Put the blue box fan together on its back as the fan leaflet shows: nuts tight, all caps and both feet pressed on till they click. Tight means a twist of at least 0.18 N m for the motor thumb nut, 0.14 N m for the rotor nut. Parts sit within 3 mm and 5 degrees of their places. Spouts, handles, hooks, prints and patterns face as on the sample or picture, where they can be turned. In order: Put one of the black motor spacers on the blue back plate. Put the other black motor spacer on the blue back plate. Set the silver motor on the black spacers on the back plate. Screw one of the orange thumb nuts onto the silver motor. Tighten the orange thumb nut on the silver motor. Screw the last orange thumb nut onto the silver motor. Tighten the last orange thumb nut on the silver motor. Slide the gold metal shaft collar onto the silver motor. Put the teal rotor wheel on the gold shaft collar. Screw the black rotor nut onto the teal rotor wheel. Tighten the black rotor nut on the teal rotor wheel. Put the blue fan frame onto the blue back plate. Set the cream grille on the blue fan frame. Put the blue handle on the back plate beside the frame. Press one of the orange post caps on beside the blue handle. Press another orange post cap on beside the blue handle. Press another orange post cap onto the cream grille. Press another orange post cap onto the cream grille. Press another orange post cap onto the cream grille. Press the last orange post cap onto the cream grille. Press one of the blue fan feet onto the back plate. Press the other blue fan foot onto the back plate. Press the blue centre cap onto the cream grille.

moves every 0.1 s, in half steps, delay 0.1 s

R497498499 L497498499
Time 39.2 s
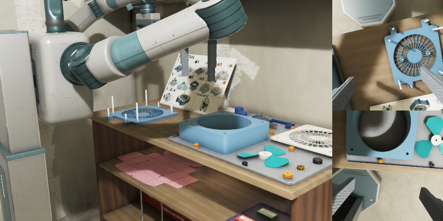C515 R526556567500600500557500418128e533503484 L480546669500600500443500582128e413494719

L497500499
R496500501e503496503 Le503498503
R496500501e505488502 Le502492506
Re507482502 L496500501e503486507
Re506478500 L496500501e504482509
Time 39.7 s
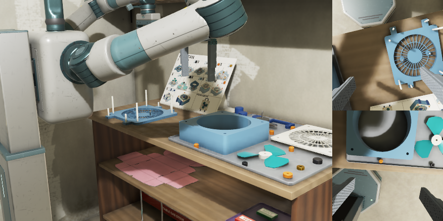C515 R526557567500600500557500418128e533502484 L480546669500600500443500582128e413493719

Re506476500 Le504480511
Re506474500 Le506480510
R497498499e506476500 Le506482509
Re506480500 L497498499e505484507
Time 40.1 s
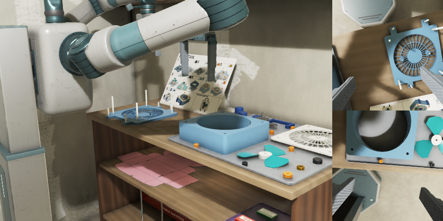C515 R526557567500600500557500418128e534498483 L480546669500600500443500582128e413490720

R497496499 L497496499e504490505
hold
hold
hold
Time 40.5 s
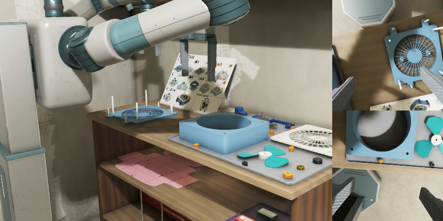C515 R526557567500600500557500418128e535496483 L480546669500600500443500582128e414487721

R498498501500500500460 L496498501500498500460
R504504500500502500460 L491504504496492500460
R513512499500506500460 L482510509491484499460
R530528499500514500460 L469524519480466499460
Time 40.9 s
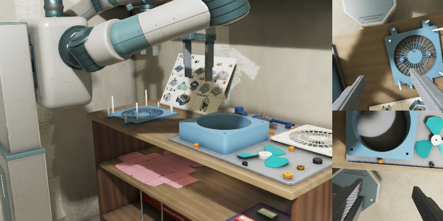C515 R526557567500600500557500418088e535496483 L480547669500600499441501581076e413487721

R547544499499520498460 L456536530470448499460
R568566499499528498472 L441550542457428500486e376570555
R585580499499534498500 L428560552447412502500
R597592496499540498500 L422564559441402502500
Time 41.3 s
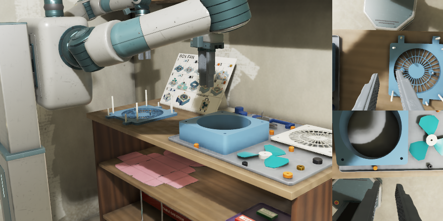C515 R535565567500600500547500412031e536500482 L473553674503598482420513558034e401495728

R599594495501540497500 L419568562438396501500
R592586494501538497500e510536505 L422566565438394501500
R578572495501532497500e510524509 L423566567438394501500
R558552494501524497500 L426564568439396503500
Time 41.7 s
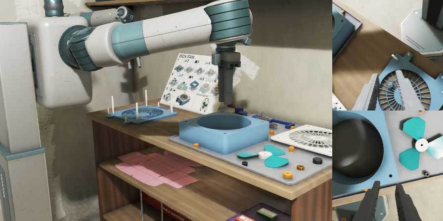C515 R550580566499600500527500404031e537507482 L461564684521587455402522498034e369512735

R537534496 L428564569439398503500
R521518498501508497500 L436558566445408502500
R510508498 L444550559453420501500
L457536545466440501500
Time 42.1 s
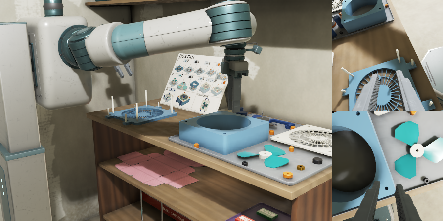C515 R557586565500600500518500402031e538509482 L450574696547571447420510441034e336524729

L471524531478458500500
hold
L494504507496490500500
L498500501
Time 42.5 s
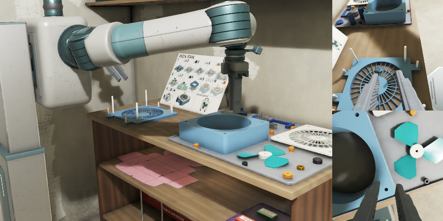C515 R557586565500600500518500402031e538509483 L446579701559564451436501423034e322527722

hold
hold
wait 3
R497496497 L499496496
hold
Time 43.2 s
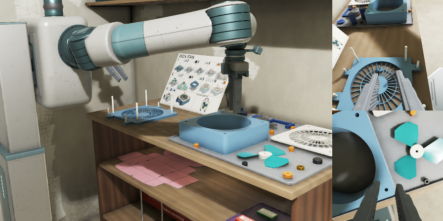C515 R557586565501600500518500402031e538509483 L445579701559564451436501423034e321527722

hold
hold
hold
B500500501
B501499508
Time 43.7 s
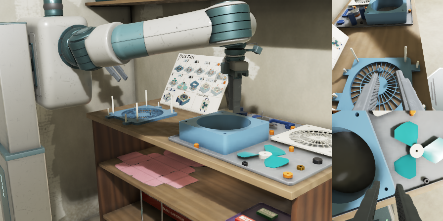C515 R557586565501600500518500402031e538509482 L445579701559564451436501423034e321527722

B503498522
B505496538
B507495552
B509494561
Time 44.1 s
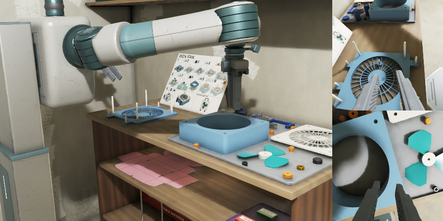C515 R558586575501600501524500403031e545509491 L438578704562564455441501419034e313527717

L497498499 B510493567
B510493569
B509494567
B508495560
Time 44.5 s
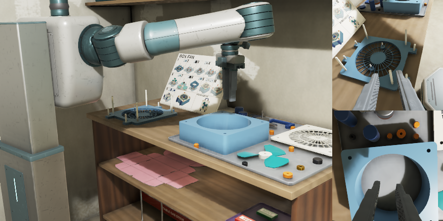C515 R559586612500600500545500411031e562509523 L413579710571564470461500408034e291527698

R499498498500500500500 B507495551
R499498498 B505496538
B503498522
hold
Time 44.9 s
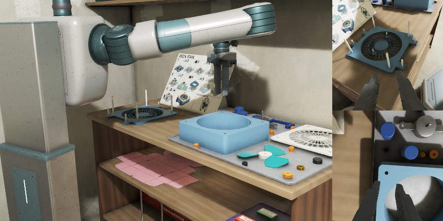C515 R555586635500600500557500418031e571509550 L397579712574564480474501403034e276527680

hold
hold
hold
hold
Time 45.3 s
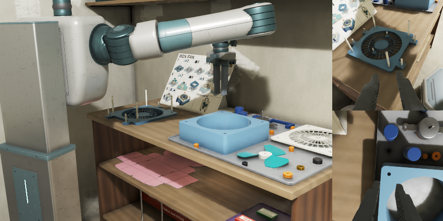C515 R554586635500600500557500418031e572509552 L396578712574564481474501403034e274527679

R500508500
R503520501500496500500
R514534509500488500500
R528546521500476500500
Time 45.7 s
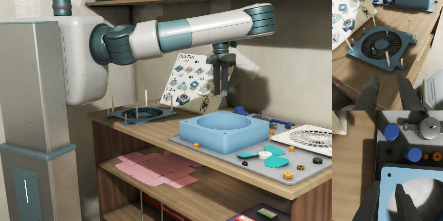C515 R555588636500600500558500419031e572510552 L396578712574564480474501403034e275527679

R548556539500462500500
R559566552500450500500
R559570552500450500500
R549572543502456499500e499522552
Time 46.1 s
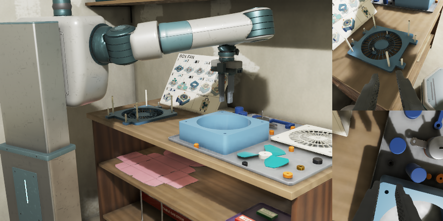C515 R562597642500600500574500433031e572513558 L396578712574564481474501403034e275527679

R534568525502470499500e499522537
R518558512
R508538503
hold
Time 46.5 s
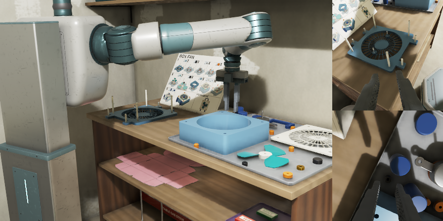C515 R568608646499600500584500446031e572517564 L396578712574564481474501403034e275527679

hold
hold
hold
R499512498
R499526498
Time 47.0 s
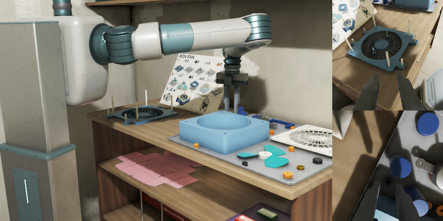C515 R568610647500600500584500446031e572518565 L396578712574564480474501403034e275527679

R499548498
R499560498
R499558498
R499546498
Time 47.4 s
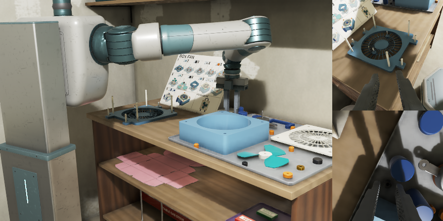C515 R568616647500600500584500446031e572521566 L396578712574564480474501403034e275527679

R499526498
R499512498
hold
hold
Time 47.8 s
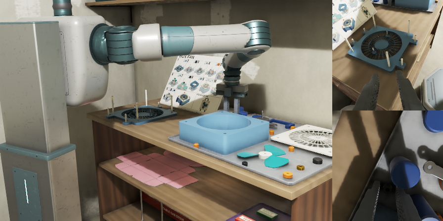C515 R568622647500600500584500446031e572523567 L396578712574564480474501403034e275527679

hold
R499498498500500500469
hold
hold
hold
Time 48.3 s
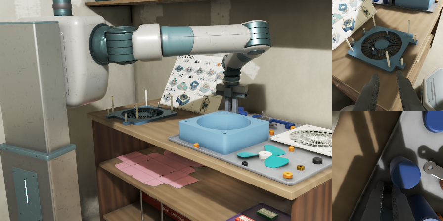C515 R568622647500600500584500446017e572524567 L396578712574564480474501403034e275527679

R499494498
R499476498
R499452498e499476498
R499434498
R494426500500498500500
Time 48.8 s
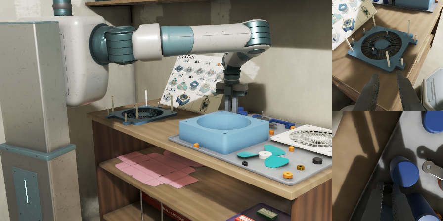C515 R568619647500600500584500446017e573522567 L396579712574564480474501403034e275527679

R478432509500496500500
R457444521500490500500
R421458544500484500500
R387470562500478500500e484478586
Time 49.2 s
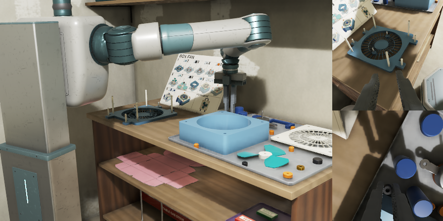C515 R565608648500600500585500448017e572517566 L396578712574564480474501403034e275527679

R357480578500472500500e474476615
R339486587500468500500
R329492591500466500500
R326496592501464502500e443496651
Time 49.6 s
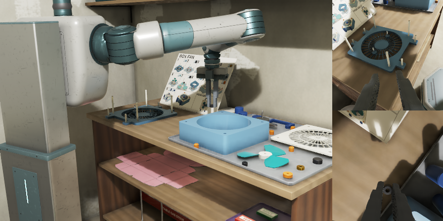C515 R545604660500600500592500460017e569514582 L396579712574564480474500403034e275527679

R324500593501464502500e431498654
R324504593501464502500e419500654
R326504594501466502500e404506656
R326506594501466502500e395510649
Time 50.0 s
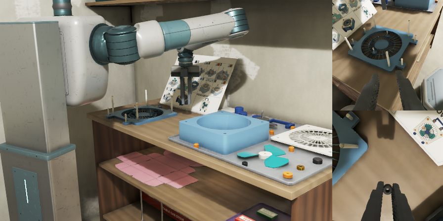C515 R517604677500600499598500480017e559513607 L396579712574564480474500403034e275527679

R326506594503466501500e386516642
R326508592503464501500e375522635
R327506591503464501500e365520626
R333508589503466501500e359524616
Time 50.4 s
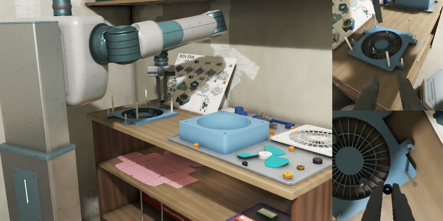C515 R489606693500600499600500499017e542514631 L396579712574564480474501403034e275526679

R351508580503470501500e369524594
R374506567503476501500e387524572
R412504545503482501500e415518551
R446502528
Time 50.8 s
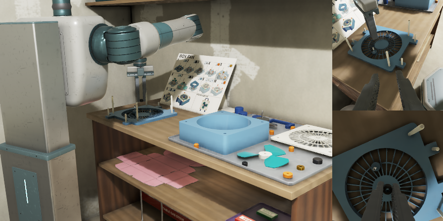C515 R464607707500600499599500517017e521518648 L396579712574564480474500403034e275527679

R475500512
hold
hold
hold
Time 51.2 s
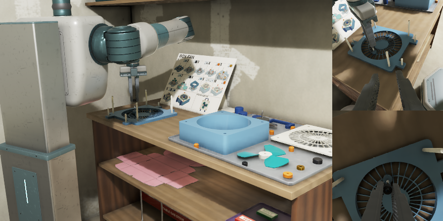C515 R457608711500600500598500521017e515519652 L396578712574564480474501403034e275527679

R500510500
R501520502500498500500
R501526502
R500524500500494500500
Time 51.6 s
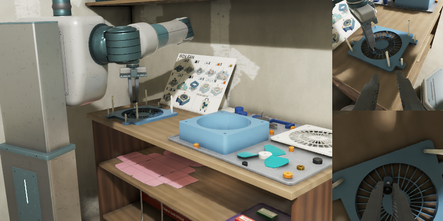C515 R457610712500600500598500522017e514520652 L396579712574564480474501403034e275527679

R500522500500484500500
R501520497502470499500
R501526497502452499500
R501536497502436499500
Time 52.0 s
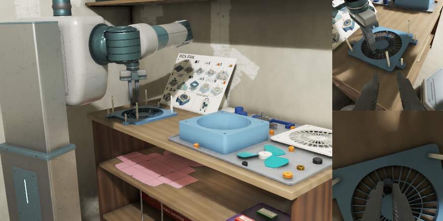C515 R457613712500600500595500532017e513523653 L396578712574564480474501403034e275527679

R501546497500432500500e494534502
R500542500500438500500e493530503
R501518497500458500500e494512502
hold
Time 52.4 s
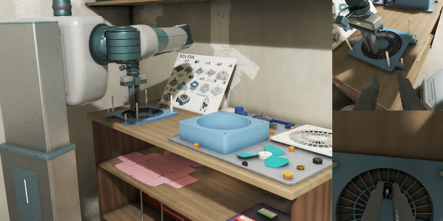C515 R457620712500600500578500563017e513527653 L396579712574564480474500403034e275527679

R500500496
hold
hold
hold
R499500498500500500512
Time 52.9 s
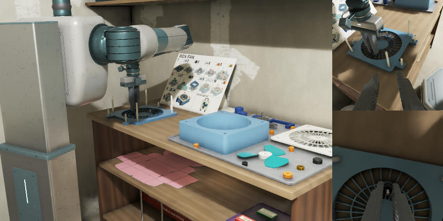C515 R457620712500600500574500567017e513528653 L396578712574564481474501403034e275527679

hold
hold
hold
R501484497
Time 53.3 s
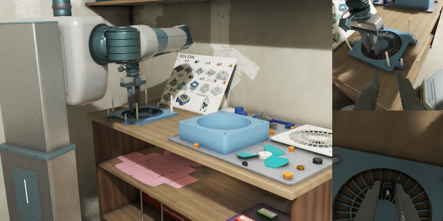C515 R457620712500600500574500567029e513528653 L396579712574564480474500403034e275527679

R501460497
R503438497
R502422495
R513422490500502500503
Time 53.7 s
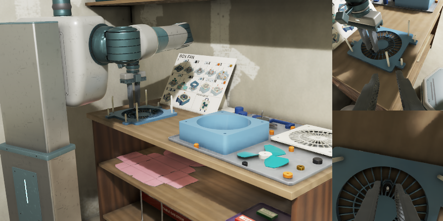C515 R457614712500600500574500567029e513525653 L396579712574564480474501403034e275527679

R529430482500508500500e529454482
R559442464500514500500e554456468
R589454443500522500500e583460448
R619464421500530500500e610464425
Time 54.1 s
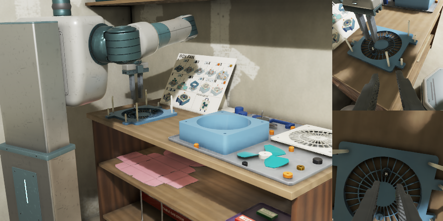C515 R462603709500600500577500564032e518518650 L396579712574564480474500403034e275527679

R641472404500536500500e627470403
R648478390498540501500e630478389
R648482379498542501500e627478375
R645486372498542501500
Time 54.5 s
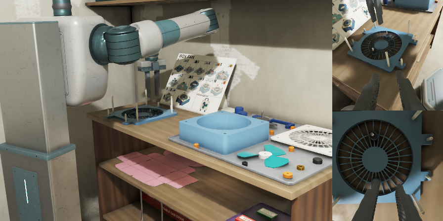C515 R481599696500600501587499550032e538512635 L396578712574564480474501403034e275527679

R641490367498542501500
R636492360498542501500
R632494356498542501500e594496334
R628496351497542499500e580498331
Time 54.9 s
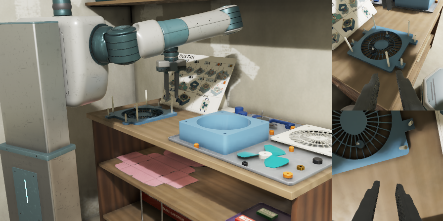C515 R507597672500600501597500525032e557510611 L396579712574564480474501403034e274527679

R622496347497542499500e569502320
R614496341497542499500e557512312
R608498337500540500500e543518303
R603498335500540500500
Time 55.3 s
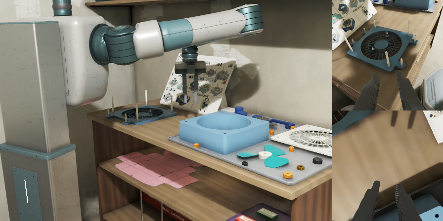C515 R526597647500600501600500502032e569510581 L396579712574564480474500403034e274527679

R597500331497542499500
R591500327497542499500
R586500324497542499500
R578500321498542501500
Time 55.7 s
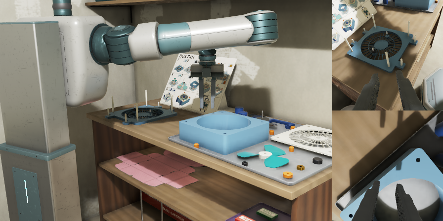C515 R541597620500600501598500479032e572515546 L396578712574564480474501403034e275527679

R571500320498542501500
R565502315497542499500
R559504316497542499500e399582303
R551508312497542499500e382588319
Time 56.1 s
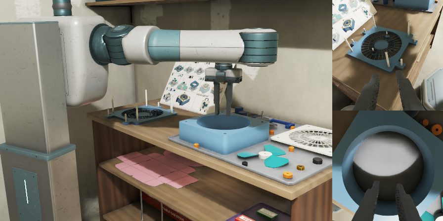C515 R552597591499600501590501457032e562526510 L396578712574564480474501403034e275527679

R544512311497542499500
R537518309497540499500
R530524310497540499500e349566368
R523532323497538499500e357536387
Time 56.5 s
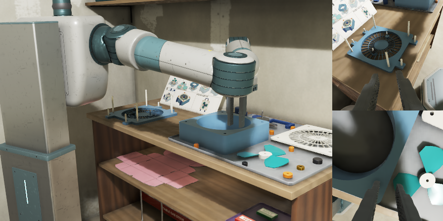C515 R559599561499600501578501437032e541540481 L396578712574564480474501403034e275527679

R516542343497534499500e371508407
R513544379497526499500e400496432
R508544417497516499500
R505534453497510499500
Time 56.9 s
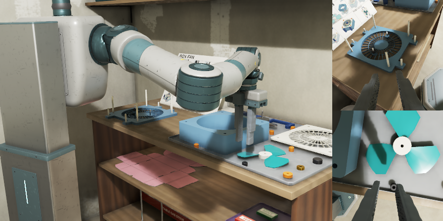C515 R561606537500600501565501424032e519544465 L396578712574564481474501403034e275527679

R501520476
hold
hold
hold
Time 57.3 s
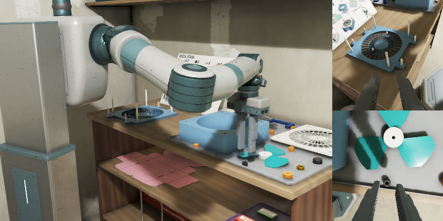C515 R561610533500600500563500422032e514544462 L396578712574564480474501403034e275527679

hold
R499512498
R499526498
R497548499e496514500
R497562499e496518501
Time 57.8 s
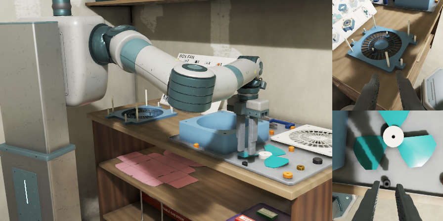C515 R561612533500600500563500422032e514544462 L396578712574564480474501403034e275527679

R497558499
R499546498
R499526498
hold
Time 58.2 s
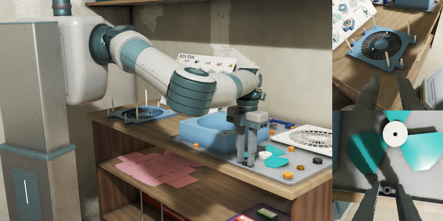C515 R561621533500600500563500422032e514546463 L396578712574564481474501403034e275527679

hold
hold
hold
R500500500500500500468
hold
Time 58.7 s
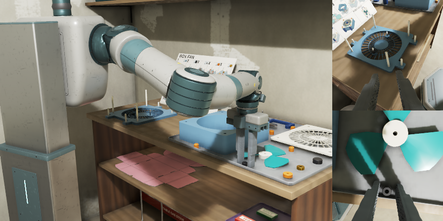C515 R561622533500600500563500422032e514547463 L396578712574564481474501403034e275527679

hold
hold
R499484498
R499460498e497496497
R499434503e501490497
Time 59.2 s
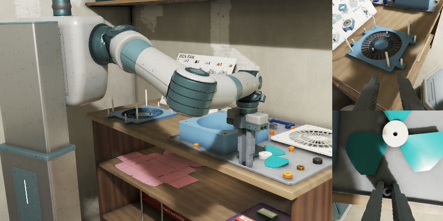C515 R561622533500600500563500422017e514546463 L396578712574564480474501403034e275527679

R497418510500498500500e509486501
R494414535500494500500e530482512
R492418568500488500500e563478533
R489430608500482500500e598474558
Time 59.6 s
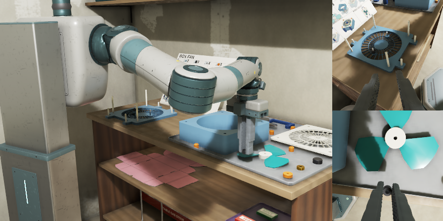C515 R561612534500600500563500422017e516545463 L396578712574564480474501403034e275527679

R482442645500476500500e629466587
R472456670501472502500e645460613
R462470682501468502500e652450640
R455480687501468502500e648440659
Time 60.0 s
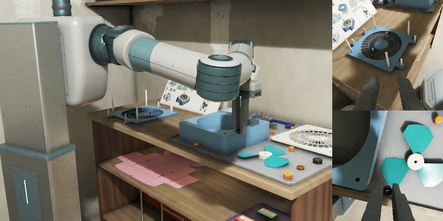C515 R560601552501600500571499429017e534539475 L396578711574564481474501403034e275527679

R446488686503468501500
R438496686503468501500
R428502683503468501500
R421506682503466501500
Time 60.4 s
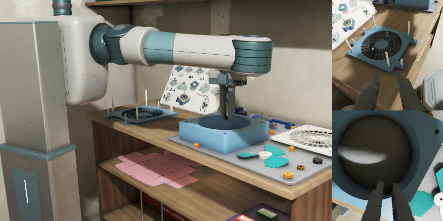C515 R553598582500600499582499443017e558529502 L396579712574564480474501403034e275526679

R416510679503466501500
R408512676503468501500
R400514672503468501500
R394516668503468501500e500474734
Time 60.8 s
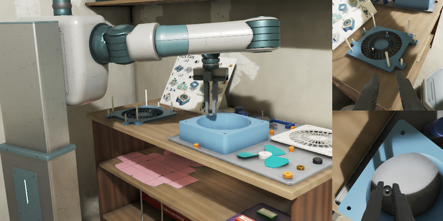C515 R542599612501600499591499459017e571519539 L396578712574564481474501403034e275526679

R389516666503468501500e480480729
R382518660503468501500e461488724
R376516656503468501500e446496712
R370516650503466501500e433502701
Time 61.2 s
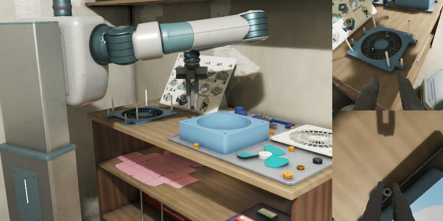C515 R526601640501600499597499476017e571515576 L396579712574564480474501403034e275527679

R365518643503466501500e418512691
R358516637503468501500e407512678
R355516630503468503500e397516665
R361514617503470503500
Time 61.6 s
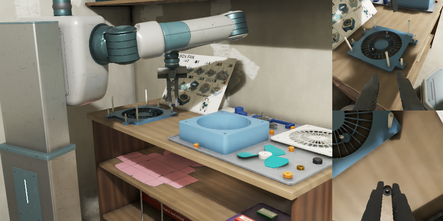C515 R502604667501600499600499497017e559515609 L396578712574564481474501403034e275527679

R375512598503474501500
R404512572503480501500
R437510546503486501500
R465506527
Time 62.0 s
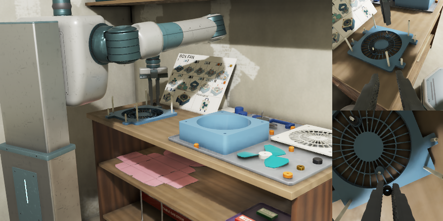C515 R482607685501600499599499512017e543518631 L396579712574564480474500403034e275526679

hold
hold
hold
hold
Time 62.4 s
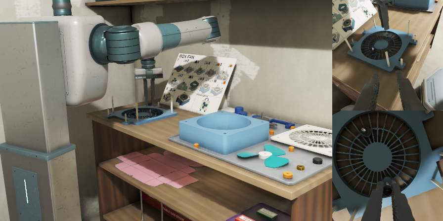C515 R477608688500600500599500516017e539519634 L396578712574564480474501403034e275526679

hold
R501510497
R501520497
R501526497500498500500
R501524497502494499500
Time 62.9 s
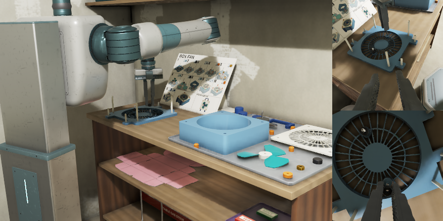C515 R477609689500600500599500516017e539520634 L396579712574564480474501403034e275526679

R499522496502484499500
R499522496500472500500e497512503
R499526496500452500500e492514507
R499536496500436500500e492516507
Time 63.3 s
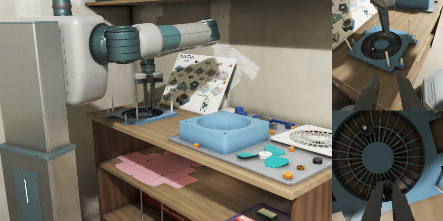C515 R477613689500600500597500523017e539522635 L396579712574564480474501403034e275526679

R499540498500432500500
R499532498500438500500
R501526497503458501500
hold
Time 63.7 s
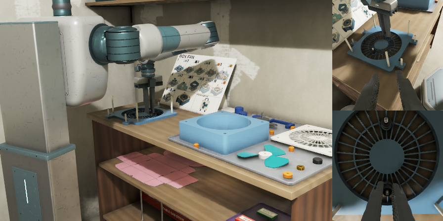C515 R477619688500600499584500555017e538525636 L396579712574564480474501403034e275527679

R501500497
R501500497500498500500
hold
hold
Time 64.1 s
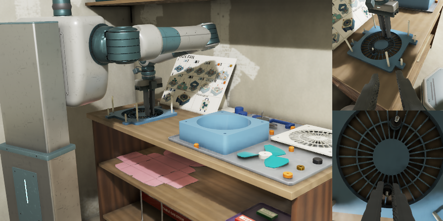C515 R477620688500600501578500563017e538526635 L396578712574564480474501403034e275527679

hold
R501500497500500500512
hold
hold
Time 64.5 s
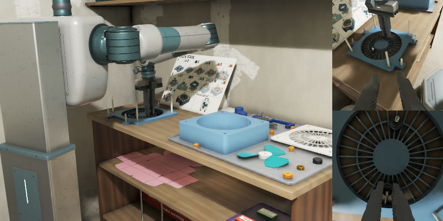C515 R477620688500600500578500563018e538526636 L396579712574564480474501403034e275527679

hold
R499488498
R499472498
R503452497
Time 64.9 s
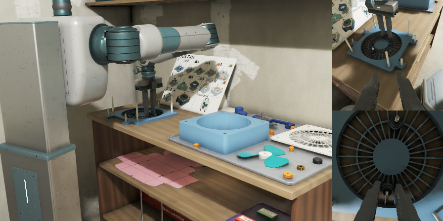C515 R477620688500600500578500563029e538526636 L396579712574564480474500403034e275527679

R512436493
R532426483500500500540
R564426471500500500540
R599434457500500500539e569458424
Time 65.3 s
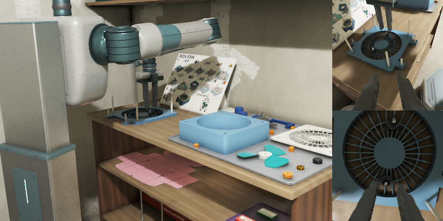C515 R480610687500600500578500563052e540521634 L396579712574564480474500403034e275527679

R635444445e585464398
R659456435e593472375
R672468430e589482366
R677478426e584492358
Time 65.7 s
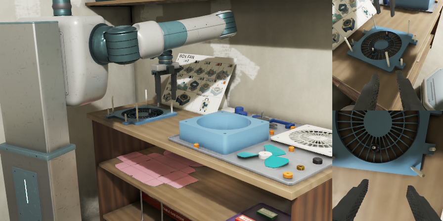C515 R501601679500600500578500563076e553514618 L396579712574564480474501403034e275527679

R679482425e572500360
R681488425e562506362
R681492425e551508366
R681496425e540508372
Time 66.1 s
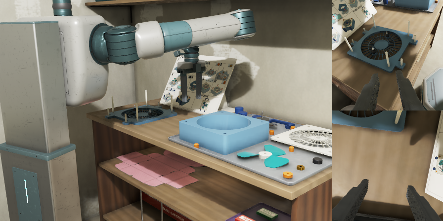C515 R530598667500600500578500563076e566514594 L396578712574564480474501403034e274527679

R681500425e531512382
R681500425e524514392
R681502425e517512405
R679502425
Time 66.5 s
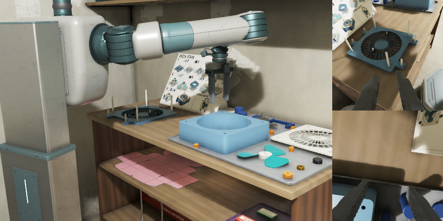C515 R559598654499600500578500563076e571515573 L396578712574564480474501403034e274526679

R678502428
R663502434
R642504440
R608504453e502506482
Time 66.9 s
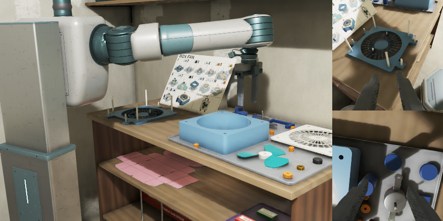C515 R587599643499600500578501563076e573518560 L396578712574564481474501403034e274527679

R574502469
R541500484
hold
hold
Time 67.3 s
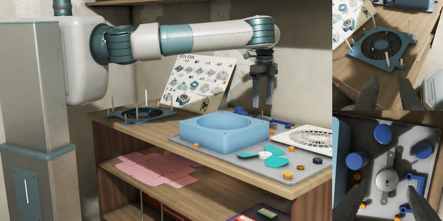C515 R599600637499600500578500563076e573519557 L396578712574564481474501403034e275527679

R501498497
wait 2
R497510499500498500500
R497524497
R497548497
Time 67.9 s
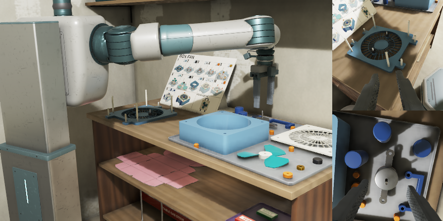C515 R600600637500600500578500563076e573519557 L396578712574564480474501403034e275527679

R497566497
R497576497
R497576497
R497560499
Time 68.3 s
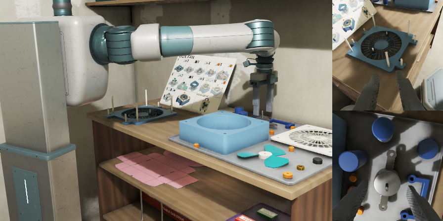C515 R599608637500600500577500563076e573523558 L396578712574564480474501403034e275527679

R497544499e501512513
R499524498
hold
hold
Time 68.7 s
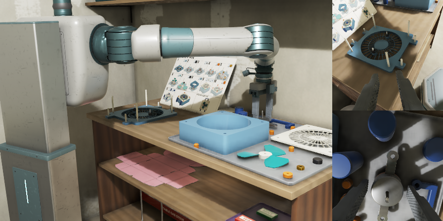C515 R599618637500600500577500563076e573526560 L396578712574564481474501403034e275526679

hold
hold
R499498498500500500460
R499498498500500500460
R499498498500500500460
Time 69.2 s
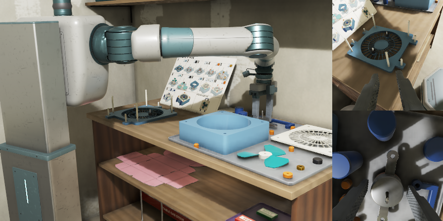C515 R599619637500600500577500563076e573526560 L396578712574564481474501403034e275526679

R499498498502500499490
R499484498502500499490
R499458498500500500490
R500424500
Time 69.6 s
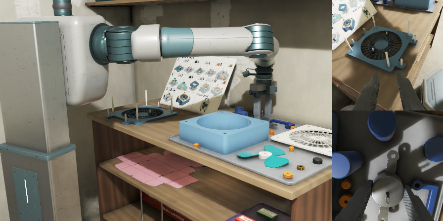C515 R599619637500600500577500563059e573526560 L396578712574564480474501403034e275526679

R497396499
R492388501
R486396503
R466414513e498466505
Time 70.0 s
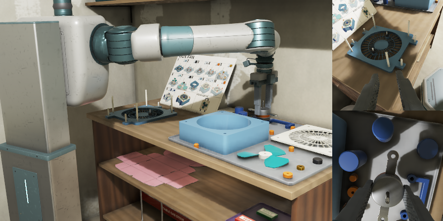C515 R599605637500600500577500563059e573521557 L396578712574564480474501403034e274526679

R439434526e497468514
R405450542e496472529
R369462556e496480545
R346472567e494480560
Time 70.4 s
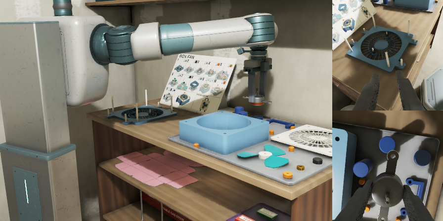C515 R591594641500600500577500563059e573516558 L396578712574564480474501403034e275527679

R333482572500498500500e491482576
R325488575e486480591
R323492576e481482604
R323494576e474484615
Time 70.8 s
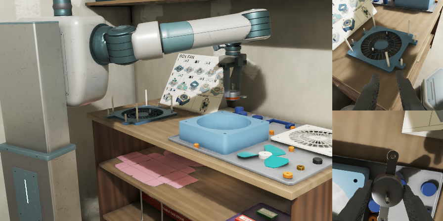C515 R566591653501600500577500564059e572513569 L396578712574564480474501403034e275527679

R323494576e467484623
R323496576e457482631
R323498576e448486636
R323500576501498502500e436490643
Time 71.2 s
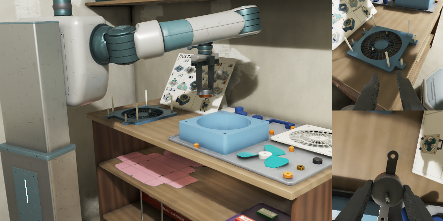C515 R541591665501600500577500564059e567510588 L396579712574564480474500403034e275527679

R323502576e427494643
R323508576e416500642
R323512576e404506643
R325520575e395514638
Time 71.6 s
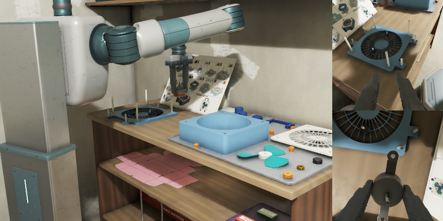C515 R509592680500600499576500565059e556509611 L396579712574564480474500403034e274527679

R328532572e385520633
R343542566
R364550558503498501500
R395552544
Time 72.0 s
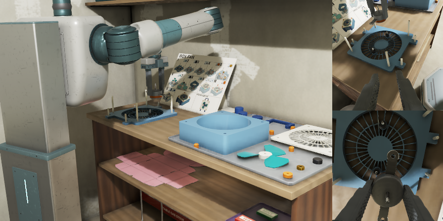C515 R482597693500600499576500565059e539511633 L396579712574564480474500403034e274527679

R432546529
R463534515
hold
hold
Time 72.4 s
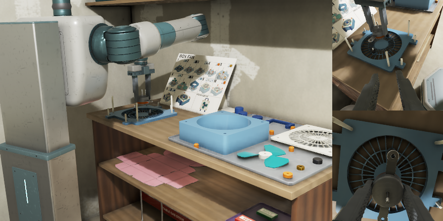C515 R467605699500600500576500565059e528517643 L396579712574564480474500403034e275527679

hold
R501496497
hold
R501498497
R501506497
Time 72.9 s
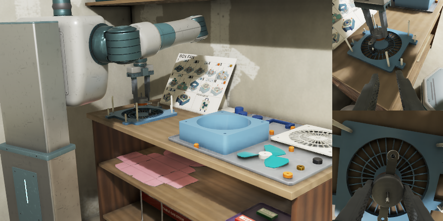C515 R467606700500600500576500565059e528518644 L396579712574564480474501403034e274527679

R501516497
R501528497e495516504
R501536497e490520508
R500532496
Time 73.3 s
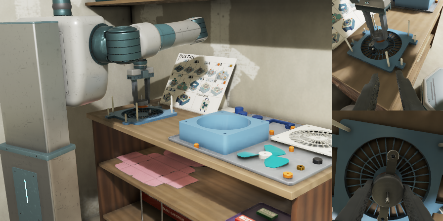C515 R467610700500600500576500565059e528520644 L396579712574564480474500403034e274527679

R500524496
R500518496
R500518496
R501518497
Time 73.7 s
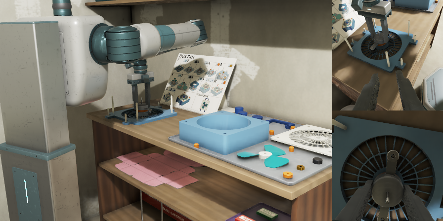C515 R467615700500600500576500565059e527523644 L396579712574564480474501403034e274527679

R501520497
hold
R499506498
hold
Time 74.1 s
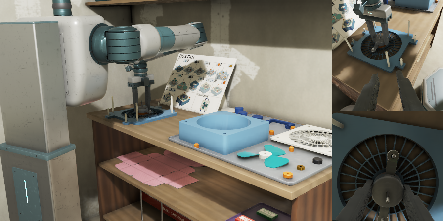C515 R467618700500600500576500565059e527525645 L396579712574564480474500403034e274527679

hold
hold
R501502497500500500513
hold
R501502497
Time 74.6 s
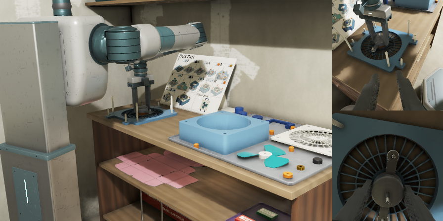C515 R467618700500600500576500565072e527525645 L396579712574564480474501403034e275527679

hold
R500496496
R501484497
R501470497
R501450497
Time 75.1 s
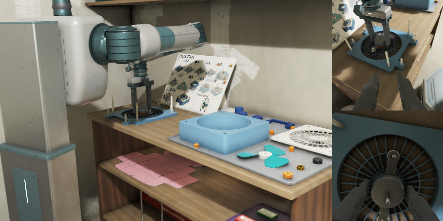C515 R467618700500600500576500565072e527525645 L396579712574564480474501403034e275527679

R500438496
R508428493
R518424486500496500468e516452485
R544426470500490500500e540448465
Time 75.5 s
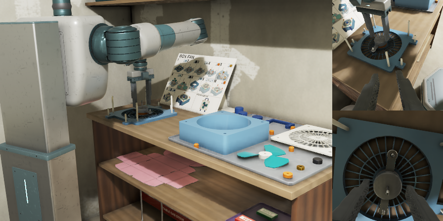C515 R467610700500600500576500565072e528520644 L396579712574564480474501403034e275527679

R573428452500482500500
R609438427500474500500
R635448411498468501500
R654462399498464501500e617478370
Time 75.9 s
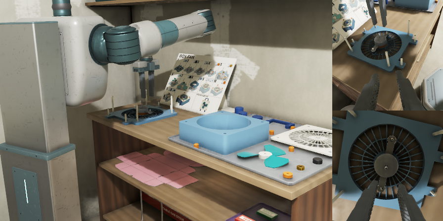C515 R477598693500600501570499571040e537512635 L396579712574564480474500403034e275527679

R660474394498462501500
R664484393500462500500
R663492391499462498500
R663500391499462498500e583512339
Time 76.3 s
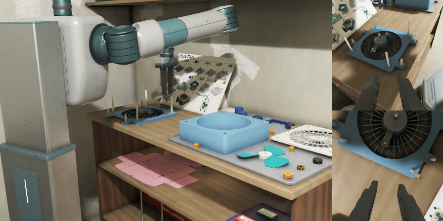C515 R499593679500600501556500583040e556510612 L396578712574564480474501403034e275527679

R665506390499460498500e569516337
R665510390499460498500e558520335
R665512390499460498500e545522336
R665514390497460499500e533524343
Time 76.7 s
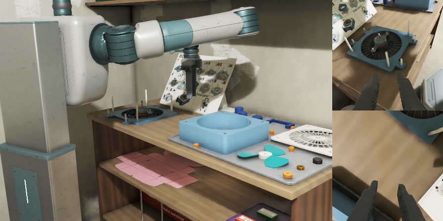C515 R529594659500600501534499594040e569512584 L396578712574564480474501403034e274526679

R666516392497462499500e521522352
R664516393499460498500e512528362
R664518393499460498500e505524369
R661518391499460498500e498522380
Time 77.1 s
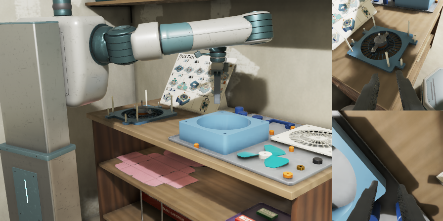C515 R555596641500600500513500599040e573516559 L396578712574564480474501403034e275527679

R658518395499462498500
R639516407499466498500
R617514422499472498500
R583510444499480498500
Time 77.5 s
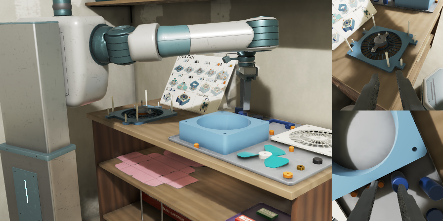C515 R581600624499600500491500600040e572520540 L396578712574564480474501403034e275527679

R551508465499488498500
R525504482
hold
hold
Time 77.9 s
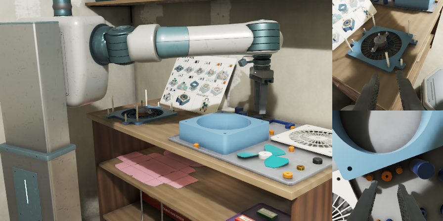C515 R592601617500600500482500598040e571522535 L396578712574564481474501403034e275527679

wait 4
R498498501
hold
R498498501
hold
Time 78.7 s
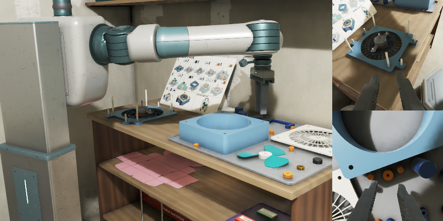C515 R592601617500600500482500598040e571522535 L396578712574564480474501403034e275527679

hold
R497512499
R497526497
R497550497
R499570496502498499500
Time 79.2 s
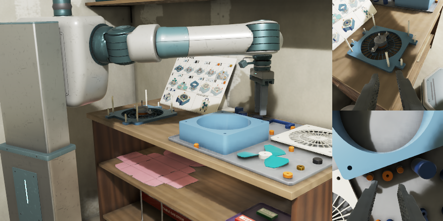C515 R592603617500600499482501598040e571522536 L396578712574564481474501403034e275527679

R499582498e502518516
R499582498e503516518
R499566498
R499548498
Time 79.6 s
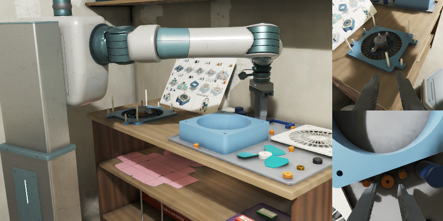C515 R592615617500600500481500598040e571525537 L396578712574564481474501403034e275527679

R499526498
hold
hold
hold
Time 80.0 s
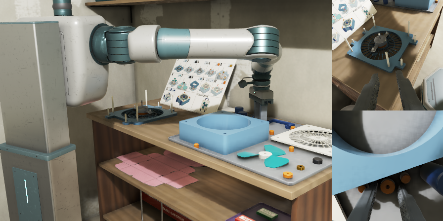C515 R592622617500600500481500598040e572526538 L396578712574564480474501403034e275527679

hold
R497498499500500500460
hold
hold
R499498498
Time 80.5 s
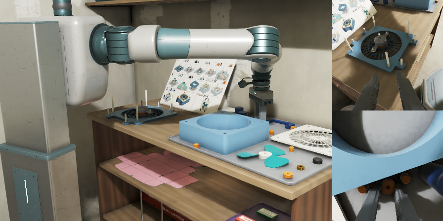C515 R592622617500600500481500598026e572526538 L396578712574564480474501403034e275527679

R499488498 L503502497
R499470498 L513510495
R499446498 L531526490
R499424498 L550544485
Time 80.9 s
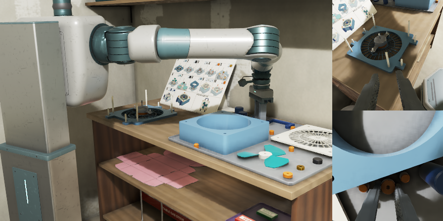C515 R592619617500600500481500598026e571526538 L397579711574564481474501403034e275527679

R499410498 L572562480
R499404498 L586574477
R496412500 L596582475
R489426504499498503500e500476504 L599584474500500500500
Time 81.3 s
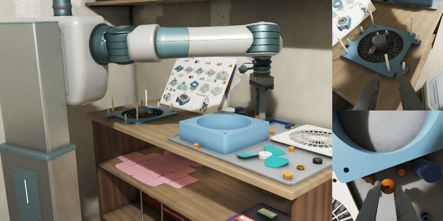C515 R592607617501600500481500598026e571523535 L407588709574564480474500403034e281528687

R469444519498490501500 L597584475
R442460538500480500500 L591580475
R408474560500468500500 L577568478e581524563
R379484580500458500500 L560552483e564518548
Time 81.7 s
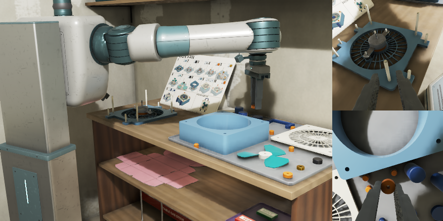C515 R586597621500600500475500597026e571520536 L425604704574564480474500404034e294533699

R355490596500452500500 L542538488e551510536
R343496605501448502500 L531526490
R337498609501444502500e500480636 L519516495
R335498610501444502500e492480645 L511508496
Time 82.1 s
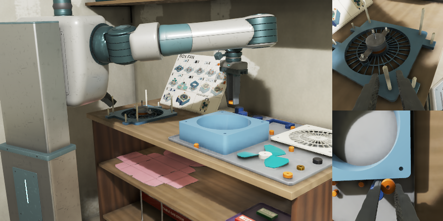C515 R564596637501600500450501587026e573517550 L432610702574564480474500403034e303535706

R334498608501444502500e482482657 L503502497500500500466
R336498607501444502500e471482662
R334498608501444502500
R336498607501444502500
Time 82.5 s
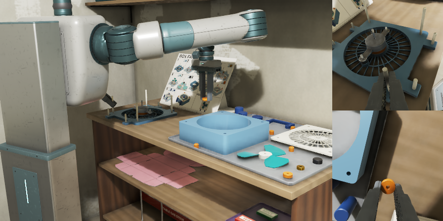C515 R538596655500600500425501567026e571514575 L433611702574564480474500403007e305535707

R337498609501444502500
R337498609501444502500e422496668
R337498609503444501500e410500664
R336500607503444501500e397500659
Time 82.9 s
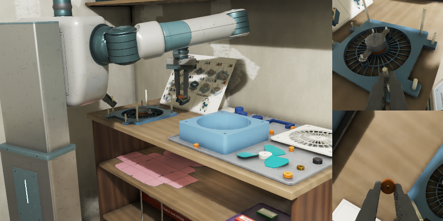C515 R512595674500600499408500540026e562513603 L433611702574564480474500403007e305536707

R334502608503444501500e386510652
R336506607503444501500e376514643
R338510607503444501500e368522634
R340514606503444501500e358526625
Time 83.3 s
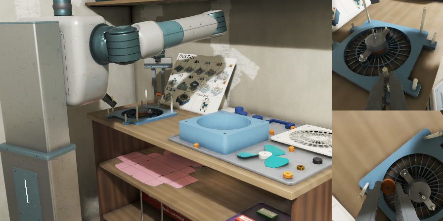C515 R486596693500600499400500509026e544513628 L433611702574564480474500403007e305535707

R352524599503448501500e358530609
R371534587503456501500
R402544567503466501500
R435548543503478501500
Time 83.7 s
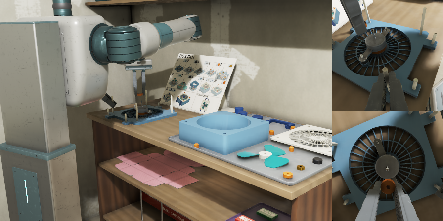C515 R462601709500600499402500481026e522517647 L433611702574564480474500403007e305535707

R466540524
R487524510502494499500
hold
hold
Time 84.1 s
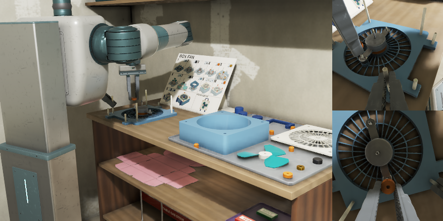C515 R456607714500600500404500473026e513523653 L433611702574564480474500403007e305535707

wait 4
R502498495
hold
hold
hold
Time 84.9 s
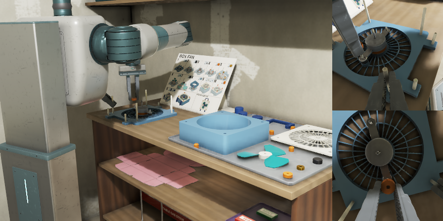C515 R456607714500600500404500473026e513523653 L433611702574564480474500403007e305535707

hold
R503508497
R503516497
R503524497
R501526497
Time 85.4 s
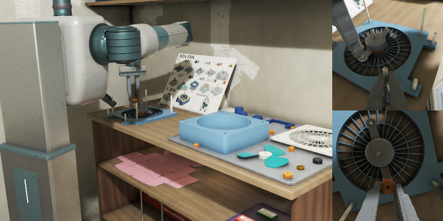C515 R456608714500600500404500473026e513524653 L433611702574564480474500403007e305535707

R501524497
R501518497
R501516497
R499516496
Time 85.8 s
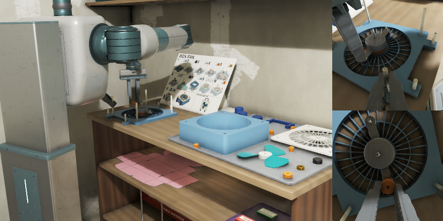C515 R456612714500600500404500473026e513527653 L433611702574564480474500403007e305535707

R500514496
hold
hold
hold
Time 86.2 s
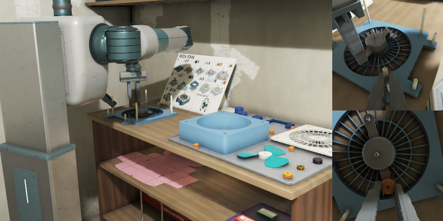C515 R456615714500600500404500473026e513528653 L433611702574564480474500403007e305535707

R503498497500534500500e498498501
R506498498500572500500
R507498497500610500500
R509498496500630500500e502498499
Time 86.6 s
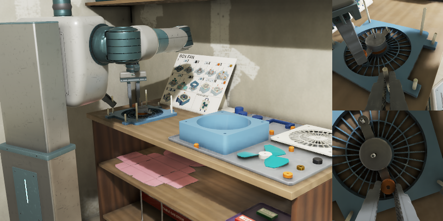C515 R457615714500600500401500488026e513528653 L433611702574564480474500403007e305536707

R509498494500642500500e502496499
R510498492500648500500e504494499
R509498490500650500500e504492499
R506498489500650500500
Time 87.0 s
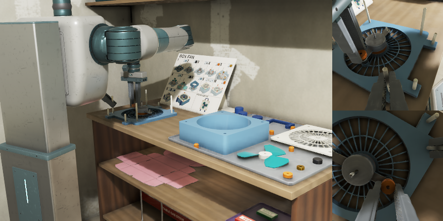C515 R458615713500600500420500560026e514527652 L433611702574564480474500403007e305535707

R506498489500650500500
R504498488500650500500e504498499
R504498488500650500500e502496499
R501498487500650500500e500494500
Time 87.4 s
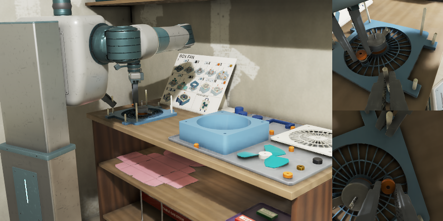C515 R458615712500600500491500600026e515526652 L433611702574564480474500403007e305535707

R499498487500650500500e498494501
R497498488500650500500e496492501
R496498489500650500500e496496501
R494498491500652500500e494498502
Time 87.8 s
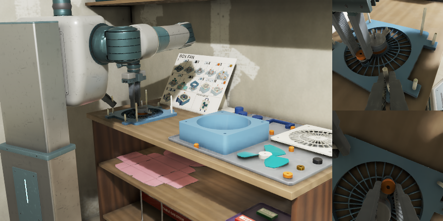C515 R458615711500600500568500573026e515525652 L433611702574564480474500404007e305535707

R493498492500652500500e493496503
R493498494501650502500e493492503
R492498497501650502500e491492504
R493498498501650502500
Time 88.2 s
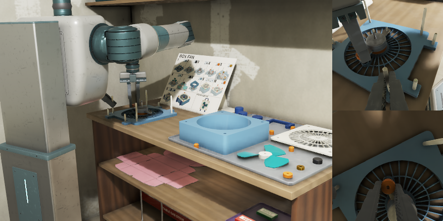C515 R457615710500600500600500497026e514523652 L433611702574564480474500404007e305535707

R494498500501650502500
R494498502501650502500e486496508
R494498502501650502500
R497498503501652502500
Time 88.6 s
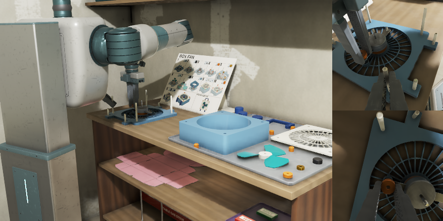C515 R456615711501600500565500424026e513522653 L433611702574564480474500403007e304536707

R498498505501650502500e489492504
R500498504501640502500
R501498504501620502500
R500498500501556502500
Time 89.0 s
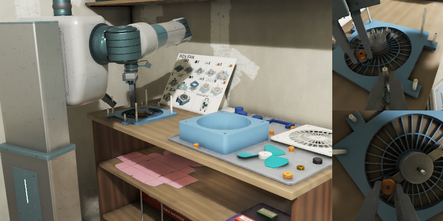C515 R455615712501600500487500401026e511520654 L433611702574564480474500403007e305535707

R500498496501482502510
R502498493500416500508e502508499
R503498492500378500500
R505498491500360500500e506510498
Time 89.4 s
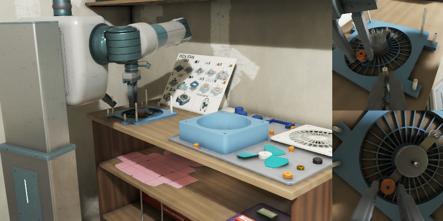C515 R455615712500600500479500402034e511521653 L433611702574564480474500403007e305535707

R506498493500354500500e507514497
R507498495500352500500e506512498
R506500498500350500500e504516499
R504498500500350500500
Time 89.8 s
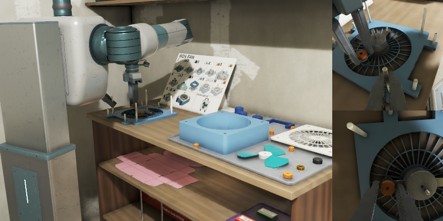C515 R456615711500600500546500411034e513522653 L433611702574564480474500403007e305535707

R504498500500350500500e502516499
R503498501500350500500
R502498499500350500500e496506501
R501500497500350500500
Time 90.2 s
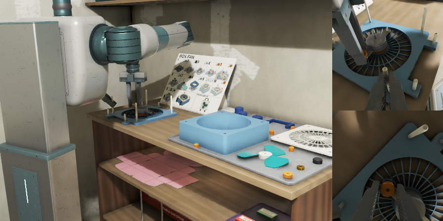C515 R457615712500600500599500486034e514524652 L433611702574564480474500403007e305535707

R501498497502350499500
R501498497502350499500
R501498497502348499500e497508503
R501498497500348500500
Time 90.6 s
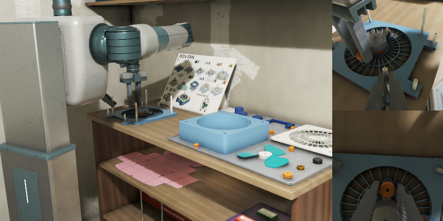C515 R457615712500600500577500564034e514526652 L433611702574564480474500403007e305535707

R501498497500350500500
R499498498500350500500e496510501
R501498497500350500500
R501498497502350499500e498502501
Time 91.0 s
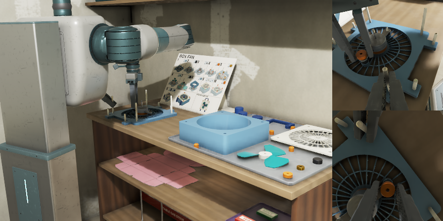C515 R457615712500600500503500600034e514527652 L433611702574564480474500403007e305535707

R500498496502350499500
R501498497500350500500
R499498498500350500500e496506501
R499498498500350500500
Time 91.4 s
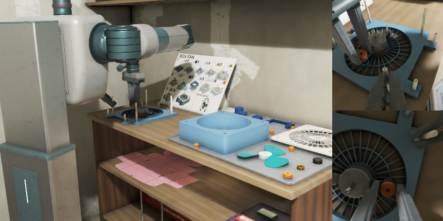C515 R457615712500600500435500576034e514527652 L433611702574564480474500403007e305535707

R499498498500360500500
R500498496500376500466
R501498497500438500500e498504501
R501498497501510502500
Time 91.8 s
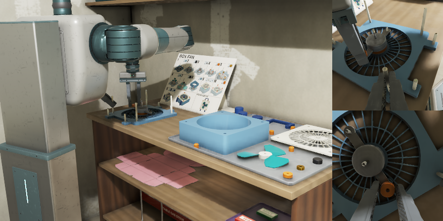C515 R457615712500600500400500504034e514528652 L433611702574564480474500403007e305535707

R501498497500578500500
R501498497500618500500e496494501
R501498497500638500500
R501498497500646500500
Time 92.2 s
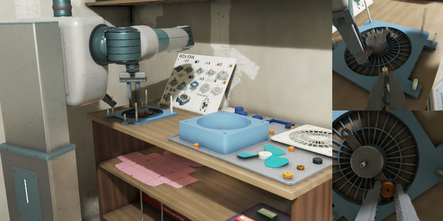C515 R457615712500600500402500519026e514528652 L433611702574564480474500403007e304536707

R501498497500650500500e496496501
R501498497500650500500
R501498497500650500500
R501498497500650500500e498498501
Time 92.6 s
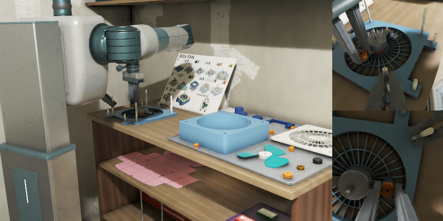C515 R457615712500600500439500579026e514527652 L433611702574564480474500403007e305535707

R501498497500650500500
R501498497500650500500
R501498497500652500500e497496503
R501498497500652500500
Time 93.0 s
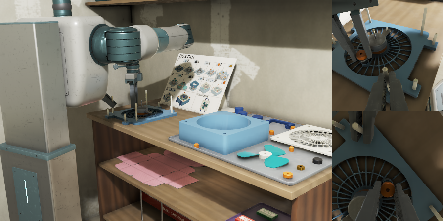C515 R457615712500600500518500598026e514526652 L433611702574564480474500403007e304536707

R501498497500650500500e493492503
R501498497500650500500
R501498497500650500500
R501498497500652500500e494496502
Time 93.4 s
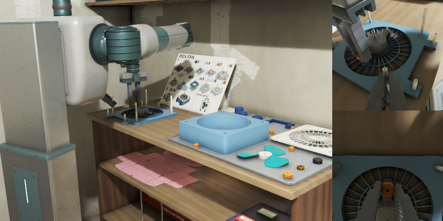C515 R457615712500600500590500543026e514525652 L433611702574564480474500403007e305535707

R501498497500650500500
R501498497500650500500e493488503
R501498497500650500500
R501498497500652500500
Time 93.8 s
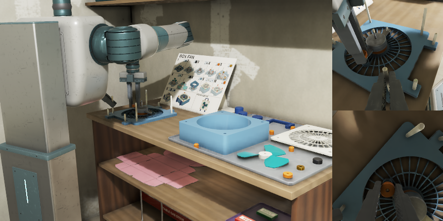C515 R457615712500600500592500461026e513524653 L433611702574564480474500403007e305535707

R501498497500652500500e494496502
R501498497500650500500
R501498497500650500500e493490503
R501498497500642500500
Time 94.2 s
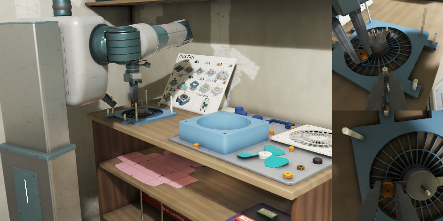C515 R457615712500600500531500405026e513522653 L433611702574564480474500403007e305536707

R501498497500628500500
R501498497500594500500e493494503
R501498497500556500500
hold
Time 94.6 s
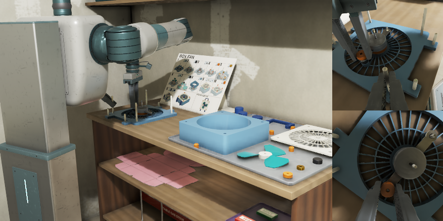C515 R457615712500600500460500408026e512521653 L433611702574564480474500403007e305535707

hold
hold
hold
R501498497500466500510
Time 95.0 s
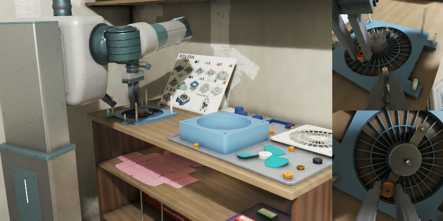C515 R457615712500600500451500413026e512520653 L433611702574564480474500403007e305535707

R501498497500428500508
R501498497500392500500e502514499
R500498496500370500500
R500498496500358500500e502514499
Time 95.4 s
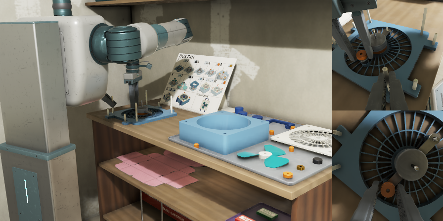C515 R457615712500600500471500404034e512521653 L433611702574564480474500403007e305535707

R500498496500352500500
R499498498500350500500e498510501
R499498498500350500500
R499498498500350500500
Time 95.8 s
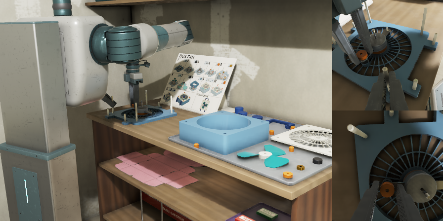C515 R457615712500600500557500418034e513523653 L433611702574564480474500403007e305535707

R501498497500350500500e500514500
R501498497500350500500
R501498497502348499500e500508500
R501498497502348499500
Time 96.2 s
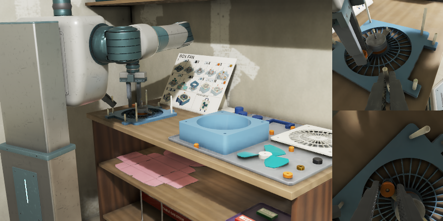C515 R457615712500600500599500487034e514524652 L433611702574564480474500403007e305535707

R501498497500350500500
R501498497500350500500e499506503
R501498497500350500500
R501496497502350499500
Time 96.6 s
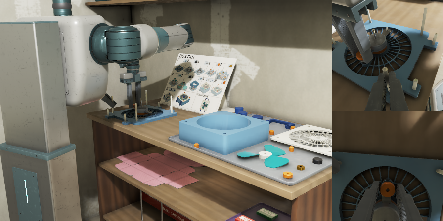C515 R457616712500600500575500566034e514526652 L433611702574564480474500403007e305535707

R500498496502350499500e500506500
R501498497502350499500
R501498497500350500500
R501498497500350500500e498510501
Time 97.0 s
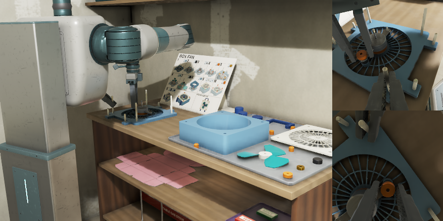C515 R457615712500600500501500600034e514526652 L433611702574564480474500403007e305535707

R501498497500350500500
R499498498502350499500e496502501
R499498498502350499500
R499498496500350500500
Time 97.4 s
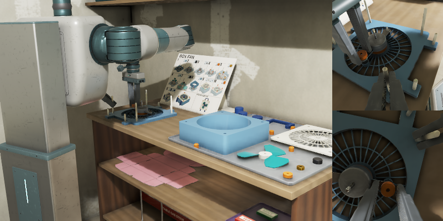C515 R457615712500600500426500567034e514527652 L433611702574564480474500403007e305535707

R500498496500360500500
R501498497500380500466e498506501
R501498497500444500500
R501498497500518500500
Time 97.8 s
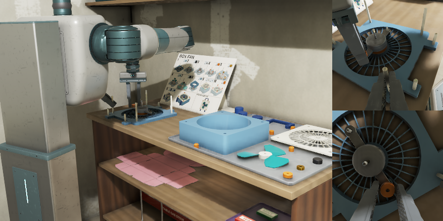C515 R457615712500600500400500494027e515528652 L433611702574564480474500403007e305535707

R501498497500584500500e496496501
R501498497500622500500
R501498497500640500500
R501498497500646500500e496498501
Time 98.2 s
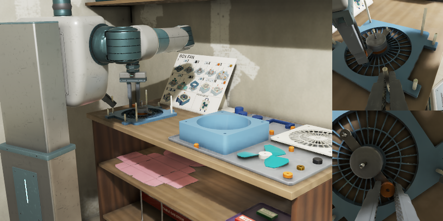C515 R457615712500600500402500521026e514528652 L433611702574564480474500403007e305535707

R501498497500648500500
R501498497500650500500
R501498497500650500500e496496501
R501498497500652500500
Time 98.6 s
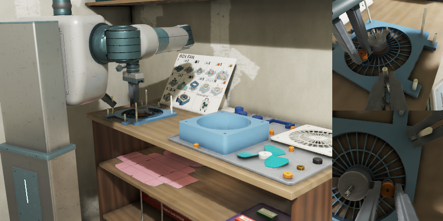C515 R457615712500600500440500580026e514527652 L433611702574564480474500403007e305535707

R501498497500650500500
R501498497500650500500e496496501
R501498497500650500500
R501498497500650500500e495494504
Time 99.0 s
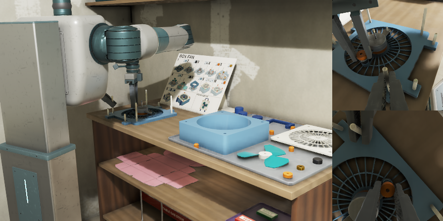C515 R457615712500600500530500595026e514527652 L433611702574564480474500403007e305535707

R501498497500652500500
R501498497500652500500e496494500
R501498497500652500500
R501498497500650500500e494494502
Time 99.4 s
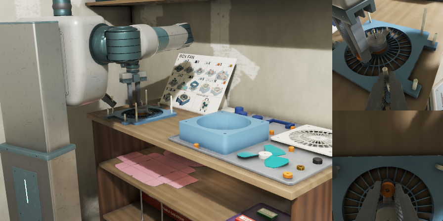C515 R457616712500600500592500540026e514525652 L433611702574564480474500403007e305535707

R500498496500650500500
R500498496500650500500e494494502
R500498496501650502500
R500498496501650502500e496490501
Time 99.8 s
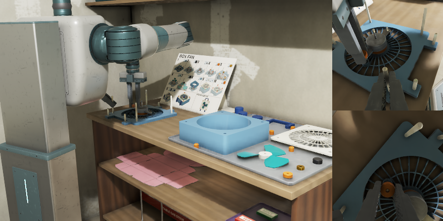C515 R457616712500600500591500458026e513524653 L433611702574564480474500403007e305535707

R500498496500650500500
R500498496500650500500
R501498497501650502500e496492501
R501498497500642500500
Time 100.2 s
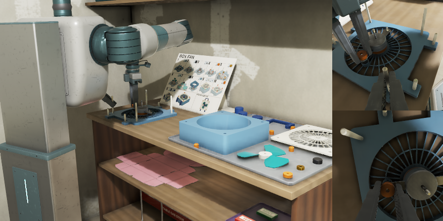C515 R457616712500600500539500408026e513522653 L433611702574564480474500403007e304536707

R501498497500624500500
R501498497500564500500
R501498497500490500510
R501498497500422500508e500510500
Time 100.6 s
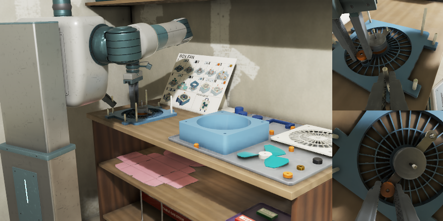C515 R457616712500600500463500407026e512521653 L433611702574564480474500403007e305536707

R500498496500382500500
R499498496500362500500e498508501
R499498496500354500500
R499498498500350500500
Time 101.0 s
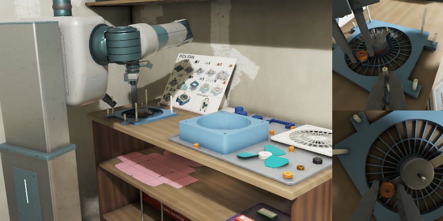C515 R457616712500600500514500401034e513522653 L433611702574564480474500403007e304535707

R501498497500350500500e500514500
R501498497500350500500
R501498497500350500500e498508501
R501498497500348500500
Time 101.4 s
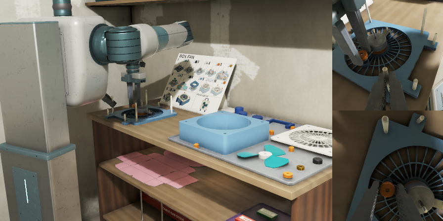C515 R457616712500600500583500444034e513524653 L433611702574564480474500403007e304536707

R501498497502348499500
R501498497500350500500e500512500
R501498497500350500500
R501498497500350500500e498506501
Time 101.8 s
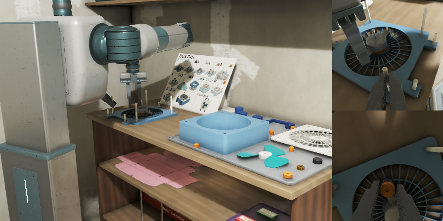C515 R457616712500600500597500526034e514525652 L433611702574564480474500403007e305535707

R499498498500350500500
R501498497500350500500
R501498497500350500500e498510501
R501498497502350499500
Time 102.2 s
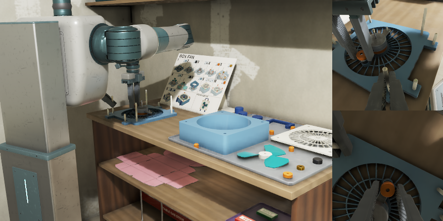C515 R457616712500600500545500589034e514526652 L433611702574564480474500403007e305535707

R501498497503350501500e502504499
R501498497500350500500
R501498497500350500500
R499498498500350500500e496508501
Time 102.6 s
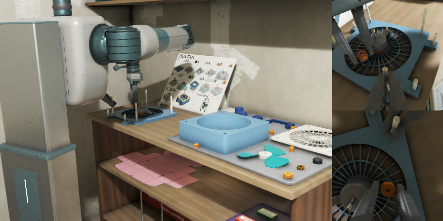C515 R457616712500600500464500593034e514527652 L433611702574564480474500403007e305535707

R499498496500348500500
R501498497500350500500e496500501
R500498496500358500500
R501498497501372502500
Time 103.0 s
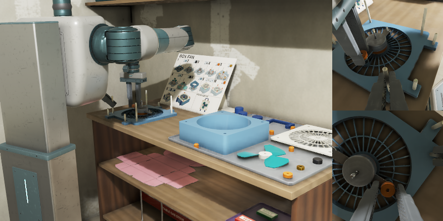C515 R457616712500600500406500534034e514528652 L433611702574564480474500403007e304535707

R499498498501404502500
hold
R501498497502476499500
hold
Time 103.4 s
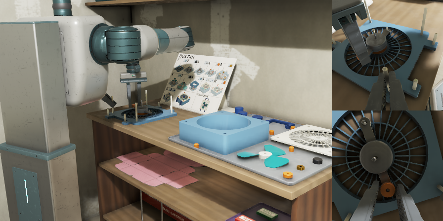C515 R457616712500600500402500479034e514529652 L433611702574564480474500403007e305535707

hold
R501498497500500500500
hold
hold
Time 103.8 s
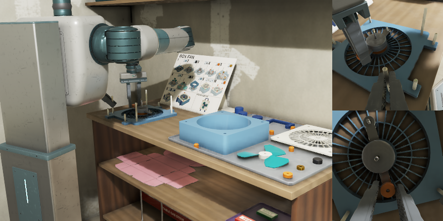C515 R457616712500600500404500473034e515529652 L433611702574564480474500403007e305535707

R501498497500534500466
R501496497500572500500e496494501
R501498497500608500500
R501498497500630500500
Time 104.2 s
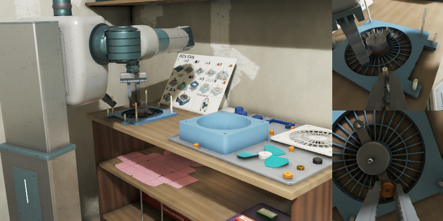C515 R457616712500600500400500495026e515529652 L433611702574564480474500403007e305535707

R501498497500642500500e496498501
R501498497500648500500
R501498497500650500500
R501498497500652500500e496498501
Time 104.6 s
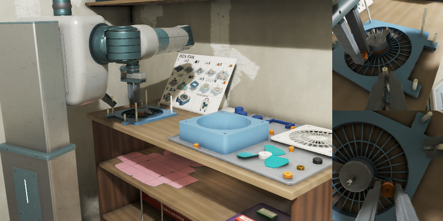C515 R457616712500600500426500567026e514528652 L433611702574564480474500403007e305535707

R501498497500652500500
R501498497500650500500e496492501
R501498497500650500500
R501498497500650500500
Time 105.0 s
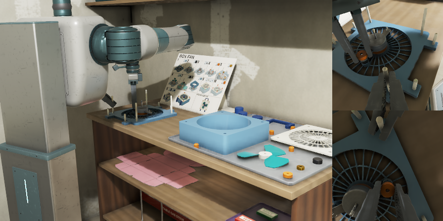C515 R457616712500600500501500600026e514527652 L433611702574564480474500403007e305535707

R501498497500650500500e496494501
R501498497501650502500
R501498497501650502500
R501498497501652502500e497498503
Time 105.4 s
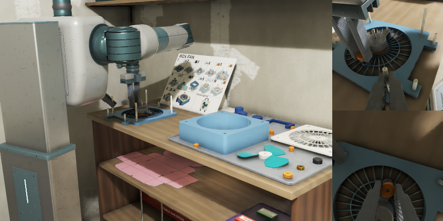C515 R457616712500600500576500566026e514526652 L433611702574564480474500403007e305536707

R501498497501652502500
R501498497500650500500e496494501
R501498497501650502500
R500498496501650502500e494492502
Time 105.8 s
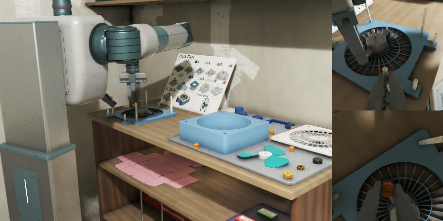C515 R457616712500600500599500487026e513525653 L433611702574564480474500403007e305535707

R500498496501650502500
R500498496501650502500
R500498496501650502500e496494501 Le503504501
R500498496501652502500
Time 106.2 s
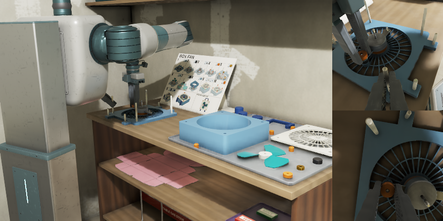C515 R457616712500600500565500424026e513524653 L433611702574564480474500403007e305535707

R501498497500650500500
R501498497500640500500e493492503
R501498497500620500500
R501498497500556500500
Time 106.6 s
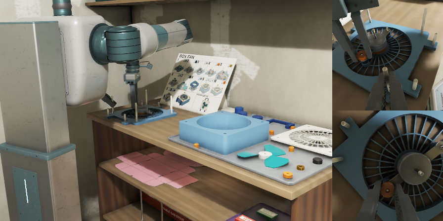C515 R457616712500600500478500402026e513522653 L433611702574564480474500403007e305535707

R501498497500482500510
R501498497500418500508e498508501
R500498496500378500500
R499496496502360499500
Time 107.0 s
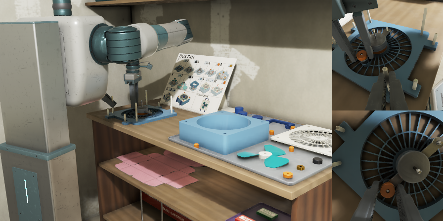C515 R457616712500600500487500401034e513522653 L433611702574564480474500403007e305535707

R499496496500352500500e500512500
R499498498500350500500
R501498497500350500500
R501500497500350500500e498514501
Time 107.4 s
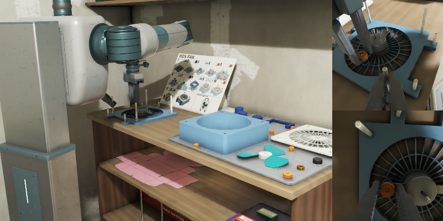C515 R457616712500600500564500423034e513523653 L433611702574564480474500403007e305535707

R501498497500350500500
R501498497500350500500e498508501
R501498497500350500500
R501498497500350500500
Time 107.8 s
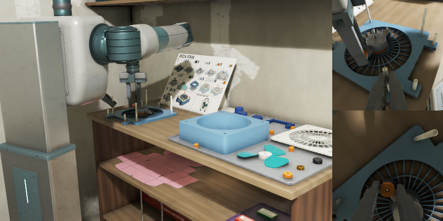C515 R457616712500600500600500496034e514525652 L433611702574564480474500403007e305535707

R501498497500350500500e498508501
R501498497502350499500
R501498497502350499500
R499498496500350500500e496504501
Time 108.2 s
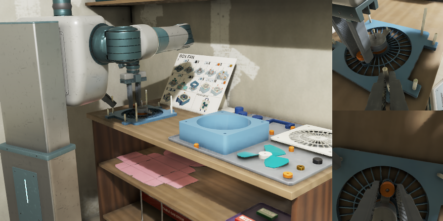C515 R457616712500600500569500572034e514526652 L433611702574564480474500403007e305535707

R501498497500350500500
R501498497500350500500
R501498497500348500500e498510501
R501498497502348499500
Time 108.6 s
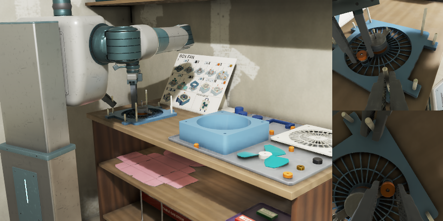C515 R457616712500600500492500600034e514527652 L433611702574564480474500403007e305535707

R499498498502350499500e496502501
R499496498500350500500
R499498498500350500500
R500498496500350500500e498506501
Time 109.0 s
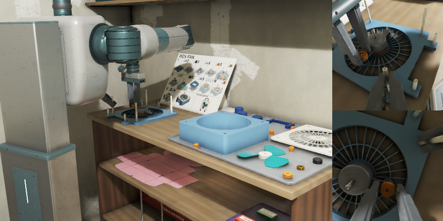C515 R457616712500600500420500560034e514527652 L433611702574564480474500403007e305535707

R500498496501360502500
R501496497500376500466
R501498497500438500500
R501498497500510500500e498504501
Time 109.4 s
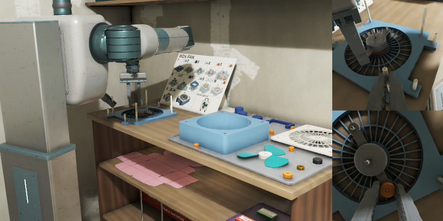C515 R457616712500600500401500489027e514528652 L433611702574564480474500403007e305535707

R501498497500578500500e496496501
R501498497500618500500
R501498497500640500500
R501498497500646500500e496500501 Le503500503
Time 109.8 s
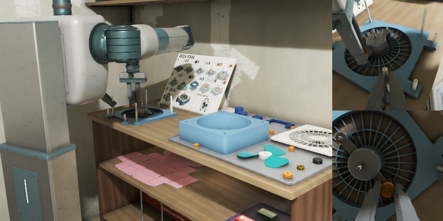C515 R457616712500600500404500528026e514528652 L433611702574564480474500403007e305535707

R501498497500650500500
R501498497500650500500e496494501
R501498497500650500500 Le503504501
R501498497500650500500
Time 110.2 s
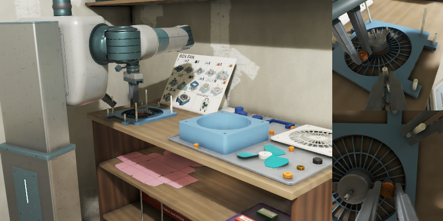C515 R457616712500600500457500590026e514528652 L433611702574564480474500403007e305535707

R501498497502650499500e498500501
R501498497502650499500
R501498497502650499500e498492501
R503498497500652500500
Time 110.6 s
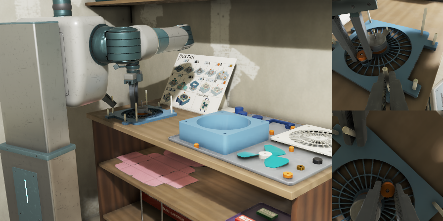C515 R457616712500600500538500592026e514527652 L433611702574564480474500403007e305535707

R503498497500652500500
R503498497500650500500e495496504
R501498497500650500500
R500498496500650500500e493492503
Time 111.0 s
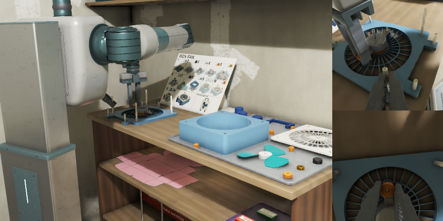C515 R457616712500600500594500533026e514526652 L433611702574564480474500403007e305535707

R500498496500650500500
R500498496500650500500
R500498496498652501500e493494503
R500498496498652501500
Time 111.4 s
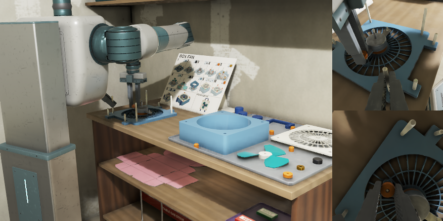C515 R457616712500600501592500461026e514525652 L433611702574564480474500403007e305535707

R500498496498652501500
R500498496500650500500e494496502
R500498496500652500500e493490503
R501498497500644500500
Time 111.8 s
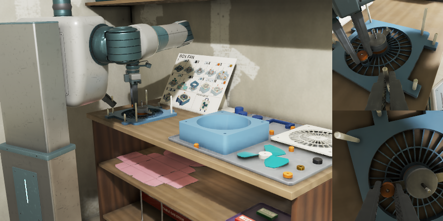C515 R457616712500600500523500403026e513523653 L433611702574564480474500403007e305535707

R499498498500632500500
R501498497500598500500
R501498497501558502500
R501498497501528502500
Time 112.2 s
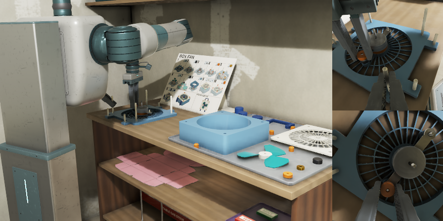C515 R457616712500600500462500408027e513522653 L433611702574564480474500403007e305535707

hold
hold
hold
R501498497500504500510
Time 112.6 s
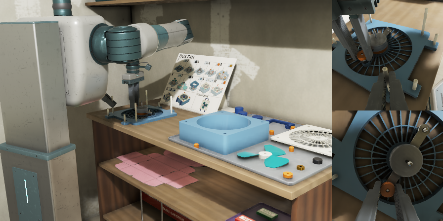C515 R457616712500600500452500412027e513522653 L433611702574564480474500403007e305535707

R501498497500504500508
hold
hold
R499494498
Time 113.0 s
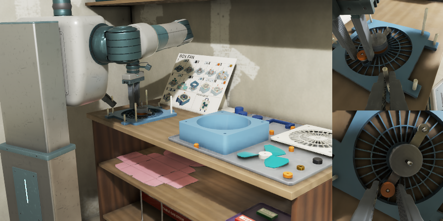C515 R457616712500600500451500413035e513522653 L433611702574564480474500403007e305535707

R499484498e493486503
R499472498e494482502
R501458497
R502448495
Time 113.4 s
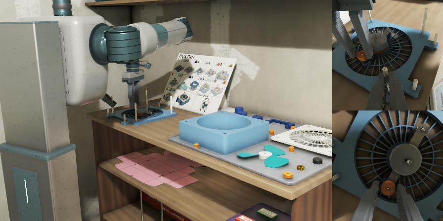C515 R457614712500600500451500413035e513520653 L433611702574564480474500403007e305535707

R509440490500496500500
R520440479500492500505
R544444459500480500500
R573450435500470500500e579462450
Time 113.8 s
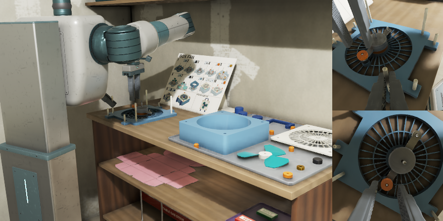C515 R458605710500600500453500412040e515515651 L433611702574564480474500403007e305535707

R601460407500456500500e608462425
R621468386500448500500
R632476371500442500500
R637482362499438498500
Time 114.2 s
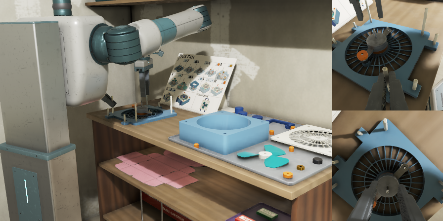C515 R472599698500600501472501404040e531508640 L433611702574564480474500403007e305535707

R637488356497436499500e626494362
R635492352497436499500e618496351
R633494351497436499500e609500339
R629498348497436499500e600508328
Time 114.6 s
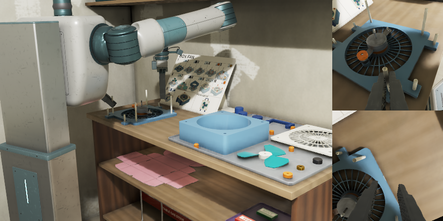C515 R496596673500600501511501401040e552506618 L433611702574564480474500403007e304535707

R627500347497436499500e589512317
R624502344497436499500e577518307
R622504340497436499500e563524295
R619504337497436499500e546532289
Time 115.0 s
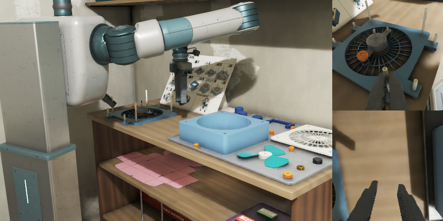C515 R514596652500600501541501409040e567508588 L433611702574564480474500403007e304535707

R616504336497436499500e528536281
R614506335499436498500e508544273
R609506335499436498500e488552273
R606508332497436499500e468558276
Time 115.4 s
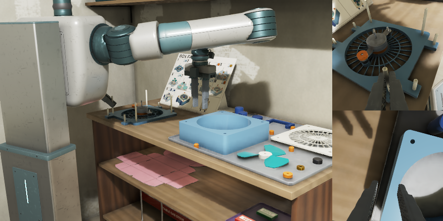C515 R534597622500600501574501432040e572513551 L433611702574564480474500403007e304535707

R603508331497436499500
R600510328497436499500
R597510326497436499500
R594510323499436498500
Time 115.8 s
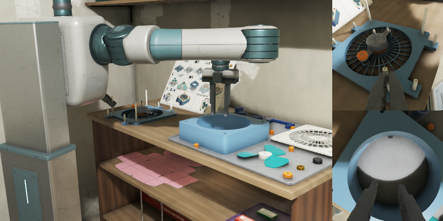C515 R551598595499600501593501463040e564524514 L433611702574564480474500403007e304536707

R593512322499436496500
R590514319497438497500e384568359
R587516316497438497500e384558380
R585518316497436497500e390546399
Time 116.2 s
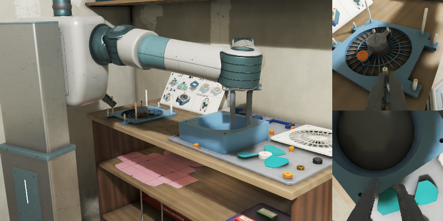C515 R565600567499600502600501497040e546537486 L433611702574564480474500403007e304536707

R579522314497436499500e395534414
R577524313497436499500e402524427
R573526314497438499500e411514436
R567526321497440497500e427504451
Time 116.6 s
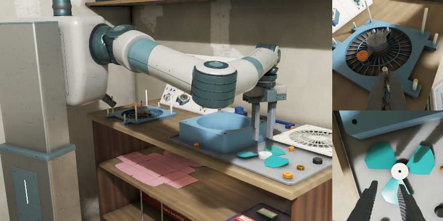C515 R576603541499600501596501528040e528544471 L433611702574564480474500403007e305535707

R559526339497446497500e442500463
R547524368499456496500e457498474
R532520406499470498500e475502486
R520514441497482499500e486500492
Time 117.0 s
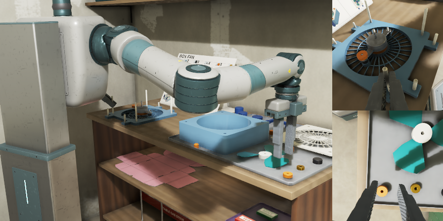C515 R585608515499600501583500556040e518545464 L433611702574564480474500403007e305536707

R510508470e495502498
Re497500499
hold
hold
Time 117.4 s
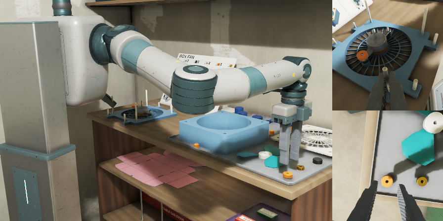C515 R588610508499600500578500563040e516545463 L433611702574564480474500403007e305535707

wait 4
R498498501
hold
hold
hold
R497512499
R496526500
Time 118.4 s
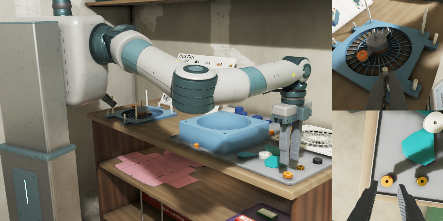C515 R588610508500600500578500563040e516545463 L433611702574564480474500403007e305535707

R496548500
R497562499502500499500
R497558499e496518501
R497544499e499516503
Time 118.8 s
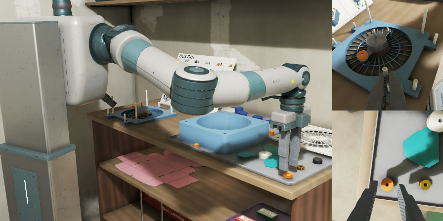C515 R587615508500600500578500563040e516546464 L433611702574564480474500403007e305535707

R498526501e498510501
Re501506502
hold
hold
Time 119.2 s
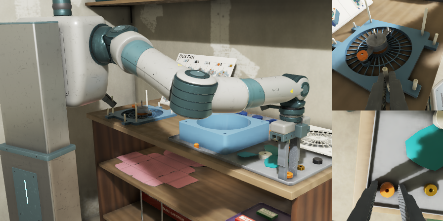C515 R587622509500600500578500563040e515548464 L433611702574564480474500403007e305536707

R499498498
hold
R499498498500500500460
hold
hold
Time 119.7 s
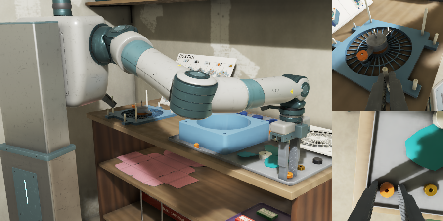C515 R587622509500600500578500563027e515548464 L433611702574564480474500403007e305535707

hold
R497488499
R497472499
R497456503500498500500
R495448510500494500500
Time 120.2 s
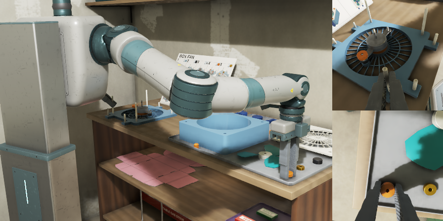C515 R587621509500600500578500563027e515548464 L433611702574564480474500403007e305535707

R486446531500486500500e510488503
R475446561500474500500e518490508
R462448599500460500500e533490517
R449450632500448500500e549482526
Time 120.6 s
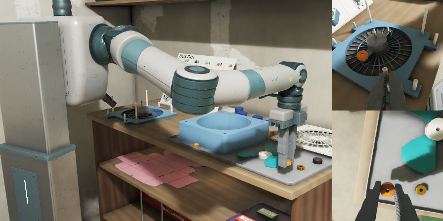C515 R586613513500600500574500568027e516545464 L433611702574564480474500403007e305535707

R437454658500438500500e567478538
R429460670501432502500e584476555
R421466675501428502500e592476565
R416470675501426502500e602470580
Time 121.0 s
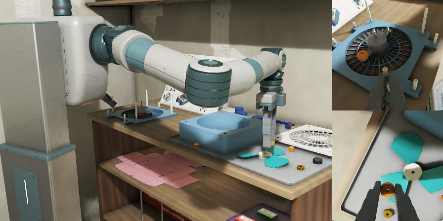C515 R578605537501600500548500588027e526542469 L433611702574564480474500403007e305535707

R414474674503426501500e609460597
R411480673503426501500e613454612
R406486672501426502500e618448636
R404492671501426502500
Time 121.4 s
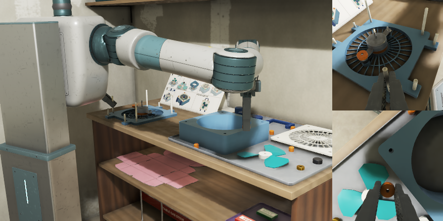C515 R565601565501600500509500600027e544536483 L433611702574564480474500403007e305535707

R401496670501426502500
R398498667503426501500
R394500666503426501500
R391502665503428503500e564442724
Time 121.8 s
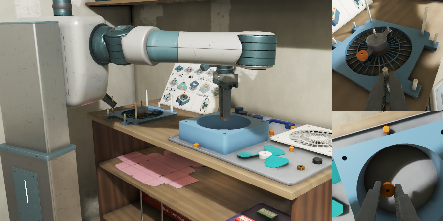C515 R551600593501600499468501595027e563526510 L433611702574564480474500403007e305535707

R386504663501428504500e545446736
R385506661501426502500
R382508658501426502500
R379508657503426501500
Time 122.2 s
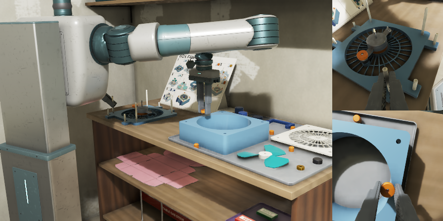C515 R534601620501600499433501574027e572517547 L433611702574564480474500403007e305535707

R376510656503426501500e461484730
R373512653503426501500e444488720
R371514652503426501500e428496711
R367514649503428501500e416504696
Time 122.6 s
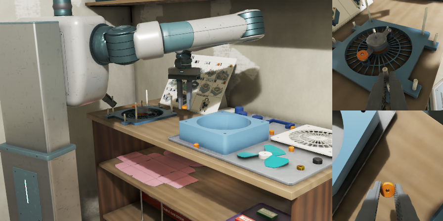C515 R515602646501600499408501540027e569514584 L433611702574564480474500403007e305535707

R366514645503428501500e405510684
R364514641503428501500e395518670
R374514629503432501500e394516647
R387512611503442501500
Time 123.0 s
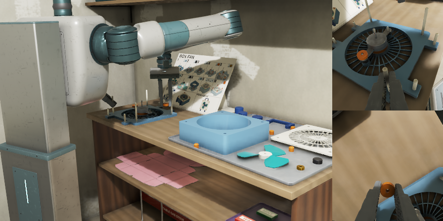C515 R494605670501600499400501501027e555514615 L433611702574564480474500403007e305535707

R413510586503456501500
R441508558503470501500
R469506531503482501500
hold
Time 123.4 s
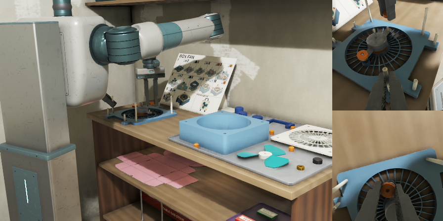C515 R480607684501600499403501475027e541517632 L433611702574564480474500404007e305535707

R495500504
hold
hold
hold
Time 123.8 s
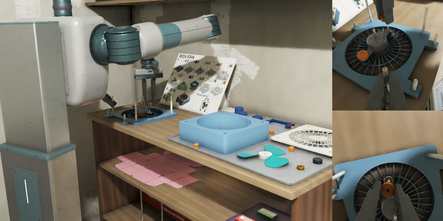C515 R477607687500600500405500469027e539518634 L433611702574564480474500403007e305535707

hold
hold
hold
R502498495
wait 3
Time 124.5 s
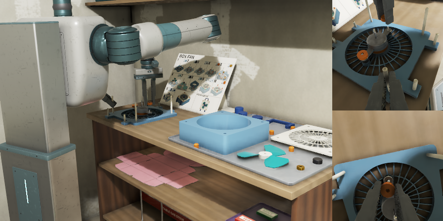C515 R477607687500600500405500469027e540518634 L433611702574564480474500403007e305535707

hold
R500508494
R498518490
R498526490
R500526494
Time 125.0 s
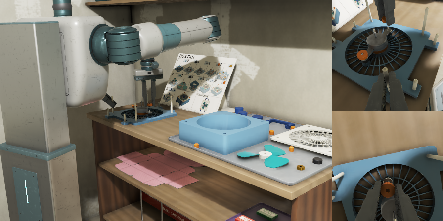C515 R477609686500600500405500469027e540518634 L433611702574564480474500403007e305535707

R500522496
R499518498
R499518498
R499518498
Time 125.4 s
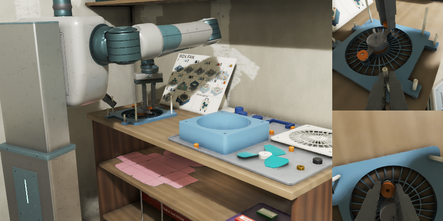C515 R477613686500600500405500469027e540521634 L433611702574564480474500403007e305535707

hold
R500506496
R500500496
hold
hold
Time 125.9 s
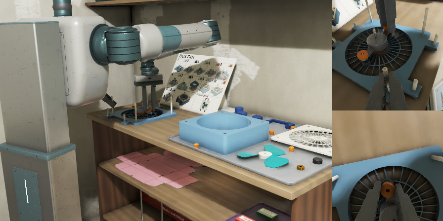C515 R477615686500600500405500469027e540523634 L433611702574564480474500403007e305535707

R501500497500530500500
R501500497500562500500e500500500
R501500497500600500500
R501500497500624500500
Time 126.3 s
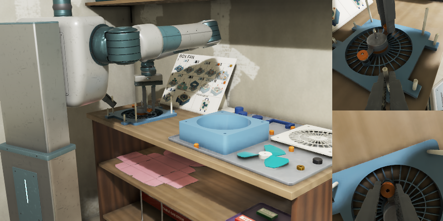C515 R477615686500600500401500488027e540523634 L433611702574564480474500403007e305535707

R501500497500640500500e497504503
R501500497500648500500
R501500497500650500500
R501500497501650502500e500506500
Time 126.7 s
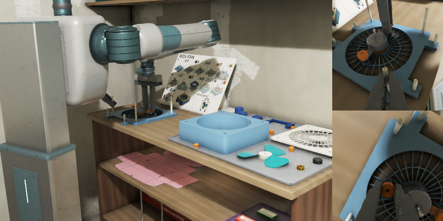C515 R477615686500600500421500561027e539523634 L433611702574564480474500403007e305535707

R501500497501650502500
R503500497501650502500
R503500497501650502500e502506499 Le501502502
R502500495500652500500
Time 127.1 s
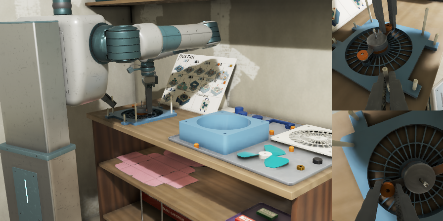C515 R477615686500600500482500598027e540524634 L433611702574564480474500403007e305535707

R502500495500652500500
R502500495500650500500e500506500
R502500495500650500500
R502500495500650500500
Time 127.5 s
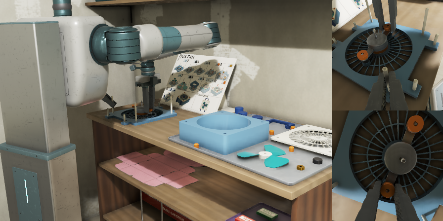C515 R477615686500600500570500572027e540525634 L433611702574564480474500403007e305535707

R502500495500650500500e500508500
R502500495500650500500
R500500496500650500500e502504499
R500500496500652500500
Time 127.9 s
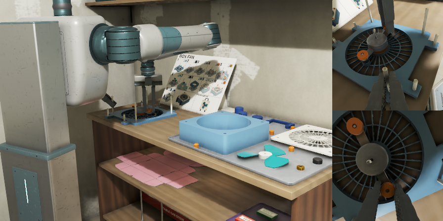C515 R477615686500600500600500496027e540525634 L433611702574564480474500403007e305535707

R500500496500652500500
R500500496501650502500e500508500
R500500496501650502500
R500500496501650502500
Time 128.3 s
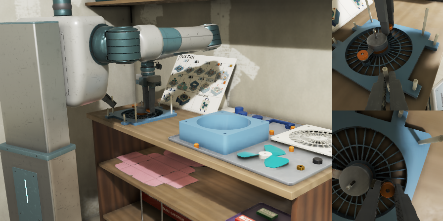C515 R477615686500600500571500429027e540527634 L433611702574564480474500403007e305535707

R500500496501648502500e500508500
R500500496501634502500
R501500497501610502500
R501500497500546500500
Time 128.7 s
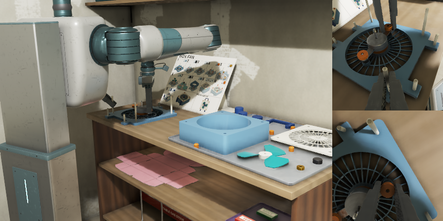C515 R477615686500600500489500401027e540527634 L433611702574564480474500403007e305535707

R501500497500474500510
R501500497500412500507e500500500
R499498498500376500500
R499498496500360500500e497490503
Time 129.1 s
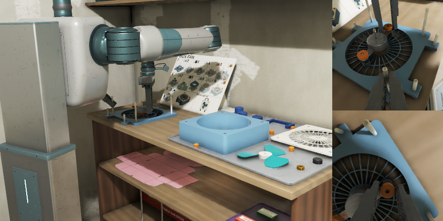C515 R477616686500600500502500400034e540528633 L433611702574564480474500403007e305535707

R499498496500354500500
R499498498500350500500
R501498497500350500500e499492503
R501498497500350500500
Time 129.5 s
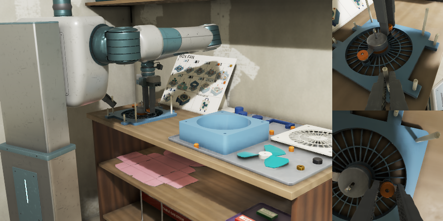C515 R477616686500600500567500426034e540527634 L433611702574564480474500403007e305535707

R501498497500350500500
R499498498500350500500e498496501
R499498498500350500500
R501498497502348499500
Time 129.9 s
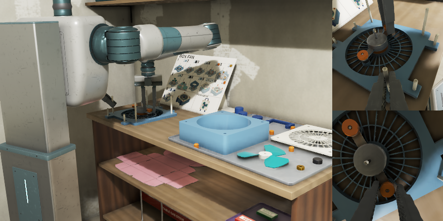C515 R477616686500600500599500511034e540526634 L433611702574564480474500403007e305535707

R501498497502348499500e500494500
R501498497500350500500
R501498497500350500500
R499498498500350500500e495496504
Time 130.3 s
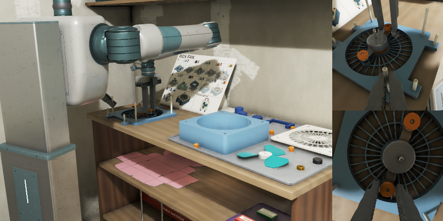C515 R477616686500600500558500582034e540525634 L433611702574564480474500403007e305535707

R501498497500350500500
R501498497500350500500
R500498496500350500500e500494500
R500498496500350500500
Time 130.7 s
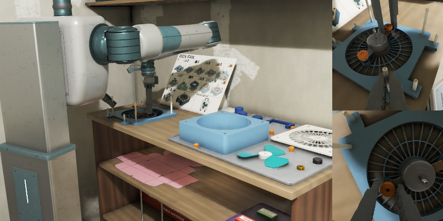C515 R477616686500600500477500597034e540524634 L433611702574564480474500403007e305535707

R499498498502350499500
R499498498501350502500e500496500
R499498498501350502500
R501498497500350500500
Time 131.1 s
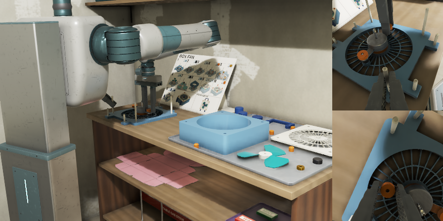C515 R477616686500600500418500557034e539523634 L433611702574564480474500403007e305535707

R501498497502358499500
R501498497502372499466e500498500
R501498497500436500500
R501498497500512500500
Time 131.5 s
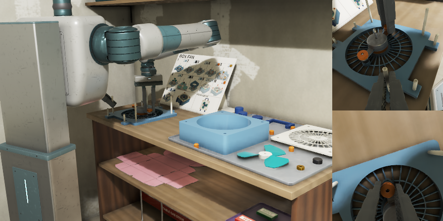C515 R477616686500600500402500481026e539523634 L433611702574564480474500403007e305535707

R501498497500580500500
R501498497500620500500e500502500
R501498497500640500500
R501498497500646500500
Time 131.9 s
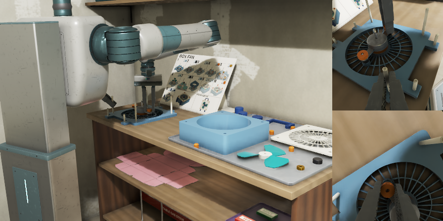C515 R477616686500600500400500504026e539523634 L433611702574564480474500403007e305535707

R501498497500648500500e502506499
R501498497500650500500 Le500504500
R501498497500650500500e500502500
R501498497500652500500
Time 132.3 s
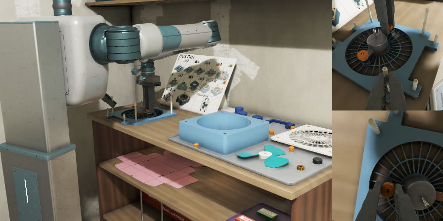C515 R477616686500600500435500576026e540524634 L433611702574564480474500403007e305535707

R501498497500650500500
R501498497500650500500e502508499
R501498497500650500500
R501498497500652500500e498504501
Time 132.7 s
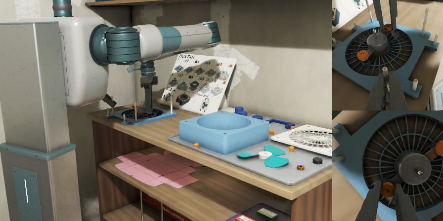C515 R477616686500600500524500597026e540524634 L433611702574564480474500403007e304536707

R501498497500652500500
R501498497500650500500
R501498497500650500500e502506499
R501498497500650500500
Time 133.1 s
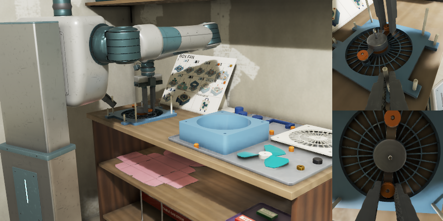C515 R477616686500600500583500555026e540525634 L433611702574564480474500403007e304535707

R501498497500650500500
R501498497500650500500e502504499
R501498497500650500500
R501498497500652500500
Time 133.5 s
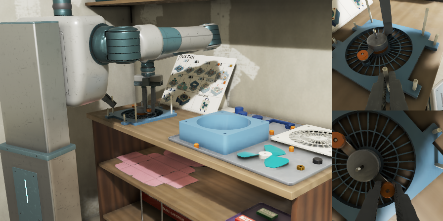C515 R477616686500600500594500465026e540526634 L433611702574564480474500403007e305535707

R501498497500652500500e500508500
R501498497500650500500
R501498497500650500500
R501498497500642500500e500508500
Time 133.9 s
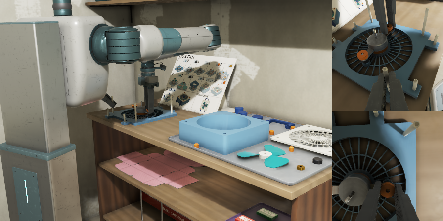C515 R477616686500600500536500407026e540527634 L433611702574564480474500403007e304536707

R501498497500632500500
R501498497500598500500
R501498497500558500500
hold
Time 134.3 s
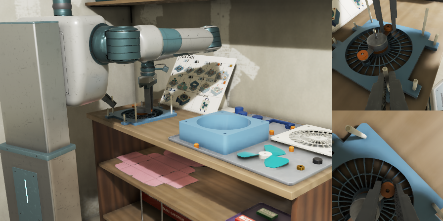C515 R477616686500600500469500405026e540528633 L433611702574564480474500403007e305535707

hold
hold
hold
R501498497500464500510
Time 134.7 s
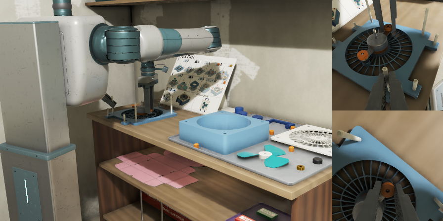C515 R477616686500600500463500407026e541529633 L433611702574564480474500403007e305535707

R501498497500426500508e497492503
R500498496500388500500
R499498496500368500500
R499498496500358500500
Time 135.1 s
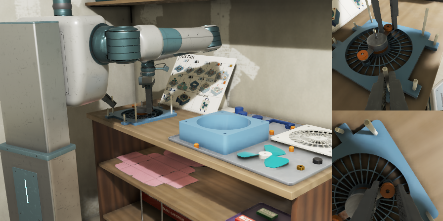C515 R477616686500600500494500400034e540528633 L433611702574564480474500403007e304535707

R499498498500352500500e497492503
R501498497500350500500
R501498497500350500500
R500498496500350500500e497494503
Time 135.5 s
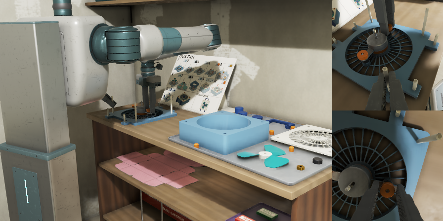C515 R477616686500600500576500435034e540527634 L433611702574564480474500403007e304535707

R501498497500350500500
R499498498500350500500
R499498498502350499500e495494504
R501498497502350499500
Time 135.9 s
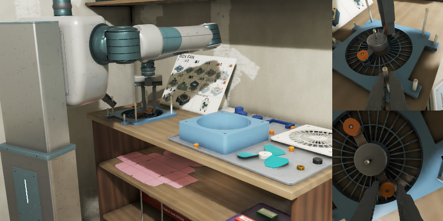C515 R477616686500600500599500513034e540526634 L433611702574564480474500403007e304535707

R501498497502348499500
R501498497500348500500e500496500
R501498497500350500500
R501498497500350500500
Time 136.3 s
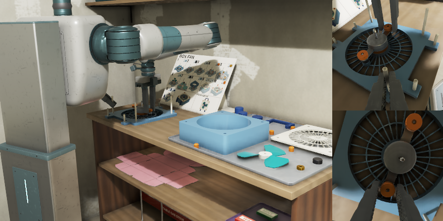C515 R477616686500600500556500583034e540525634 L433611702574564480474500403007e305535707

R499500498500350500500e495496504
R499500498500350500500
R501498497502350499500
R500498496502350499500e500498500
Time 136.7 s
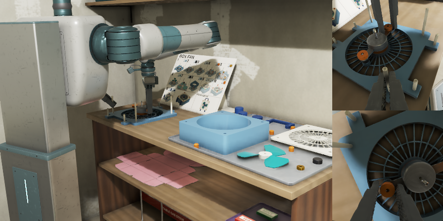C515 R477616686500600500475500597034e540524634 L433611702574564480474500403007e304535707

R500498496500350500500
R501498497500350500500e495494504
R501498497500350500500
R501498497500350500500
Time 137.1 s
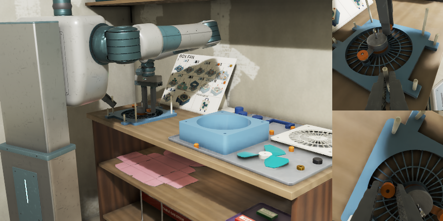C515 R477616686500600500411500546034e539523634 L433611702574564480474500403007e305535707

R501498497500358500500
R501498497500378500466e500496500
R499498498501444502500
R499498498501518502500
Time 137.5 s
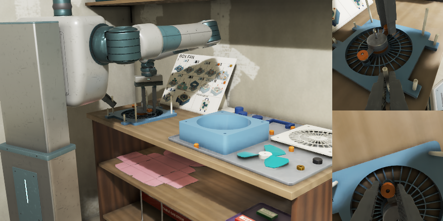C515 R477616686500600500404500473034e539523634 L433611702574564480474500403007e304535707

R499498498500584500500
R501498497500622500500e500506500
R501498497500640500500
R501498497500648500500e500500500
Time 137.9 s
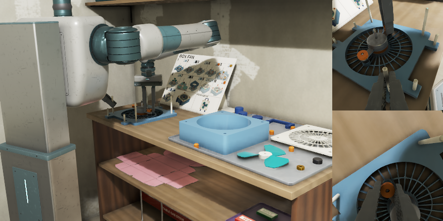C515 R477616686500600500401500515027e539523634 L433611702574564480474500403007e304536707

R501498497500650500500
R501498497500650500500
R501498497500650500500
R501498497500650500500e502508499
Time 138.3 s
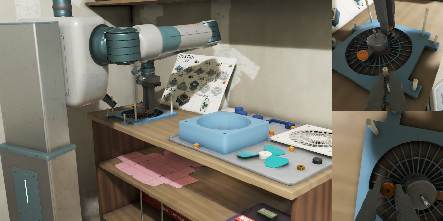C515 R477616686500600500437500577027e540523634 L433611702574564480474500403007e304536707

R501498497500652500500
R501498497500652500500e500502500
R501498497500652500500
R501498497500650500500
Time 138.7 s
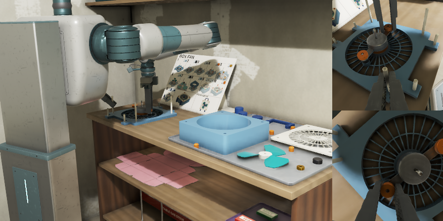C515 R477616686500600500526500596027e540525634 L433611702574564480474500403007e305535707

R501498497500650500500e502506499
R502498495500650500500
R500498496500650500500e501504502
R500498496501650502500
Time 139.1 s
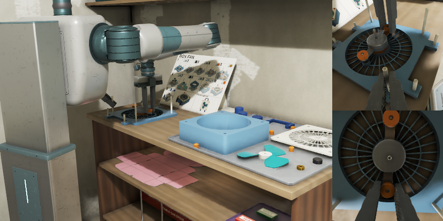C515 R477616686500600500584500554027e540525634 L433611702574564480474500403007e305535707

R500498496501650502500e500506500
R500498496501650502500
R500498496501652502500
R500498496501652502500e500506500
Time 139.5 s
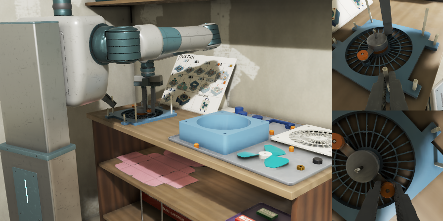C515 R477616686501600500596500473027e540526634 L433611702574564480474500403007e304535707

R500498496501650502500
R501498497501650502500
R501498497501650502500e500510500
R501498497501642502500
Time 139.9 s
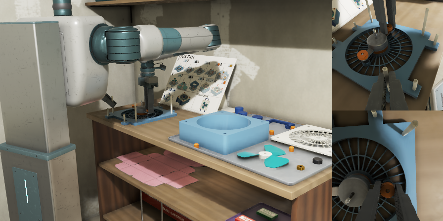C515 R477616686501600500534500406027e540527634 L433611702574564480474500403007e304535707

R501498497501626502500
R501498497501564502500
R501498497500490500510
R501498497500422500508e500494500
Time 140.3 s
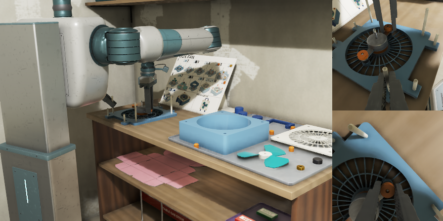C515 R477616686500600500476500403027e540529633 L433611702574564480474500403007e304536707

R501498497500380500500
R499498496500360500500
R499500496500352500500e497494503
R499498498502350499500
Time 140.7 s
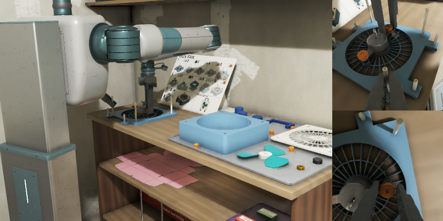C515 R477616686500600500538500408035e540528634 L433611702574564480474500403007e305535707

R499498498501350502500
R499498498500350500500e499492503
R501498497500350500500
R501498497502350499500
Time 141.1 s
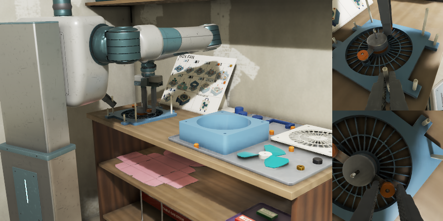C515 R477616686500600500590500457035e540527634 L433611702574564480474500403007e304536707

R501498497500350500500e499496503
R501498497500350500500
R501498497500348500500e495492504
R499498498502348499500
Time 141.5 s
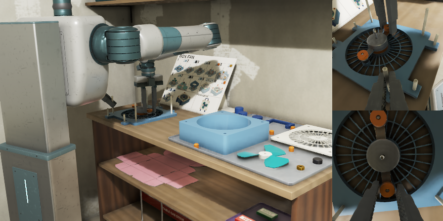C515 R477616686500600500587500549035e540526634 L433611702574564480474500403007e304535707

R501498497502350499500
R501498497502350499500e495496504
R501498497500350500500
R501498497500350500500
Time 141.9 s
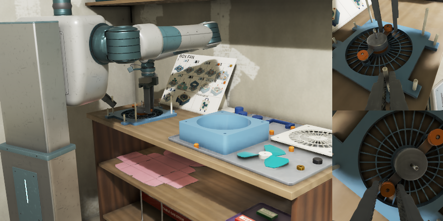C515 R477616686500600500521500598035e540525634 L433611702574564480474500403007e305535707

R501498497500350500500e497496503 Le503500503
R501498497500350500500
R499498498502350499500
R499498496500350500500e500494500
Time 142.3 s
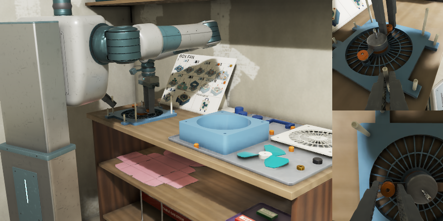C515 R477616686500600500441500581035e540524634 L433611702574564480474500403007e305535707

R499498496500348500500
R501498497500350500500
R501498497500358500500e500496500
R501498497500370500500
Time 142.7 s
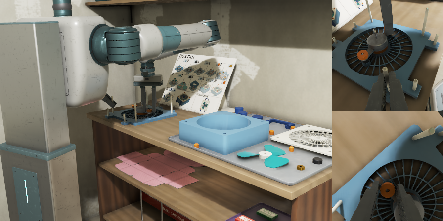C515 R477616686500600500400500510035e539523635 L433611702574564480474500403007e305535707

R501498497500402500500
R501498497501442502500
hold
hold
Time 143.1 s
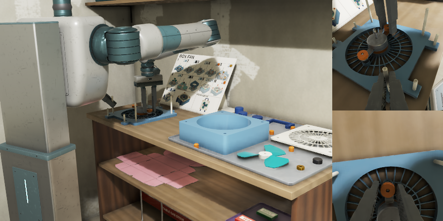C515 R477616686500600500409500460035e539522635 L433611702574564480474500403007e305535707

hold
hold
R499498498500536500465
R499498498500574500500
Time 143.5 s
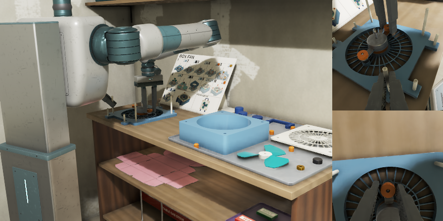C515 R477616686500600500409500459035e540523634 L433611702574564480474500403007e304535707

R501498497500612500500e495500504
R501498497500632500500
R501498497500644500500
R501498497500648500500
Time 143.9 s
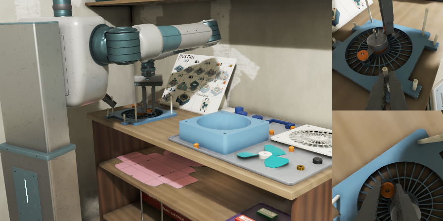C515 R477616686500600500402500517027e540523634 L433611702574564480474500403007e305535707

R501498497500650500500e497508503
R501498497500650500500
R501498497498650501500e497502503 Le506496504
R501498497498650501500
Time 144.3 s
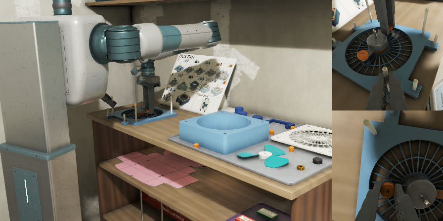C515 R477616686500600501447499585027e540524634 L433611702574564480474500403007e305535707

R501498497498650501500
R503498497500650500500e500506500
R503498497498652501500
R503498497498652501500
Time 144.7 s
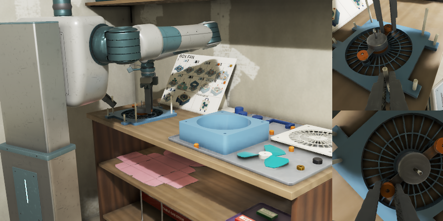C515 R477616686500600501528499596027e540524634 L433611702574564480474500403007e305535707

R503498497498652501500e500506500
R502498495498650501500 Le502510499
R502498495498650501500
R500498496499650503500
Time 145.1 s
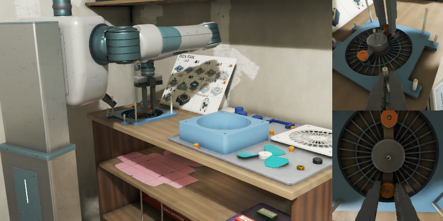C515 R477616686500600500591499543027e540525634 L433611702574564480474500403007e305535707

R500498496501650502500e500508500
R500498496501650502500
R500498496501650502500
R500498496501652502500e500506500
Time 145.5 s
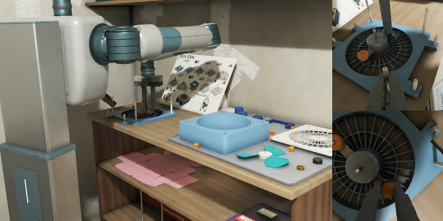C515 R477616686501600500596499471027e540526634 L433611702574564480474500403007e304535707

R500498496501652502500
R500498496501650502500
R500498496501650502500e503510497
R501498497501640502500
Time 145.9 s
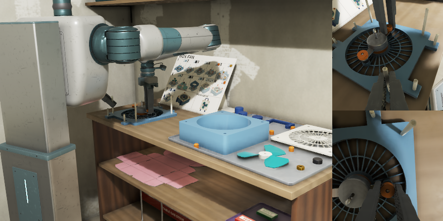C515 R477616686501600500532500405027e540527634 L433611702574564480474500403007e304536707

R501498497501622502500
R499498498501556502500
R499498498503482501510e500500500
R499498498502416499507
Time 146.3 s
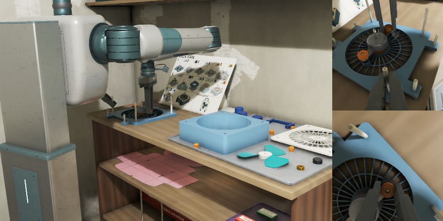C515 R477616686500600500477500403029e540529633 L433611702574564480474500403007e305535707

R501498497500378500500
R499496498500360500500e497492503
R501498497500352500500
R499498496500350500500
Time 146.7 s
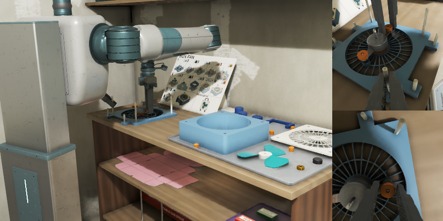C515 R477616686500600500540500409034e540528634 L433611702574564480474500403007e305535707

R500498496500350500500e497492503
R500498496500350500500
R501498497500350500500
R499498498500350500500e499496503
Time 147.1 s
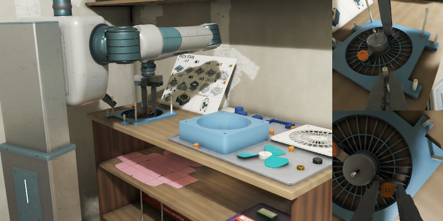C515 R477616686500600500591500460034e540526634 L433611702574564480474500403007e304536707

R499498498500350500500
R501498497502350499500e495492504
R501498497502350499500
R501498497502350499500
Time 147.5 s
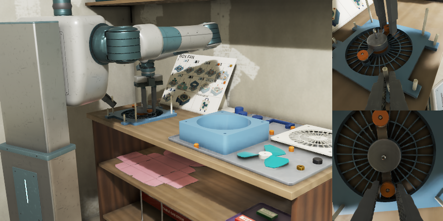C515 R477616686500600500586500551034e540525634 L433611702574564480474500403007e304535707

R501498497500350500500
R501500497500348500500e495496504
R501498497500348500500
R499498498500350500500
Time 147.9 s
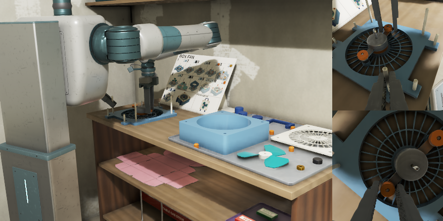C515 R477616686500600500519500598034e540525634 L433611702574564480474500403007e305535707

R499498498502350499500
R501498497502350499500e497496503 Le503500503
R501498497502350499500
R501498497500350500500
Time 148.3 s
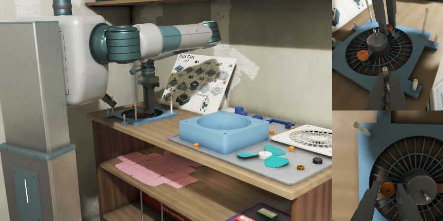C515 R477616686500600500439500580034e540524634 L433611702574564480474500403007e305535707

R501498497500350500500e495498504
R501498497500350500500
R501498497500358500500
R499498498500374500466e500496500
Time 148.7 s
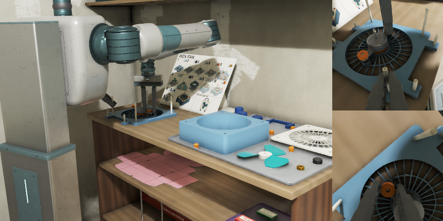C515 R477616686500600500400500508034e539523634 L433611702574564480474500403007e305535707

R499498498500436500500
R501498497500512500500
R501498497500580500500
R501498497500620500500e500506500
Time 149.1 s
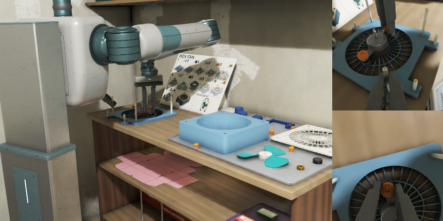C515 R477616686500600500404500474027e539523635 L433611702574564480474500403007e304535707

R501498497500638500500
R501498497500646500500
R501498497500650500500e500506500
R501498497500650500500
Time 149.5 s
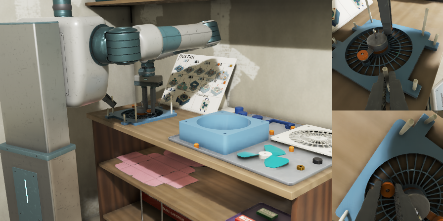C515 R477616686500600500415500552027e539523634 L433611702574564480474500403007e304536707

R501498497500650500500e500498500
R501498497500650500500
R501498497500652500500
R501498497500652500500
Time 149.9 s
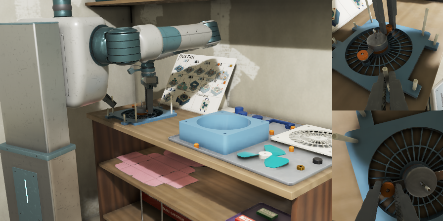C515 R477616686500600500472500596027e539524634 L433611702574564480474500403007e304536707

R501498497500650500500e502508499
R501498497500650500500
R501498497500650500500e500502500
R501498497500650500500
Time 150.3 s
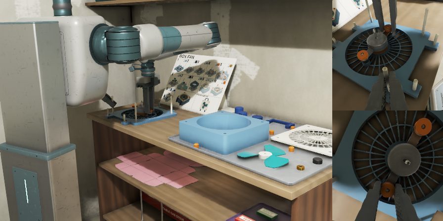C515 R477616686500600500562500579027e540525634 L433611702574564480474500403007e305535707

R501498497500650500500
R501498497500652500500e501506502
R501496497500652500500
R501496497500650500500
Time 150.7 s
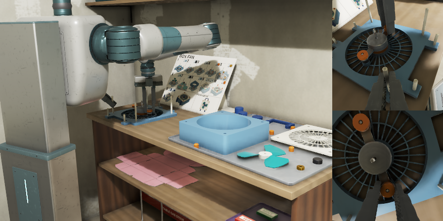C515 R477616686500600500600500506027e540526634 L433611702574564480474500403007e305535707

R501496497500650500500e500508500
R501496497500650500500
R501496497501652502500e500502500
R501496497501652502500
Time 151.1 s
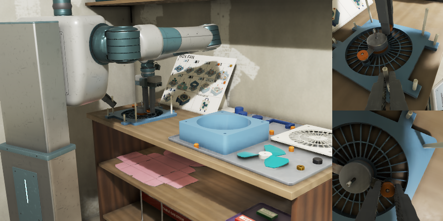C515 R477616686500600500571500430027e540527634 L433611702574564480474500403007e305535707

R500496496500652500500
R500496496500644500500
R499496498500634500500e500508500
R499496498500600500500
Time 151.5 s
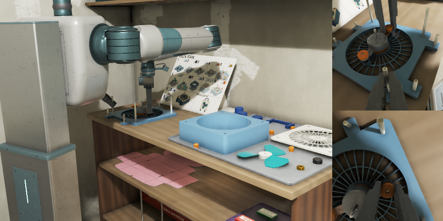C515 R477616686500600500498500400027e540528633 L433611702574564480474500403007e304535707

R500498500500562500500
hold
R500498500
hold
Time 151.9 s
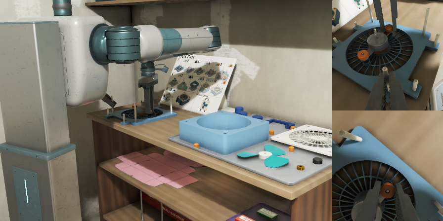C515 R477616686500600499464499407027e540528634 L433611702574564480474500403007e304535707

hold
R500498500503460501510
R500498500503416501508
R499498498502378499500e497492503
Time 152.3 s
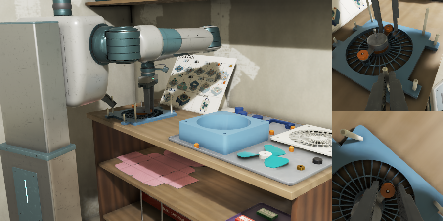C515 R477616686500600500473500404036e540528633 L433611702574564480474500403007e304535707

R500498496500360500500
R501498497500354500500
R501498497500352500500e495496504
R501498497500354500500
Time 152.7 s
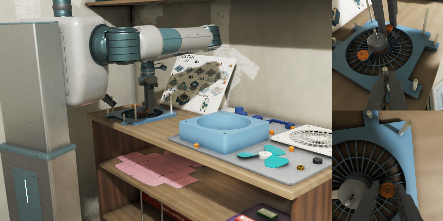C515 R477616686500600500547500412034e540527634 L433611702574564480474500403007e304535707

R501498497500364500466
R500500496500430500500e497496503
R500500496500514500500
R500500496500586500500
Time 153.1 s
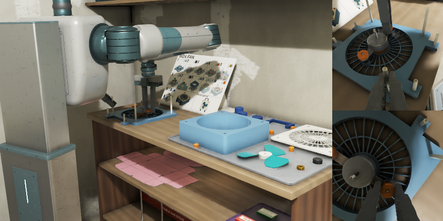C515 R477616686500600500589500455026e540526634 L433611702574564480474500403007e305535707

R501500497500626500500e500508500
R501498497500646500500
R501498497500652500500
R501498497500648500500e500510500
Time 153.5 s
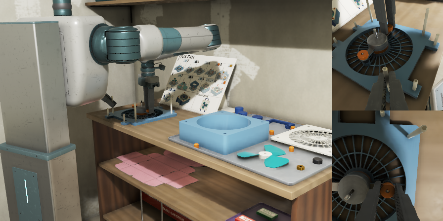C515 R477616686500600500543500410027e540527634 L433611702574564480474500403007e305535707

R499498498500646500500
R499498498502614499500
R500498500503572501500
hold
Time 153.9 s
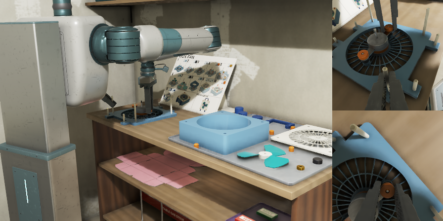C515 R477616686500600499473500404027e540528633 L433611702574564480474500403007e305535707

hold
hold
hold
R500498500500502500510
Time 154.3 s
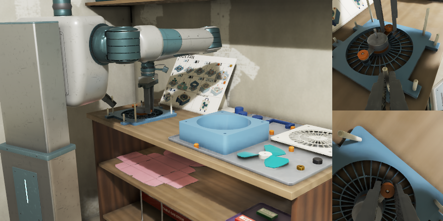C515 R477616686500600500464500407027e541529633 L433611702574564480474500403007e305535707

R500498500500502500508
hold
R501498497
R501494497
R501480497
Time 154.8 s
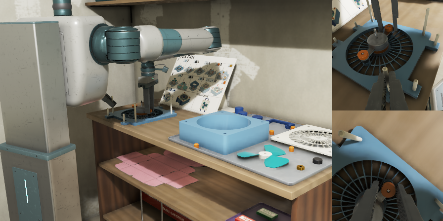C515 R477616686500600500463500407035e541529633 L433611702574564480474500403007e305535707

R501466497e499476503
R502452495
R505448491502498499500
R516450476
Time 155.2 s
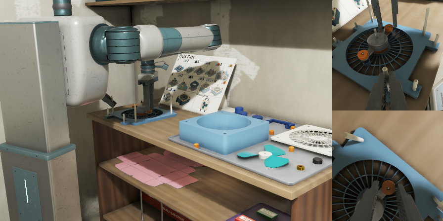C515 R477612686500600500463500407035e541526633 L433611702574564480474500403007e305535707

R533456457500496500500
R559464425500492500500
R582470397500488500500e579476405
R601478370500484500500
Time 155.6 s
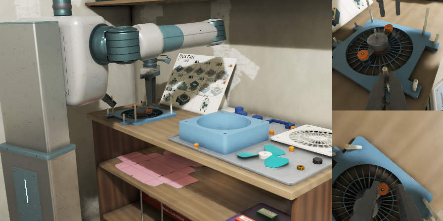C515 R481605681500600500465500406035e546521627 L433611702574564480474500403007e305535707

R613482355498482501500
R619484348498482501500
R621488343498482501500e587496311
R621490343497482499500e574498301
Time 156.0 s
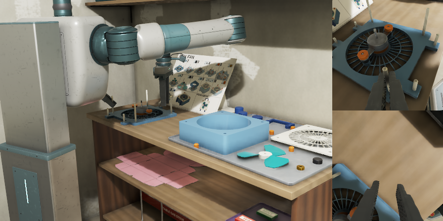C515 R498601659500600501474501404035e562519604 L433611702574564480474500403007e304535707

R621492343497482499500e560502287
R621494343497482499500e543508277
R623496342497482499500e524514265
R623498342499482498500e500520266
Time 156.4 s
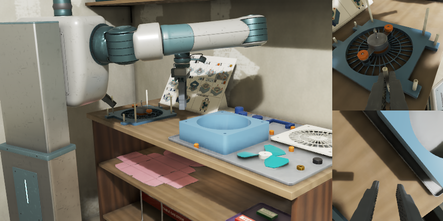C515 R517600634500600501483501401035e572519569 L433611702574564480474500403007e304535707

R621498343499482498500
R621498343497482499500
R620500341497482499500
R621502343497482499500
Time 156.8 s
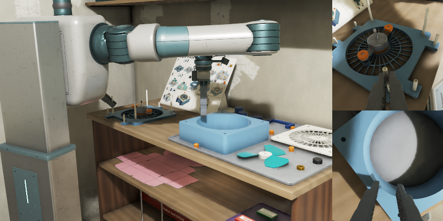C515 R537600609500600501494501400035e570523530 L433611702574564480474500403007e304535707

R621502343499482498500e410542314
R623504342499482498500e405540335
R623508342497482499500e405540357
R623510342497482499500e408536381
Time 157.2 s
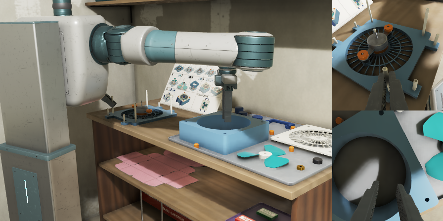C515 R556600583500600501504501400035e555529498 L433611702574564480474500403007e304535707

R624512344497482499500e417528404
R623518342499482498500e428518425
R623522342497482499500e441514442
R621526343497484497500e453510456
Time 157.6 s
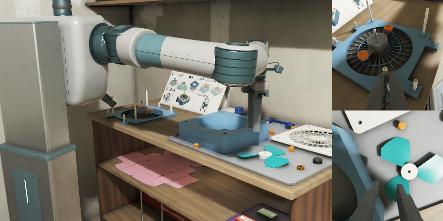C515 R575602558499600501514501401035e541534480 L433611702574564480474500403007e305535707

R618526351499484496500e467508472
R604526367499486496500e477504481
R587524388499488496500e490498491
R561520420499490496500e497500497
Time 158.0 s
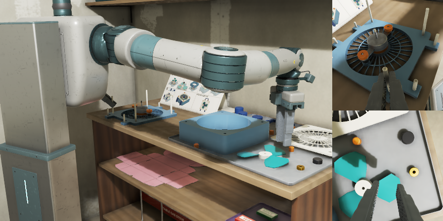C515 R593607534499600501523501403035e534536474 L433611702574564480474500403007e305535707

R539516450
R520508475
hold
hold
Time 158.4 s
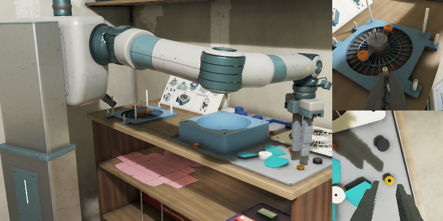C515 R601610524500600501527501404035e533536473 L433611702574564480474500403007e305535707

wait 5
R498498501
hold
R496498501
hold
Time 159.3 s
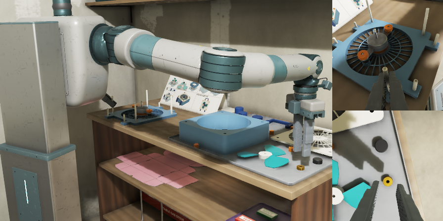C515 R602610524500600500527500404035e533536473 L433611702574564480474500403007e305535707

hold
hold
R499512498
R499526498
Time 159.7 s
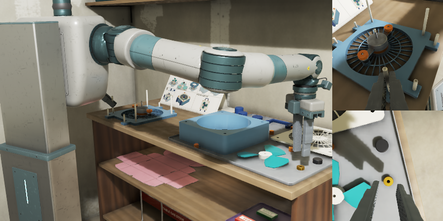C515 R602610524500600500527500404035e533536473 L433611702574564480474500403007e305535707

R499546498
R499560498500500500500
R499558498e510506509
R499544498e507512508
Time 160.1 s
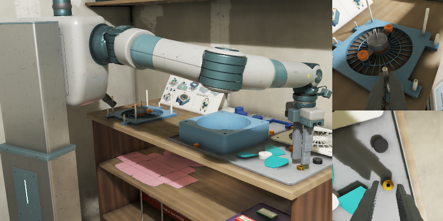C515 R602616524500600500527500404035e534536474 L433611702574564480474500403007e305535707

R499524498e504510505
R497510499e503502503
Re500500500
R497500499
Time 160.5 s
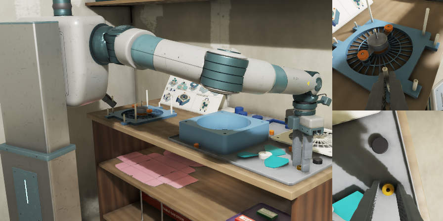C515 R602622524500600500527500404035e535537475 L433611702574564480474500403007e305535707

hold
hold
R499498498500500500465
hold
hold
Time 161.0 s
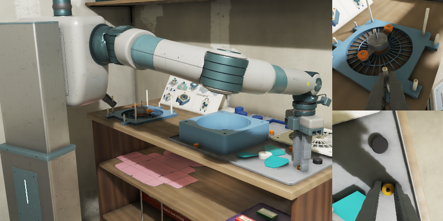C515 R602622524500600500527500404022e534537475 L433611702574564480474500403007e305535707

hold
R497490499
R497476499
R497458499
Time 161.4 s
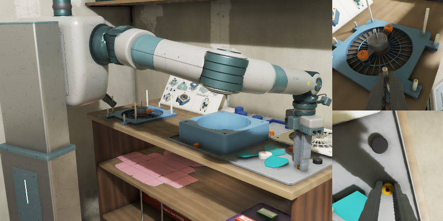C515 R602622524500600500527500404021e535537475 L433611702574564480474500403007e305535707

R496446501
R489442511500498500500
R476442527500492500500e497498497
R456446552500486500500e500498500
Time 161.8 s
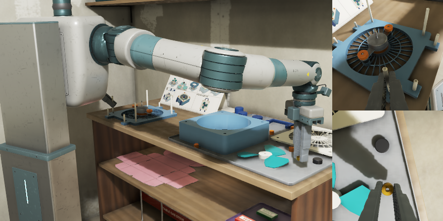C515 R601614524500600500528500404021e534536474 L433611702574564480474500403007e305535707

R432450583500478500500e507500506
R408454611501470502500e516496513
R390458631501466502500e529492525
R382462643501462502500e543490539
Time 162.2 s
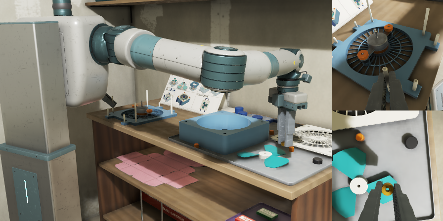C515 R593607536501600500537500407021e534535474 L433611702574564480474500403007e305535707

R376468650501460502500e558482555
R374474650501460502500e571480571
R372480651501460502500e580478589
R372484651501460504500e589478611
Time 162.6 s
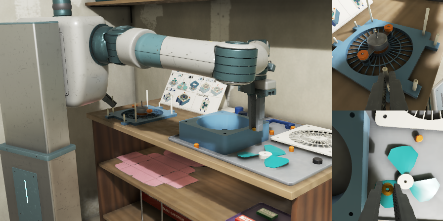C515 R572601563501600499559499419021e542533481 L433611702574564480474500403007e305535707

R373486653501460504500
R372490651501460502500
R372492651501460502500
R371494652503460501500
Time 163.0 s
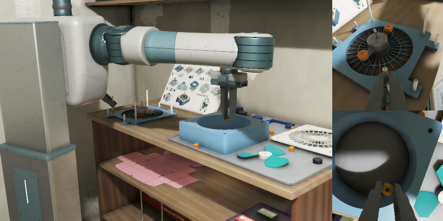C515 R553599588501600499575499434021e557528501 L433611702574564480474500403007e305535707

R371496652501458504500e571464715
R371496654501458504500e554462735
R371498654501460502500e534464745
R371498654501460502500e511470747
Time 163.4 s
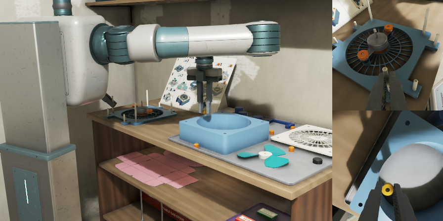C515 R533598613501600499588499453021e571522534 L433611702574564480474500403007e305535707

R372500651503460501500e487476741
R373498653503460501500
R371498654503460501500
R371498654501460502500
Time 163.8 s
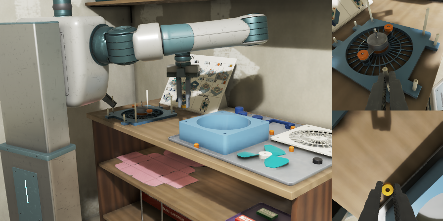C515 R514598638501600499596499474021e571517573 L433611702574564480474500403007e305535707

R371498654501460502500e418498702
R373500653501460502500e404496688
R373500653503460501500
R375500652503460501500
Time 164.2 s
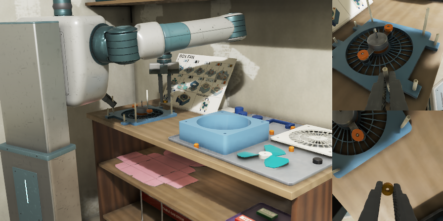C515 R494598663500600499600500496021e560516607 L433611702574564480474500403007e305535707

R376498650503460501500
R385498640503464501500
R399498621504468500500e390512603
R423500593504476500500e412508576
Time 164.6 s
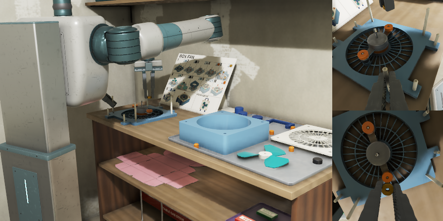C515 R477598685500600498599500515021e541518632 L433611702574564480474500403007e305535707

R449500561503482501500e441504547
R473500534503490501500
R489498515
R496498506
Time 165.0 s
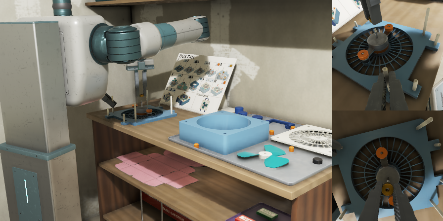C515 R467599698500600499596500527021e530518642 L433611702574564480474500403007e305535707

hold
hold
hold
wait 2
R502498495
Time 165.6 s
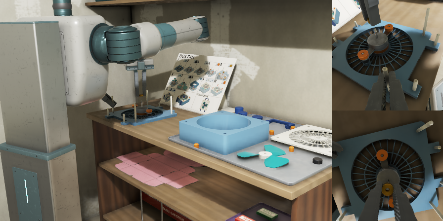C515 R466599699500600500596500527021e529518643 L433611702574564480474500403007e305535707

hold
hold
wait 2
R500510496
R502522495
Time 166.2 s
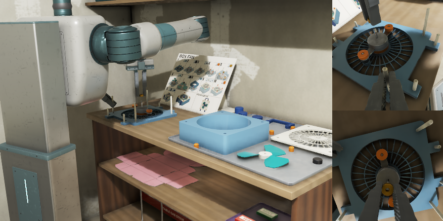C515 R467599698500600500596500527021e529518642 L433611702574564480474500403007e305535707

R502528495500498500500
R501528497500494500500
R501526497500484500500
R501524497500470500500
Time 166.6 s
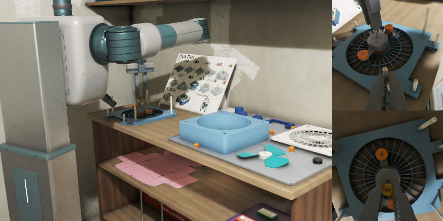C515 R467603698500600500596500528021e530521643 L433611702574564480474500403007e305535707

R501528497502452499500
R500536496502436499500
R500538496500434500500
R500538496500440500500e495522504
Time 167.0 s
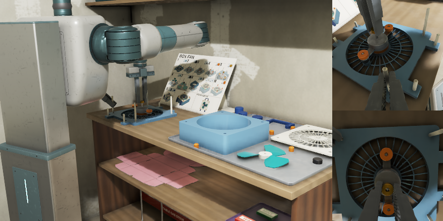C515 R467607698500600500587500549021e530524643 L433611702574564480474500403007e305535707

R501526497500458500500
hold
hold
hold
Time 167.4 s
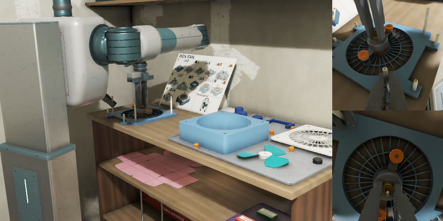C515 R467612698500600500571500571021e529527643 L433611702574564480474500403007e305535707

hold
hold
R501498497500500500513
hold
hold
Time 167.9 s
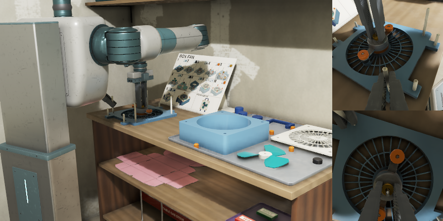C515 R467612698500600500570500572021e529527643 L433611702574564480474500403007e305535707

hold
R499492496
R499478496
R500466496
R503456497
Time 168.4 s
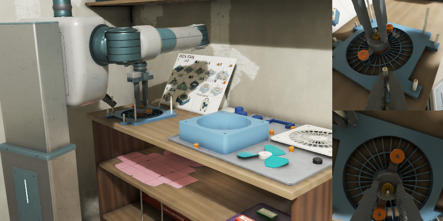C515 R467612698500600500570500572034e529526643 L433611702574564480474500403007e304535707

R510458487500498500521
R521462472500496500500
R541468445500492500500
R565474414500488500500
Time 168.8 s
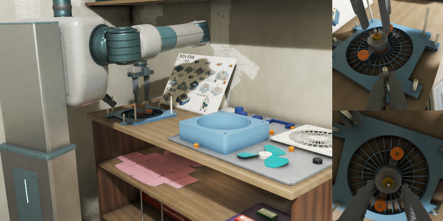C515 R468605697500600500569500572055e531523641 L433611702574564480474500403007e305535707

R588480386500486500500e596480411
R604484365500482500500e610480386
R614488352498480501500
R615490345498480501500
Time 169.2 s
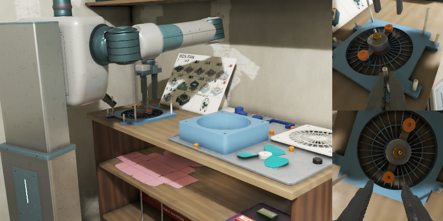C515 R480602681500600501564499577055e545519628 L433611702574564480474500403007e305535707

R619494344498480501500
R619496344498480501500e595498321
R619496344497478499500
R618498342497478499500
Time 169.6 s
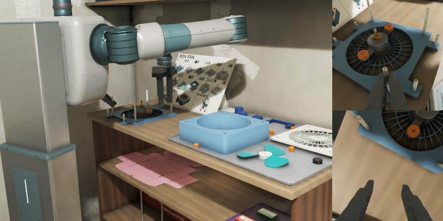C515 R499600656500600501554499584055e563518601 L433611702574564480474500403007e304535707

R618498342497478499500
R618500342497480499500
R619498344497480499500e517512270
R617500344499480498500
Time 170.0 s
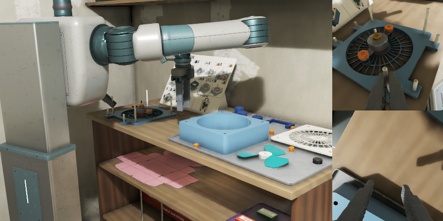C515 R515600634500600501545499589055e572520567 L433611702574564480474500403007e304536707

R617500344499478498500
R617500344499478498500
R617500344497480499500
R620500345497480499500
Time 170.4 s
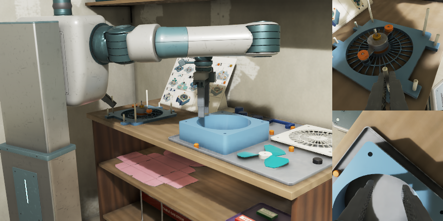C515 R534600609500600501534499594055e569523527 L433611702574564480474500403007e304535707

R620500345497480499500e407542317
R619500344499480498500e401538337
R615500345499480498500e401540363
R616500347499480498500
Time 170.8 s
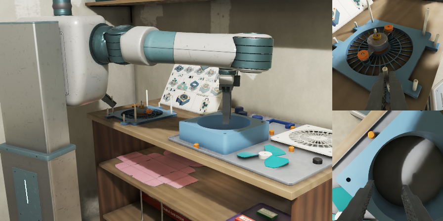C515 R556600581499600501522499598055e554530495 L433611702574564480474500403007e304535707

R608500359499480498500
R595502375497482499500e438516436
R574500404497486499500
R550498435
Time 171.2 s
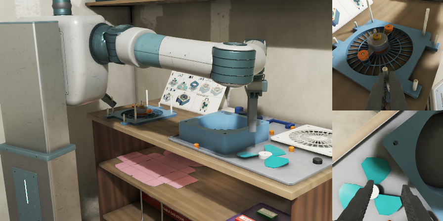C515 R571601560499600501512499599055e539534479 L433611702574564480474500403007e305535707

R529498465
R512498482
hold
hold
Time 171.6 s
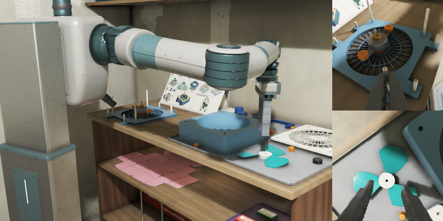C515 R579601549499600500507500600055e536534476 L433611702574564480474500403007e305536707

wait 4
R498498501
hold
hold
hold
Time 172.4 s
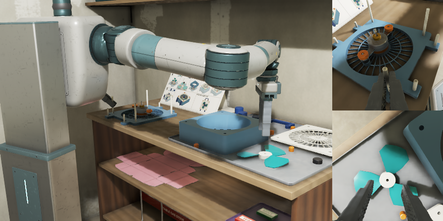C515 R579601549500600500507500600055e536534476 L433611702574564480474500403007e305535707

R497512499
R497526499
R497550499500498500500
R498568501e503506503
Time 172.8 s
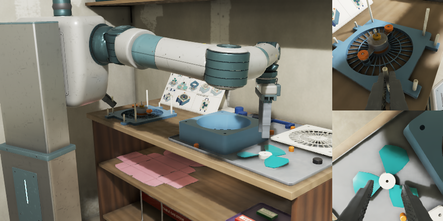C515 R579602549500600500507500600055e536534476 L433611702574564480474500403007e305535707

R497580499
R497580499
R497564499
R497546499
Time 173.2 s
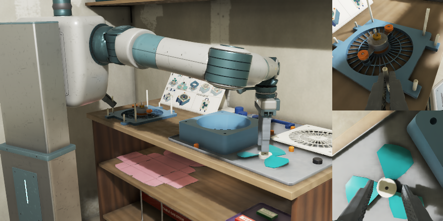C515 R579616550499600500506500600055e537535477 L433611702574564480474500403007e305535707

R499526498
hold
R499502498
hold
hold
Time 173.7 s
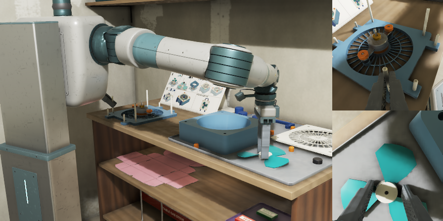C515 R579620550500600500506500600055e538534477 L433611702574564480474500403007e305535707

R499500498502500499460
R499500498502500499460
R497502499502500499460
R497500499500500500490
R497488499500500500490
R499464498500500500490e493508494
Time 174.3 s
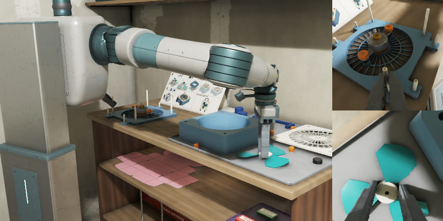C515 R579620549500600500506500600043e538534477 L433611702574564480474500403007e305535707

R499432498
R499404498
R497392499
R496390501e499500498
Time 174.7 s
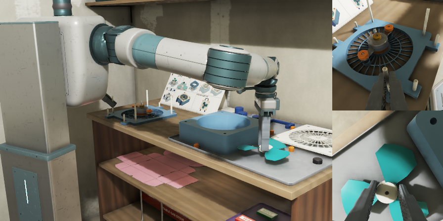C515 R579614549500600500506500600043e536535476 L433611702574564480474500403007e305535707

R489402511500498500500
R477420524500496500500
R457438549500492500500
R433454580501486502500
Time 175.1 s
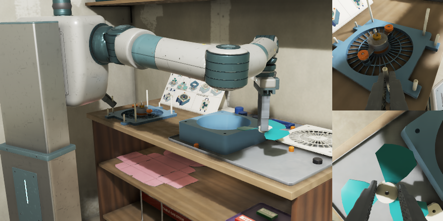C515 R578596551501600500506500600043e537534476 L433611702574564480474500403007e305535707

R411466608501482502500e562484566
R394476630501478502500e579478591
R384484642500476500500e591474612
R379488646501474502500
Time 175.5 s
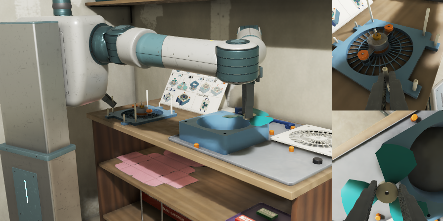C515 R566590567500600500497500600043e546532485 L433611702574564480474500403007e305535707

R377494647501474502500
R375496648501474502500
R374498649501474502500
R374500650501474502500
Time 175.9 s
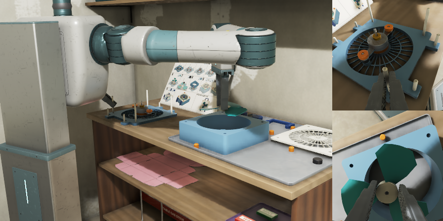C515 R547588591501600499482501598043e562525508 L433611702574564480474500403007e305535707

R374502650503476501500e551460729
R374502650503476503500e528462736
R374502650503474503500
R374502650501474502500
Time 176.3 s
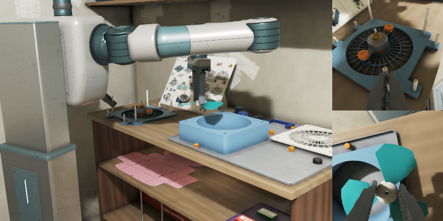C515 R528589616501600499469501595043e572519544 L433611702574564480474500403007e305535707

R374504650501474502500
R374506650501476502500e448484724
R374506650503476501500
R376508650503474501500
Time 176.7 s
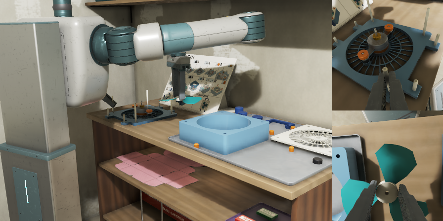C515 R509589641500600499455501590043e569515583 L433611702574564480474500403007e305535707

R375508652503474501500
R377510652503474501500
R377512652503476501500e388510658
R380514648504476500500e382512643
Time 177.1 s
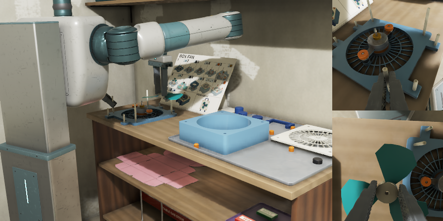C515 R489591666500600499443501582043e556515614 L433611702574564480474500403007e305535707

R389516638504478500500e382518626
R404520622504480500500e392520603
R427520593503484501500
R451520562
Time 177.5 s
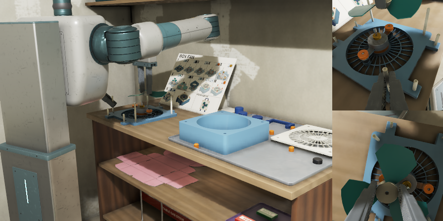C515 R471593688500600499433501574043e537517636 L433611702574564480474500403007e305535707

R475514534503494501500
R489508515
hold
hold
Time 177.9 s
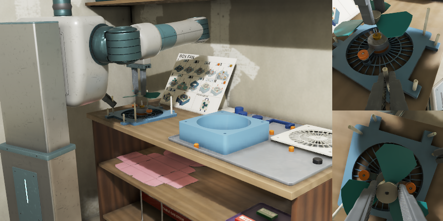C515 R465596697500600500430500571043e530519642 L433611702574564480474500403007e305535707

hold
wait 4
R502498495
hold
hold
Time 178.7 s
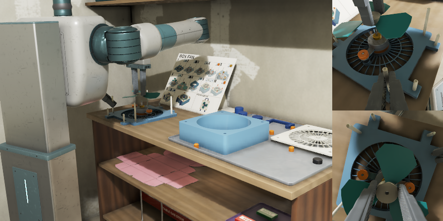C515 R465597697500600500429500571043e530519642 L433611702574564480474500403007e305535707

hold
hold
R500508496
R500518496
R500526496
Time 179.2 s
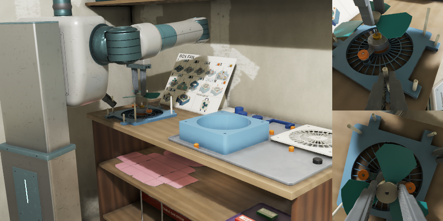C515 R465597697500600500429500571043e530520642 L433611702574564480474500403007e305535707

R500526496
R501522497500508500500
R499520498500518500500
R499522498502532499500
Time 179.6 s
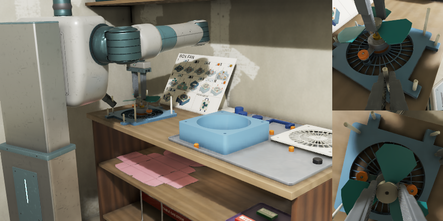C515 R465601697500600500430500571043e530522642 L433611702574564480474500403007e305535707

R497528499502544499500
R497530499500548500500
R498526501500546500500e493516505
R500520500500532500500e493512505
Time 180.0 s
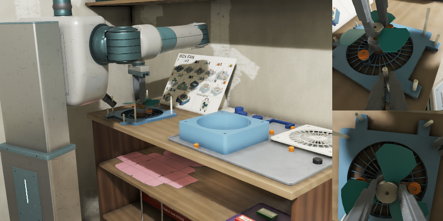C515 R465605697500600500447500585043e529525643 L433611702574564480474500403007e305535707

Re497502503
R501502497
hold
hold
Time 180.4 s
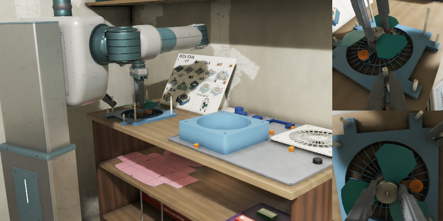C515 R465608697500600500459500591043e529526643 L433611702574564480474500403007e305535707

hold
R501500497500500500510
hold
hold
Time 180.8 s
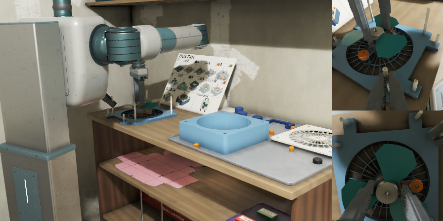C515 R465608697500600500459500591053e529526643 L433611702574564480474500403007e305535707

hold
R501488497
R501472497
R500458496
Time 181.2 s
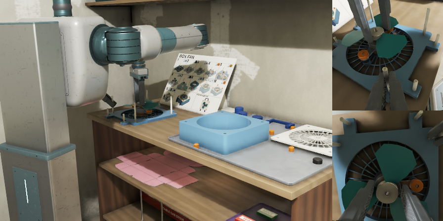C515 R465608697500600500459500591053e529526643 L433611702574564480474500403007e305535707

R502448495
R509450486500500500489
R524456473500502500500
R549468449500504500500
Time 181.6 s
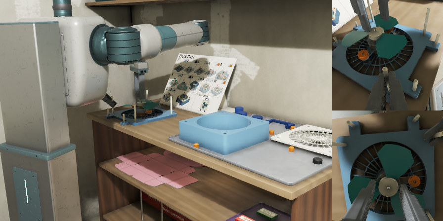C515 R466600696500600500459500591042e530522642 L433611702574564480474500403007e305535707

R578478420500506500500e579482433
R604486393500508500500e604486403
R622490373500508500500e619492376
R631494363498510501500e619496359
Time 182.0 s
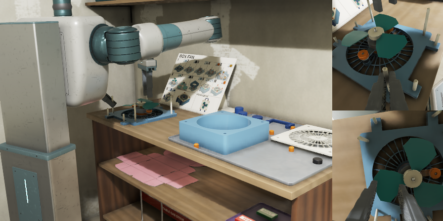C515 R478597684500600501462499593042e541519632 L433611702574564480474500403007e305535707

R636498359498510501500e616502341
R639500355498510501500e604502328
R639502355498510501500e596506312
R641502355498510501500e580508303
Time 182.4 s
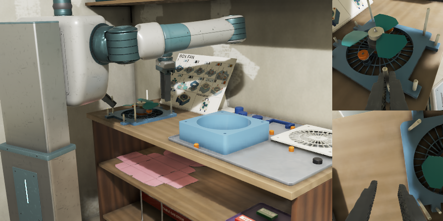C515 R500596661500600501467499594042e560518607 L433611702574564480474500403007e304535707

R639502355497510499500e567508293
R639502355497510499500
R639504355499510498500
R639506355499510498500
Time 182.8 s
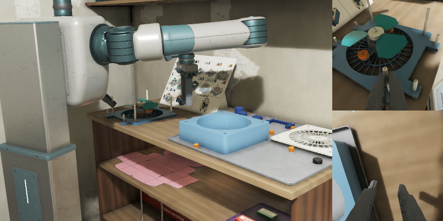C515 R522597638499600501473499596042e571519573 L433611702574564480474500403007e304535707

R639506355499510498500
R639506355497510499500
R637506356497510499500
R637506356497510499500
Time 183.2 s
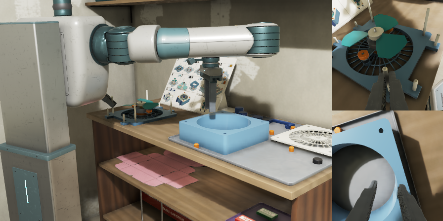C515 R544598614499600501478499598042e571523537 L433611702574564480474500403007e304535707

R637506356499510498500
R637508356499510498500
R637510356499510498500
R638512358499510498500e439518395 Le508500503
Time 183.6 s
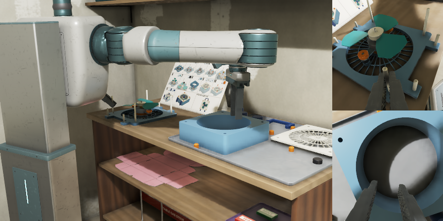C515 R564599594499600501483499599042e562527508 L433611702574564480474500403007e304535707

R639514357499510498500
R638518358499510498500
R638522358499510498500
R638524358499510498500e474508467
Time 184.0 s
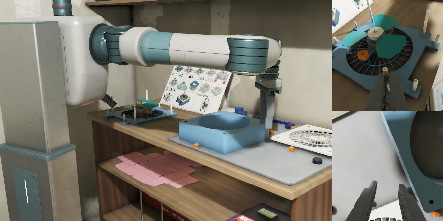C515 R588602567499600501489499599042e552529492 L433611702574564480474500403007e304535707

R636524360499510498500e483506479
R627524370499510496500e496508495
R612524387499508496500
R587522414499506496500
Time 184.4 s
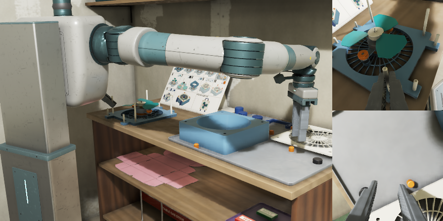C515 R607606547499600501494499600042e548530487 L433611702574564480474500403007e304535707

R557518443
R533512470
hold
hold
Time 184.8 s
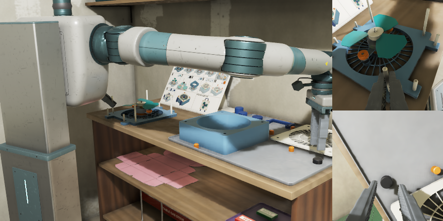C515 R619610535499600501497499600042e549530488 L433611702574564480474500403007e304535707

hold
hold
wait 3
R497496503
hold
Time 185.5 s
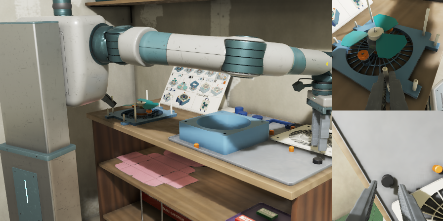C515 R619610535500600500497500600042e549530489 L433611702574564480474500403007e305535707

hold
R497498499
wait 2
R497510499
R499526498
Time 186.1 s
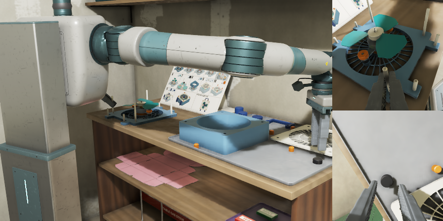C515 R619610536500600500497500600042e549530489 L433611702574564480474500403007e305535707

R499546498
R499560498
R497558499
R497544499
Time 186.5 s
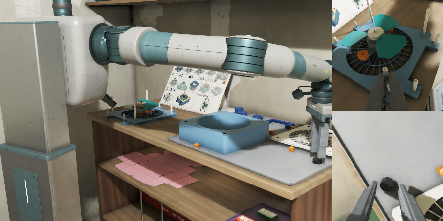C515 R619617535500600500497500600042e550530490 L433611702574564480474500403007e305535707

R497524499
R497510499
hold
hold
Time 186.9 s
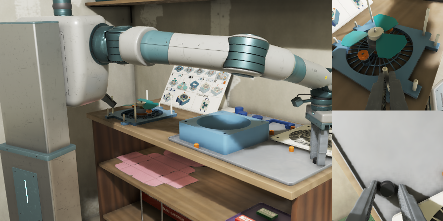C515 R619622535500600500497500600042e551530491 L433611702574564480474500403007e305535707

hold
R499498498500500500460
R499498498500500500460
R499498498500500500463
hold
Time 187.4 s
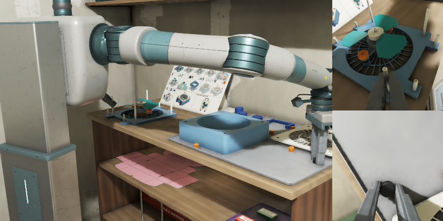C515 R619622535500600500497500600029e551530491 L433611702574564480474500403007e305535707

R497496499
R497488499
R497478499
R496466501
R493456505e495504493
R481450516500494500500e491504488
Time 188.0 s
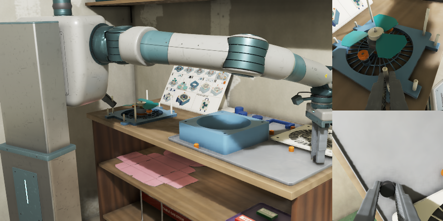C515 R619620535500600500497500600029e550530490 L433611702574564480474500403007e305535707

R466446533500488500500e491504488
R436446562498478501500e492502490
R410444589498470501500e496500495
R386446616500462500500e504498505
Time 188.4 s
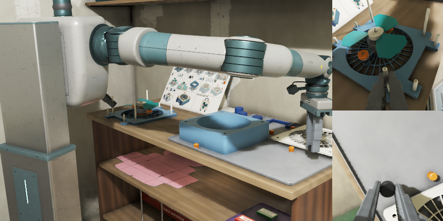C515 R615612540500600500491500600029e548530488 L433611702574564480474500403007e305536707

R372448628501458502500e512494515
R364454635501454502500e522496530
R359460639501452502500
R357468640501452502500
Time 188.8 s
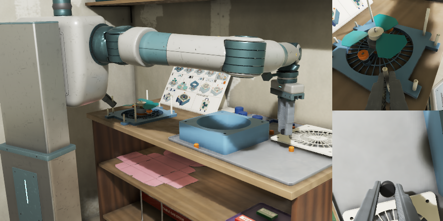C515 R599604558501600500472501596029e549530489 L433611702574564480474500403007e305535707

R358474642501452504500
R357480640501452504500
R357486640501452504500
R357490640501452502500
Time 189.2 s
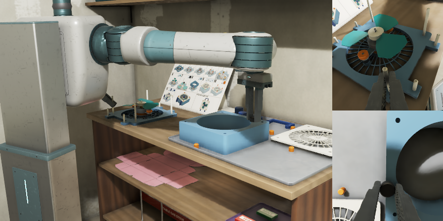C515 R574599584501600500445501584029e557527500 L433611702574564480474500403007e305535707

R357494640501452502500
R357496640501452502500e559476677 Le501500502
R357498640501452502500
R360496641501452502500
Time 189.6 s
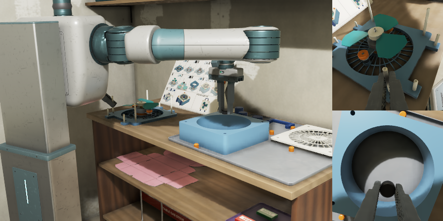C515 R555598604501600500427501568029e568525524 L433611702574564480474500403007e305535707

R359498639501452502500
R357500640501452502500e500482724
R357500640501452502500e484486721
R359500639501452502500e462488721
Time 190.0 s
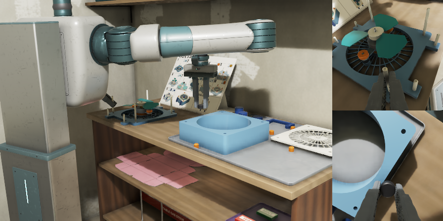C515 R533597627501600499411501546029e573521558 L433611702574564480474500403007e305535707

R359502639501454502500e449492709
R359502639503454501500
R359500639503452501500
R359500639503452501500
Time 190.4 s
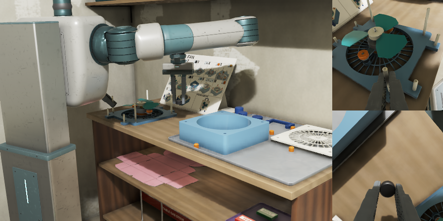C515 R509598654501600499402501518029e566519593 L433611702574564480474500403007e305535707

R361502638503452501500e392506669
R363502638503454501500e385508655
R368500634503454501500e377504641
R382500620503460501500
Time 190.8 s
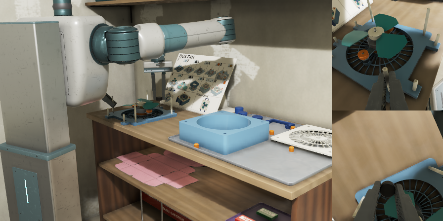C515 R486598677500600499400500491029e550520623 L433611702574564480474500403007e305535707

R401500599503466501500
R431500570503476501500
R459500542503484501500
R482500520
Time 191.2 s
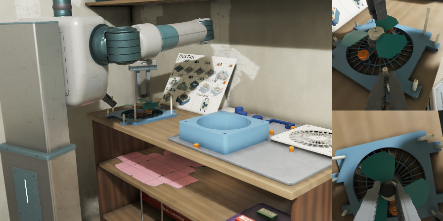C515 R470599694500600499404500473029e533521640 L433611702574564480474500403007e305535707

hold
hold
hold
hold
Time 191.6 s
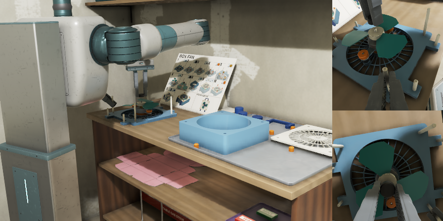C515 R467599698500600500405500468029e530521642 L433611702574564480474500403007e305535707

hold
hold
R502498495
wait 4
R501508497
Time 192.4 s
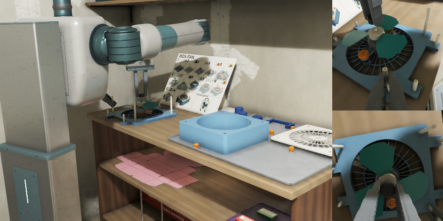C515 R467599698500600500405500468029e531521642 L433611702574564480474500403007e305535707

R502518499
R500526500
R500526500
R499522498
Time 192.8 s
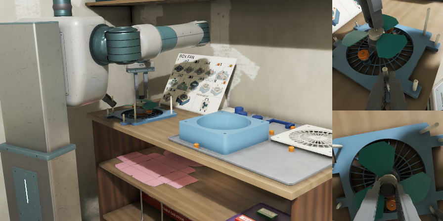C515 R467602698500600500405500468029e530523642 L433611702574564480474500403007e305535707

R501518497
hold
R501504497
hold
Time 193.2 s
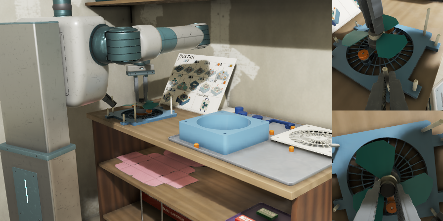C515 R467605698499600500405499468029e530525642 L433611702574564480474500403007e305535707

hold
R501498497
hold
R501498497500518500500
R501498497500550500500e500498500
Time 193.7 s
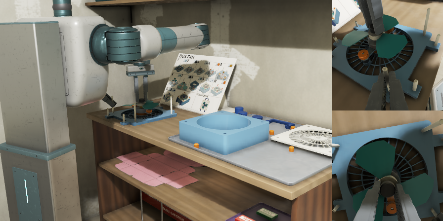C515 R467605698500600500405500468029e530526642 L433611702574564480474500403007e305535707

R501498497500586500500
R503498497500616500500
R503498497500636500500e496498501
R503498497500644500500
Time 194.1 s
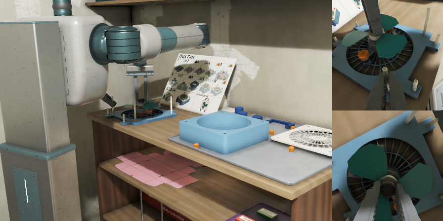C515 R467605698500600500400500506029e530525642 L433611702574564480474500403007e305535707

R503498497500648500500
R503498497500650500500e496502501
R503498497500650500500
R503498497500650500500e498498501
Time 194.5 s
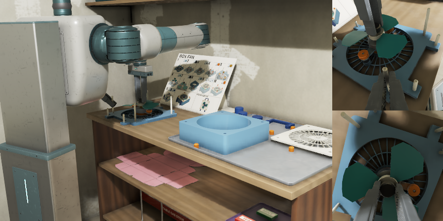C515 R467605698500600500436500577029e530525642 L433611702574564480474500403007e305535707

R503498497498650501500
R503498497498652501500
R503498497500652500500e500500500
R503498497500652500500
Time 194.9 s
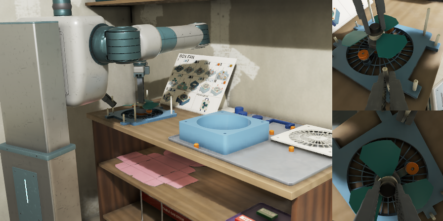C515 R467605698500600500515500599029e530525642 L433611702574564480474500403007e305535707

R502498495498650501500e496496501
R502498495498650501500
R502498495498650501500
R502498495498650501500e498500501 Le503504501
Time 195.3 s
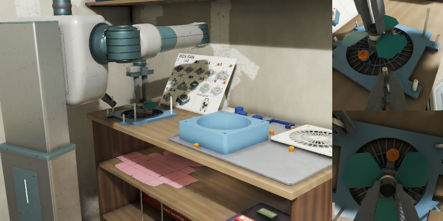C515 R467605698500600501578499563029e530524642 L433611702574564480474500403007e305535707

R502498495498652501500
R502498495501652502500
R502498495501650502500e500504500
R502498495501650502500
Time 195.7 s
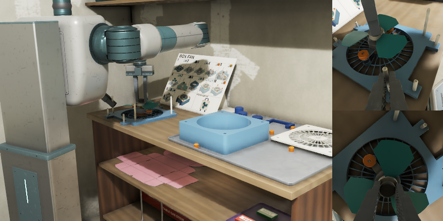C515 R467605698501600500596499473029e530524642 L433611702574564480474500403007e305535707

R501498497501650502500e500502500
R501498497501650502500
R501498497501650502500e498500501
R501498497501644502500
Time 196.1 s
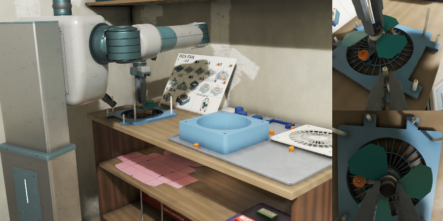C515 R467605698501600500544500410029e530525642 L433611702574564480474500403007e305535707

R501498497501632502500
R501498497500592500500
R501498497502528499500e500498500
R501498497502460499510
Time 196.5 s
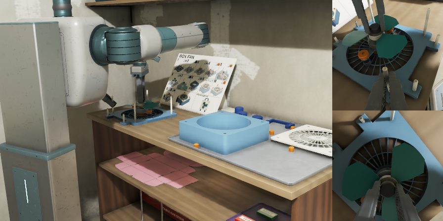C515 R467605698500600500473500404029e530525642 L433611702574564480474500403007e305536707

R501498497502406499508
R501498497500374500500e500502500
R500498496500358500500
R499498498500352500500
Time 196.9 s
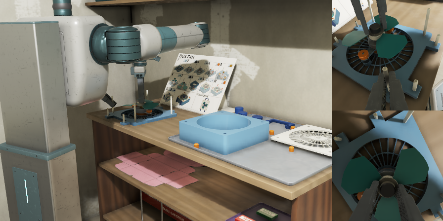C515 R467605698500600500509500400037e530525642 L433611702574564480474500403007e305535707

R499498498500350500500e496500501
R499498498500350500500
R501498497500350500500
R501498497500350500500e500504500
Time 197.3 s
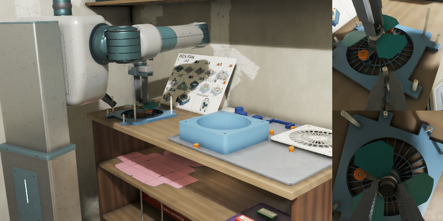C515 R467605698500600500580500439037e530524642 L433611702574564480474500403007e305535707

R501498497500350500500
R501498497500350500500e498500501
R499498496500348500500
R499498496502348499500
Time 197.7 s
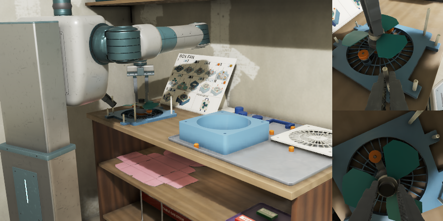C515 R467605698500600500600500509037e530525642 L433611702574564480474500403007e305535707

R499498498502350499500e500502500
R501498497500350500500
R501498497500350500500
R501498497500350500500e498498501
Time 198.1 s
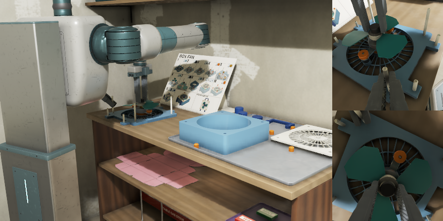C515 R467605698500600500551500586037e530525642 L433611702574564480474500403007e305535707

R501498497500350500500
R501498497500350500500
R499498498500350500500
R499498498501350502500e502504499
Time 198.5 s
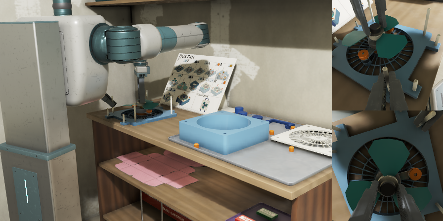C515 R467605698500600500469500595037e530525642 L433611702574564480474500403007e305535707

R501498497501350502500
R500498496503348501500
R500498496502356499500e501500502
R501498497502376499500
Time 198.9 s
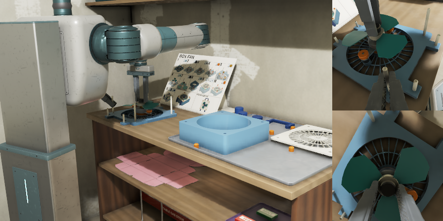C515 R467605698500600500413500550037e530525642 L433611702574564480474500403007e305535707

R501498497500414500463
R499498498500476500500
R501498497500538500500
R501498497500592500500e499500503
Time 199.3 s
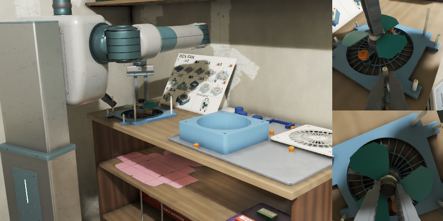C515 R467605698500600500401500488028e530525642 L433611702574564480474500403007e305535707

R501498497500624500500
R501498497500642500500
R501498497500648500500e499500503
R501498497500650500500
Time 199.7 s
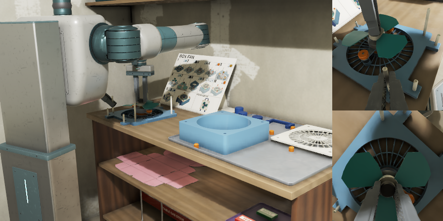C515 R467605698500600500411500545028e530525642 L433611702574564480474500403007e305535707

R501498497500650500500e501498502
R503498497500650500500
R503498497500650500500e500500500
R503498497500650500500
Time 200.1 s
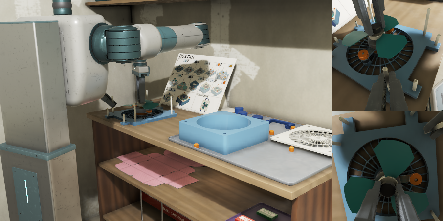C515 R467605698500600500474500597028e530525642 L433611702574564480474500403007e305535707

R503498497500652500500e501500502
R503498497500652500500
R503498497502652499500
R503498497502650499500e498498501 Le503504501
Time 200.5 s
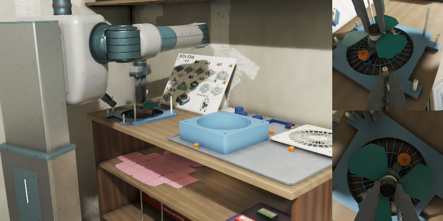C515 R467605698500600499546501589028e530525642 L433611702574564480474500403007e305535707

R503498497500650500500
R503498497500650500500
R503498497499650498500e496498501
R503498497499650498500
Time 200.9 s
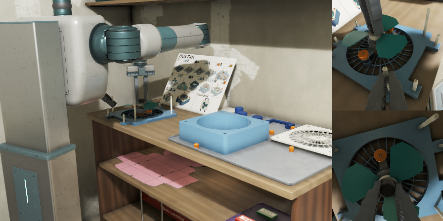C515 R467606698499600500599501514028e530525642 L433611702574564480474500403007e305535707

R503498497499650498500
R503498497499652498500e498498501
R501498497500652500500
R501498497498650501500
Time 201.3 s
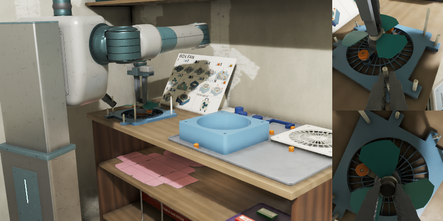C515 R467606698500600500576501436028e530525642 L433611702574564480474500403007e305535707

R501498497498650501500e495500504
R501498497498644501500
R501498497500626500500
R501498497500600500500
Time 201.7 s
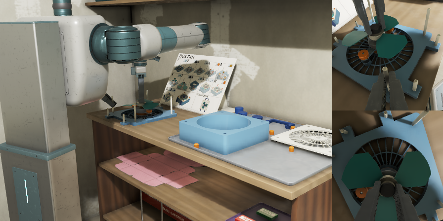C515 R467606698500600500513500401028e530525642 L433611702574564480474500403007e305535707

R501498497500562500500
R501498497500532500500e495496504 Le501502502
hold
hold
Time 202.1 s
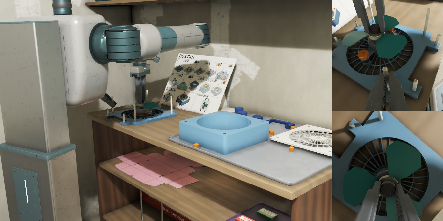C515 R467606698500600501461501408028e530525642 L433611702574564480474500403007e305535707

hold
R501498497498472501510
R501498497500442500509
R500498496500404500500
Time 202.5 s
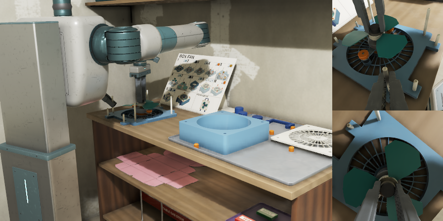C515 R467606698500600501461501408036e530524642 L433611702574564480474500403007e305535707

R500498496500378500500e495504504
R500498496499362498500
R501498497500354500500
R499500498500350500500e496500501
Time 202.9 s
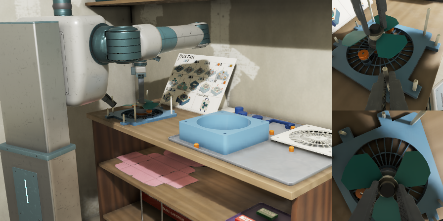C515 R467605698500600500511500401037e530525642 L433611702574564480474500403007e305535707

R499498498500350500500
R499498498502350499500
R501498497502350499500
R501498497500350500500e498502501
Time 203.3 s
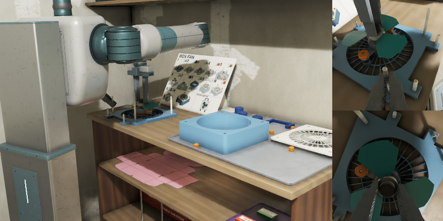C515 R467606698500600500587500450037e530525642 L433611702574564480474500403007e305535707

R501498497500350500500
R501498497500350500500
R499498496500350500500e500502500
R500498496502350499500
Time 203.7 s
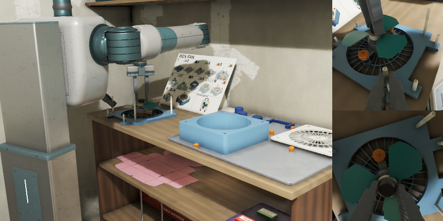C515 R467606698500600500595500531037e530525642 L433611702574564480474500403007e305535707

R499498498502348499500
R501498497502348499500e494500502
R501498497500350500500
R501498497500350500500
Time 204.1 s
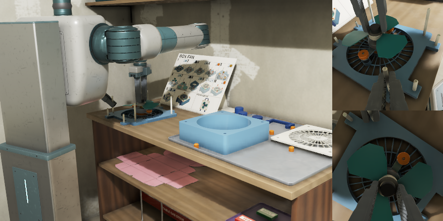C515 R467606698500600500539500592037e530525642 L433611702574564480474500403007e305535707

R501498497500350500500e496500501
R499498498500350500500
R499498498502350499500
R499498496502350499500
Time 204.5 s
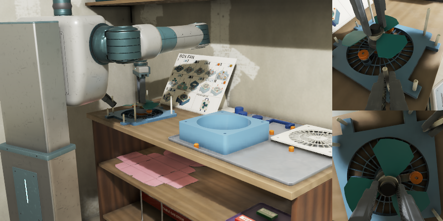C515 R467606698500600500458500591037e530525642 L433611702574564480474500403007e305535707

R500498496501350502500e501502502
R501498497500352500500
R501498497500368500500
R501498497500392500463
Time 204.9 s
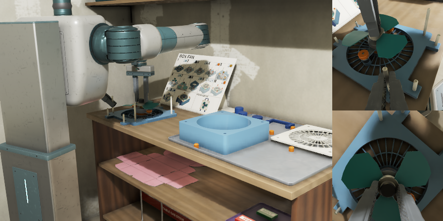C515 R467606698500600500408500539037e530525642 L433611702574564480474500403007e305535707

R501498497500450500500
R501498497500512500500e501500502
R501498497500574500500
R501498497500614500500
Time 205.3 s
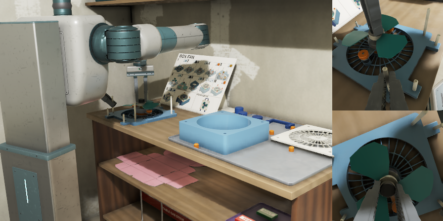C515 R467606698500600500400500491029e530525642 L433611702574564480474500403007e305535707

R501498497500638500500e501500502
R501498497500646500500
R501498497500648500500
R501498497500650500500e501500502
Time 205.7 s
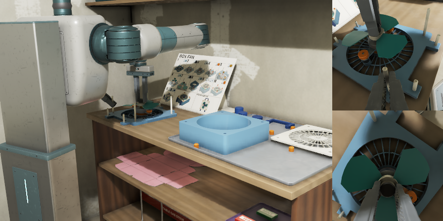C515 R467606698500600500417500556029e530525642 L433611702574564480474500403007e305535707

R501498497500650500500
R501498497500650500500
R501498497500650500500e501500502
R501498497500652500500
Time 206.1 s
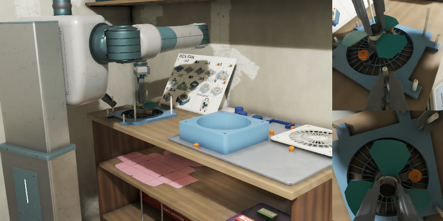C515 R467606698500600500486500599029e530525642 L433611702574564480474500403007e305535707

R501498497500652500500
R503498497500650500500e501500502
R503498497500650500500
R503498497500650500500
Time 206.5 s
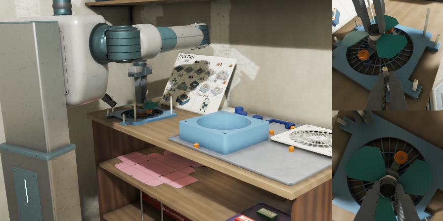C515 R467606698500600500557500582029e530525642 L433611702574564480474500403007e305535707

R503498497499652498500e499498503
R501498497499652498500 Le497508499
R501498497499650498500
R501498497500650500500e498498501
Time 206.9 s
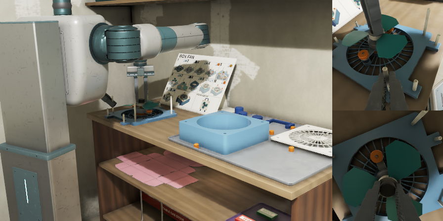C515 R467606698500600500600500501029e530525642 L433611702574564480474500403007e305535707

R501498497500650500500
R501498497500650500500
R501498497498650501500e495502504
R501498497498650501500
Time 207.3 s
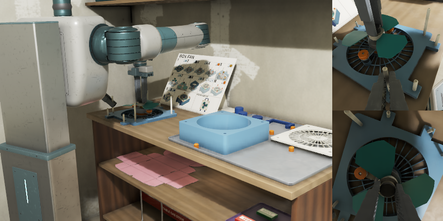C515 R467606698500600501568501426029e530525642 L433611702574564480474500403007e304536707

R501498497498650501500e496498501
R501498497498636501500
R501498497500612500500
R501498497500556500500
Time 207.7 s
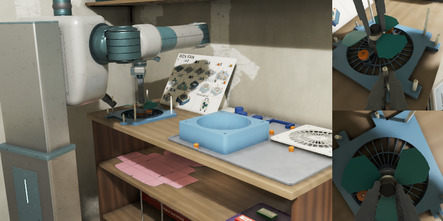C515 R467606698500600500492500400029e530525642 L433611702574564480474500403007e305535707

R501498497500494500510
R501498497500432500508
R500498496500390500500e495502504
R500498496500364500500
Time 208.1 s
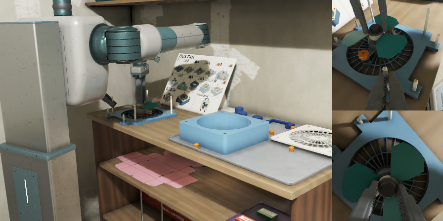C515 R467606698500600500481500402037e530525642 L433611702574564480474500403007e304536707

R500498496500354500500
R501498497500350500500e497500503
R501498497500350500500
R499498498500350500500
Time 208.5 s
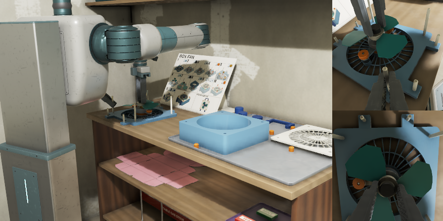C515 R467606698500600500546500411037e530525642 L433611702574564480474500403007e305535707

R499498498500350500500e497502503
R499498498502350499500
R501498497502350499500
R500498496502350499500e499502503
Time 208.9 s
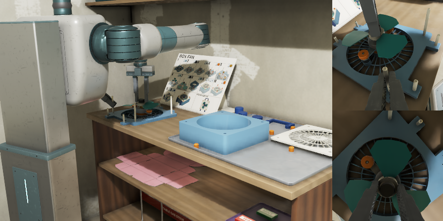C515 R467606698500600500597500475037e530525642 L433611702574564480474500403007e305535707

R500498496500350500500
R501498497500350500500
R501498497500350500500e499500503
R499498498502350499500
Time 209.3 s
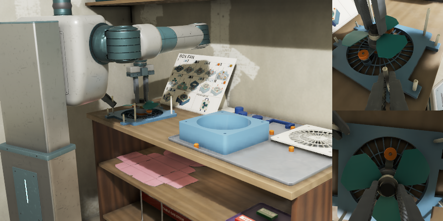C515 R467606698500600500576500564037e530525642 L433611702574564480474500403007e305535707

R499498498502350499500
R499498498502348499500e499502503
R501498497500348500500
R501498497500350500500
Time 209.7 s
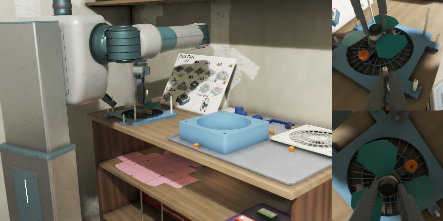C515 R467606698500600500513500599037e530525642 L433611702574564480474500403007e305535707

R501498497500350500500e499502503
R500498496500350500500
R500498496502350499500e498498501
R500498496500350500500
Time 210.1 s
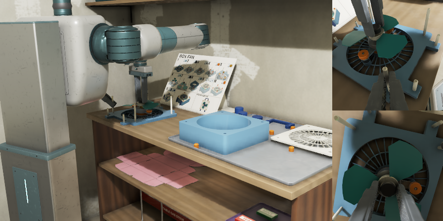C515 R467606698500600500427500568037e530525642 L433611702574564480474500403007e305535707

R501498497500364500500
R501498497500384500500e498500501
R499498498501420502500
R499498498501454502500
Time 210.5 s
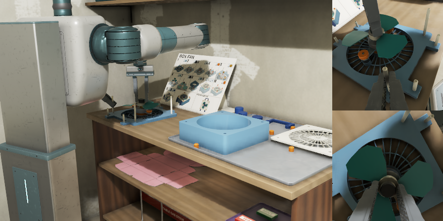C515 R467606698500600500400500498037e530525642 L433611702574564480474500403007e304536707

hold
hold
hold
hold
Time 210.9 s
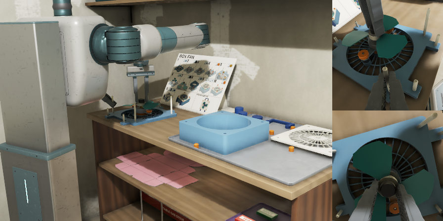C515 R467606698500600500403500478037e530525642 L433611702574564480474500403007e304536707

R501498497500528500463
R501498497500558500500
R501498497500596500500
R501498497500622500500e496496501
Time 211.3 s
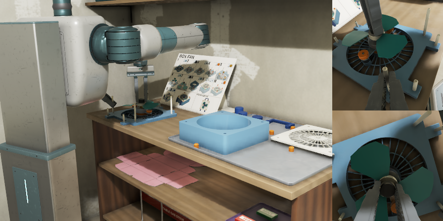C515 R467606698500600500401500490028e530525642 L433611702574564480474500403007e305536707

R501498497500638500500
R501498497499646498500
R501498497500650500500
R501498497500650500500e498502501
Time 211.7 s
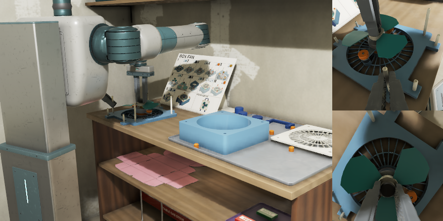C515 R467606698500600500413500549028e530525642 L433611702574564480474500403007e305536707

R503498497500650500500
R503498497498650501500
R503498497498650501500e497502503
R503498497498652501500
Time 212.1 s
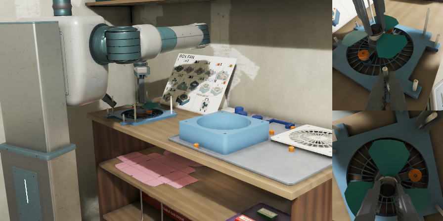C515 R467606698500600500488500599028e530525642 L433611702574564480474500403007e305536707

R503498497498652501500
R503498497498652501500e497500503
R503498497498650501500
R503498497498650501500
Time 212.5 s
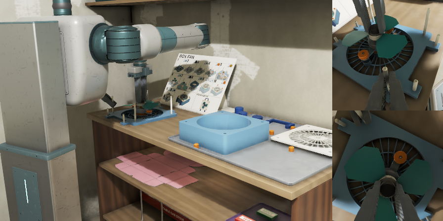C515 R467606698500600501567500574028e530525642 L433611702574564480474500403007e305535707

R501498497498650501500e499502503
R501498497498650501500
R501498497498650501500e499500503
R501498497501652502500
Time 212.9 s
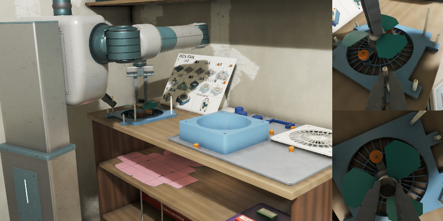C515 R467606698500600500600500500028e530525642 L433611702574564480474500403007e305535707

R501498497501652502500e501500502
R501498497501652502500
R501498497501650502500
R501498497500650500500e500500500 Le501502502
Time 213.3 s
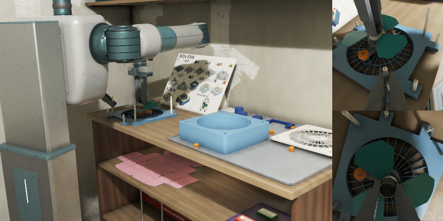C515 R467606698500600500566500425028e530525642 L433611702574564480474500403007e305535707

R501498497500648500500
R501498497500632500500
R501498497500606500500
R501498497500550500500
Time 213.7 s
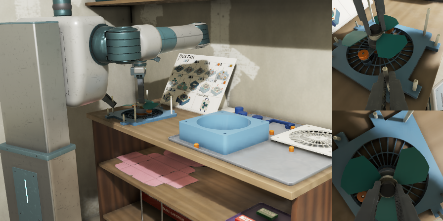C515 R467606698500600500490500400028e530525642 L433611702574564480474500403007e305535707

R501498497500488500510e500500500
R501498497502428499509
R500498496500386500500
R500498496500364500500e498498501
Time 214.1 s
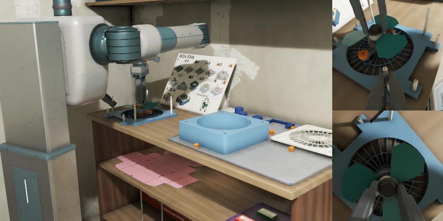C515 R467606698500600500482500402037e530525642 L433611702574564480474500403007e305535707

R501498497500354500500
R499498498501350502500
R499498498500350500500
R501498497500350500500e499504503
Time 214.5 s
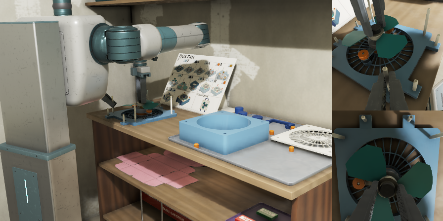C515 R467606698500600500557500418037e530525642 L433611702574564480474500403007e305535707

R501498497500350500500
R500498496500350500500e499500503
R499498496500350500500
R499498496502350499500e496498501
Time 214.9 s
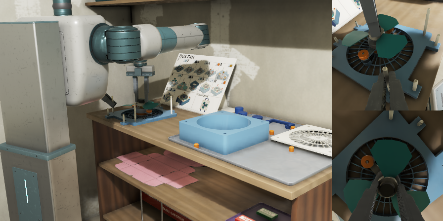C515 R467606698500600500599500488037e530525642 L433611702574564480474500403007e305535707

R499498498502348499500
R501498497500348500500
R501498497500350500500e500502500
R501498497500350500500
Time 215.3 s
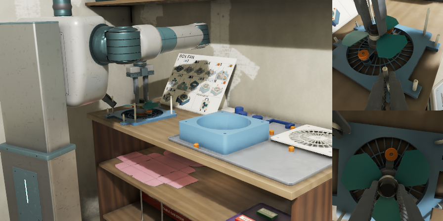C515 R467606698500600500575500566037e530525642 L433611702574564480474500403007e305535707

R501498497500350500500
R501498497500350500500e499502503
R501498497500350500500
R499498498503350501500e499500503
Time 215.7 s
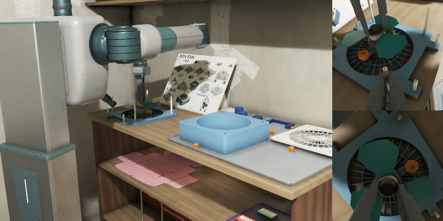C515 R467606698500600500500500600037e530526642 L433611702574564480474500403007e305535707

R499498498503350501500
R501498497502350499500
R501498497500350500500e499502503
R500498496500350500500
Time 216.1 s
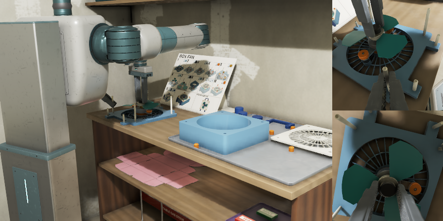C515 R467606698500600500433500574037e530525642 L433611702574564480474500403007e305535707

R501498497500366500500
R501498497500388500463e499502503
R501498497500444500500
R499498498500506500500
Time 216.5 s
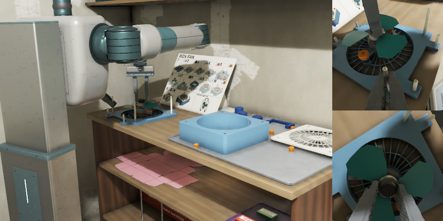C515 R467606698500600500400500496035e530526642 L433611702574564480474500403007e305535707

R501498497500568500500e499500503
R501498497500612500500
R501498497500636500500
R501498497500646500500e501500502
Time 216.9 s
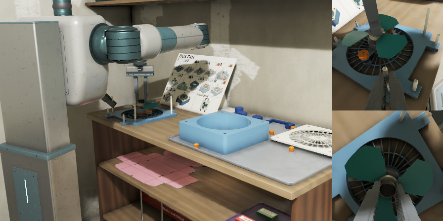C515 R467606698500600500401500517029e530525642 L433611702574564480474500403007e305535707

R501498497500648500500
R501498497500650500500
R501498497500650500500e499500503
R501498497500650500500
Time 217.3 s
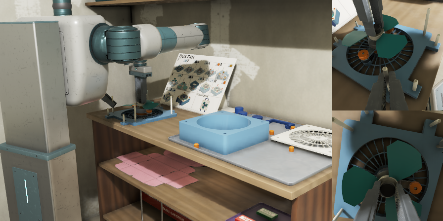C515 R467606698500600500445500584029e530526642 L433611702574564480474500403007e305535707

R501498497500650500500
R501498497500650500500e499500503
R501498497500652500500
R501498497500652500500
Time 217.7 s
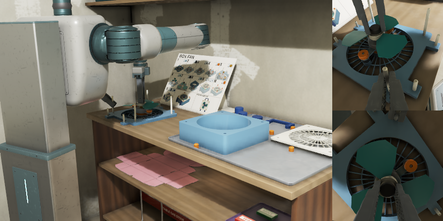C515 R467606698500600500516500599029e530526642 L433611702574564480474500403007e305535707

R501498497500650500500e499500503
R501498497500650500500
R501498497500650500500e499500503
R501498497500650500500
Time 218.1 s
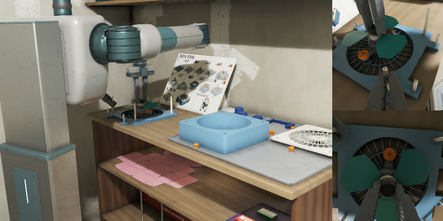C515 R467606698500600500590500545029e530525642 L433611702574564480474500403007e305535707

R501498497500650500500e499500503
R501498497500652500500
R501498497500652500500e501498502
R501498497501652502500
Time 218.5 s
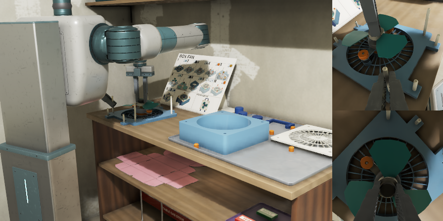C515 R467606698500600500593500463029e530525642 L433611702574564480474500403007e305535707

R501498497501650502500e501500502
R501498497500650500500
R501498497500650500500
R501498497500638500500e502502499
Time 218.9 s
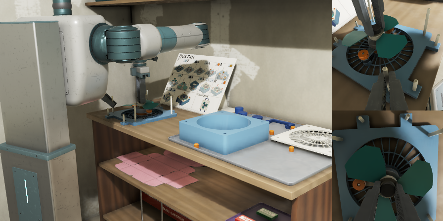C515 R467606698500600500534500406029e530525642 L433611702574564480474500403007e305535707

R501498497501618502500
R499498498500584500500
hold
hold
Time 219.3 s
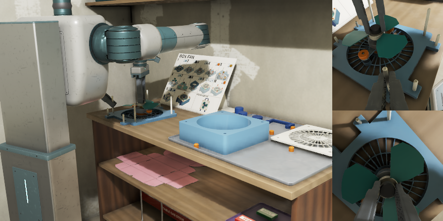C515 R467606698500600500469500405029e530525642 L433611702574564480474500403007e305535707

hold
hold
hold
R501498497503504501510 L500498496501500502527
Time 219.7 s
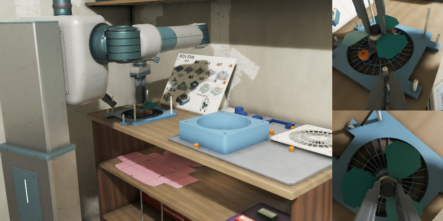C515 R467606698500600499460500408029e530525642 L433611702574564480474500403007e305535707

R501498497503504501508
hold
hold
R501494497500500500500 L499496498
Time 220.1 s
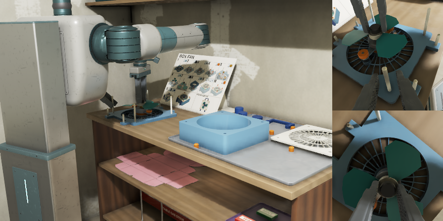C515 R467606698500600500459500409037e530525642 L433611702574564480474500403034e305535707

R501480497 L493492498
R501466497 L482482503
R500456496 L464466506
R506452489500498500505 L446450510
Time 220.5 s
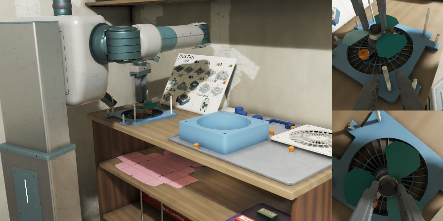C515 R467604698500600500459500409037e531524642 L432610703574565480474500403034e304534706

R518456476500494500500e519472484 L429434515
R538462455500488500500e539472468 L419426517
R565470425500480500500e567478441 L413420519
R590476396500474500500e594486411 L412418517
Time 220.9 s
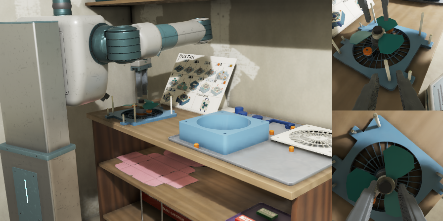C515 R469597695500600500461500408042e534519639 L421601706574565481474500403034e293531699

R612482374500468500500e610490386 L412418517
R623486359500464500500e617492361 L414420517
R629488353497462499500e612496348 L419426517
R629492348497460499500e606496332 L429438515
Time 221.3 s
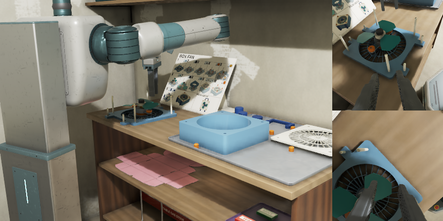C515 R485594677500600501477501403042e550517622 L407588709574565481474500403034e281528687

R631494347497460499500 L446452510
R631496347497460499500 L465468505
R632496349497460499500
R632496349497460499500
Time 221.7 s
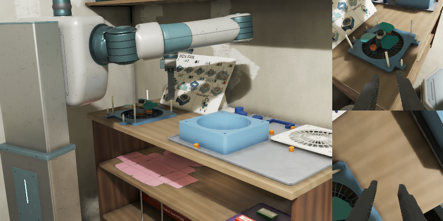C515 R506593653500600501499501400042e566517593 L397580712574564480474500403034e275527680

R631498347497460499500 L497496499
R631498347498462501500e515516271
R631498347497462499500e497520273
R631498347497462499500e476522281
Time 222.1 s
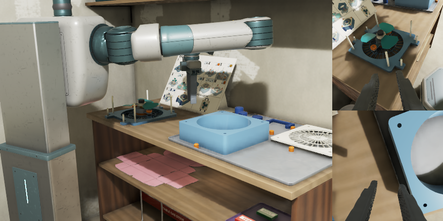C515 R527592628500600501521501402042e573520556 L396579712574565480474500403034e275527679

R631498347499460498500e458526289
R632500349499460498500
R630500350499460498500
R624500357497462499500
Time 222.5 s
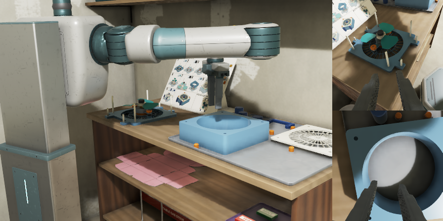C515 R548592604499600501542501409042e567524520 L396579712574565480474500403034e275527679

R611500373497468499500
R590500396497474499500
R563500426499482498500
R538498455499488496500e478514470
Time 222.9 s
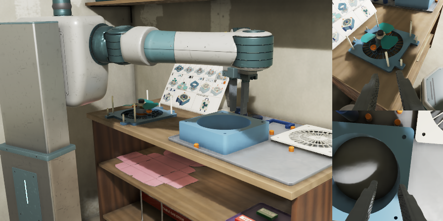C515 R565592583499600501559501419042e556527498 L396579712574565480474500403034e275527679

R519498477e492508486
Re497508499
hold
hold
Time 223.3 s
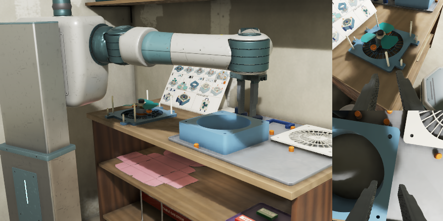C515 R570592577500600500563500422042e553529494 L396579712574565480474500403034e275527679

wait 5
L497500499
R498500501
hold
hold
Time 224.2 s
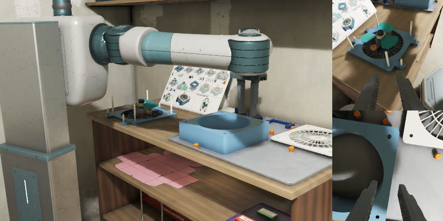C515 R570592577500600500563500422042e553529494 L396579712574565480474500403034e275526679

hold
R499510498
R499524498
R499550498
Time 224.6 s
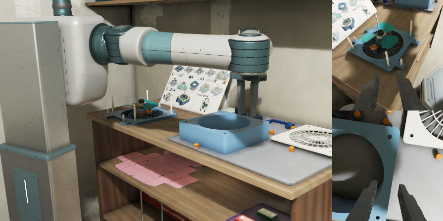C515 R570593578500600500563500422042e553529494 L396579712574565480474500403034e275526679

R502568499
R499580498
R501580497
R499566498
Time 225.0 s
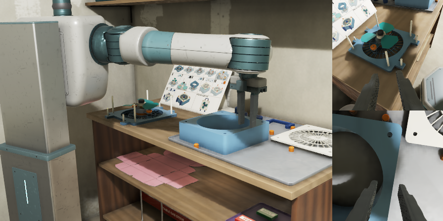C515 R571603578500600500563500422042e554529495 L396579712574565480474500403034e275526679

R499546498
R497526499
hold
hold
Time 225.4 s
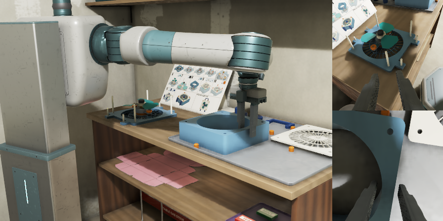C515 R571612578500600500563500422042e554529496 L396579712574565480474500403034e275526679

hold
hold
R499498498500500500460
R499498498500500500460
R499498498500500500476
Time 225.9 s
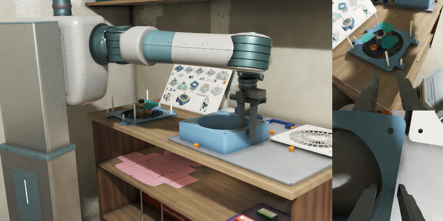C515 R570612577500600500563500422024e554529496 L396579712574565480474500403034e275526679

hold
R500490500
R500476500
R500458500
R497444499
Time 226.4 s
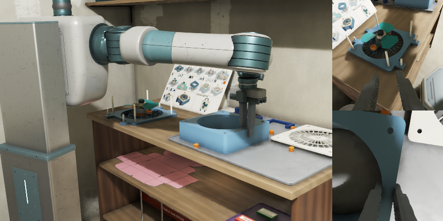C515 R571612577501600500563499422021e554529496 L396579712574565480474500403034e275527679

R496434501 L497498499
R493430505503498501500
R485432521501494502500
R472438543501486502500
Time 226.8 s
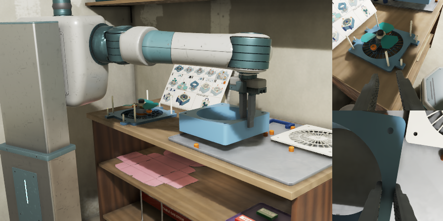C515 R570602578501600500563499422021e554528495 L396579712574565480474500403034e275526679

R456444569501478502500
R442452592501470502500
R431458609503464501500
R426464617503462501500
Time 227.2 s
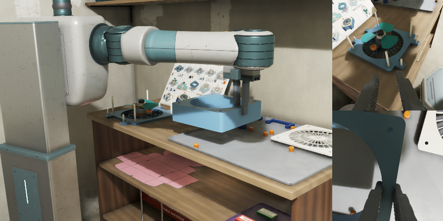C515 R565593587501600499571499429021e559526503 L396579712574565480474500403034e275526679

R421470621503460501500e549474631
R421476621501460502500e546470643
R421480621501460504500e537466644
R422482623501460504500
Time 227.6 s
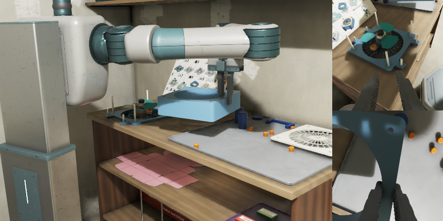C515 R554588607501600499585499447021e568523524 L396579712574565480474500403034e275526679

R422484623503460503500
R420488624503460501500
R422490623503460501500
R421492621501460502500
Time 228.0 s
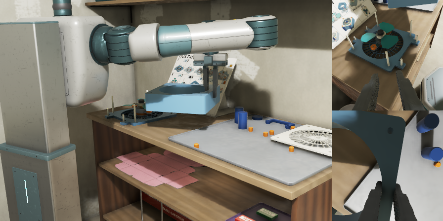C515 R542586628501600499594499467021e573518549 L396579712574565480474500403034e275527679

R422492623501460502500e485486652
R422492623503460503500e473484650
R422494623503460503500e466486644
R421496621503460503500e459494641
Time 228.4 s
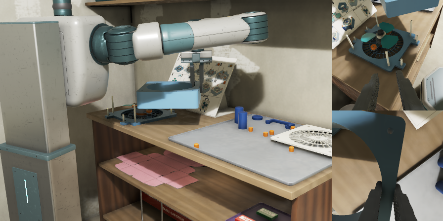C515 R531585646501600499599499487021e571515575 L396579712574565480474500403034e275527679

R421496621501460502500e452498639
R421496621501460502500e444500636
R423496621501460502500e437500630
R423496621503460501500e431498624
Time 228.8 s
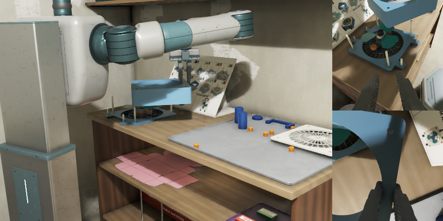C515 R517585669501600499599499513021e564514599 L396579712574565480474500403034e275526679

R423496622503460501500
R423496622503460501500
R425496620501460502500
R426498619501460502500
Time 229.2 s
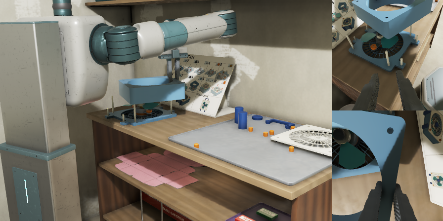C515 R505585690501600499594499535021e552514619 L396579712574565480474500403034e275527679

R431498609501464502500
R439496597503468501500e412506582
R453496572503476501500e431506559
R471496546503484501500e453500538
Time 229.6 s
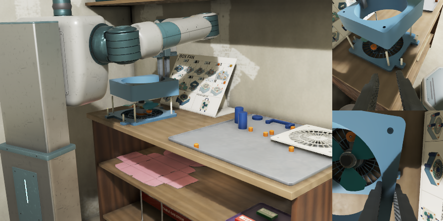C515 R494585709501600499584500554021e537515636 L396579712574565480474500403034e275527679

R485496523
R495496509
hold
R499496498499500503500
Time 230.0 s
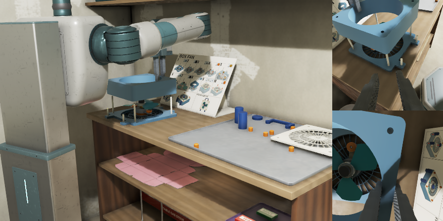C515 R490585715501600500580499560021e532515640 L396579712574565480474500403034e275527679

hold
hold
R501496497499500503500
hold
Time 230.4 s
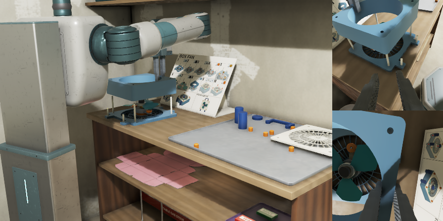C515 R490585716501600500580499560021e531515641 L396579712574565480474500403034e275527679

R500502496
R500512494
R501518491
R501520491
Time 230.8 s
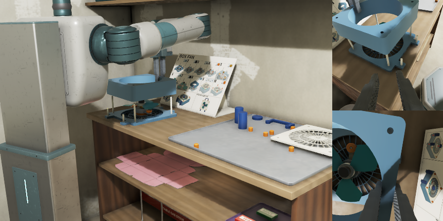C515 R490586716500600500580500560021e531516641 L396579712574565480474500403034e275527679

R500522494
R499528496
R499536496
R499546498499500503500
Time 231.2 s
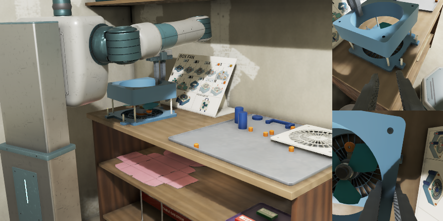C515 R490591715500600500580500560021e532518641 L396579712574565480474500403034e275527679

R500554496
R500558496
R500556496
R500558496e493534505
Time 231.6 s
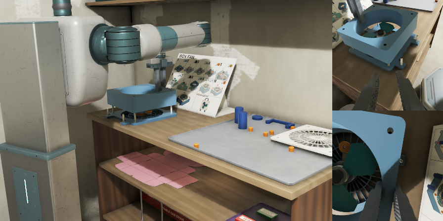C515 R490599715500600500580500560021e532524641 L396579712574565480474500403034e275527679

R500552496
R500546496
R500532496
hold
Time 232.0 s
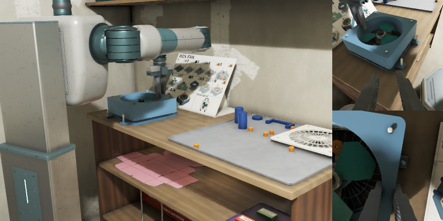C515 R490608715500600500580500560021e532528641 L396579712574565480474500403034e275526679

hold
hold
R499498498
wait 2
R500500496500500500510
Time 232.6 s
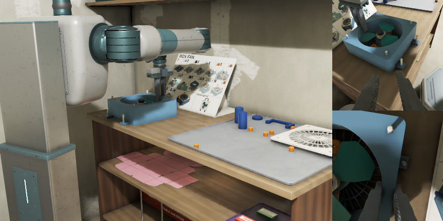C515 R490610715500600500580500560021e531530641 L396579712574565480474500403034e275526679

hold
hold
R501498497
R501494497
R499480498
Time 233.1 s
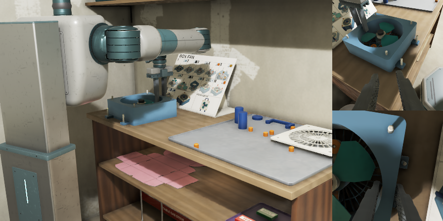C515 R490611715500600500580500560031e531530641 L396579712574565480474500403034e275526679

R499462498
R501444497
R502432495
R507432491
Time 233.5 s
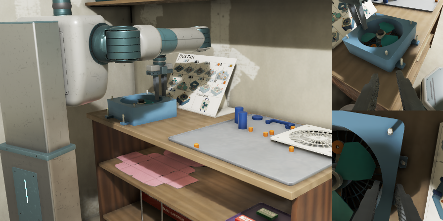C515 R490606715500600500580500560031e532528641 L396579712574565480474500403034e275526679

R517440483e515464488
R539454463e534466472
R567462441
R599474414
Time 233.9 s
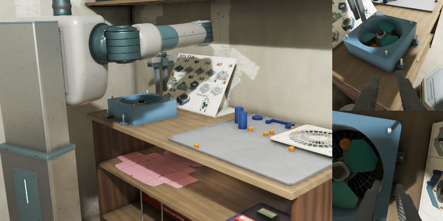C515 R492596713500600500580500560031e535522639 L396579712574564480474500403034e275526679

R622480394
R637486379e606494377
R645492372e603496363
R646496369e594496356
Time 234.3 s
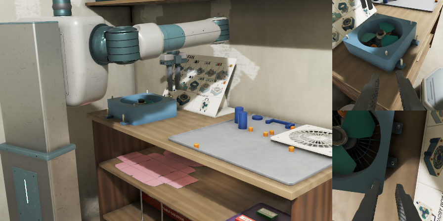C515 R507593700500600501580500560031e550519622 L396579712574564480474500403034e275527679

R648498369
R648500369
R648502369
R648504369e550508347
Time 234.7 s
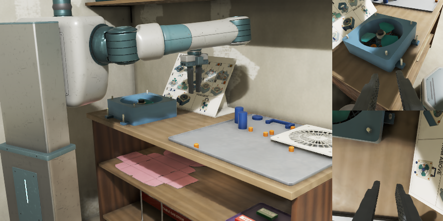C515 R533592677500600501580500560031e565519597 L396579712574564480474500403034e275527679

R648504369e539504347
R649504371e528506353
R648506369e519508357
R648508369
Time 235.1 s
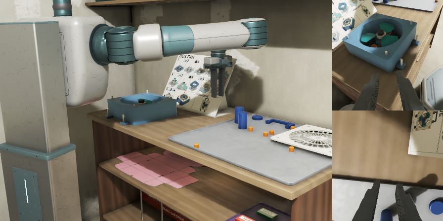C515 R554593658499600501580500560031e572521571 L396579712574564480474500403034e275527679

R648508369
R648508369
R648508369
R647508371e489508407
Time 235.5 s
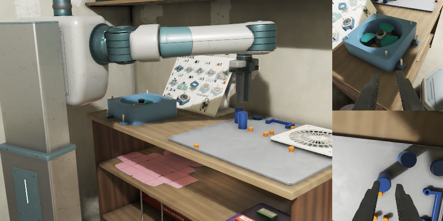C515 R578595637499600500580500560031e573523549 L396579712574565480474500403034e275527679

R647506371e489504423
R647506371e488500438
R647506371
R645506372
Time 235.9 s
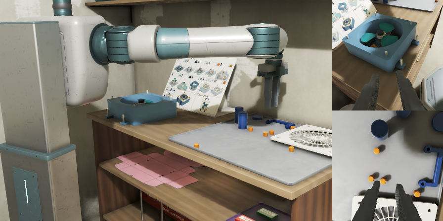C515 R602596615499600500580501560031e571524535 L396579712574565480474500403034e275527679

R642506375
R626506388
R607504406
R575502434
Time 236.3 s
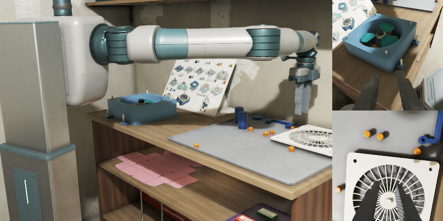C515 R628598592498600501580501560031e570525530 L396579712574565480474500403034e275527679

R547500460
R521498483
R508498493
R501498497
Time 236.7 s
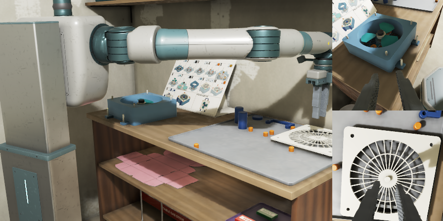C515 R638598583499600500580501560031e570526532 L396579712574565480474500403034e275527679

hold
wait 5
R496496500
hold
hold
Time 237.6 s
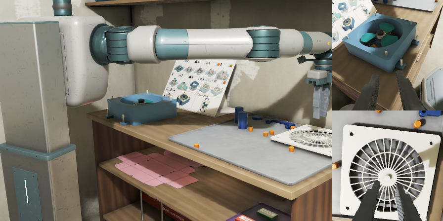C515 R638598583500600500580500560031e570526532 L396579712574565480474500403034e275527679

hold
R499510498
R499526498
R497550499
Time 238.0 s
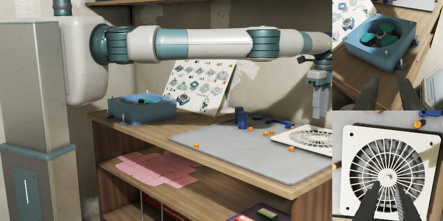C515 R638599583500600500580500560031e570526532 L396579712574565480474500403034e275527679

R497568499
R497578499e503516514
R497578499
R497564497
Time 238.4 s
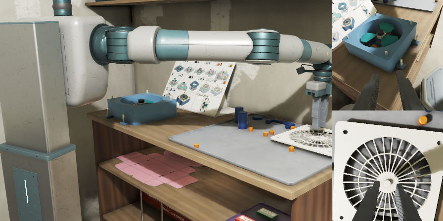C515 R638610583499600500580501560031e570528533 L396579712574565480474500403034e275527679

R497546497
hold
R497510499
hold
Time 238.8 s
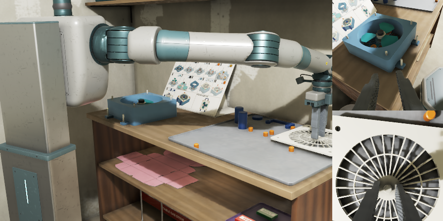C515 R637618583499600500580500560031e571530534 L396579712574565480474500403034e275527679

hold
hold
R499498498500500500469
hold
hold
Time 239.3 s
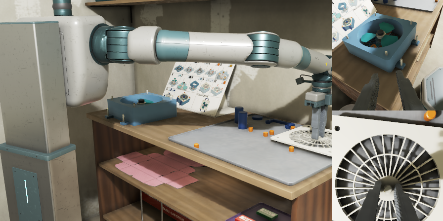C515 R637618583500600500580500560026e571530534 L396579712574565480474500403034e275527679

hold
R497490499
R498474501
R494458502
R489446504
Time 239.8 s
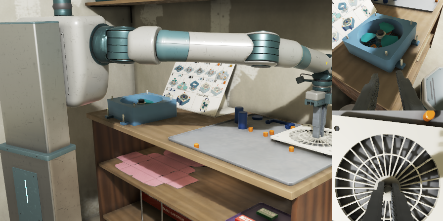C515 R638616583500600500580500560015e571530534 L396579712574565480474500403034e275527679

R474444515
R451446528
R424450547
R396454564500500500500
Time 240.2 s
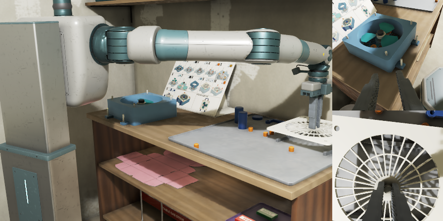C515 R633608586500600500580500560015e570528531 L396579712574565480474500403034e275527679

R378458578
R365462583e498486494 Le501500502
R360466587
R358470588501502502500
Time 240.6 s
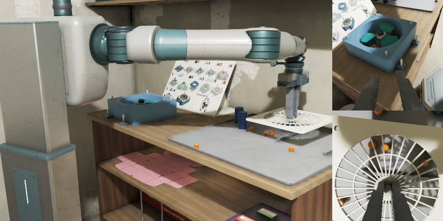C515 R614602599501600500580499560015e569526527 L396579712574565480474500403034e275527679

R358474588
R356478589
R356482589
R356486589e512490568
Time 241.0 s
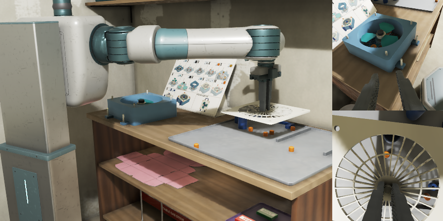C515 R592598614501600500581499559015e570525531 L396579712574565480474500403034e275527679

R356486589e513490581
R358488588e511484593
R358488588
R360488587
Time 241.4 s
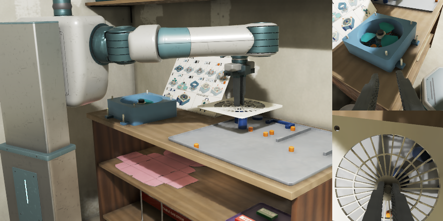C515 R572596627501600500581499559015e572523542 L396579712574565480474500403034e275527679

R360490587501502502500
R360492587
R360492587e488490634
R360492587e479486639
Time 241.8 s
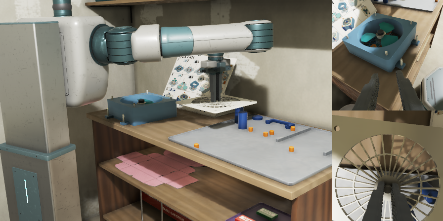C515 R547595644500600500581500558015e573522561 L396579712574565480474500403034e275527679

R360492587
R359492585
R359492585
R359494585
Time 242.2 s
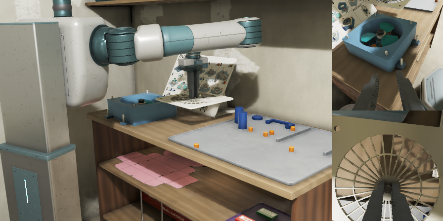C515 R528594657500600500582500558015e569520584 L396579712574565480474500403034e275527679

R361494585e433498647
R362494586e424492641
R362494586501502502500
R362496586
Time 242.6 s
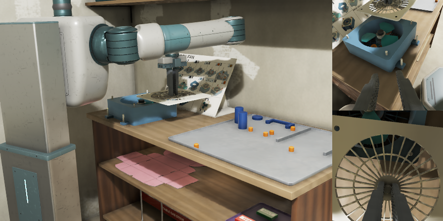C515 R503593674500600499582500558015e560519608 L396579712574565480474500403034e275527679

R362494586
R365496583
R374496578e398500602
R391496567e403498587
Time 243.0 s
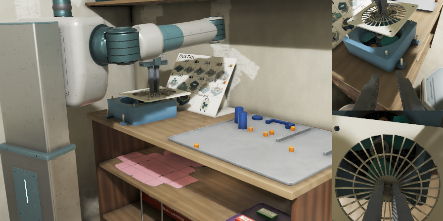C515 R481593689500600499582501557015e544519629 L396579712574565480474500403034e275527679

R417494550
R446496532
R470496516
hold
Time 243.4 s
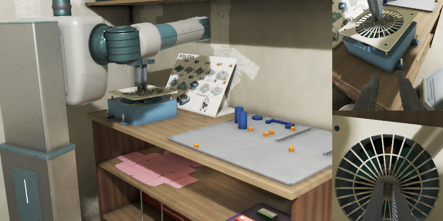C515 R468593697500600499582500557015e532519641 L396579712574565480474500403034e275527679

hold
hold
hold
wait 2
R502498495
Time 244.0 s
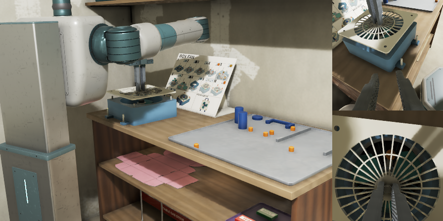C515 R466593698500600500582500557015e530519642 L396579712574565480474500403034e275527679

hold
hold
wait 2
R503508497
R503518497502502499500
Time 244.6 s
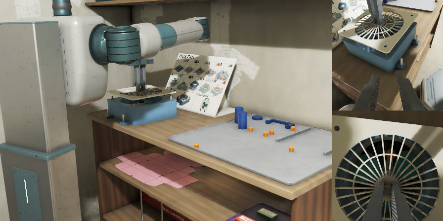C515 R466593698500600500582500557015e530519642 L396579712574565480474500403034e275527679

R503522497
R501522497
R501520497500500500500
R501522497
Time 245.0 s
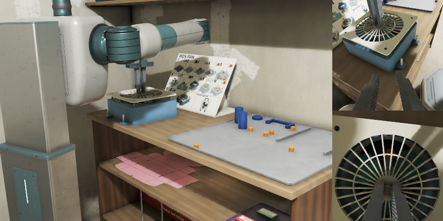C515 R467596698500600500582500557015e531521642 L396579712574565480474500403034e275527679

R501524497
R500524496
R500518496
hold
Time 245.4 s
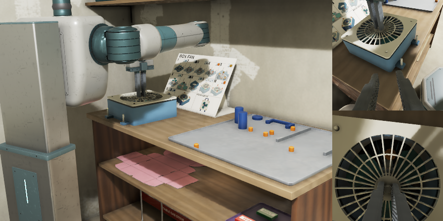C515 R467600698500600500582500557015e530524642 L396579712574565480474500403034e275527679

hold
hold
R501500497500500500512
hold
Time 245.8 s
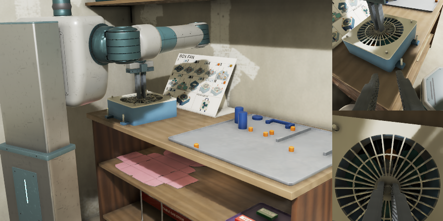C515 R467601698500600500582500557015e530524642 L396579712574565480474500403034e275527679

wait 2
R501488497
R501470497
R505454496500502500500
R512448493500504500500
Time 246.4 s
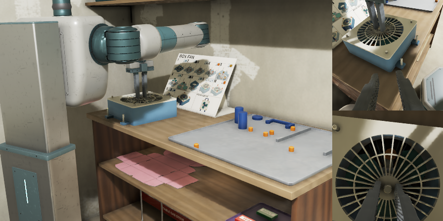C515 R467600698500600500582500557027e530524642 L396579712574565480474500403034e275527679

R533454485500510500509e524470480
R566464476500518500500e544472463
R604474463500530500500
R638482452500540500500
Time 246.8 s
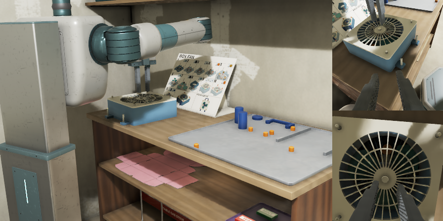C515 R471593697500600500585500553036e534519639 L396579712574564480474500403034e275527679

R664488442500550500500
R678494439500554500500e602500383
R683500435500556500500e597500374
R685502436500556500500
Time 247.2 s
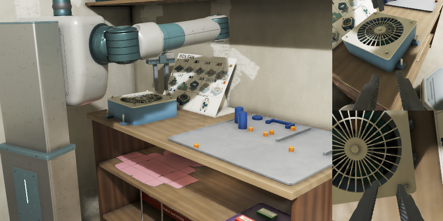C515 R492591690500600500594500534036e550518623 L396579712574564480474500403034e275527679

R685506434500556500500
R685510436499554498500
R687512435499556498500e552510387
R687514435499556498500e544510393
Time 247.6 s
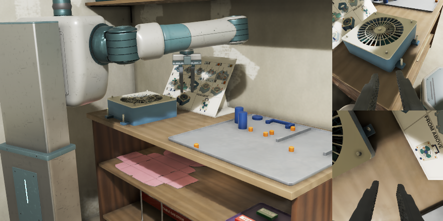C515 R525592678500600501600501499036e563519601 L396579712574564480474500403034e275527679

R687516435500556500500e536512400
R687518435500556500500e529512405
R687522435499556498500e522516418
R687524435499556498500e516518431
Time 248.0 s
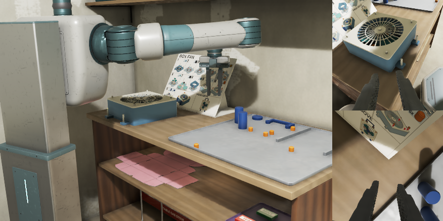C515 R555594667499600500595501468036e570521583 L396579712574564480474500403034e275526679

R685530436499554498500e511520446
R683534436499554498500e506518461
R668540440499550498500e503518481
R647546449501544497500
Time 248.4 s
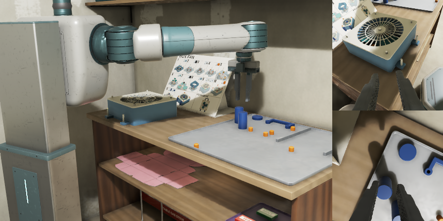C515 R585599657499600500580501440036e572523573 L396579712574565480474500403034e275526679

R613548460501534497500
R576546474501522497500
R542534486501512497500
hold
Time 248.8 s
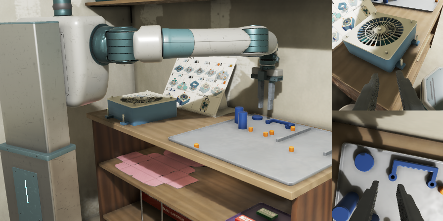C515 R606607649499600500565501424036e572527572 L396579712574565480474500403034e275527679

hold
hold
hold
hold
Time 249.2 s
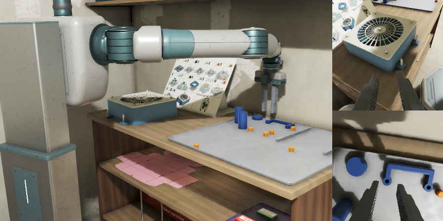C515 R608609648500600501564500423036e572529572 L396579712574565480474500403034e275527679

hold
R498498501
hold
R498498501
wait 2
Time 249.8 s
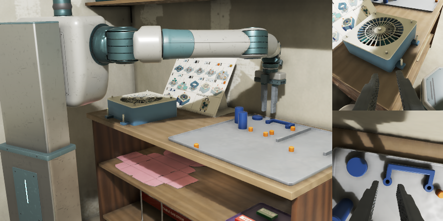C515 R608609649500600500564500423036e572529572 L396579712574565480474500403034e275527679

hold
R499512498
R497526499500502500500
R497548499
R500562500
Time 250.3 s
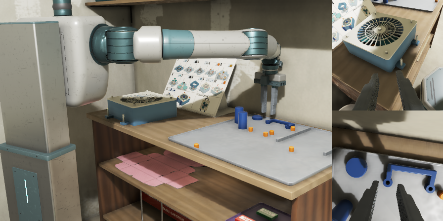C515 R608612649500600500563500423036e572529572 L396579712574565480474500403034e275527679

R500558500
R499546498
R499524498
hold
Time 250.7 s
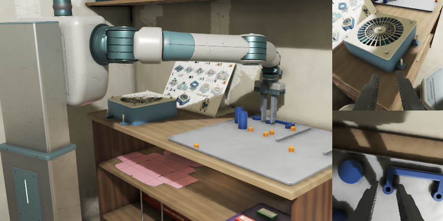C515 R608621649500600500563500422036e571534574 L396579712574565480474500403034e275527679

R499502498
hold
hold
hold
R499498498500500500464
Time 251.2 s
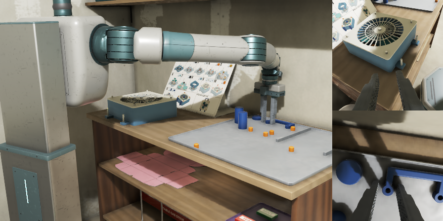C515 R608622649500600500563500422036e571535574 L396579712574565480474500403034e275527679

hold
hold
hold
R499490498
R499478498
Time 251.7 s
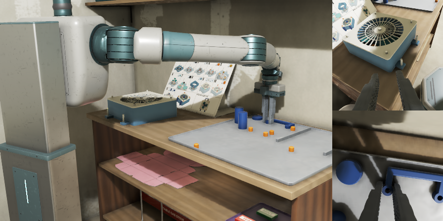C515 R608622649500600500563500422021e571535574 L396579712574565480474500403034e275527679

R499462498e501476504
R499444498e502472499
R496430500e503466501
R488418503
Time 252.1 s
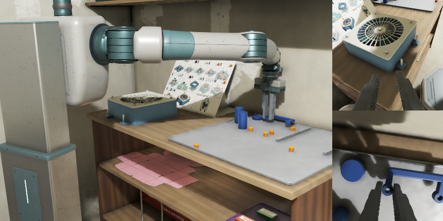C515 R608616649500600500563500422021e572532574 L396579712574565480474500403034e275527679

R470410516
R444406533
R412404554
R382404572e490458547
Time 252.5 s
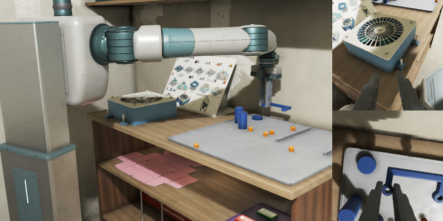C515 R603602652500600501563500422021e572526573 L396579712574565480474500403034e275527679

R360408587498502501500e484458562
R346416595e478456580
R340428597e471460591
R339442598e465466597
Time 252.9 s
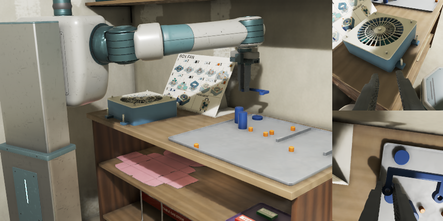C515 R581588667500600500562500422021e570519581 L396579712574565480474500403034e275526679

R339460600501502502500e459476604
R339478600e451486616
R339494600e444492619
R339506600500502500500
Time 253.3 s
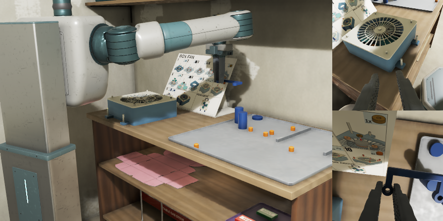C515 R555582684500600500562500421021e564514597 L396579712574565480474500403034e275527679

R339516600
R339524600
R339530600503502501500e408516622
R339536600e396518623
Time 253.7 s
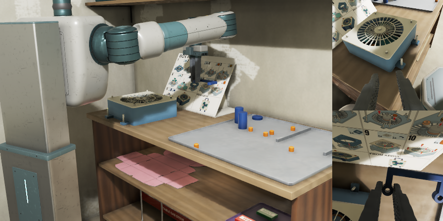C515 R533584700500600499561499421021e553514617 L396579712574565480474500403034e275527679

R340536597e387518617
R344536596
R356534589502502499500
R374534578
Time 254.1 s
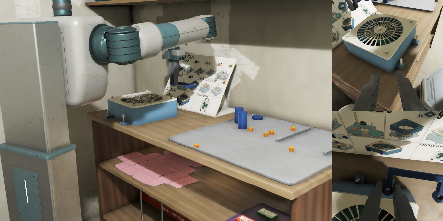C515 R504591719500600499560499420021e536517637 L396579712574565480474500403034e275527679

R403528560
R437524536
R466516518
hold
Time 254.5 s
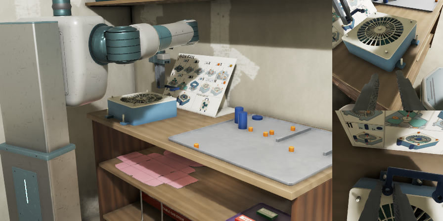C515 R490595728501600499560499420021e520522649 L396579712574565480474500403034e275527679

R496502500
hold
hold
hold
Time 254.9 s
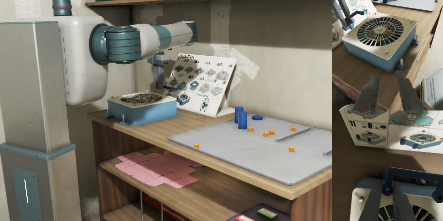C515 R488596729500600500560500420021e519523650 L396579712574565480474500403034e275527679

hold
hold
R502496495
R504496494
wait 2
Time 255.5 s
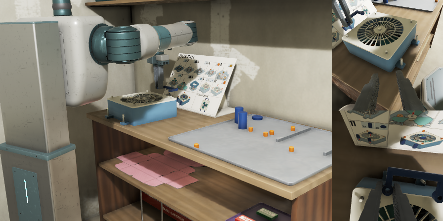C515 R488596729500600500560500420021e519523650 L396579712574565480474500403034e275527679

hold
R501512497
R501528497
R501554497e490530506
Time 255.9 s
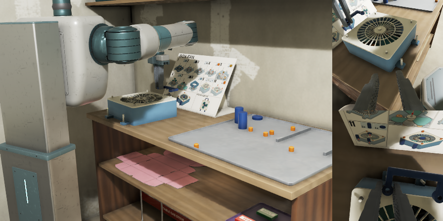C515 R488596729500600500560500420021e519523650 L396579712574565480474500403034e275527679

R501570497500498500500e488540507
R501576497e490542502
R500572496
R501554497
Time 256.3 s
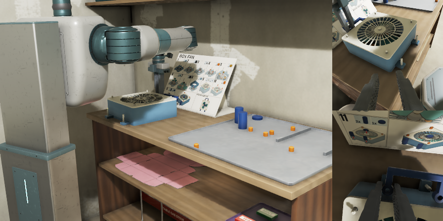C515 R488608729500600499560499420021e518528650 L396579712574565480474500403034e275527679

R501538497
R501530497
R501528497
R500532496
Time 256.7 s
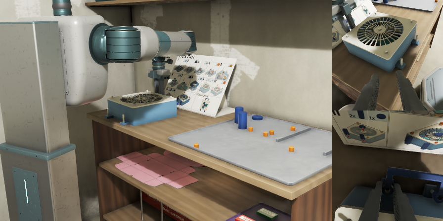C515 R488615729500600500560499420021e517533650 L396579712574565480474500403034e275526679

R501532497
R501522497
hold
hold
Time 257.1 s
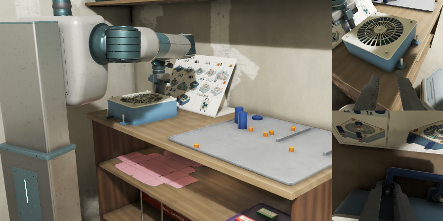C515 R488620729500600499560499420021e516536650 L396579712574565480474500403034e275526679

hold
R500500496500500500511
hold
hold
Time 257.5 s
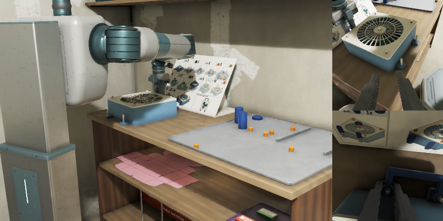C515 R488620729500600500560500420022e517536650 L396579712574565480474500403034e275526679

R501498497
R501488497
R501470497
R501448497
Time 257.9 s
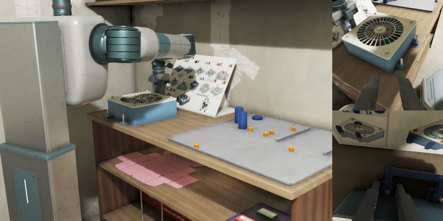C515 R488620729500600500560499420032e517536650 L396579712574565480474500403034e275526679

R501426497e503454501
R501410497
R500402496
R500404496
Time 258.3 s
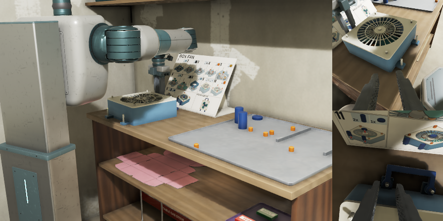C515 R488610729501600500560500420032e518530650 L396579712574565480474500403034e275526679

R502414495
R510430487501496502500
R527446476500490500500
R555464455500482500500e555478465
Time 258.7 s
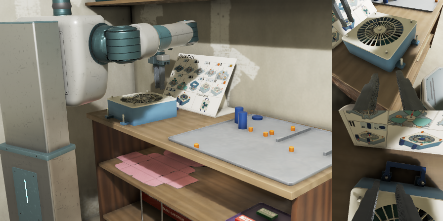C515 R489595729500600500561500421032e520522649 L396579712574564480474500403034e275526679

R591478430500472500500e588482440
R621488408500462500500e610490420
R640496391500456500500e622498400
R652502382498450501500e623504385
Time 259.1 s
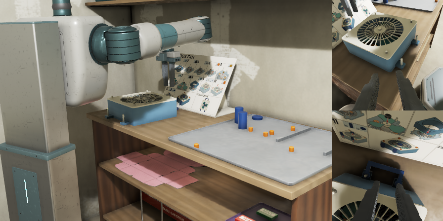C515 R503592718501600500573500432032e533519640 L396579712574564480474500403034e275527679

R654506379498450501500e616508375
R656510378498448501500e605508373
R656514378498448501500e594508366
R658514378498448501500
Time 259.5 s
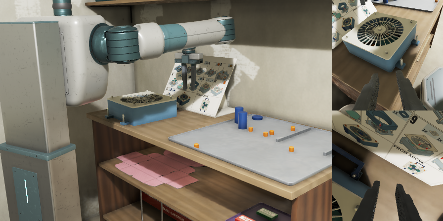C515 R525593701500600501588500452032e552519620 L396579712574564480474500403034e275526679

R658516378500448500500
R658516378500448500500
R658518378499448498500e552514374
R658520378499448498500e542512378
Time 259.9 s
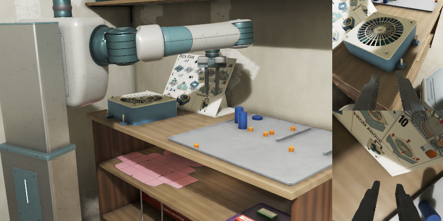C515 R554596678500600501599501483032e565522596 L396579712574564480474500403034e275528679

R658522378499448498500e533508382
R658524378500448500500
R658524378500448500500
R658522378499448498500
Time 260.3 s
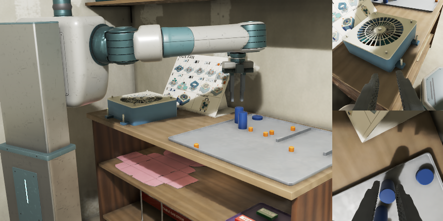C515 R579600659499600501599501512032e571523576 L396579712574565480474500403034e275527679

R658524378499448498500e510512421
R656526378499448498500e505512436
R654528379499448498500e504508449
R643526388499452498500
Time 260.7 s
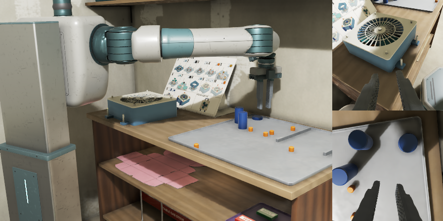C515 R601603641499600500593501537032e573526561 L396579712574565480474500403034e275527679

R625524402499458498500
R596520426501468497500
R564516449501478497500
R536510471
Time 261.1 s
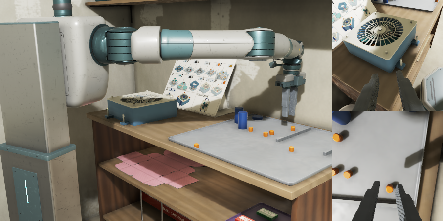C515 R622608624499600500581501558032e573528556 L396579712574565480474500403034e275527679

R516504487499494498500
hold
hold
hold
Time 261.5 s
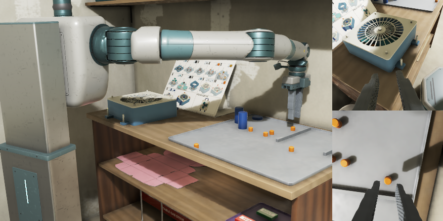C515 R627609621499600500578500563032e573529556 L396579712574565480474500403034e275527679

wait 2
R497498499
R496498500
R496498501
R496498501
hold
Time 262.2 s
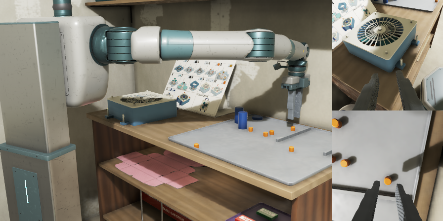C515 R627609621500600500578500563032e573529556 L396579712574565480474500403034e275527679

R497498499
hold
hold
R497510499
R497526499
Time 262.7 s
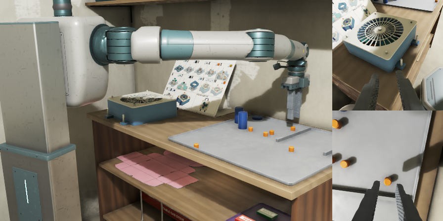C515 R627609621500600500578500563032e573529556 L396579712574565480474500403034e275527679

R497546499
R497560499
R497558499
R497546499
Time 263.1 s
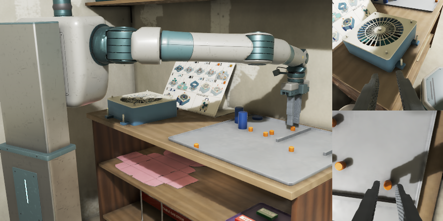C515 R627617621500600500578500562032e573532557 L396579712574565480474500403034e275527679

R499526498
hold
hold
hold
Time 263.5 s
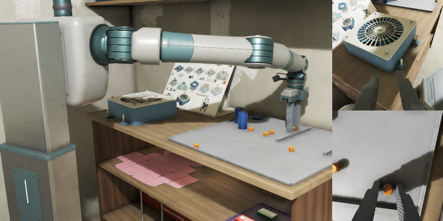C515 R627622621500600500578500563032e573535558 L396579712574565480474500403034e275527679

hold
R497498499500500500468
hold
hold
hold
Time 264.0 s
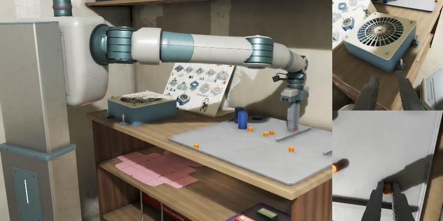C515 R626622621500600500578500563016e573535558 L396579712574565480474500403034e275527679

R499490498
R499476498
R500460500e500482500
R496450501e499474496
R486444508500496500500
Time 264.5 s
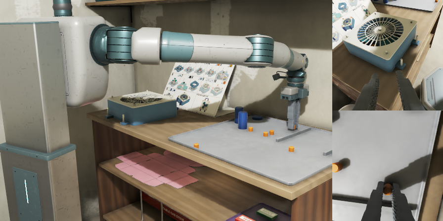C515 R627619621500600500578500563016e573533558 L396579712574565480474500403034e275527679

R471444518500492500500
R444446539500482500500
R412448565500472500500
R382452587500462500500e501480523
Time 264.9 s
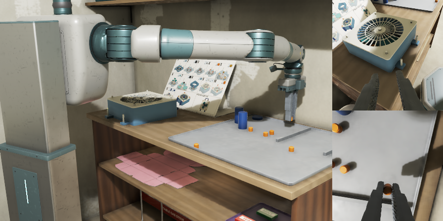C515 R623611624500600500575500566016e573529556 L396579712574565480474500403034e275526679

R360456602500456500500e500480539
R347460609500454500500e497480557
R341462614501452502500e495486575
R339468615501450502500e491486585
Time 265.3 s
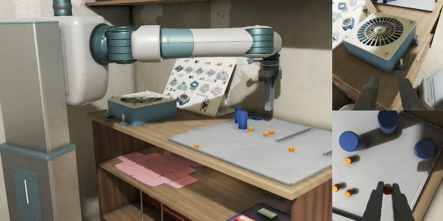C515 R603604640501600500559499581016e573526561 L396579712574565480474500403034e275527679

R340472617501450502500e486488600
R339476615501450502500e480490613
R339480615501450502500e473492618
R339480615501450502500e465494625
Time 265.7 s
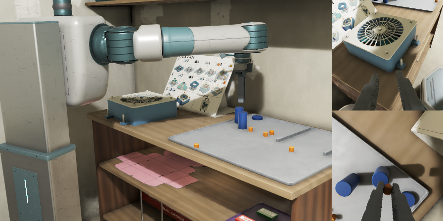C515 R577599660501600500534500594016e571524575 L396579712574565480474500403034e275527679

R341482616500450500500e455492636
R341484616500452500500e445494640
R341486616500450500500e434494644
R341488616501450502500e424498641
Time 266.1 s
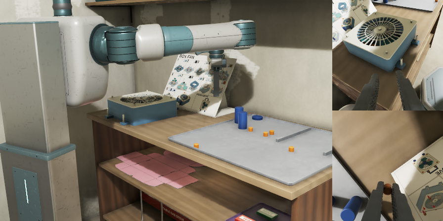C515 R555597677500600500510500600016e565522596 L396579712574565480474500403034e275527679

R341488614503450501500e415496639
R341490614503452501500
R341488616503452501500
R343490613503452501500
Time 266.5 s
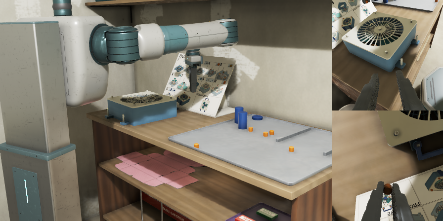C515 R526595700500600499478501598016e553521619 L396579712574565480474500403034e275527679

R344490613502450499500e366502628
R354490605502454499500e365500611
R372492591502460499500e371500594
R402494568503470501500e395506571
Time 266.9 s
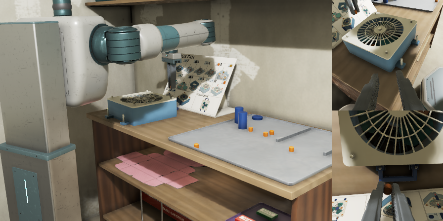C515 R501593719500600499453501588016e533522640 L396579712574565480474500403034e275527679

R438494544503480501500e425504549
R466494524
hold
R496496501502498499500
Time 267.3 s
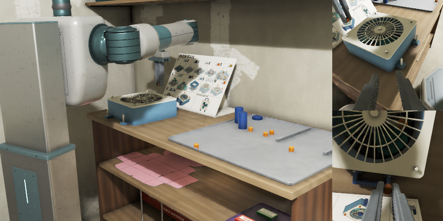C515 R489593729500600499441500581016e520522649 L396579712574564480474500403034e275527679

hold
hold
hold
hold
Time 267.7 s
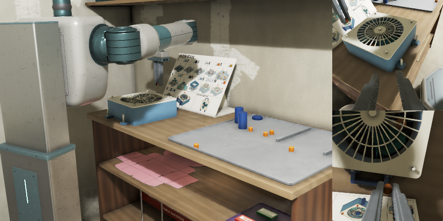C515 R488592730500600500440500580016e519521650 L396579712574565480474500403034e275527679

hold
R502498495
R504498494
hold
hold
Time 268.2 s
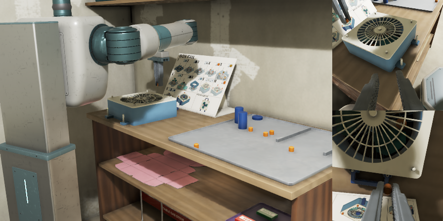C515 R488592729500600500440500580016e519521649 L396579712574565480474500403034e275527679

hold
hold
R502498495 L502498495 B500501500
R506498493 L506498493 B500503500
R509498490 L509498490 B501505500
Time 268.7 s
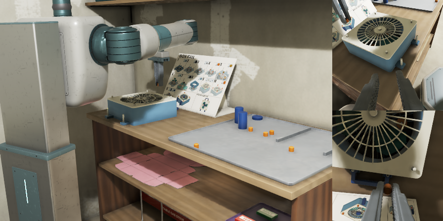C515 R488592729500600500440500580016e519521649 L396579712574565480474500403034e275527679

R513498489 L513498489 B501506500
R516498485 L516498487 B501508500
R521498481 L521498483 B501510500
R524498478 L524498478 B502512500
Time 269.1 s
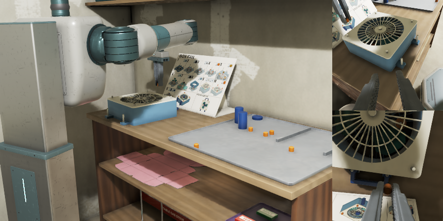C515 R488592730500600500440500580016e519522650 L395579713574565480474500403034e273527681

R525498477 L527498476 B502513500
R529498476 L529498476 B502513499
R531498475 L532498472 B501514499
R535498473 L534496472 B502515500
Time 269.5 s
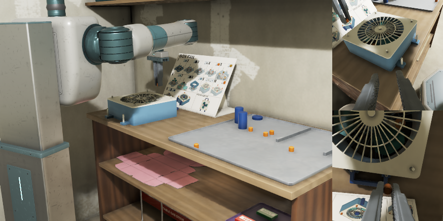C515 R487592730500600500440500580016e519522650 L395579713574565480474500403034e270527687

R534498472 L534496472 B502516500
R532498472 L532498472 B502516499
R534500472 L535498473 B502516499
R536498471e528498478 L536498471 B502516500
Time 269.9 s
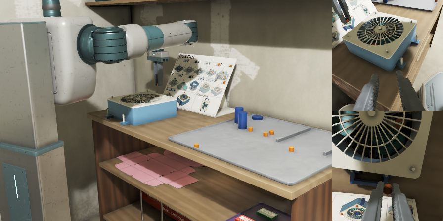C515 R487592730500600500440500580016e519522650 L395579713574565480474500403034e267527694

R534498472e526496479 L536498471 B502515500
R533498474e521496483 L534498472 B502514499
R531498475 L530498473e517498521 B502513499
R529498476 L529498476e514500520 B501513500
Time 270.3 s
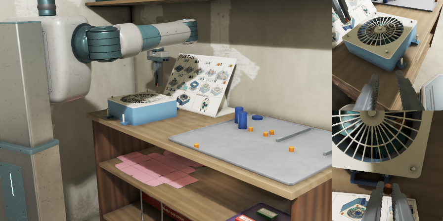C515 R488593730500600500441500580016e519521650 L396579713574565480474500404034e265527702

R524496480 L526496479e517496521 B501511500
R521496481 L521498481e514496520 B501510500
R519498484 L519498482 B501508500
R516498485498498501500 L518498485 B501506500
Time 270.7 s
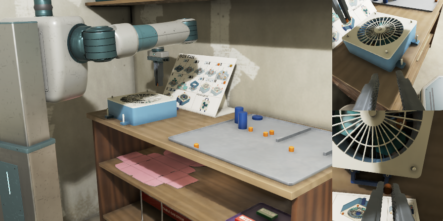C515 R488592729500600500441500580016e519520650 L395579713574565480474500404034e263526707

R513498489 L513498489 B501504500
R509498490 L509498490
hold
hold
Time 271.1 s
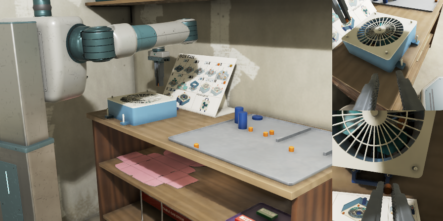C515 R489592729500600499440501580016e519520649 L396579712574565480474500404034e263526710

hold
hold
hold
R499506498
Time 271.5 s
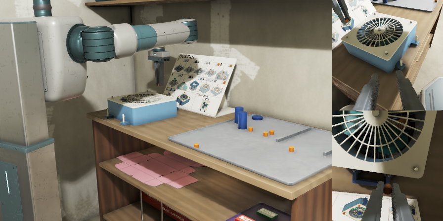C515 R489592729500600499440501580016e519520649 L396579712574565480474500404034e263526710

R497512497
R495518498
R493520498
R495514498
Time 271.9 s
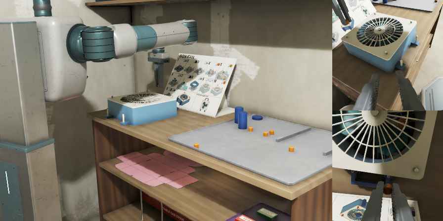C515 R488595729500600499440501580016e519522650 L396579712574565480474500404034e263526710

hold
hold
hold
hold
R501512497
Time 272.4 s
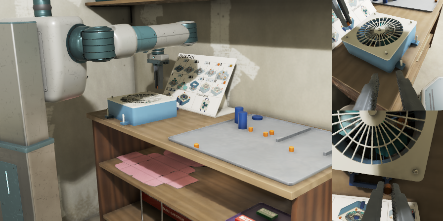C515 R488596729500600499440501580016e519523650 L396579712574565480474500404034e263526710

R501528497
R501550497
R501568497502500499500
R501574497
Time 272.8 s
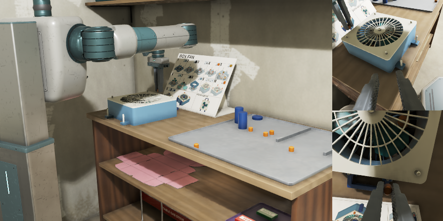C515 R488600729500600499440501580016e518525650 L396579712574565480474500404034e263526710

R500574496e493542505
R501556497e493530505
R499540498
R499528498
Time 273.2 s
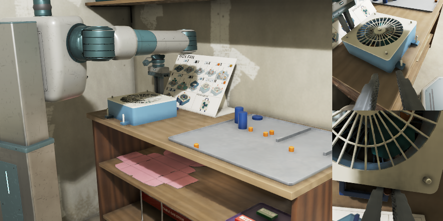C515 R488613729500600500440500580016e518532650 L396579712574565480474500404034e263526710

R499524498
R500524496
R500526496
R501526497
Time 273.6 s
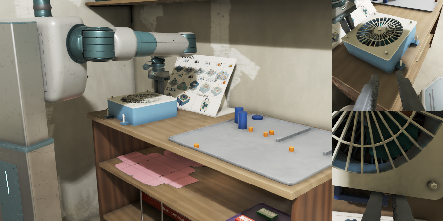C515 R488617729500600500440500580016e518534650 L396579712574565480474500404034e263526710

R501534497
hold
hold
hold
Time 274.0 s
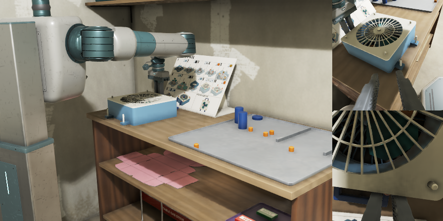C515 R488617729501600501440500580016e517535651 L396579711574564480474500404034e264526710

R500532496
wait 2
R500520496
R500508496
R500500496
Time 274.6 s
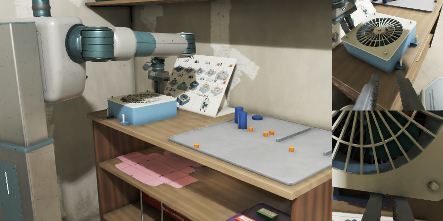C515 R488617729501600501440500580016e517535651 L396579712574565480474500404034e264526711

R500494496
R501492497
hold
hold
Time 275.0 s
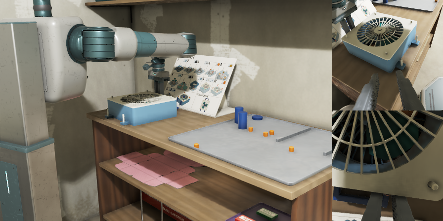C515 R488617729500600500440500580016e518535650 L396579712574565480474500404034e263526710

R501492497500500500512
hold
R500492496
R499476496
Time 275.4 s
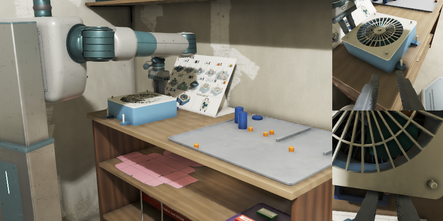C515 R488616729500600500440500580028e518535650 L396579712574565480474500404034e263526710

R499450498e499472503
R499420498e503454501
R500402496e504444499 Le503500503
R502400493e502444499
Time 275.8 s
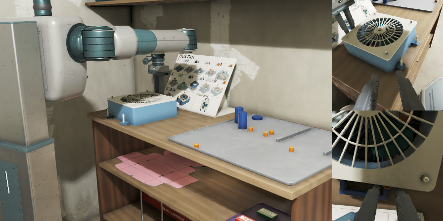C515 R488608729500600500440500580028e518531650 L396579712574565480474500404034e263526710

R503404492501500502503
R512426476
R523446454
R540468416
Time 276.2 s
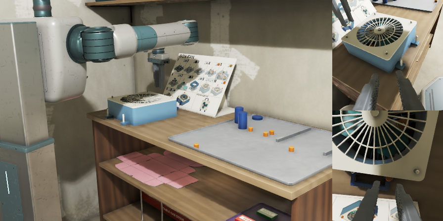C515 R488595728500600500440500580031e520522648 L396579712574564480474500404034e263526710

R555482382500500500500
R566494350e593496375
R571502330e594498356
R571510320498498501500e589504343
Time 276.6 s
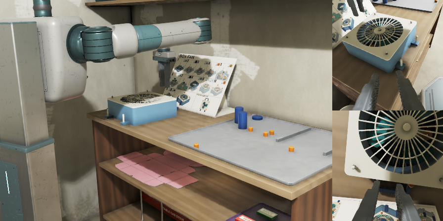C515 R497591709500600501440499580031e531520634 L396579712574564480474500404034e263526710

R569518314e580510331
R564522312e567510325
R560524309
R555526306
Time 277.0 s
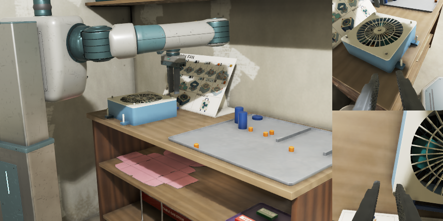C515 R507594679500600501439499579031e545520607 L396579712574565480474500404034e263526710

R553526307498498501500
R548530305
R545530304
R541530303e479516289
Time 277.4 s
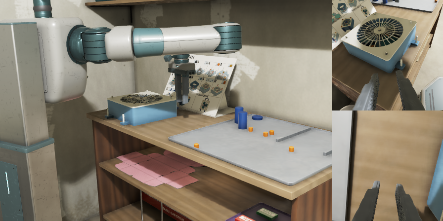C515 R516598648500600501439499579031e550524574 L397579712574564480474500404034e263527710

R536530303
R533530304
R529528306497498499500
R525526307
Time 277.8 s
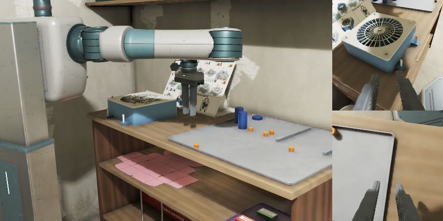C515 R522603617500600501438499579031e544526538 L397579712574565480474500404034e263526710

R521524313e382504304
R516522333e381502330
R512520360e392500366
R508518400e420500411
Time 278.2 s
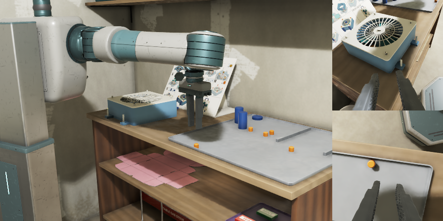C515 R524607590500600501438500578031e526527506 L397579712574565480474500404034e264526710

R506514438
R503508469500498500500
hold
R498500494500500500500
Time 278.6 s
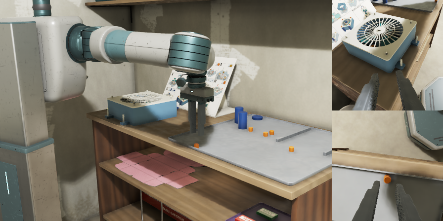C515 R525610577500600500437500578031e515527494 L397579712574565480474500404034e264526711

R499498496
hold
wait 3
R496500501
hold
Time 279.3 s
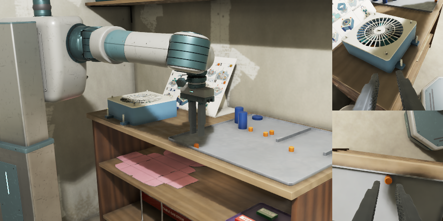C515 R525610577500600500437500578031e514527494 L397579712574565480474500404034e264526711

hold
hold
hold
R499510498
R499526498
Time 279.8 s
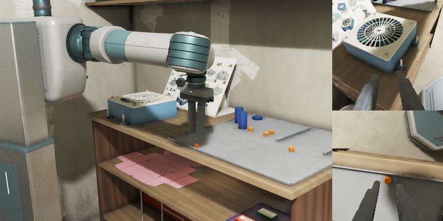C515 R525610577500600500437500578031e515527494 L397579712574565480474500404034e264526711

R499548498
R497560499
R497558499
R497544499
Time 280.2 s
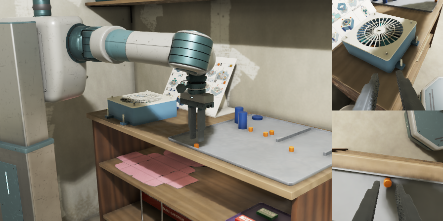C515 R525615577500600500438500578031e516527495 L397579712574565480474500404034e264526711

R497526499
Re501508502
hold
R499500498
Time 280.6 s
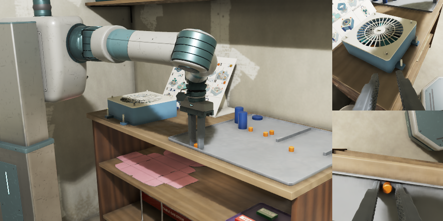C515 R525622577500600500437500578031e518527497 L397579712574565480474500404034e264526711

hold
hold
R499498498500500500469
hold
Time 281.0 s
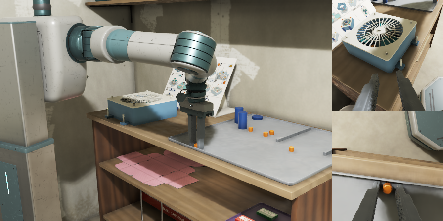C515 R525622577500600500437500578031e518527497 L397579712574565480474500404034e264526711

hold
hold
R499488498
R499472498
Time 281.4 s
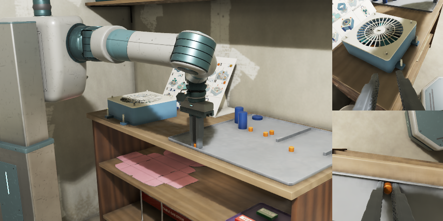C515 R525622577500600500437500578016e518527497 L397579712574565480474500404034e264526711

R499456503
R498446512
R497446536
R497448568
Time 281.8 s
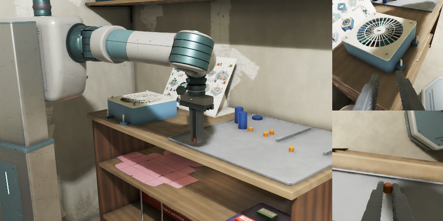C515 R525616578500600500438500578016e517527496 L397579712574565480474500404034e264526711

R493452608
R491456646
R488458672500502500500
R483460685
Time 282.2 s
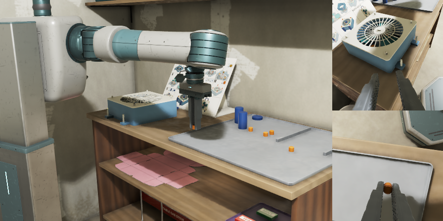C515 R525608596500600500437500578016e528527509 L397579712574565480474500404034e264526711

R477462692
R473464693e573486718 Le501500502
R469466695e552482720
R467468694502502499500e534480717
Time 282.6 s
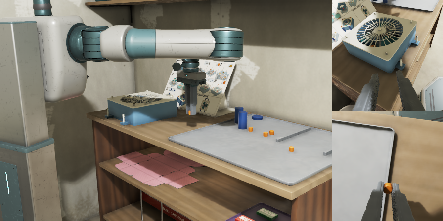C515 R522602627500600499438500579016e545526542 L397579712574565480474500404034e264526710

R462470693e515478713
R459472692e496480710
R455476692e483482698
R452480689502502499500e467490696
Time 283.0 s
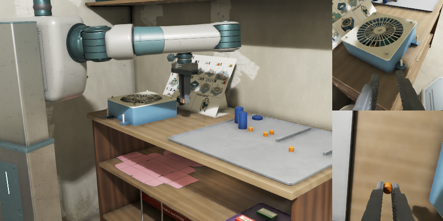C515 R517598659500600499439501579016e550523577 L397579712574565480474500404034e264526710

R447484688e454490688
R444488685
R446496669
R451500648
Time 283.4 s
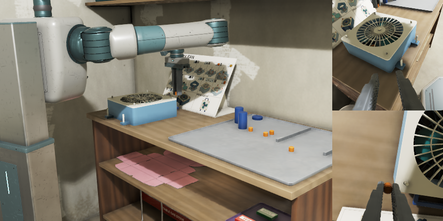C515 R509596690500600499440501580016e544521609 L397579712574565480474500404034e263527710

R462504612504502499500
R475508572
R487508537
R495504515503500501500
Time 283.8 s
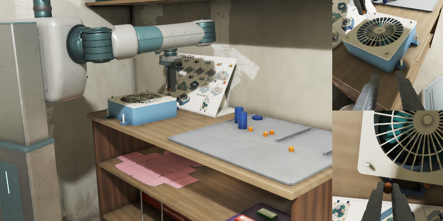C515 R503596708500600499440501580016e535522629 L396579712574565480474500404034e263527710

hold
hold
hold
hold
hold
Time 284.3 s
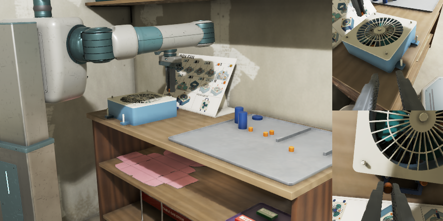C515 R503597710500600500440500580016e534522630 L396579712574565480474500404034e263527710

R502500495
hold
R502498495
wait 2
R501498497
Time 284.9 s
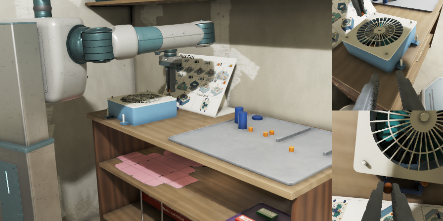C515 R503597709500600500440500580016e534522630 L396579712574565480474500404034e263527710

hold
R501500497
R501512497
R501526497
R501550497e497524508
R501566497e495532509
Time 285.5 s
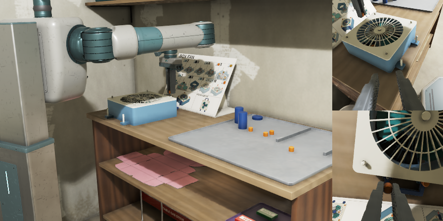C515 R503599709500600500440500580016e534523630 L396579712574565480474500404034e263527710

R500576496
R501572497
R500558496
R501538497
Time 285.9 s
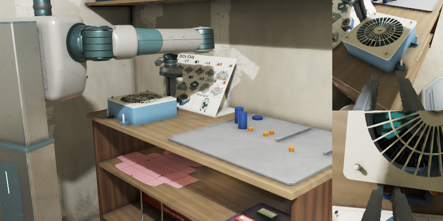C515 R503610709500600500440500580016e534529631 L396579712574565480474500404034e263526710

R501526497
R501524497
R501526497
R501528497
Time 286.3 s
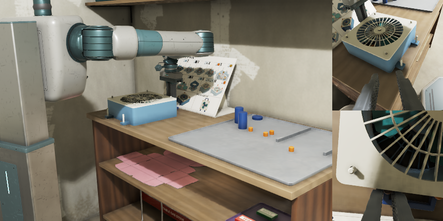C515 R503616709500600500440500580016e533532631 L396579712574565480474500404034e263526710

R501526497
R501530497
R501532497
hold
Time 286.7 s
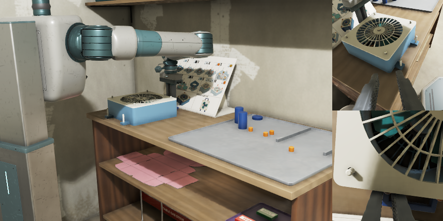C515 R503617709500600501440500580016e533534631 L396579711574564480474500404034e263526710

hold
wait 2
R501520497
R500510496
R501502497
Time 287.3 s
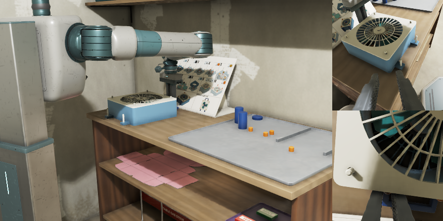C515 R503617709500600500440500580016e533534631 L396579712574564480474500404034e264526711

R501494497
hold
R501492497
hold
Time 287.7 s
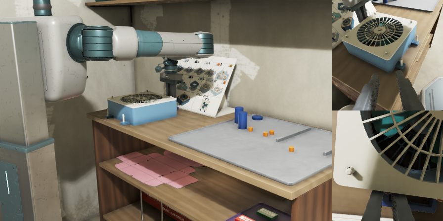C515 R503617709500600500440500580016e533534631 L396579712574565480474500404034e264526710

hold
R501492497500500500512
hold
hold
hold
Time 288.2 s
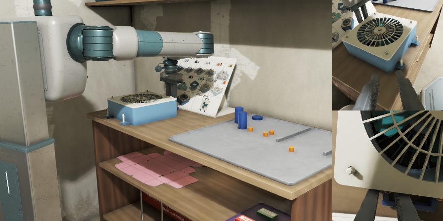C515 R503617710500600500440500580028e533533631 L396579712574565480474500404034e263526710

R501492497e498492505
R499474498e499482503
R499448498e500468504
R499426496
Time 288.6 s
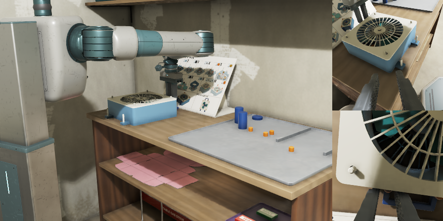C515 R503615710500600500440500580028e533532631 L396579712574565480474500404034e263526710

R500414496
R500408496
R504416494500502500500
R508430488500504500500
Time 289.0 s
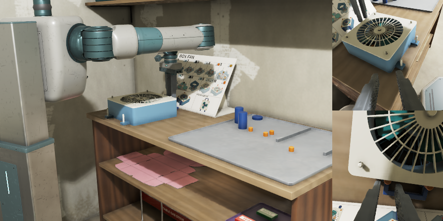C515 R503603709500600500440500580028e534525630 L396579712574565480474500404034e263526710

R525448471500510500503
R549464449500520500500e529478448
R578478420500534500500
R602488393500546500500
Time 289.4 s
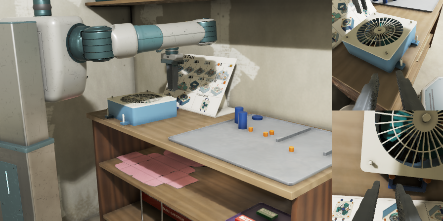C515 R506593706500600500444500583031e537520626 L396579712574564480474500404034e263526710

R619494371500556500500
R630498361500560500500e553500350
R633500357498562501500
R635502357498562501500
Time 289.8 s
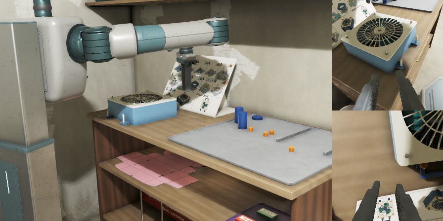C515 R524592687500600501470499595031e546520604 L397579712574564480474500404034e263527710

R635502357498562501500
R637504356500562500500e514508350
R635504357500562500500
R634506355500562500500
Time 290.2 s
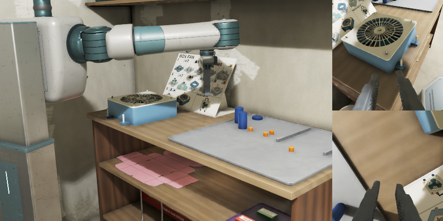C515 R546592664500600501505499600031e550521578 L397579712574565480474500404034e263527710

R633508357498562501500
R631510358497560499500
R622514368497556499500
R607518385499550498500e487508430
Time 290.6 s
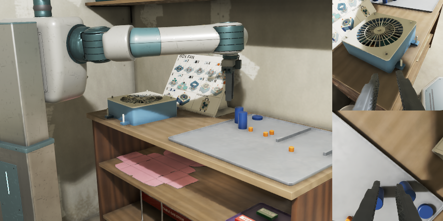C515 R567594641499600501539500592031e549523557 L397579712574565480474500404034e263527710

R583524411499538498500e490504452
R554528440499526498500
R530538467
R513546484
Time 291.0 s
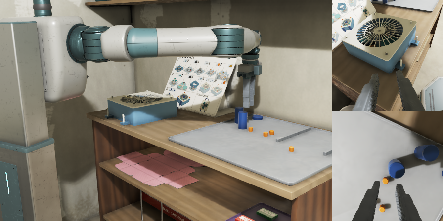C515 R582598624499600500559500580031e547524547 L397579712574565480474500404034e263526710

R504554494
R499556496
R497546499
hold
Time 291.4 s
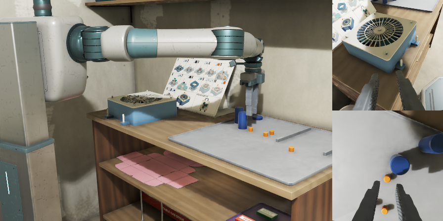C515 R584605623500600500561500579031e547526547 L397579712574565480474500404034e264526710

hold
R497502499500502500500
hold
hold
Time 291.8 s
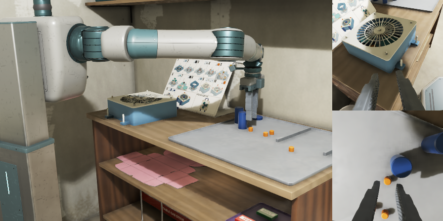C515 R584610623500600500562500579031e547527547 L397579712574565480474500404034e264526710

R497510499
R497524499
R497546499
R497560499
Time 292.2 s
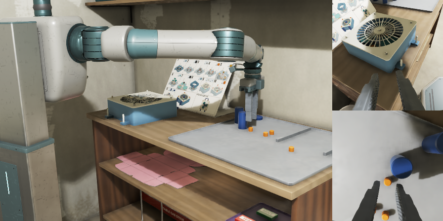C515 R584611623500600500562500578031e547528548 L397579712574565480474500404034e263526710

R497558499
R497544499
R497526499
hold
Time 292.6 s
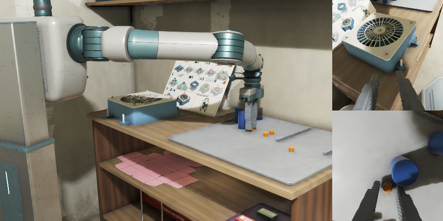C515 R584621623500600500562500578031e547530549 L397579712574565480474500404034e263526710

hold
hold
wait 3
R496496501
hold
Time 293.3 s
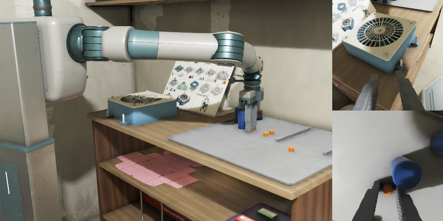C515 R584622623500600500562500578031e547530549 L397579712574565480474500404034e263526710

hold
hold
hold
R497498499500500500469
hold
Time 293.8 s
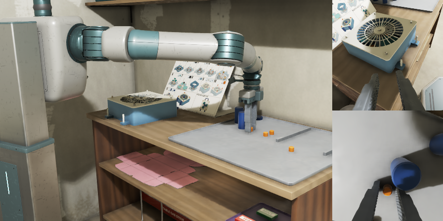C515 R584622623500600500562500578031e547530550 L397579712574565480474500404034e263526710

hold
hold
R499484498
R499462498
R499432498
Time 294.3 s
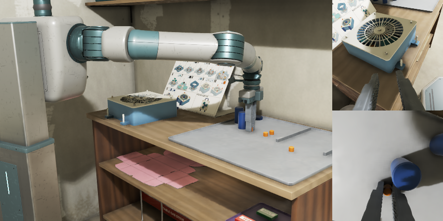C515 R583622623500600500562500578016e547530550 L397579712574565480474500404034e263526710

R497406499e499474486
R497392499e499472487
R496390500e497474493
R484402504e499480496
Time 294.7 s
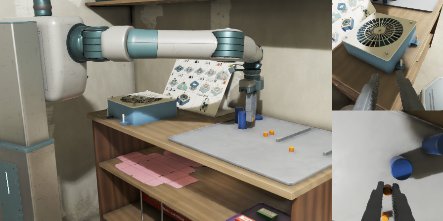C515 R584609623500600500562500578016e547527547 L397579712574565480474500404034e263526710

R468418512500500500500e500484500
R440434528e501484508
R404448546e504488516
R370460564e507486534
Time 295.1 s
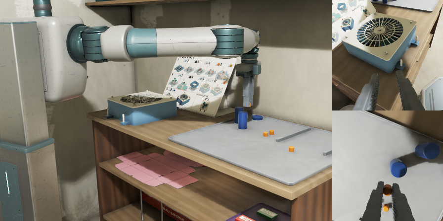C515 R579595625500600500562500578016e547524546 L397579712574565480474500404034e263526710

R345468576e509484546
R332478581
R325484584
R323488585
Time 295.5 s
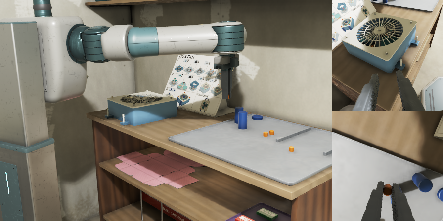C515 R561590635501600500562499578016e548522552 L397579712574565480474500404034e264527710

R321492585
R321494585e504482632
R321496585e497478645
R321498585
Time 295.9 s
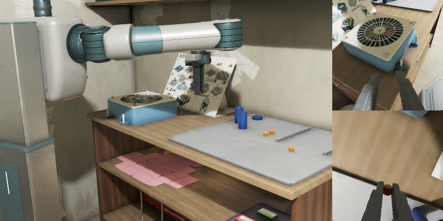C515 R529588652501600500562499578016e550520569 L397579712574565480474500404034e264526710

R321500585
R323500585
R322502583e449486681
R322502583
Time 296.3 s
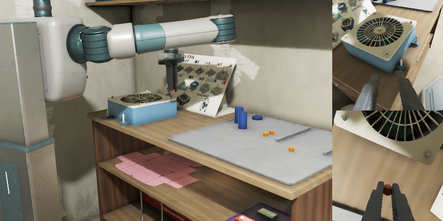C515 R505588665501600500562499578016e547517596 L397579712574565480474500404034e263527710

R322502583
R323502585
R325502584e395496666
R326502583e382498658
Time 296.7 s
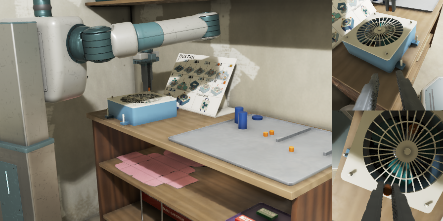C515 R473588681501600500562500578016e536515626 L396579712574565480474500404034e263527710

R328500583e371498647
R341500576e374504627
R360502566e387502600
R395502550
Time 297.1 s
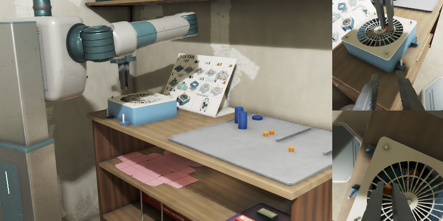C515 R445589696501600499562500578016e516514651 L396579712574565480474500404034e263526710

R431500533
R462498517
hold
hold
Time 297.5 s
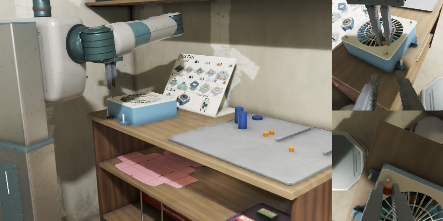C515 R431589703501600500562500578016e504514661 L396579712574565480474500404034e264527710

hold
hold
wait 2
R503498497
R505500496
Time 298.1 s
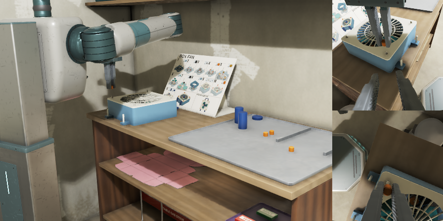C515 R430589703500600500562500578016e504514661 L396579712574565480474500404034e263527710

hold
hold
hold
hold
R501510497
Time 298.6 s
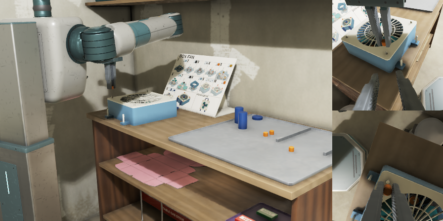C515 R431590703500600500562500578016e504514661 L396579712574565480474500404034e263527710

R501522497
R499538498
R500544500
R501540497
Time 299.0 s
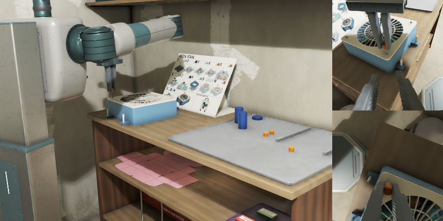C515 R431593703500600500562500578016e504516661 L396579712574565480474500404034e263527710

R501530497
R501524497
R500524496
R501526497
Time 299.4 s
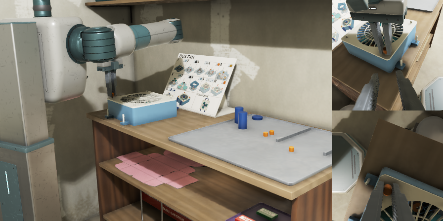C515 R431599703500600500562500578016e504520662 L396579712574565480474500404034e263527710

R501526497
R501526497
R501530497
R501532497
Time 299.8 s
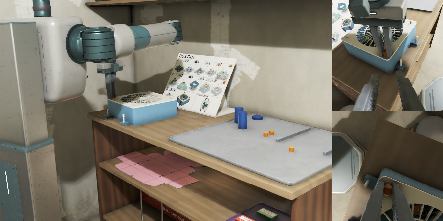C515 R430601703500600501562499578016e504522662 L396579712574565480474500404034e263527710

hold
hold
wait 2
R503518497
R502508495
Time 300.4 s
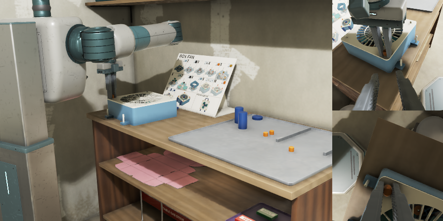C515 R430601704500600500562499578016e504523662 L396579712574565480474500404034e264527710

R503500497
R502494495
R500492496
hold
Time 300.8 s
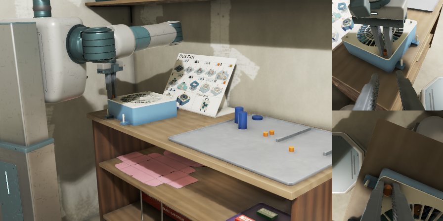C515 R430601704500600500562500578016e504523662 L396579712574565480474500404034e264527710

hold
R501492497500500500512
R501492497
hold
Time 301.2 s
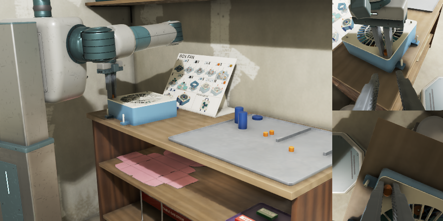C515 R430601704500600500562500578028e504523662 L396579712574565480474500404034e263527710

hold
R501498497
R501484497
R501470497
R503456497
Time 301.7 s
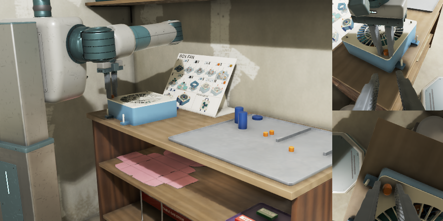C515 R431600703500600500562500578028e504522662 L396579712574565480474500404034e263527710

R506452493500498500503e506466493
R521456483
R543464472500494500500
R578474452500492500500
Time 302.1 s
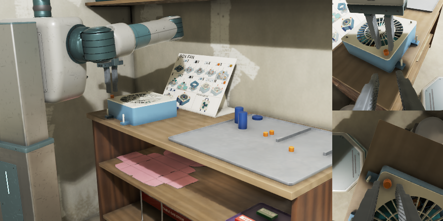C515 R432593703500600500562500579031e505517661 L396579712574564480474500404034e263527710

R612482435500488500500
R642488418500484500500
R659492407500482500500e624498367
R667496400500480500500e626502345
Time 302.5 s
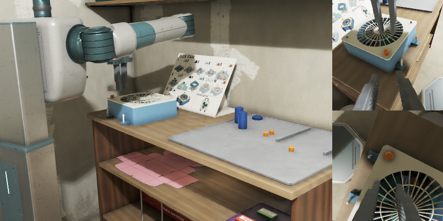C515 R444590696500600500558499582031e519515649 L396579712574564480474500404034e263527710

R669500399500482500500e614502335
R668504397498482501500
R669506399497482499500
R671506399497480499500
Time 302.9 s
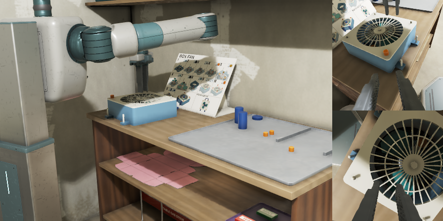C515 R474590678500600501548499588031e538516622 L396579712574564480474500404034e263527710

R671508399499480498500
R673508398499480498500e542516312
R671510399499480498500e526514320
R671510399499480498500e513514325
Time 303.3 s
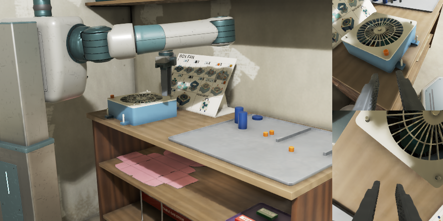C515 R501591661499600501537500593031e549519590 L397579712574564480474500404034e263527710

R669512399499480498500e502518336
R671514399499480498500e492516348
R671516399499480498500
R671518400499482498500
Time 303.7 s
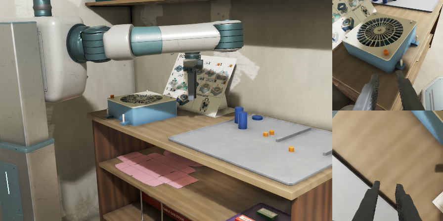C515 R526593647499600500528500596031e549521562 L397579712574565480474500404034e263526710

R670518401499482498500
R670522401499480498500
R671524400499480498500
R670530401501480497500
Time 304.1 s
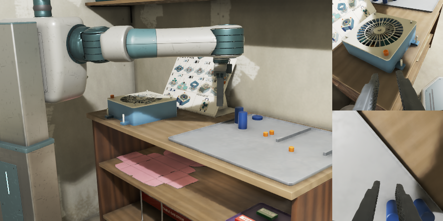C515 R553596631499600500518500598031e546525544 L397579712574565480474500404034e263527710

R665536405501482497500
R647542414500484496500e497504488
R622546428499486496500e503504503
R586544451499490496500e504502509
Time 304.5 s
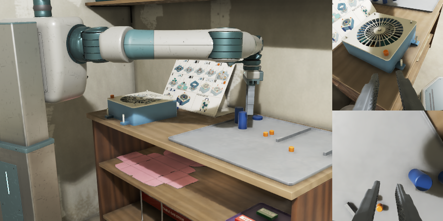C515 R583602612498600501506499600031e544526537 L397579712574565480474500404034e263527710

R553540471499492496500
R527526487
hold
hold
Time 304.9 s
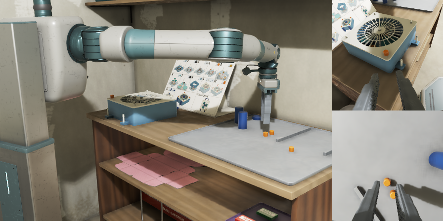C515 R595609605499600500501500600031e544527538 L397579712574565480474500404034e264526710

hold
hold
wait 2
R494496502
hold
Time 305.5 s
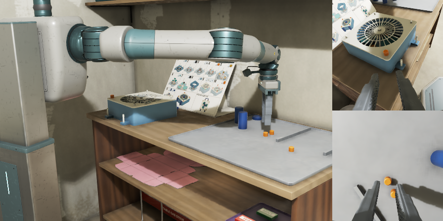C515 R595610605500600500501500600031e544527539 L397579712574565480474500404034e264526710

hold
hold
hold
R497510499
R497526499
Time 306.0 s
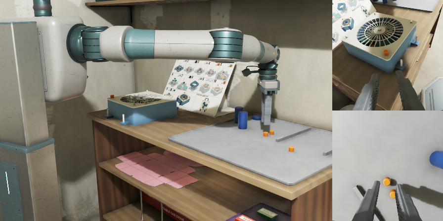C515 R595610606500600500501500600031e544527539 L397579712574565480474500404034e264526710

R497546499
R497560499
R499556498
R497544499
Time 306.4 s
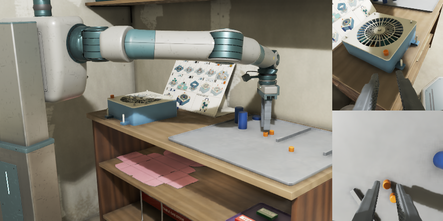C515 R595616606500600500501500600031e545528540 L397579712574565480474500404034e264526710

R497524499502500499500
hold
R497502499
hold
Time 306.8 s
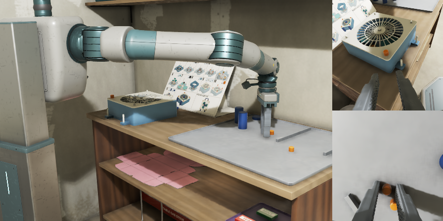C515 R595622606500600500501500600031e545529541 L397579712574565480474500404034e264526710

hold
hold
R499498498500500500469
hold
hold
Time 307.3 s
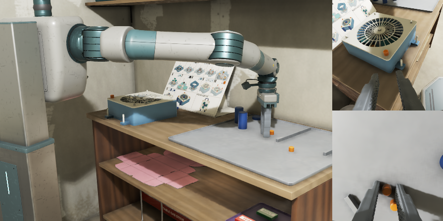C515 R595622606500600500501500600031e545529541 L397579712574565480474500404034e264526710

hold
R497484499
R497460499
R494434502
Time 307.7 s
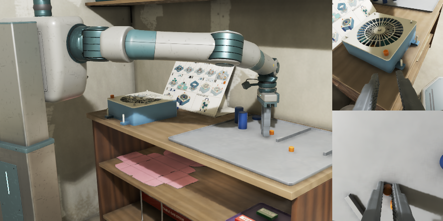C515 R595622606500600500501500600016e545529541 L397579712574565480474500404034e264526710

R490418508
R475414523
R453416544
R425424572
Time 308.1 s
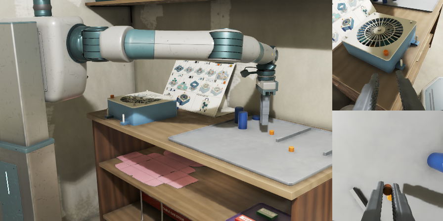C515 R593609608500600501501499600016e544528539 L397579712574565480474500404034e264526710

R399432600e512482542 Le503500503
R379444618e515480561
R367452627e519480581
R363462631e519482593
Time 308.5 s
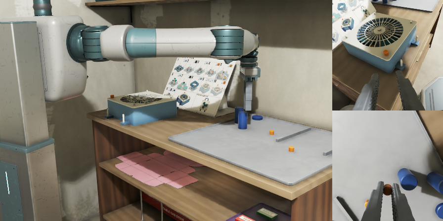C515 R580599622501600500501500600016e546525544 L397579712574565480474500404034e264526710

R361470632e518482607
R361474634
R363480633
R363484633
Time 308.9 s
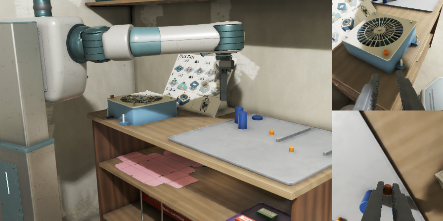C515 R556594647501600500501500600016e549522559 L397579712574565480474500404034e263527710

R361486634e497486645
R361488634e487484658
R361488634e476484664
R361490634e467488661
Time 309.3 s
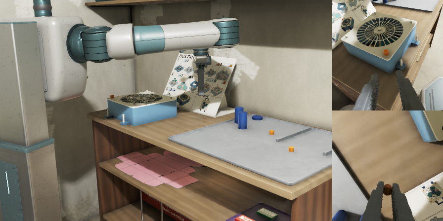C515 R534592669500600500501500600016e550520583 L397579712574565480474500404034e263527710

R361490634e455490664 Le502496506
R363492633e444496664
R363492633e431496664
R363494633e418498663
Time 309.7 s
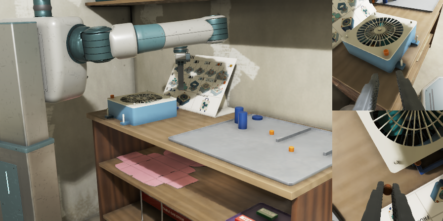C515 R515590689500600500501500600016e544518610 L397579712574565480474500404034e263526710

R363494633e406498659
R363494633e395500653
R365494633e388502641
R375496620e386506626
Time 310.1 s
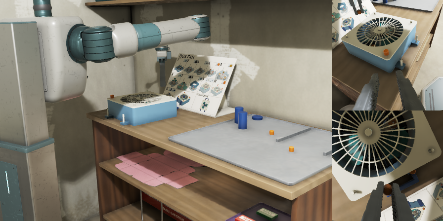C515 R491590715500600499501501600016e530517636 L396579712574565480474500404034e263526710

R393496604e392504607
R419496577
R447496551
R472496526
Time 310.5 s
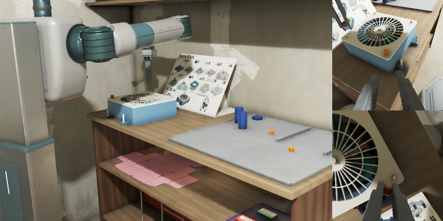C515 R474589732500600499501501600016e513517655 L396579712574565480474500404034e263526710

hold
hold
hold
hold
hold
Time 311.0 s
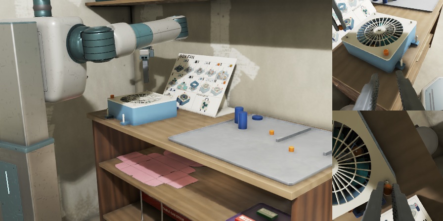C515 R471589734500600500501500600016e509517658 L396579712574565480474500404034e263526710

R501498497
R501504497
R501516497
R501530497
R500544496
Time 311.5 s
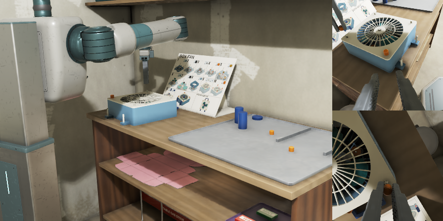C515 R471590735500600500501500600016e509518658 L396579712574565480474500404034e263526710

R502544495
R502536495
R501526497
R499522498
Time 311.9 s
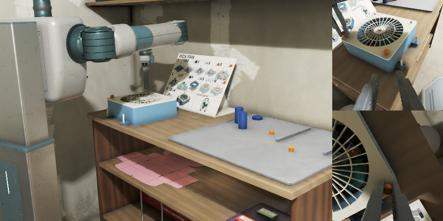C515 R471597734500600500501500600016e509522658 L396579712574565480474500404034e263526710

R499524498
R499530498
R499538498
R499544498
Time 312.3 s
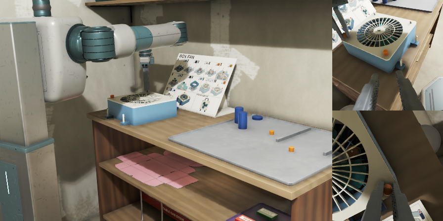C515 R471599734501600500501500600017e509523658 L396579711574565480474500404034e264526710

R500540500
hold
hold
hold
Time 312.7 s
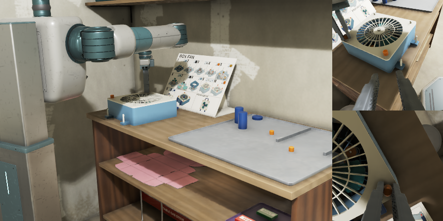C515 R471601734501600500501500600016e509525658 L396579711574565480474500404034e264526710

hold
R500516500e500504500
R500506500e500500500
R500498500e501494497
R500492500
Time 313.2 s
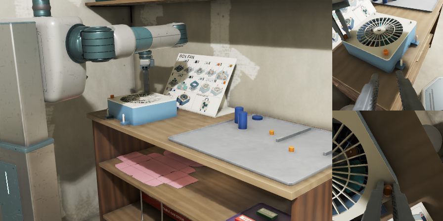C515 R471601734501600500501500600016e509525658 L396579712574565480474500404034e264526711

hold
R500490500
hold
hold
R499492498502500499512
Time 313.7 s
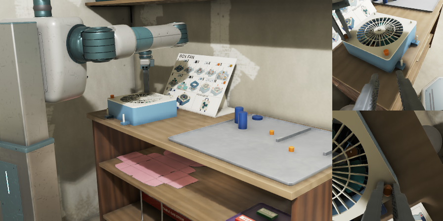C515 R471601734500600500501500600016e509524658 L396579712574565480474500404034e263526710

hold
hold
hold
R503494497
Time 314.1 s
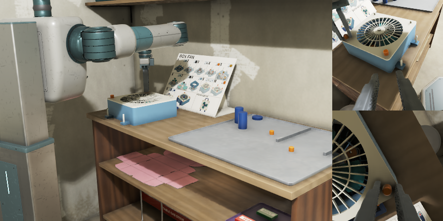C515 R471600734500600500501500600028e509524658 L396579712574565480474500404034e263526710

R503484497
R501470497
R500462496
R502460495
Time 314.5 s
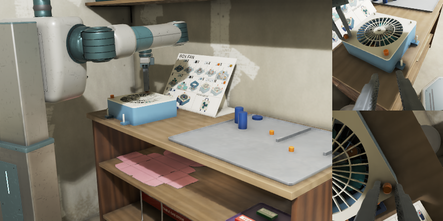C515 R471599734501600500501500600028e509523658 L396579712574565480474500404034e263526710

R509462490
R527468475501502502503
R550476452
R580484425e576490431
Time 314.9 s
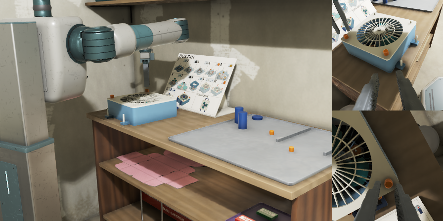C515 R473593733500600500501500600030e511520657 L396579712574564480474500404034e263526710

R607488400500502500500e596488404
R626492382500504500500e604492386
R636496371498504501500e605498368
R639500368498504501500e598504361
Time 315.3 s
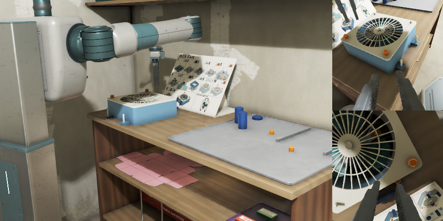C515 R488591719500600501503499600031e525518642 L396579712574564480474500404034e263526710

R643502366498504501500e587506356
R642504365498504501500e577508352
R642504365498504501500e566504350
R642506365498504501500
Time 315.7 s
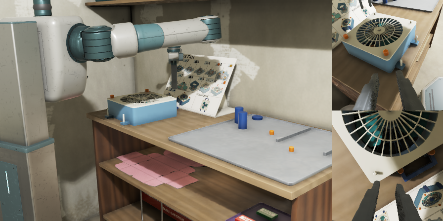C515 R510591698500600501505499600031e541518618 L396579712574564480474500404034e263526710

R642508365499504498500
R643508366499504498500
R641510367499504498500e524510358
R641510367498504501500
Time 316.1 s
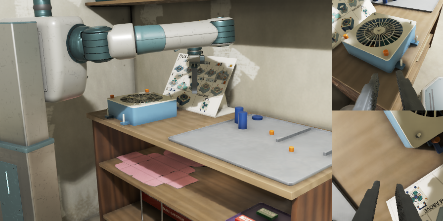C515 R533592676500600501507499600031e549520592 L397579712574565480474500404034e263526710

R641512367498504501500
R641512367499504498500
R643516366499504498500
R643520366499504498500e492510402
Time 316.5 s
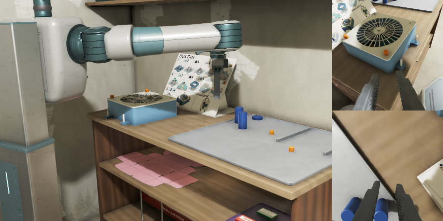C515 R556594654499600500509500600031e550522569 L397579712574565480474500404034e263526710

R641522367499504498500e490506416
R639526368499504498500
R637532369499506498500
R628538379
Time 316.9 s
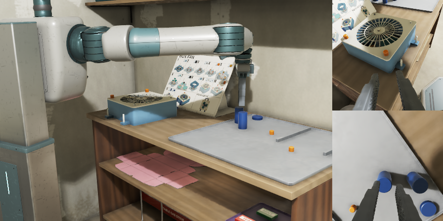C515 R579598633499600500512500599031e548524553 L397579712574565480474500404034e263526710

R613544393
R586546419499502498500
R556544446
R531532469
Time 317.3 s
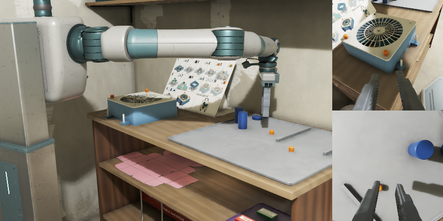C515 R598605614499600500514500599031e547526547 L397579712574565480474500404034e263526710

R514518486
hold
R499500498
hold
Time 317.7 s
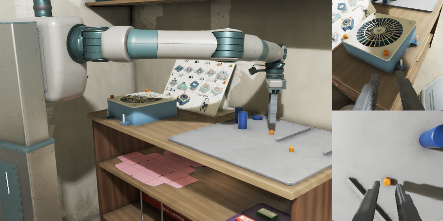C515 R602610611500600500514500599031e547528547 L397579712574565480474500404034e264526710

hold
R497510499
R497524499
R497546499
R497560499
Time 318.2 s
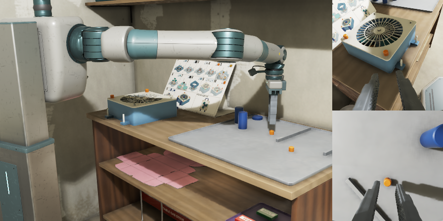C515 R602611610500600500514500599031e547528547 L397579712574565480474500404034e264526710

R497558499
R497544499
R498524501
hold
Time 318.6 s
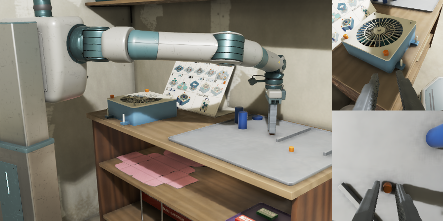C515 R602620610500600500514500599031e547531549 L397579712574565480474500404034e264526710

hold
hold
R499498498500500500469
Re503494507
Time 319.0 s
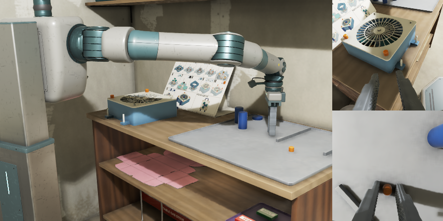C515 R602622611500600500514500599031e547531549 L397579712574565480474500404034e264526710

hold
hold
R497496499
R497484499
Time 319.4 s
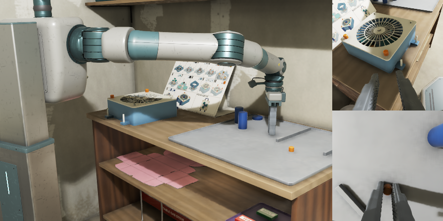C515 R602622611500600500514500599016e547530550 L397579712574565480474500404034e263526710

R496468500
R490448502
R479432506
R450422515
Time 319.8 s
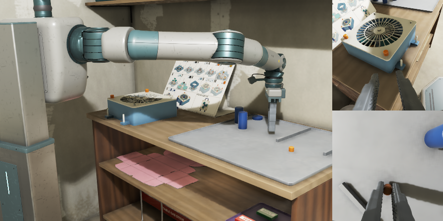C515 R601617611500600500514500599016e547529549 L397579712574565480474500404034e263526710

R416416527
R378420539
R348424551
R327436557e495486487
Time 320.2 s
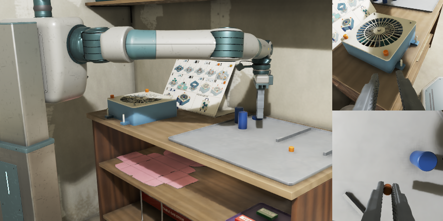C515 R588604616501600500514500599016e546527543 L397579712574565480474500404034e263526710

R316446562e500484504
R311456561
R309464562
R309472562
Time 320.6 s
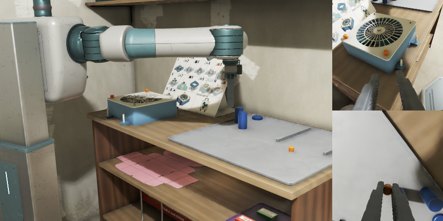C515 R559596626501600500514500599016e545524542 L397579712574565480474500404034e264526710

R309478562
R309482562e518482600
R309486562
R309488562
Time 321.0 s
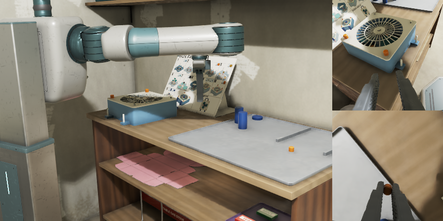C515 R533592636501600500514500599016e548523552 L397579712574565480474500404034e264526710

R308490563
R308490563e494478683
R308492563e479476699
R311492561e465480705
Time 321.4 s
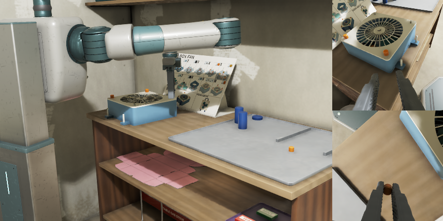C515 R500590649501600500514500599016e550520577 L397579712574565480474500404034e264526710

R316494557e447484705
R335496550e438486686
R360496542
R402496530
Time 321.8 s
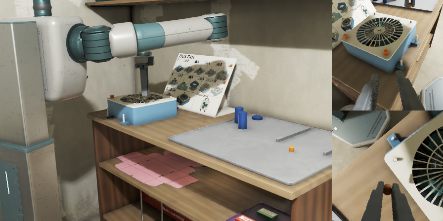C515 R472589659501600500514500599016e544516610 L396579712574565480474500404034e264526710

R438498518
R470498505
R487500501
hold
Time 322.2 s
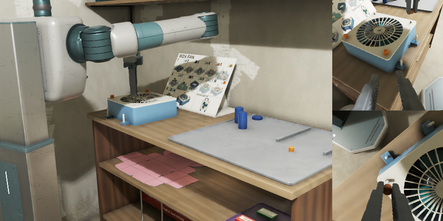C515 R462589662500600500514500599016e537515624 L396579712574565480474500404034e263526710

hold
R499498498
hold
hold
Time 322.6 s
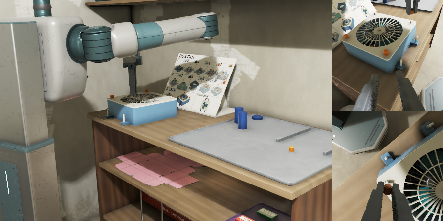C515 R461589662500600500514500599016e537515625 L396579712574565480474500404034e263526710

hold
R502498495
R504500494
hold
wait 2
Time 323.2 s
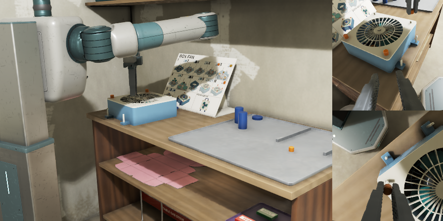C515 R461589662500600500514500599016e537515624 L396579712574565480474500404034e263526710

hold
R501510497
R501522497
R504538499
R504546499
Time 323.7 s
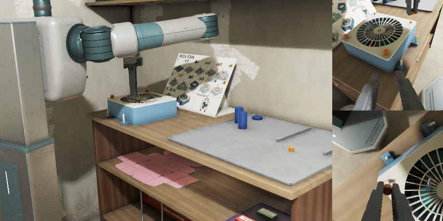C515 R461591662500600500514500599016e537516624 L396579712574565480474500404034e263526710

R502542499
R501530497
R501524497
R500524496
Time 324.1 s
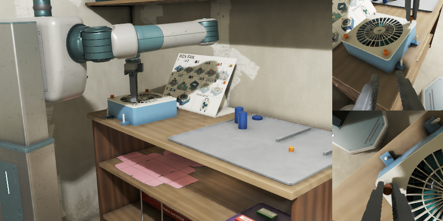C515 R462598662500600500514500599016e537521625 L396579712574565480474500404034e263526710

R501526497
R501530497
R501526497
R503530497
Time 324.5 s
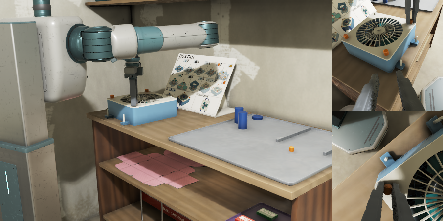C515 R461601662500600500514500599016e537524625 L396579712574565480474500404034e263526710

R503530497
R503530497
hold
hold
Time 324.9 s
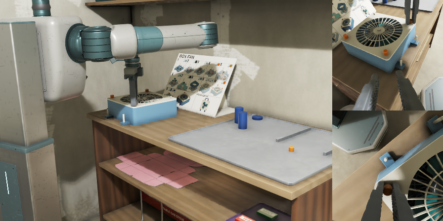C515 R461602662500600500514500599017e537524625 L396579712574564480474500404034e264526710

R503516497
R503508497
R503500497
R503494497
R503492497
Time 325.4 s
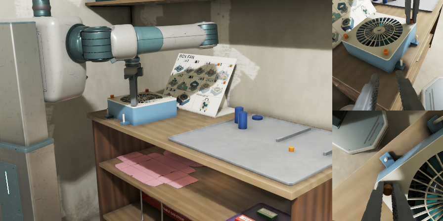C515 R461602662500600500514500599016e537524625 L396579712574565480474500404034e264526711

hold
hold
hold
hold
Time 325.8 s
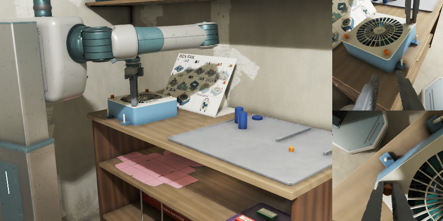C515 R462601662500600500514500599016e537524625 L397579712574565480474500404034e263526710

R499494496500502500512
hold
hold
R501498497
R501494497
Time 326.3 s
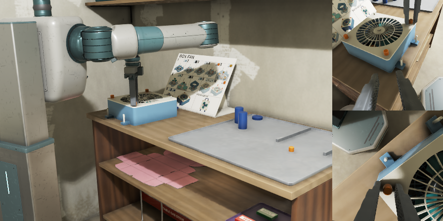C515 R462601662500600500514500599028e537523625 L396579712574565480474500404034e263526710

R501484497
R501472497
R501462497e499470498
R505460496e502468493
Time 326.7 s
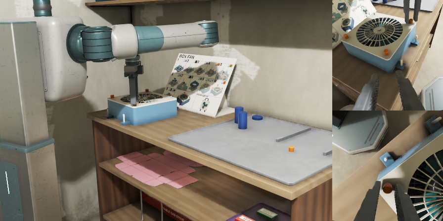C515 R462599662500600500515500599028e537522625 L396579712574565480474500404034e263526710

R510466492500504500500
R530476484500512500503
R560484472500524500500
R596492456500536500500
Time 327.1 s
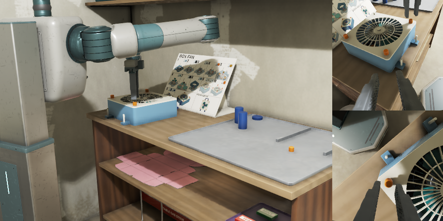C515 R463593661500600500517500599031e538518623 L396579712574564480474500404034e263526710

R629500439501550502500
R652506427500560500500
R664510419500566500500e547514290
R668512414499568498500
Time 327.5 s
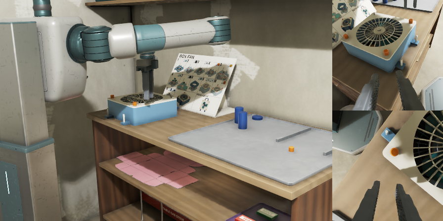C515 R481593653499600500540500592031e547519599 L397579712574564480474500404034e263526710

R670514412501568497500
R670516407499568498500
R668518404499570498500
R667520400499570498500
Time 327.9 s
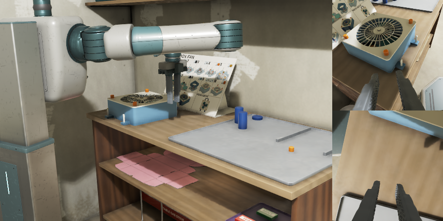C515 R509595639499600500572500570031e550522564 L397579712574565480474500404034e263526710

R664520399499570498500
R664520397499568498500
R660522394499568498500
R659522390499568498500
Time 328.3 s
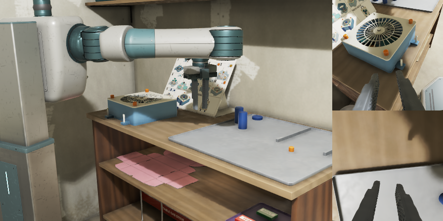C515 R535598623499600500593501537031e544525538 L397579712574565480474500404034e264526710

R656522389499570498500
R655520385499570498500
R652520382499570498500e471506447
R651520381499568496500e478510459 Le501502502
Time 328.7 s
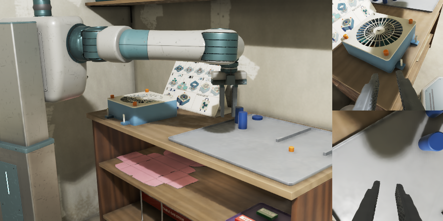C515 R561602604499600500600501499031e537526523 L397579712574565480474500404034e264526710

R647520378499568496500
R643518377499568496500
R638518375499568498500
R626516382499564498500
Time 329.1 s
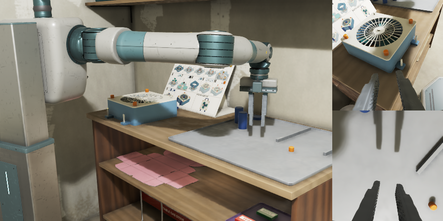C515 R584606584499600500592501461031e534528517 L397579712574565480474500404034e264526710

R609514395499556498500
R583510420499542496500
R555508448499528496500
R531506475
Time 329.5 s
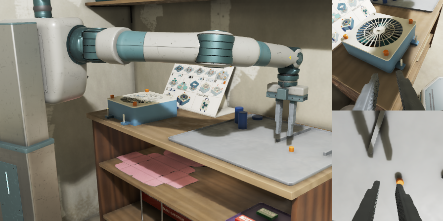C515 R601608567499600501576502435031e534527517 L397579712574565480474500404034e264526710

R513502490
R503500497499502498500
hold
hold
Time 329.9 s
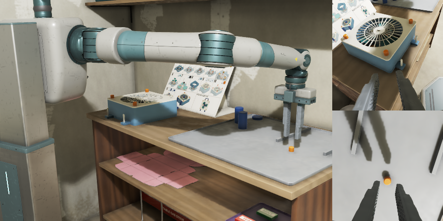C515 R607610562500600500570500429031e535528519 L397579712574565480474500404034e264526710

hold
hold
R497496503
R495496504
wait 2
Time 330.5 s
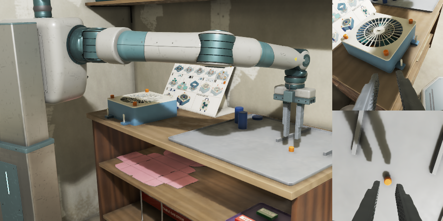C515 R607610563500600500570500429031e535528518 L397579712574565480474500404034e264526710

hold
R498510501
R500526500
R500546500
R500560500
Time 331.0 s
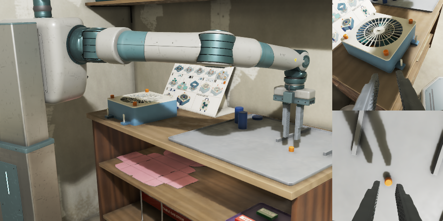C515 R606611563500600500570500429031e535528519 L397579712574565480474500404034e264526710

R500556500
R497544499
R497524499
hold
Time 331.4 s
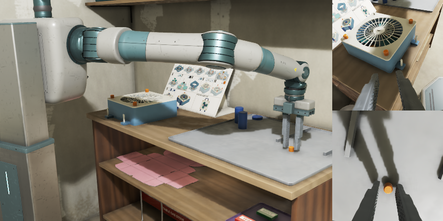C515 R607620563500600500570500429031e537529521 L397579712574565480474500404034e264526710

hold
hold
hold
R497498499500500500469
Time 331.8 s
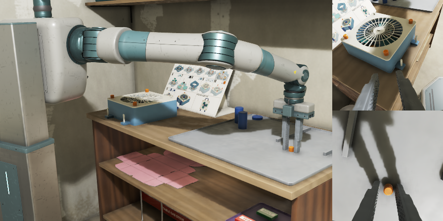C515 R607622563500600500570500429031e537529521 L397579712574565480474500404034e264526710

hold
hold
hold
R500484500
R500462500
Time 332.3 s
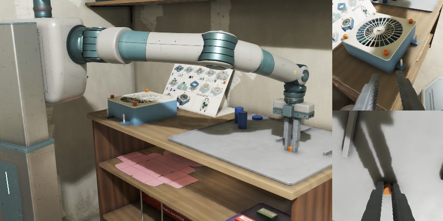C515 R607622563500600500570500429017e537529521 L397579712574565480474500404034e264526710

R497442503
R490434508
R473434525500498500500
R454440552500494500500
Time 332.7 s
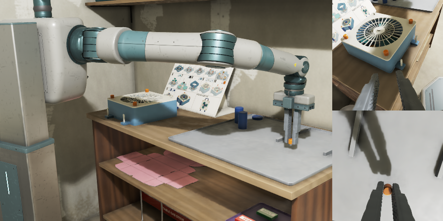C515 R607615563500600500570500428017e536528520 L397579712574565480474500404034e264526710

R429448582500490500500
R405454613500486500500
R387460633501484502500
R377464645501482502500
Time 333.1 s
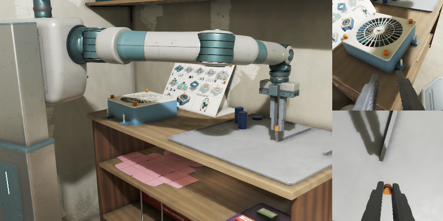C515 R597607575501600500573499432017e535527518 L397579712574565480474500404034e264526710

R373468647501482502500
R372470649501482502500
R370472650501482502500
R371474652501482502500e542502595 Le501502502
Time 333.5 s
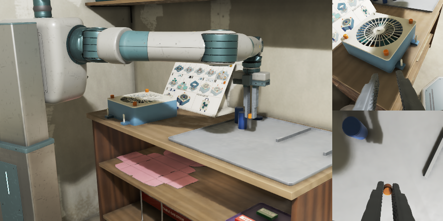C515 R576601602501600500580499440017e538527524 L397579712574565480474500404034e264526710

R371476652501482502500
R371476652501482502500
R371478652501482502500
R371478652501482502500
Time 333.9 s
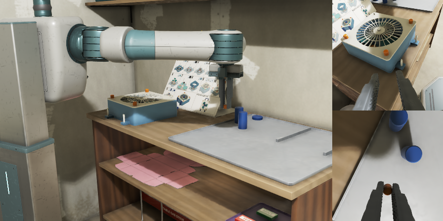C515 R556597627501600500586499449017e545528540 L397579712574565480474500404034e264526710

R370480650501482502500e527490661
R372480649503482501500e516484668
R374478649502482499500e503478673
R374478649502482499500
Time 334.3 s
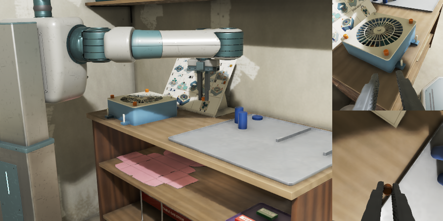C515 R536594653500600500591500458017e550528565 L397579712574565480474500404034e264527710

R374480649500482500500
R373484647501482502500
R382484637501484502500e457494669
R396486618503486501500e455492642
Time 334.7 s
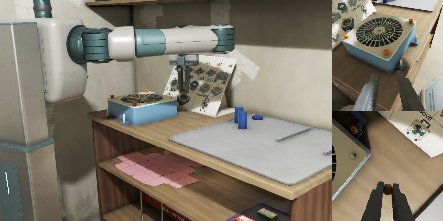C515 R516591677500600499594500467017e548526595 L397579712574565480474500404034e263527710

R422486591503490501500
R448490559
R471492531502496499500
hold
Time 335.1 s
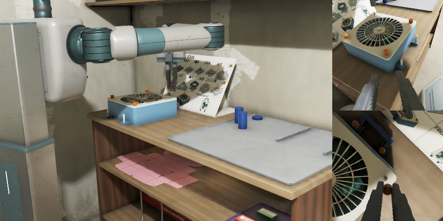C515 R504589693500600500596500472017e542524615 L396579712574565480474500404034e263527710

hold
R499498498
hold
hold
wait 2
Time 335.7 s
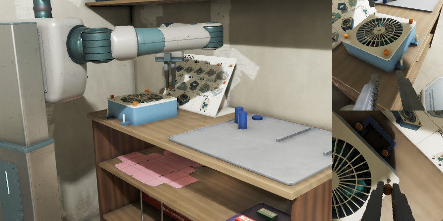C515 R503589694500600500596500473017e541524617 L396579712574565480474500404034e263527710

R502500495
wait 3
R501498497
hold
hold
R501510497
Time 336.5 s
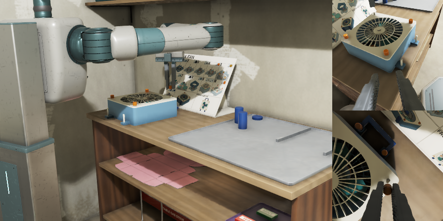C515 R503589693500600500596500473017e541524617 L396579712574565480474500404034e263527710

R502522499
R502540499
R502546499
R501542497
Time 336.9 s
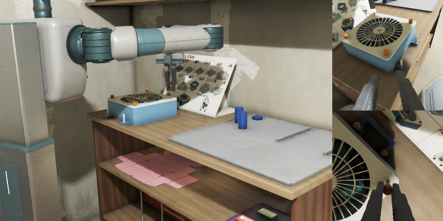C515 R503592693500600500596500473017e541526617 L396579712574565480474500404034e263527710

R501532497
R501524497
R499522496
R499524496
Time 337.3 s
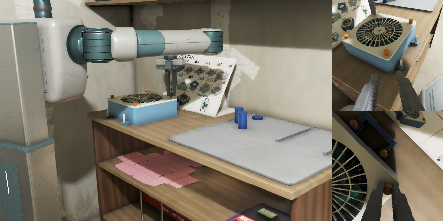C515 R503598694500600500596500473017e541529617 L397579712574565480474500404034e263527710

R501534497
R502532499
R501530497
R501532497
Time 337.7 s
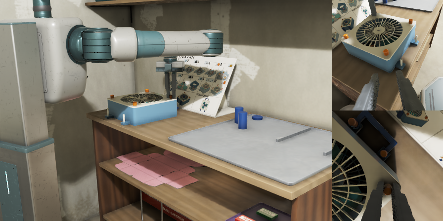C515 R503601693500600500596500473017e541531617 L396579712574565480474500404034e263527710

hold
hold
hold
hold
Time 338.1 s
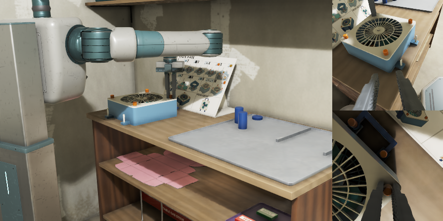C515 R503601693500600501596500473017e541531617 L396579712574564480474500404034e264527710

R501518497
R501508497
R501500497e499494503
R501494497e499492503
R501492497e499492503
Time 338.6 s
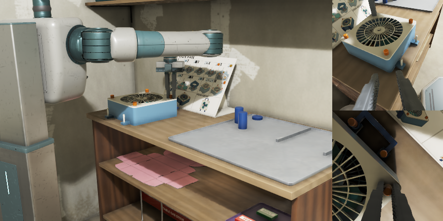C515 R503601693500600500596500473017e541531617 L397579712574565480474500404034e264527710

Re499496503
hold
hold
R501492497500500500512
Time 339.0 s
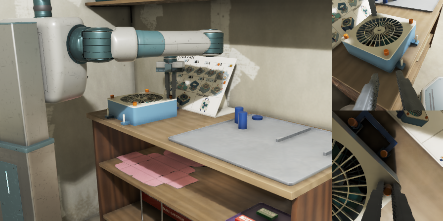C515 R503601693500600500596500473017e541531617 L396579712574565480474500404034e263527710

hold
hold
hold
R499494498
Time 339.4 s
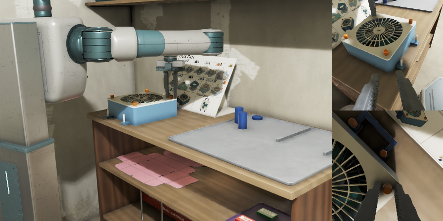C515 R503600693500600500596500473029e541530617 L396579712574565480474500404034e263527710

R499484498
R499472498
R499462498
R504462494500500500523
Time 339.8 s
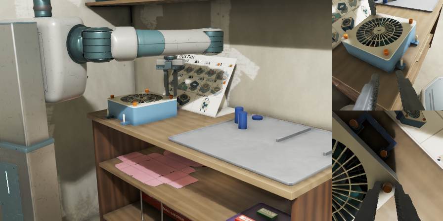C515 R503598694500600500596500473029e541529617 L397579712574565480474500404034e263527710

R512466491
R531476481
R559486468500502500500
R594496450500506500500e530496428
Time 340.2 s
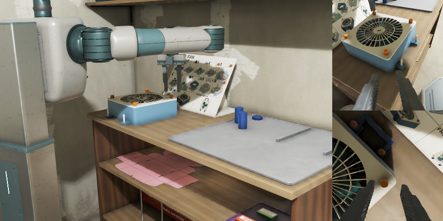C515 R506593692500600500596500473052e542527616 L396579712574565480474500404034e263527710

R626502433500508500500e534500407
R652506421500508500500e536502389
R664510414500508500500e530506385
R670514412500508500500e524506392
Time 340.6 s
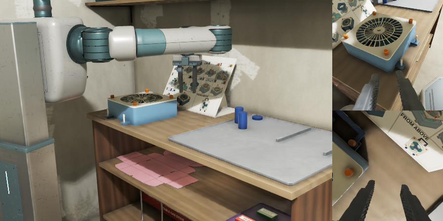C515 R526593682500600500595500469052e547526601 L396579712574565480474500404034e263527710

R669516410500508500500e518508398 Le504494505
R669518410500508500500e513506407
R668518413499508498500
R656518417499508498500
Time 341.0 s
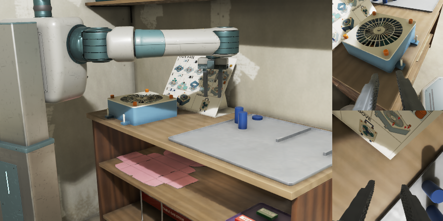C515 R553596667499600500594501465052e550527584 L397579712574565480474500404034e263526710

R636514430501508497500
R603512445
R567510463
R537506479499502498500
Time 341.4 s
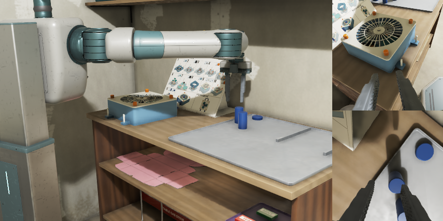C515 R574599656499600501592501461052e550529574 L397579712574565480474500404034e263527710

R517502489
R507500495
hold
hold
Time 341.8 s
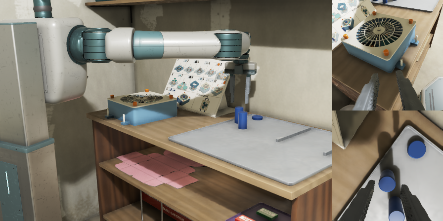C515 R578600654499600500592501461052e550529573 L397579712574565480474500404034e263527710

hold
hold
R496498500
hold
R496496501
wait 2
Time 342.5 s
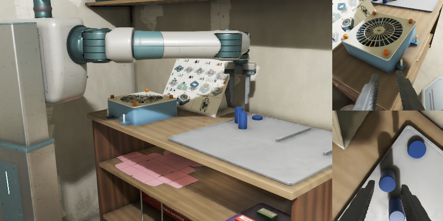C515 R577600654500600500592500461052e550529573 L397579712574565480474500404034e263527710

R497498499
hold
R499500498
R499512498
R499526498
R497546499
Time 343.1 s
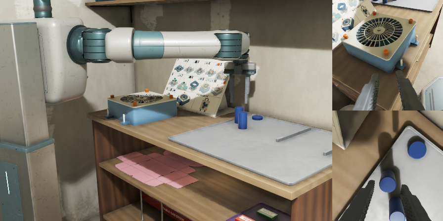C515 R577600654500600500592500461052e550529573 L397579712574565480474500404034e263527710

R497560499e498518507
R497558499e498516507
R499544498
R499526496
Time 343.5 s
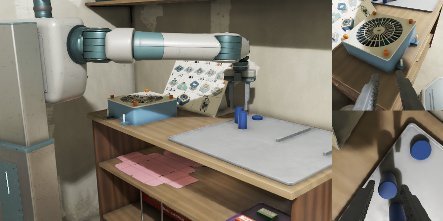C515 R577609655500600500592500461052e550532574 L397579712574565480474500404034e263527710

hold
hold
hold
hold
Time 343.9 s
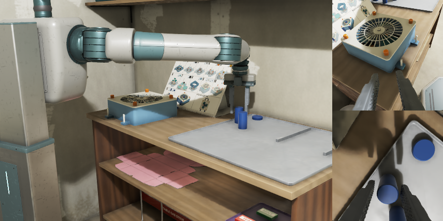C515 R577612654500600500592500461052e550533574 L397579712574565480474500404034e263527710

R497498499500500500460
R497498499500500500460
R497498499500500500460
hold
R499492498
R499482498
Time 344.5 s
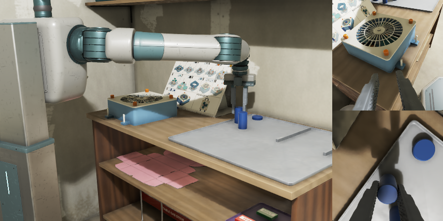C515 R577612654500600500592500461036e550533574 L397579712574565480474500404034e263527710

R500468500
R497456499
R486448501
R465446505500504500500
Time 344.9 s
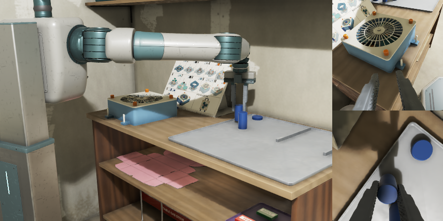C515 R577608654500600500592500461035e550532574 L397579712574565480474500404034e263527710

R434446513500506500500
R397448521500510500500
R361448529500514500500e501478514
R333450535500516500500
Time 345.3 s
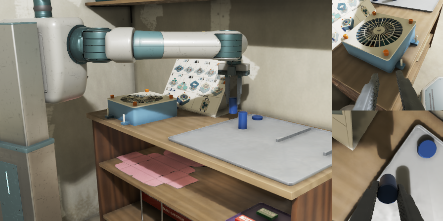C515 R569600657500600500591500458035e550529573 L397579712574565480474500404034e263527710

R317452538501518502500
R311456538499518503500
R309458539499518503500e493484580
R307462539499518503500e488480599
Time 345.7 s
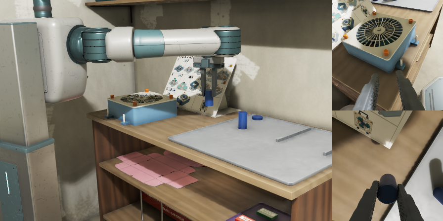C515 R545593662501600501587499450035e550526578 L397579712574565480474500404034e263527710

R307466539499518503500e483482610
R307470539499518503500e474478624
R307476539499518503500 Le503500501
R307482539501518502500
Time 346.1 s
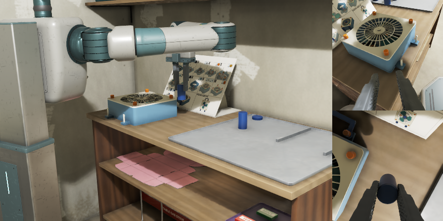C515 R511587671501600500581499441035e548523595 L397579712574565480474500404034e263527710

R307486539501518502500
R307492539501518502500
R309494539501518502500
R309496539501518502500
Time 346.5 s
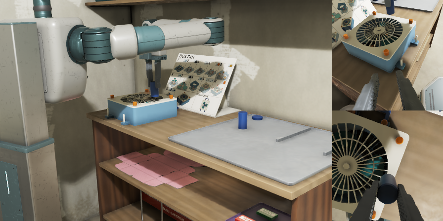C515 R484585677501600500575499434035e540519619 L397579712574565480474500404034e263526710

R311498538501518502500
R314500536501518502500
R328502533501516502500
R350502529501514502500
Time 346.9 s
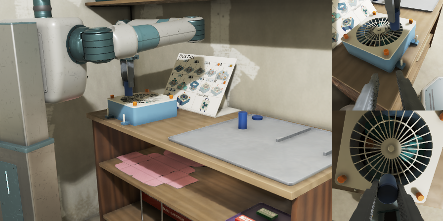C515 R453584685501600500568499426035e523518645 L396579712574565480474500404034e263526710

R386502521501512502500
R423500513
R457500506
hold
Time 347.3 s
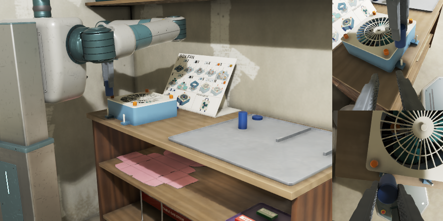C515 R430585690501600499562499421035e507518659 L396579712574565480474500404034e264526710

hold
hold
hold
hold
hold
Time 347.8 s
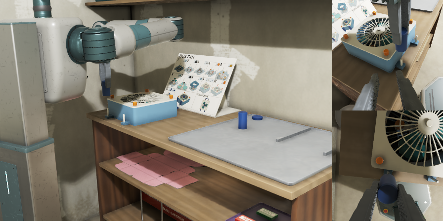C515 R426585691500600500561500421035e505518661 L396579712574565480474500404034e264526710

R503498497
R504498494
hold
hold
hold
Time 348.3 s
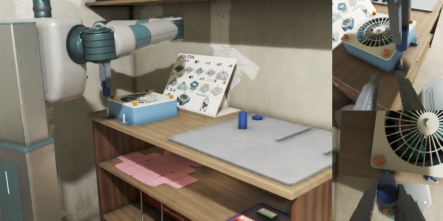C515 R426585691500600500561500421035e505518661 L396579712574565480474500404034e263526710

hold
R501514497
R501530497
R502554499
R502570499
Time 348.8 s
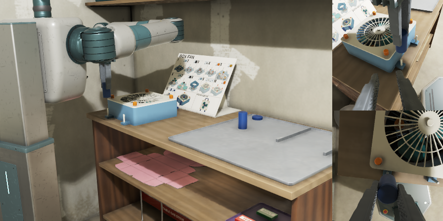C515 R426588691500600500561500421035e505519661 L396579712574565480474500404034e264526710

R501570497e501544502
R501558497e501532502
R501540497
R501530497
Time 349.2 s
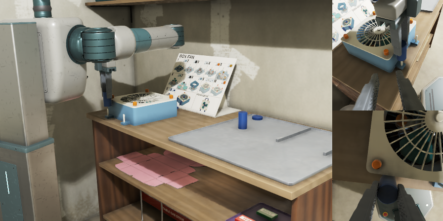C515 R427598691500600500561500421035e506526661 L396579712574565480474500404034e264526710

R501530497
R500538496
R501546497
R501544497
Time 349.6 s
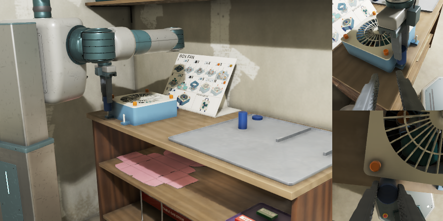C515 R426604691500600500561500421036e505530661 L396579712574565480474500404034e263527710

R501540497
R501534497
R501530497
R501532497
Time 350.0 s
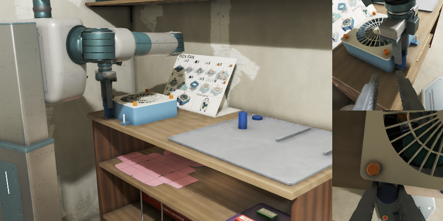C515 R426610691500600500561500421035e505534661 L396579712574565480474500404034e264527710

R501534497
hold
hold
hold
hold
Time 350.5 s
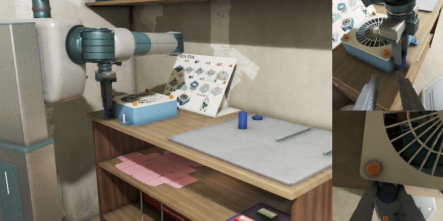C515 R426610691500600500561500421035e505534661 L396579711574565480474500404034e264527711

R501520497
R501510497
R501502497
R501494497
hold
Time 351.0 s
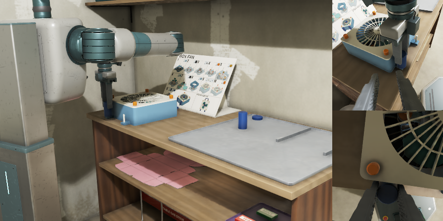C515 R426610691501600500561500421035e505534661 L396579712574565480474500404034e264527710

hold
R501492497
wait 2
R501494497500500500513
hold
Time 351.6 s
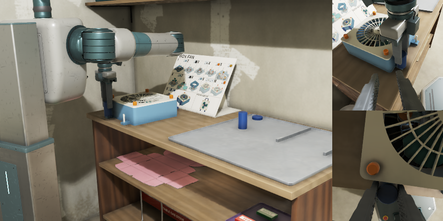C515 R426610691500600500561500421035e505534661 L396579712574565480474500404034e263527710

hold
hold
R501488497
R501468497
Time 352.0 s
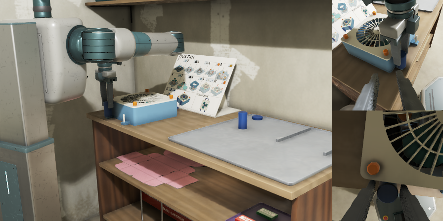C515 R426609691500600500561500421048e505534661 L396579712574565480474500404034e263527710

R501444497
R500426496
R505420496
R512428491
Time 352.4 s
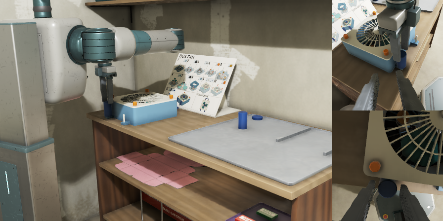C515 R427602691500600500561500421048e506529661 L396579712574565480474500404034e263527710

R533440485500500500504
R561456476e556466457
R598468464 Le503498503
R633480450
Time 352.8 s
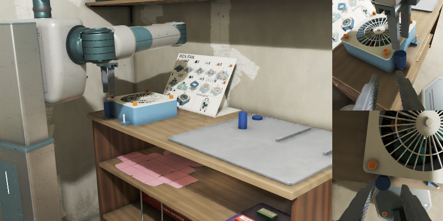C515 R431592689500600500561500421052e510523658 L396579712574564480474500404034e263527710

R657488440
R671496433
R677500431
R679504432
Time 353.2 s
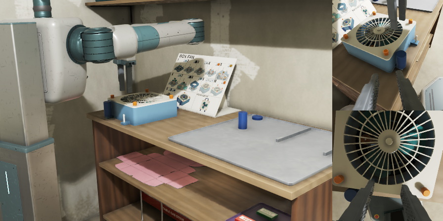C515 R454590681500600501561501421052e528521639 L397579712574565480474500404034e264526710

R679508432
R679510432
R681512429
R681514429e546512327
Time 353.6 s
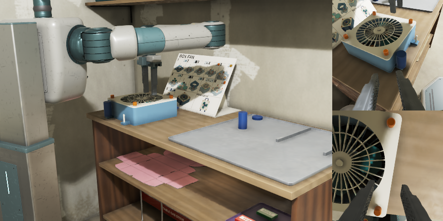C515 R483591670500600501561501421052e544523610 L396579712574564480474500404034e263526710

R681516431e533508332
R679516432e520506348
R679516432e509508365
R679514432e503510376
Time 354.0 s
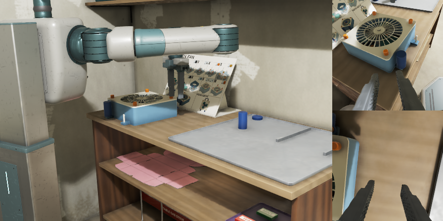C515 R508593660499600500561501421052e550525582 L397579712574565480474500404034e263527710

R679516432e496508392
R680516434e495506410
R678514434
R676514435
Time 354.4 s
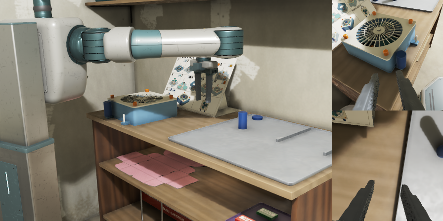C515 R541596647499600500561501421052e550526562 L397579712574565480474500404034e263527710

R663512438
R642512446
R609510459
R571506474
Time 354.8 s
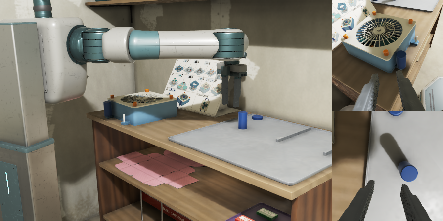C515 R568599636499600500561501421052e548528554 L397579712574565480474500404034e263526710

R538504487
hold
hold
R500498500
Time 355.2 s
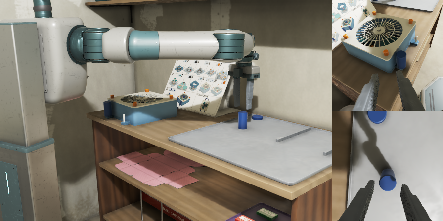C515 R577600633499600500561501421052e548528553 L397579712574565480474500404034e263526710

R500498500
hold
R500500500
R500510500
R500524500
R500546500
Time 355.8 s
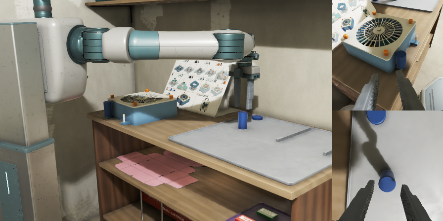C515 R578600633500600500561500421052e548528553 L397579712574565480474500404034e263526710

R500560500e503510512
R499558498
R499544498
R499524498
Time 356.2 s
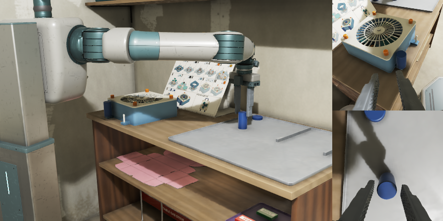C515 R578608633500600500561500421052e548530554 L397579712574565480474500404034e263527710

hold
hold
hold
hold
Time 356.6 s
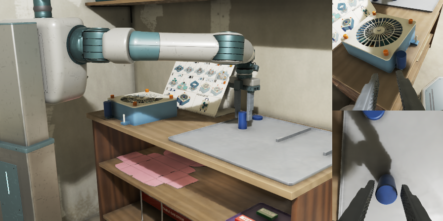C515 R578612633500600500561500421052e548531554 L397579712574565480474500404034e263527710

R497498499
R496498500
R494498502
hold
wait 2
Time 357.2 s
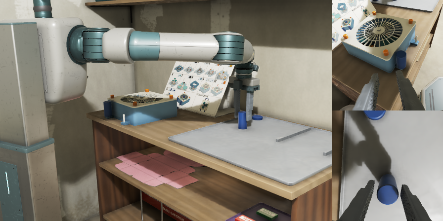C515 R578612634500600500561500421052e548531554 L397579712574565480474500404034e263527710

hold
R497498499500500500460
R497498499500500500460
R499498498500500500462
hold
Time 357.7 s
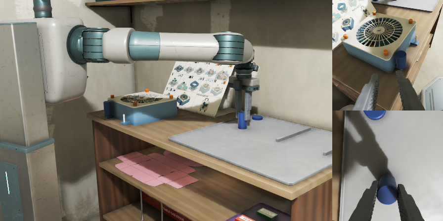C515 R578612634500600500561500421036e548531555 L397579712574565480474500404034e263527710

R499494498
R497488499
R497478499
R496470500
R486464501
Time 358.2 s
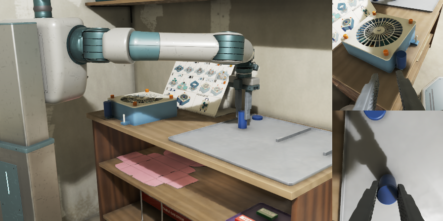C515 R578611634500600500561500421036e548530554 L397579712574565480474500404034e263527710

R467462504
R433460511
R396458519
R359456525
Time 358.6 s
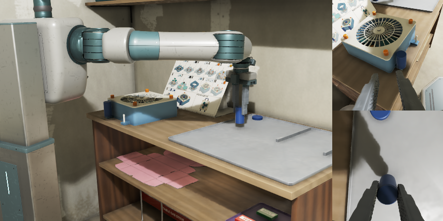C515 R573606635500600500561500421036e548529553 L397579712574565480474500404034e263527710

R334454531e505488517
R317454533e507486534
R310454536e508486553
R307456535e508482574
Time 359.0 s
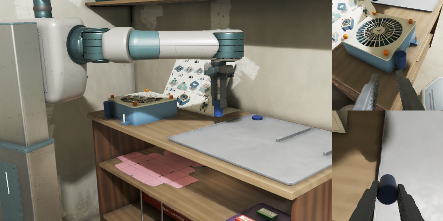C515 R549599640501600500561500421036e549527555 L397579712574565480474500404034e263526710

R307458535
R307458535
R307460533
R307460535
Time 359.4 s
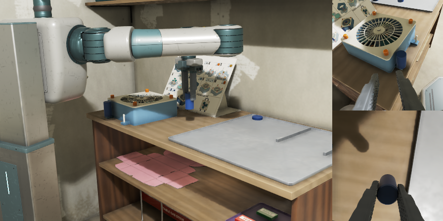C515 R519592647501600500561500421036e550525568 L397579712574565480474500404034e264526710

R307464535e479472671
R307468535e465468685
R307472535e446466697
R311476533e431466697
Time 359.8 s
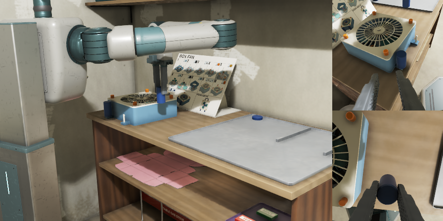C515 R492587653501600500561500421036e548521594 L397579712574565480474500404034e264526710

R321482532
R347490526
R381496519
R420506510
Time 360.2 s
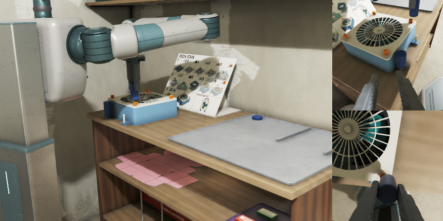C515 R460583660501600500561499421036e536515625 L396579712574565480474500404034e263527710

R455514505
R480516499
R493512498
hold
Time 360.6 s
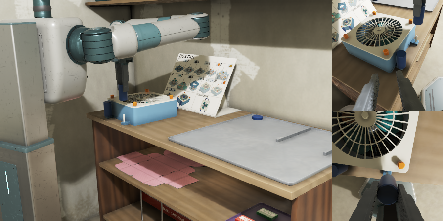C515 R450584662501600500561500421036e530516636 L396579712574565480474500404034e263527710

hold
R499498498
hold
hold
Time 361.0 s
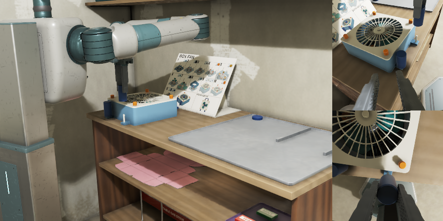C515 R449585662500600500561500421036e530516636 L396579712574565480474500404034e263527710

hold
R503498497
R505498496
hold
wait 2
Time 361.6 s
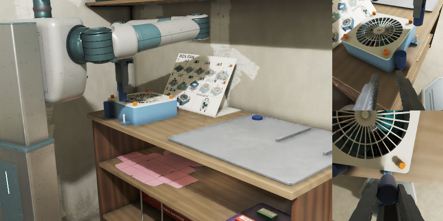C515 R450585662500600500561500421036e530516636 L396579712574565480474500404034e263527710

hold
R500514496
R500530496
R500554496
R501570497
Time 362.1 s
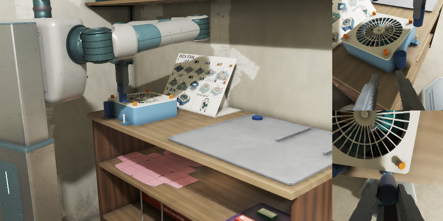C515 R450587661500600500561500421036e530518636 L396579712574565480474500404034e263527710

R501570497
R501558497
R499542496
R499530496
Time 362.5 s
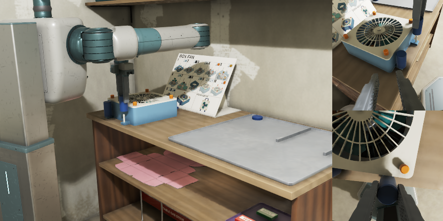C515 R450598661500600500561500421036e530526636 L396579712574565480474500404034e263527710

R499532496
R501538497
R501544497
R501544497
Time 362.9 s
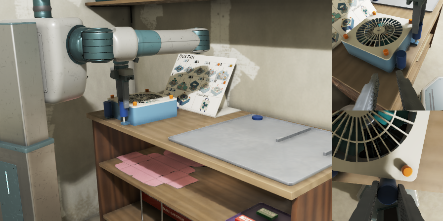C515 R449604661500600500561500421036e530531636 L396579712574565480474500404034e263527710

R501540497
R501534497
R501530497
R501530497
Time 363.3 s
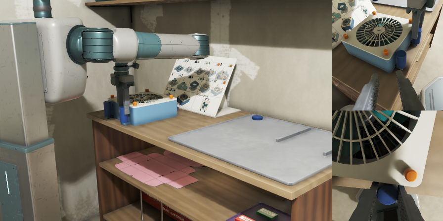C515 R449610661500600500561500421036e530536636 L396579712574565480474500404034e263526710

R502532499
hold
hold
hold
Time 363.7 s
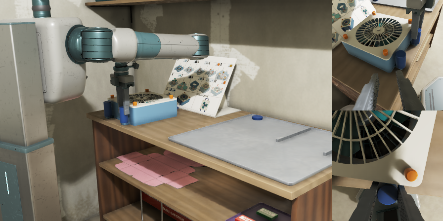C515 R449610661500600500561500421036e530536636 L396579711574565480474500404034e264526710

hold
R503522497e501510497
R503510497e503502497
R503502497e500494500
R502496499
R502494499
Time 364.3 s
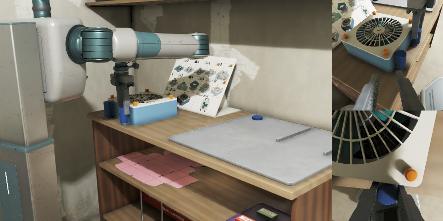C515 R449610661500600500561500421036e530535636 L396579712574565480474500404034e264526710

hold
hold
hold
R501494497
hold
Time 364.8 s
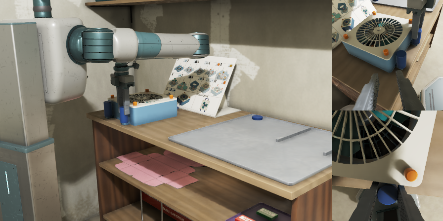C515 R449610661500600500561500421036e530535636 L396579712574565480474500404034e263527710

R501494497500500500512
hold
hold
hold
R501486497
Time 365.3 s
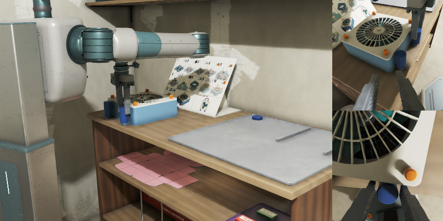C515 R450610661500600500561500421048e530534636 L396579712574565480474500404034e263527710

R501460497
R501432497
R500412496
R503410497
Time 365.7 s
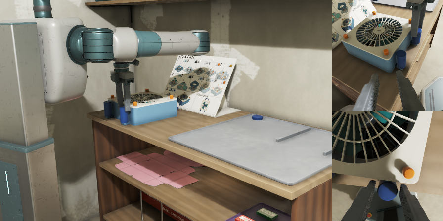C515 R450606661500600500561500421048e530531636 L396579712574565480474500404034e263527710

R512422497
R536442499500500500514
R569464501
R611480504
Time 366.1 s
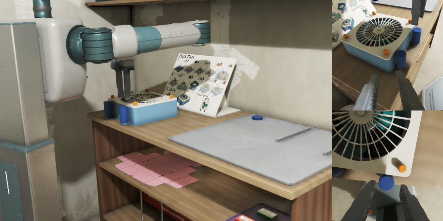C515 R451592661500600500561500421057e531521634 L396579712574564480474500404034e263527710

R649496506
R675506507
R687514506500500500500e561518345
R694518507e548516354
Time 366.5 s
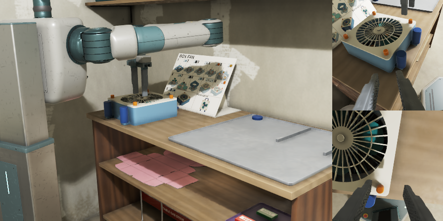C515 R472590663500600500561500421062e542521614 L397579712574565480474500404034e263527710

R699522508e536514368
R699526508
R701528507501498497500
R701532507
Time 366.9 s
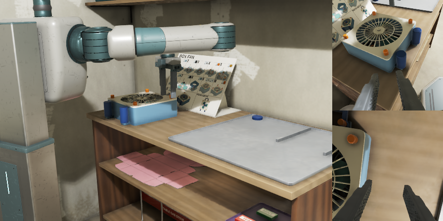C515 R504593664499600500561501421062e549524591 L396579712574565480474500404034e263526710

R701532509
R699532508
R699532510e502510493
R698532510e499508509
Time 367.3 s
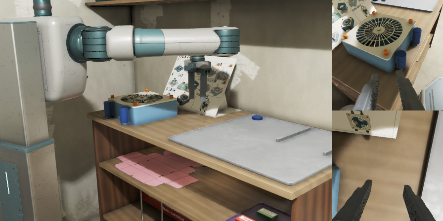C515 R536598665499600500562501421062e550527580 L397579712574565480474500404034e263526710

R698532510
R693528510501498497500
R687526510
R673526509
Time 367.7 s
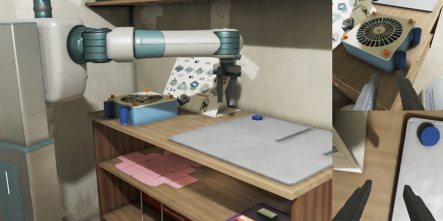C515 R568604666498600500562501422062e550529583 L397579712574565480474500404034e263527710

R652524509
R623522507
R584518506
R550512506
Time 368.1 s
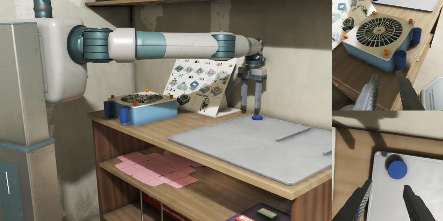C515 R595608666498600500563502422062e548532596 L397579712574565480474500404034e263526710

hold
hold
hold
R498498501499500498500
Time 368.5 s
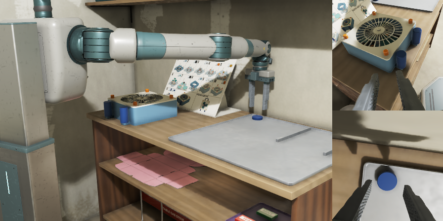C515 R601610667499600500563501422062e546534602 L397579712574565480474500404034e263527710

hold
R497498499
R497508499
R499522498
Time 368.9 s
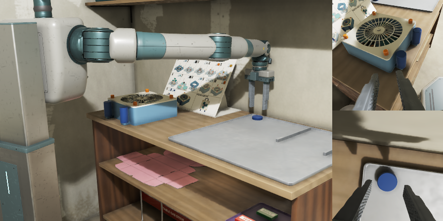C515 R601610667500600500563500422062e546534602 L397579712574565480474500404034e263527710

R499542498e492518518
R499558498
R499558498
R497548497
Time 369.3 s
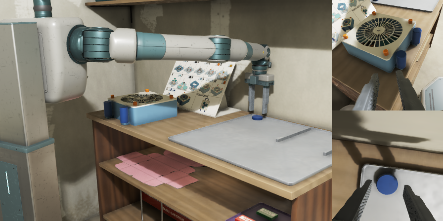C515 R601614667500600500563500422062e546536604 L397579712574565480474500404034e263526710

R497530499
hold
hold
hold
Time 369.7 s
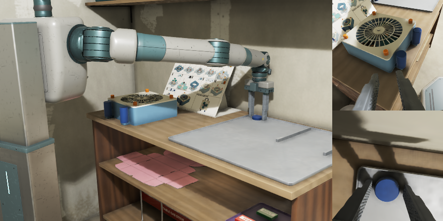C515 R601622667500600500563500422062e545539605 L397579712574565480474500404034e263526710

hold
hold
hold
R496496500
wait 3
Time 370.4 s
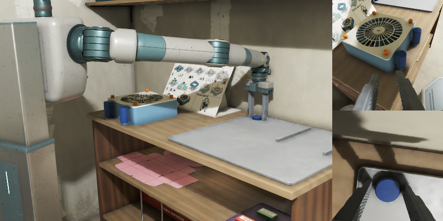C515 R601622667500600500563500422062e545539605 L397579712574565480474500404034e263526710

R497498497500500500460
R497498497500500500460
R497498497500500500460
R497498499500500500490
R497496499500500500490
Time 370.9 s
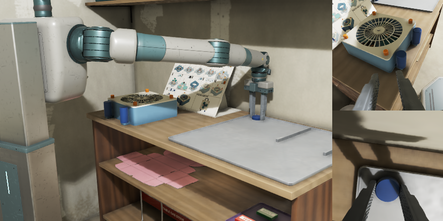C515 R601622667500600500563500422046e545539604 L397579712574565480474500404034e263526710

R497488499500500500490
R499474498
R497458497
R493442498
R479430502500496500500
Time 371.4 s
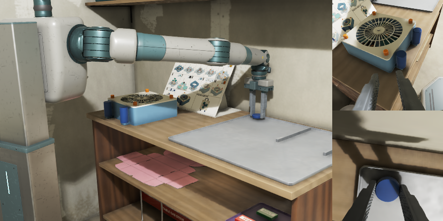C515 R601619667500600500563500422046e545538604 L397579712574565480474500404034e263526710

R461422505500490500500
R423420513500482500500e514456460
R386420521500474500500e513454452
R352426528500468500500e511460457
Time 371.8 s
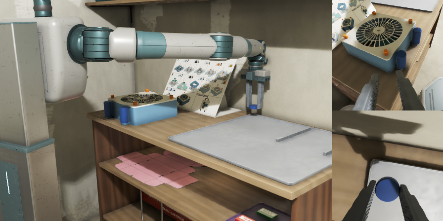C515 R596608669500600500566500425046e547532598 L397579712574565480474500404034e263526710

R330434532501464502500e506470472
R316448536499460503500e501478491
R311460538499458503500e497484510
R309470539499458503500e494486528
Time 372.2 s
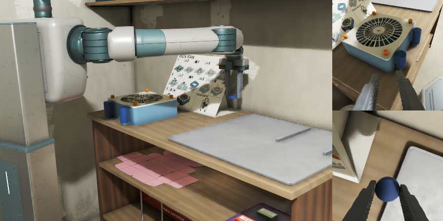C515 R574598674501600500577499436046e549526591 L397579712574565480474500404034e263526710

R309478539499458503500e490488545
R309486539499458503500
R310492536499458503500
R309496539499458503500
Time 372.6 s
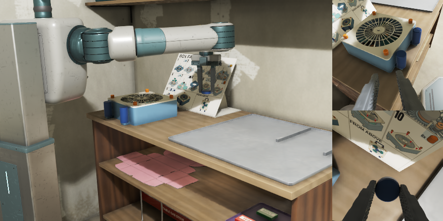C515 R544593681501600500590499456046e548524597 L397579712574565480474500404034e263527710

R309498539499458503500e469500596
R309502539501456502500e463498603
R311502538501458502500e452500613
R314504536501458502500e445504616
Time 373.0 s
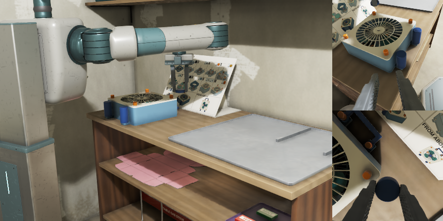C515 R510593689501600500598499481046e544523611 L397579712574565480474500404034e263526710

R318506535499460503500e435504620
R336504532499464503500
R360504527501468502500
R399504516501476502500
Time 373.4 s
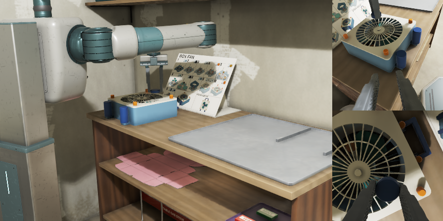C515 R481594696501600500600499504046e534523630 L396579712574565480474500404034e263526710

R435504509
R467502502501492502500
hold
hold
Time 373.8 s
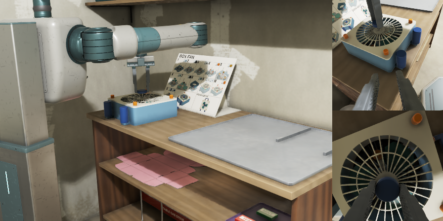C515 R467594699500600500599500515046e528524639 L396579712574565480474500404034e263526710

hold
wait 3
R503498497
R505498496
hold
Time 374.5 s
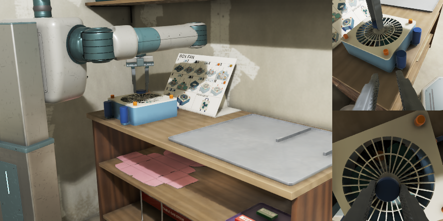C515 R467595699500600500599500516046e528524639 L396579712574565480474500404034e263526710

hold
hold
R501510497
R501520497
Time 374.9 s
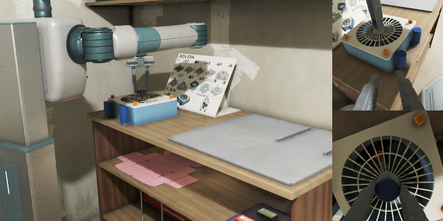C515 R467594699500600500599500516046e528524639 L396579712574565480474500404034e263526710

R503528497
R501526497
R501522497
R501520497
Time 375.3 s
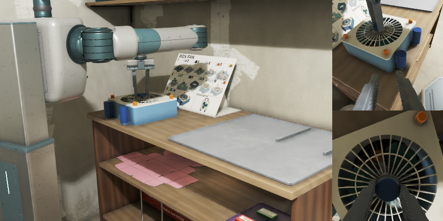C515 R467599699500600500599500516046e528527639 L396579712574565480474500404034e263526710

R501522497
R501524497
R501526497
R501532497
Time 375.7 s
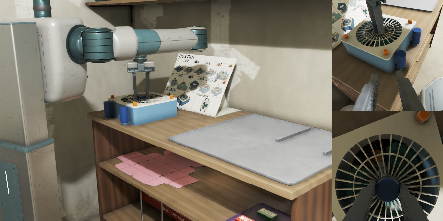C515 R467601699500600500599500516046e528528639 L396579712574565480474500404034e263526710

R501534497
hold
hold
hold
R501520497
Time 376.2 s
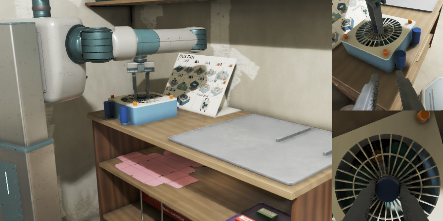C515 R467601699500600500599500515046e528529639 L396579711574564480474500404034e264526710

R501510497e497498503
R501502497
R501496497500500500500
R501494497
hold
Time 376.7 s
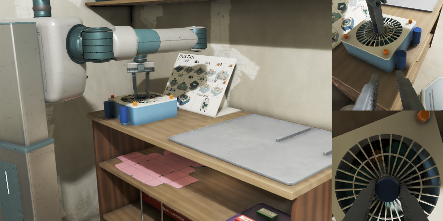C515 R467601699500600500599500515046e528528639 L396579712574565480474500404034e264526710

hold
hold
hold
R501494497500500500513
hold
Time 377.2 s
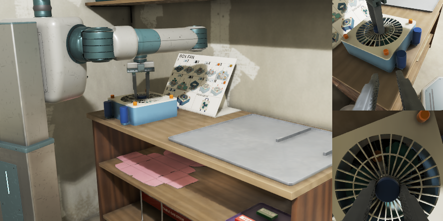C515 R467601699500600500599500515046e528528639 L396579712574565480474500404034e263526710

R500496496
hold
R500494496
R501482497
R501468497
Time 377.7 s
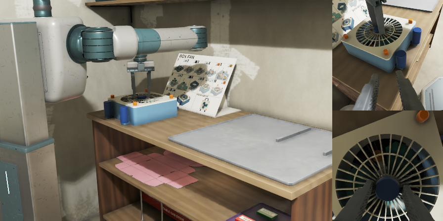C515 R467601699500600500599500515059e528527639 L396579712574565480474500404034e263526710

R500456496
R508454486500500500540
R519456473
R540460448
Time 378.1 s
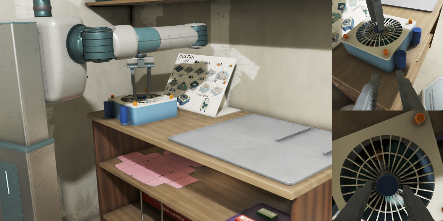C515 R467596698500600500599500515059e528524639 L396579712574565480474500404034e263526710

R560464418
R583468390
R599470369e577482356
R607472357
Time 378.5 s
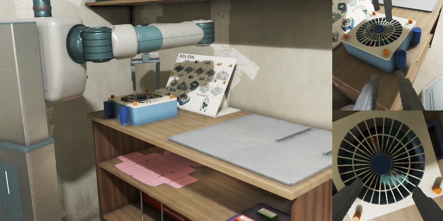C515 R476589687500600500599500515099e536521627 L396579712574564480474500404034e263526710

R611474351
R611478351
R612480353
R603482363
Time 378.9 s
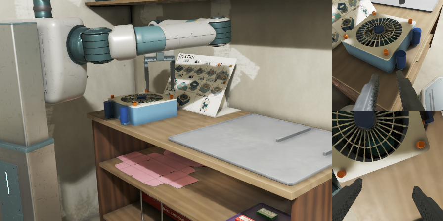C515 R493585664500600501599500515099e547519598 L396579712574564480474500404034e263527710

R588484379
R565486408
R542490438
R523492465
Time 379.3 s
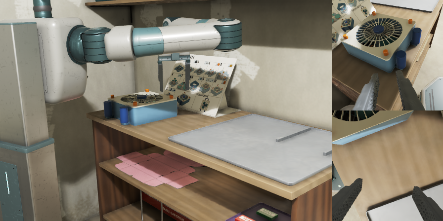C515 R508582644500600501599500515099e550521570 L397579712574565480474500404034e263527710

hold
R504496494
hold
hold
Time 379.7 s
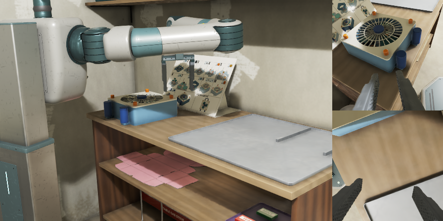C515 R511581640500600500599500516099e550521565 L397579712574565480474500404034e263527710

hold
hold
hold
R497500499
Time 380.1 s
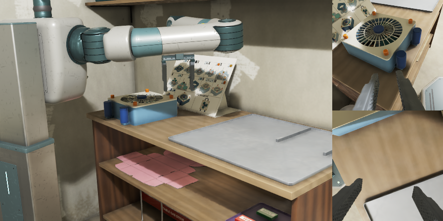C515 R511581640500600500599500515099e550521565 L397579712574565480474500404034e263527710

hold
hold
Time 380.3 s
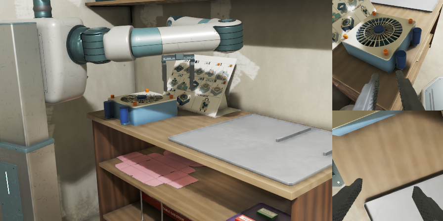C515 R511581640500600500599500515099e550521565 L397579712574565480474500404034e263527710

hold
hold
R499498498
done
